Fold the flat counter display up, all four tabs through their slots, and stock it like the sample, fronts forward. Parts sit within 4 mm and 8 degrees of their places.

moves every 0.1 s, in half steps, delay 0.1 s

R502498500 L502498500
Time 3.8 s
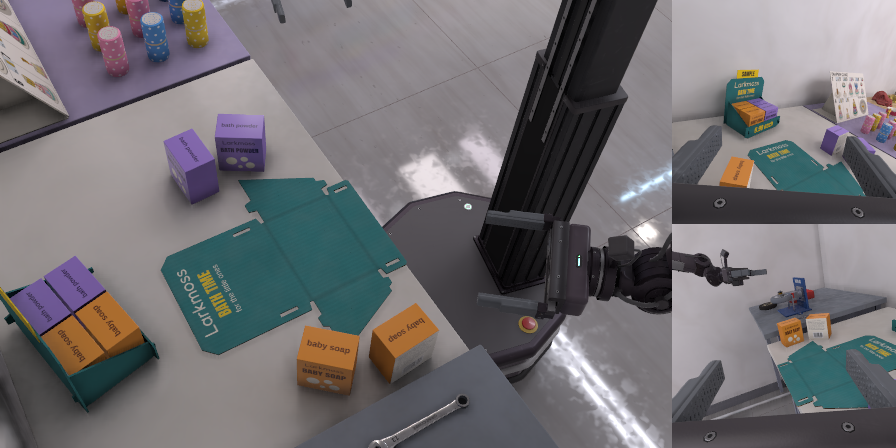C555 R500732524525507404404512475110e523657618 L557716387402507519518488598110e660673434

B497502506
B490505520
B481510538
R510496499 L512500499 B474513551
B471515557
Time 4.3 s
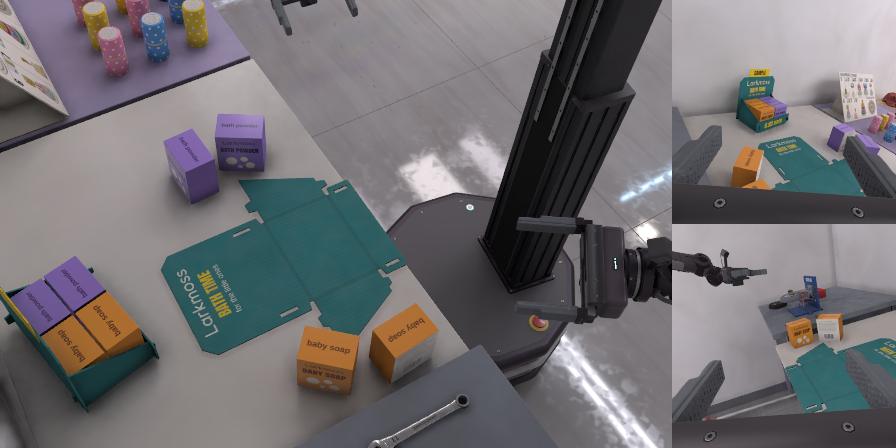C555 R507733513535507407407512466110e521657609 L577716382401507508508488599110e676673440

B473514554
B478511544
B487507528
hold
hold
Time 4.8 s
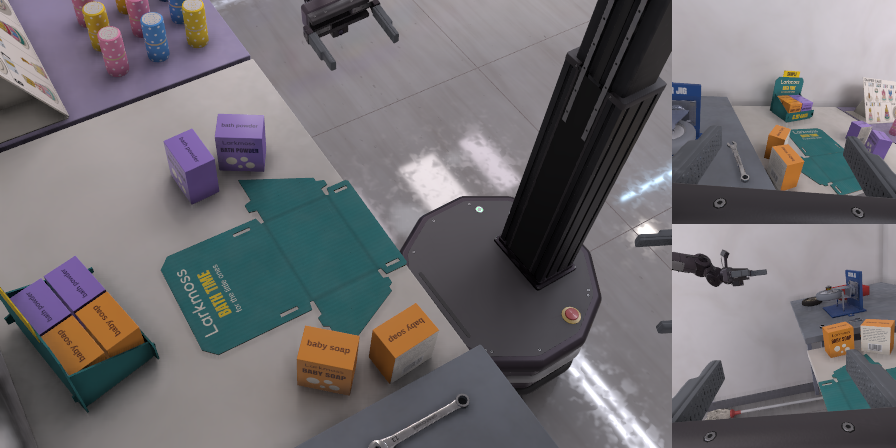C555 R521732498548507412412512453110e520658595 L608716378400507495494488599110e697673449

hold
hold
hold
hold
hold
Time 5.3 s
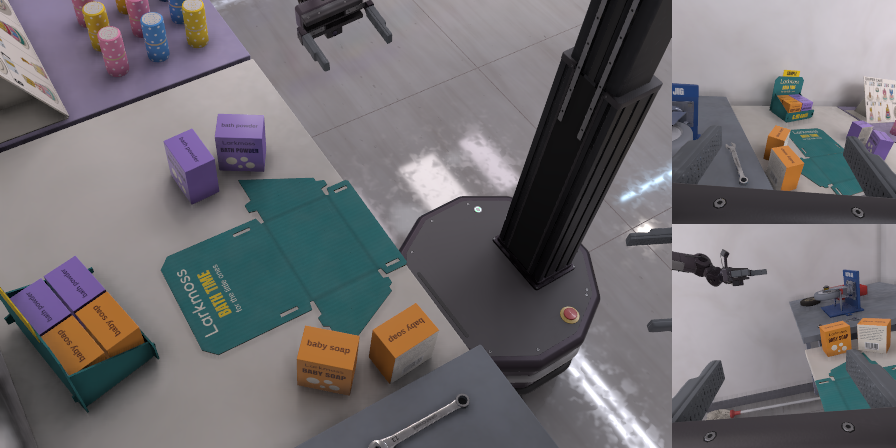C555 R520732498548507412412512453110e519657595 L607716378400507495494488599110e696673449

hold
hold
hold
R495496492508510501500 L481494512509504493500
R488492481516522502500 L459488527522506484493
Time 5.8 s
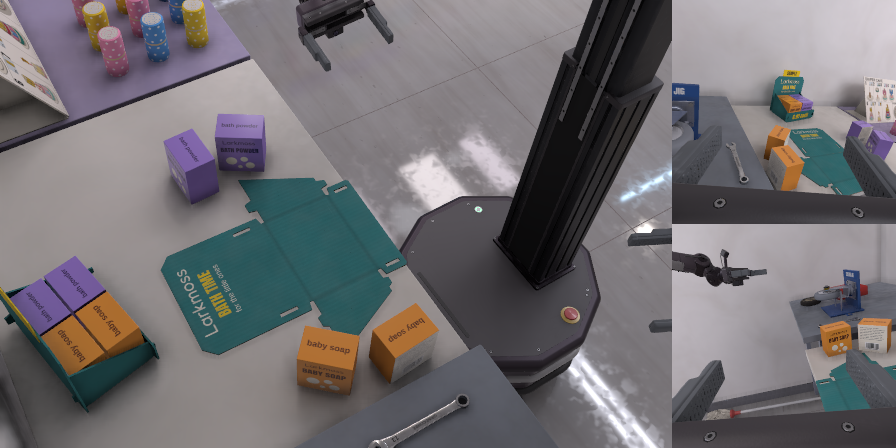C555 R518732497543511410410513459110e520657596 L604716380401511497495483598110e696673449

R477488470525536503500 L432482539536510476500
R468486463532546503497 L411480550545514469489
R463486460536550502500 L403478553549514465500
R463486460536550502496 L403476553548514463486
R464486462536550498500 L405476554546514461500
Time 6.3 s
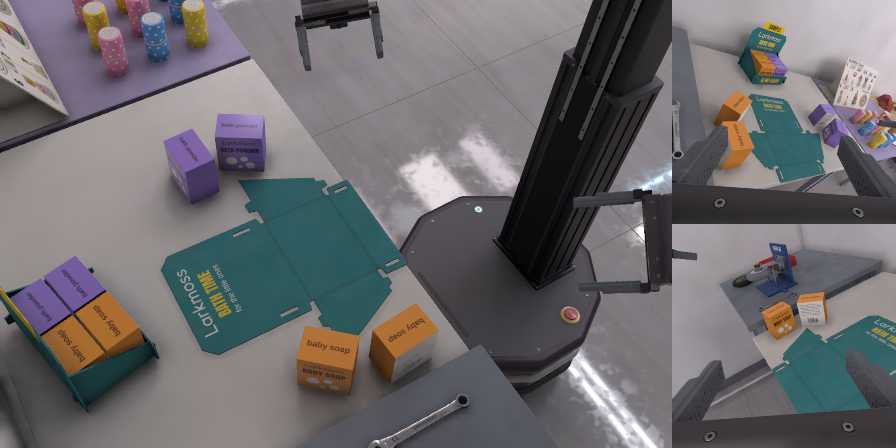C555 R510729487506538408402518501108e523648603 L581711392408536517496448585094e693675437

R466486463536548494497 L407474554546516459496
R468486467533548490500 L409472554544514461500
R469484471531548487500 L413474552542514461495
R476488478525538487500 L432478543533512466500e427448383
R482490484519528492500 L453482531521508474500e441448416
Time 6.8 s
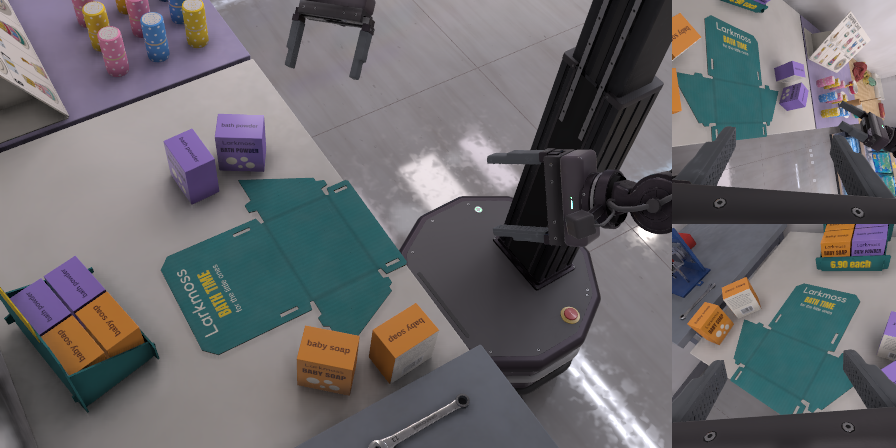C555 R501725478475564427414520547105e519649599 L557704405430554546481423561085e675668403

R487490489517526492500 L461486528518506478500
R489490489515524492497 L463484528518506480496
R488492485515526490500 L457486527516506480500e412522469
R484490480516532484500 L447488530512506479500e395536477
R479488476518536480500e454508412 L441490532510508477495
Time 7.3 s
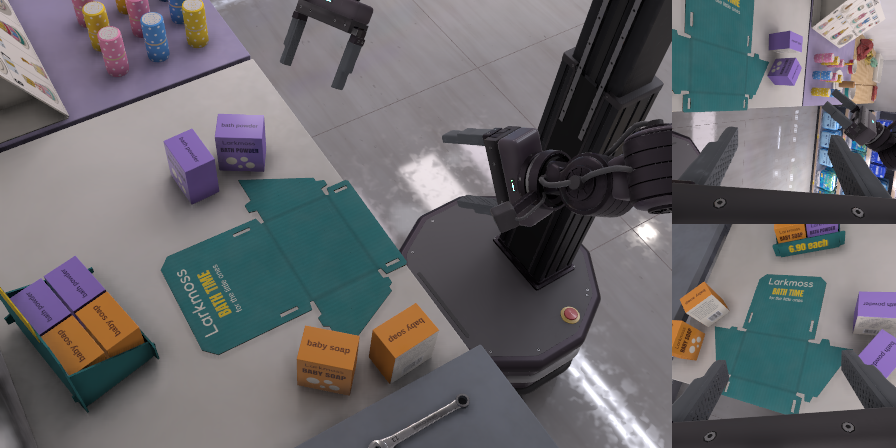C555 R498723473466577446431519570102e511653586 L544701413445560558467420551081e653668392

R477486474520542476500 L437494531502510478500e385502478
R479482472519546472500 L435498531492508479495e389482478
R483486474517546470500 L440506526478508484500e404470482
R488492477517544472497e478476390 L446514524467508489494e416464487
R492512483514536476497e484470411 L446522520455506497500e423458490
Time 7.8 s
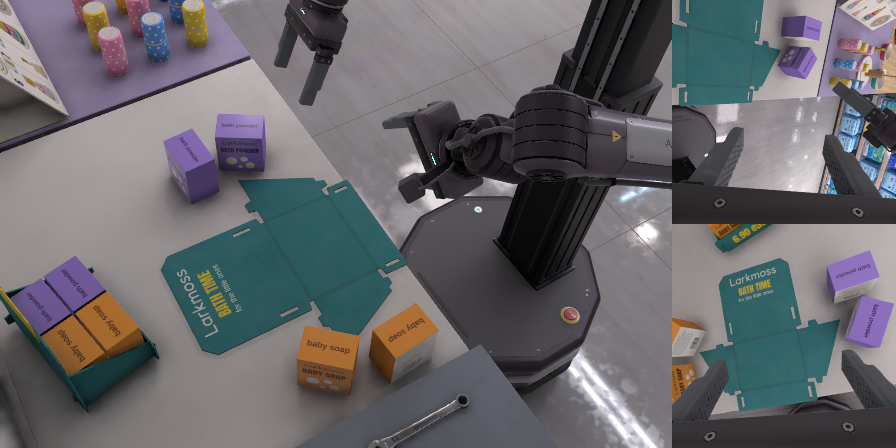C555 R491720464472593475474518595102e502651557 L525704420462578550459437566065e626664387

R495532488510526485497e493482438 L441530516448508500494e423454494
R498554496505514491497e502506464 L437534517442510502500e414450501
R498566500502506496500 L433534515438508503494e409448510
R498558504 L435534515440508504500e406464524
R500536504 L441536512444508506497
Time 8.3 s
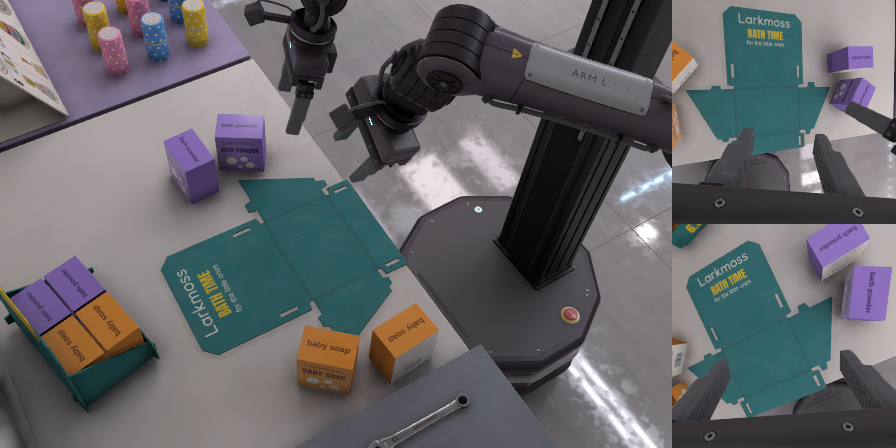C555 R490734463476595482485515598099e502653548 L509713423462592510466476591053e603651388

R504516502 L457546511456508505500
L471558509468506503500
L487570505482502502500
L498574502
L502560500
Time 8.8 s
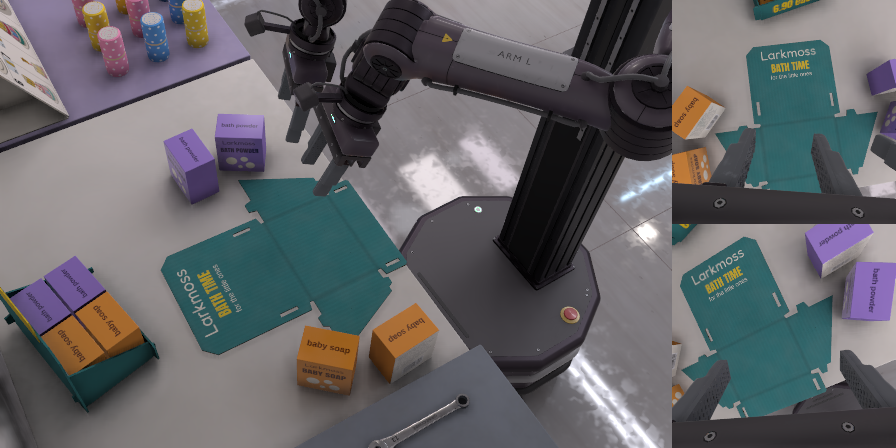C555 R490736463476595481484515598099e502654548 L501729425460591487470500595050e593656396

L504538500500500502500
R502498502 L504518504
L504506504500500500500
hold
hold
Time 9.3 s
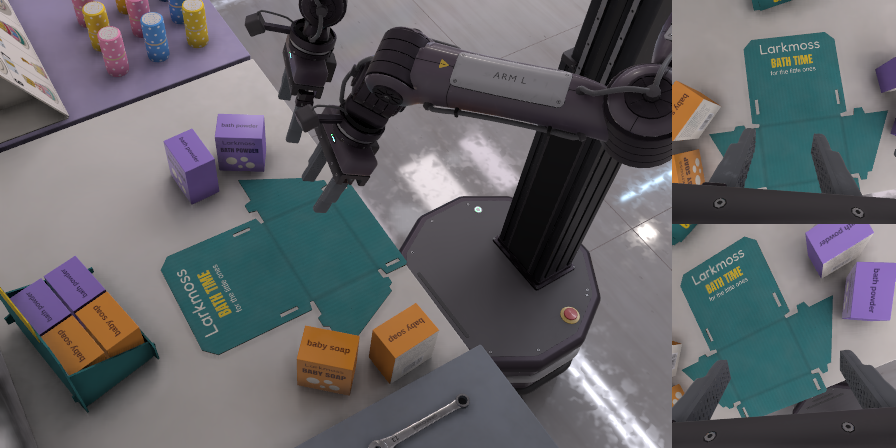C555 R490736463476595481484515598099e502654549 L501735425460591487470500595050e593658397

hold
hold
R504498502
L504496502
R504498502
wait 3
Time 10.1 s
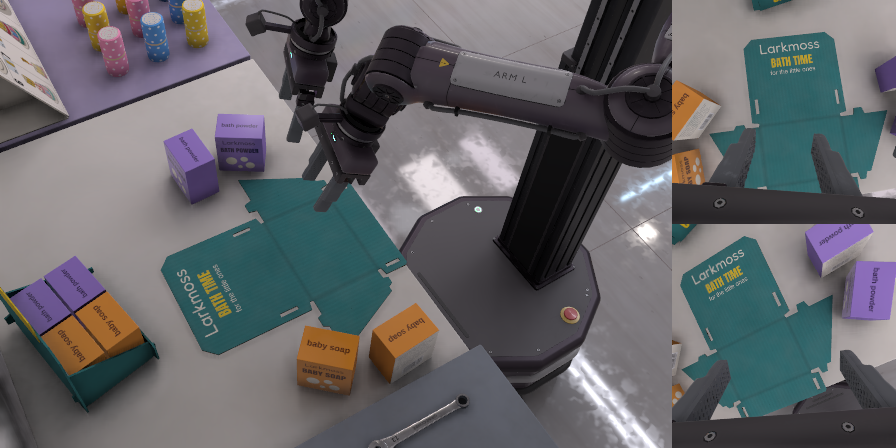C555 R490736463476595481484515598099e502654549 L501735425460591487470500595050e593658396

R502504502 L504504500
R502514502e500516496 L504514502e496514502
R502526502e500530496 L502528502e496530502
R502538500e499538494 L502538502e496540502
R502546500e501544494 L502546500e496542502
R502548500e502546496 L502548500e496544504
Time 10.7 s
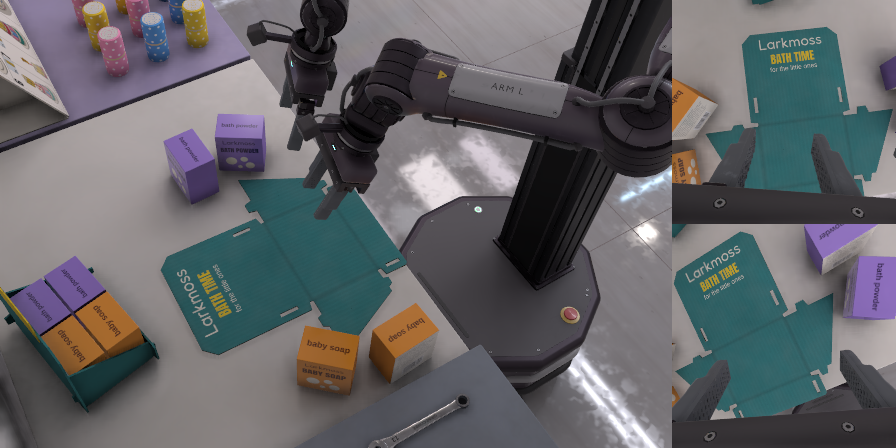C555 R490743463476595481484515598099e502662548 L501743425460591487470500595050e593666396

R502542500e502542496 L502542502e496542504
R502534502e500538496 L502534502e496538502
R502538504e500540496 L502536502e496540502
R502540502e500542496 L502540500e496542502
R502540502e502544496 L502540500e496542502
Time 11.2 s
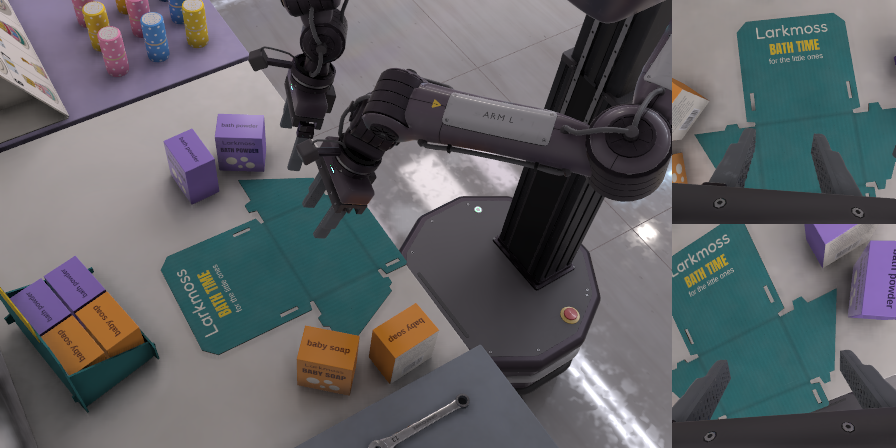C555 R491756463476595481484515598099e502673548 L501755425460591487470500595050e593677397

R502538500e502542496 L502538500e496540502
R502538502e500540496 L502538502e496540502
R502538502e500542496 L504540502e496542502
R502538502e500542496 L502538502e498542502
R502538500e502540496 L502536500e498542502
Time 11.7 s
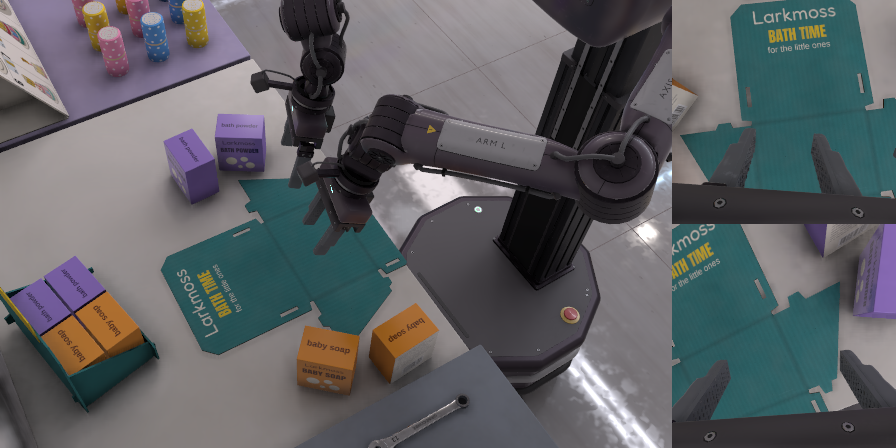C555 R490767463476595481485515598099e502685548 L501766425460591487470500595050e593689397

R502536500e500538496 L502534500e496538502
R502532500e500538496 L502532500e496538500
R502524502e500536496 L502526502e496536500
R502512502 L502514502e498522500
hold
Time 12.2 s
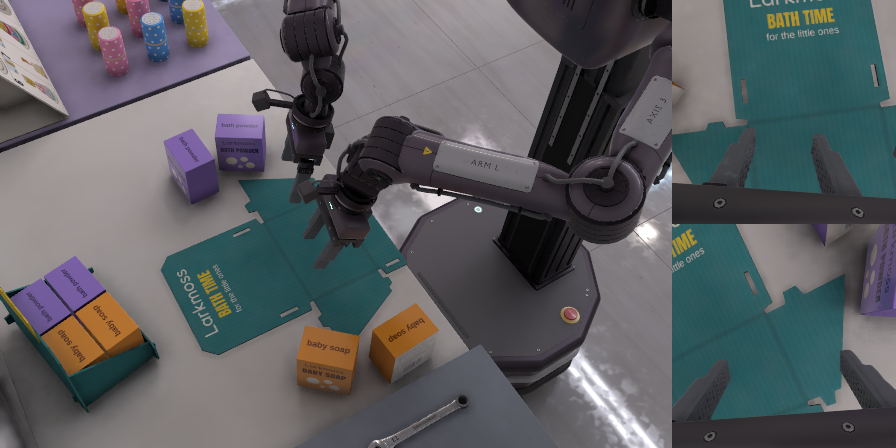C555 R490776463476595481484515598099e502694549 L501775425460591487470500595050e593698396

hold
hold
hold
hold
R502508502502500496500 L502514502
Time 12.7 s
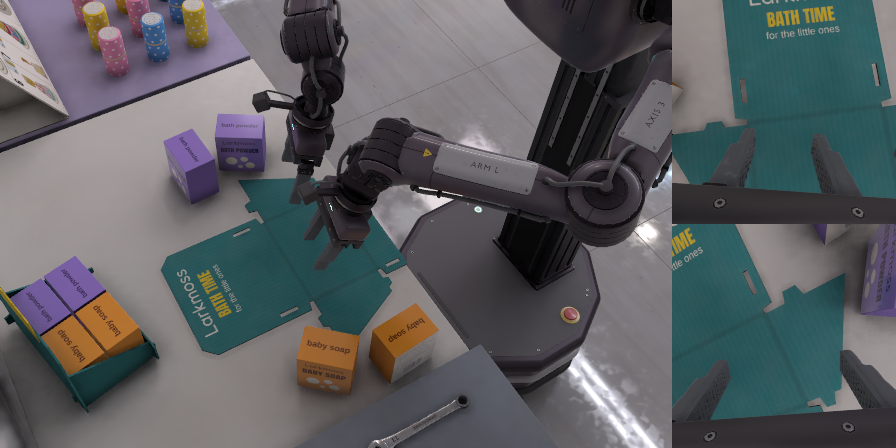C555 R491776463476595481485515598099e502694548 L501775425460591487470500595050e593698396

R501518506505500491500 L502530502
R501532510508500485500 L504548502
R500542514512500481500 L504558502
R500546514514500478500 L504556502
R499544512514498478500 L502548502
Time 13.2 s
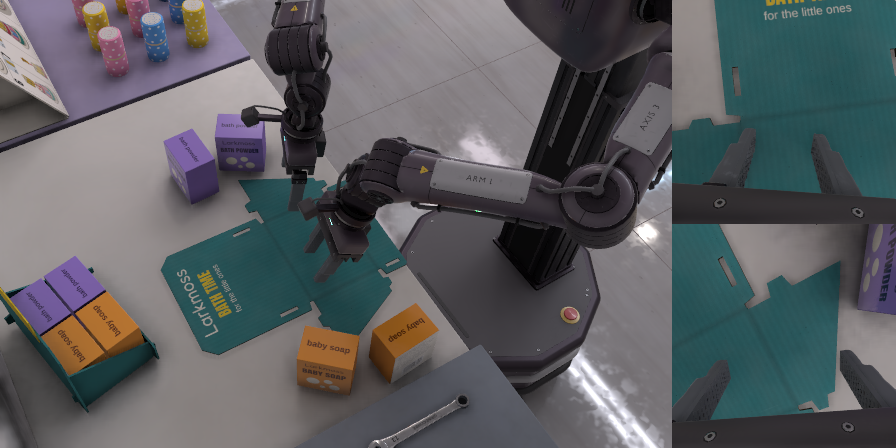C555 R490785465491599490486509599099e503697543 L501788425460591487470500595050e593703399

R501538510510498483500 L502536502
R503530508505500489500 L502524500
R502522504503500494500 L504516502
R500518500502500498500
R497510492
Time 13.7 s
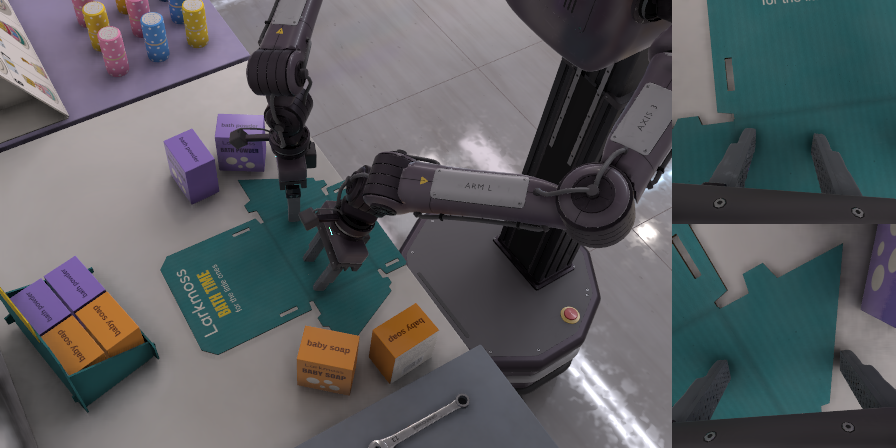C555 R490793467501600496486504599099e505699537 L501792425459590487470500595050e593704400

R499504488
R500502484
R500502482 L504516502
R501498488496500504500
R501494490495500509500
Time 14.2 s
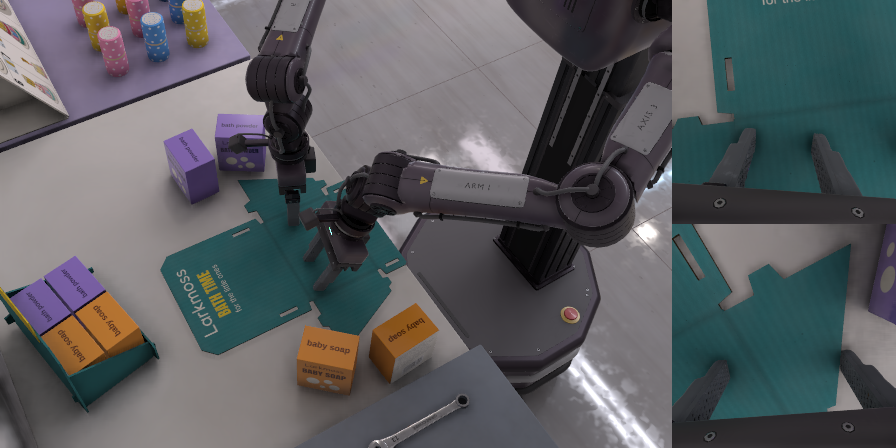C555 R490793465498600497487503599100e506699535 L501792425459590487470500595050e593705400

R501494490492498519500
R503492492489496529500
R505492491485498532500
R503490492481502530500
R501490490482512524500
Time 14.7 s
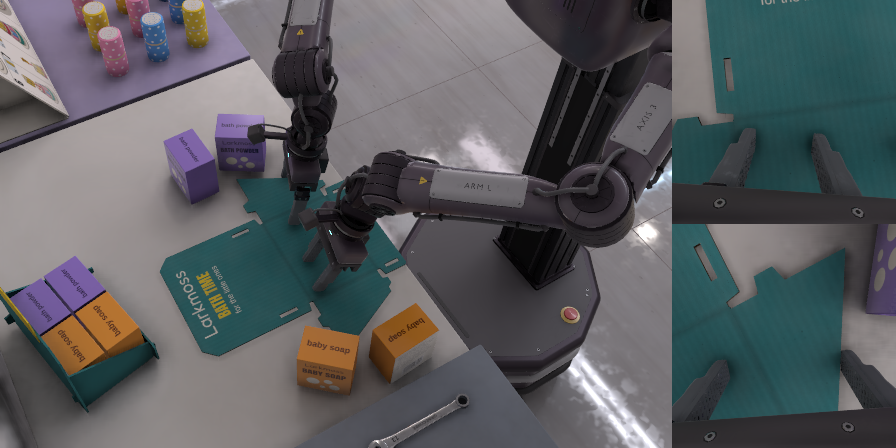C555 R490792465475596489485508598100e505700543 L501792425459590487469500595050e593705400

R497490488486520516500
R499486490485516512500
R503480490483508512500
R507476489486498516500
R513476487492492519500
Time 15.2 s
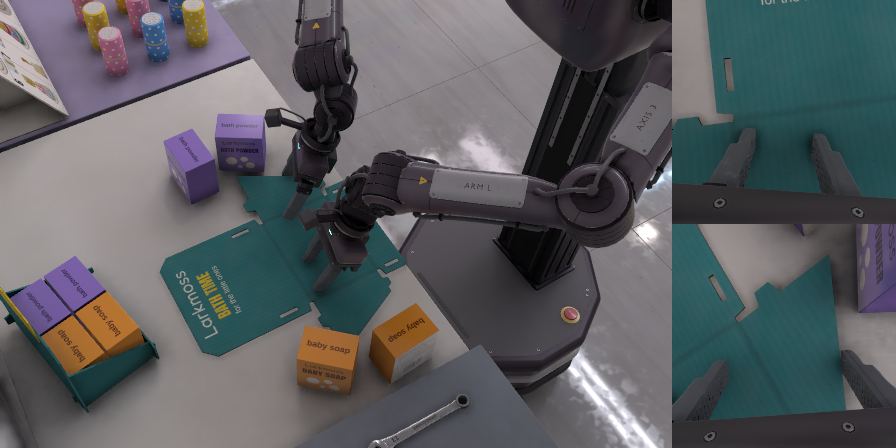C555 R489788465458589480491517598100e504700549 L501792425459590487469500595050e593705400

R514476484498488518500
R516476482502486516500
R518476480505484513500
R520478478505484512500
R522480476505484510500
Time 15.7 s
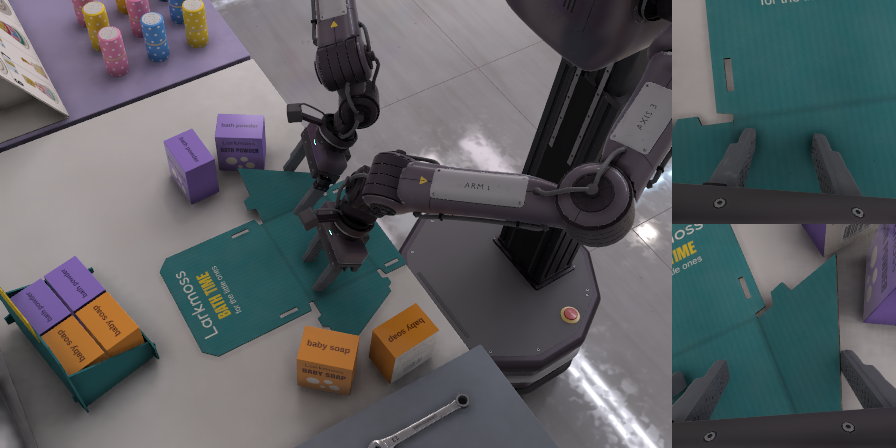C555 R492783463449583480477509597101e504699545 L501792425459590487469500595050e593705400

R522482476505484506500
R523484473502484504500
R523486473502486504500e499490476
R514484484500490502500
R504478496500494500496
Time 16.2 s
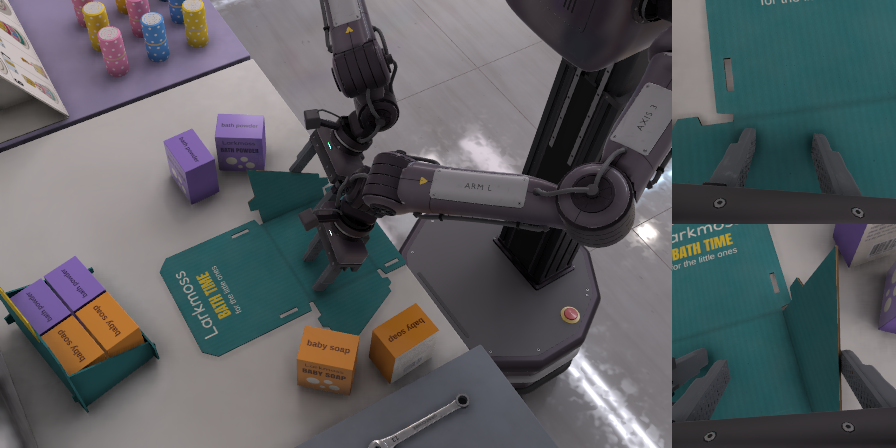C555 R497778458447582478465503594099e504697539 L501792425459590487469500595050e593705400

R494472501500496498500 L506508503
R492472497502492496482 L506498501
R489482487505484493500 L508480501502498498500
R487492475507476493466 L510464499502494500508
R486498467509470491500 L514460497504488500500
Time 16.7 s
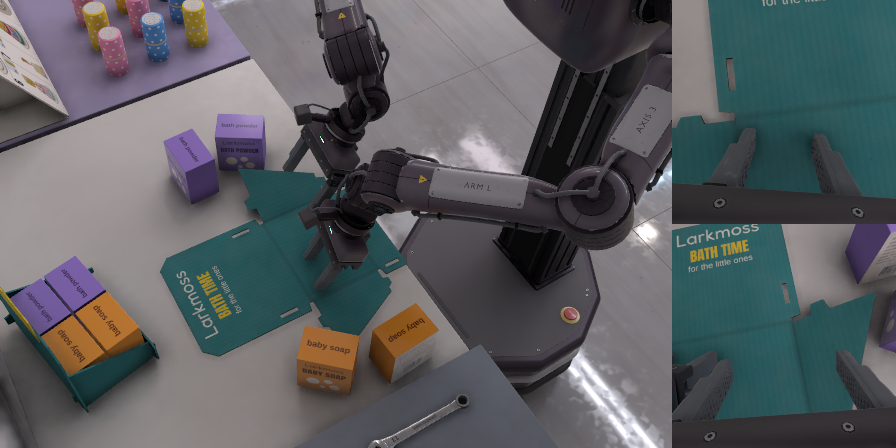C555 R493774455454585475454501589078e502693541 L502788425460591487468499595050e594703398

R486502465509470489476 L519466492506484497519
R487504469507472491500 L523472489510478497500
R487504475507476493496 L527476487512472499516
R492502483505484493500 L531478487512470499500
R499500490502492496500 L531480485512470497510
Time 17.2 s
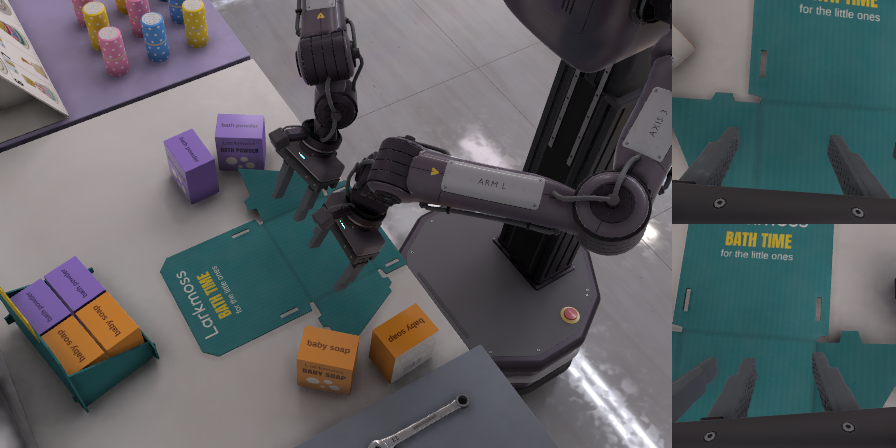C555 R490775447467590472435500576050e502690537 L508781421465593487447492584080e598703395

R500498496 L531482487512470497500
R500498500500498500500 L531482489512470497507
L525482489510474497500
L519484492508478497503
L515490494506484497500
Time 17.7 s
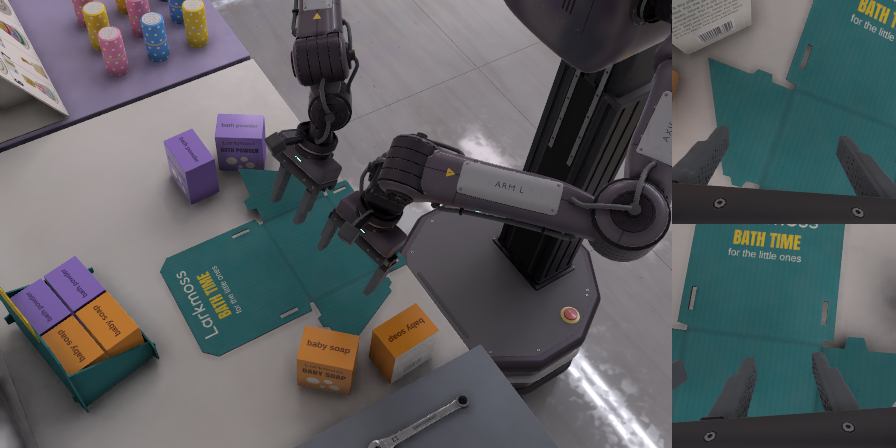C555 R489775446468591472433500574050e502690537 L515776418470595488427485567100e602703393

L510494497504492500500
hold
hold
L502498502
hold
R502500502
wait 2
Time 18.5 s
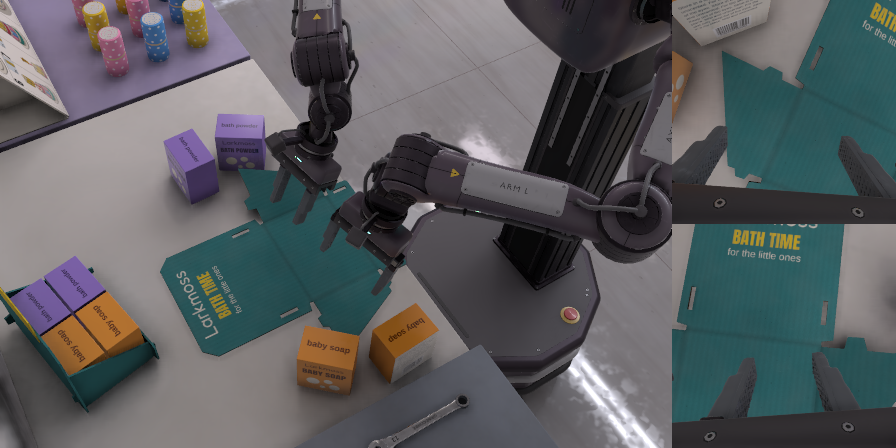C555 R489775446468590472433500574050e502690537 L516775417471595489424484564100e603702393

R500500504
hold
hold
hold
R502512500 L504508500502498496500
R502530500 L506518499505498489500
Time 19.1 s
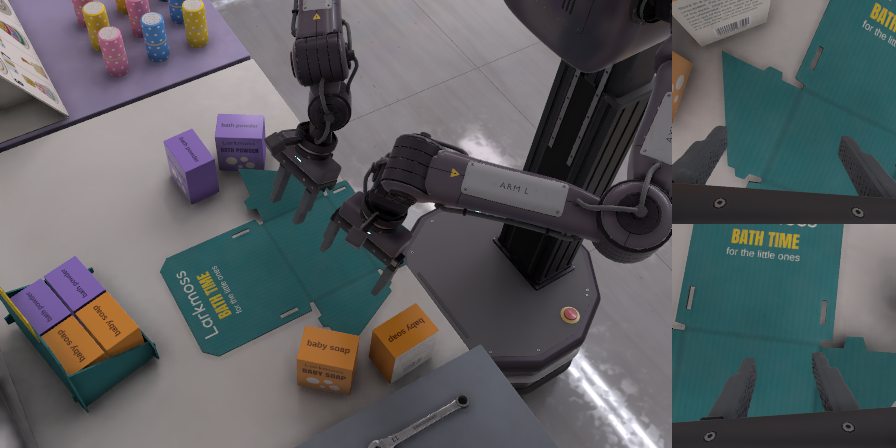C555 R489776446468590471433500574050e502690537 L517776417472595489424485563100e603703393

R502546500 L508532497508500483500
R500556500 L509542493512500479500
R500556500 L512546495514500478500
R502548502500498500500 L512544495512498479500e462496522
R502532502 L512538497510498483500e464486518
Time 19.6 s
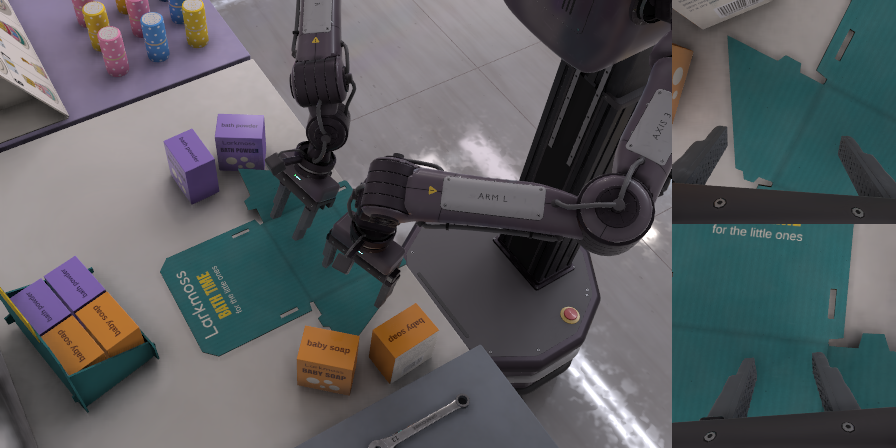C555 R489790445468591472433500574050e505697535 L519786416489599499422492562100e595704398

R502522502 L506528497507500489500
R502516502 L504522500
L500516502
L494508503
L488502505
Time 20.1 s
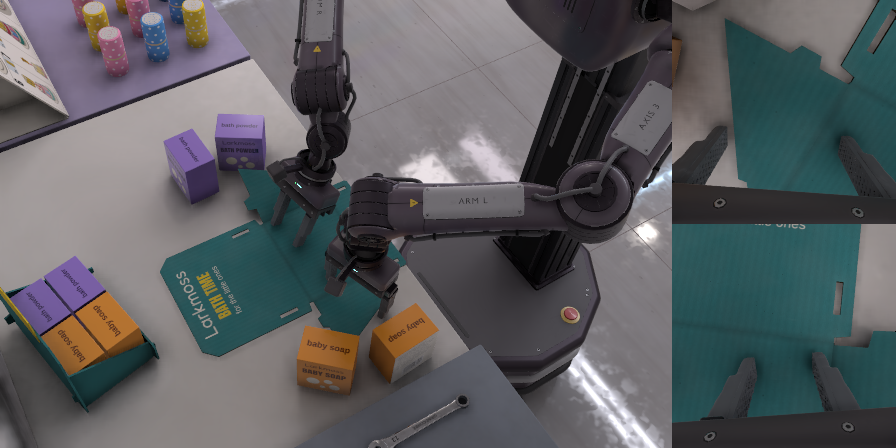C555 R489792446468590471432500574050e505697535 L520793415496600503421495561100e591703401

L487502507500500500500
L487500507
L490496505498500504500
R502516502 L492492505495502507500
L495492507488502515500
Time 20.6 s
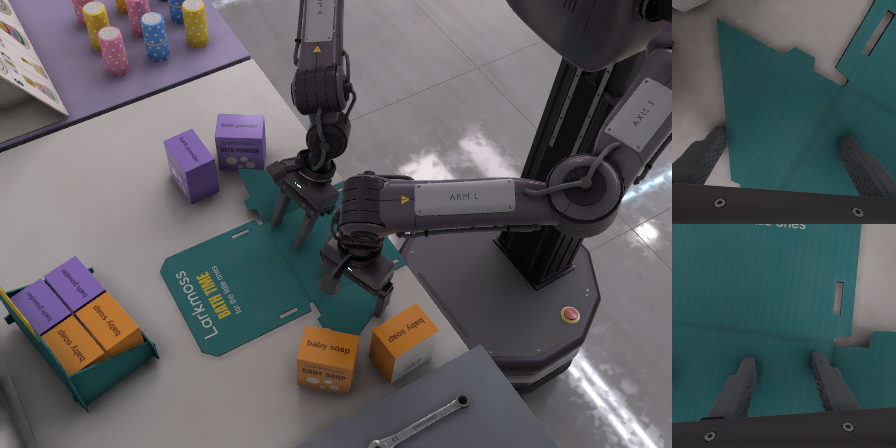C555 R489792445468590471433500574050e505697534 L518793416496600499421497561101e590703402

L495492507480504524500
L497492508479502528500
L495490507481498530500e548516479
L492490505489488525500
L490488501494480521500
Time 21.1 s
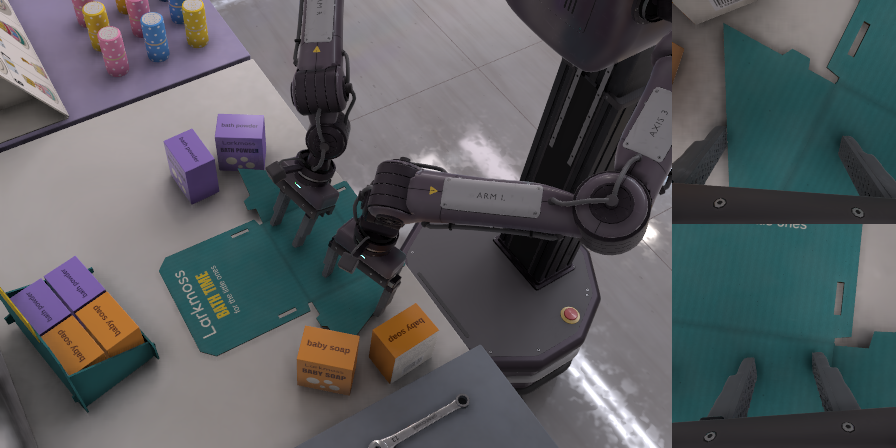C555 R489792445468590471433500574050e505697534 L518792416476595482422492562101e600706396

L490484503496484519500
L493480507496492521500
L495478511492500519500
L496476517490508515500
L494476521487514509500
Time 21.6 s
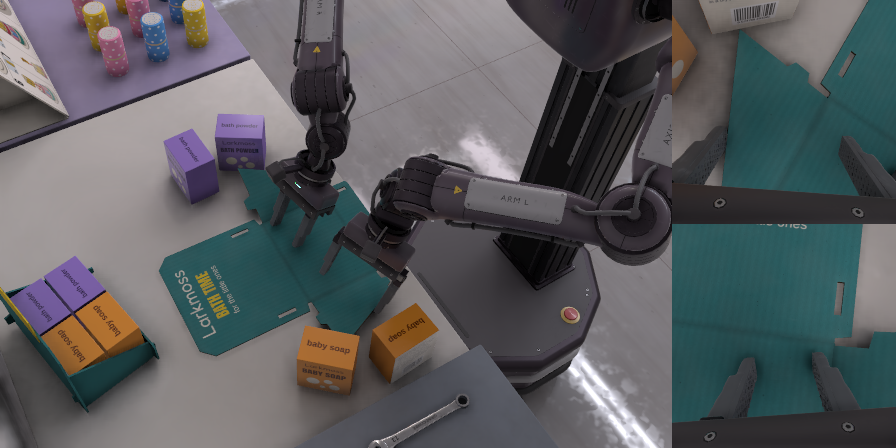C555 R489792445468590471433500574050e505697534 L517788416462589473419483557101e606706393

L494476523485516506500
L493476525484516502500
L491478527486516500500
L491480527490516499500
L491484527494516497472
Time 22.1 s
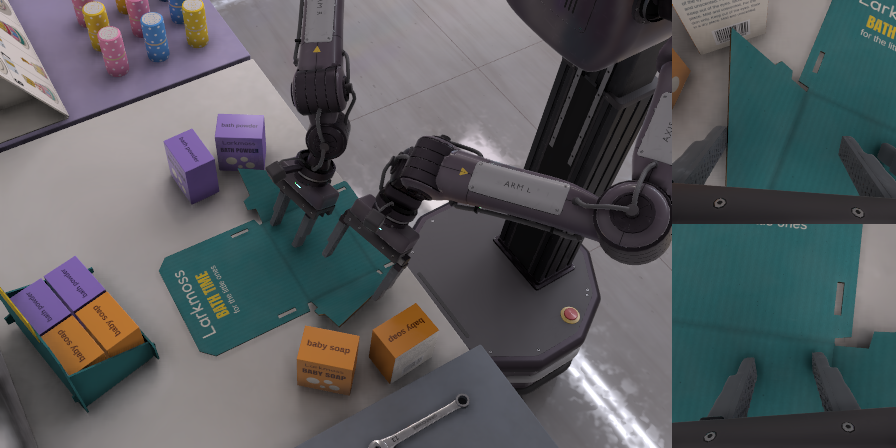C555 R489792445468590471433500574050e505697534 L517782420457583466429492569101e603704394

L494498521506516485500
L499512510519516472460
L503516506524518465460
L505518506526518463460
L505518506526518461460
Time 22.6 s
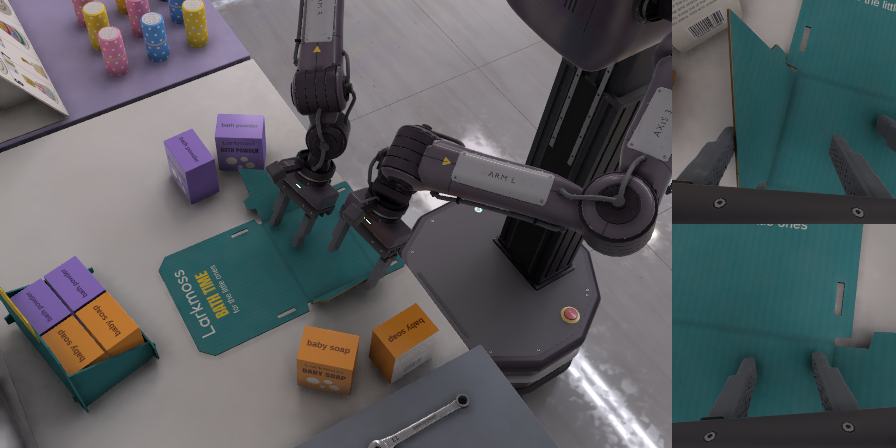C555 R489792445468590471433500574050e505697534 L517784423476596483440499580061e596703397

L506516503524516461460e448478526
L508512503522514465460e445472528
L506506501519512472468e449474530
L504502502510508485500
hold
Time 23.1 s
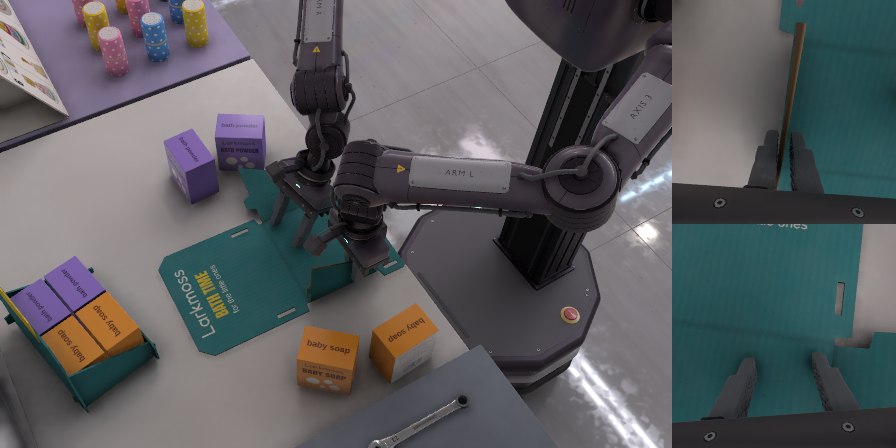C555 R489792445468590471433500574050e505697534 L519787423502600501449500586003e585697403

hold
R507504509504506496506
R510492517507512489518
R513472525510518485500
R513452531514524482528
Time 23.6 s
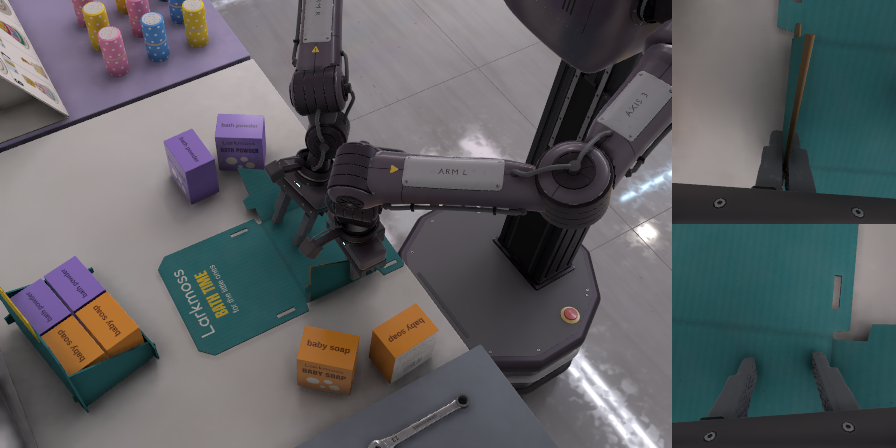C555 R490791448471593476438501578050e505697534 L518787423502600502450500587002e585697403

R515452543516522478500 L504500502500500498500
R513458551516516476520
R509472563517510474500e491472507 L504500500
R507482570519506472505e489464511
R503498564515502474500e493478507
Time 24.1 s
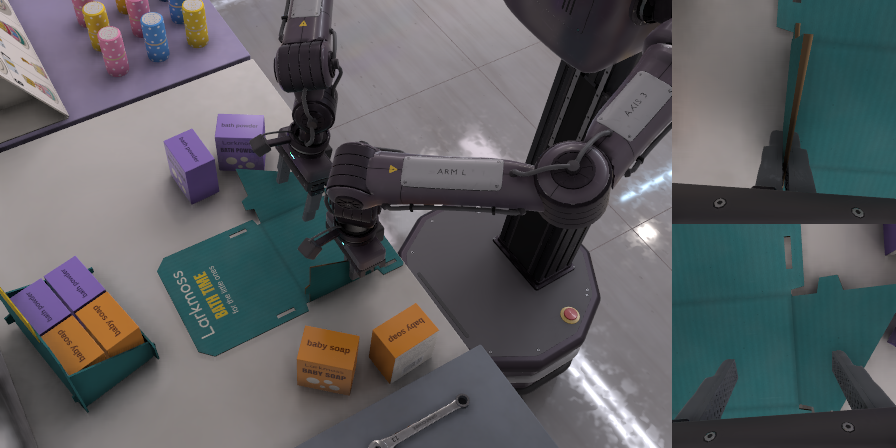C555 R493781461490599494450500587090e503690537 L519787423503600502450500587002e585697403

R501514548512500481500e498490498
R497532526507500489500e502498484
R494542503504500496500e509510473
R499530488
R508508481
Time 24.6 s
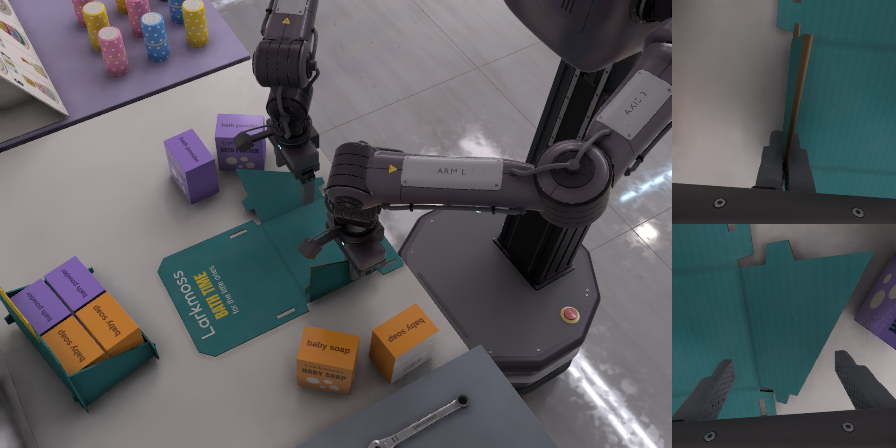C555 R492788468503600502451500587090e503690534 L519787423503600502450500587002e585697403

R514484478
R516470478500500500490
R516470476
R516480478498500500461
R511496487
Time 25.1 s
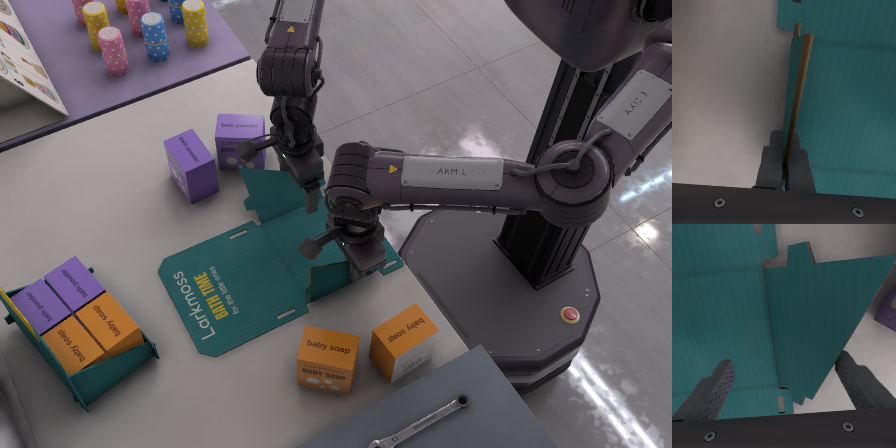C555 R495783463503600502451500587091e504688530 L519787422503600501450500586002e585697403

R506510495500500500460
R504518498500500498460
R502518500500500498460
R502516502500500500460
R500512504498500500468
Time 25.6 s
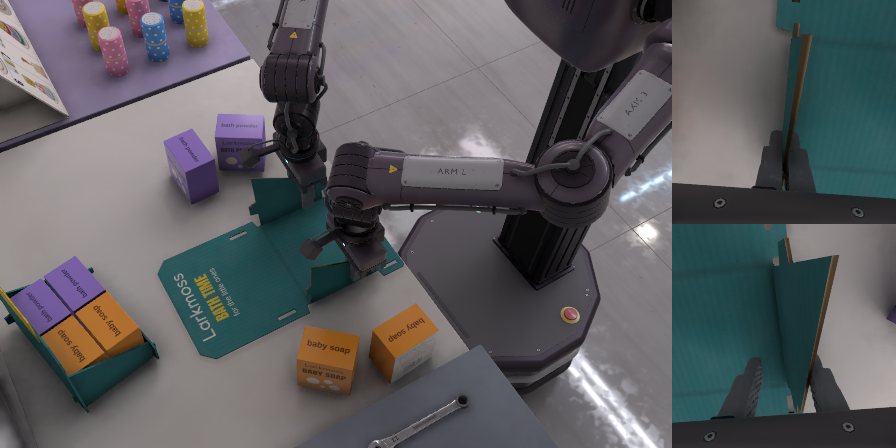C555 R495786462503600502451500587025e505690528 L519787422503600501450500586002e585697403

hold
R502500502
hold
hold
R502498502495500511500 L504496504495500509500e509494489
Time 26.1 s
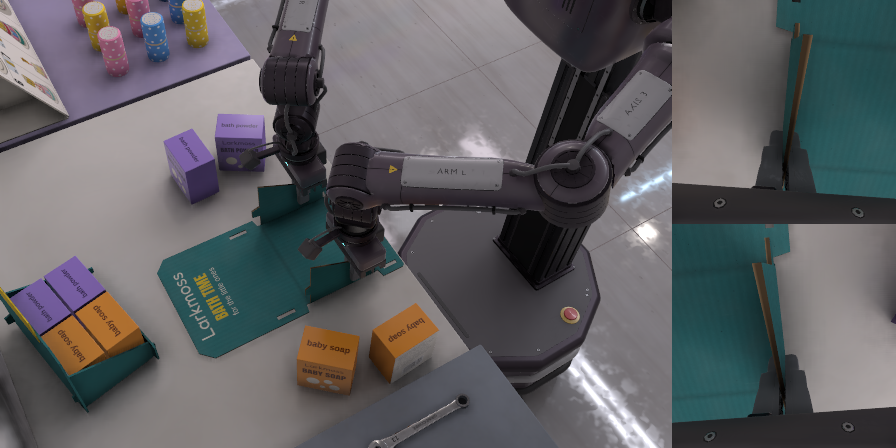C555 R495787462503600501451500587002e505691529 L519787422503600501450500586002e585697403

R506494503490500519500 L507492505490500517500e523486473
R509490505485502526500 L509490507485500526500e537492466
R511490507481502530500 L511488507483500530500e543500467
R511490507480502534500 L511488507481500532500
R511490507480502534500 L511490509482500534500
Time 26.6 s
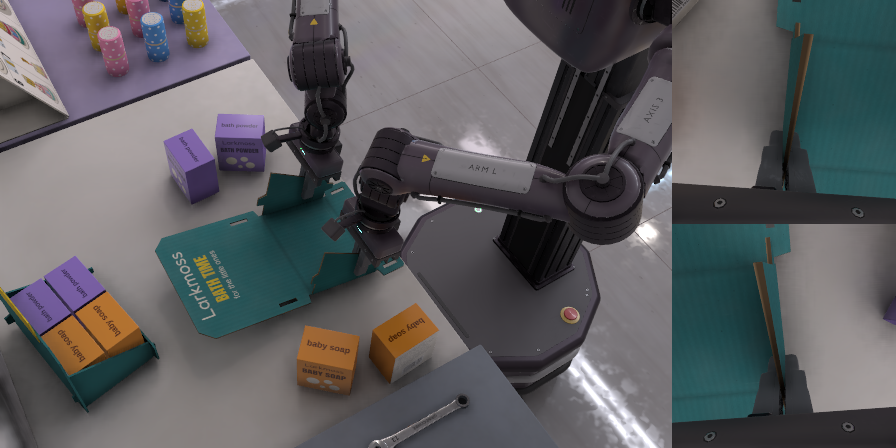C555 R497784463479597488451500587002e502690540 L521784424479597487449501586002e595695394

R513492509480500534500 L513490509482500534500e546514479
R513494509479500532500 L513492509481502532500e542516483
R515494508479502532500 L513494509481502532500
R515496508479502532500e501506512 L513494509481500532500
R517498508479500532500e500500504 L513496511481500532500
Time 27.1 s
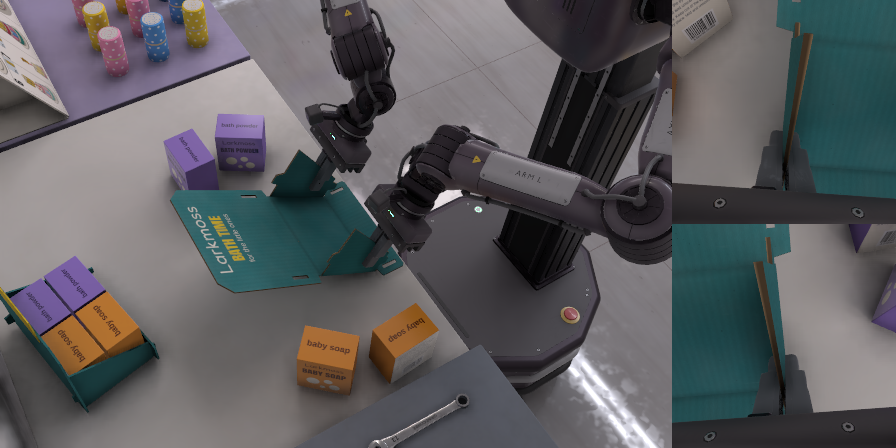C555 R501781465448580469450501587002e501691547 L524781426448579469449500586002e606697389

R517498508481500530500e499494494 L513496511483500530500
R515500506484502524500 L511498509486502524500
R511502505488502517500 L509500507490502517500
R509502505491500511500 L507500505493500511500
hold
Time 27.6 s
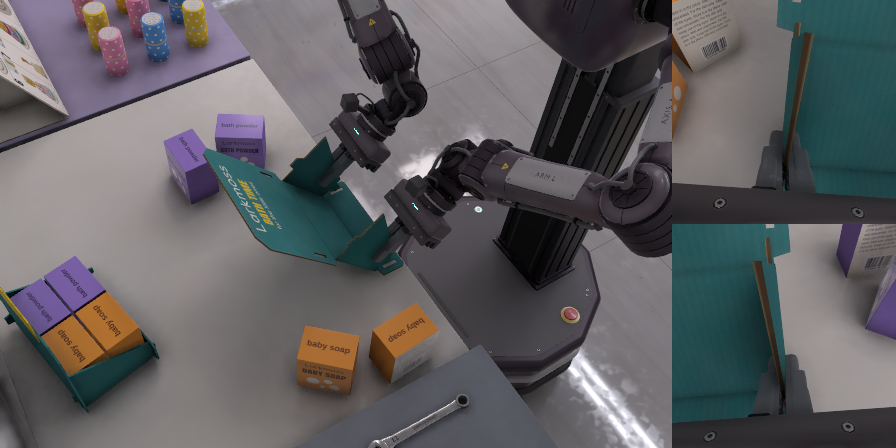C555 R503780466434565462450501587002e501688543 L527781427434565461449500586002e601690389

R500504500503500494500 L496502500503502494500
R496506496508500483500 L492504499510502483500
R493506493513500474500 L490504497515502474500
R489508491517502470500 L487506495519500470500
R489510491517500468500 L487508493519500468500
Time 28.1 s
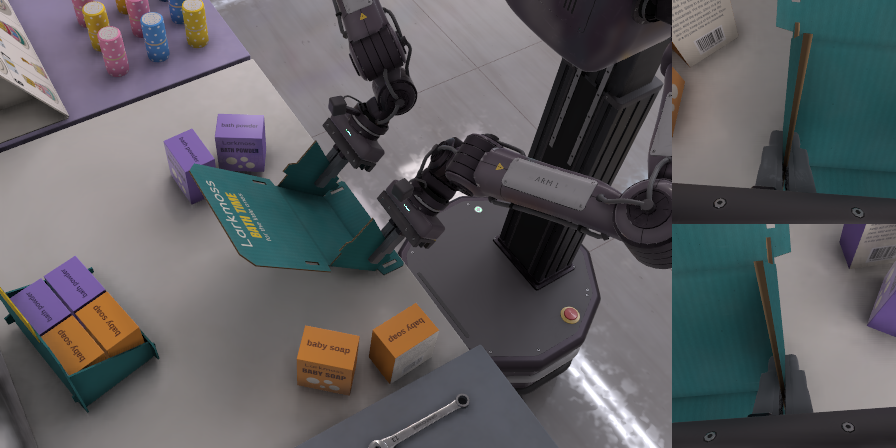C555 R501781465446579470451500587002e502693548 L524781426447579469449500586002e609700389

R487510491516500466500 L487508493519500468500
R489512491518500466500 L487510493519500468500
R489512493519502468500 L489512493519500468500e450486517
R489514493519502468500 L489512493519500470500e448482520
R491514493517500468500 L491512495519500468500
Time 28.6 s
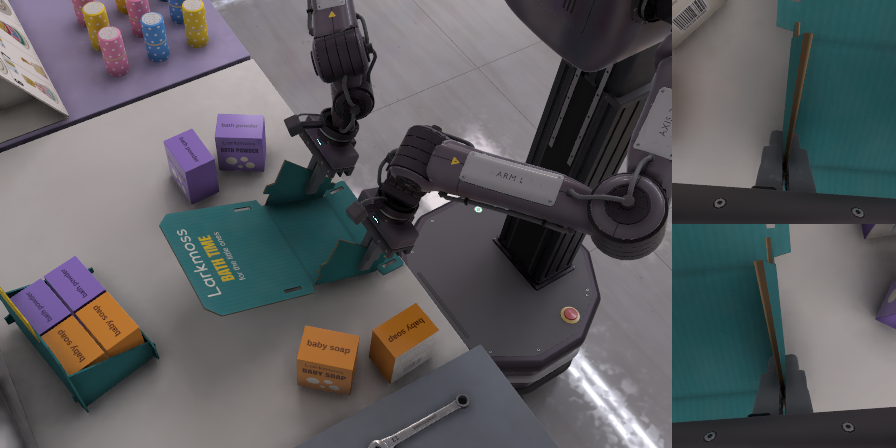C555 R498784463475596486450500587002e502692542 L521784424475596485450500586002e598699394

R491516495517502468500 L493514495519500468500
R491516495517502470500 L494514497519500470500e445488534
R493514495515502474500 L496512496515500474500e445480534
R496512496510502481500 L496510498510500481516e455478531
R498506498505502491500 L498504500505500491500e472484519
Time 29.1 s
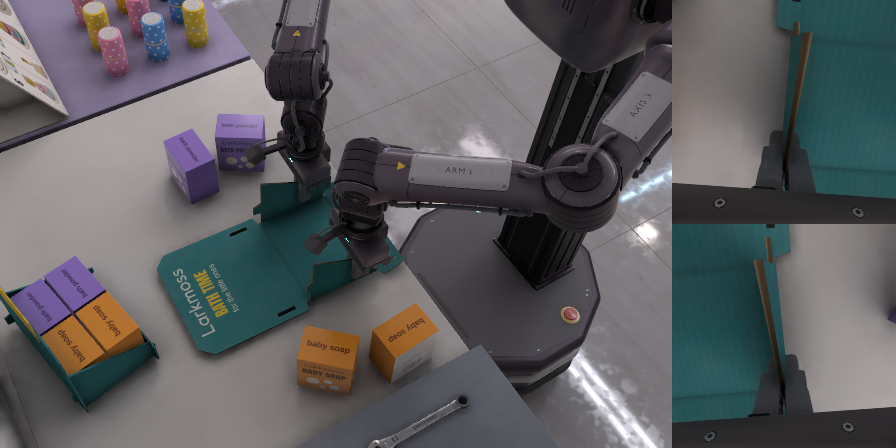C555 R495787462503600501451500587002e505692530 L519787423503600502450500587002e584695402

hold
hold
L502498500498500500535
L502496500
L502494500500500500540
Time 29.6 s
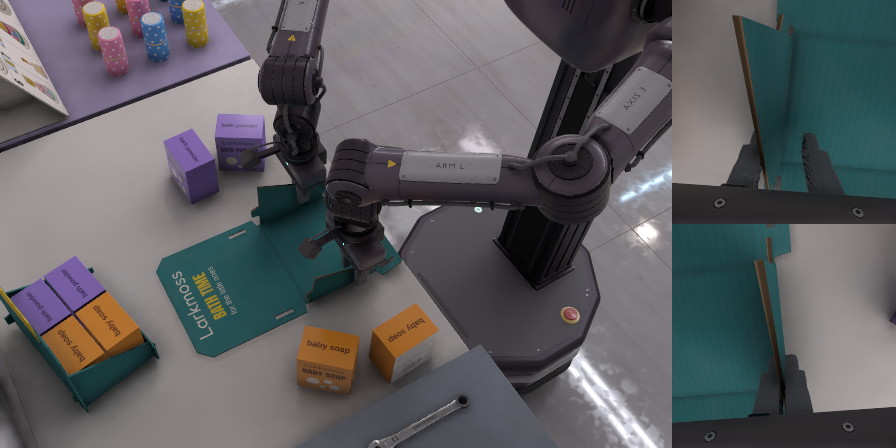C555 R495787462503600502451500587002e505692529 L519787423503600501450500587046e583694403

L504484502500500500532e496486498
L506472503500500500519e499472492
L513448507500498502500e502460484
L517432512500494502500e508448479
L518438516501484506500e516452476
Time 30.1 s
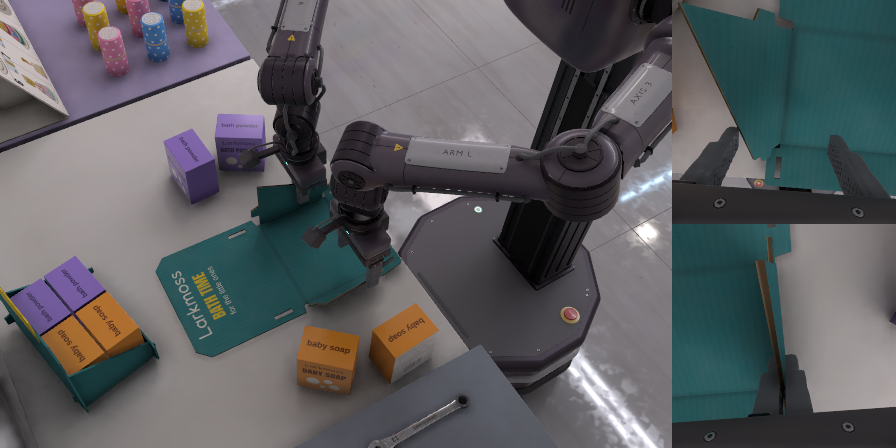C555 R495787462503600502451500587002e505692529 L521776424502600502448500586080e585685398

L518456518503474508500e518462478
L516478522503462514500e526482477
L513498525504450518500
L513508527504444520500
L511508525504442522500
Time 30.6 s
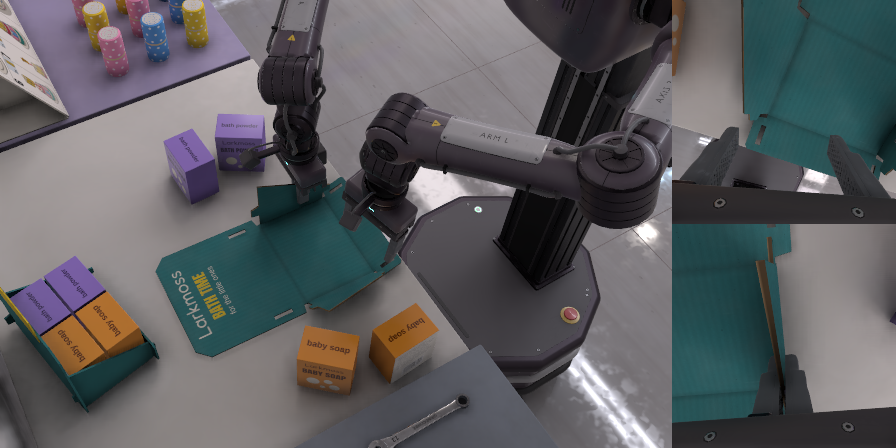C555 R495787462503600502451500587002e505692529 L525772431485599502417486554080e594683391

L511510525505440524500
L511510525505440524500
L511510525504442522500
L512508523504440522500
L512508523504440522500e499524508
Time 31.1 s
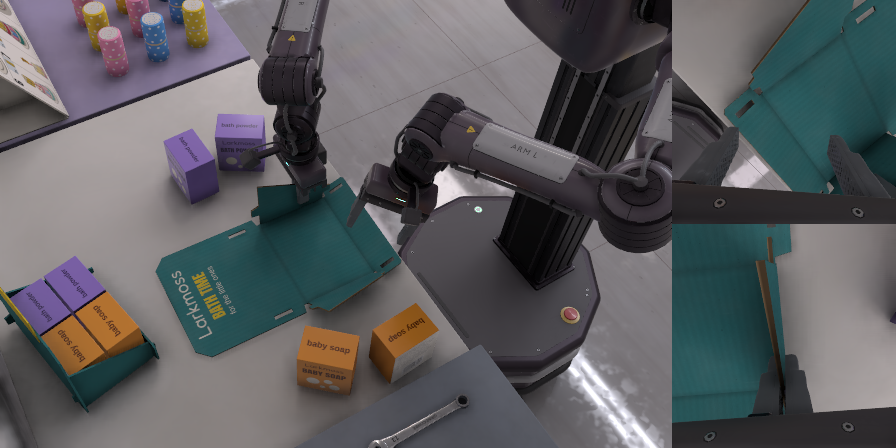C555 R495787462503600502451500587002e505692529 L528774437465593491406465500080e601691389

L512510523504442522500
L512510523504444522500
L514508521504446520500
L510504515503460514500
L507502509501474510500
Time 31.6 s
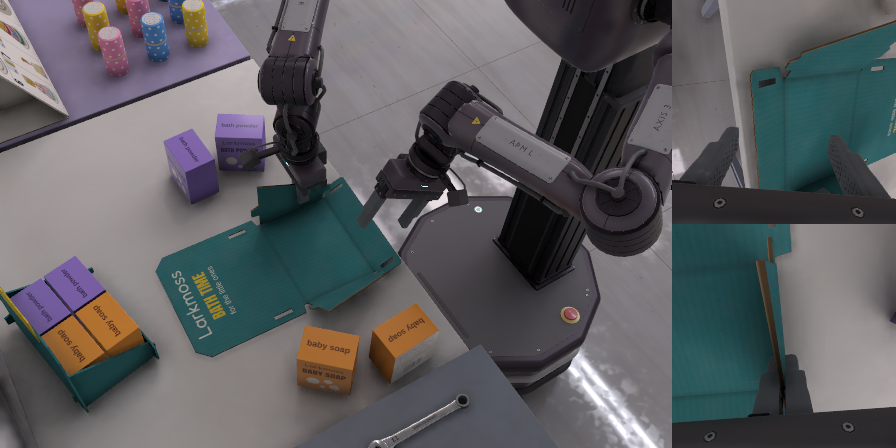C555 R495787462503600502451500587002e505692529 L531777442457587476423451459080e598699394

L505502506
hold
hold
L498506496
L491516493
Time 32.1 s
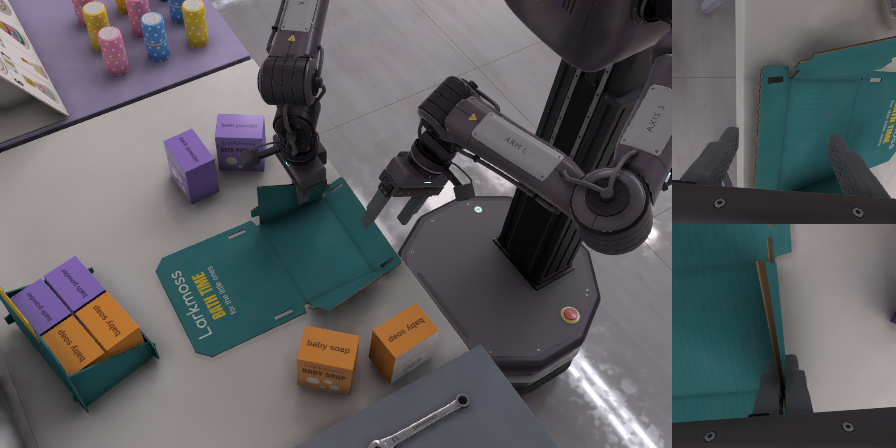C555 R495787462503600502451500587002e505692529 L530778442457587475425450457080e597701395

L485528490
L481536488500502500500
L483530490
L489520493
L496508498
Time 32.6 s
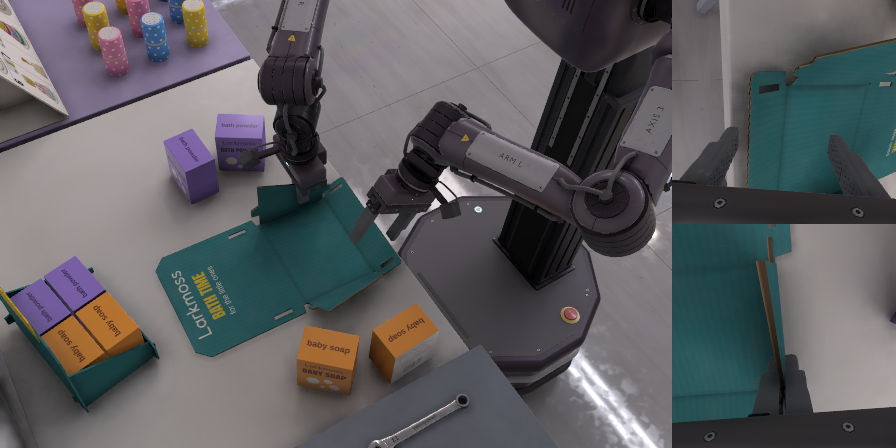C555 R495787462503600502451500587002e505692529 L526786439457587475424450458080e598702395

L500502500
hold
L502498500500502500460
L502498502500502500460
L502498502500500500460
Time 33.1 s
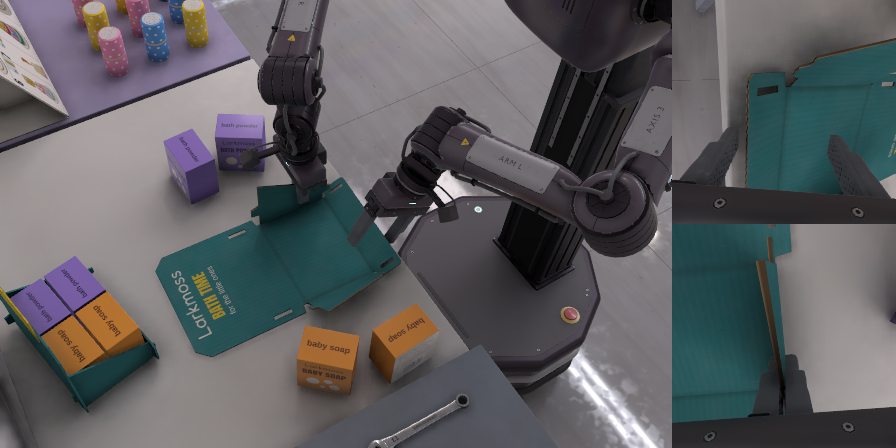C555 R495787462503600502451500587002e505692529 L526786439457587476424450458075e598701395

hold
L500498502500500500460
L498498500500500502470
hold
hold
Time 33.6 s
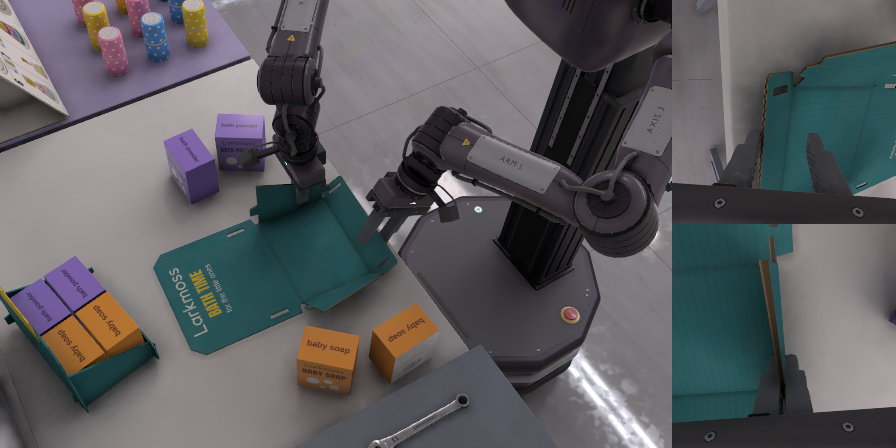C555 R495787462503600502453500588002e505692529 L526786439457587476424450458024e598701395

hold
hold
L496498498
L494506497500498498500
L489512495502498496500e487498505
L489508495
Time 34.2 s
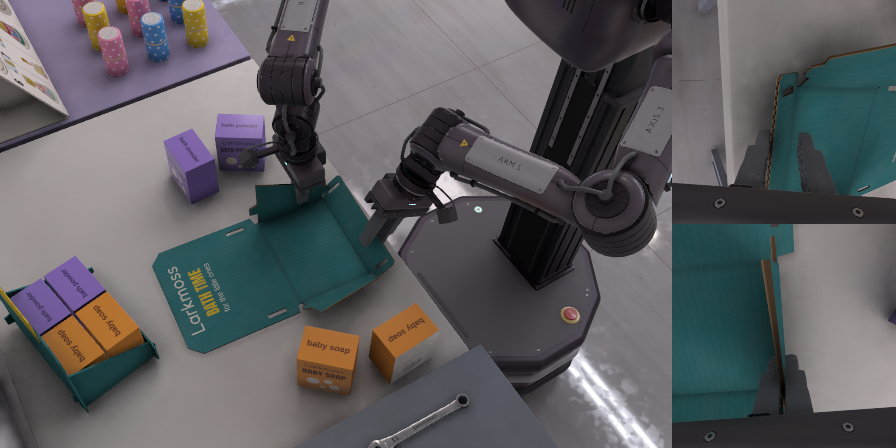C555 R495787462503600502453500588002e505692529 L525788439459588477423452458024e597702396

L494502497
hold
L498498498500500502496
hold
L498498498
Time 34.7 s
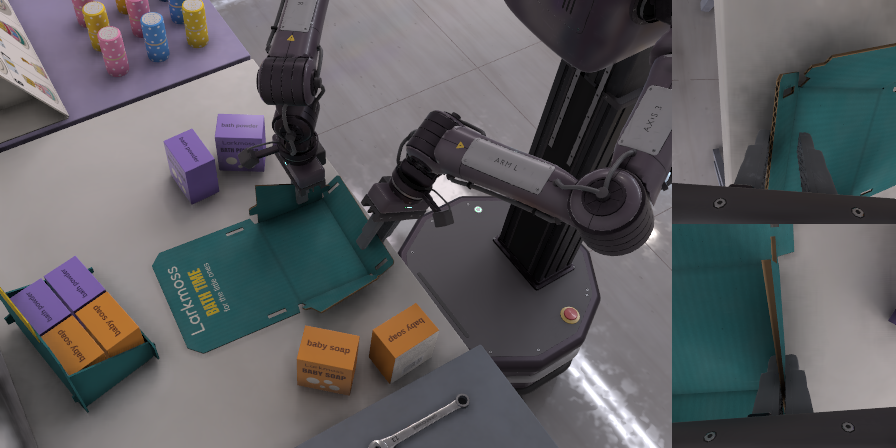C555 R495787462503600502453500588002e505692529 L525788438458588477423453457024e597701395

hold
hold
L498498498
L498498498500498500479
hold
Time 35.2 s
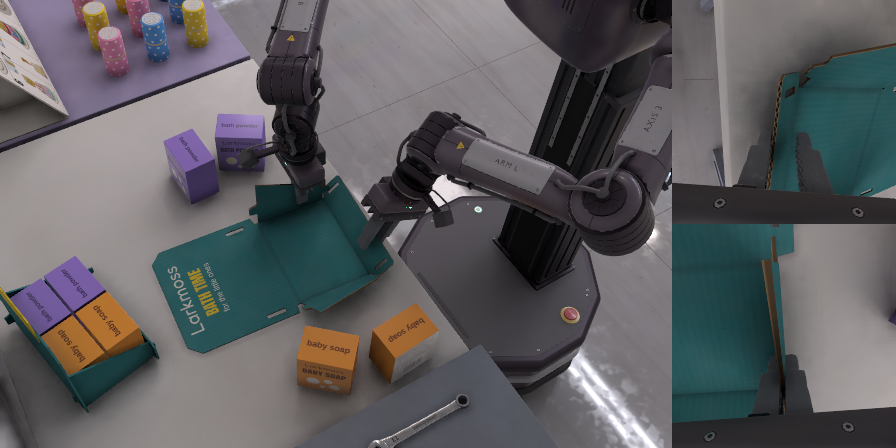C555 R495787462503600502453500588002e505692529 L524788438458588477423452457006e597701396

hold
hold
hold
hold
R504502502500498500510
R504502502500498500507
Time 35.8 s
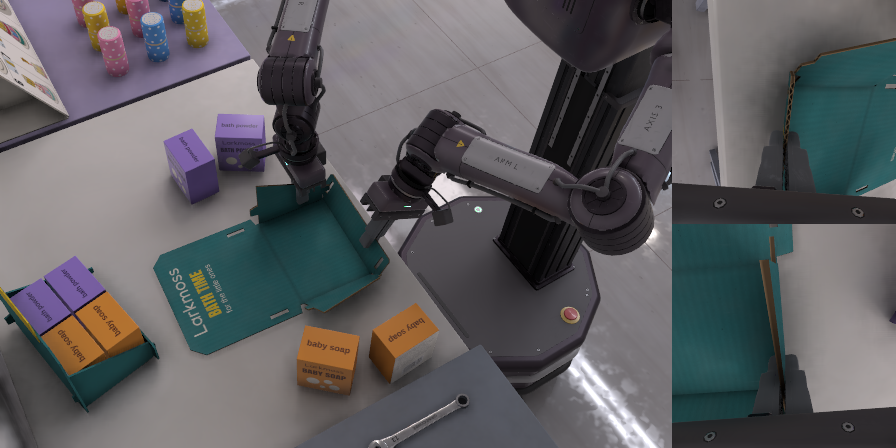C555 R495787462503600501452500588002e505692529 L524787438457587476424451458002e597701395

hold
hold
R502498502500498500500
hold
R500498502500500500518
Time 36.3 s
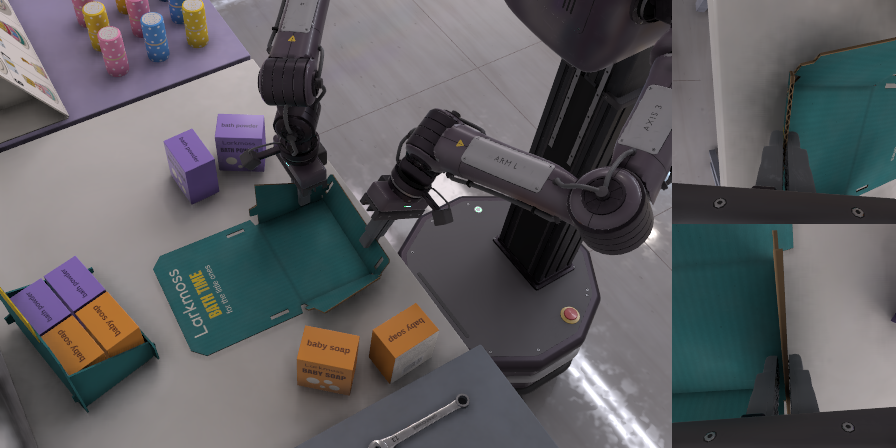C555 R495787462503600502451500587009e505693529 L524787438457587476424451458002e597701396

R500496500
R502490500500500500531
R506480501e496482500
R511462505e490466505
R515440508e487448511
R519434510498508502500e486444520
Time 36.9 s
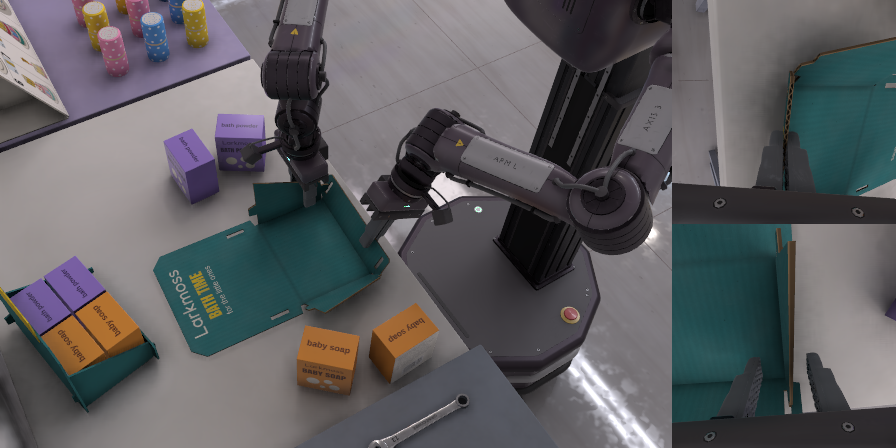C555 R497781462503600501451500587040e503685531 L524787438457587476424451458002e597701396

R523444508494520503500e488458523
R525466505490532503500e491478531
R524488501484544504500e492500539
R526504499483552506497
R526508497481558506500
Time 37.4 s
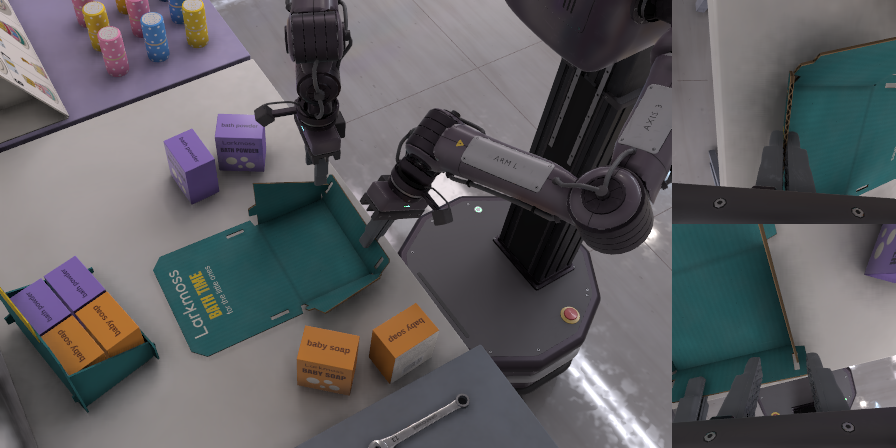C555 R504771464497599490483509598040e500681540 L524787438457587476424451458002e597702396

R526508497481558506500
R524510499481558508500
R524510499481560508500
R524510497479560506497
R522510500479560506495
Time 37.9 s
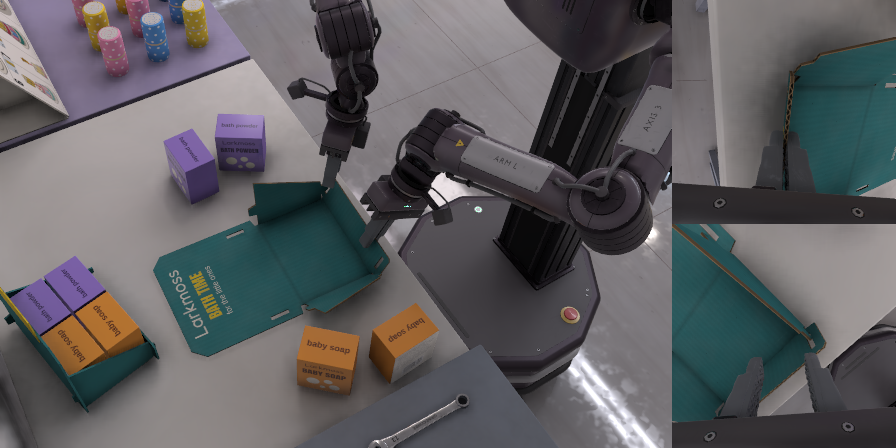C555 R510774463482596478532527591034e501689546 L524787438457587476424451458002e597701396

R523510504481560508500
R524508501481558508500e509524475
R524508501481556506500
R516516500485550506500
R506524497488538505500
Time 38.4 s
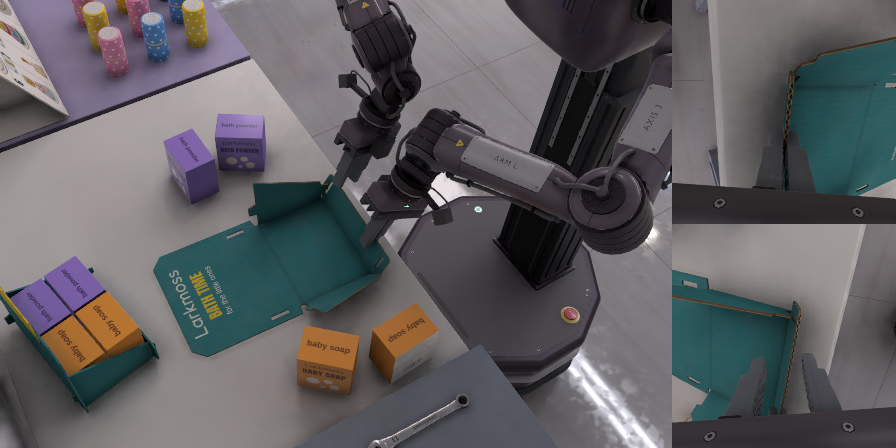C555 R516777463463590476571544555032e504697541 L524787438457587476424451458002e596701396

R495534494492524503500
R485542492496512500500
R481542490
R485532492
R492520497500498500468
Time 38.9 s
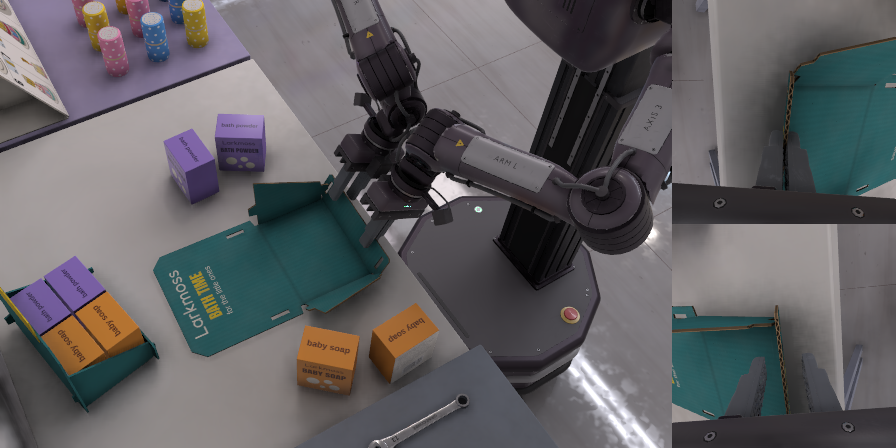C555 R512787461458588478578548541032e506701539 L524787438457587476424451458002e597701396

R496508498
R500502500
hold
L504508502502500498510
L504508502502500498507
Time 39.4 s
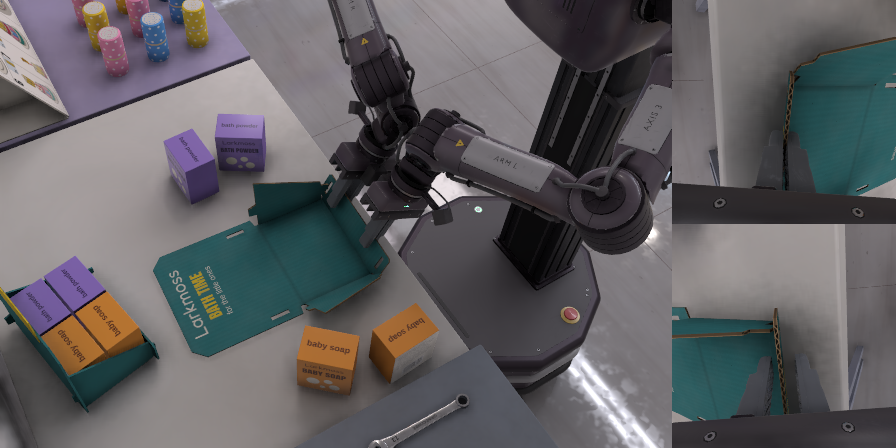C555 R511789460458588478578548541006e506701539 L524787438457587476424451458002e597701396

R504500502500500500500
hold
hold
hold
hold
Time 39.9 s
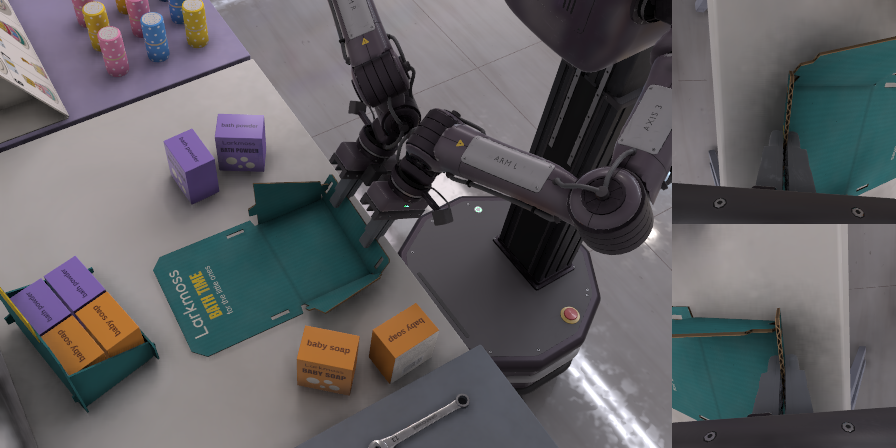C555 R511789460457587477577549541002e506701539 L524788438458587476423451458008e597701396

hold
L502500500502500498519
hold
hold
hold
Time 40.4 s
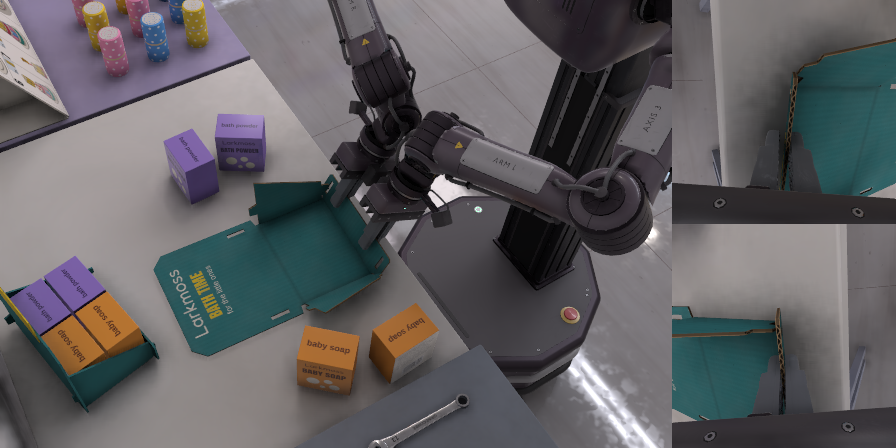C555 R511789460457587477577549541002e506702539 L524788438459588477423453457013e597701396

hold
hold
hold
hold
L504494504500500500517
L509484505
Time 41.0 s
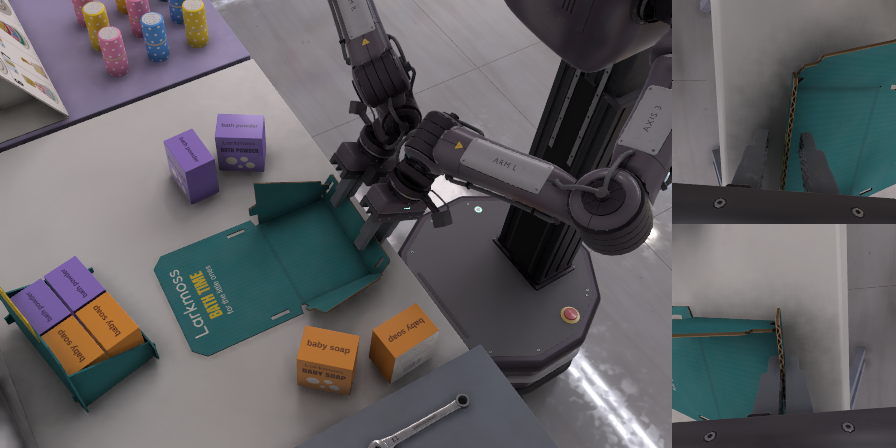C555 R511789460457587477577549541002e506702539 L525788438459588477423453457041e597701396

L515470506498502500515
L519454510498504500500
L517452506496512496507
L510460497489524493500
L500472486483534490504
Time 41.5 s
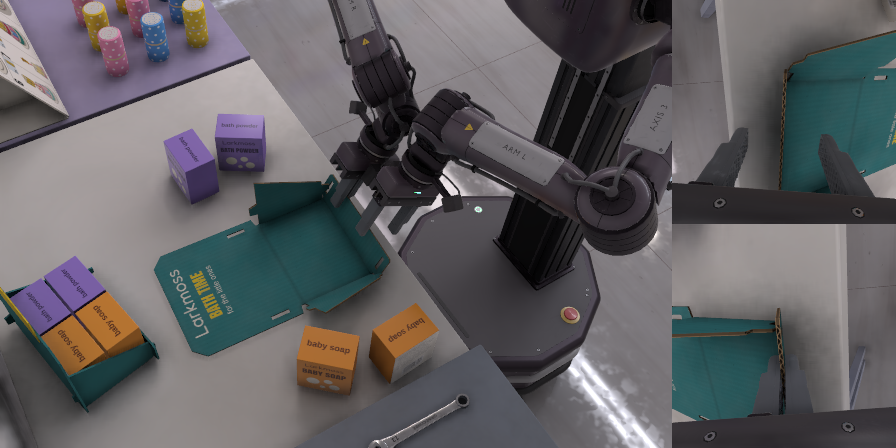C555 R511789460457587477577549541002e506702539 L528778439458588477418453468063e597698394

L491482477481544488500e499464488
L485486471478550486505e500462486
L485488469476552486500e501464488
L485490469476554486504
L485488469478554486500
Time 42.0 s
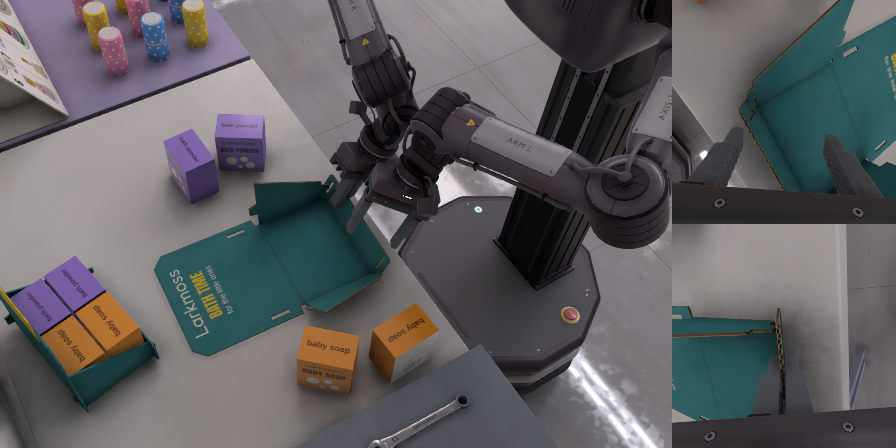C555 R511789460457587477577549541002e506701539 L524774431459589478409463519076e598688390

L485488469478552486504
L485490469476552486500
L483488472476554486505
L485488469476554486500
L485488471478552486504
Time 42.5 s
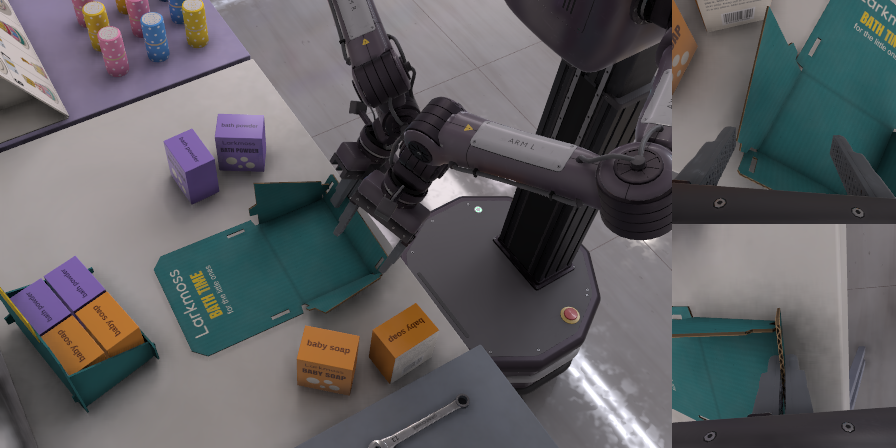C555 R511789460457587477577549541002e506701539 L519771422460589480428483568085e598680389

L487490471478548486500e490470503
L489492477481540490500
L492492485487528493500
L497496494494516497500
hold
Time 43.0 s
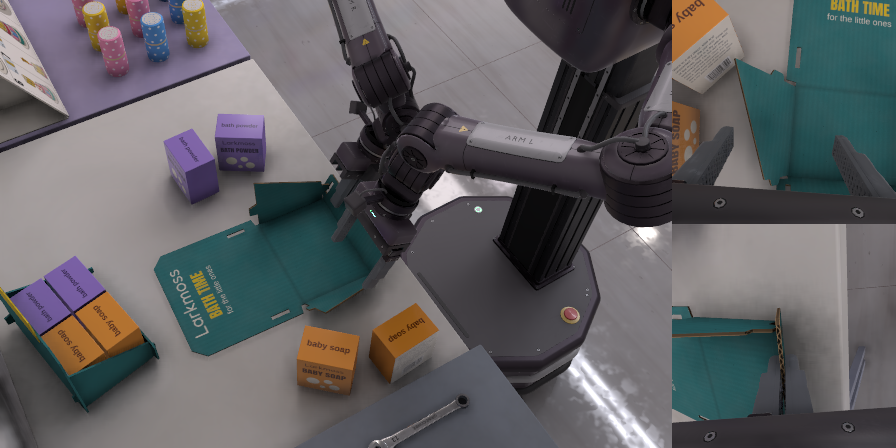C555 R511789460457587477577549541002e506702539 L517769417461590480453500588089e597675389

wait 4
L500498502
hold
hold
hold
L496510498
L489524493
L482538486
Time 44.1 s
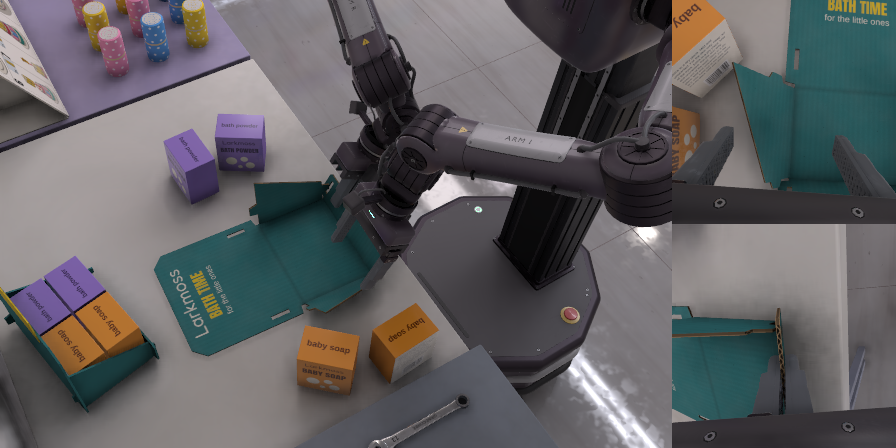C555 R511789460457587477577549541002e506702539 L516771416461590480453500588089e596676390

L478546482500500500489
L478544486
L483540494500498500460
L490530503
L493522513500500500460
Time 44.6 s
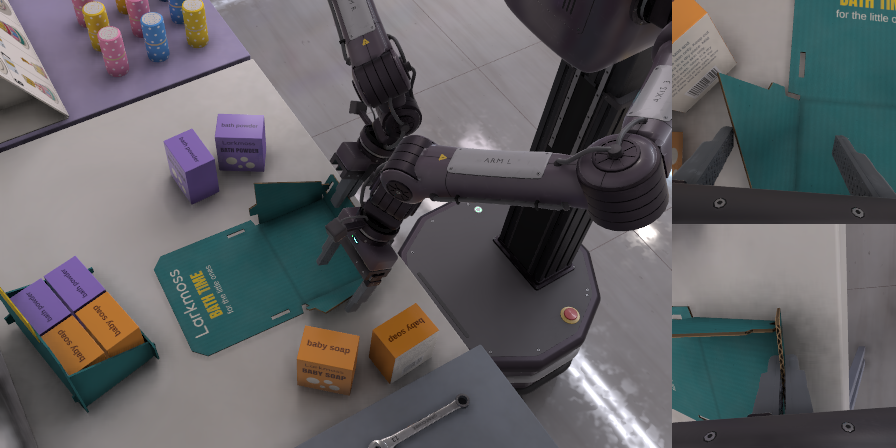C555 R511789460457587478577549541002e506702539 L510784413462590479452500588072e592683393

L494522517500502500460
L494522515500500500460
L493518513500500500460
L495514513500500500471
L499508508
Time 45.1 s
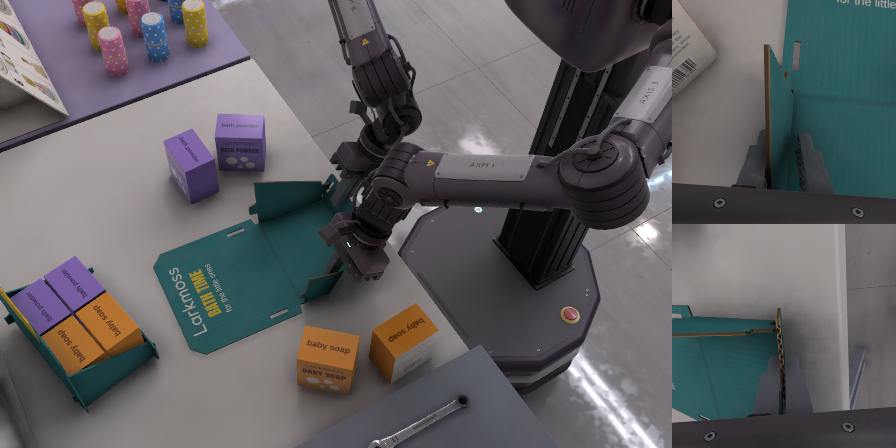C555 R511789460457587478577549541002e506702539 L508789416462590479453500588008e589686396

hold
hold
hold
R500502500503500492500
R498502500508500485500
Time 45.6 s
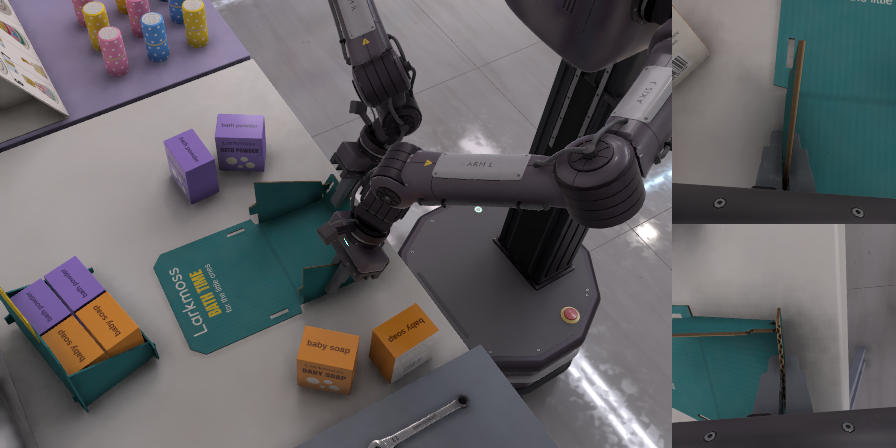C555 R511789460459588478578547541002e506701539 L508789417462590479453500588002e589686396

R496502498512500479500
R496502498515500474500e498488482
R494502499517500470500
R494504499519500468500
R496504498517500470500
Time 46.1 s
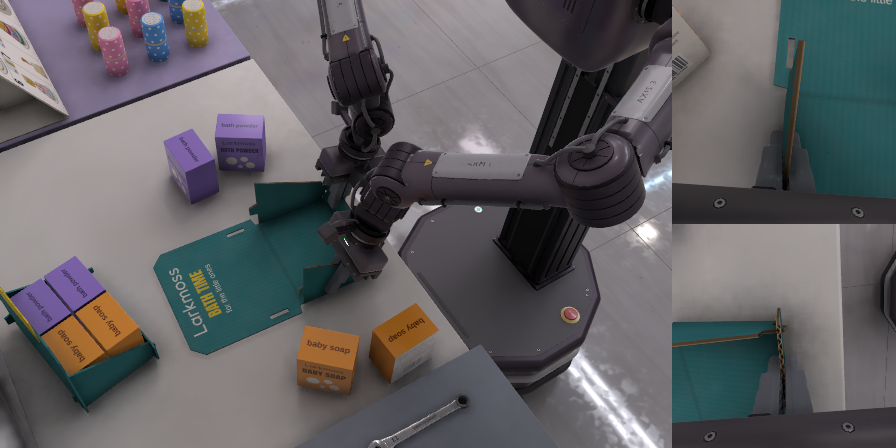C555 R510788460482598491587520546002e506699535 L508789417462590479453500588002e588686396

R496504498515500472500e504488463
R498504498515500474500e504478459
R498504498512500479500e506478459
R500506500508500485500
R500506500507500489500e507490473
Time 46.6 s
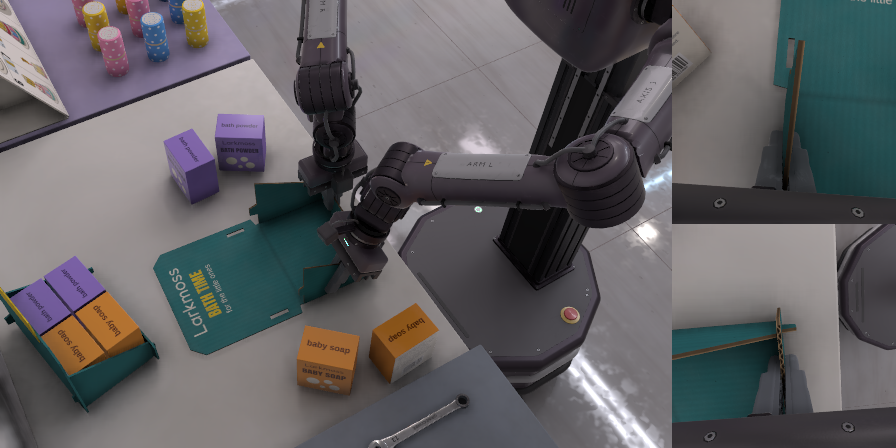C555 R509788459503600501588497547002e506694527 L508789417462590479453500588002e588686396

hold
hold
R500506502500500500500
R502506502498500504527
R502506502498500504500
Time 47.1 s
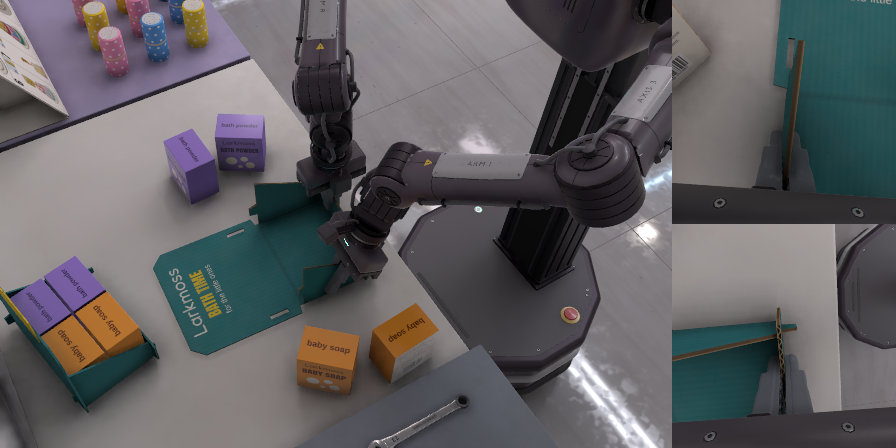C555 R509788459502600501588498547002e506693527 L508789417462590479453500588002e588686396

hold
hold
hold
hold
hold
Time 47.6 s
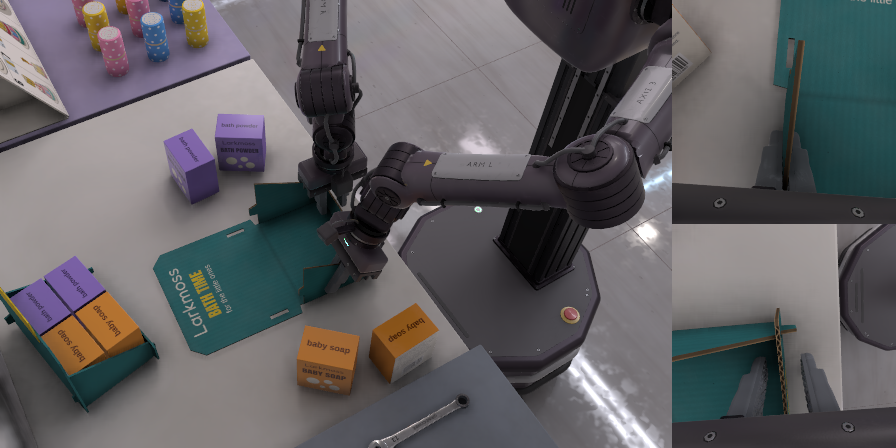C555 R509789459501600501588499547030e506694527 L508789417462590479453500588002e589686396

hold
hold
R500498502
R498496502
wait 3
R502484500
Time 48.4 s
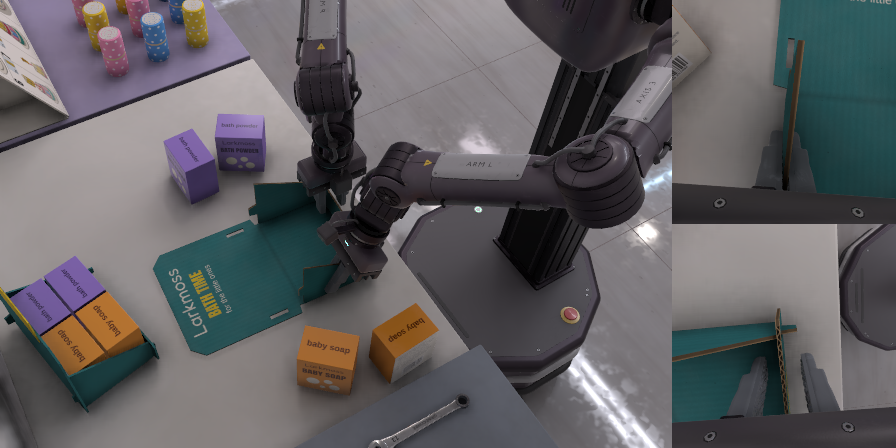C555 R509788459501600501588499547030e506693528 L508789417462590479453500588002e589686396

R502466500500500500503e493472495
R496448502498504498500e486448501
R488436505496510496507e484440516
R475436511491520491500e483460532 L502502500500500500500
R463442514487530487507e484472554
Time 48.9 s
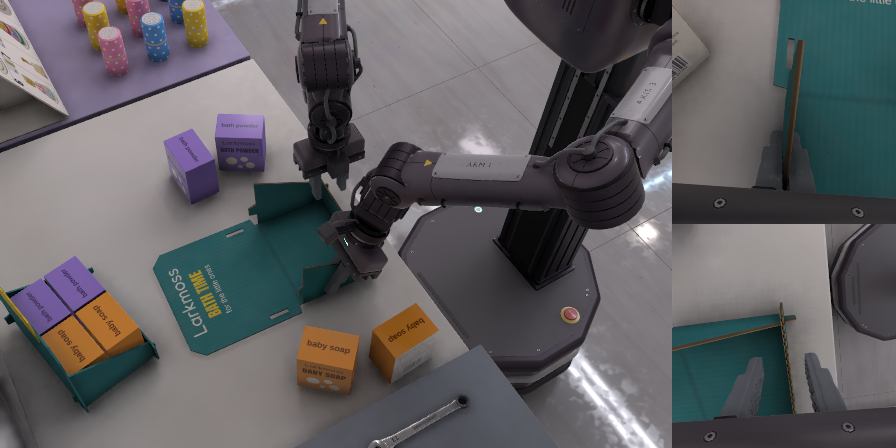C555 R506774460504600497592497539037e502682532 L508789417461590479453500588002e589686396

R451448515480540484500e486484572
R443452516476546480508e489494582
R438454519476548478500 L504498502498500504500
R435454517476548478506 L504494502495500509500
R437458509476548478500 L504488500490500517500
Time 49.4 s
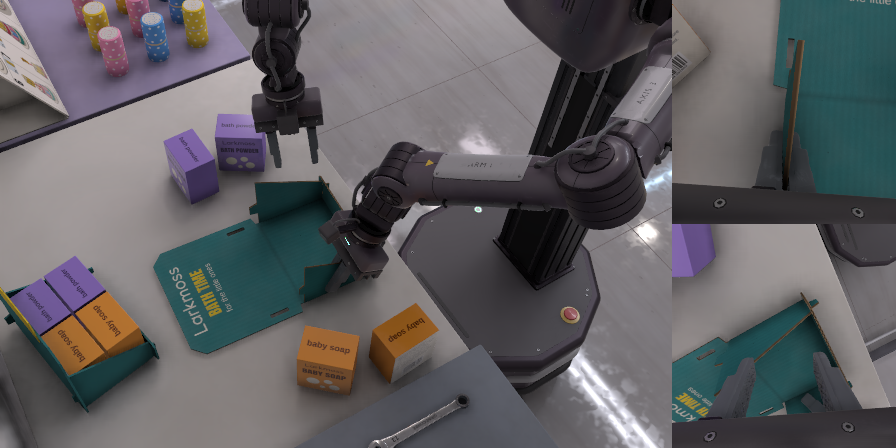C555 R490761464515594471599484499058e500680554 L508789417459589478453500588002e590686395

R436466501476548480500 L506484499488500523500e513494491
R434478483478546482500 L508482501487500526500
R432492465478544482500 L508482501487500526500
R432508447480542482500 L508484501486500524500
R429516439480540484503 L510484501488498523500
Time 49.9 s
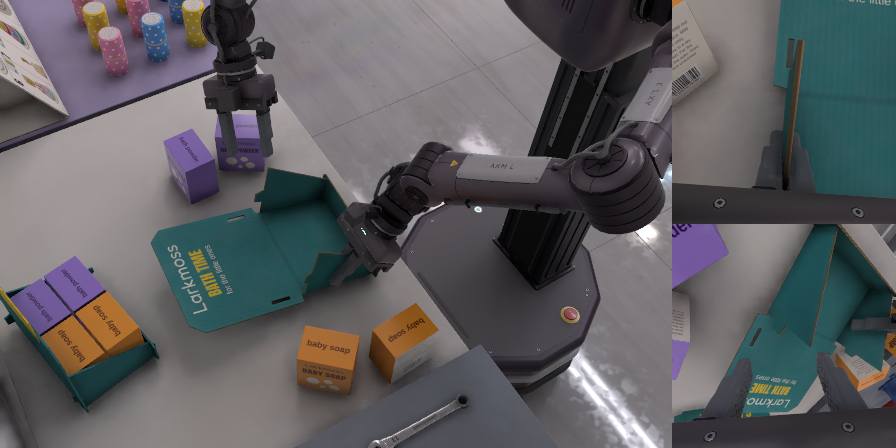C555 R470757458513583445585462464058e501686558 L509784418442575469453500588002e593685392

R428520433480538486500 L508486503488500521500
R430520433480538486500 L508488503490500519500
R433518437480538486500 L508492501493500513500
R438516444482536486500 L506494499495500509500
R455510459487526491500
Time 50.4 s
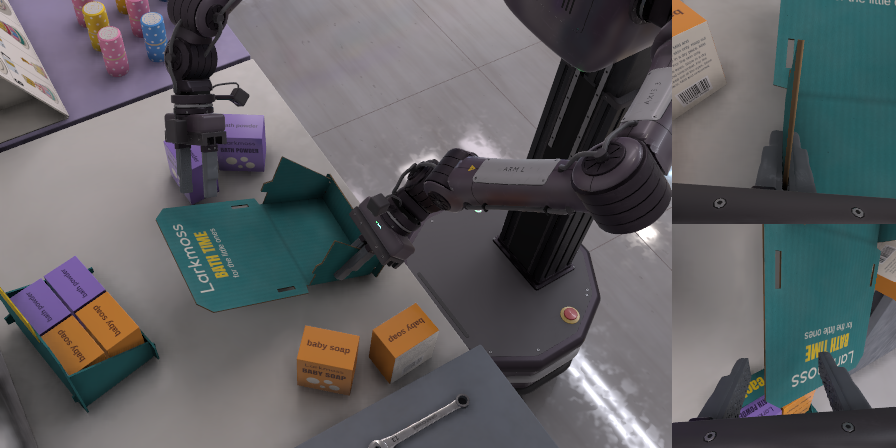C555 R450763441502570429561443446061e503694541 L511781418432564464453500588002e593683392

R475504473491516495500
R491502489496508498500
hold
hold
hold
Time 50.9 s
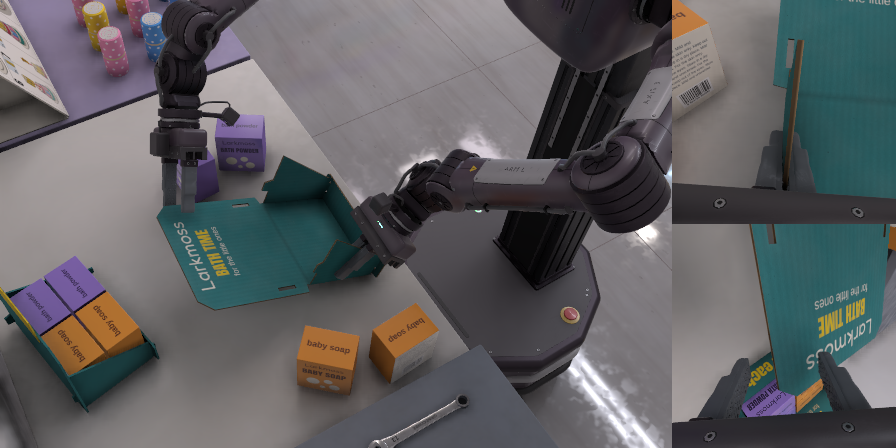C555 R446764437498567426556439444061e504696536 L511781418432563464453500588002e593683392

hold
hold
R508496499
hold
R506498501
hold
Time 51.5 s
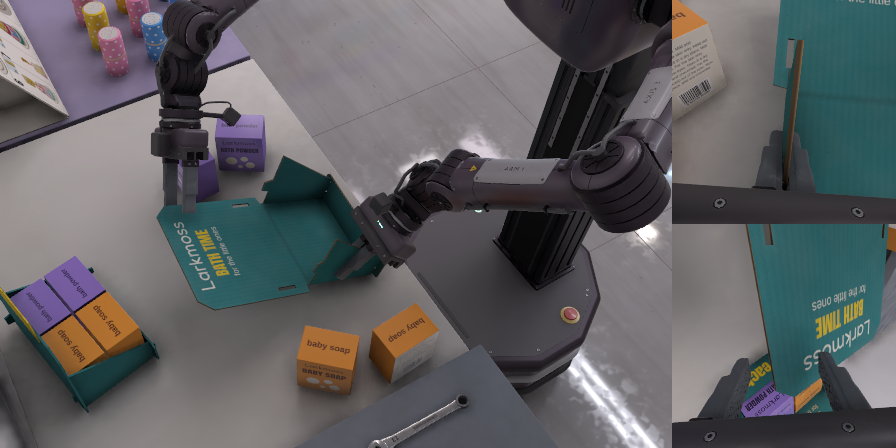C555 R446764437498567426556439444061e504696536 L511781418432564464453500588002e593683392

hold
R508498497
R509500491
R512502481500502498500
R514502476
R514502478500502498500
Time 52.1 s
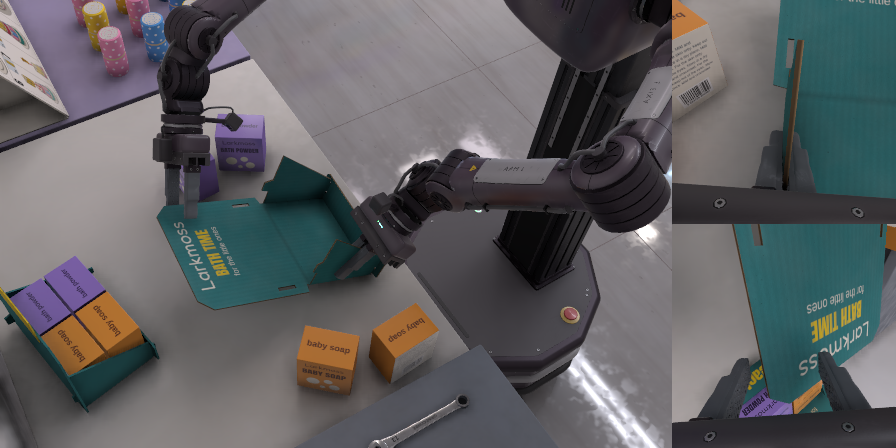C555 R448764432498567426555439443061e505696533 L511781418432564464453500588002e593683392

R511498489500500500500
R516488498501494506500 L502500500500500500500
R519480508501486514500e488488517 L500502500502500498500
R524480514502472522500 L500504498502500496500
R526480515501464528500 L498506498503500494500
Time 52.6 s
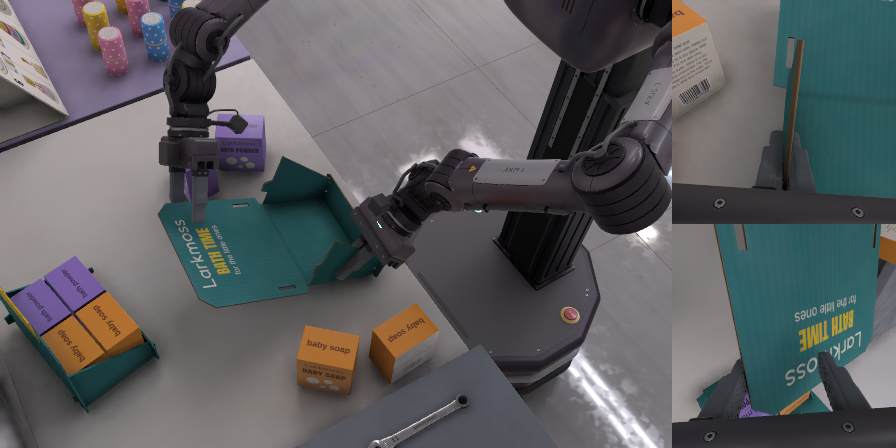C555 R452761433501568427570447452061e504694536 L511781418433566465453500588002e594683392

R528482517501458530500 L498508498505500489500
R530486519501456532500 L498510498505500487500
R532490519499458530500 L496512496507500487500
R533494523499460526500 L496512496508500485500
R533496523498462522500 L496514496508498481500
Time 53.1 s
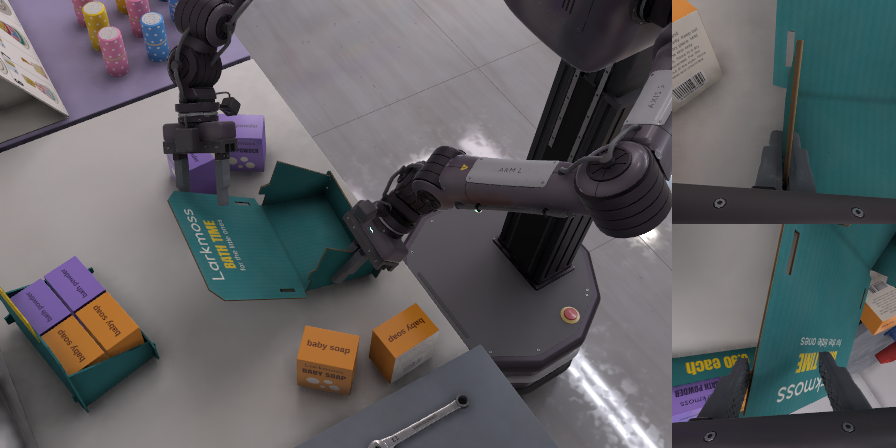C555 R459758438510569429595471485061e501689544 L509784418442576470453499588002e595685392

R532500521498464520500 L496516496508498479500
R535504522498468518500 L498518496510500479500
R537504524498470516500 L498516498510500481500
R537502524500470514500 L498514498506500485500
R537500524499472512500e497486508 L498512498505498487500
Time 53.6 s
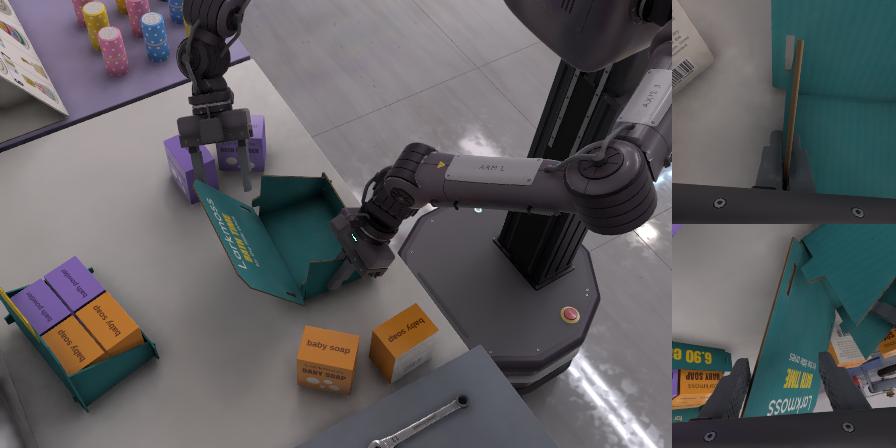C555 R468759444519571432598487515061e501687550 L508788417457588478453500588002e591686394

R539498524497472510500e499484512 L500510498505498491500
R539498526497474510500e498486514 L500508498503500494500
R541496528497476508500
R539494526497476508500
R532496521497480506500
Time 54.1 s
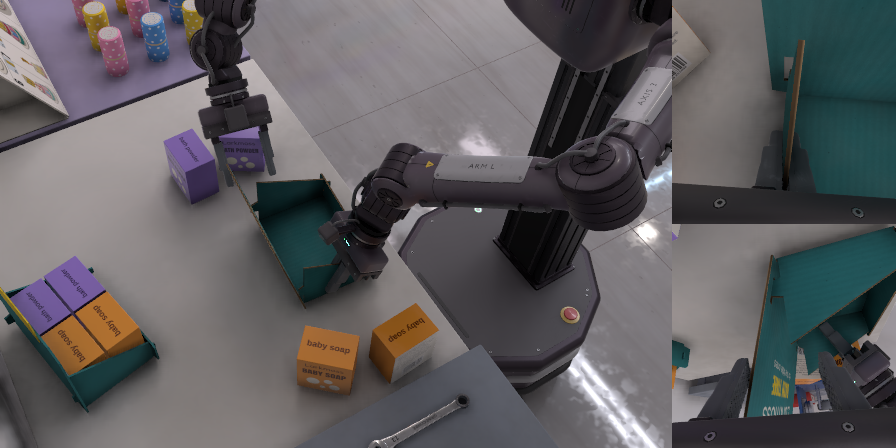C555 R478759452528571435593497537061e500683556 L508789417460590480454499589002e590687395

R528496515498484504465
R513498505500490502500
R495498494500496502460
R487498491498498500460
R485496492498498500460
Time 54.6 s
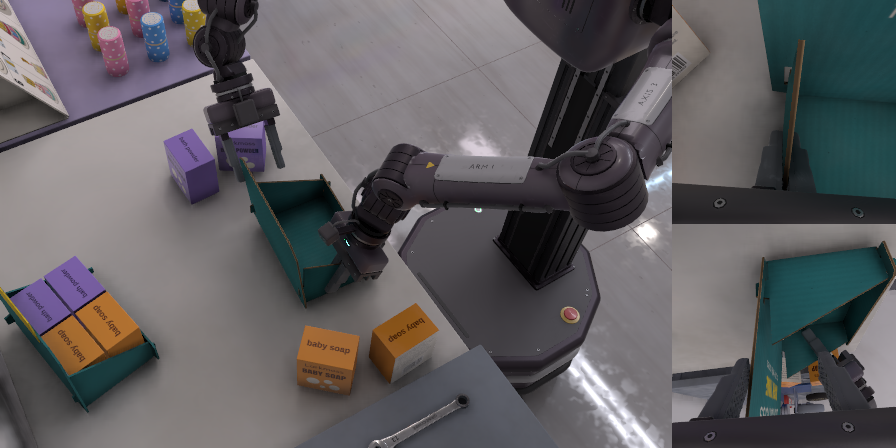C555 R477759452531570436590499543039e500682556 L508789417461590480454499589002e590687395

R487498493500498502460
R489498493500498502469
R494498497
hold
hold
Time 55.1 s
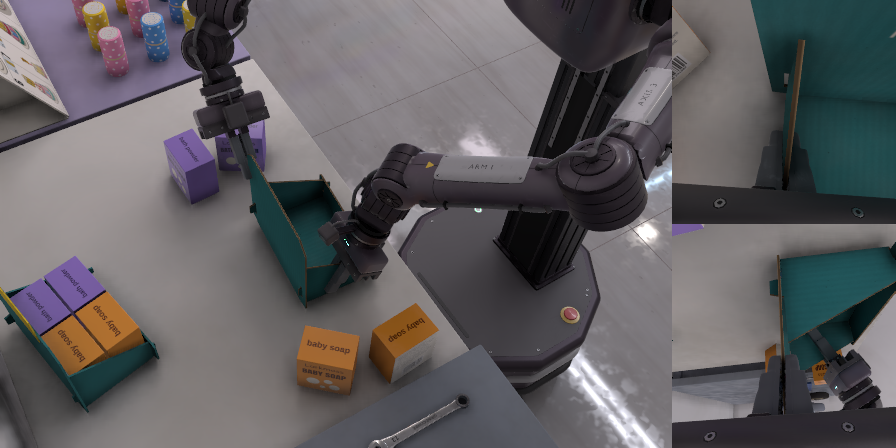C555 R475759451532571437589499545002e500682552 L508789417461590480453500588002e590687395

hold
R507502505498496504500 L504502500502498502500
R513506511496494504500 L504502500504498502500
R518510516497492506500 L504502498504498502500
R520510514499492508500 L502502498
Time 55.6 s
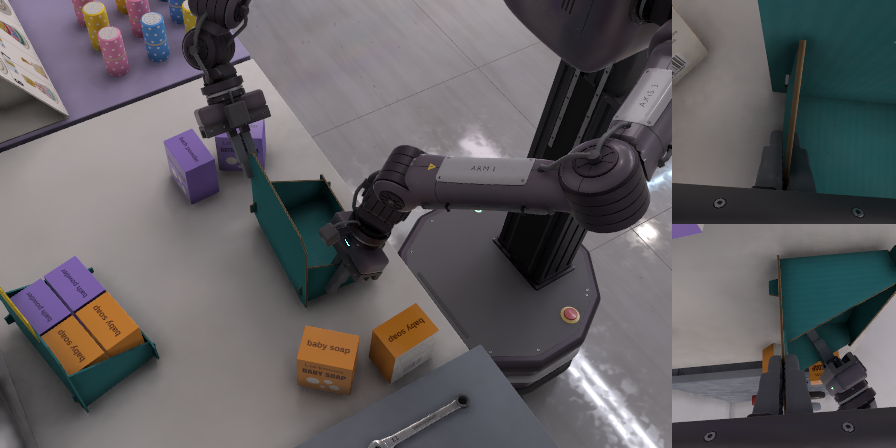C555 R477759453533570436588503548002e500682555 L508789417460590482454497589002e591687395

hold
L502504496502496500500
R504506498504498500500
R500504496506500499531 L504502496502496500528
R500504496504500500500
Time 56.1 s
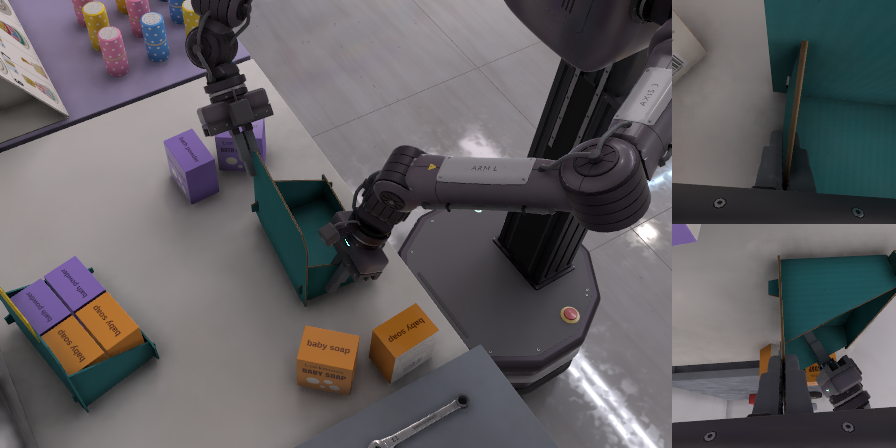C555 R477760453533570436588501547002e500682554 L508789417460590482454498589002e591687395

hold
L502502498
hold
hold
hold
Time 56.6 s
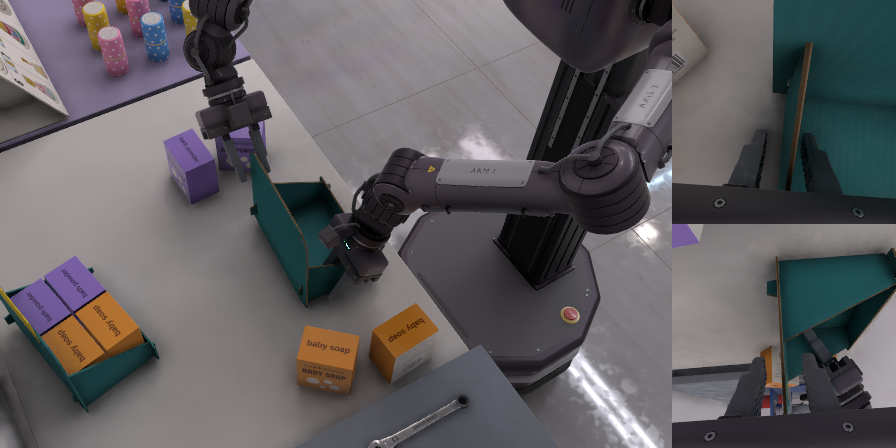C555 R477760452533570437588501548034e500682554 L508790417460590482453497588030e591687395

hold
hold
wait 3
R500498502 L504500500
hold
hold
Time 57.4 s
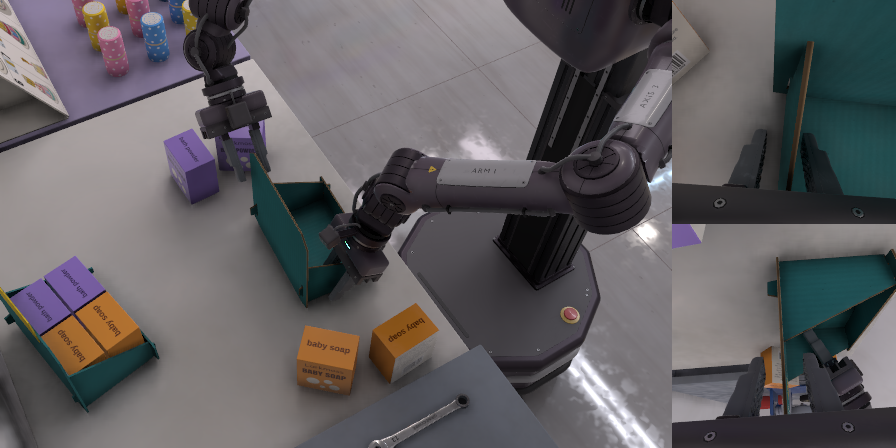C555 R476760453533570437588501548034e500682554 L508790416460590482453497588030e591687394

L502498500
hold
R502496502 L504496500
R497488510 L510482503
R490476521 L519462508
R484464534504500504500 L527440511
R478460541507502507506 L532426515
R474468535511504513500 L531426509500502500500e519460486
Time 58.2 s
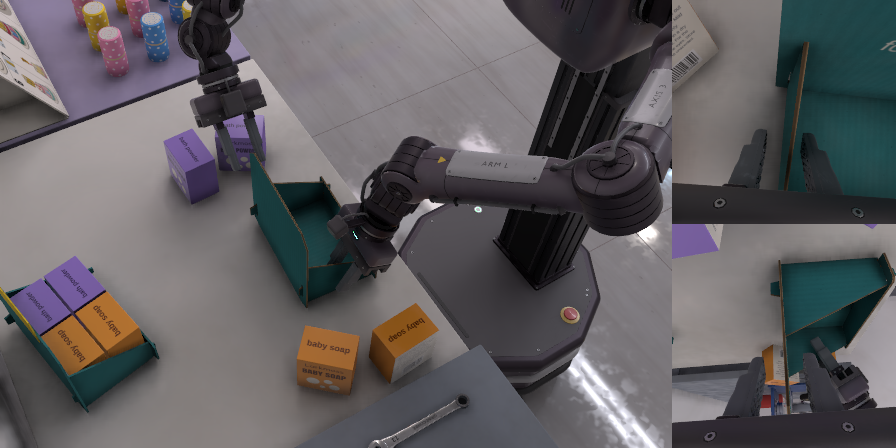C555 R473755458532572438588502547034e500677558 L512780418460590482453497588030e596681390

R467484532520504518515 L526430499498506498507
R457498527531504527500 L514440480495512494500
R445512528544504536514e496452440 L502452462493518493519
R435526533554500536500e505456395 L489460433493528487500
R428534540560496532508 L480466408491538477521
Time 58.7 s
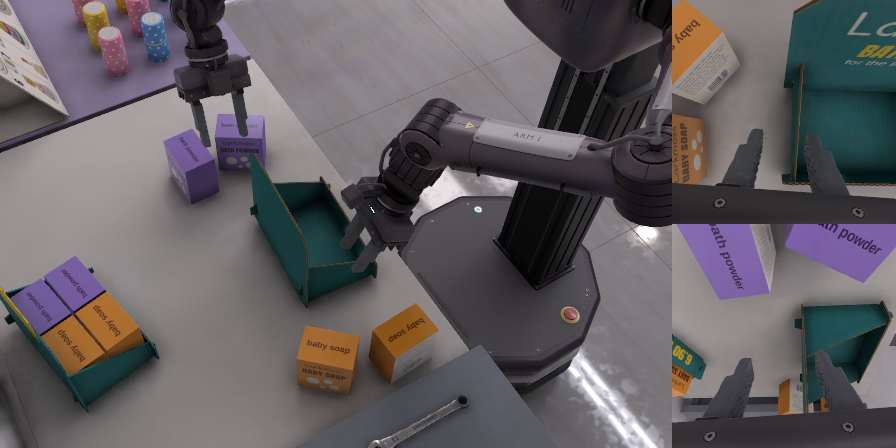C555 R460754467510592462588510546063e500666547 L516763413462591483464503593049e601671387

R437534535550492521500 L477480396497546468500
R453528527539490508503 L477494396502550462512e441472534
R472520519524492501500 L483502417506542463500e425478548
R489510509512496501500 L488504441507532471500e420496557
R497506510506498501500 L495508452507526475503e417520567
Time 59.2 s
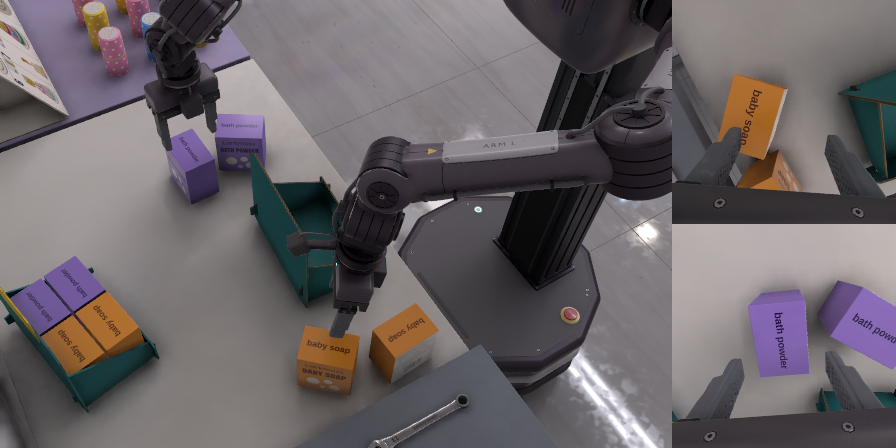C555 R446762474500600499584500555073e506671520 L509761385489599496509505600075e587665396

L498506464506518479500e419530569
L498504478503512488500
L499500490501508494500
L504500498500502498500
hold
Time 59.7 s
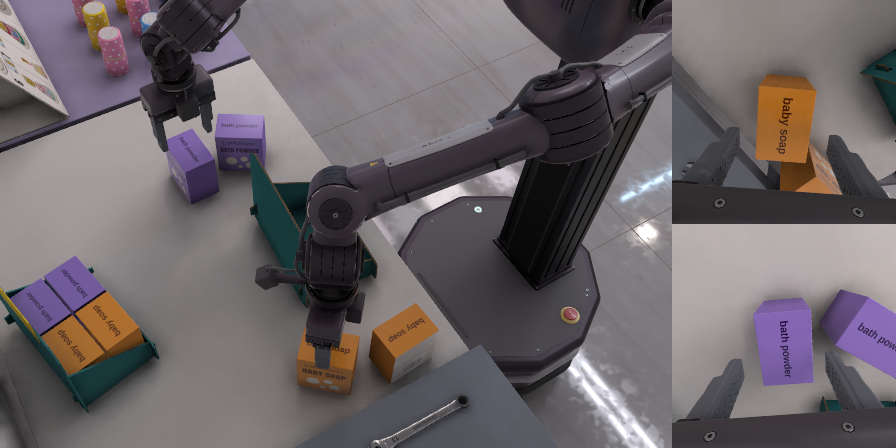C555 R445762474500600500583501555073e507671518 L507762379500600500520500598078e575670407

hold
hold
hold
R507498507 L506498503
R511498509 L509498505
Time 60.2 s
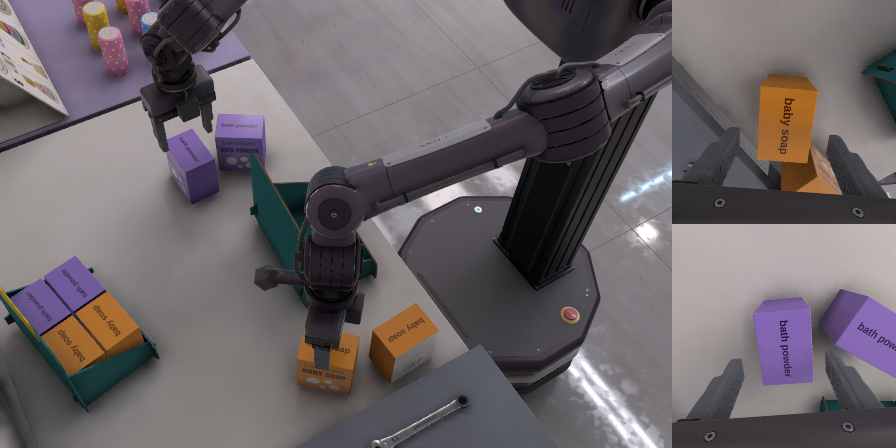C555 R445762474500600500583501555073e506671518 L508762379500600500519500598078e576669407

hold
hold
hold
L506502503
L506510503
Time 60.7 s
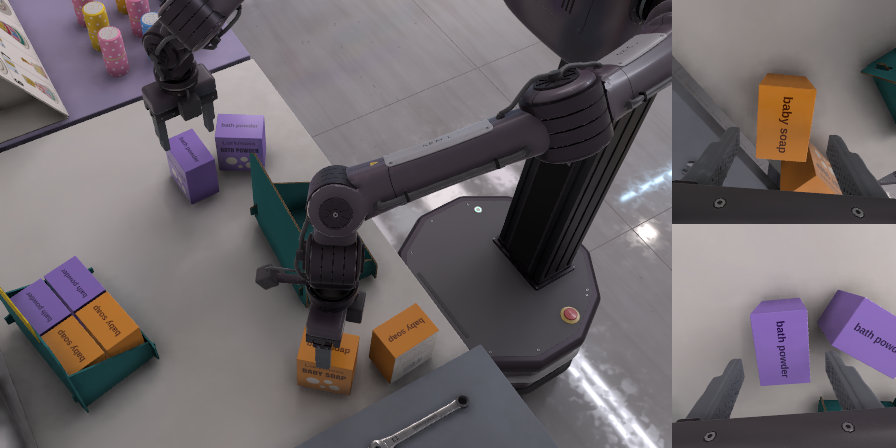C555 R446762475500600500583501555073e506671519 L508763380500600500519500598078e576669406

L506520501
L506532501
L506540503
L506534503
L506522503500500500477
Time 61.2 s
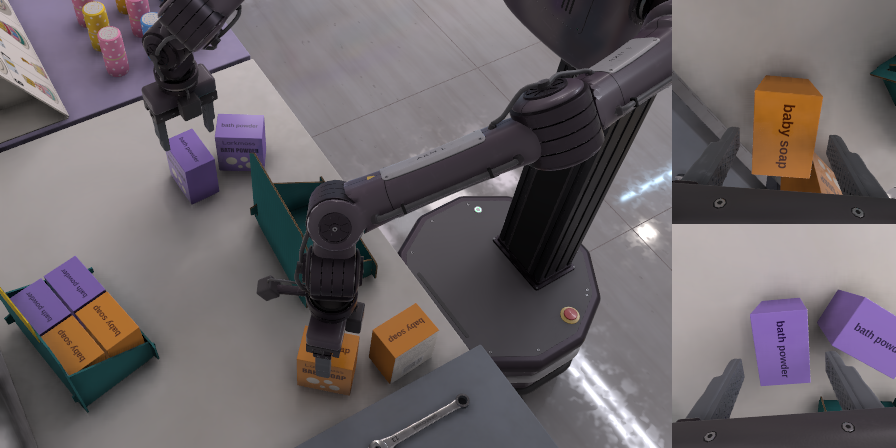C555 R446762475500600500583501555073e506671519 L508771379500600500519500598078e575675408

L506510501
L506504503
hold
hold
hold
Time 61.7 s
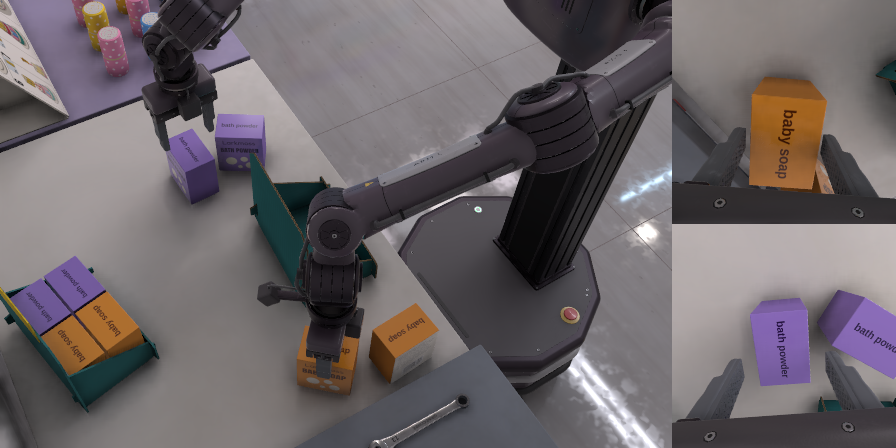C555 R446762475500600500583501555073e506671519 L508773379500600500519500598057e574676409

L506496503
L506484503
L506466503
R507498505 L506438501
L508416503
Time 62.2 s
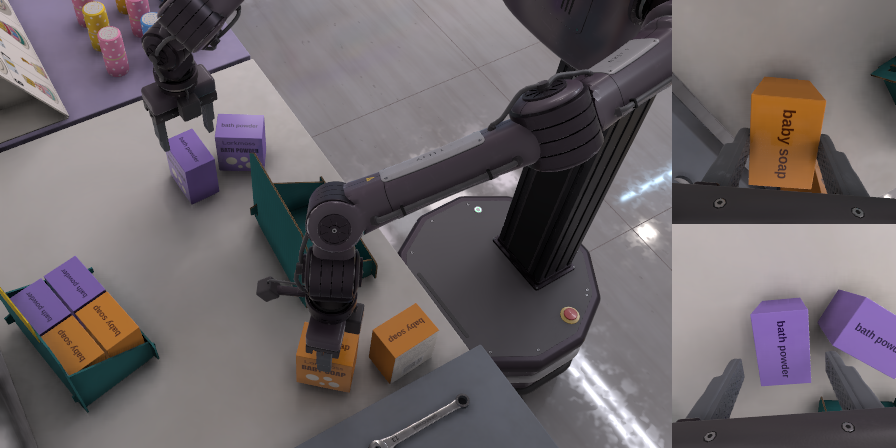C555 R446762475500600500583501555073e506671519 L508766379500600500519500598057e576671407

L506406503
L506412503
L504434504
L504458504
L506480503
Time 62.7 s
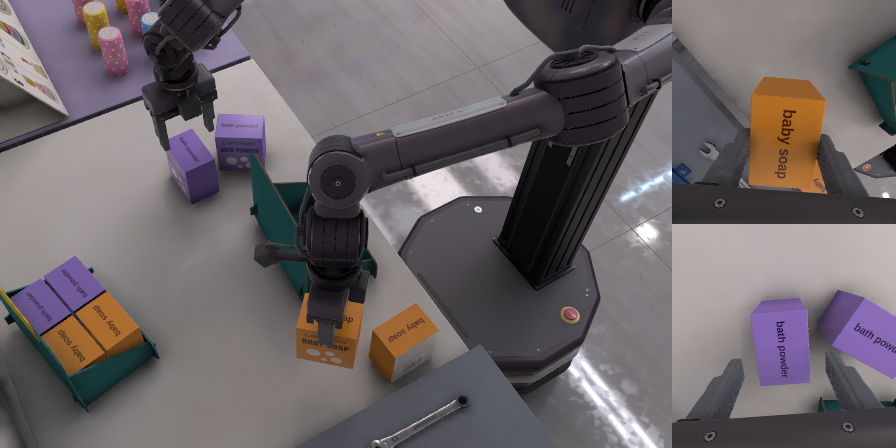C555 R446762475500600500583501555073e506671519 L508746379500600500519500598057e578660406

hold
hold
hold
L509496509500492500500
L516494516502480500500
L527490527506466501500
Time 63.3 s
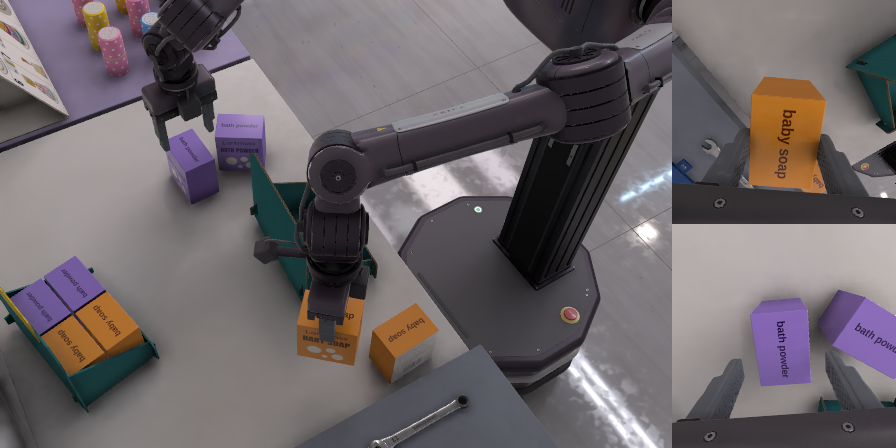C555 R446762475500600500583501555073e506671519 L509746380500600500515500599057e580659404

L536490536508452501500
L537488542508442501500e539496468
L535488547508440501500e539492472
L529488549508438503500e536490476
L521492550508438503500e534498478
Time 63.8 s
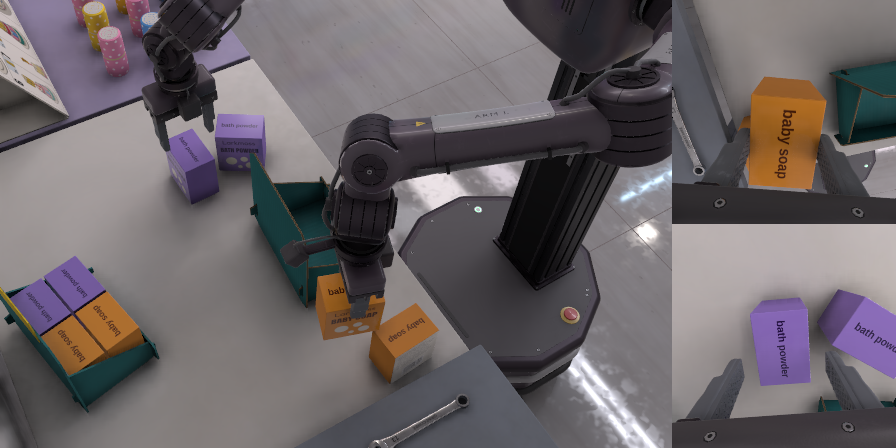C555 R446762475500600500583501555073e506671519 L517744391497600507466493594057e593656393

L515492551508438503500
L513494551507438505500
L510496551507438505500
L504496554507438507500
L498496555505438508500
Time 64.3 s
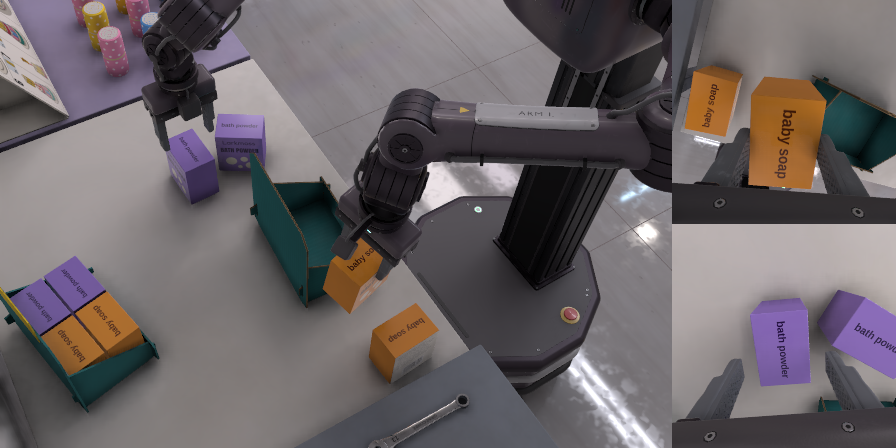C555 R446762475500600500583501555073e506671519 L520743404487599509420484558057e602660387

L494498555505438508500
L488500554503438508500
L486500556503438508500e475508511
L480500556501438508500e464502518
L476502557499438508500
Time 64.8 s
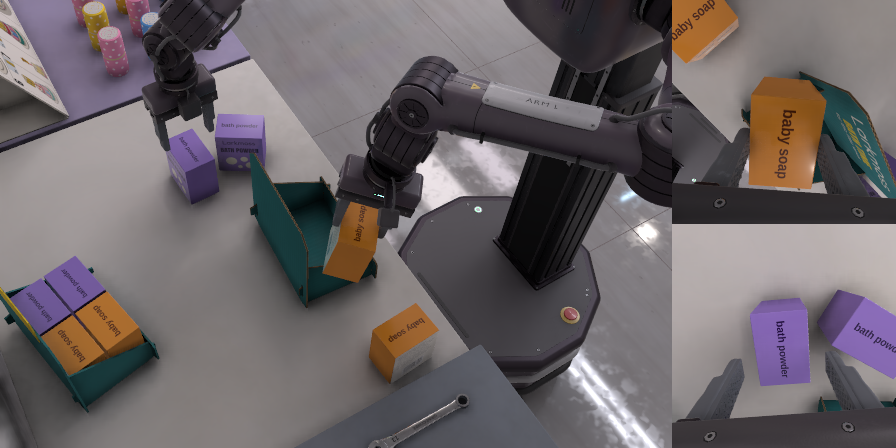C555 R446762475500600500583501555073e506671519 L517743419476597500403476503057e598663389

L476504557499442508500
L475504551499448508500e442490540
L482502536499460506500e450482540
L490498523500474504500
L499498510500488502500
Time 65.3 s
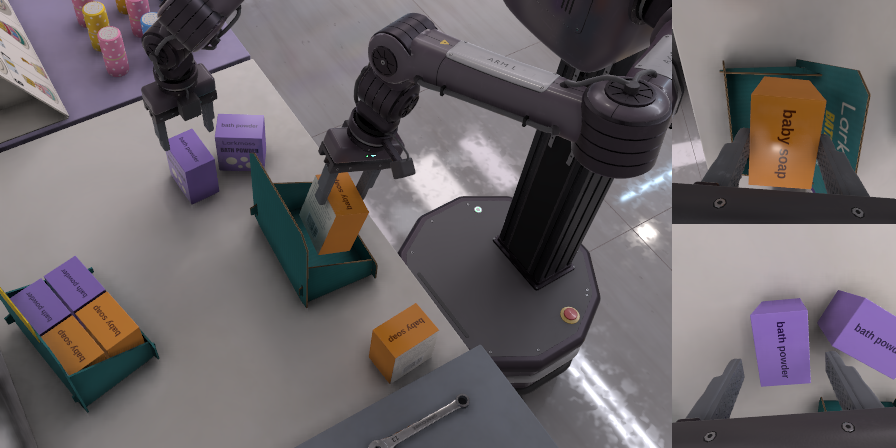C555 R446763475500600499583501555073e506671519 L510745432473595486415470458057e586662398

L502498502
hold
hold
hold
hold
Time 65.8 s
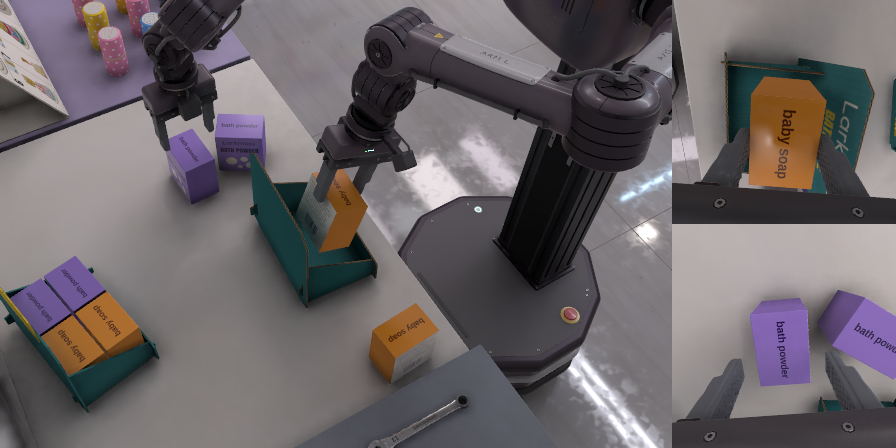C555 R446762475500600500583501555073e506671519 L510745432473595486415470457057e585662398

L502496500
L500496500
hold
hold
hold
L500508498
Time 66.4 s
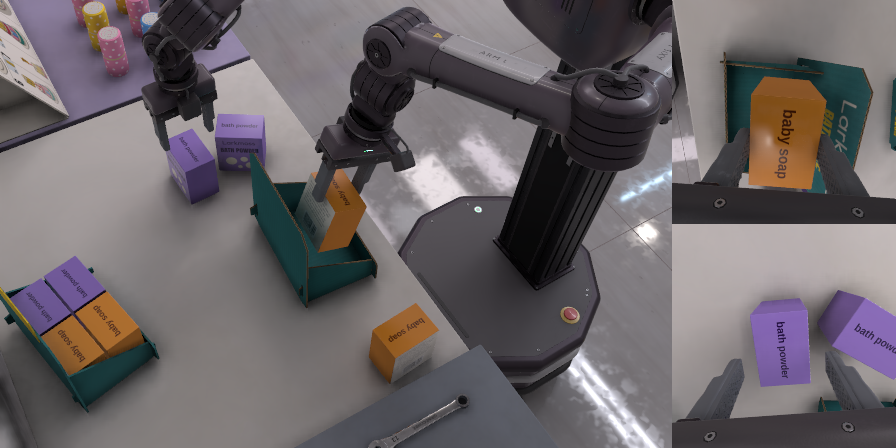C555 R446762475500600500583501555073e506671519 L510745432473595486415470457057e585662398

L498520496
L493534495
L489544493
L489550493
L493550493
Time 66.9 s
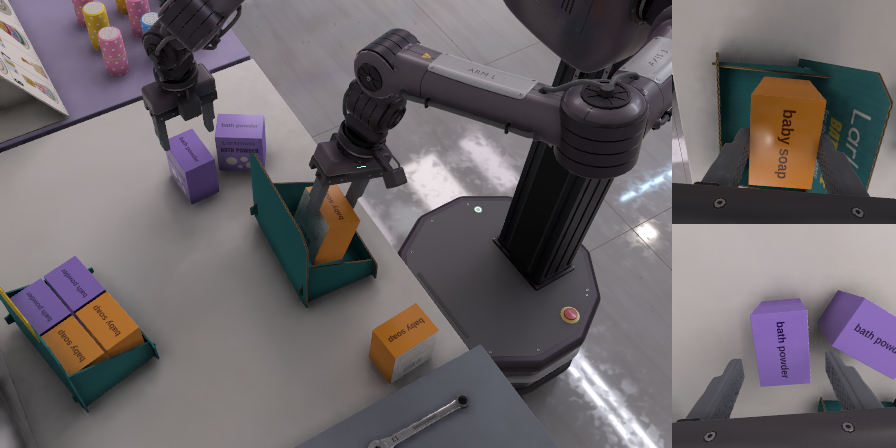C555 R446762475500600500583501555073e506671519 L507757430473595486415470457057e583668399

L495546494500500502500
L497542494
L499538494e493518507
L502532496e493512507
L500520498
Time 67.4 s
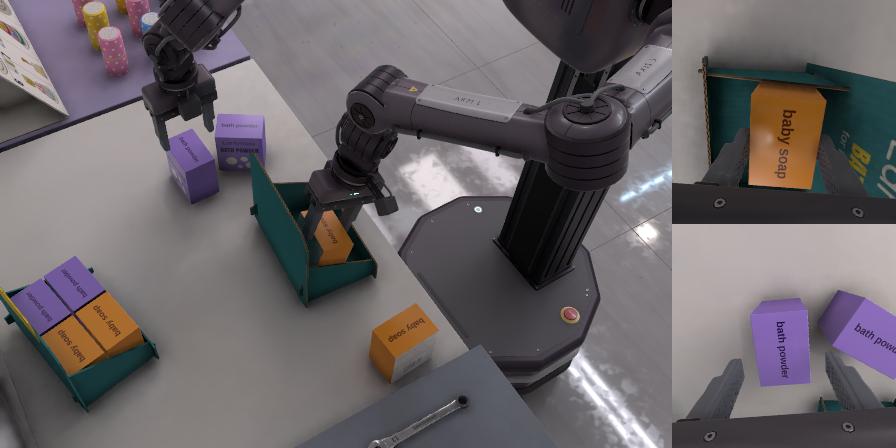C555 R446763475500600500583501555073e506671520 L505768429473595486415469457057e582673400

L502512500
hold
hold
hold
L502502502
L502506502
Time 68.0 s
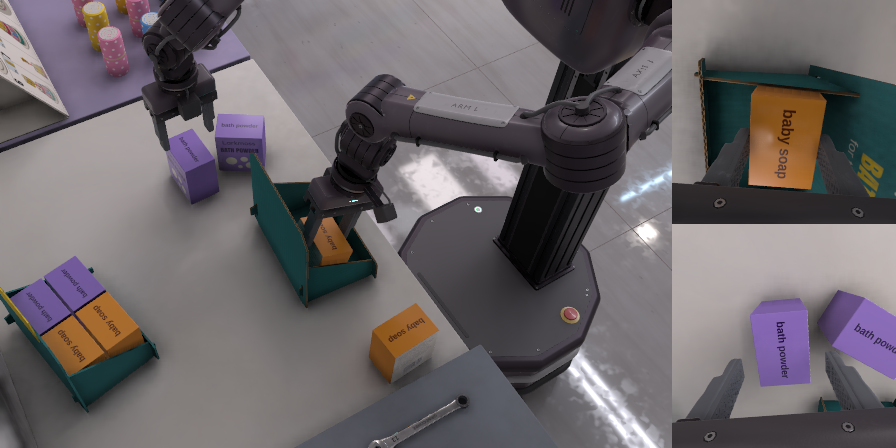C555 R446762475500600500583501555073e506671520 L505770429472595486415469457057e582674400

L502506502498498500500
L502502502498498500537
L502500502500500500500
hold
hold
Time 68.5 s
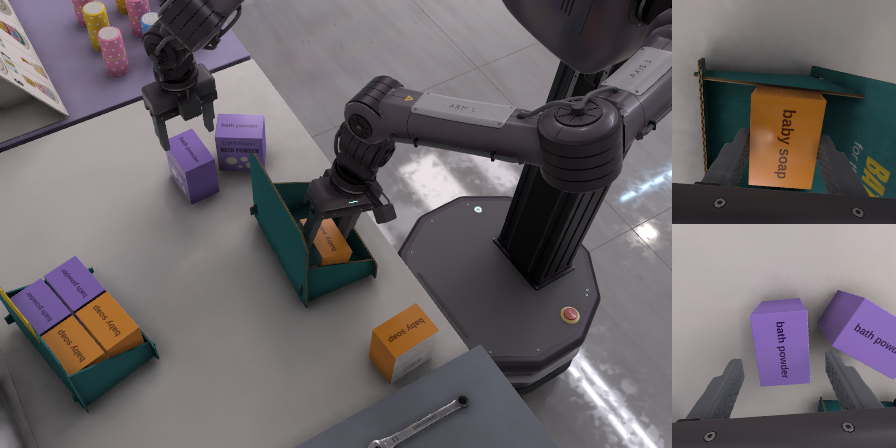C555 R446762475500600500583501555073e506671519 L505771429473595486416469456076e581675401

hold
hold
L502496502
L502492500
L502488500
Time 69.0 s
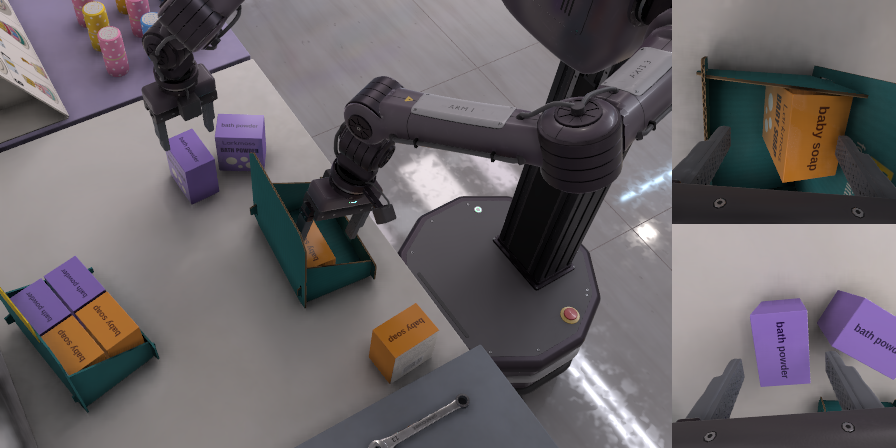C555 R446762475500600500583501555073e506671519 L505771429473595486416469456094e581675401

L506480501
L508472503500500500496
L517462506500502500500
L525456507498504500493
L530456499496512500500
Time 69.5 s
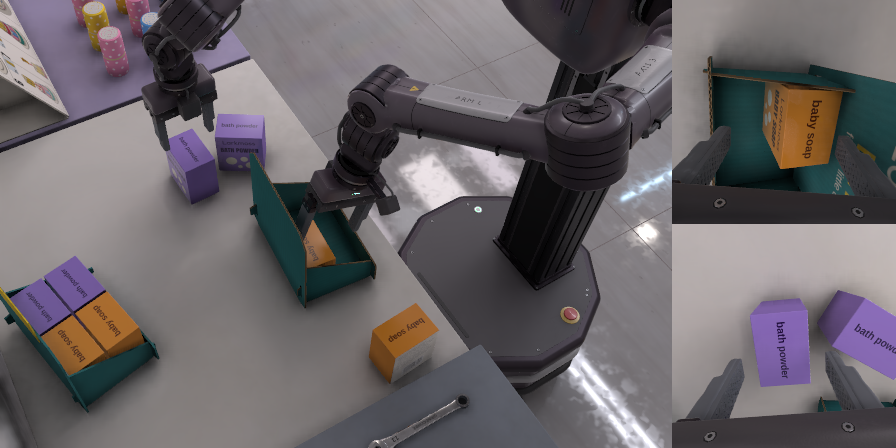C555 R446762475500600500583501555073e506671519 L508763430472595486415469458087e584671399

L533460484492522501500
L535468466488534501500
L535476452484546500496
L540482439480556498500e561472465
L543488429475562497500e567472467
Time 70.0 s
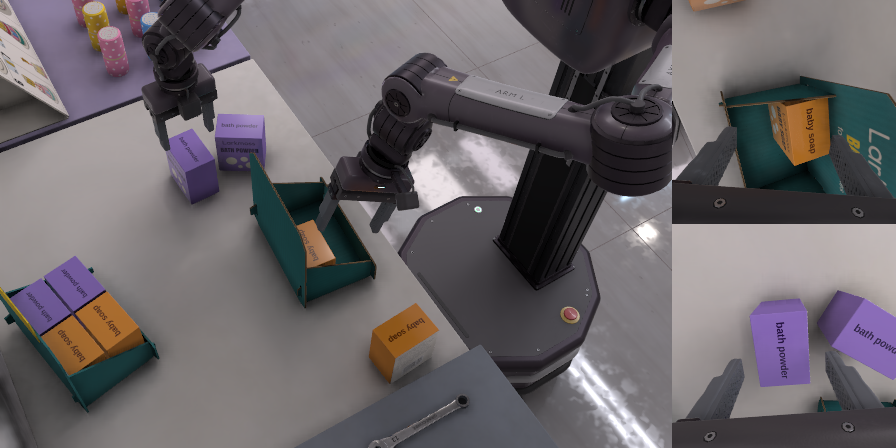C555 R446762475500600500583501555073e506671519 L517755419467593485406466496083e597663390

L544496425471564495500
L546504427471564493497
L546512427471564489500
L546520427468562485500
L545526431470560483500
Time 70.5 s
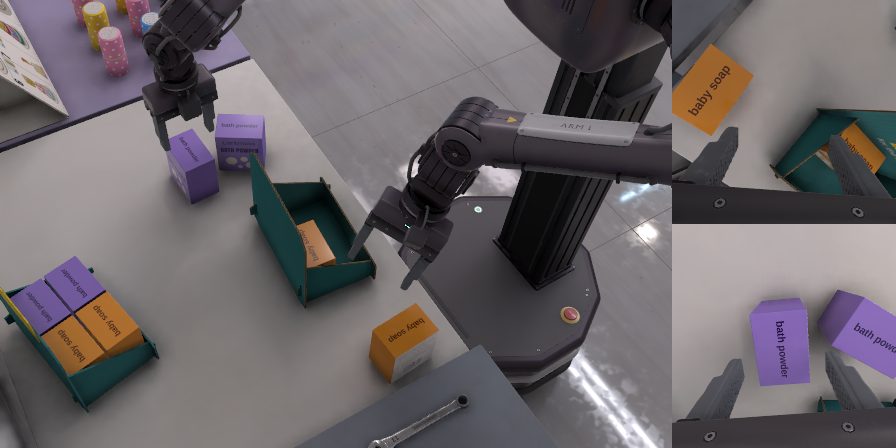C555 R446762475500600500583501555073e506671519 L528756400464591481418478553080e615661383

L540528437474554483497e533514490
L529522455480538486500e519516494
L519514472487524491500e512514497
L509506489494512497500e504514498
L504500500e498504500
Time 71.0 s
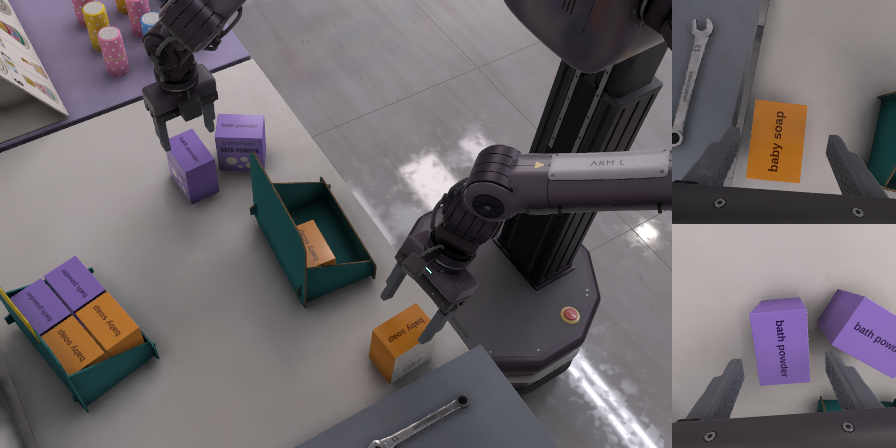C555 R446762475500600500583501555073e506671519 L536763387467592477443500582077e623664381

L502498502498500500500e492500501
hold
L500498504
L500500504
L502508502
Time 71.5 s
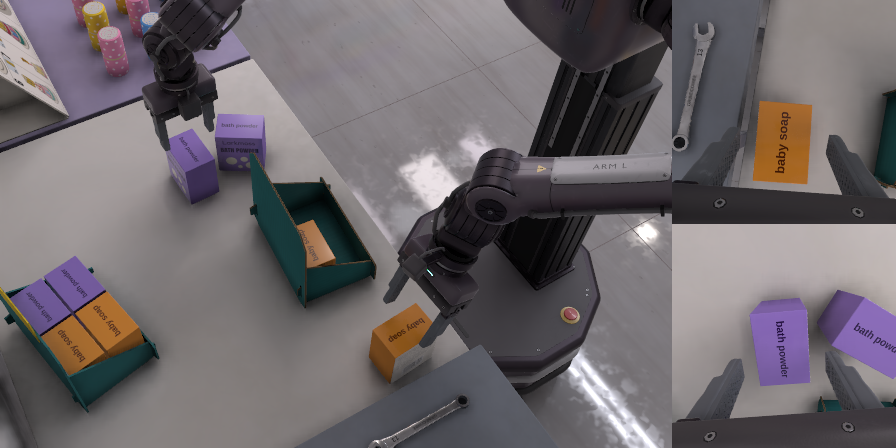C555 R446762475500600500583501555073e506671519 L537763387467591477443500582077e622664381

L502520502
L502532504
L502538504
L502532504e490528499
L502522502500498500477e496530498
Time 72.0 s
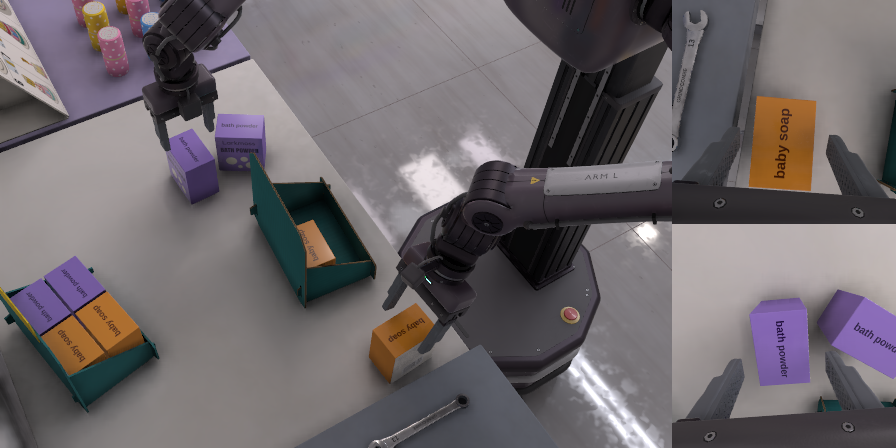C555 R446762475500600500583501555073e506671519 L537771387467591476443500582077e621668381

L504512502e496518500
L502504502e492506501
Le492502501
R505498506500500500500
R505500506
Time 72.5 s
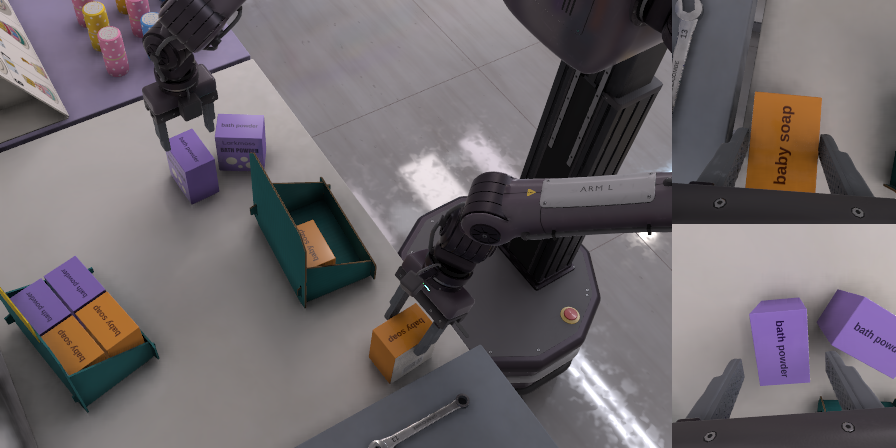C555 R446762475500600500583501555073e506671519 L537773387467591476442500582057e621670381

L502496502
L502484502
L500466502
L500440504
L500416504
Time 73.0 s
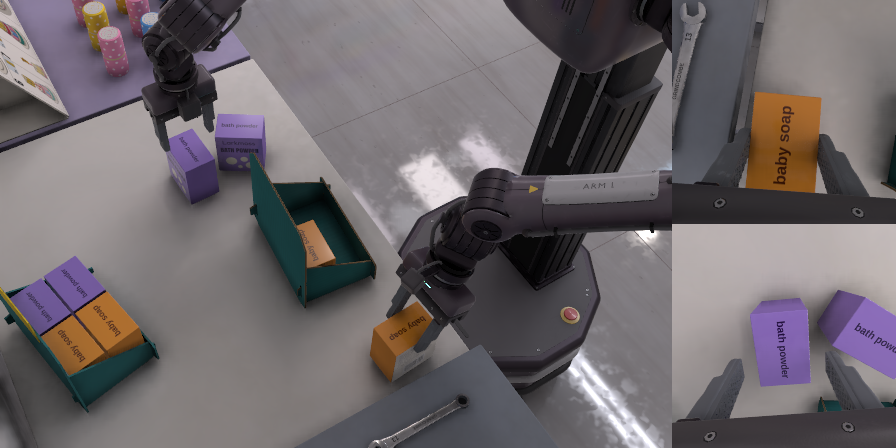C555 R446762475500600500583500555073e506671519 L537766387467592476442500582057e623668380

L500406502
L500410502e510464503
L500432502
L500456502
L500478502
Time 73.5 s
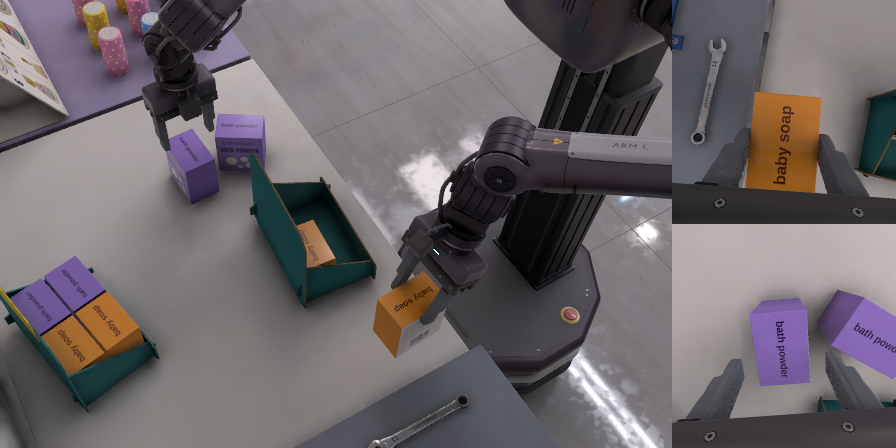C555 R446762475500600500583500555073e506671519 L537747387467592477442500582057e627661381

hold
hold
hold
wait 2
L500498504
hold
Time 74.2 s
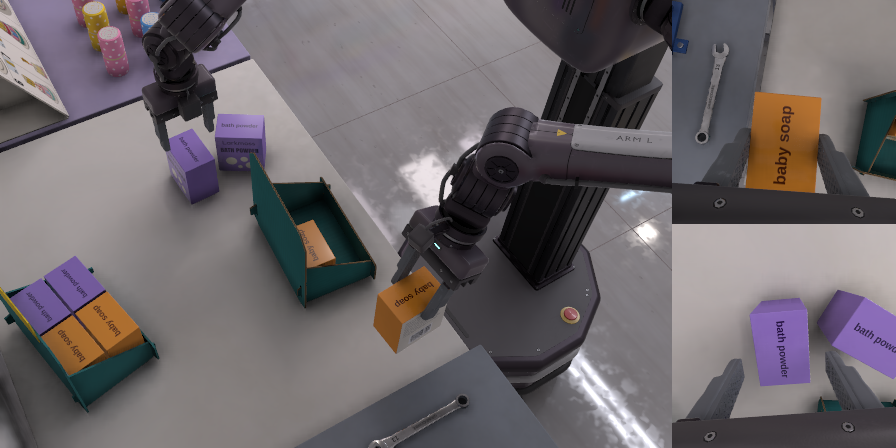C555 R446762475500600500583500555073e506671519 L537746387467592476442500582057e627660381

hold
hold
L497494512498510500500
L493492525498524500500
L483488544496540500500
L476486559494556499500
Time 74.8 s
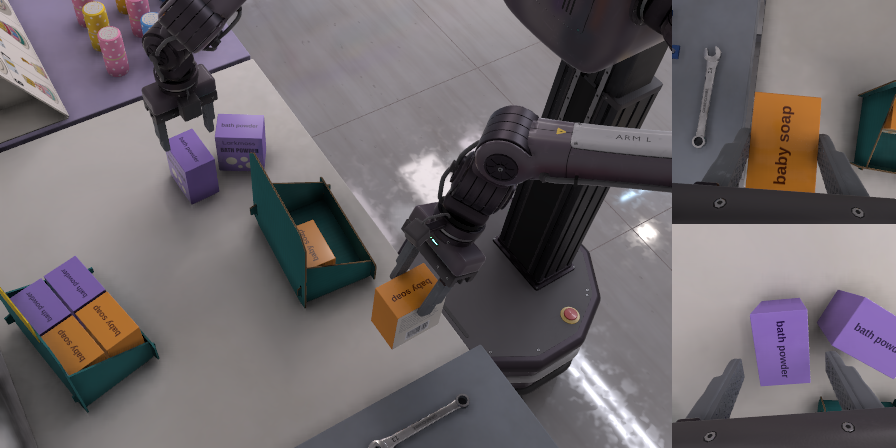C555 R446762475500600500583500555073e506671519 L535746391465591480453501588057e627660381

L473484567494564499500
L471486571494568499500e473484507
L471490571494568499500
L473492571492568501500
L473494571492568503500
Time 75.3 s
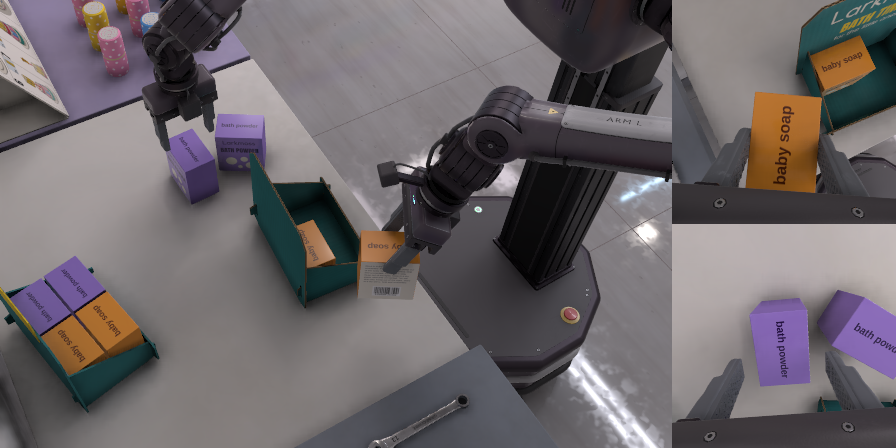C555 R446762475500600500583500555073e506671519 L527743409459591499514508599057e621657382

L473496571494568503500
L475500569494568503500
L475502569494568505500
L477504569495566507500e450492517
L481504562497560506500
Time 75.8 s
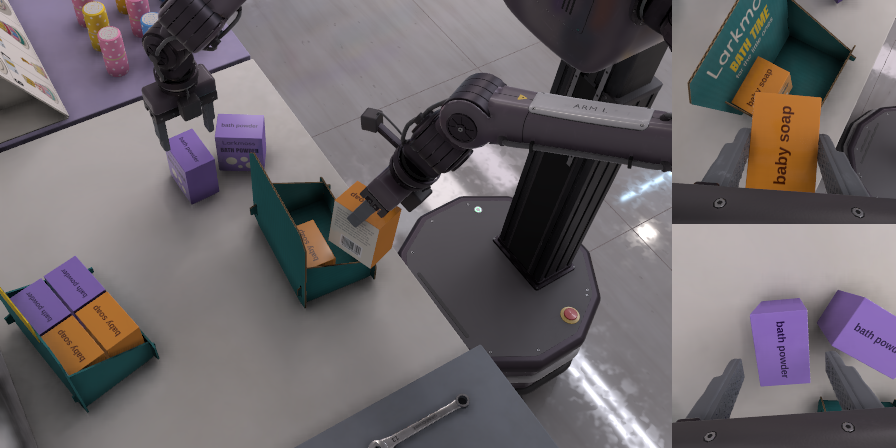C555 R446762475500600500583500555073e506671519 L520743428462590520571514569057e610656385

L485502546496544504500
L493502529498528502500
L498498514500514502500
hold
hold
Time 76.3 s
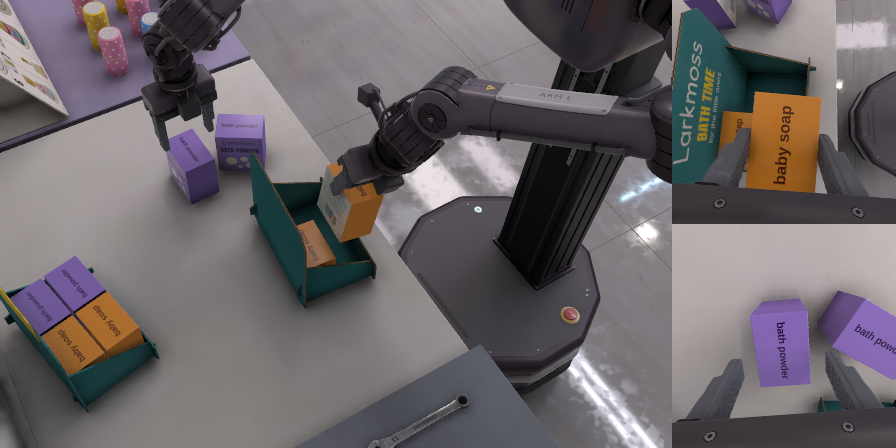C555 R446762475500600500583500555073e506671519 L516745437468590530588517544057e604655388

hold
hold
hold
L502498500
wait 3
L502508500
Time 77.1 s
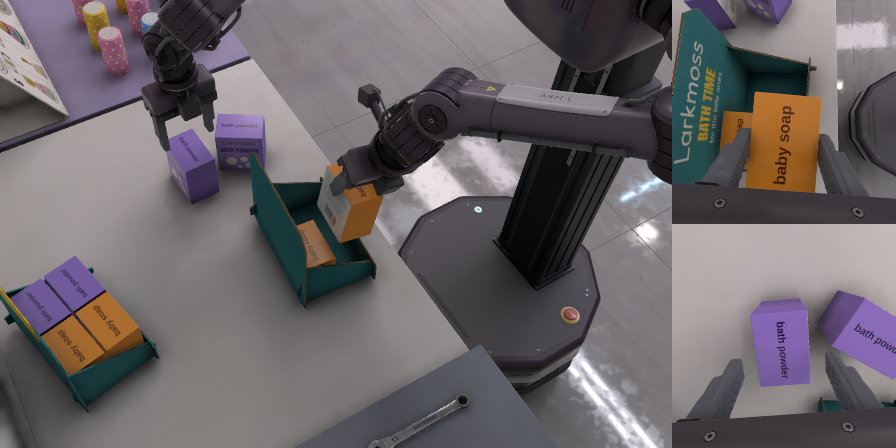C555 R446762475500600500583500555073e506671519 L516745437467590529588517544057e604655388

L500522498500500498500
L498538496
L495550494
L498554496502500500500
L500550496
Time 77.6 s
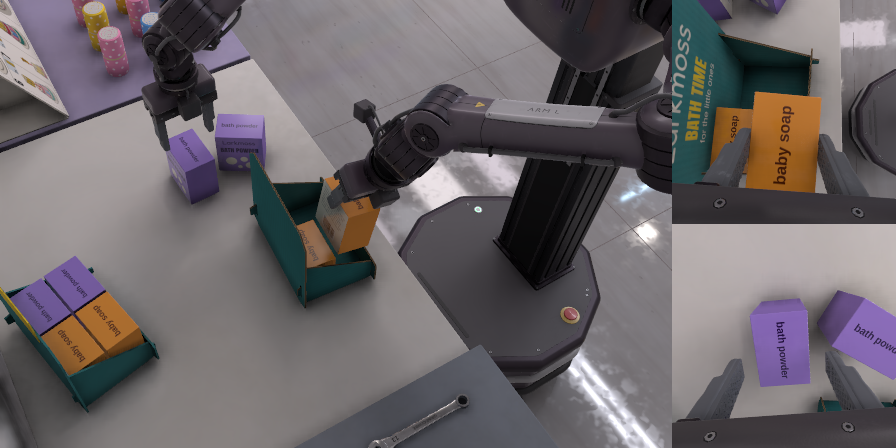C555 R446762475500600500583500555073e506671519 L515755436469590530588516544057e600661388

L500546496500500500500
L500542498
L502536498500500498500
L502530498502500496500
L500520498502500496500
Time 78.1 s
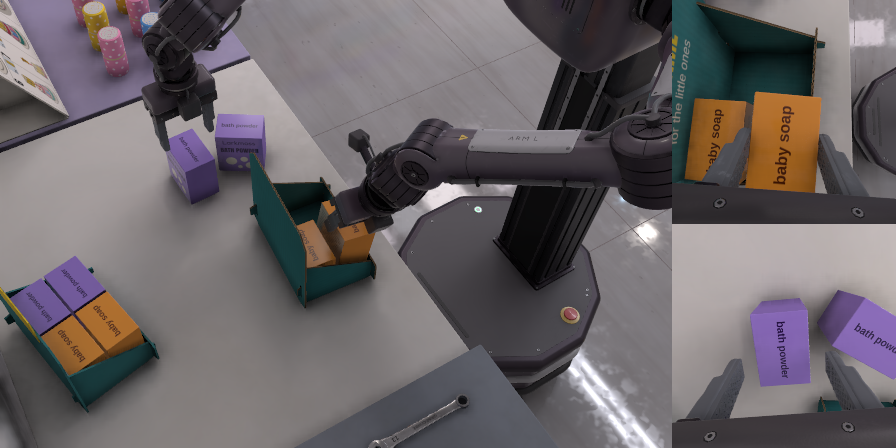C555 R446762475500600500583500555073e506671519 L515768434471591531588514545057e597667389

L502512500502500496500
L502504500
hold
hold
R506510503 L502504500502500498500
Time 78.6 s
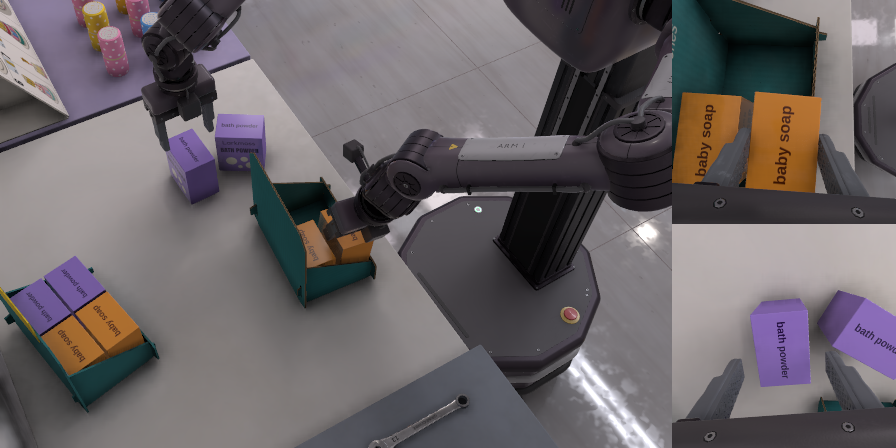C555 R446762475500600500583500555073e506671519 L514770434472591531589512545057e596669390

R506522503 L500508498503500494500
R504534502 L500506498
R504538500 L500502500502500498503
R506534501
R506522503500500500482
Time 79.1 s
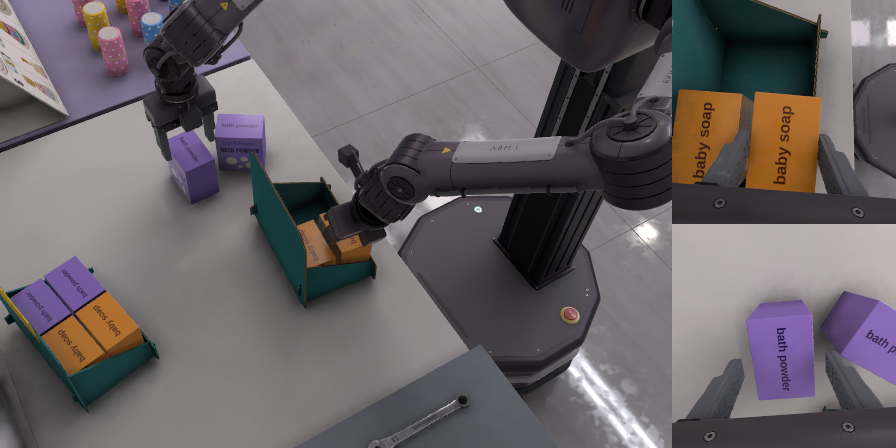C555 R446771474500600500583500555073e508679515 L514772434476591533589507545057e594669391

R507512505 L504494502
L504486502
L504476504
R507498507 L506468503
L510460501
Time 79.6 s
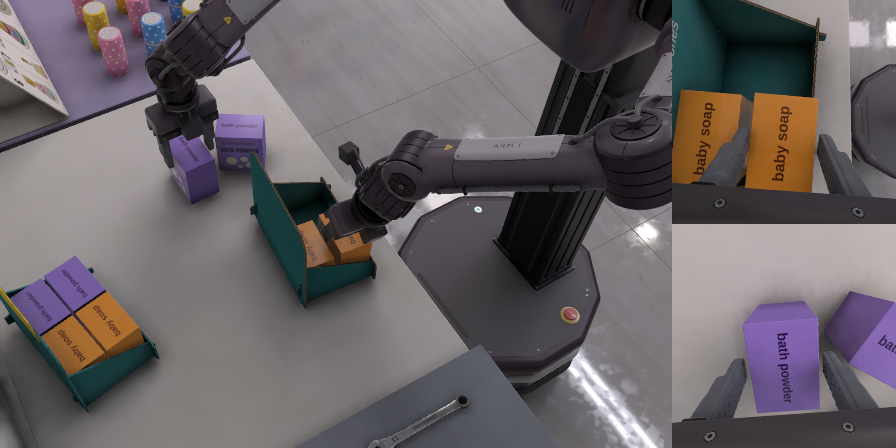C555 R445773474500600500583500555058e509680514 L514768434475591533589508545060e596667390

R507496505 L514456497498500500500e512470497
R507484505 L520460480492498501500
R507466505 L524464459488498501503
R507436505 L529468435484496502500
R509414505 L535474416478494500500
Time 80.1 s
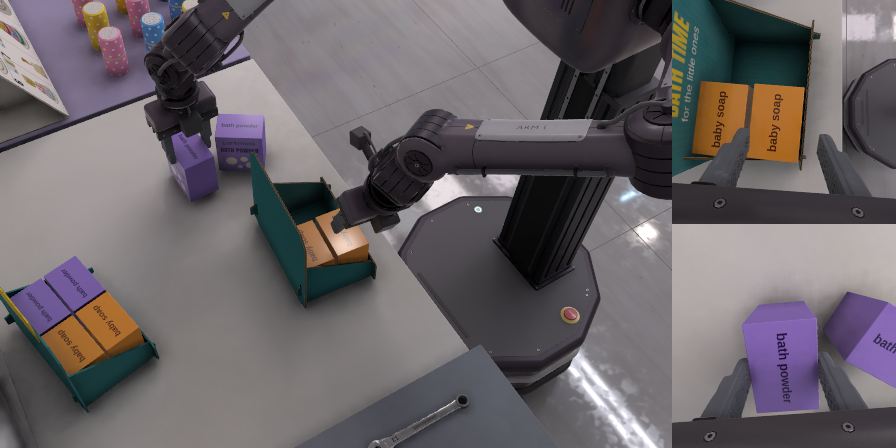C555 R445767474500600500583500555057e507675517 L520757425474593525588513546063e604659387

R509406505 L538476407476492501500
R507410505 L536476404476492503500
R507434505 L536478404476492503500e545496487
R506458503 L536476402474492501504e541498490
R505480506 L538476401474494501500e539498492
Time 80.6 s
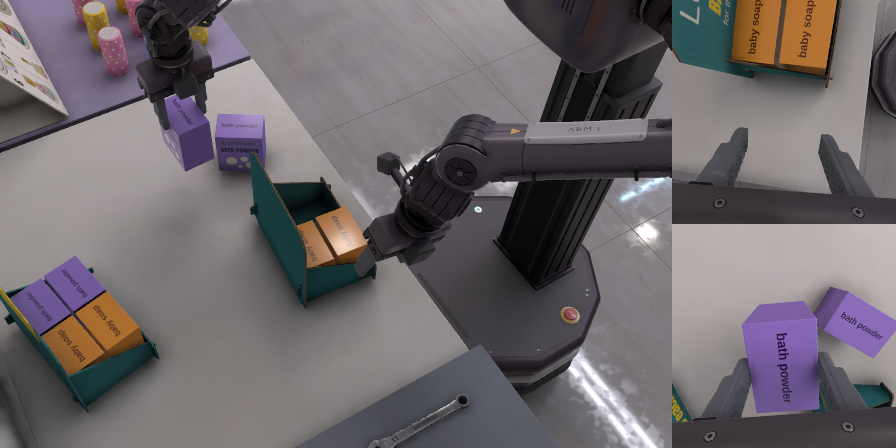C555 R446748474500600500583500555057e507663519 L529752400471596503584524548067e618655383

L536476404474494501500e541510490
L536476404474492503500e539512492
L536476406476492503500e539520492
L533476414478492500500
L529480429482494500503
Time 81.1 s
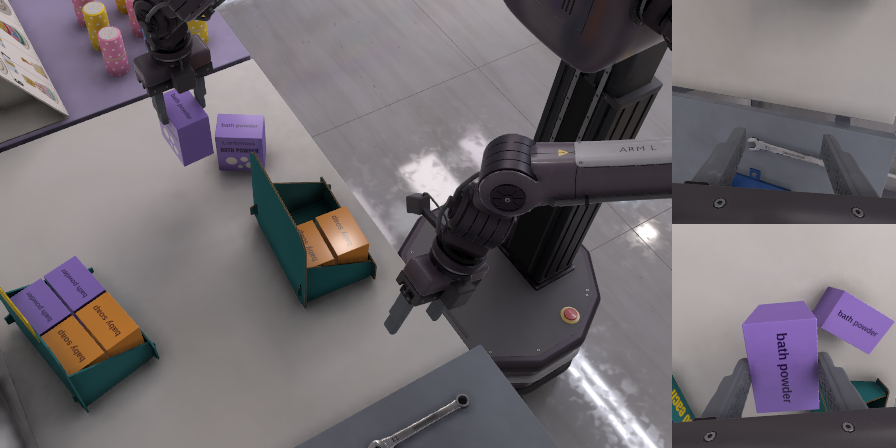C555 R446746475500600500583500555057e507662519 L538745373470593479581536547067e631658381

L517484454486496501500
R505498506 L511490473492498501500
L507496489
L504498500498500500500
hold
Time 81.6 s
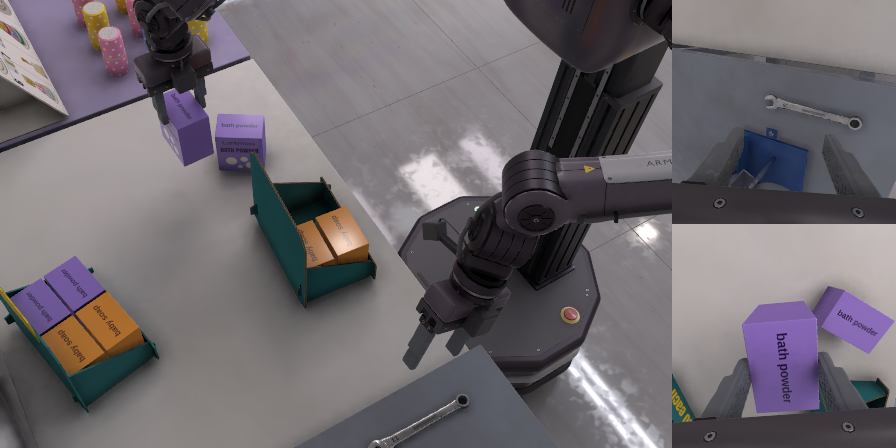C555 R446746474500600500583500555057e507662519 L542743363470591471579541545070e634659381

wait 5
L500496504
hold
hold
hold
R515496506500490500500
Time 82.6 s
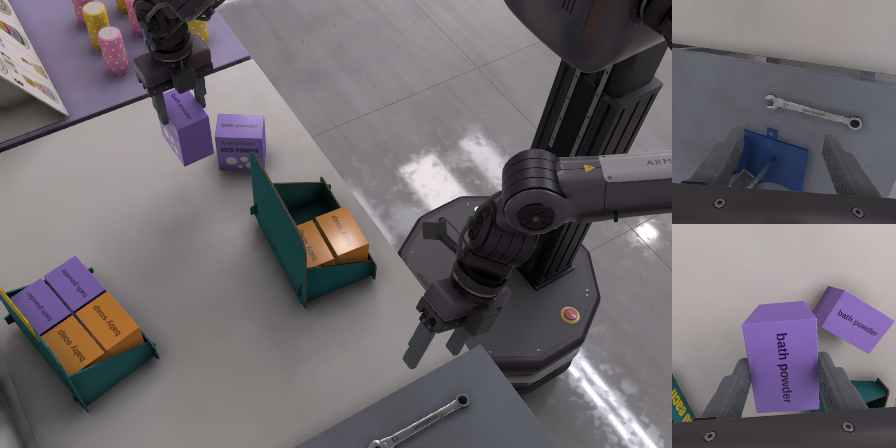C555 R446746474500600500583500555057e507662519 L542743363470591470579541545070e634658381

R525496509502478500500
R540494516504462498500
R554490518504446496500
R560488518506436495500
R562490515506432495500
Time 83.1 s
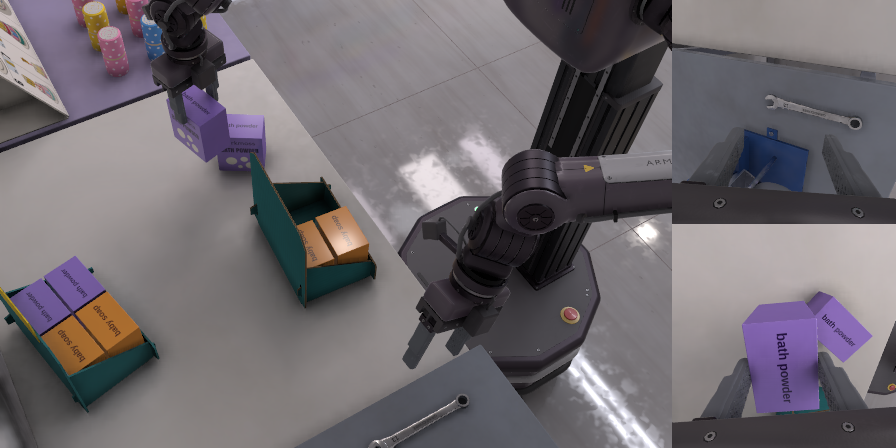C555 R457745477501600504554496584057e505654529 L542743363470591470579541545070e634658381

R560492512508432497500
R555492506508434499500
R553492502508434497500
R551494503508432497500
R548494497506432501500e508484495
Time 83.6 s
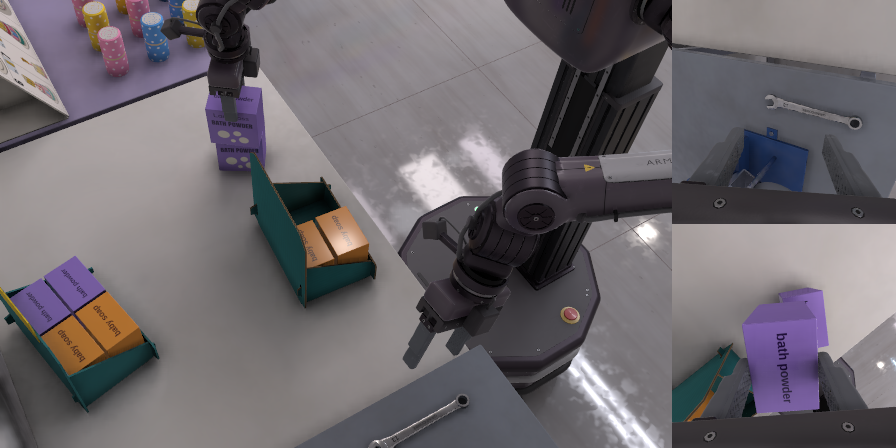C555 R471743478499599511491488599057e507645532 L542743363470591470579541545070e634658381

R548494493506434501500e509486491
R545496489506434501500
R543496485506432503500e509492487
R540496484506434503500e507494487
R538498480504434504500 L500498504
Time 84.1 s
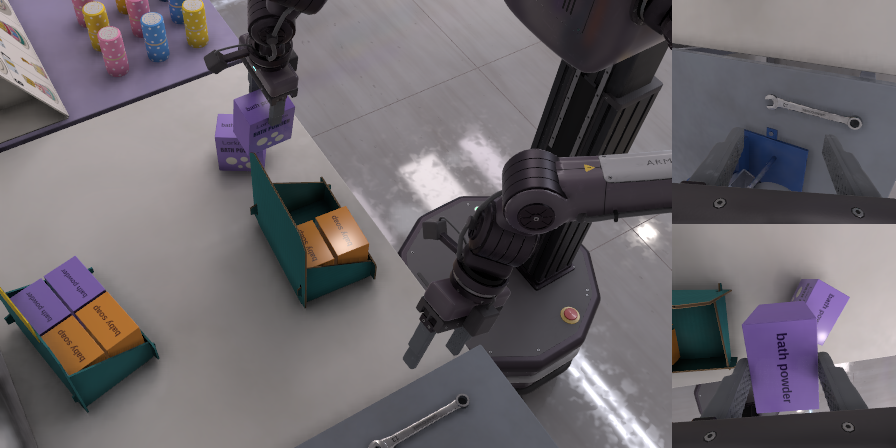C555 R482743474488598513438482576057e509641530 L542743363470591470579541545070e634659381

R537498474503432506500e508494483
R537500472503434506500e504502485
R535500468503434506500e508498481
R534502464503432508500
R532502460501432508500
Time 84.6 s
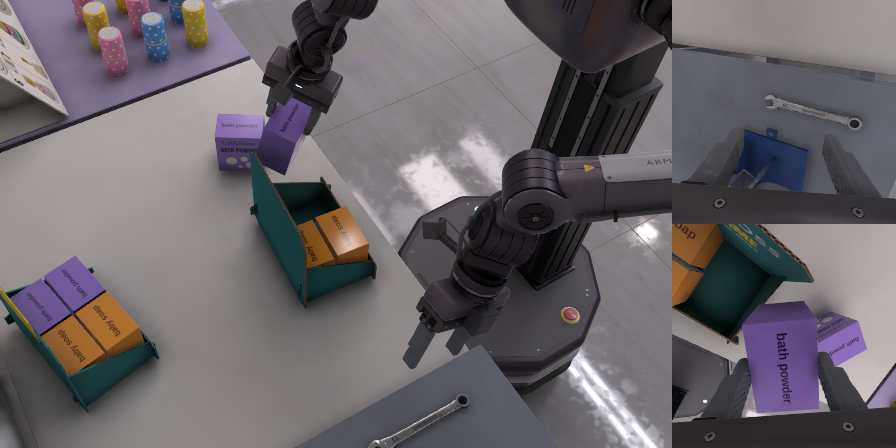C555 R492743466477597505406476523058e512638527 L542743363470591470579541545070e634658381

R529502455499434506500
R527502455499436506500
R526504457499440506500
R521502468498456504500
R514498482498472504500
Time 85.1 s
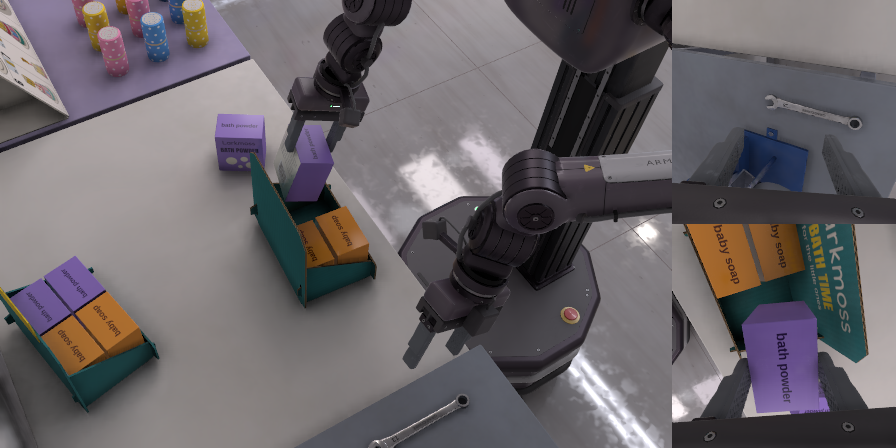C555 R500745452472595488412470463058e514637523 L542743363470591470579541545070e634658381

R507498493500486502500
R502498502500496500500
hold
hold
hold
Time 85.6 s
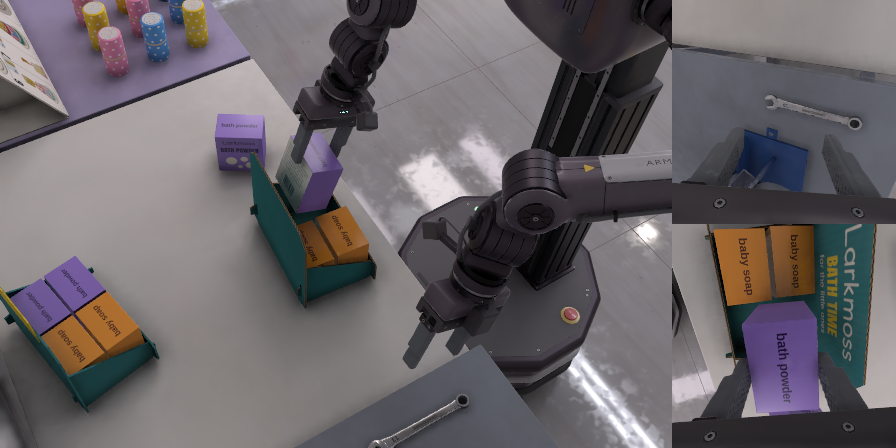C555 R501745451472595486415469457058e515637523 L542743363470591470579541545070e634658381

R502496502
R500496500
R498496500
R498496502
hold
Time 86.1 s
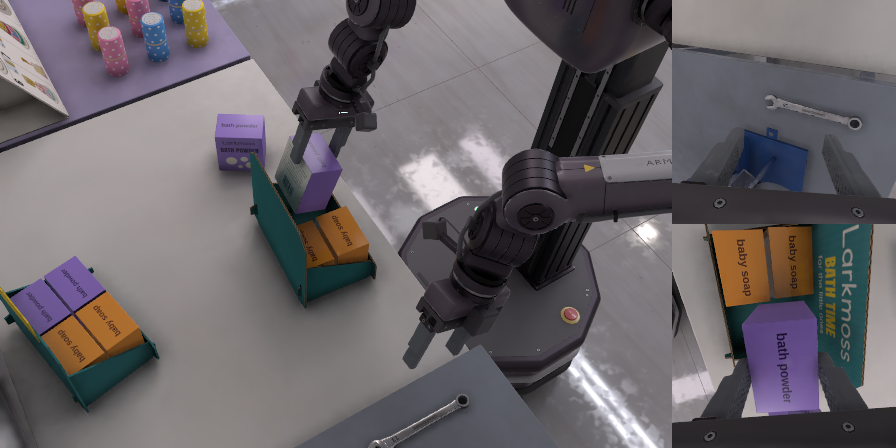C555 R500745451472595486415469458058e515637523 L542743363470591470579541545070e634658381

hold
R498508502
R494520499
R490534497
R485544496e484546484
R486550498500500502500e480554486
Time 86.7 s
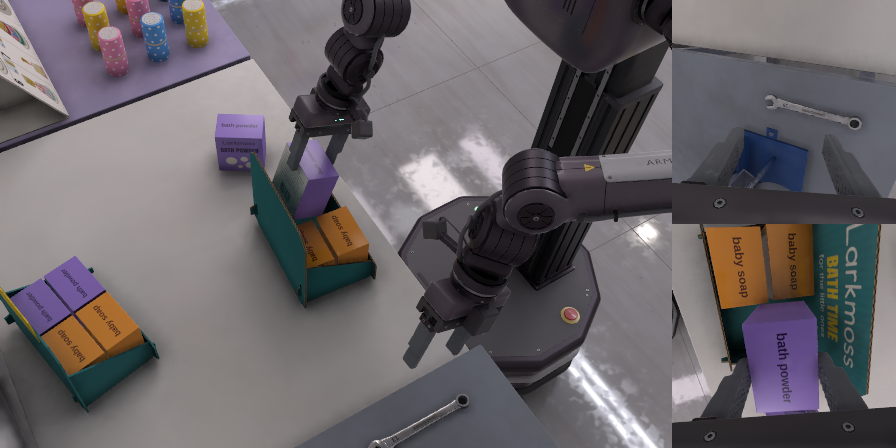C555 R498751450472595486415469458058e513643520 L542743363470591470579541545070e634658381

R488550499e483554488
R492546499e485554492
R494544501e485554496
R496538502e486552500
R496530502e488546501
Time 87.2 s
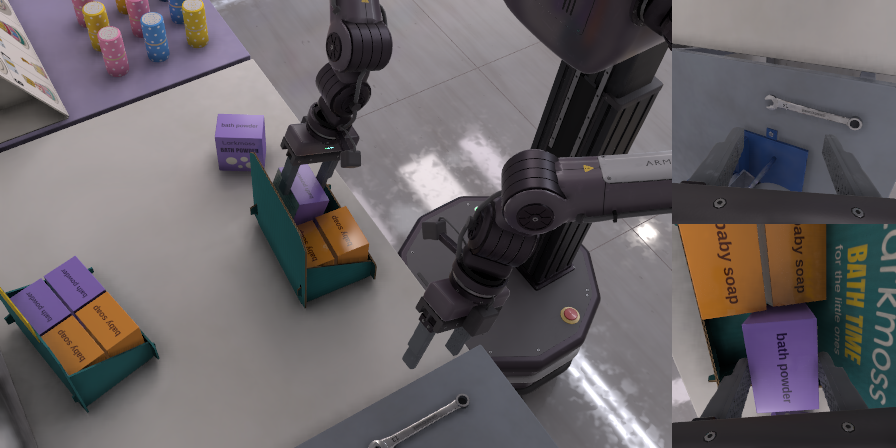C555 R495766449472595487415469457058e508657519 L542743363470591470579541545070e634659381

R498522502e492536501
R500512502e494526503
R502504504
hold
hold
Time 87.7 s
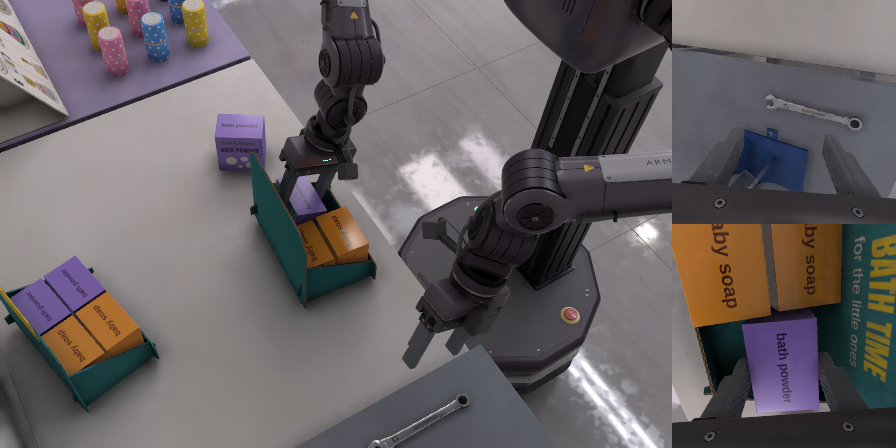C555 R495770449472595487415469457058e507662520 L542743363470591470579541545070e634659381

R502502502
R502508502
R500506502
R500502504498500498538
hold
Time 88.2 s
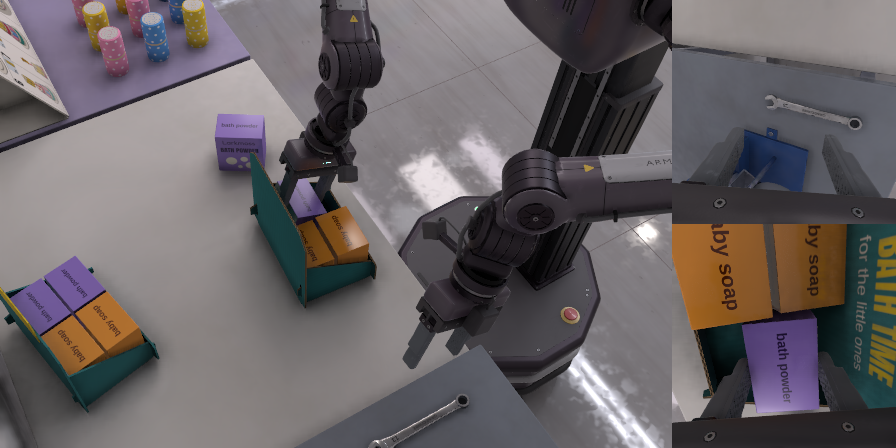C555 R495771448472595486415469458058e506663520 L542743363470591470579541545070e634659381

R502500504500500500500
hold
hold
hold
hold
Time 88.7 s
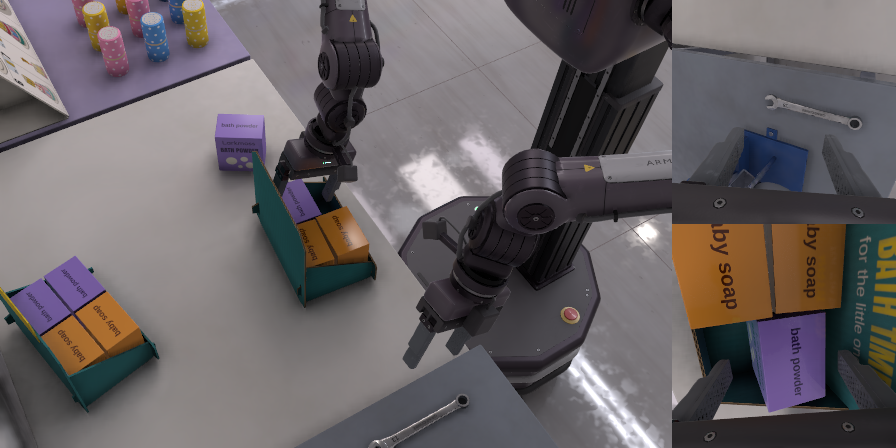C555 R495772448472595486415469458095e506663520 L542743363470591470579541545070e634659381

R500492504
R500486504
R504476504
R509468505500500500495
R515458512498502500500
R516454520496508498492
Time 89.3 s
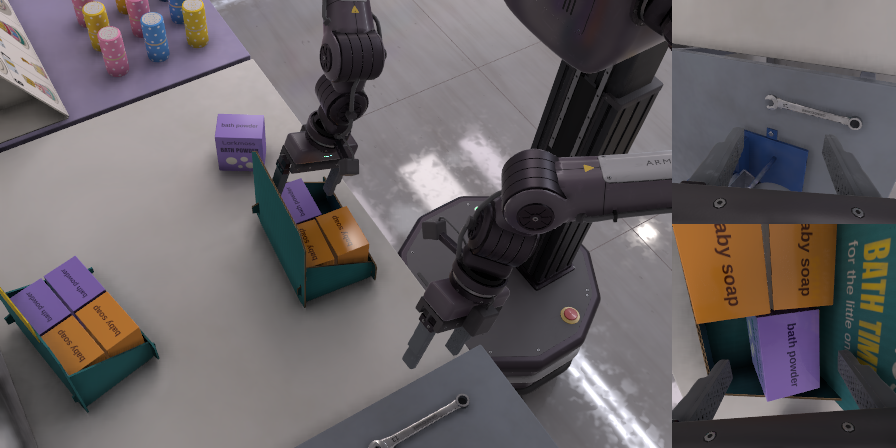C555 R496766449472595486415469458095e506659522 L542743363470591470579541545070e634659381

R507456527490522497500
R494462535481536496500
R476472541475550493500
R461480544471562489497
R455486549471568489500
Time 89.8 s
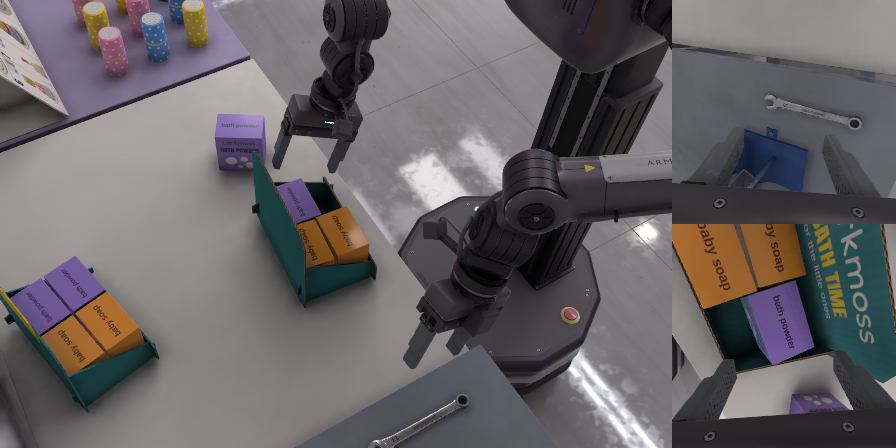C555 R494756457471594480405469493084e502657539 L542743363470591470579541545070e634659381

R457490551473570489500
R457498551477570488500e494516555
R455502551479572488497e497516545
R455506551481574490500e498520534
R455512553483574492500e499520524
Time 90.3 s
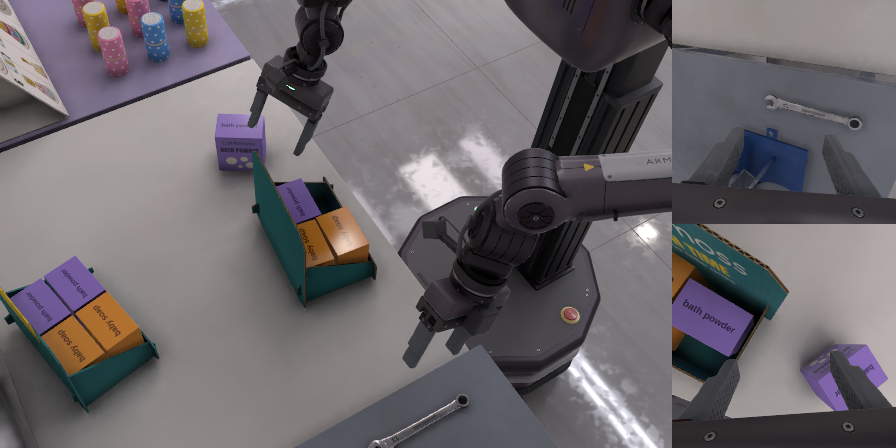C555 R481755471466592479422485561082e500662555 L542743363470591470579541545070e634658381

R455516553485574494500e500516518
R456518555487574495497
R459522553490572499500
R461524548492568501500
R472518537494552503500
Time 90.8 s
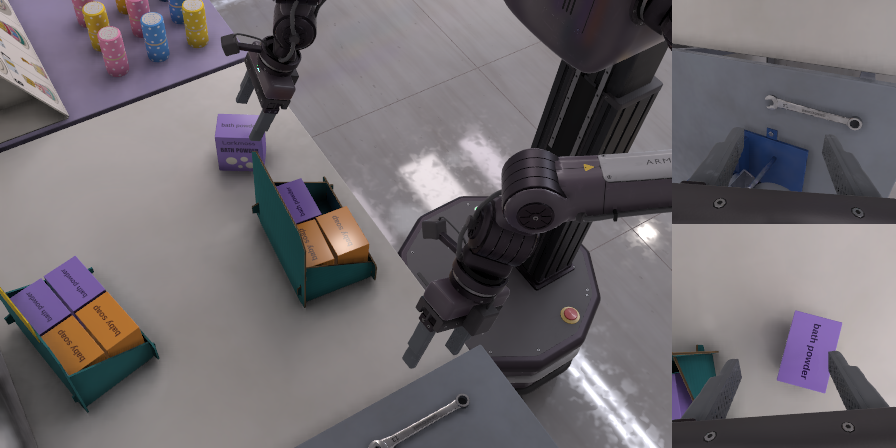C555 R469760485460592494480498598079e500668558 L542743363470591470579541545070e634659381

R482510524498532502500
R493504513500514500500
R500500504500504500500
hold
hold
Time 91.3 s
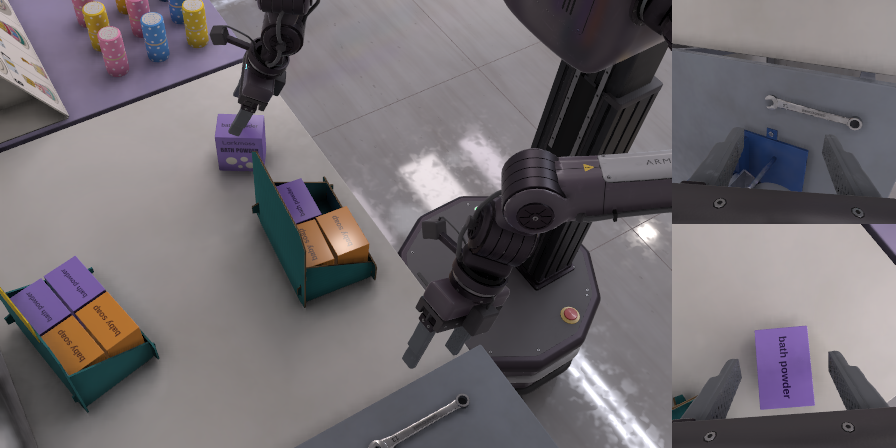C555 R466763490459591501502500600079e500669557 L542743363470591470579541545070e634659381

R502510502
R504522500
R504534500
R502540500
R502534502
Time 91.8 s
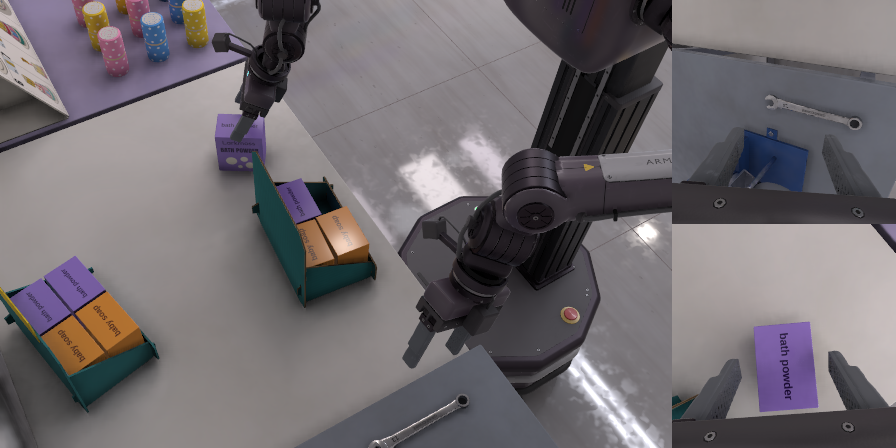C555 R466769489459591501502500600079e499673555 L542743363470591470579541545070e634659381

R500522502498498500476
R500512502
hold
R502500502
hold
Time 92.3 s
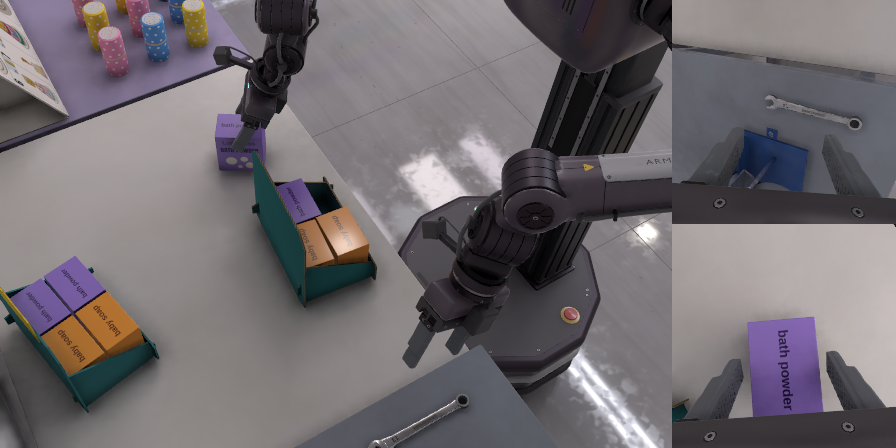C555 R466773489459591500501500600060e499674555 L542743363470591470579541545070e634659381

hold
R502496502
R502484502
R500468502e498482498
R500440502e498468500
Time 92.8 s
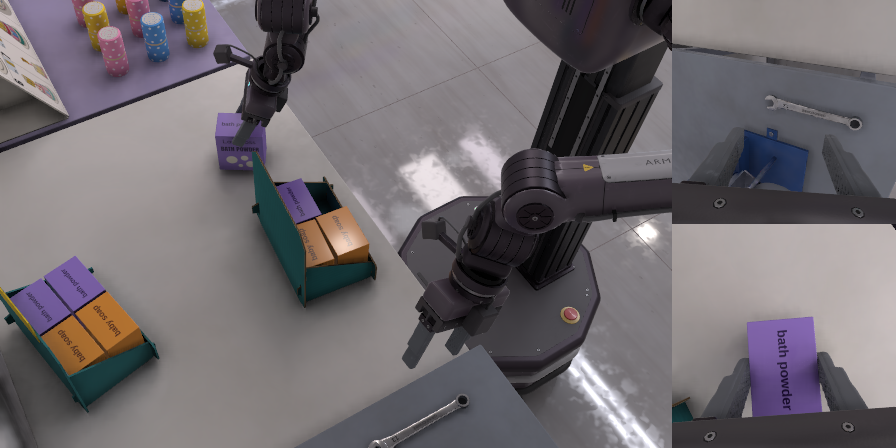C555 R466770489459591500501500600057e499672555 L541743363470591470579541545070e634659381

R502416502
R502406502
R504412502e504456502
R502434502e506454495
R500458502e505466493
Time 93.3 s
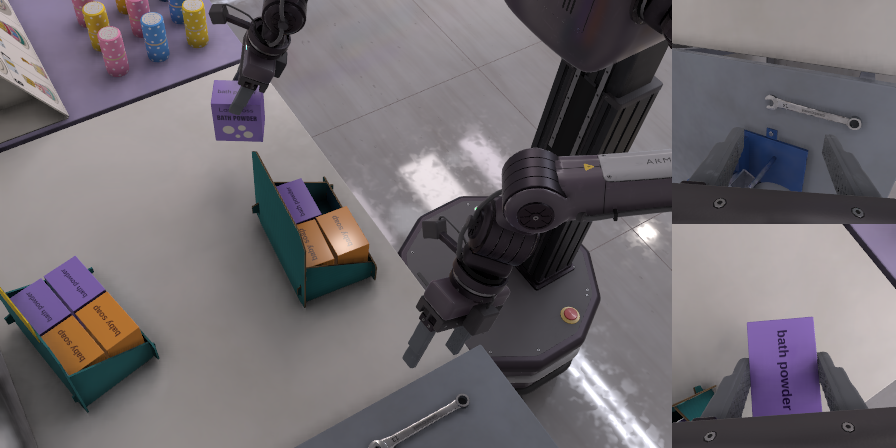C555 R466749489459591500501500600057e501660558 L542743363470591470579541545070e634658381

R500478502e501490494
Re499500494
hold
hold
R508496497500492502500
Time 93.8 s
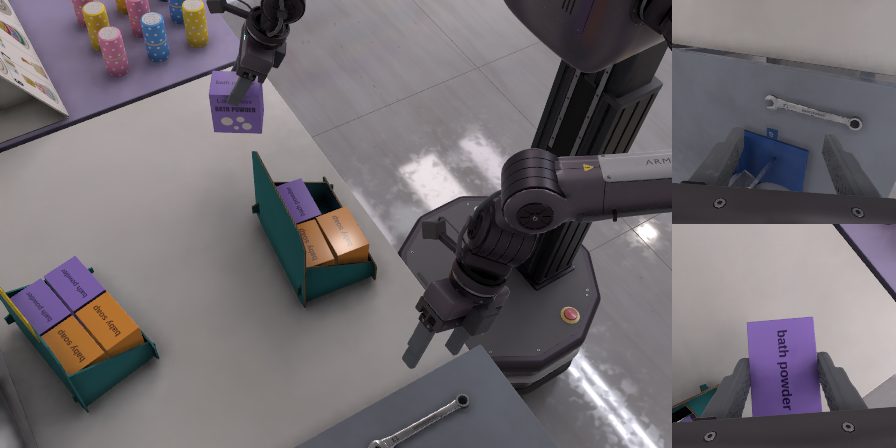C555 R466746489459591500501500600057e501659558 L541743363470591470579541545070e634659381

R515494490502482502500
R526492481504466502500
R537490470504450502500
R543488465504442502500
R545488465504440502500
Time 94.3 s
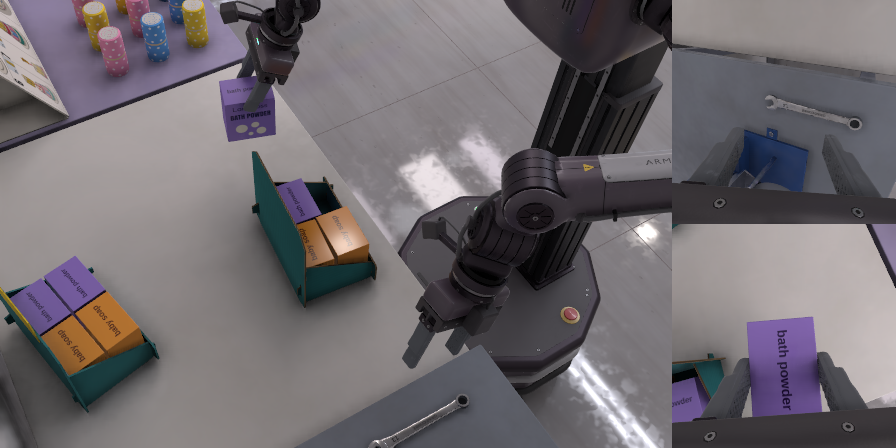C555 R475744481461591486459496591057e501658561 L542743363470591470579541545070e634659381

R545488465504438502500e503492506
R546490463504438504500e502490504
R548494463504438504500e502492500
R549496465502438504500
R547494465502438504500
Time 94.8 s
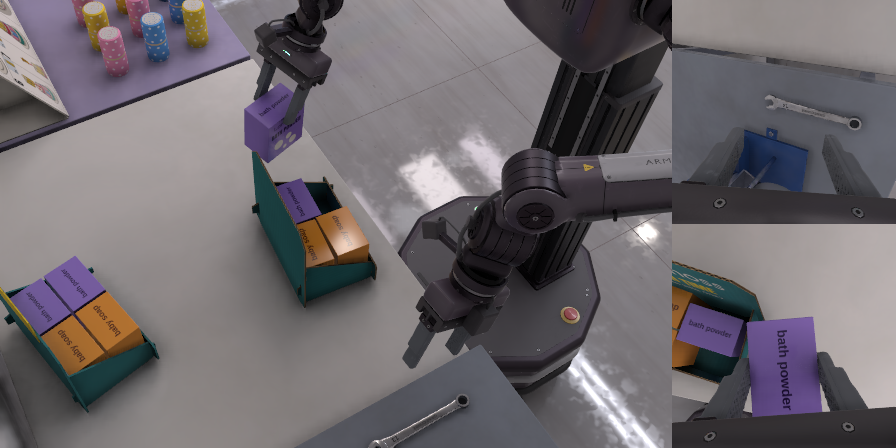C555 R486743472470591471418491557057e502656563 L542743363470591470579541545070e634659381

R547496467503438506500
R549498467503436506500
R551500466501436506500
R549502467500438504500
R549504467500438504500e497496476
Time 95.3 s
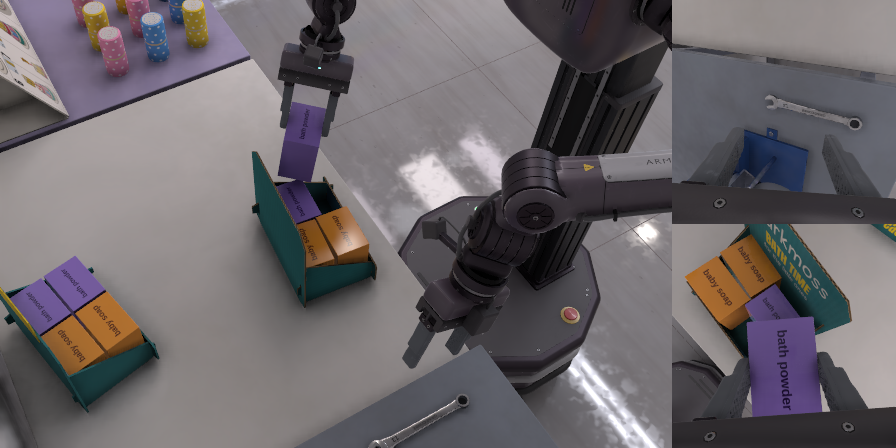C555 R499743461487590459401486500057e502656560 L542743363470591470579541545070e634659381

R547504469499442506500e497494476
R541504473499446506500e497498474
R530502483498460504500e499500476
R521500490498476502500
R510498497500488500500
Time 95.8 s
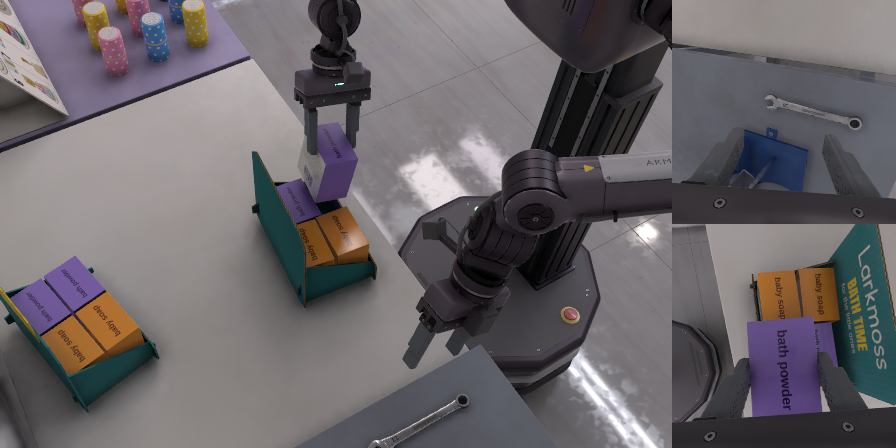C555 R509745454503590456411482458057e501655555 L542743363470591470579541545070e634659381

R502496502
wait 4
R500498504
hold
hold
R500498504
hold
hold
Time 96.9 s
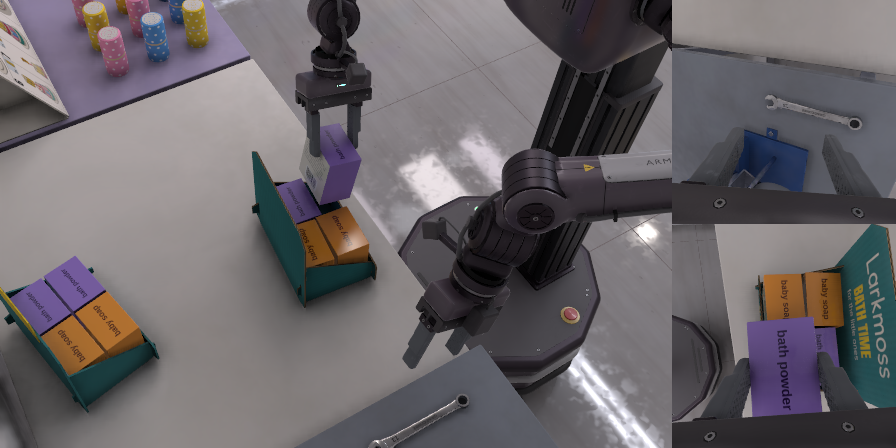C555 R509745454503590457411483458057e501655555 L542743363470591470579541545070e634659381

R500506502
R498518500
R496530498
R494538497500500498500
R494544497
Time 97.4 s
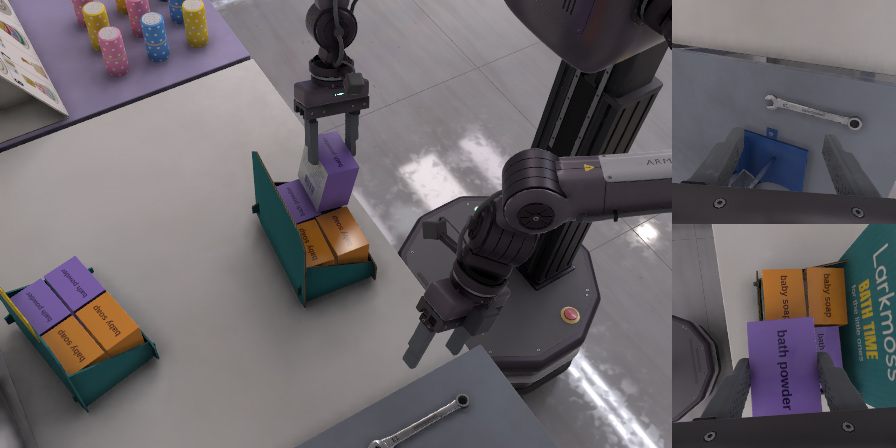C555 R507752453503590456411483458058e501658553 L542743363470591470579541545070e634659381

R496554500
R498566504
R499574508507500493500
R492576505509502491500
R493578507511502487500
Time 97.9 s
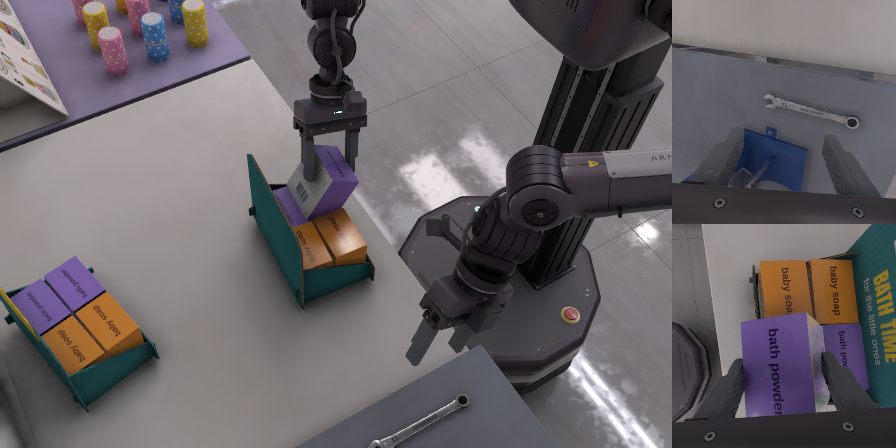C555 R507761452501589454411480458072e500665550 L543742364470591470579541545070e633659381

R491564507511500487500
R495556513511500487500
R498546514511502487500
R498500502500500498500 L498498502
R496500502
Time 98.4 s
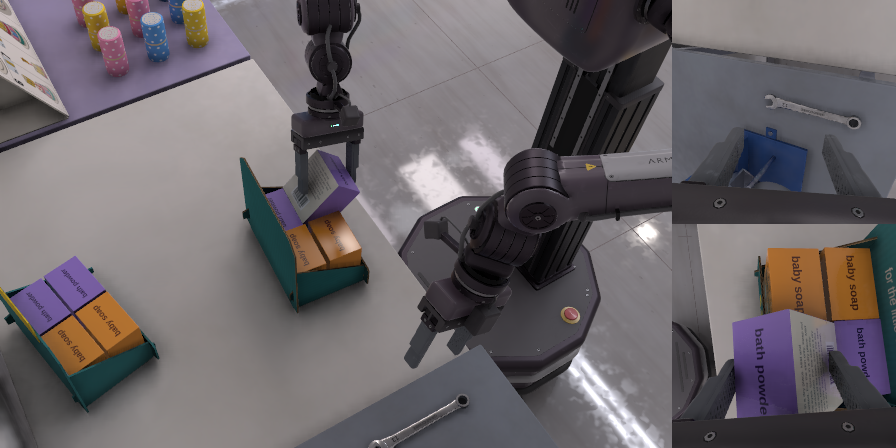C555 R507764451500588453412478458079e500666550 L542743363470591470579541545070e633659381

hold
hold
hold
R503510508
hold
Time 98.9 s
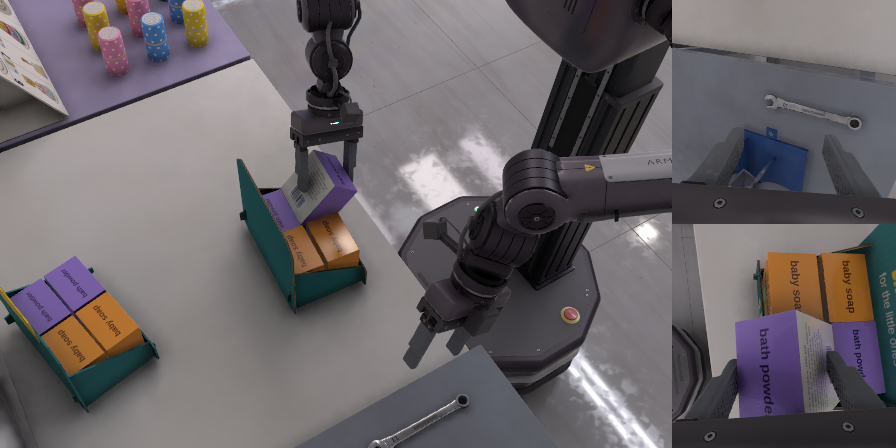C555 R506763451500588452412478458075e499666550 L542743363470591470579541545070e633659381

R503508508
R503506508
R503506508
R505504508
R505502508
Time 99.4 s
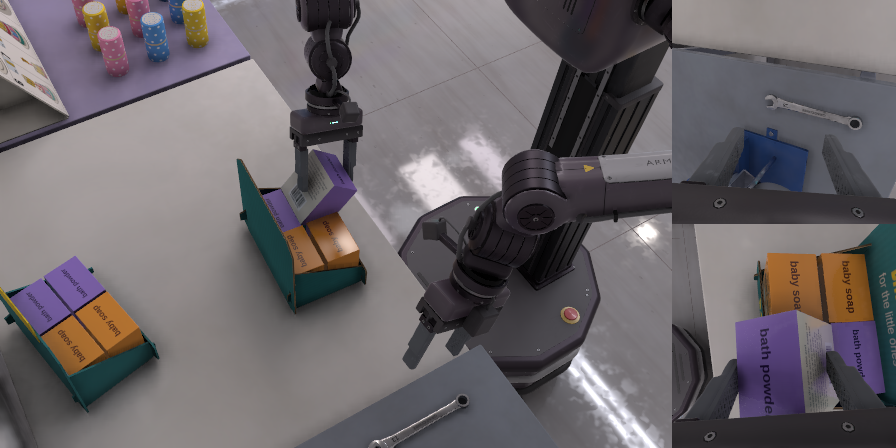C555 R506762451501588453412478458074e500665550 L542743363470591470579541545070e634659381

hold
R505504508
R505502506
R505500508504500496505
R507494507
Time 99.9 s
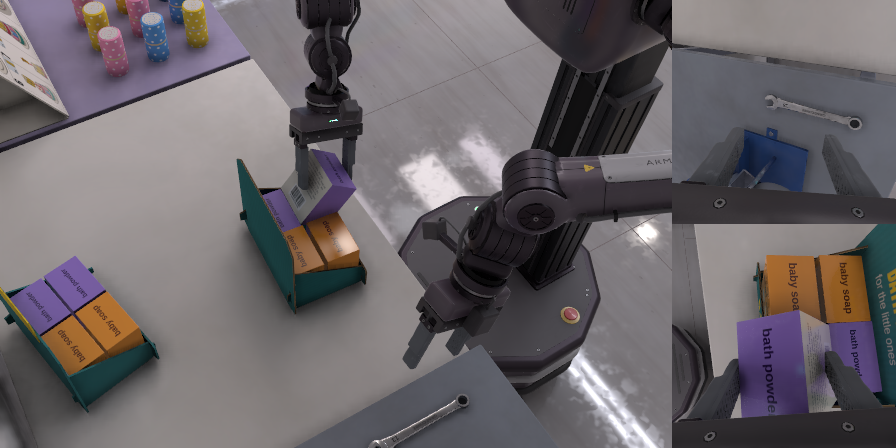C555 R506761451501588453412478458071e500665550 L542743363470591470579541545070e634659381

R509482509504500496505
R509468509504500496505
R507460509502500496505
R505458508500500498505
R505464506
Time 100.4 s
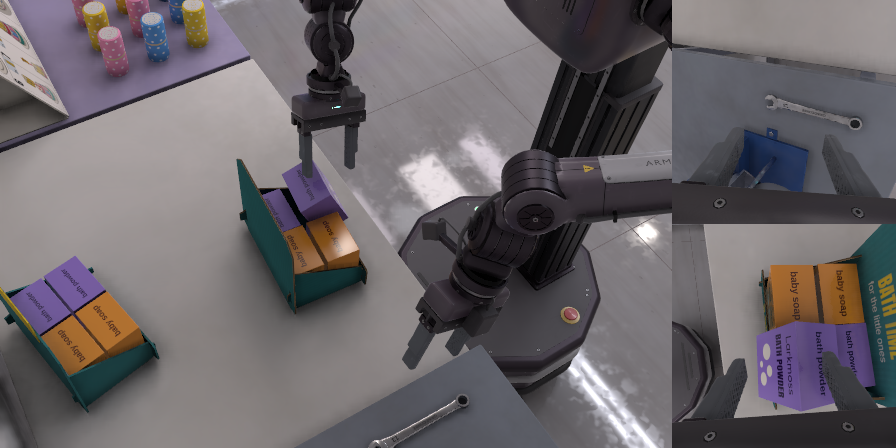C555 R507753452503589454411481458062e500661553 L541743363470591470579541545070e634659381

R505476506500500500495
R502486504
hold
hold
hold
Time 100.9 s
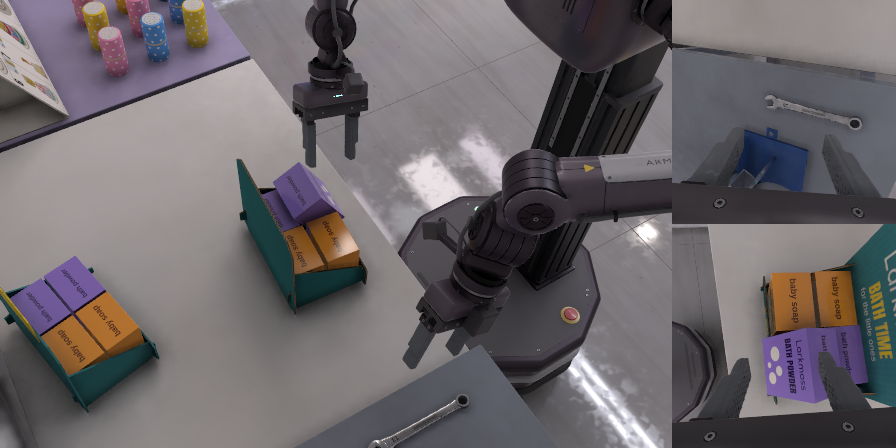C555 R508749452503589454411481458057e501659554 L542743363470591470579541545070e634659381

R496500502504514500503
R492502501508532497512
R486504498512550497500
R481508496516564496515
R479508496517572492500
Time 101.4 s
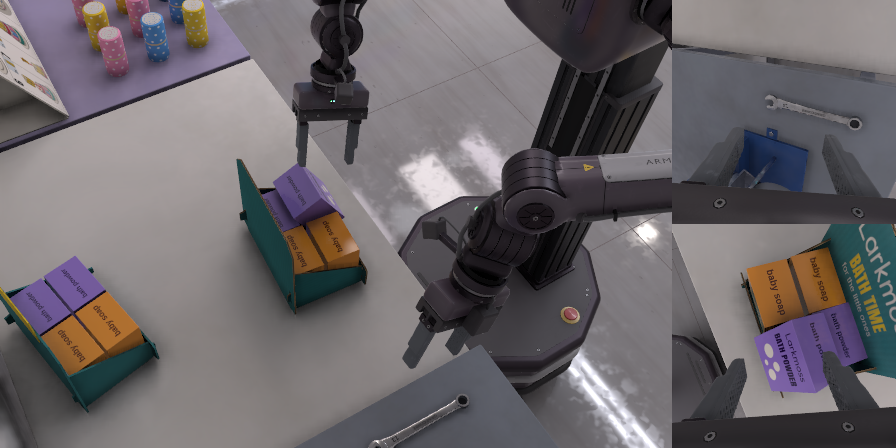C555 R504750452490593464401486490078e501659546 L542743363470591470579541545070e634659381

R481506496517572490509
R484506498515572488500
R486508500513572487509e513506436
R486506500510572485500e514510442
R486506498508572485509e513516450
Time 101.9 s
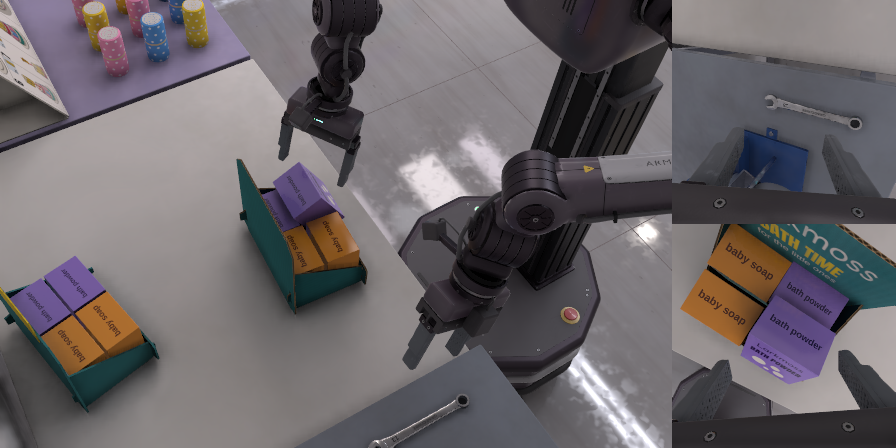C555 R499753450485598487417495555096e503661529 L542743363470591470579541545070e634659381

R488506497506568483500e515506452
R489504495504562483503e516496460
R494502499503548488500e511500473
R498502500501528494500e508500481
R498500502500512498500
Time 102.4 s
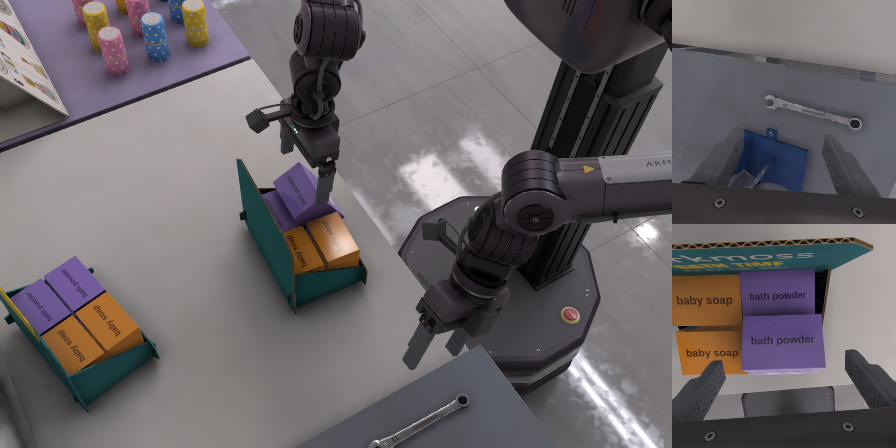C555 R497754448494600497454500589108e506661521 L541743363470591470579541545070e634659381

R498498504500504500500
hold
hold
R502508502
R502516502500500500497
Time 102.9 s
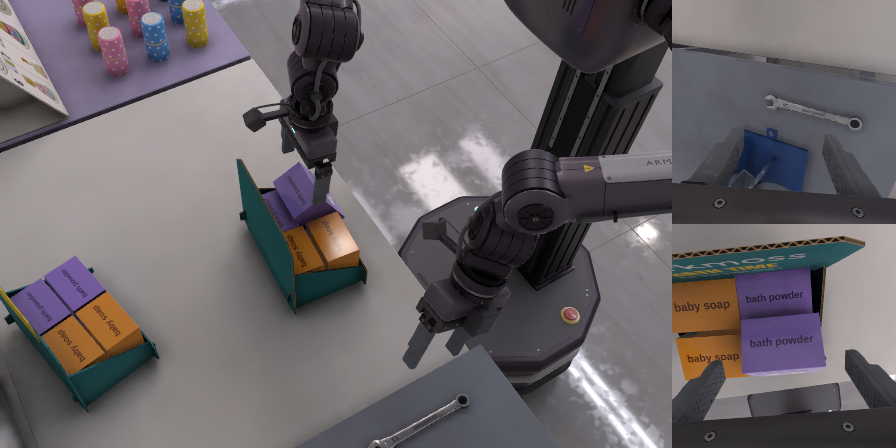C555 R497755448494600497455500589108e506661521 L542743363470591470579541545070e634659381

R500526502
R500536502
R502540504498498500500
R502538504500498500494
R500530504
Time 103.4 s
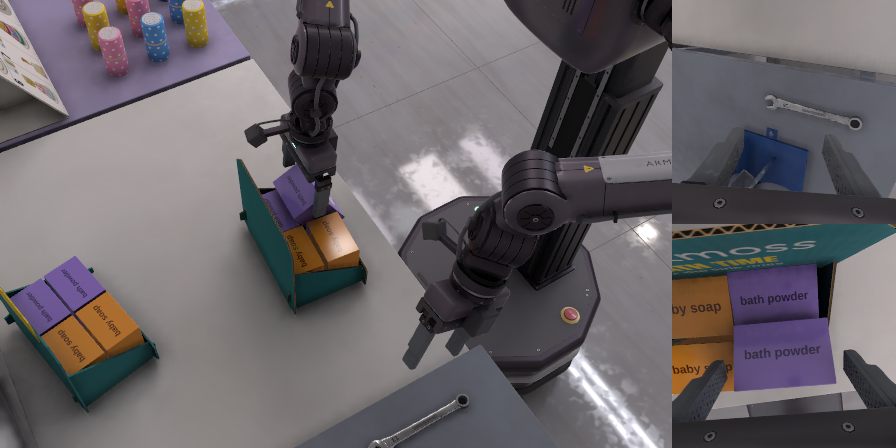C555 R497765448494600497455500589102e506667519 L542743363470591470579541545070e634659381

R500520502498500500479
R500510502498500500500
hold
hold
hold
hold
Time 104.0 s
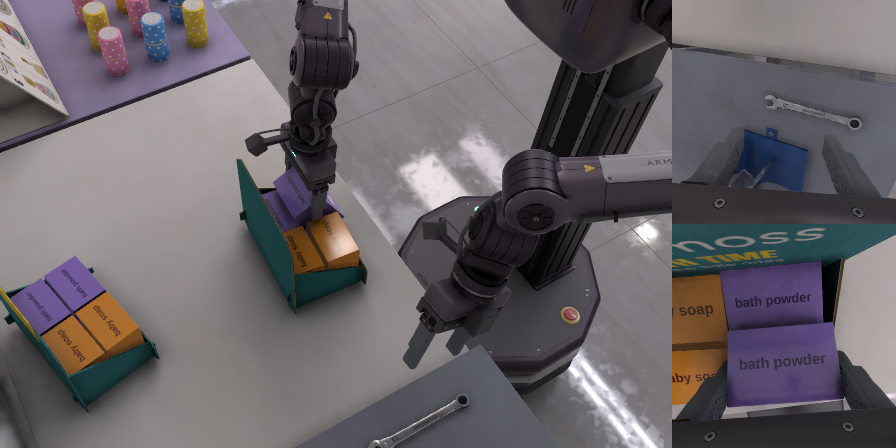C555 R497767448494600497454500589084e506668519 L542743363470591470579541545070e634659381

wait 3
R502490504
R502478504
R504454504
R507436505 L502496504
R507428505
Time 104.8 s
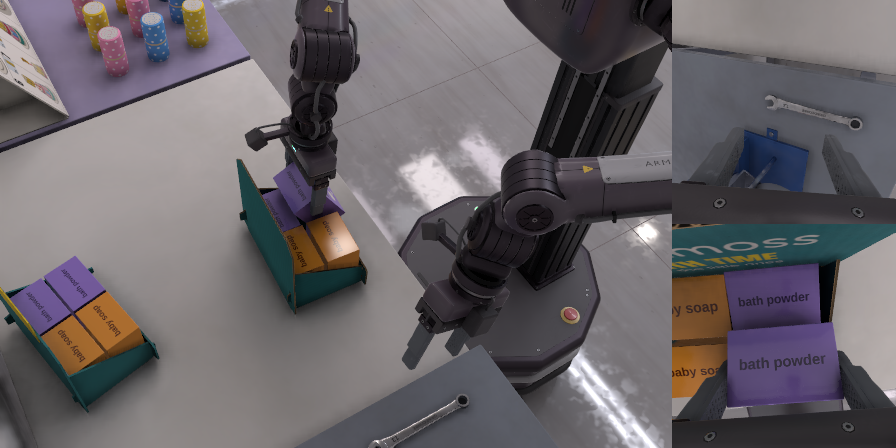C555 R497761449494600497454500589084e506664521 L541743363470591470579541545070e634659381

R505434506e506460501
R505450506e508466497
R504468504e507478493
R500484504e505488493
hold
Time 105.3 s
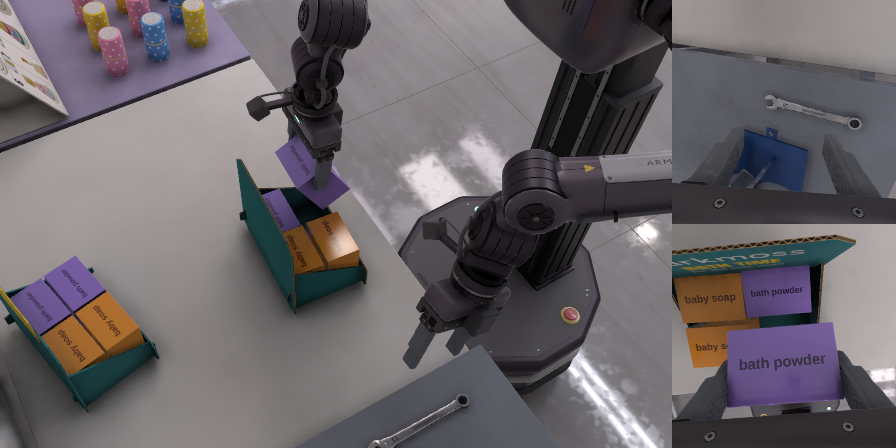C555 R498748449494600497454500589084e507656522 L542743363470591470579541545070e634659381

hold
R502498504
R501498506
R492500521497498506500
R484502542493496513500
R473504569490494519500
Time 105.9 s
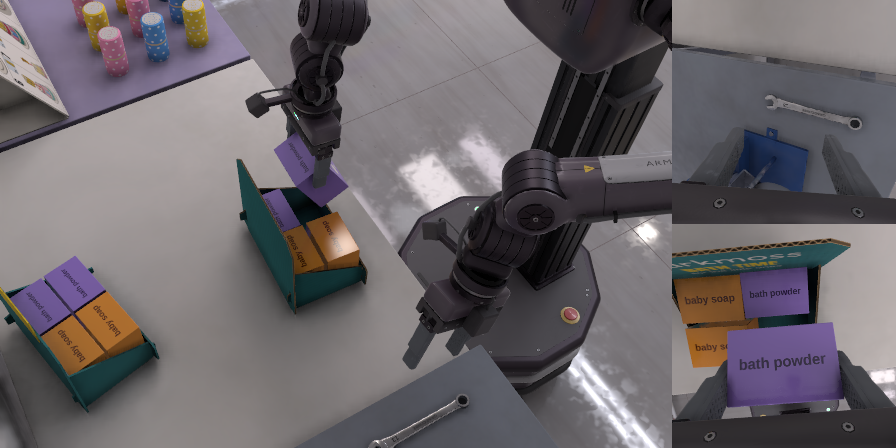C555 R497748452491599495453500588084e505655528 L542743363470591470579541545070e634659381

R465506586486492524500
R462508593485490526500
R463508590482490524500
R469514582484492522500
R473524571488494519500e506518590
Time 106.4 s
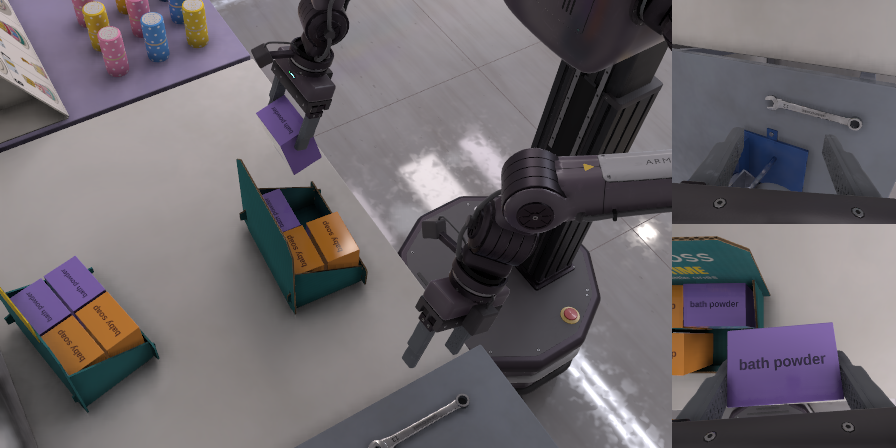C555 R487751475470593480446501584084e502657559 L541743363470591470579541545070e634659381

R483544550492496515500e504524556
R491560527495498509500
R497574512498498502500e492552501
R500576502e493558495
R502562502e493542487
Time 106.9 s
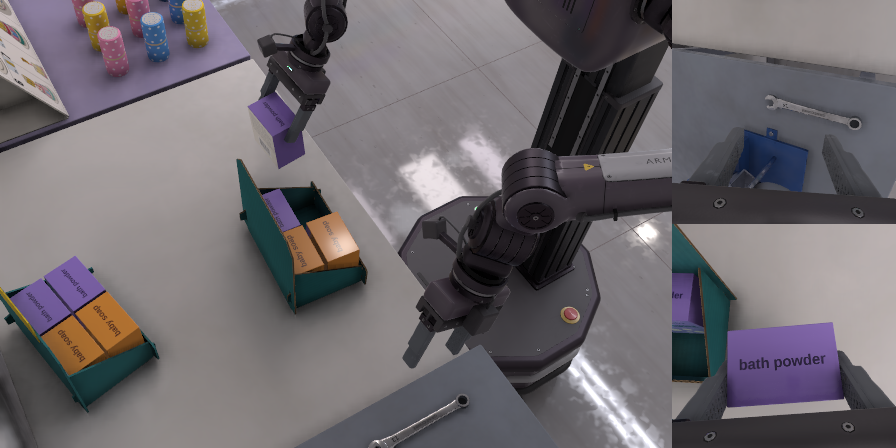C555 R483769484462589473443501583084e501668567 L541743363470591470579541545070e634659381

R502542502
R502524502
R504514504
R502504502
R500502502500500500524
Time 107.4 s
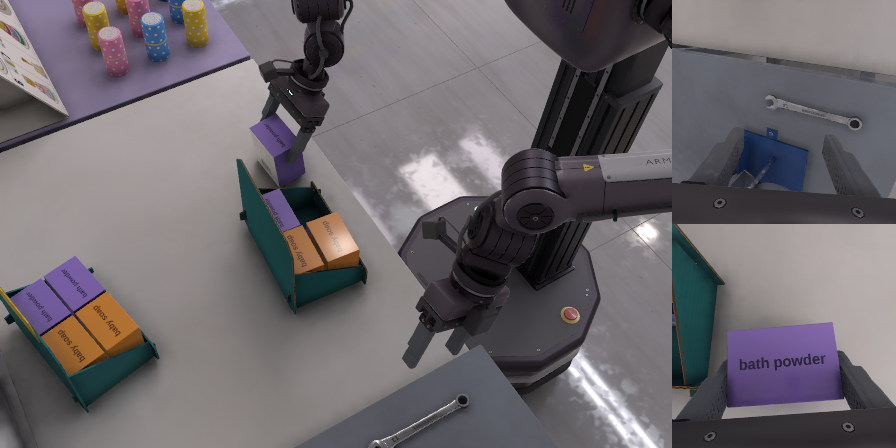C555 R483776484462589473443501582084e501672565 L542743363470591470579541545070e634658381

hold
R500500502
hold
hold
hold
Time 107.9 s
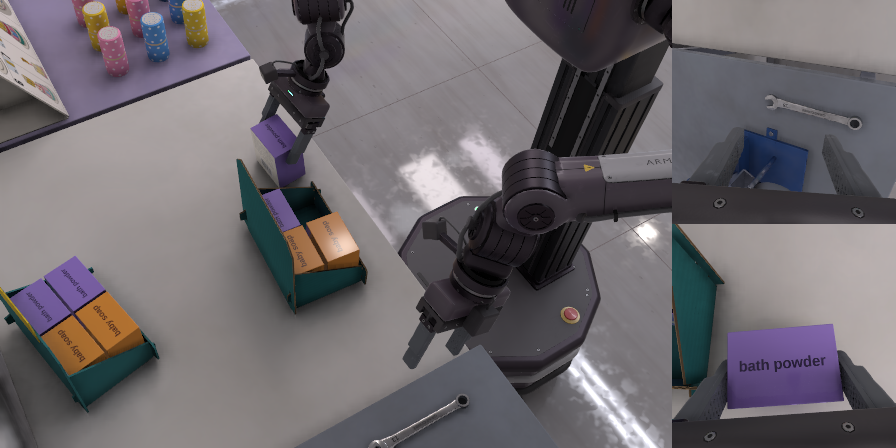C555 R483777484462589473443501582108e501672565 L541743363470591470579541545070e634658381

hold
hold
R502496502
R504486504
R506472503
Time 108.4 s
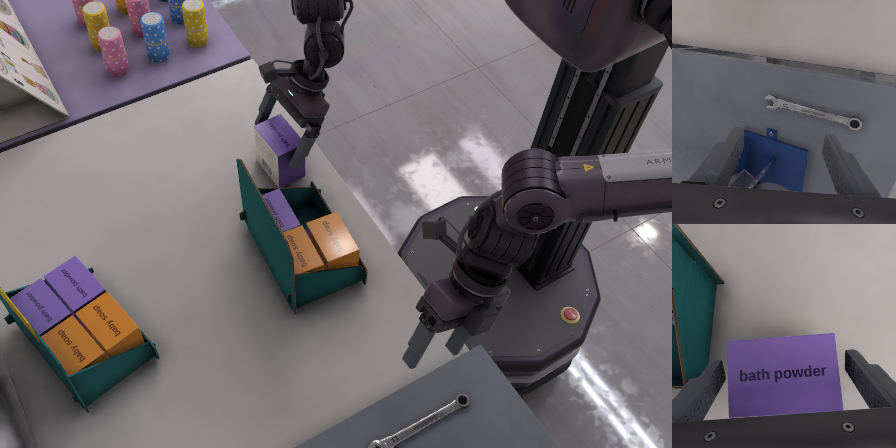C555 R483775484462589473443501582108e501671566 L541743363470591470579541545070e634658381

R509456505
R511446509500494500497
R509454507500480500500
R506468501502464500500
R502484498502448500500e512500537
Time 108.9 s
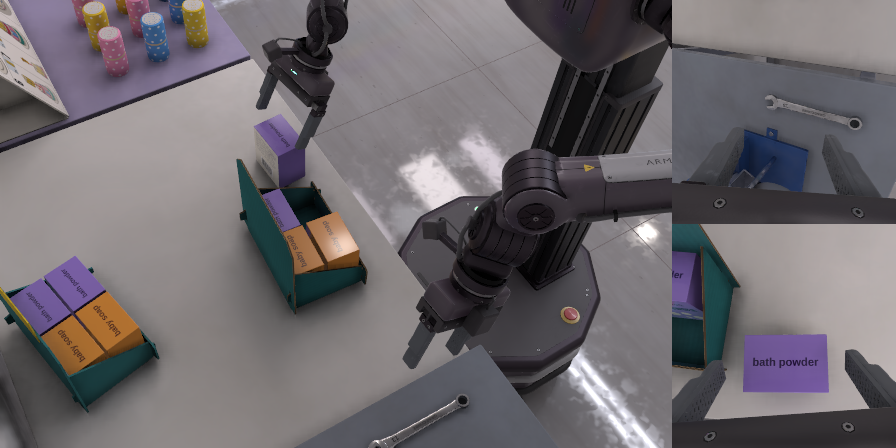C555 R486764484468589467428500569105e503666573 L542743363470591470579541545070e634658381

R497492494502436498489e512508535
R498498496502430498500e509504523
R498498496502430500495
R500498496502430500500
R500496496502430500495
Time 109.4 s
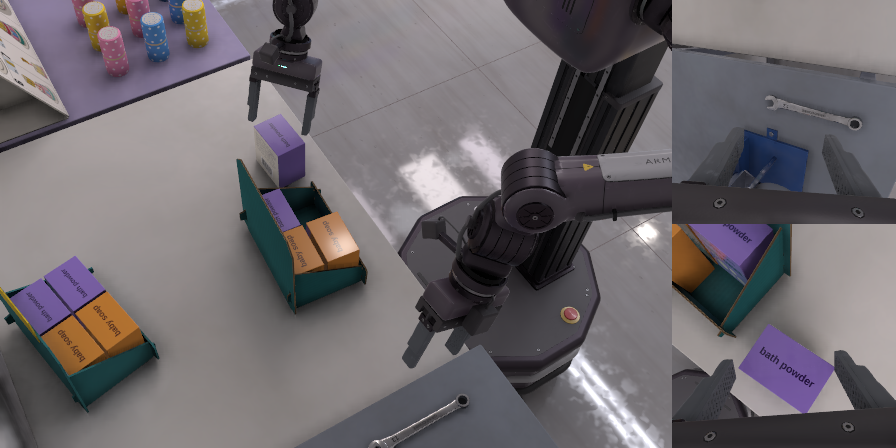C555 R485763483496590456401500510084e505666579 L541743363470591470579541545070e634659381

R500498500504430500500e489498473
R500498502504430502496
R500498502502432502500
R500496500502440502500
R500498502502456500500e489498457
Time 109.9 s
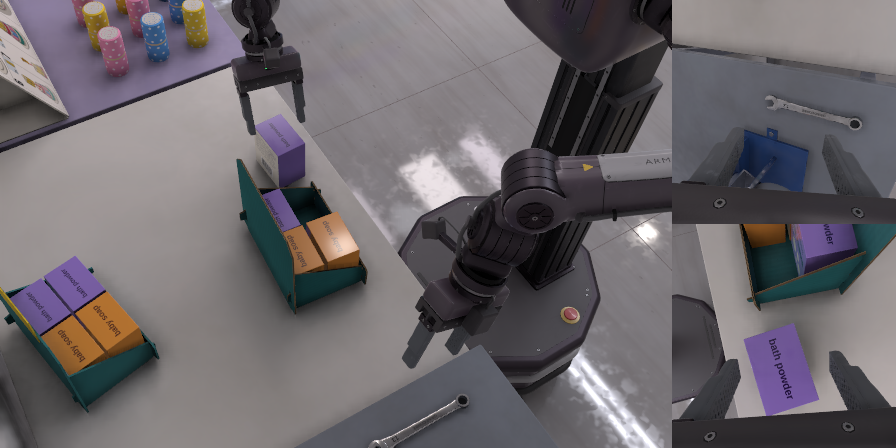C555 R484763483519591463411500455080e502664569 L541743363470591470579541545070e634659381

R500498502500472500500
Re497508486
R500498502500496502497
R500498502500500500497
R502498502
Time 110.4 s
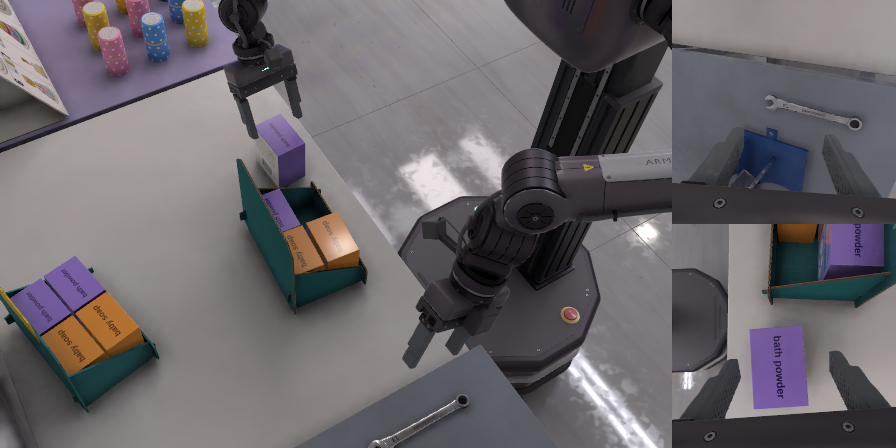C555 R484763483523591466418500443080e501665567 L542743363470591470579541545070e634659381

hold
hold
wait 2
R502504504505500506500
R503510506511500509500
R505518508517500512500
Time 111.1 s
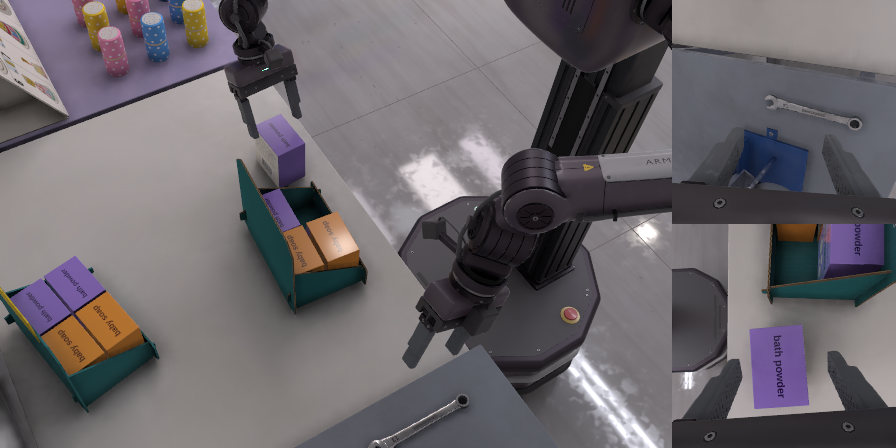C555 R484764483520593470417500444077e501664565 L541743363470591470579541545070e634659381

R507526507522502514500
R507530505517502512500
R505530506511500509500
R501524506506500503500
R500516504502500500478
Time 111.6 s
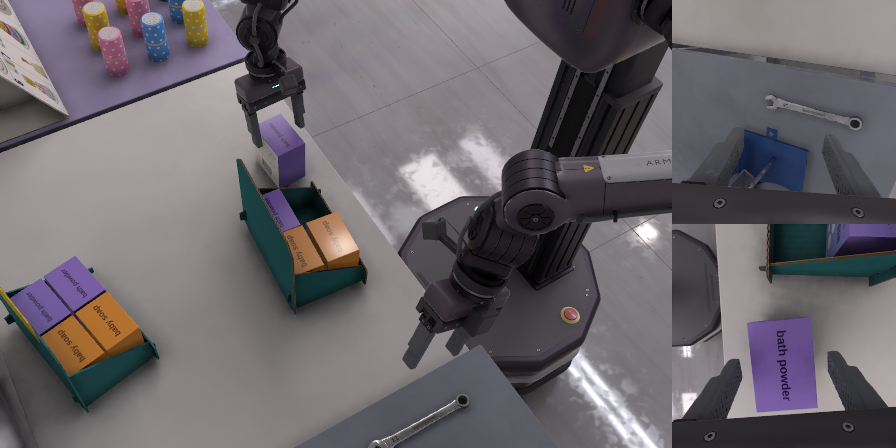C555 R485771484512598482417500444077e500665558 L542743363470591470579541545070e634659381

R500508502
R502504502
hold
hold
hold
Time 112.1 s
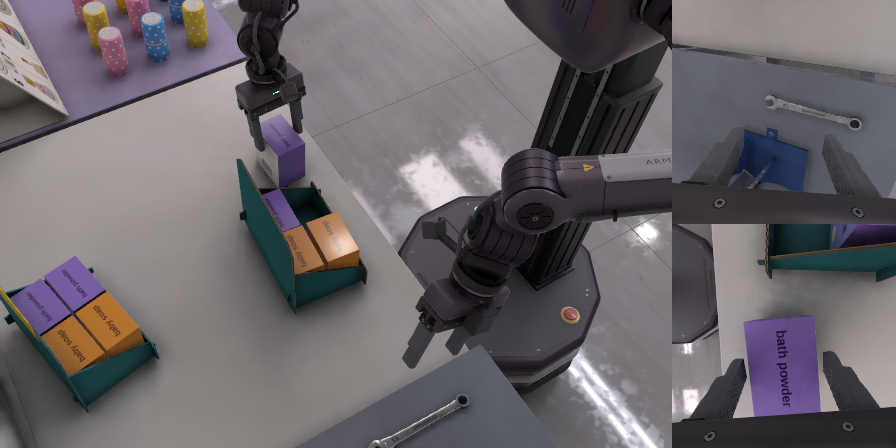C555 R485773485512598483417500444058e500666557 L542743363470591470579541545070e634659381

R502496502
R502484502
R500466502
R500440502
R502418502
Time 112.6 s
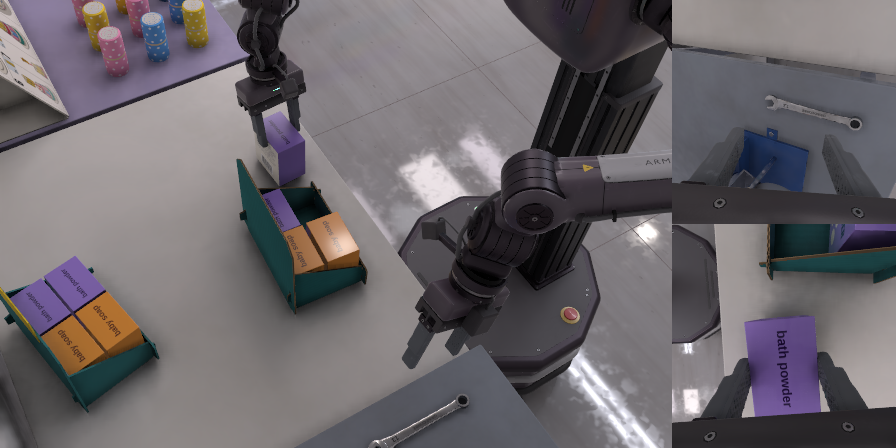C555 R485767485512598483417500444057e500662559 L541743363470591470579541545070e634659381

R502406502
R502410502
R500434502
R502458502
R500480502
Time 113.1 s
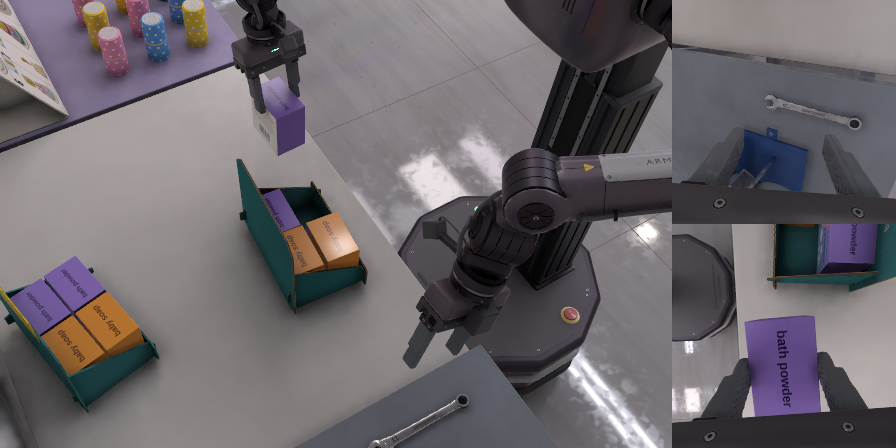C555 R485748485512598483417500444057e503654563 L542743363470591470579541545070e634659381

hold
R502498502
hold
hold
hold
R507494491498502502500
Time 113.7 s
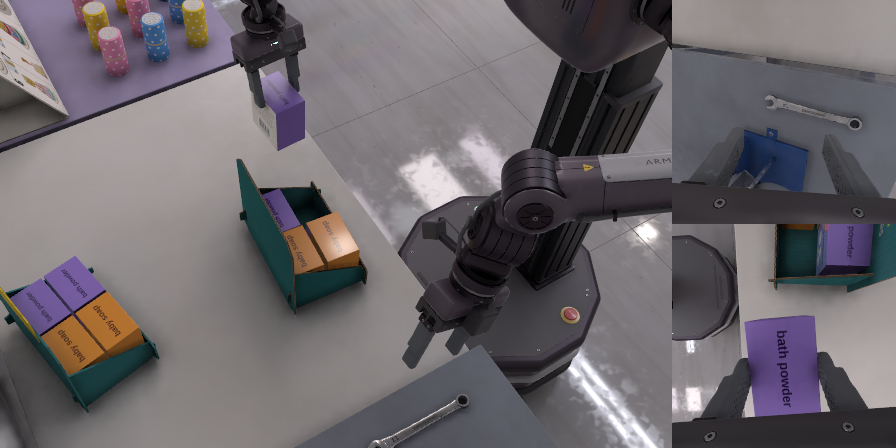C555 R485746485512598483417500444057e503654563 L541743363470591470579541545070e634659381

R516490476496504504500
R529484455497504506500
R541482435495506509500
R550484418493508511500e498490444
R553492414493510511500
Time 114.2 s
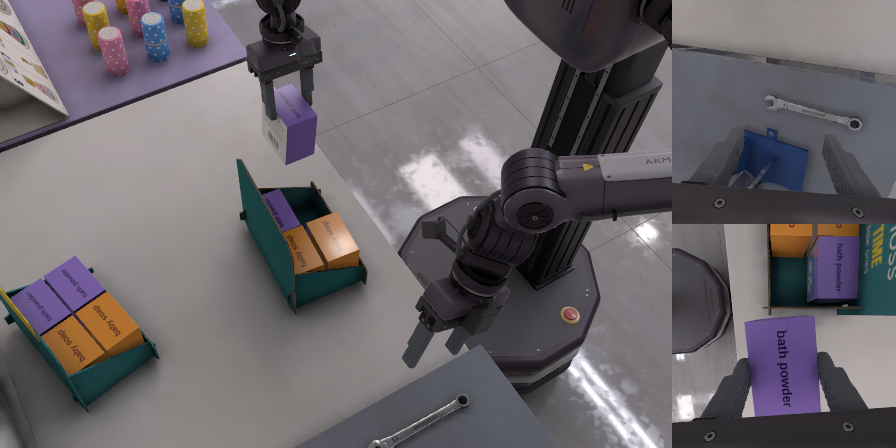C555 R494743467503597478414491450057e502652556 L541743363470591470579541545070e634659381

R552500418493510511500
R545506429493508511500
R531504450495506507500
R519502472496502504500
R509500491
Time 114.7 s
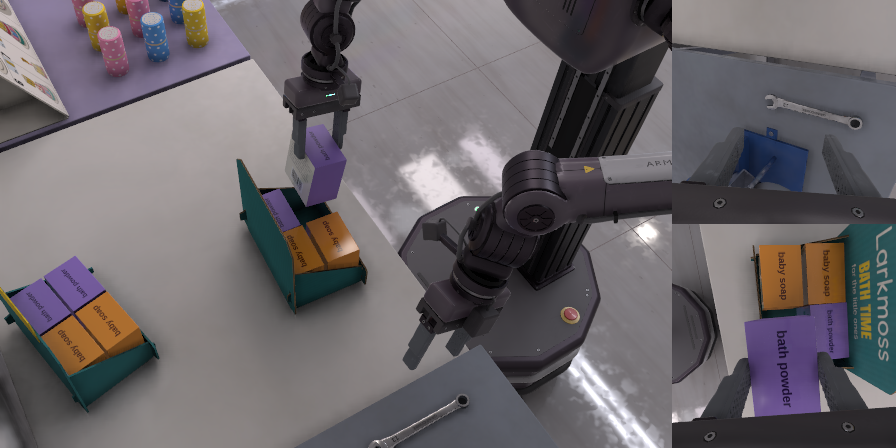C555 R503745452495596474412483455057e502653541 L542743363470591470579541545070e634659381

R504498500498500500500
hold
R500498504
R500500504
R500508502
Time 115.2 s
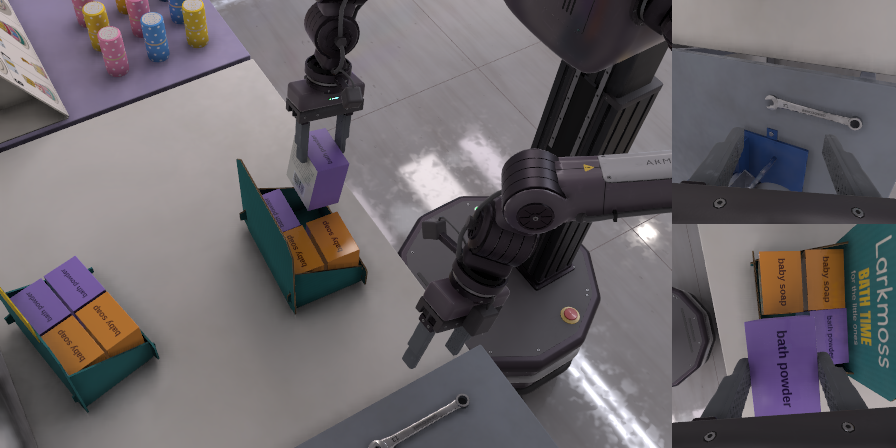C555 R503745452495596473412483455057e502653541 L542743363470591470579541545070e634659381

R498516500
R496530498
R494540497502500498500
R494544499
R496546498
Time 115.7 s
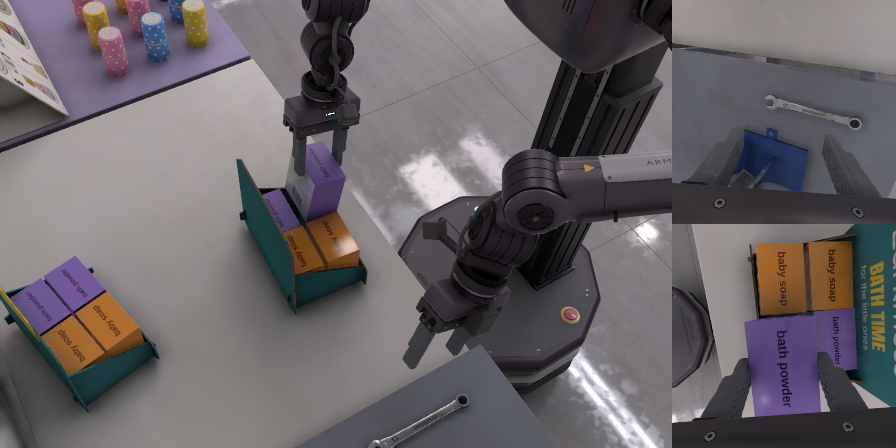C555 R502754450496597474412484455057e502658538 L542743363470591470579541545070e634659381

R498550502
R498550502
R496544502500502498500
R496536502502500496500
R498526502502500496500
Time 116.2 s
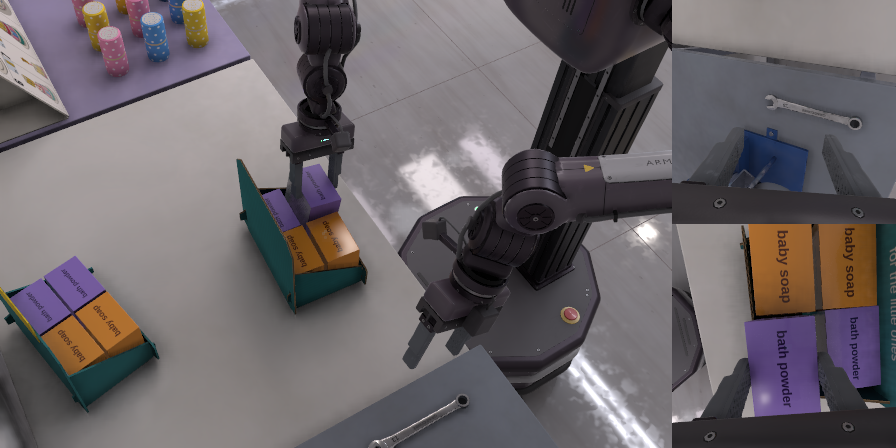C555 R501769450498597476412487455057e501666534 L542743363470591470579541545070e634659381

R500516502502500496500
R500506504
hold
hold
R500502502502500498500
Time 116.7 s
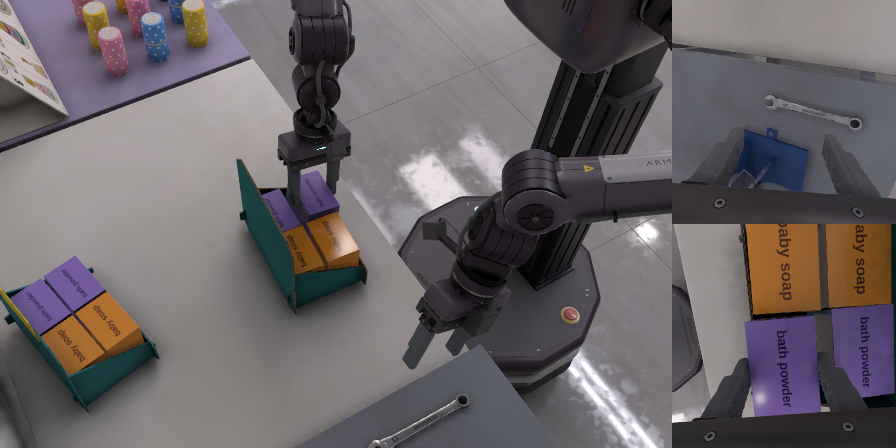C555 R501771450500597476411489455057e501667533 L542743363470591470579541545070e634659381

R498506500503500494500
R500506500
R500502502500500498503
hold
R500496504500502500500
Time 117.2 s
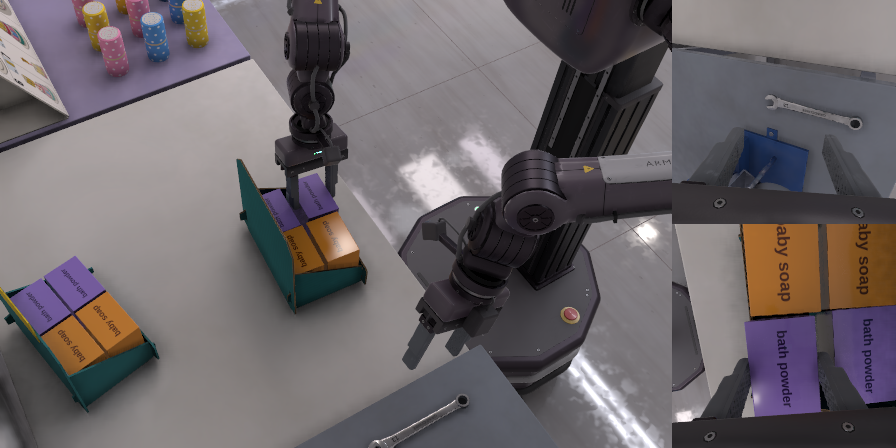C555 R500772450503597478411492455059e502669532 L542743363470591470579541545070e634659381

R502492504
R502488504
R502480504
R505474506
R507466507e502474502
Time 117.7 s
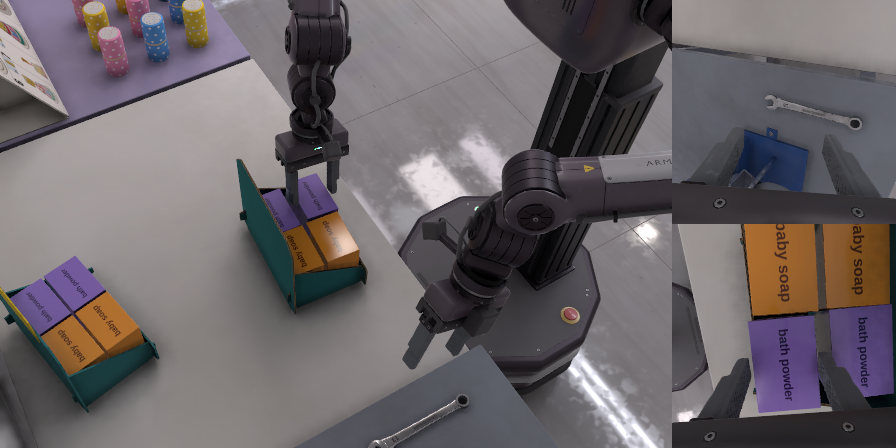C555 R501767450502598478411492455060e502666533 L542743363470591470579541545070e634659381

R509460507e502476502
R509464507e501484506
R509472507
R505480506
R504486504
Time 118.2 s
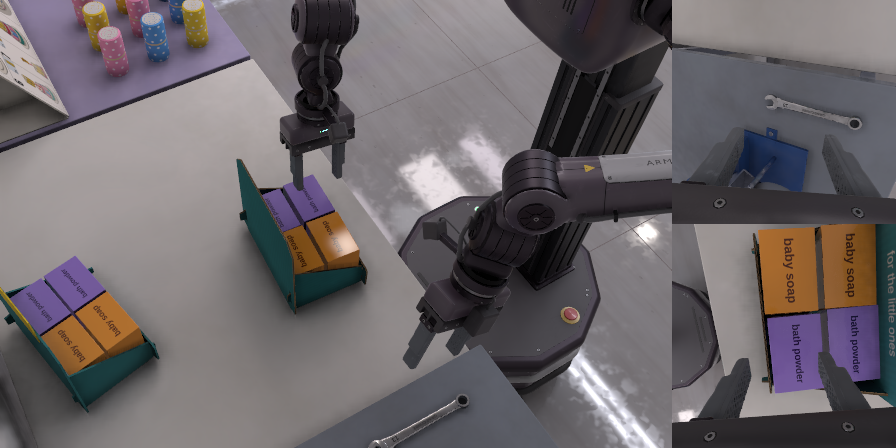C555 R503759451502598478411492455060e502661535 L542743363470591470579541545070e634659381

hold
hold
hold
R491500495497500512489
R480502484497502525466
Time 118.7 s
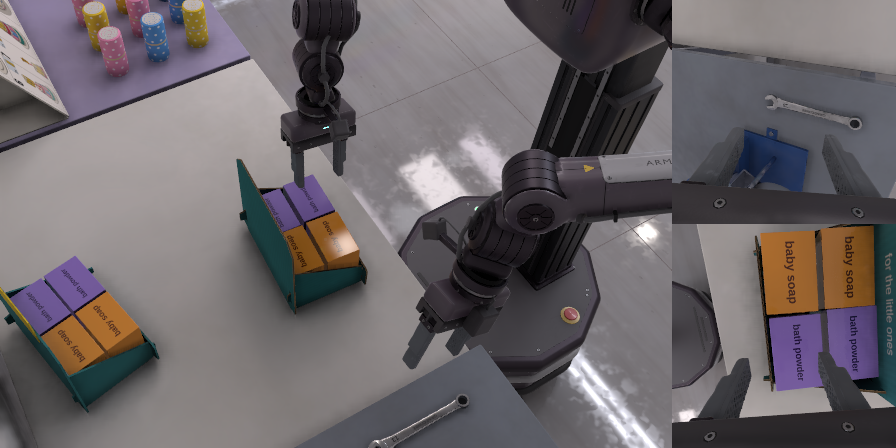C555 R502759451499597477411488455060e502661535 L542743363470591470579541545070e634659381

R469504471494506539500
R458504462493508551460
R460504464493506551460
R465502470495504543460
R467506475495504533469
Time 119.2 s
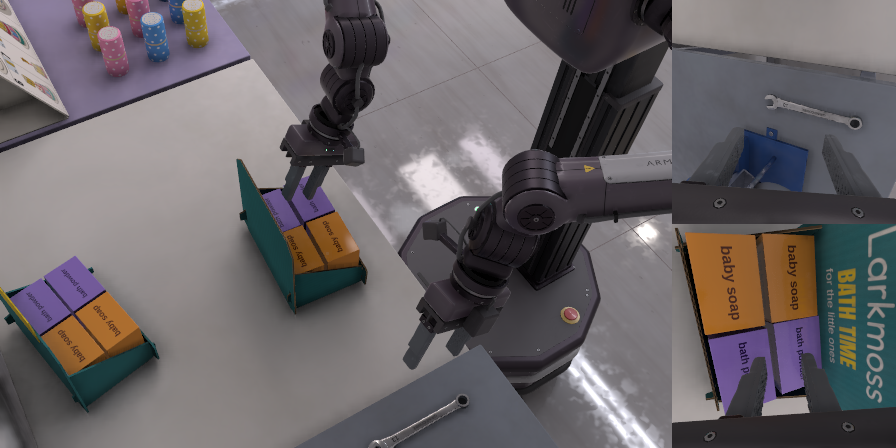C555 R492761441459587474421452461016e506660522 L542743363470591470579541545070e634659381

R470512481497504525500
R474518487498502514500
R477522488499500508500
R483520492
R490516497
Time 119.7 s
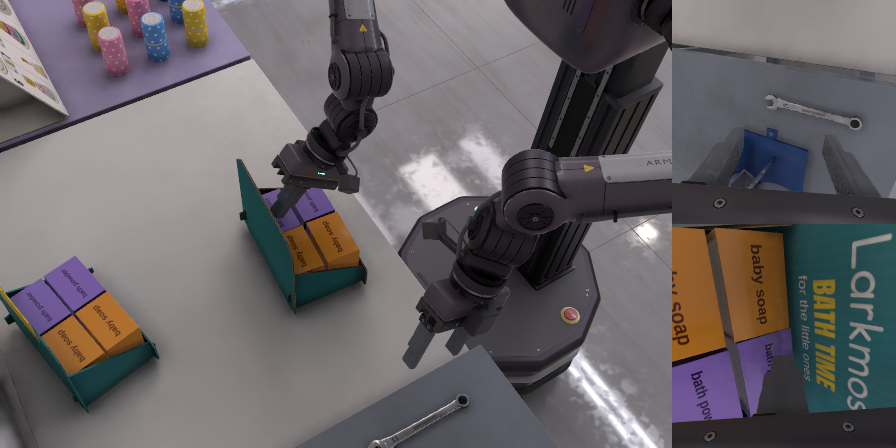C555 R485766436448581473428441463000e509665515 L541743363470591470579541545070e634659381

R496512500
R500508502
R502504504
hold
R501500506
hold
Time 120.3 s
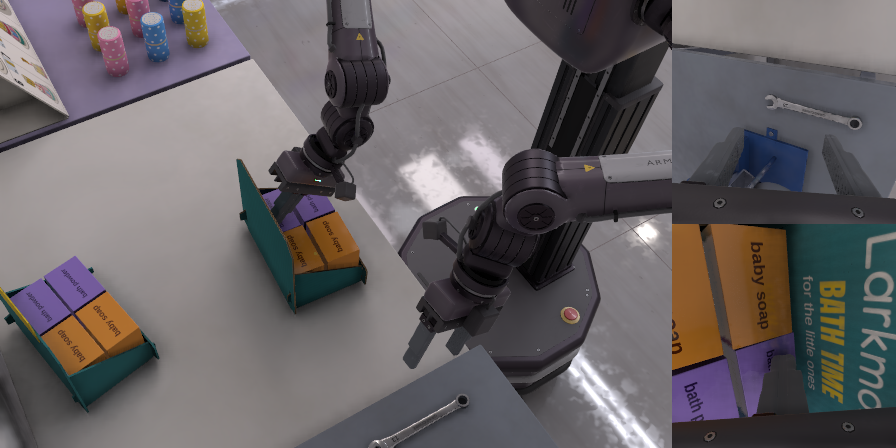C555 R484768436448581473428441463000e509667515 L542743363470591470579541545070e634659381

R501500510
R501500512
R501500512
R501500508
hold
hold
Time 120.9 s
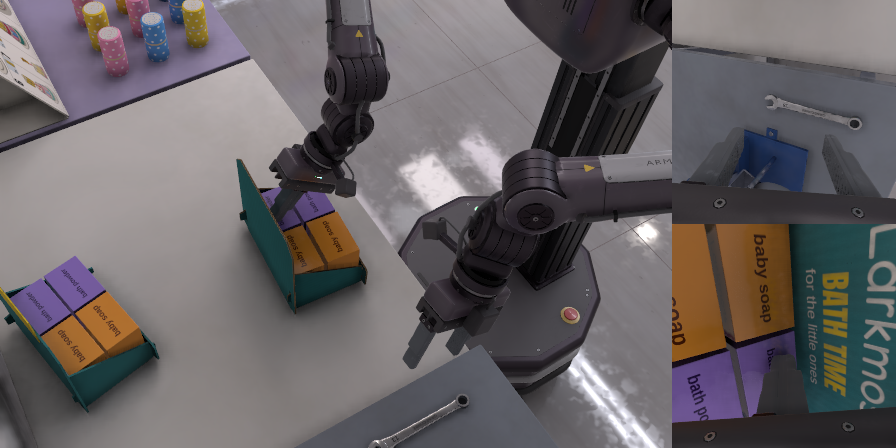C555 R485768437448581473428441463000e508666516 L542743363470591470579541545070e634659381

R500492504
R501484506
R505480512
R510480521
R514472535
R517468544
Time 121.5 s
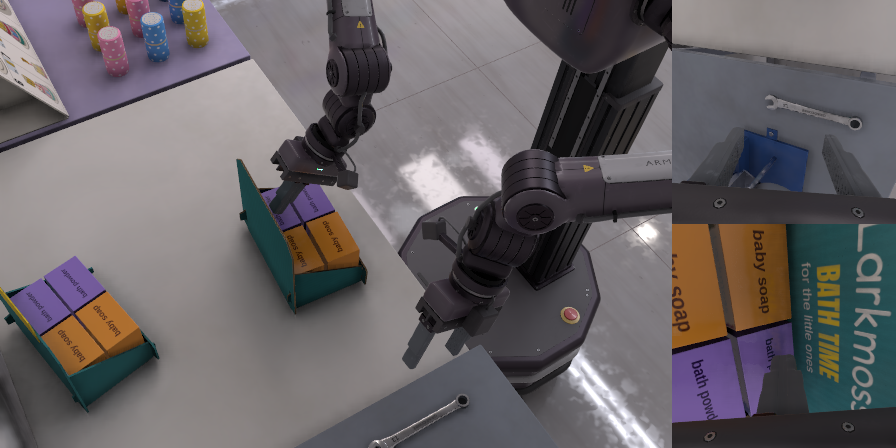C555 R486764441448581473428441463000e507662520 L542743363470591470579541545070e634659381

R515468543
R514474537
R511482525
R506490515
hold
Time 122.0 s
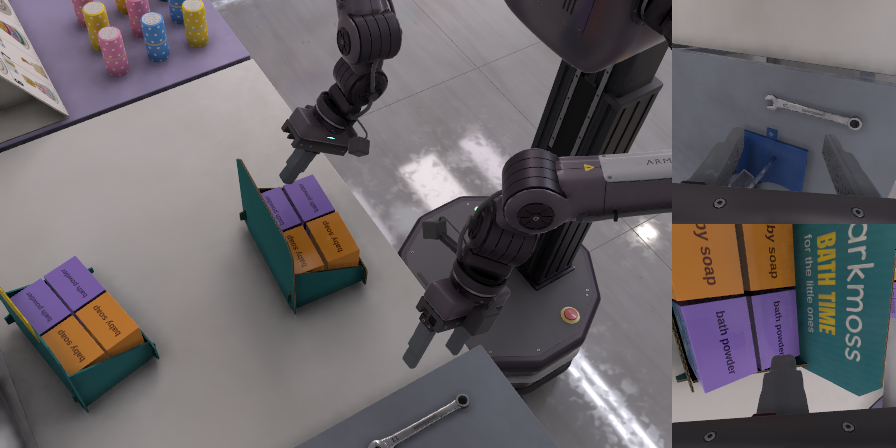C555 R489757450448581473428441463000e505657527 L542743363470591470579541545070e634659381

R500498504
hold
hold
R497498508495498492510e496494517 L497502525504490502500
R490498517492496483513e487494548 L491508549510476503497
R479498528489494473500 L482514576516464502500
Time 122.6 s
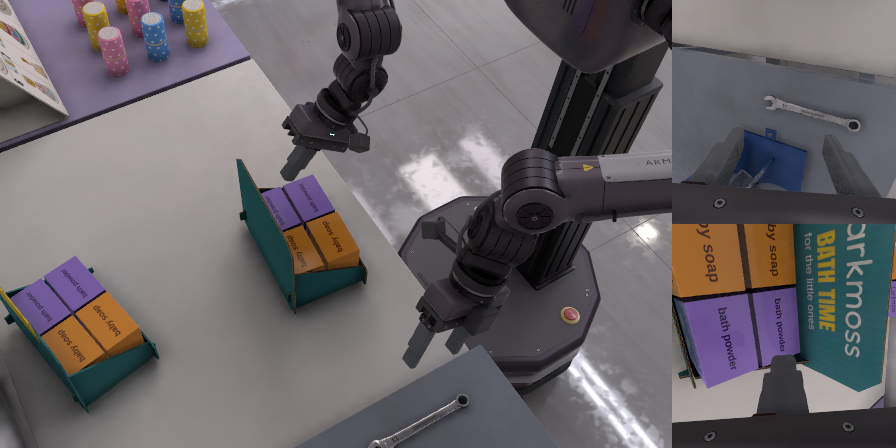C555 R489757451451582471426444464000e503656532 L541744366471591471576540551070e631658381

R472498535484492465522 L476518595523456504500
R472498535482490462500 L477522603525452503500
R473496533482488462526e491540600 L477522601523450506500
R475494529482488464500 L476522599523450510500
R473496527482490464506 L476522599521450512496
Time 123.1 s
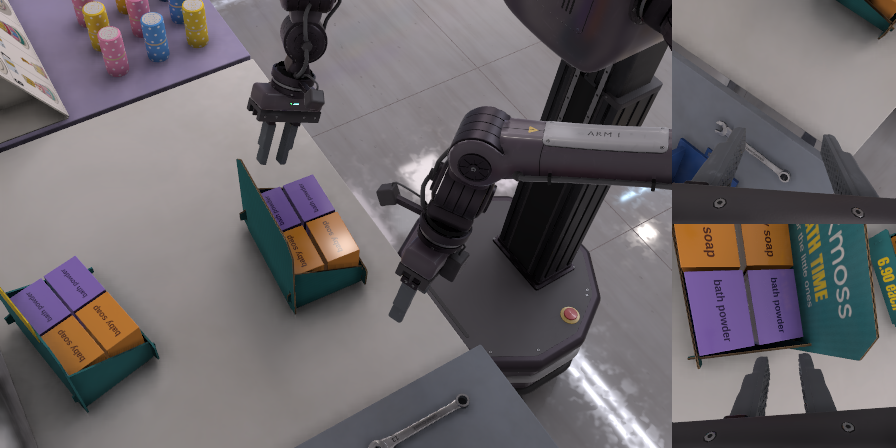C555 R481756459483588455414465464030e500662559 L534749392478595479545529585067e615660383

R471498515482490462500 L476522599520450514500
R468502503482490462505 L474522599520450516500e444518518
R465506492482490462500 L472522598518450518500
R466508480482490464500 L472520596516450520500
R477506470485492471500 L474520595514450521500
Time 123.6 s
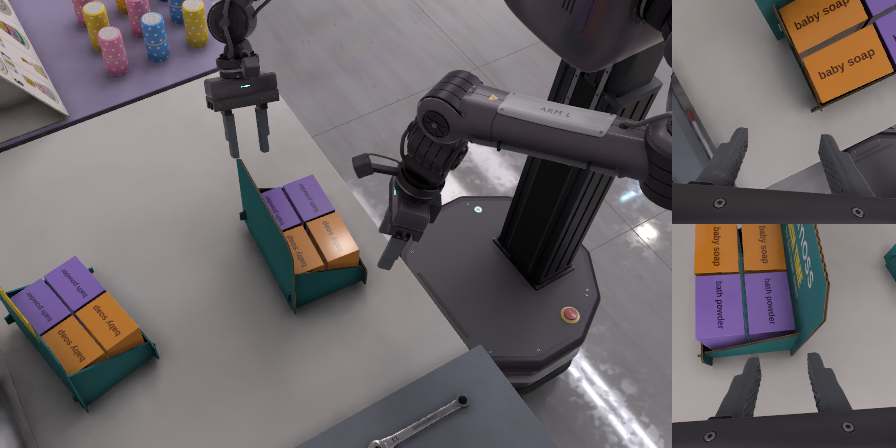C555 R472757461519578441409491459042e500671559 L527756419472595485497515599063e600666388

R490504467490494479500 L474522591512452521497
R506500463495496488500 L478530579510458519500
R518498462498498496503 L482542560508466515500
R521498470 L488560537505478510500
R516500478 L492574517503488506500
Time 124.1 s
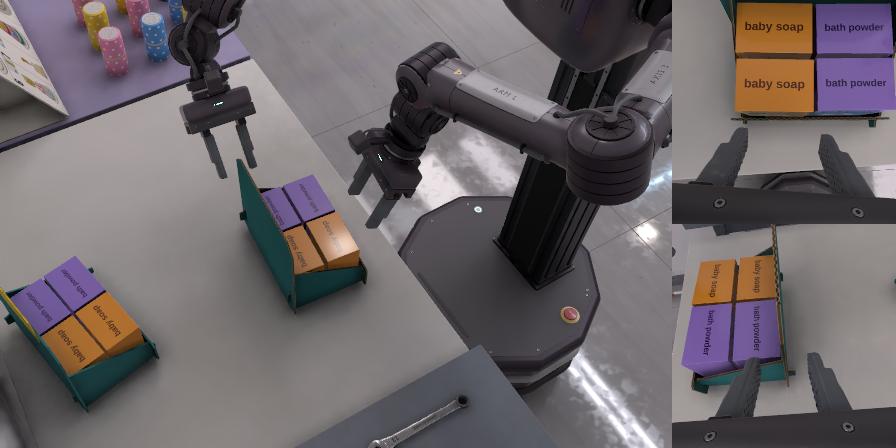C555 R471758450532571437411500455042e499676549 L520768441463591481457501590060e585677397

R509498487 L492574503e488538515
L496566496e493530511
L496552496e497524506
L498538498
L500524498
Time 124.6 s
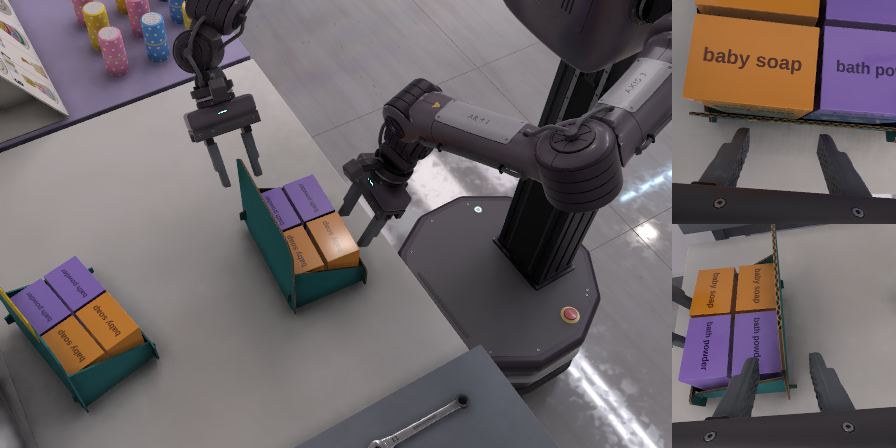C555 R472758449532571437411500455045e499676548 L518784441463591481455500589060e583685401

L500514498
hold
L502500500
hold
hold
hold
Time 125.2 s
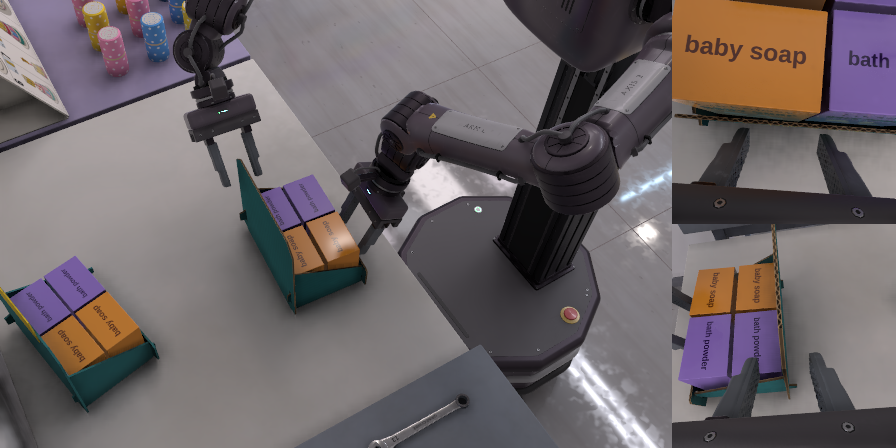C555 R472758449532571437411500455045e499676548 L517787441463591481455500589060e583687401

hold
R504498500 L504498498
R506498497
hold
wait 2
R502498502500500500479 L500498498
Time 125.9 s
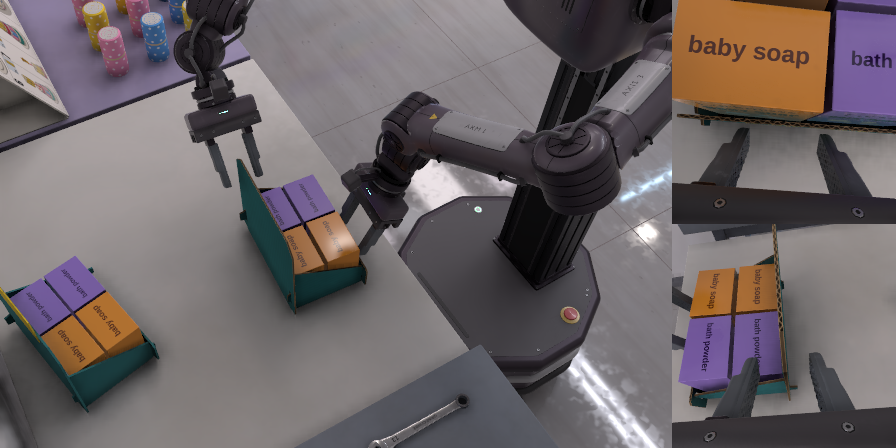C555 R472758448532571437411500455045e499676548 L517787441463591481455500589060e583686401

R500498502500500500467
L498498498
R502500500500500500460 L498498498
R502500500500500500460 L498498498
R502498502500500500465
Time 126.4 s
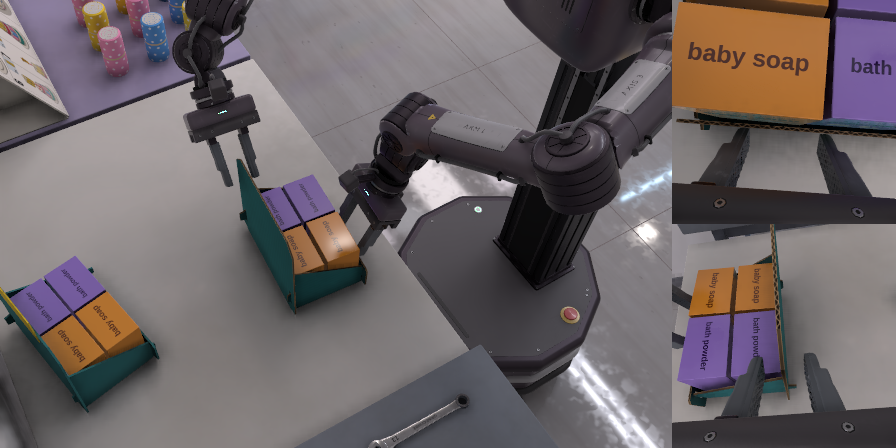C555 R472759449532571437411500455021e499676547 L516787440463591481455500589060e583686401

L500498498
hold
hold
hold
R506502501498498502500
R512504503498496504500
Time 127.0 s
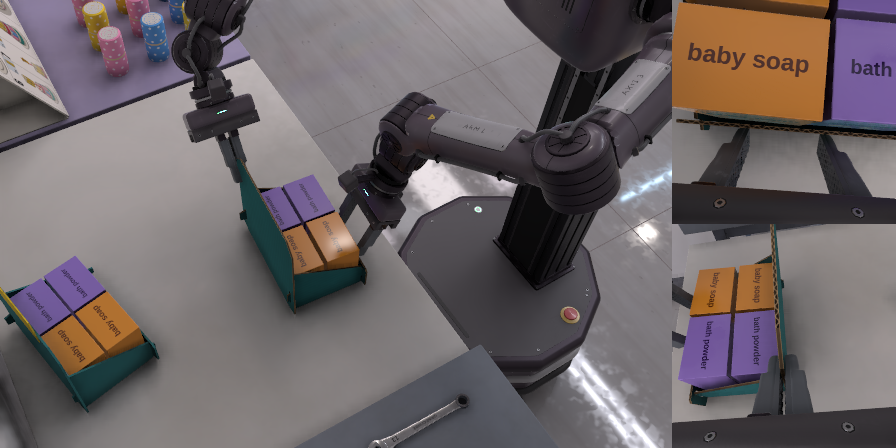C555 R472759449532571437411500455003e499676547 L516787440463591481455500589060e583686401

R517508506498494504500
R519510508498494504500
hold
hold
R510510501502498500500
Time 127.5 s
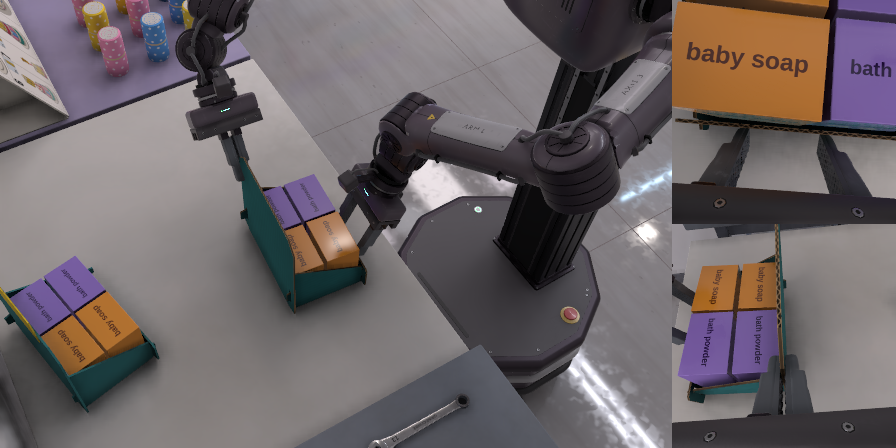C555 R472759450531570436412497453003e499675549 L516787440463591481455500589060e583686401

R506508497502500498531
R504508498502500498500
hold
hold
hold
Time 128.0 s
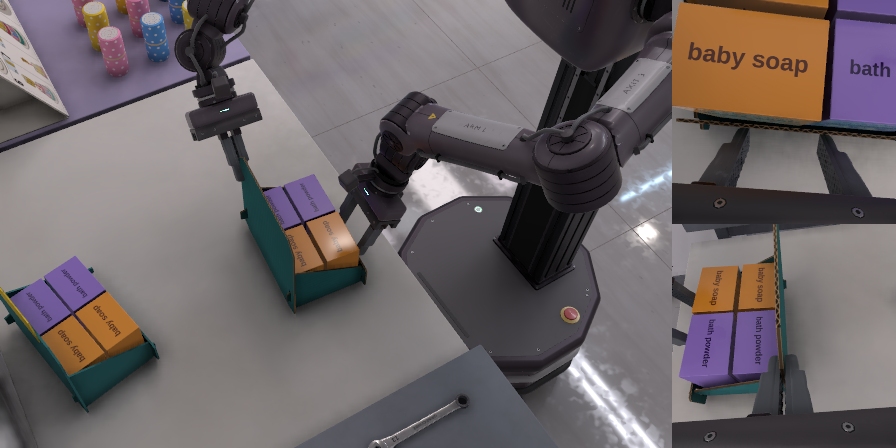C555 R473760450532571437411499454015e499676548 L516787440463591481455500589060e583686401

hold
hold
hold
hold
R502498500
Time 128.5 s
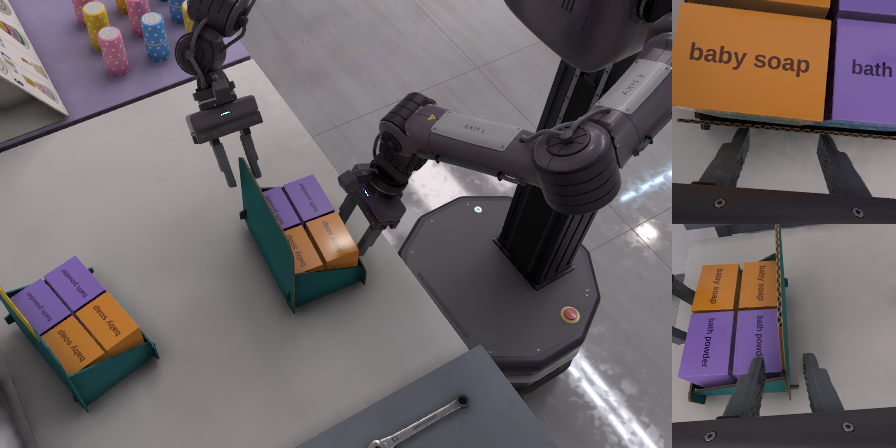C555 R473760449532571437411499454034e499676548 L516787440463591481455500589060e583686401

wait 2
R502496500500502500489 L500496500
R502496502500502500478 L502492500
R502494502 L502490500
R502494502500502500466 L502490500
R502494500 L502490500
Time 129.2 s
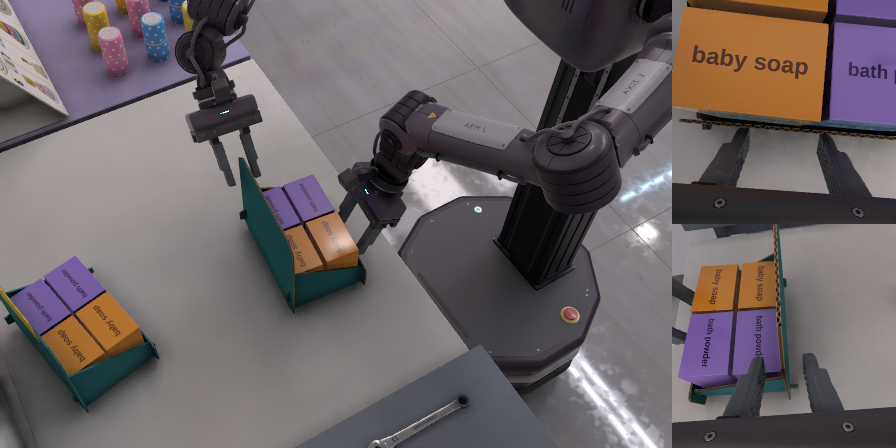C555 R472759449531571436411499455024e499676549 L516785440463591481455500589060e583686401

R502496500 L502490500
R502496500
hold
R502502502
R502508502
L498498498
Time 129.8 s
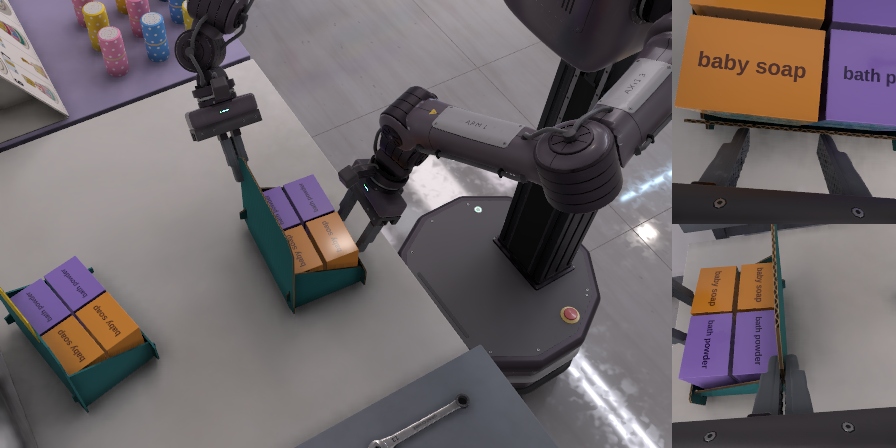C555 R472759449531570436411499455003e499676548 L516784440463591481455500589060e583685400

L494500497
L491500495
L489498493
L489496493
R506508501 L493496495
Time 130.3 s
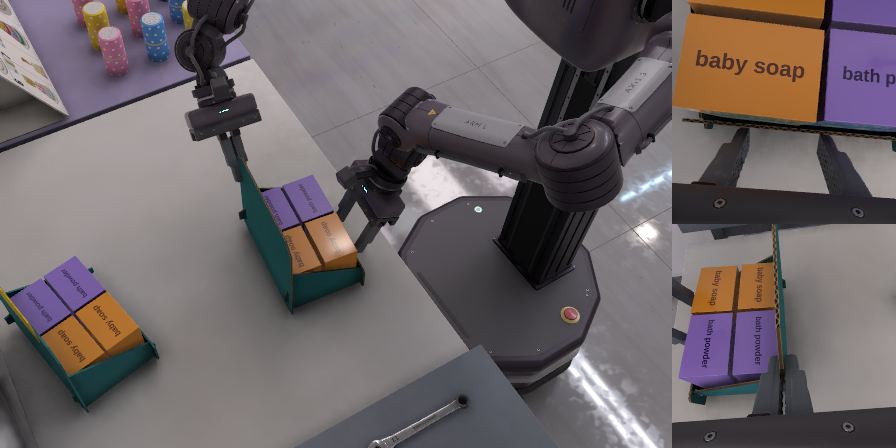C555 R471759449530570436410499456003e499676549 L515784439463591481456500590060e583685401

R508508503502498498500 L504498502
L510498503
R508506503 L511498505
R508504501502498500533
hold
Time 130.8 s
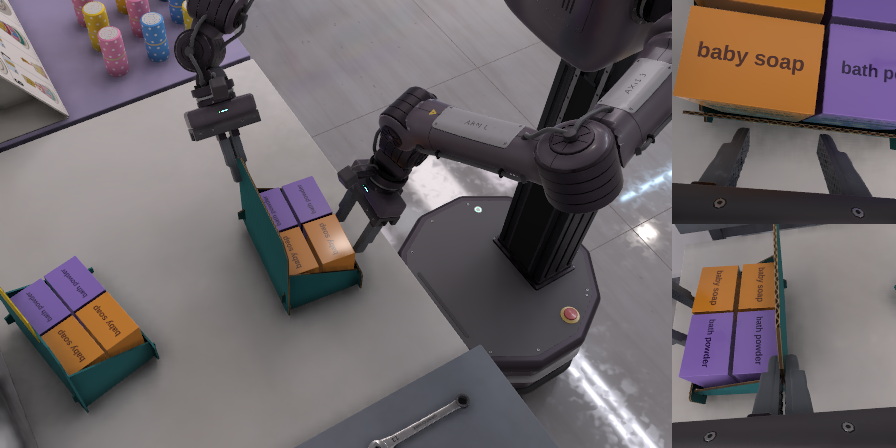C555 R471759449530570436410499456003e499676549 L516784440463591481455500589060e583685400

hold
hold
R504498502500498500500
hold
hold
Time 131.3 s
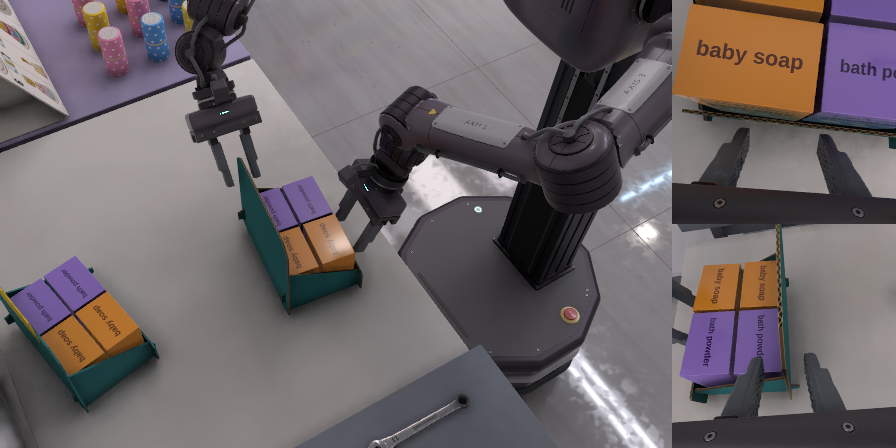C555 R472760449531571436411500455036e499676549 L516784440463591481455500589060e583685400

hold
R504498500500500500509 L506498501
R502496502500500500513 L512494503
R499488508 L519484504
R494478519500500500516 L522474502500500500503
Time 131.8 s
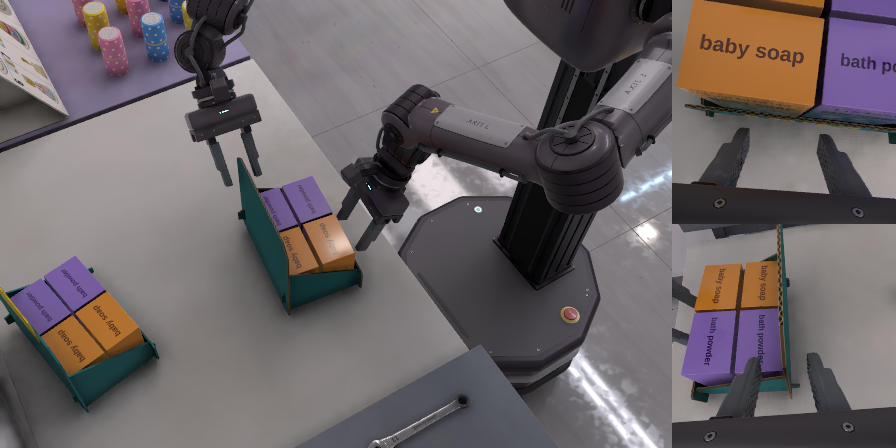C555 R471758451532571436411500455055e499676549 L519781441463591481455500589060e584684400

R489466533 L524462497
R487458546500500500507 L527450491500500500506
R494460557 L529440487
R503470566500500500506 L528436483500500500505e524460479
R512478571 L530438481
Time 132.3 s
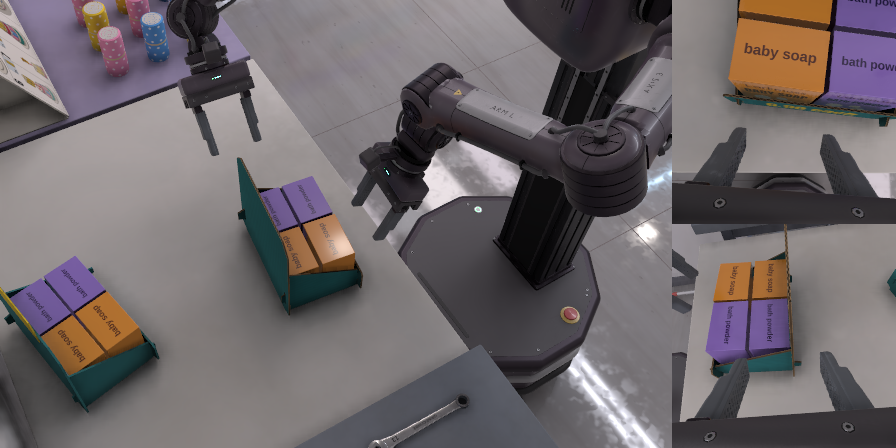C555 R469749466531570436410499456070e500669562 L526766437462591481455500589069e590676394

R518484575500500500504 L532438476
R517486569 L531444467
R516490557 L533450454500500500504
R512492539 L534456442
R508494521 L535462436
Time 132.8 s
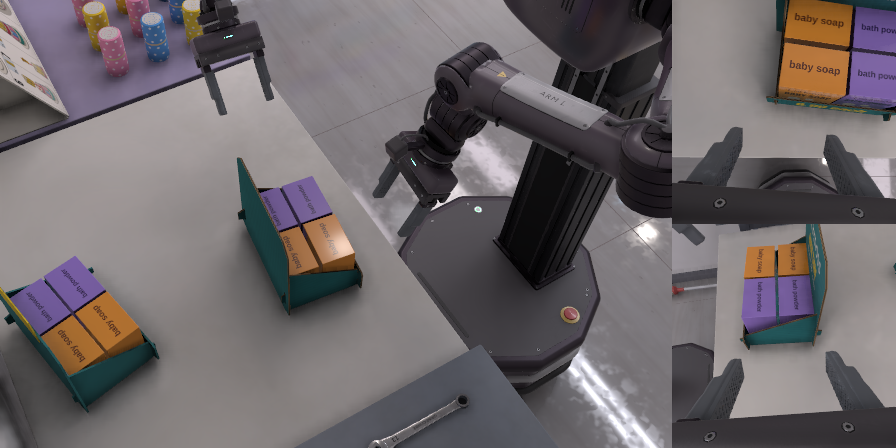C555 R473746480531570436410499456074e504667577 L533753427462591481455500589073e604668386

R505498510 L532466440
L525472451
L518480466
L512488481
L505494491
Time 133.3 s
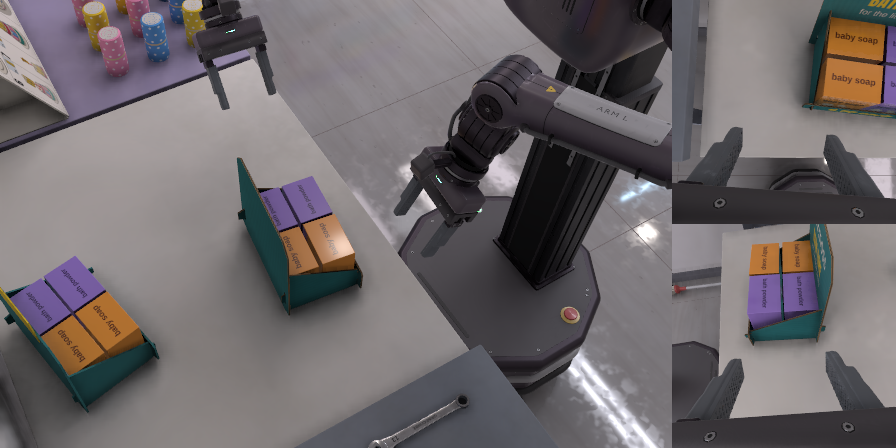C555 R473746482531570436410500455074e505666578 L539747415462591481455500589073e619666381

hold
hold
hold
hold
hold
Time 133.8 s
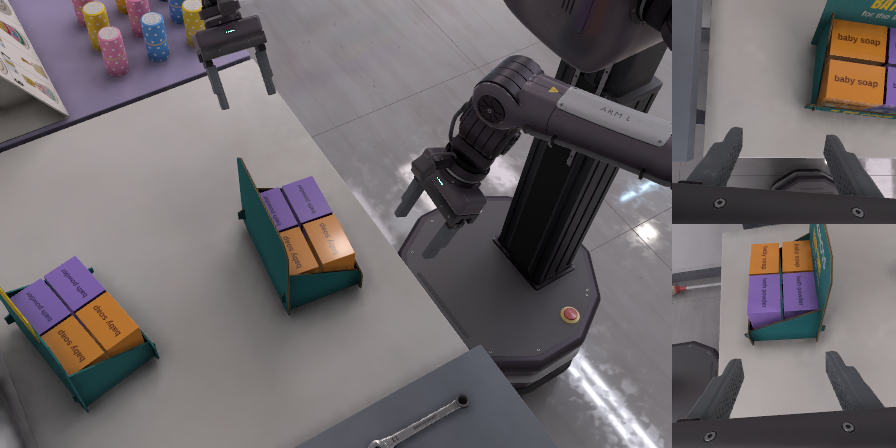C555 R473746482531570436410500455074e505666578 L539747415462591481455500589073e619666381

hold
hold
hold
hold
hold
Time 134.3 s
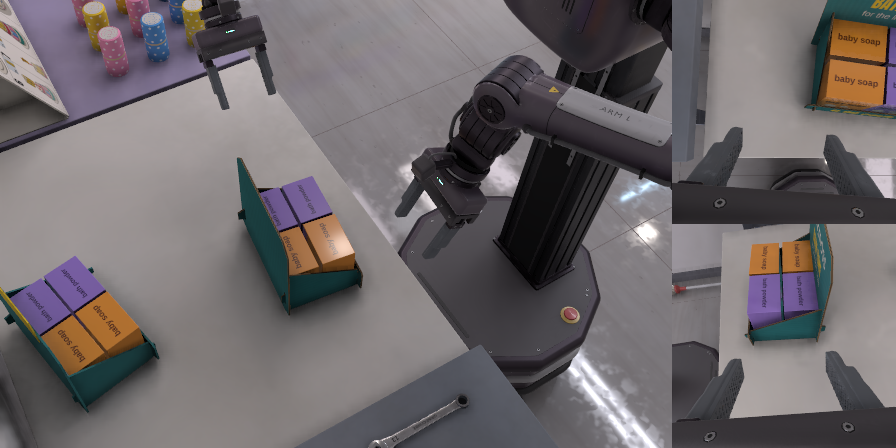C555 R473746482531570436410500455074e505666578 L539747415462591481455500589073e619666381

done
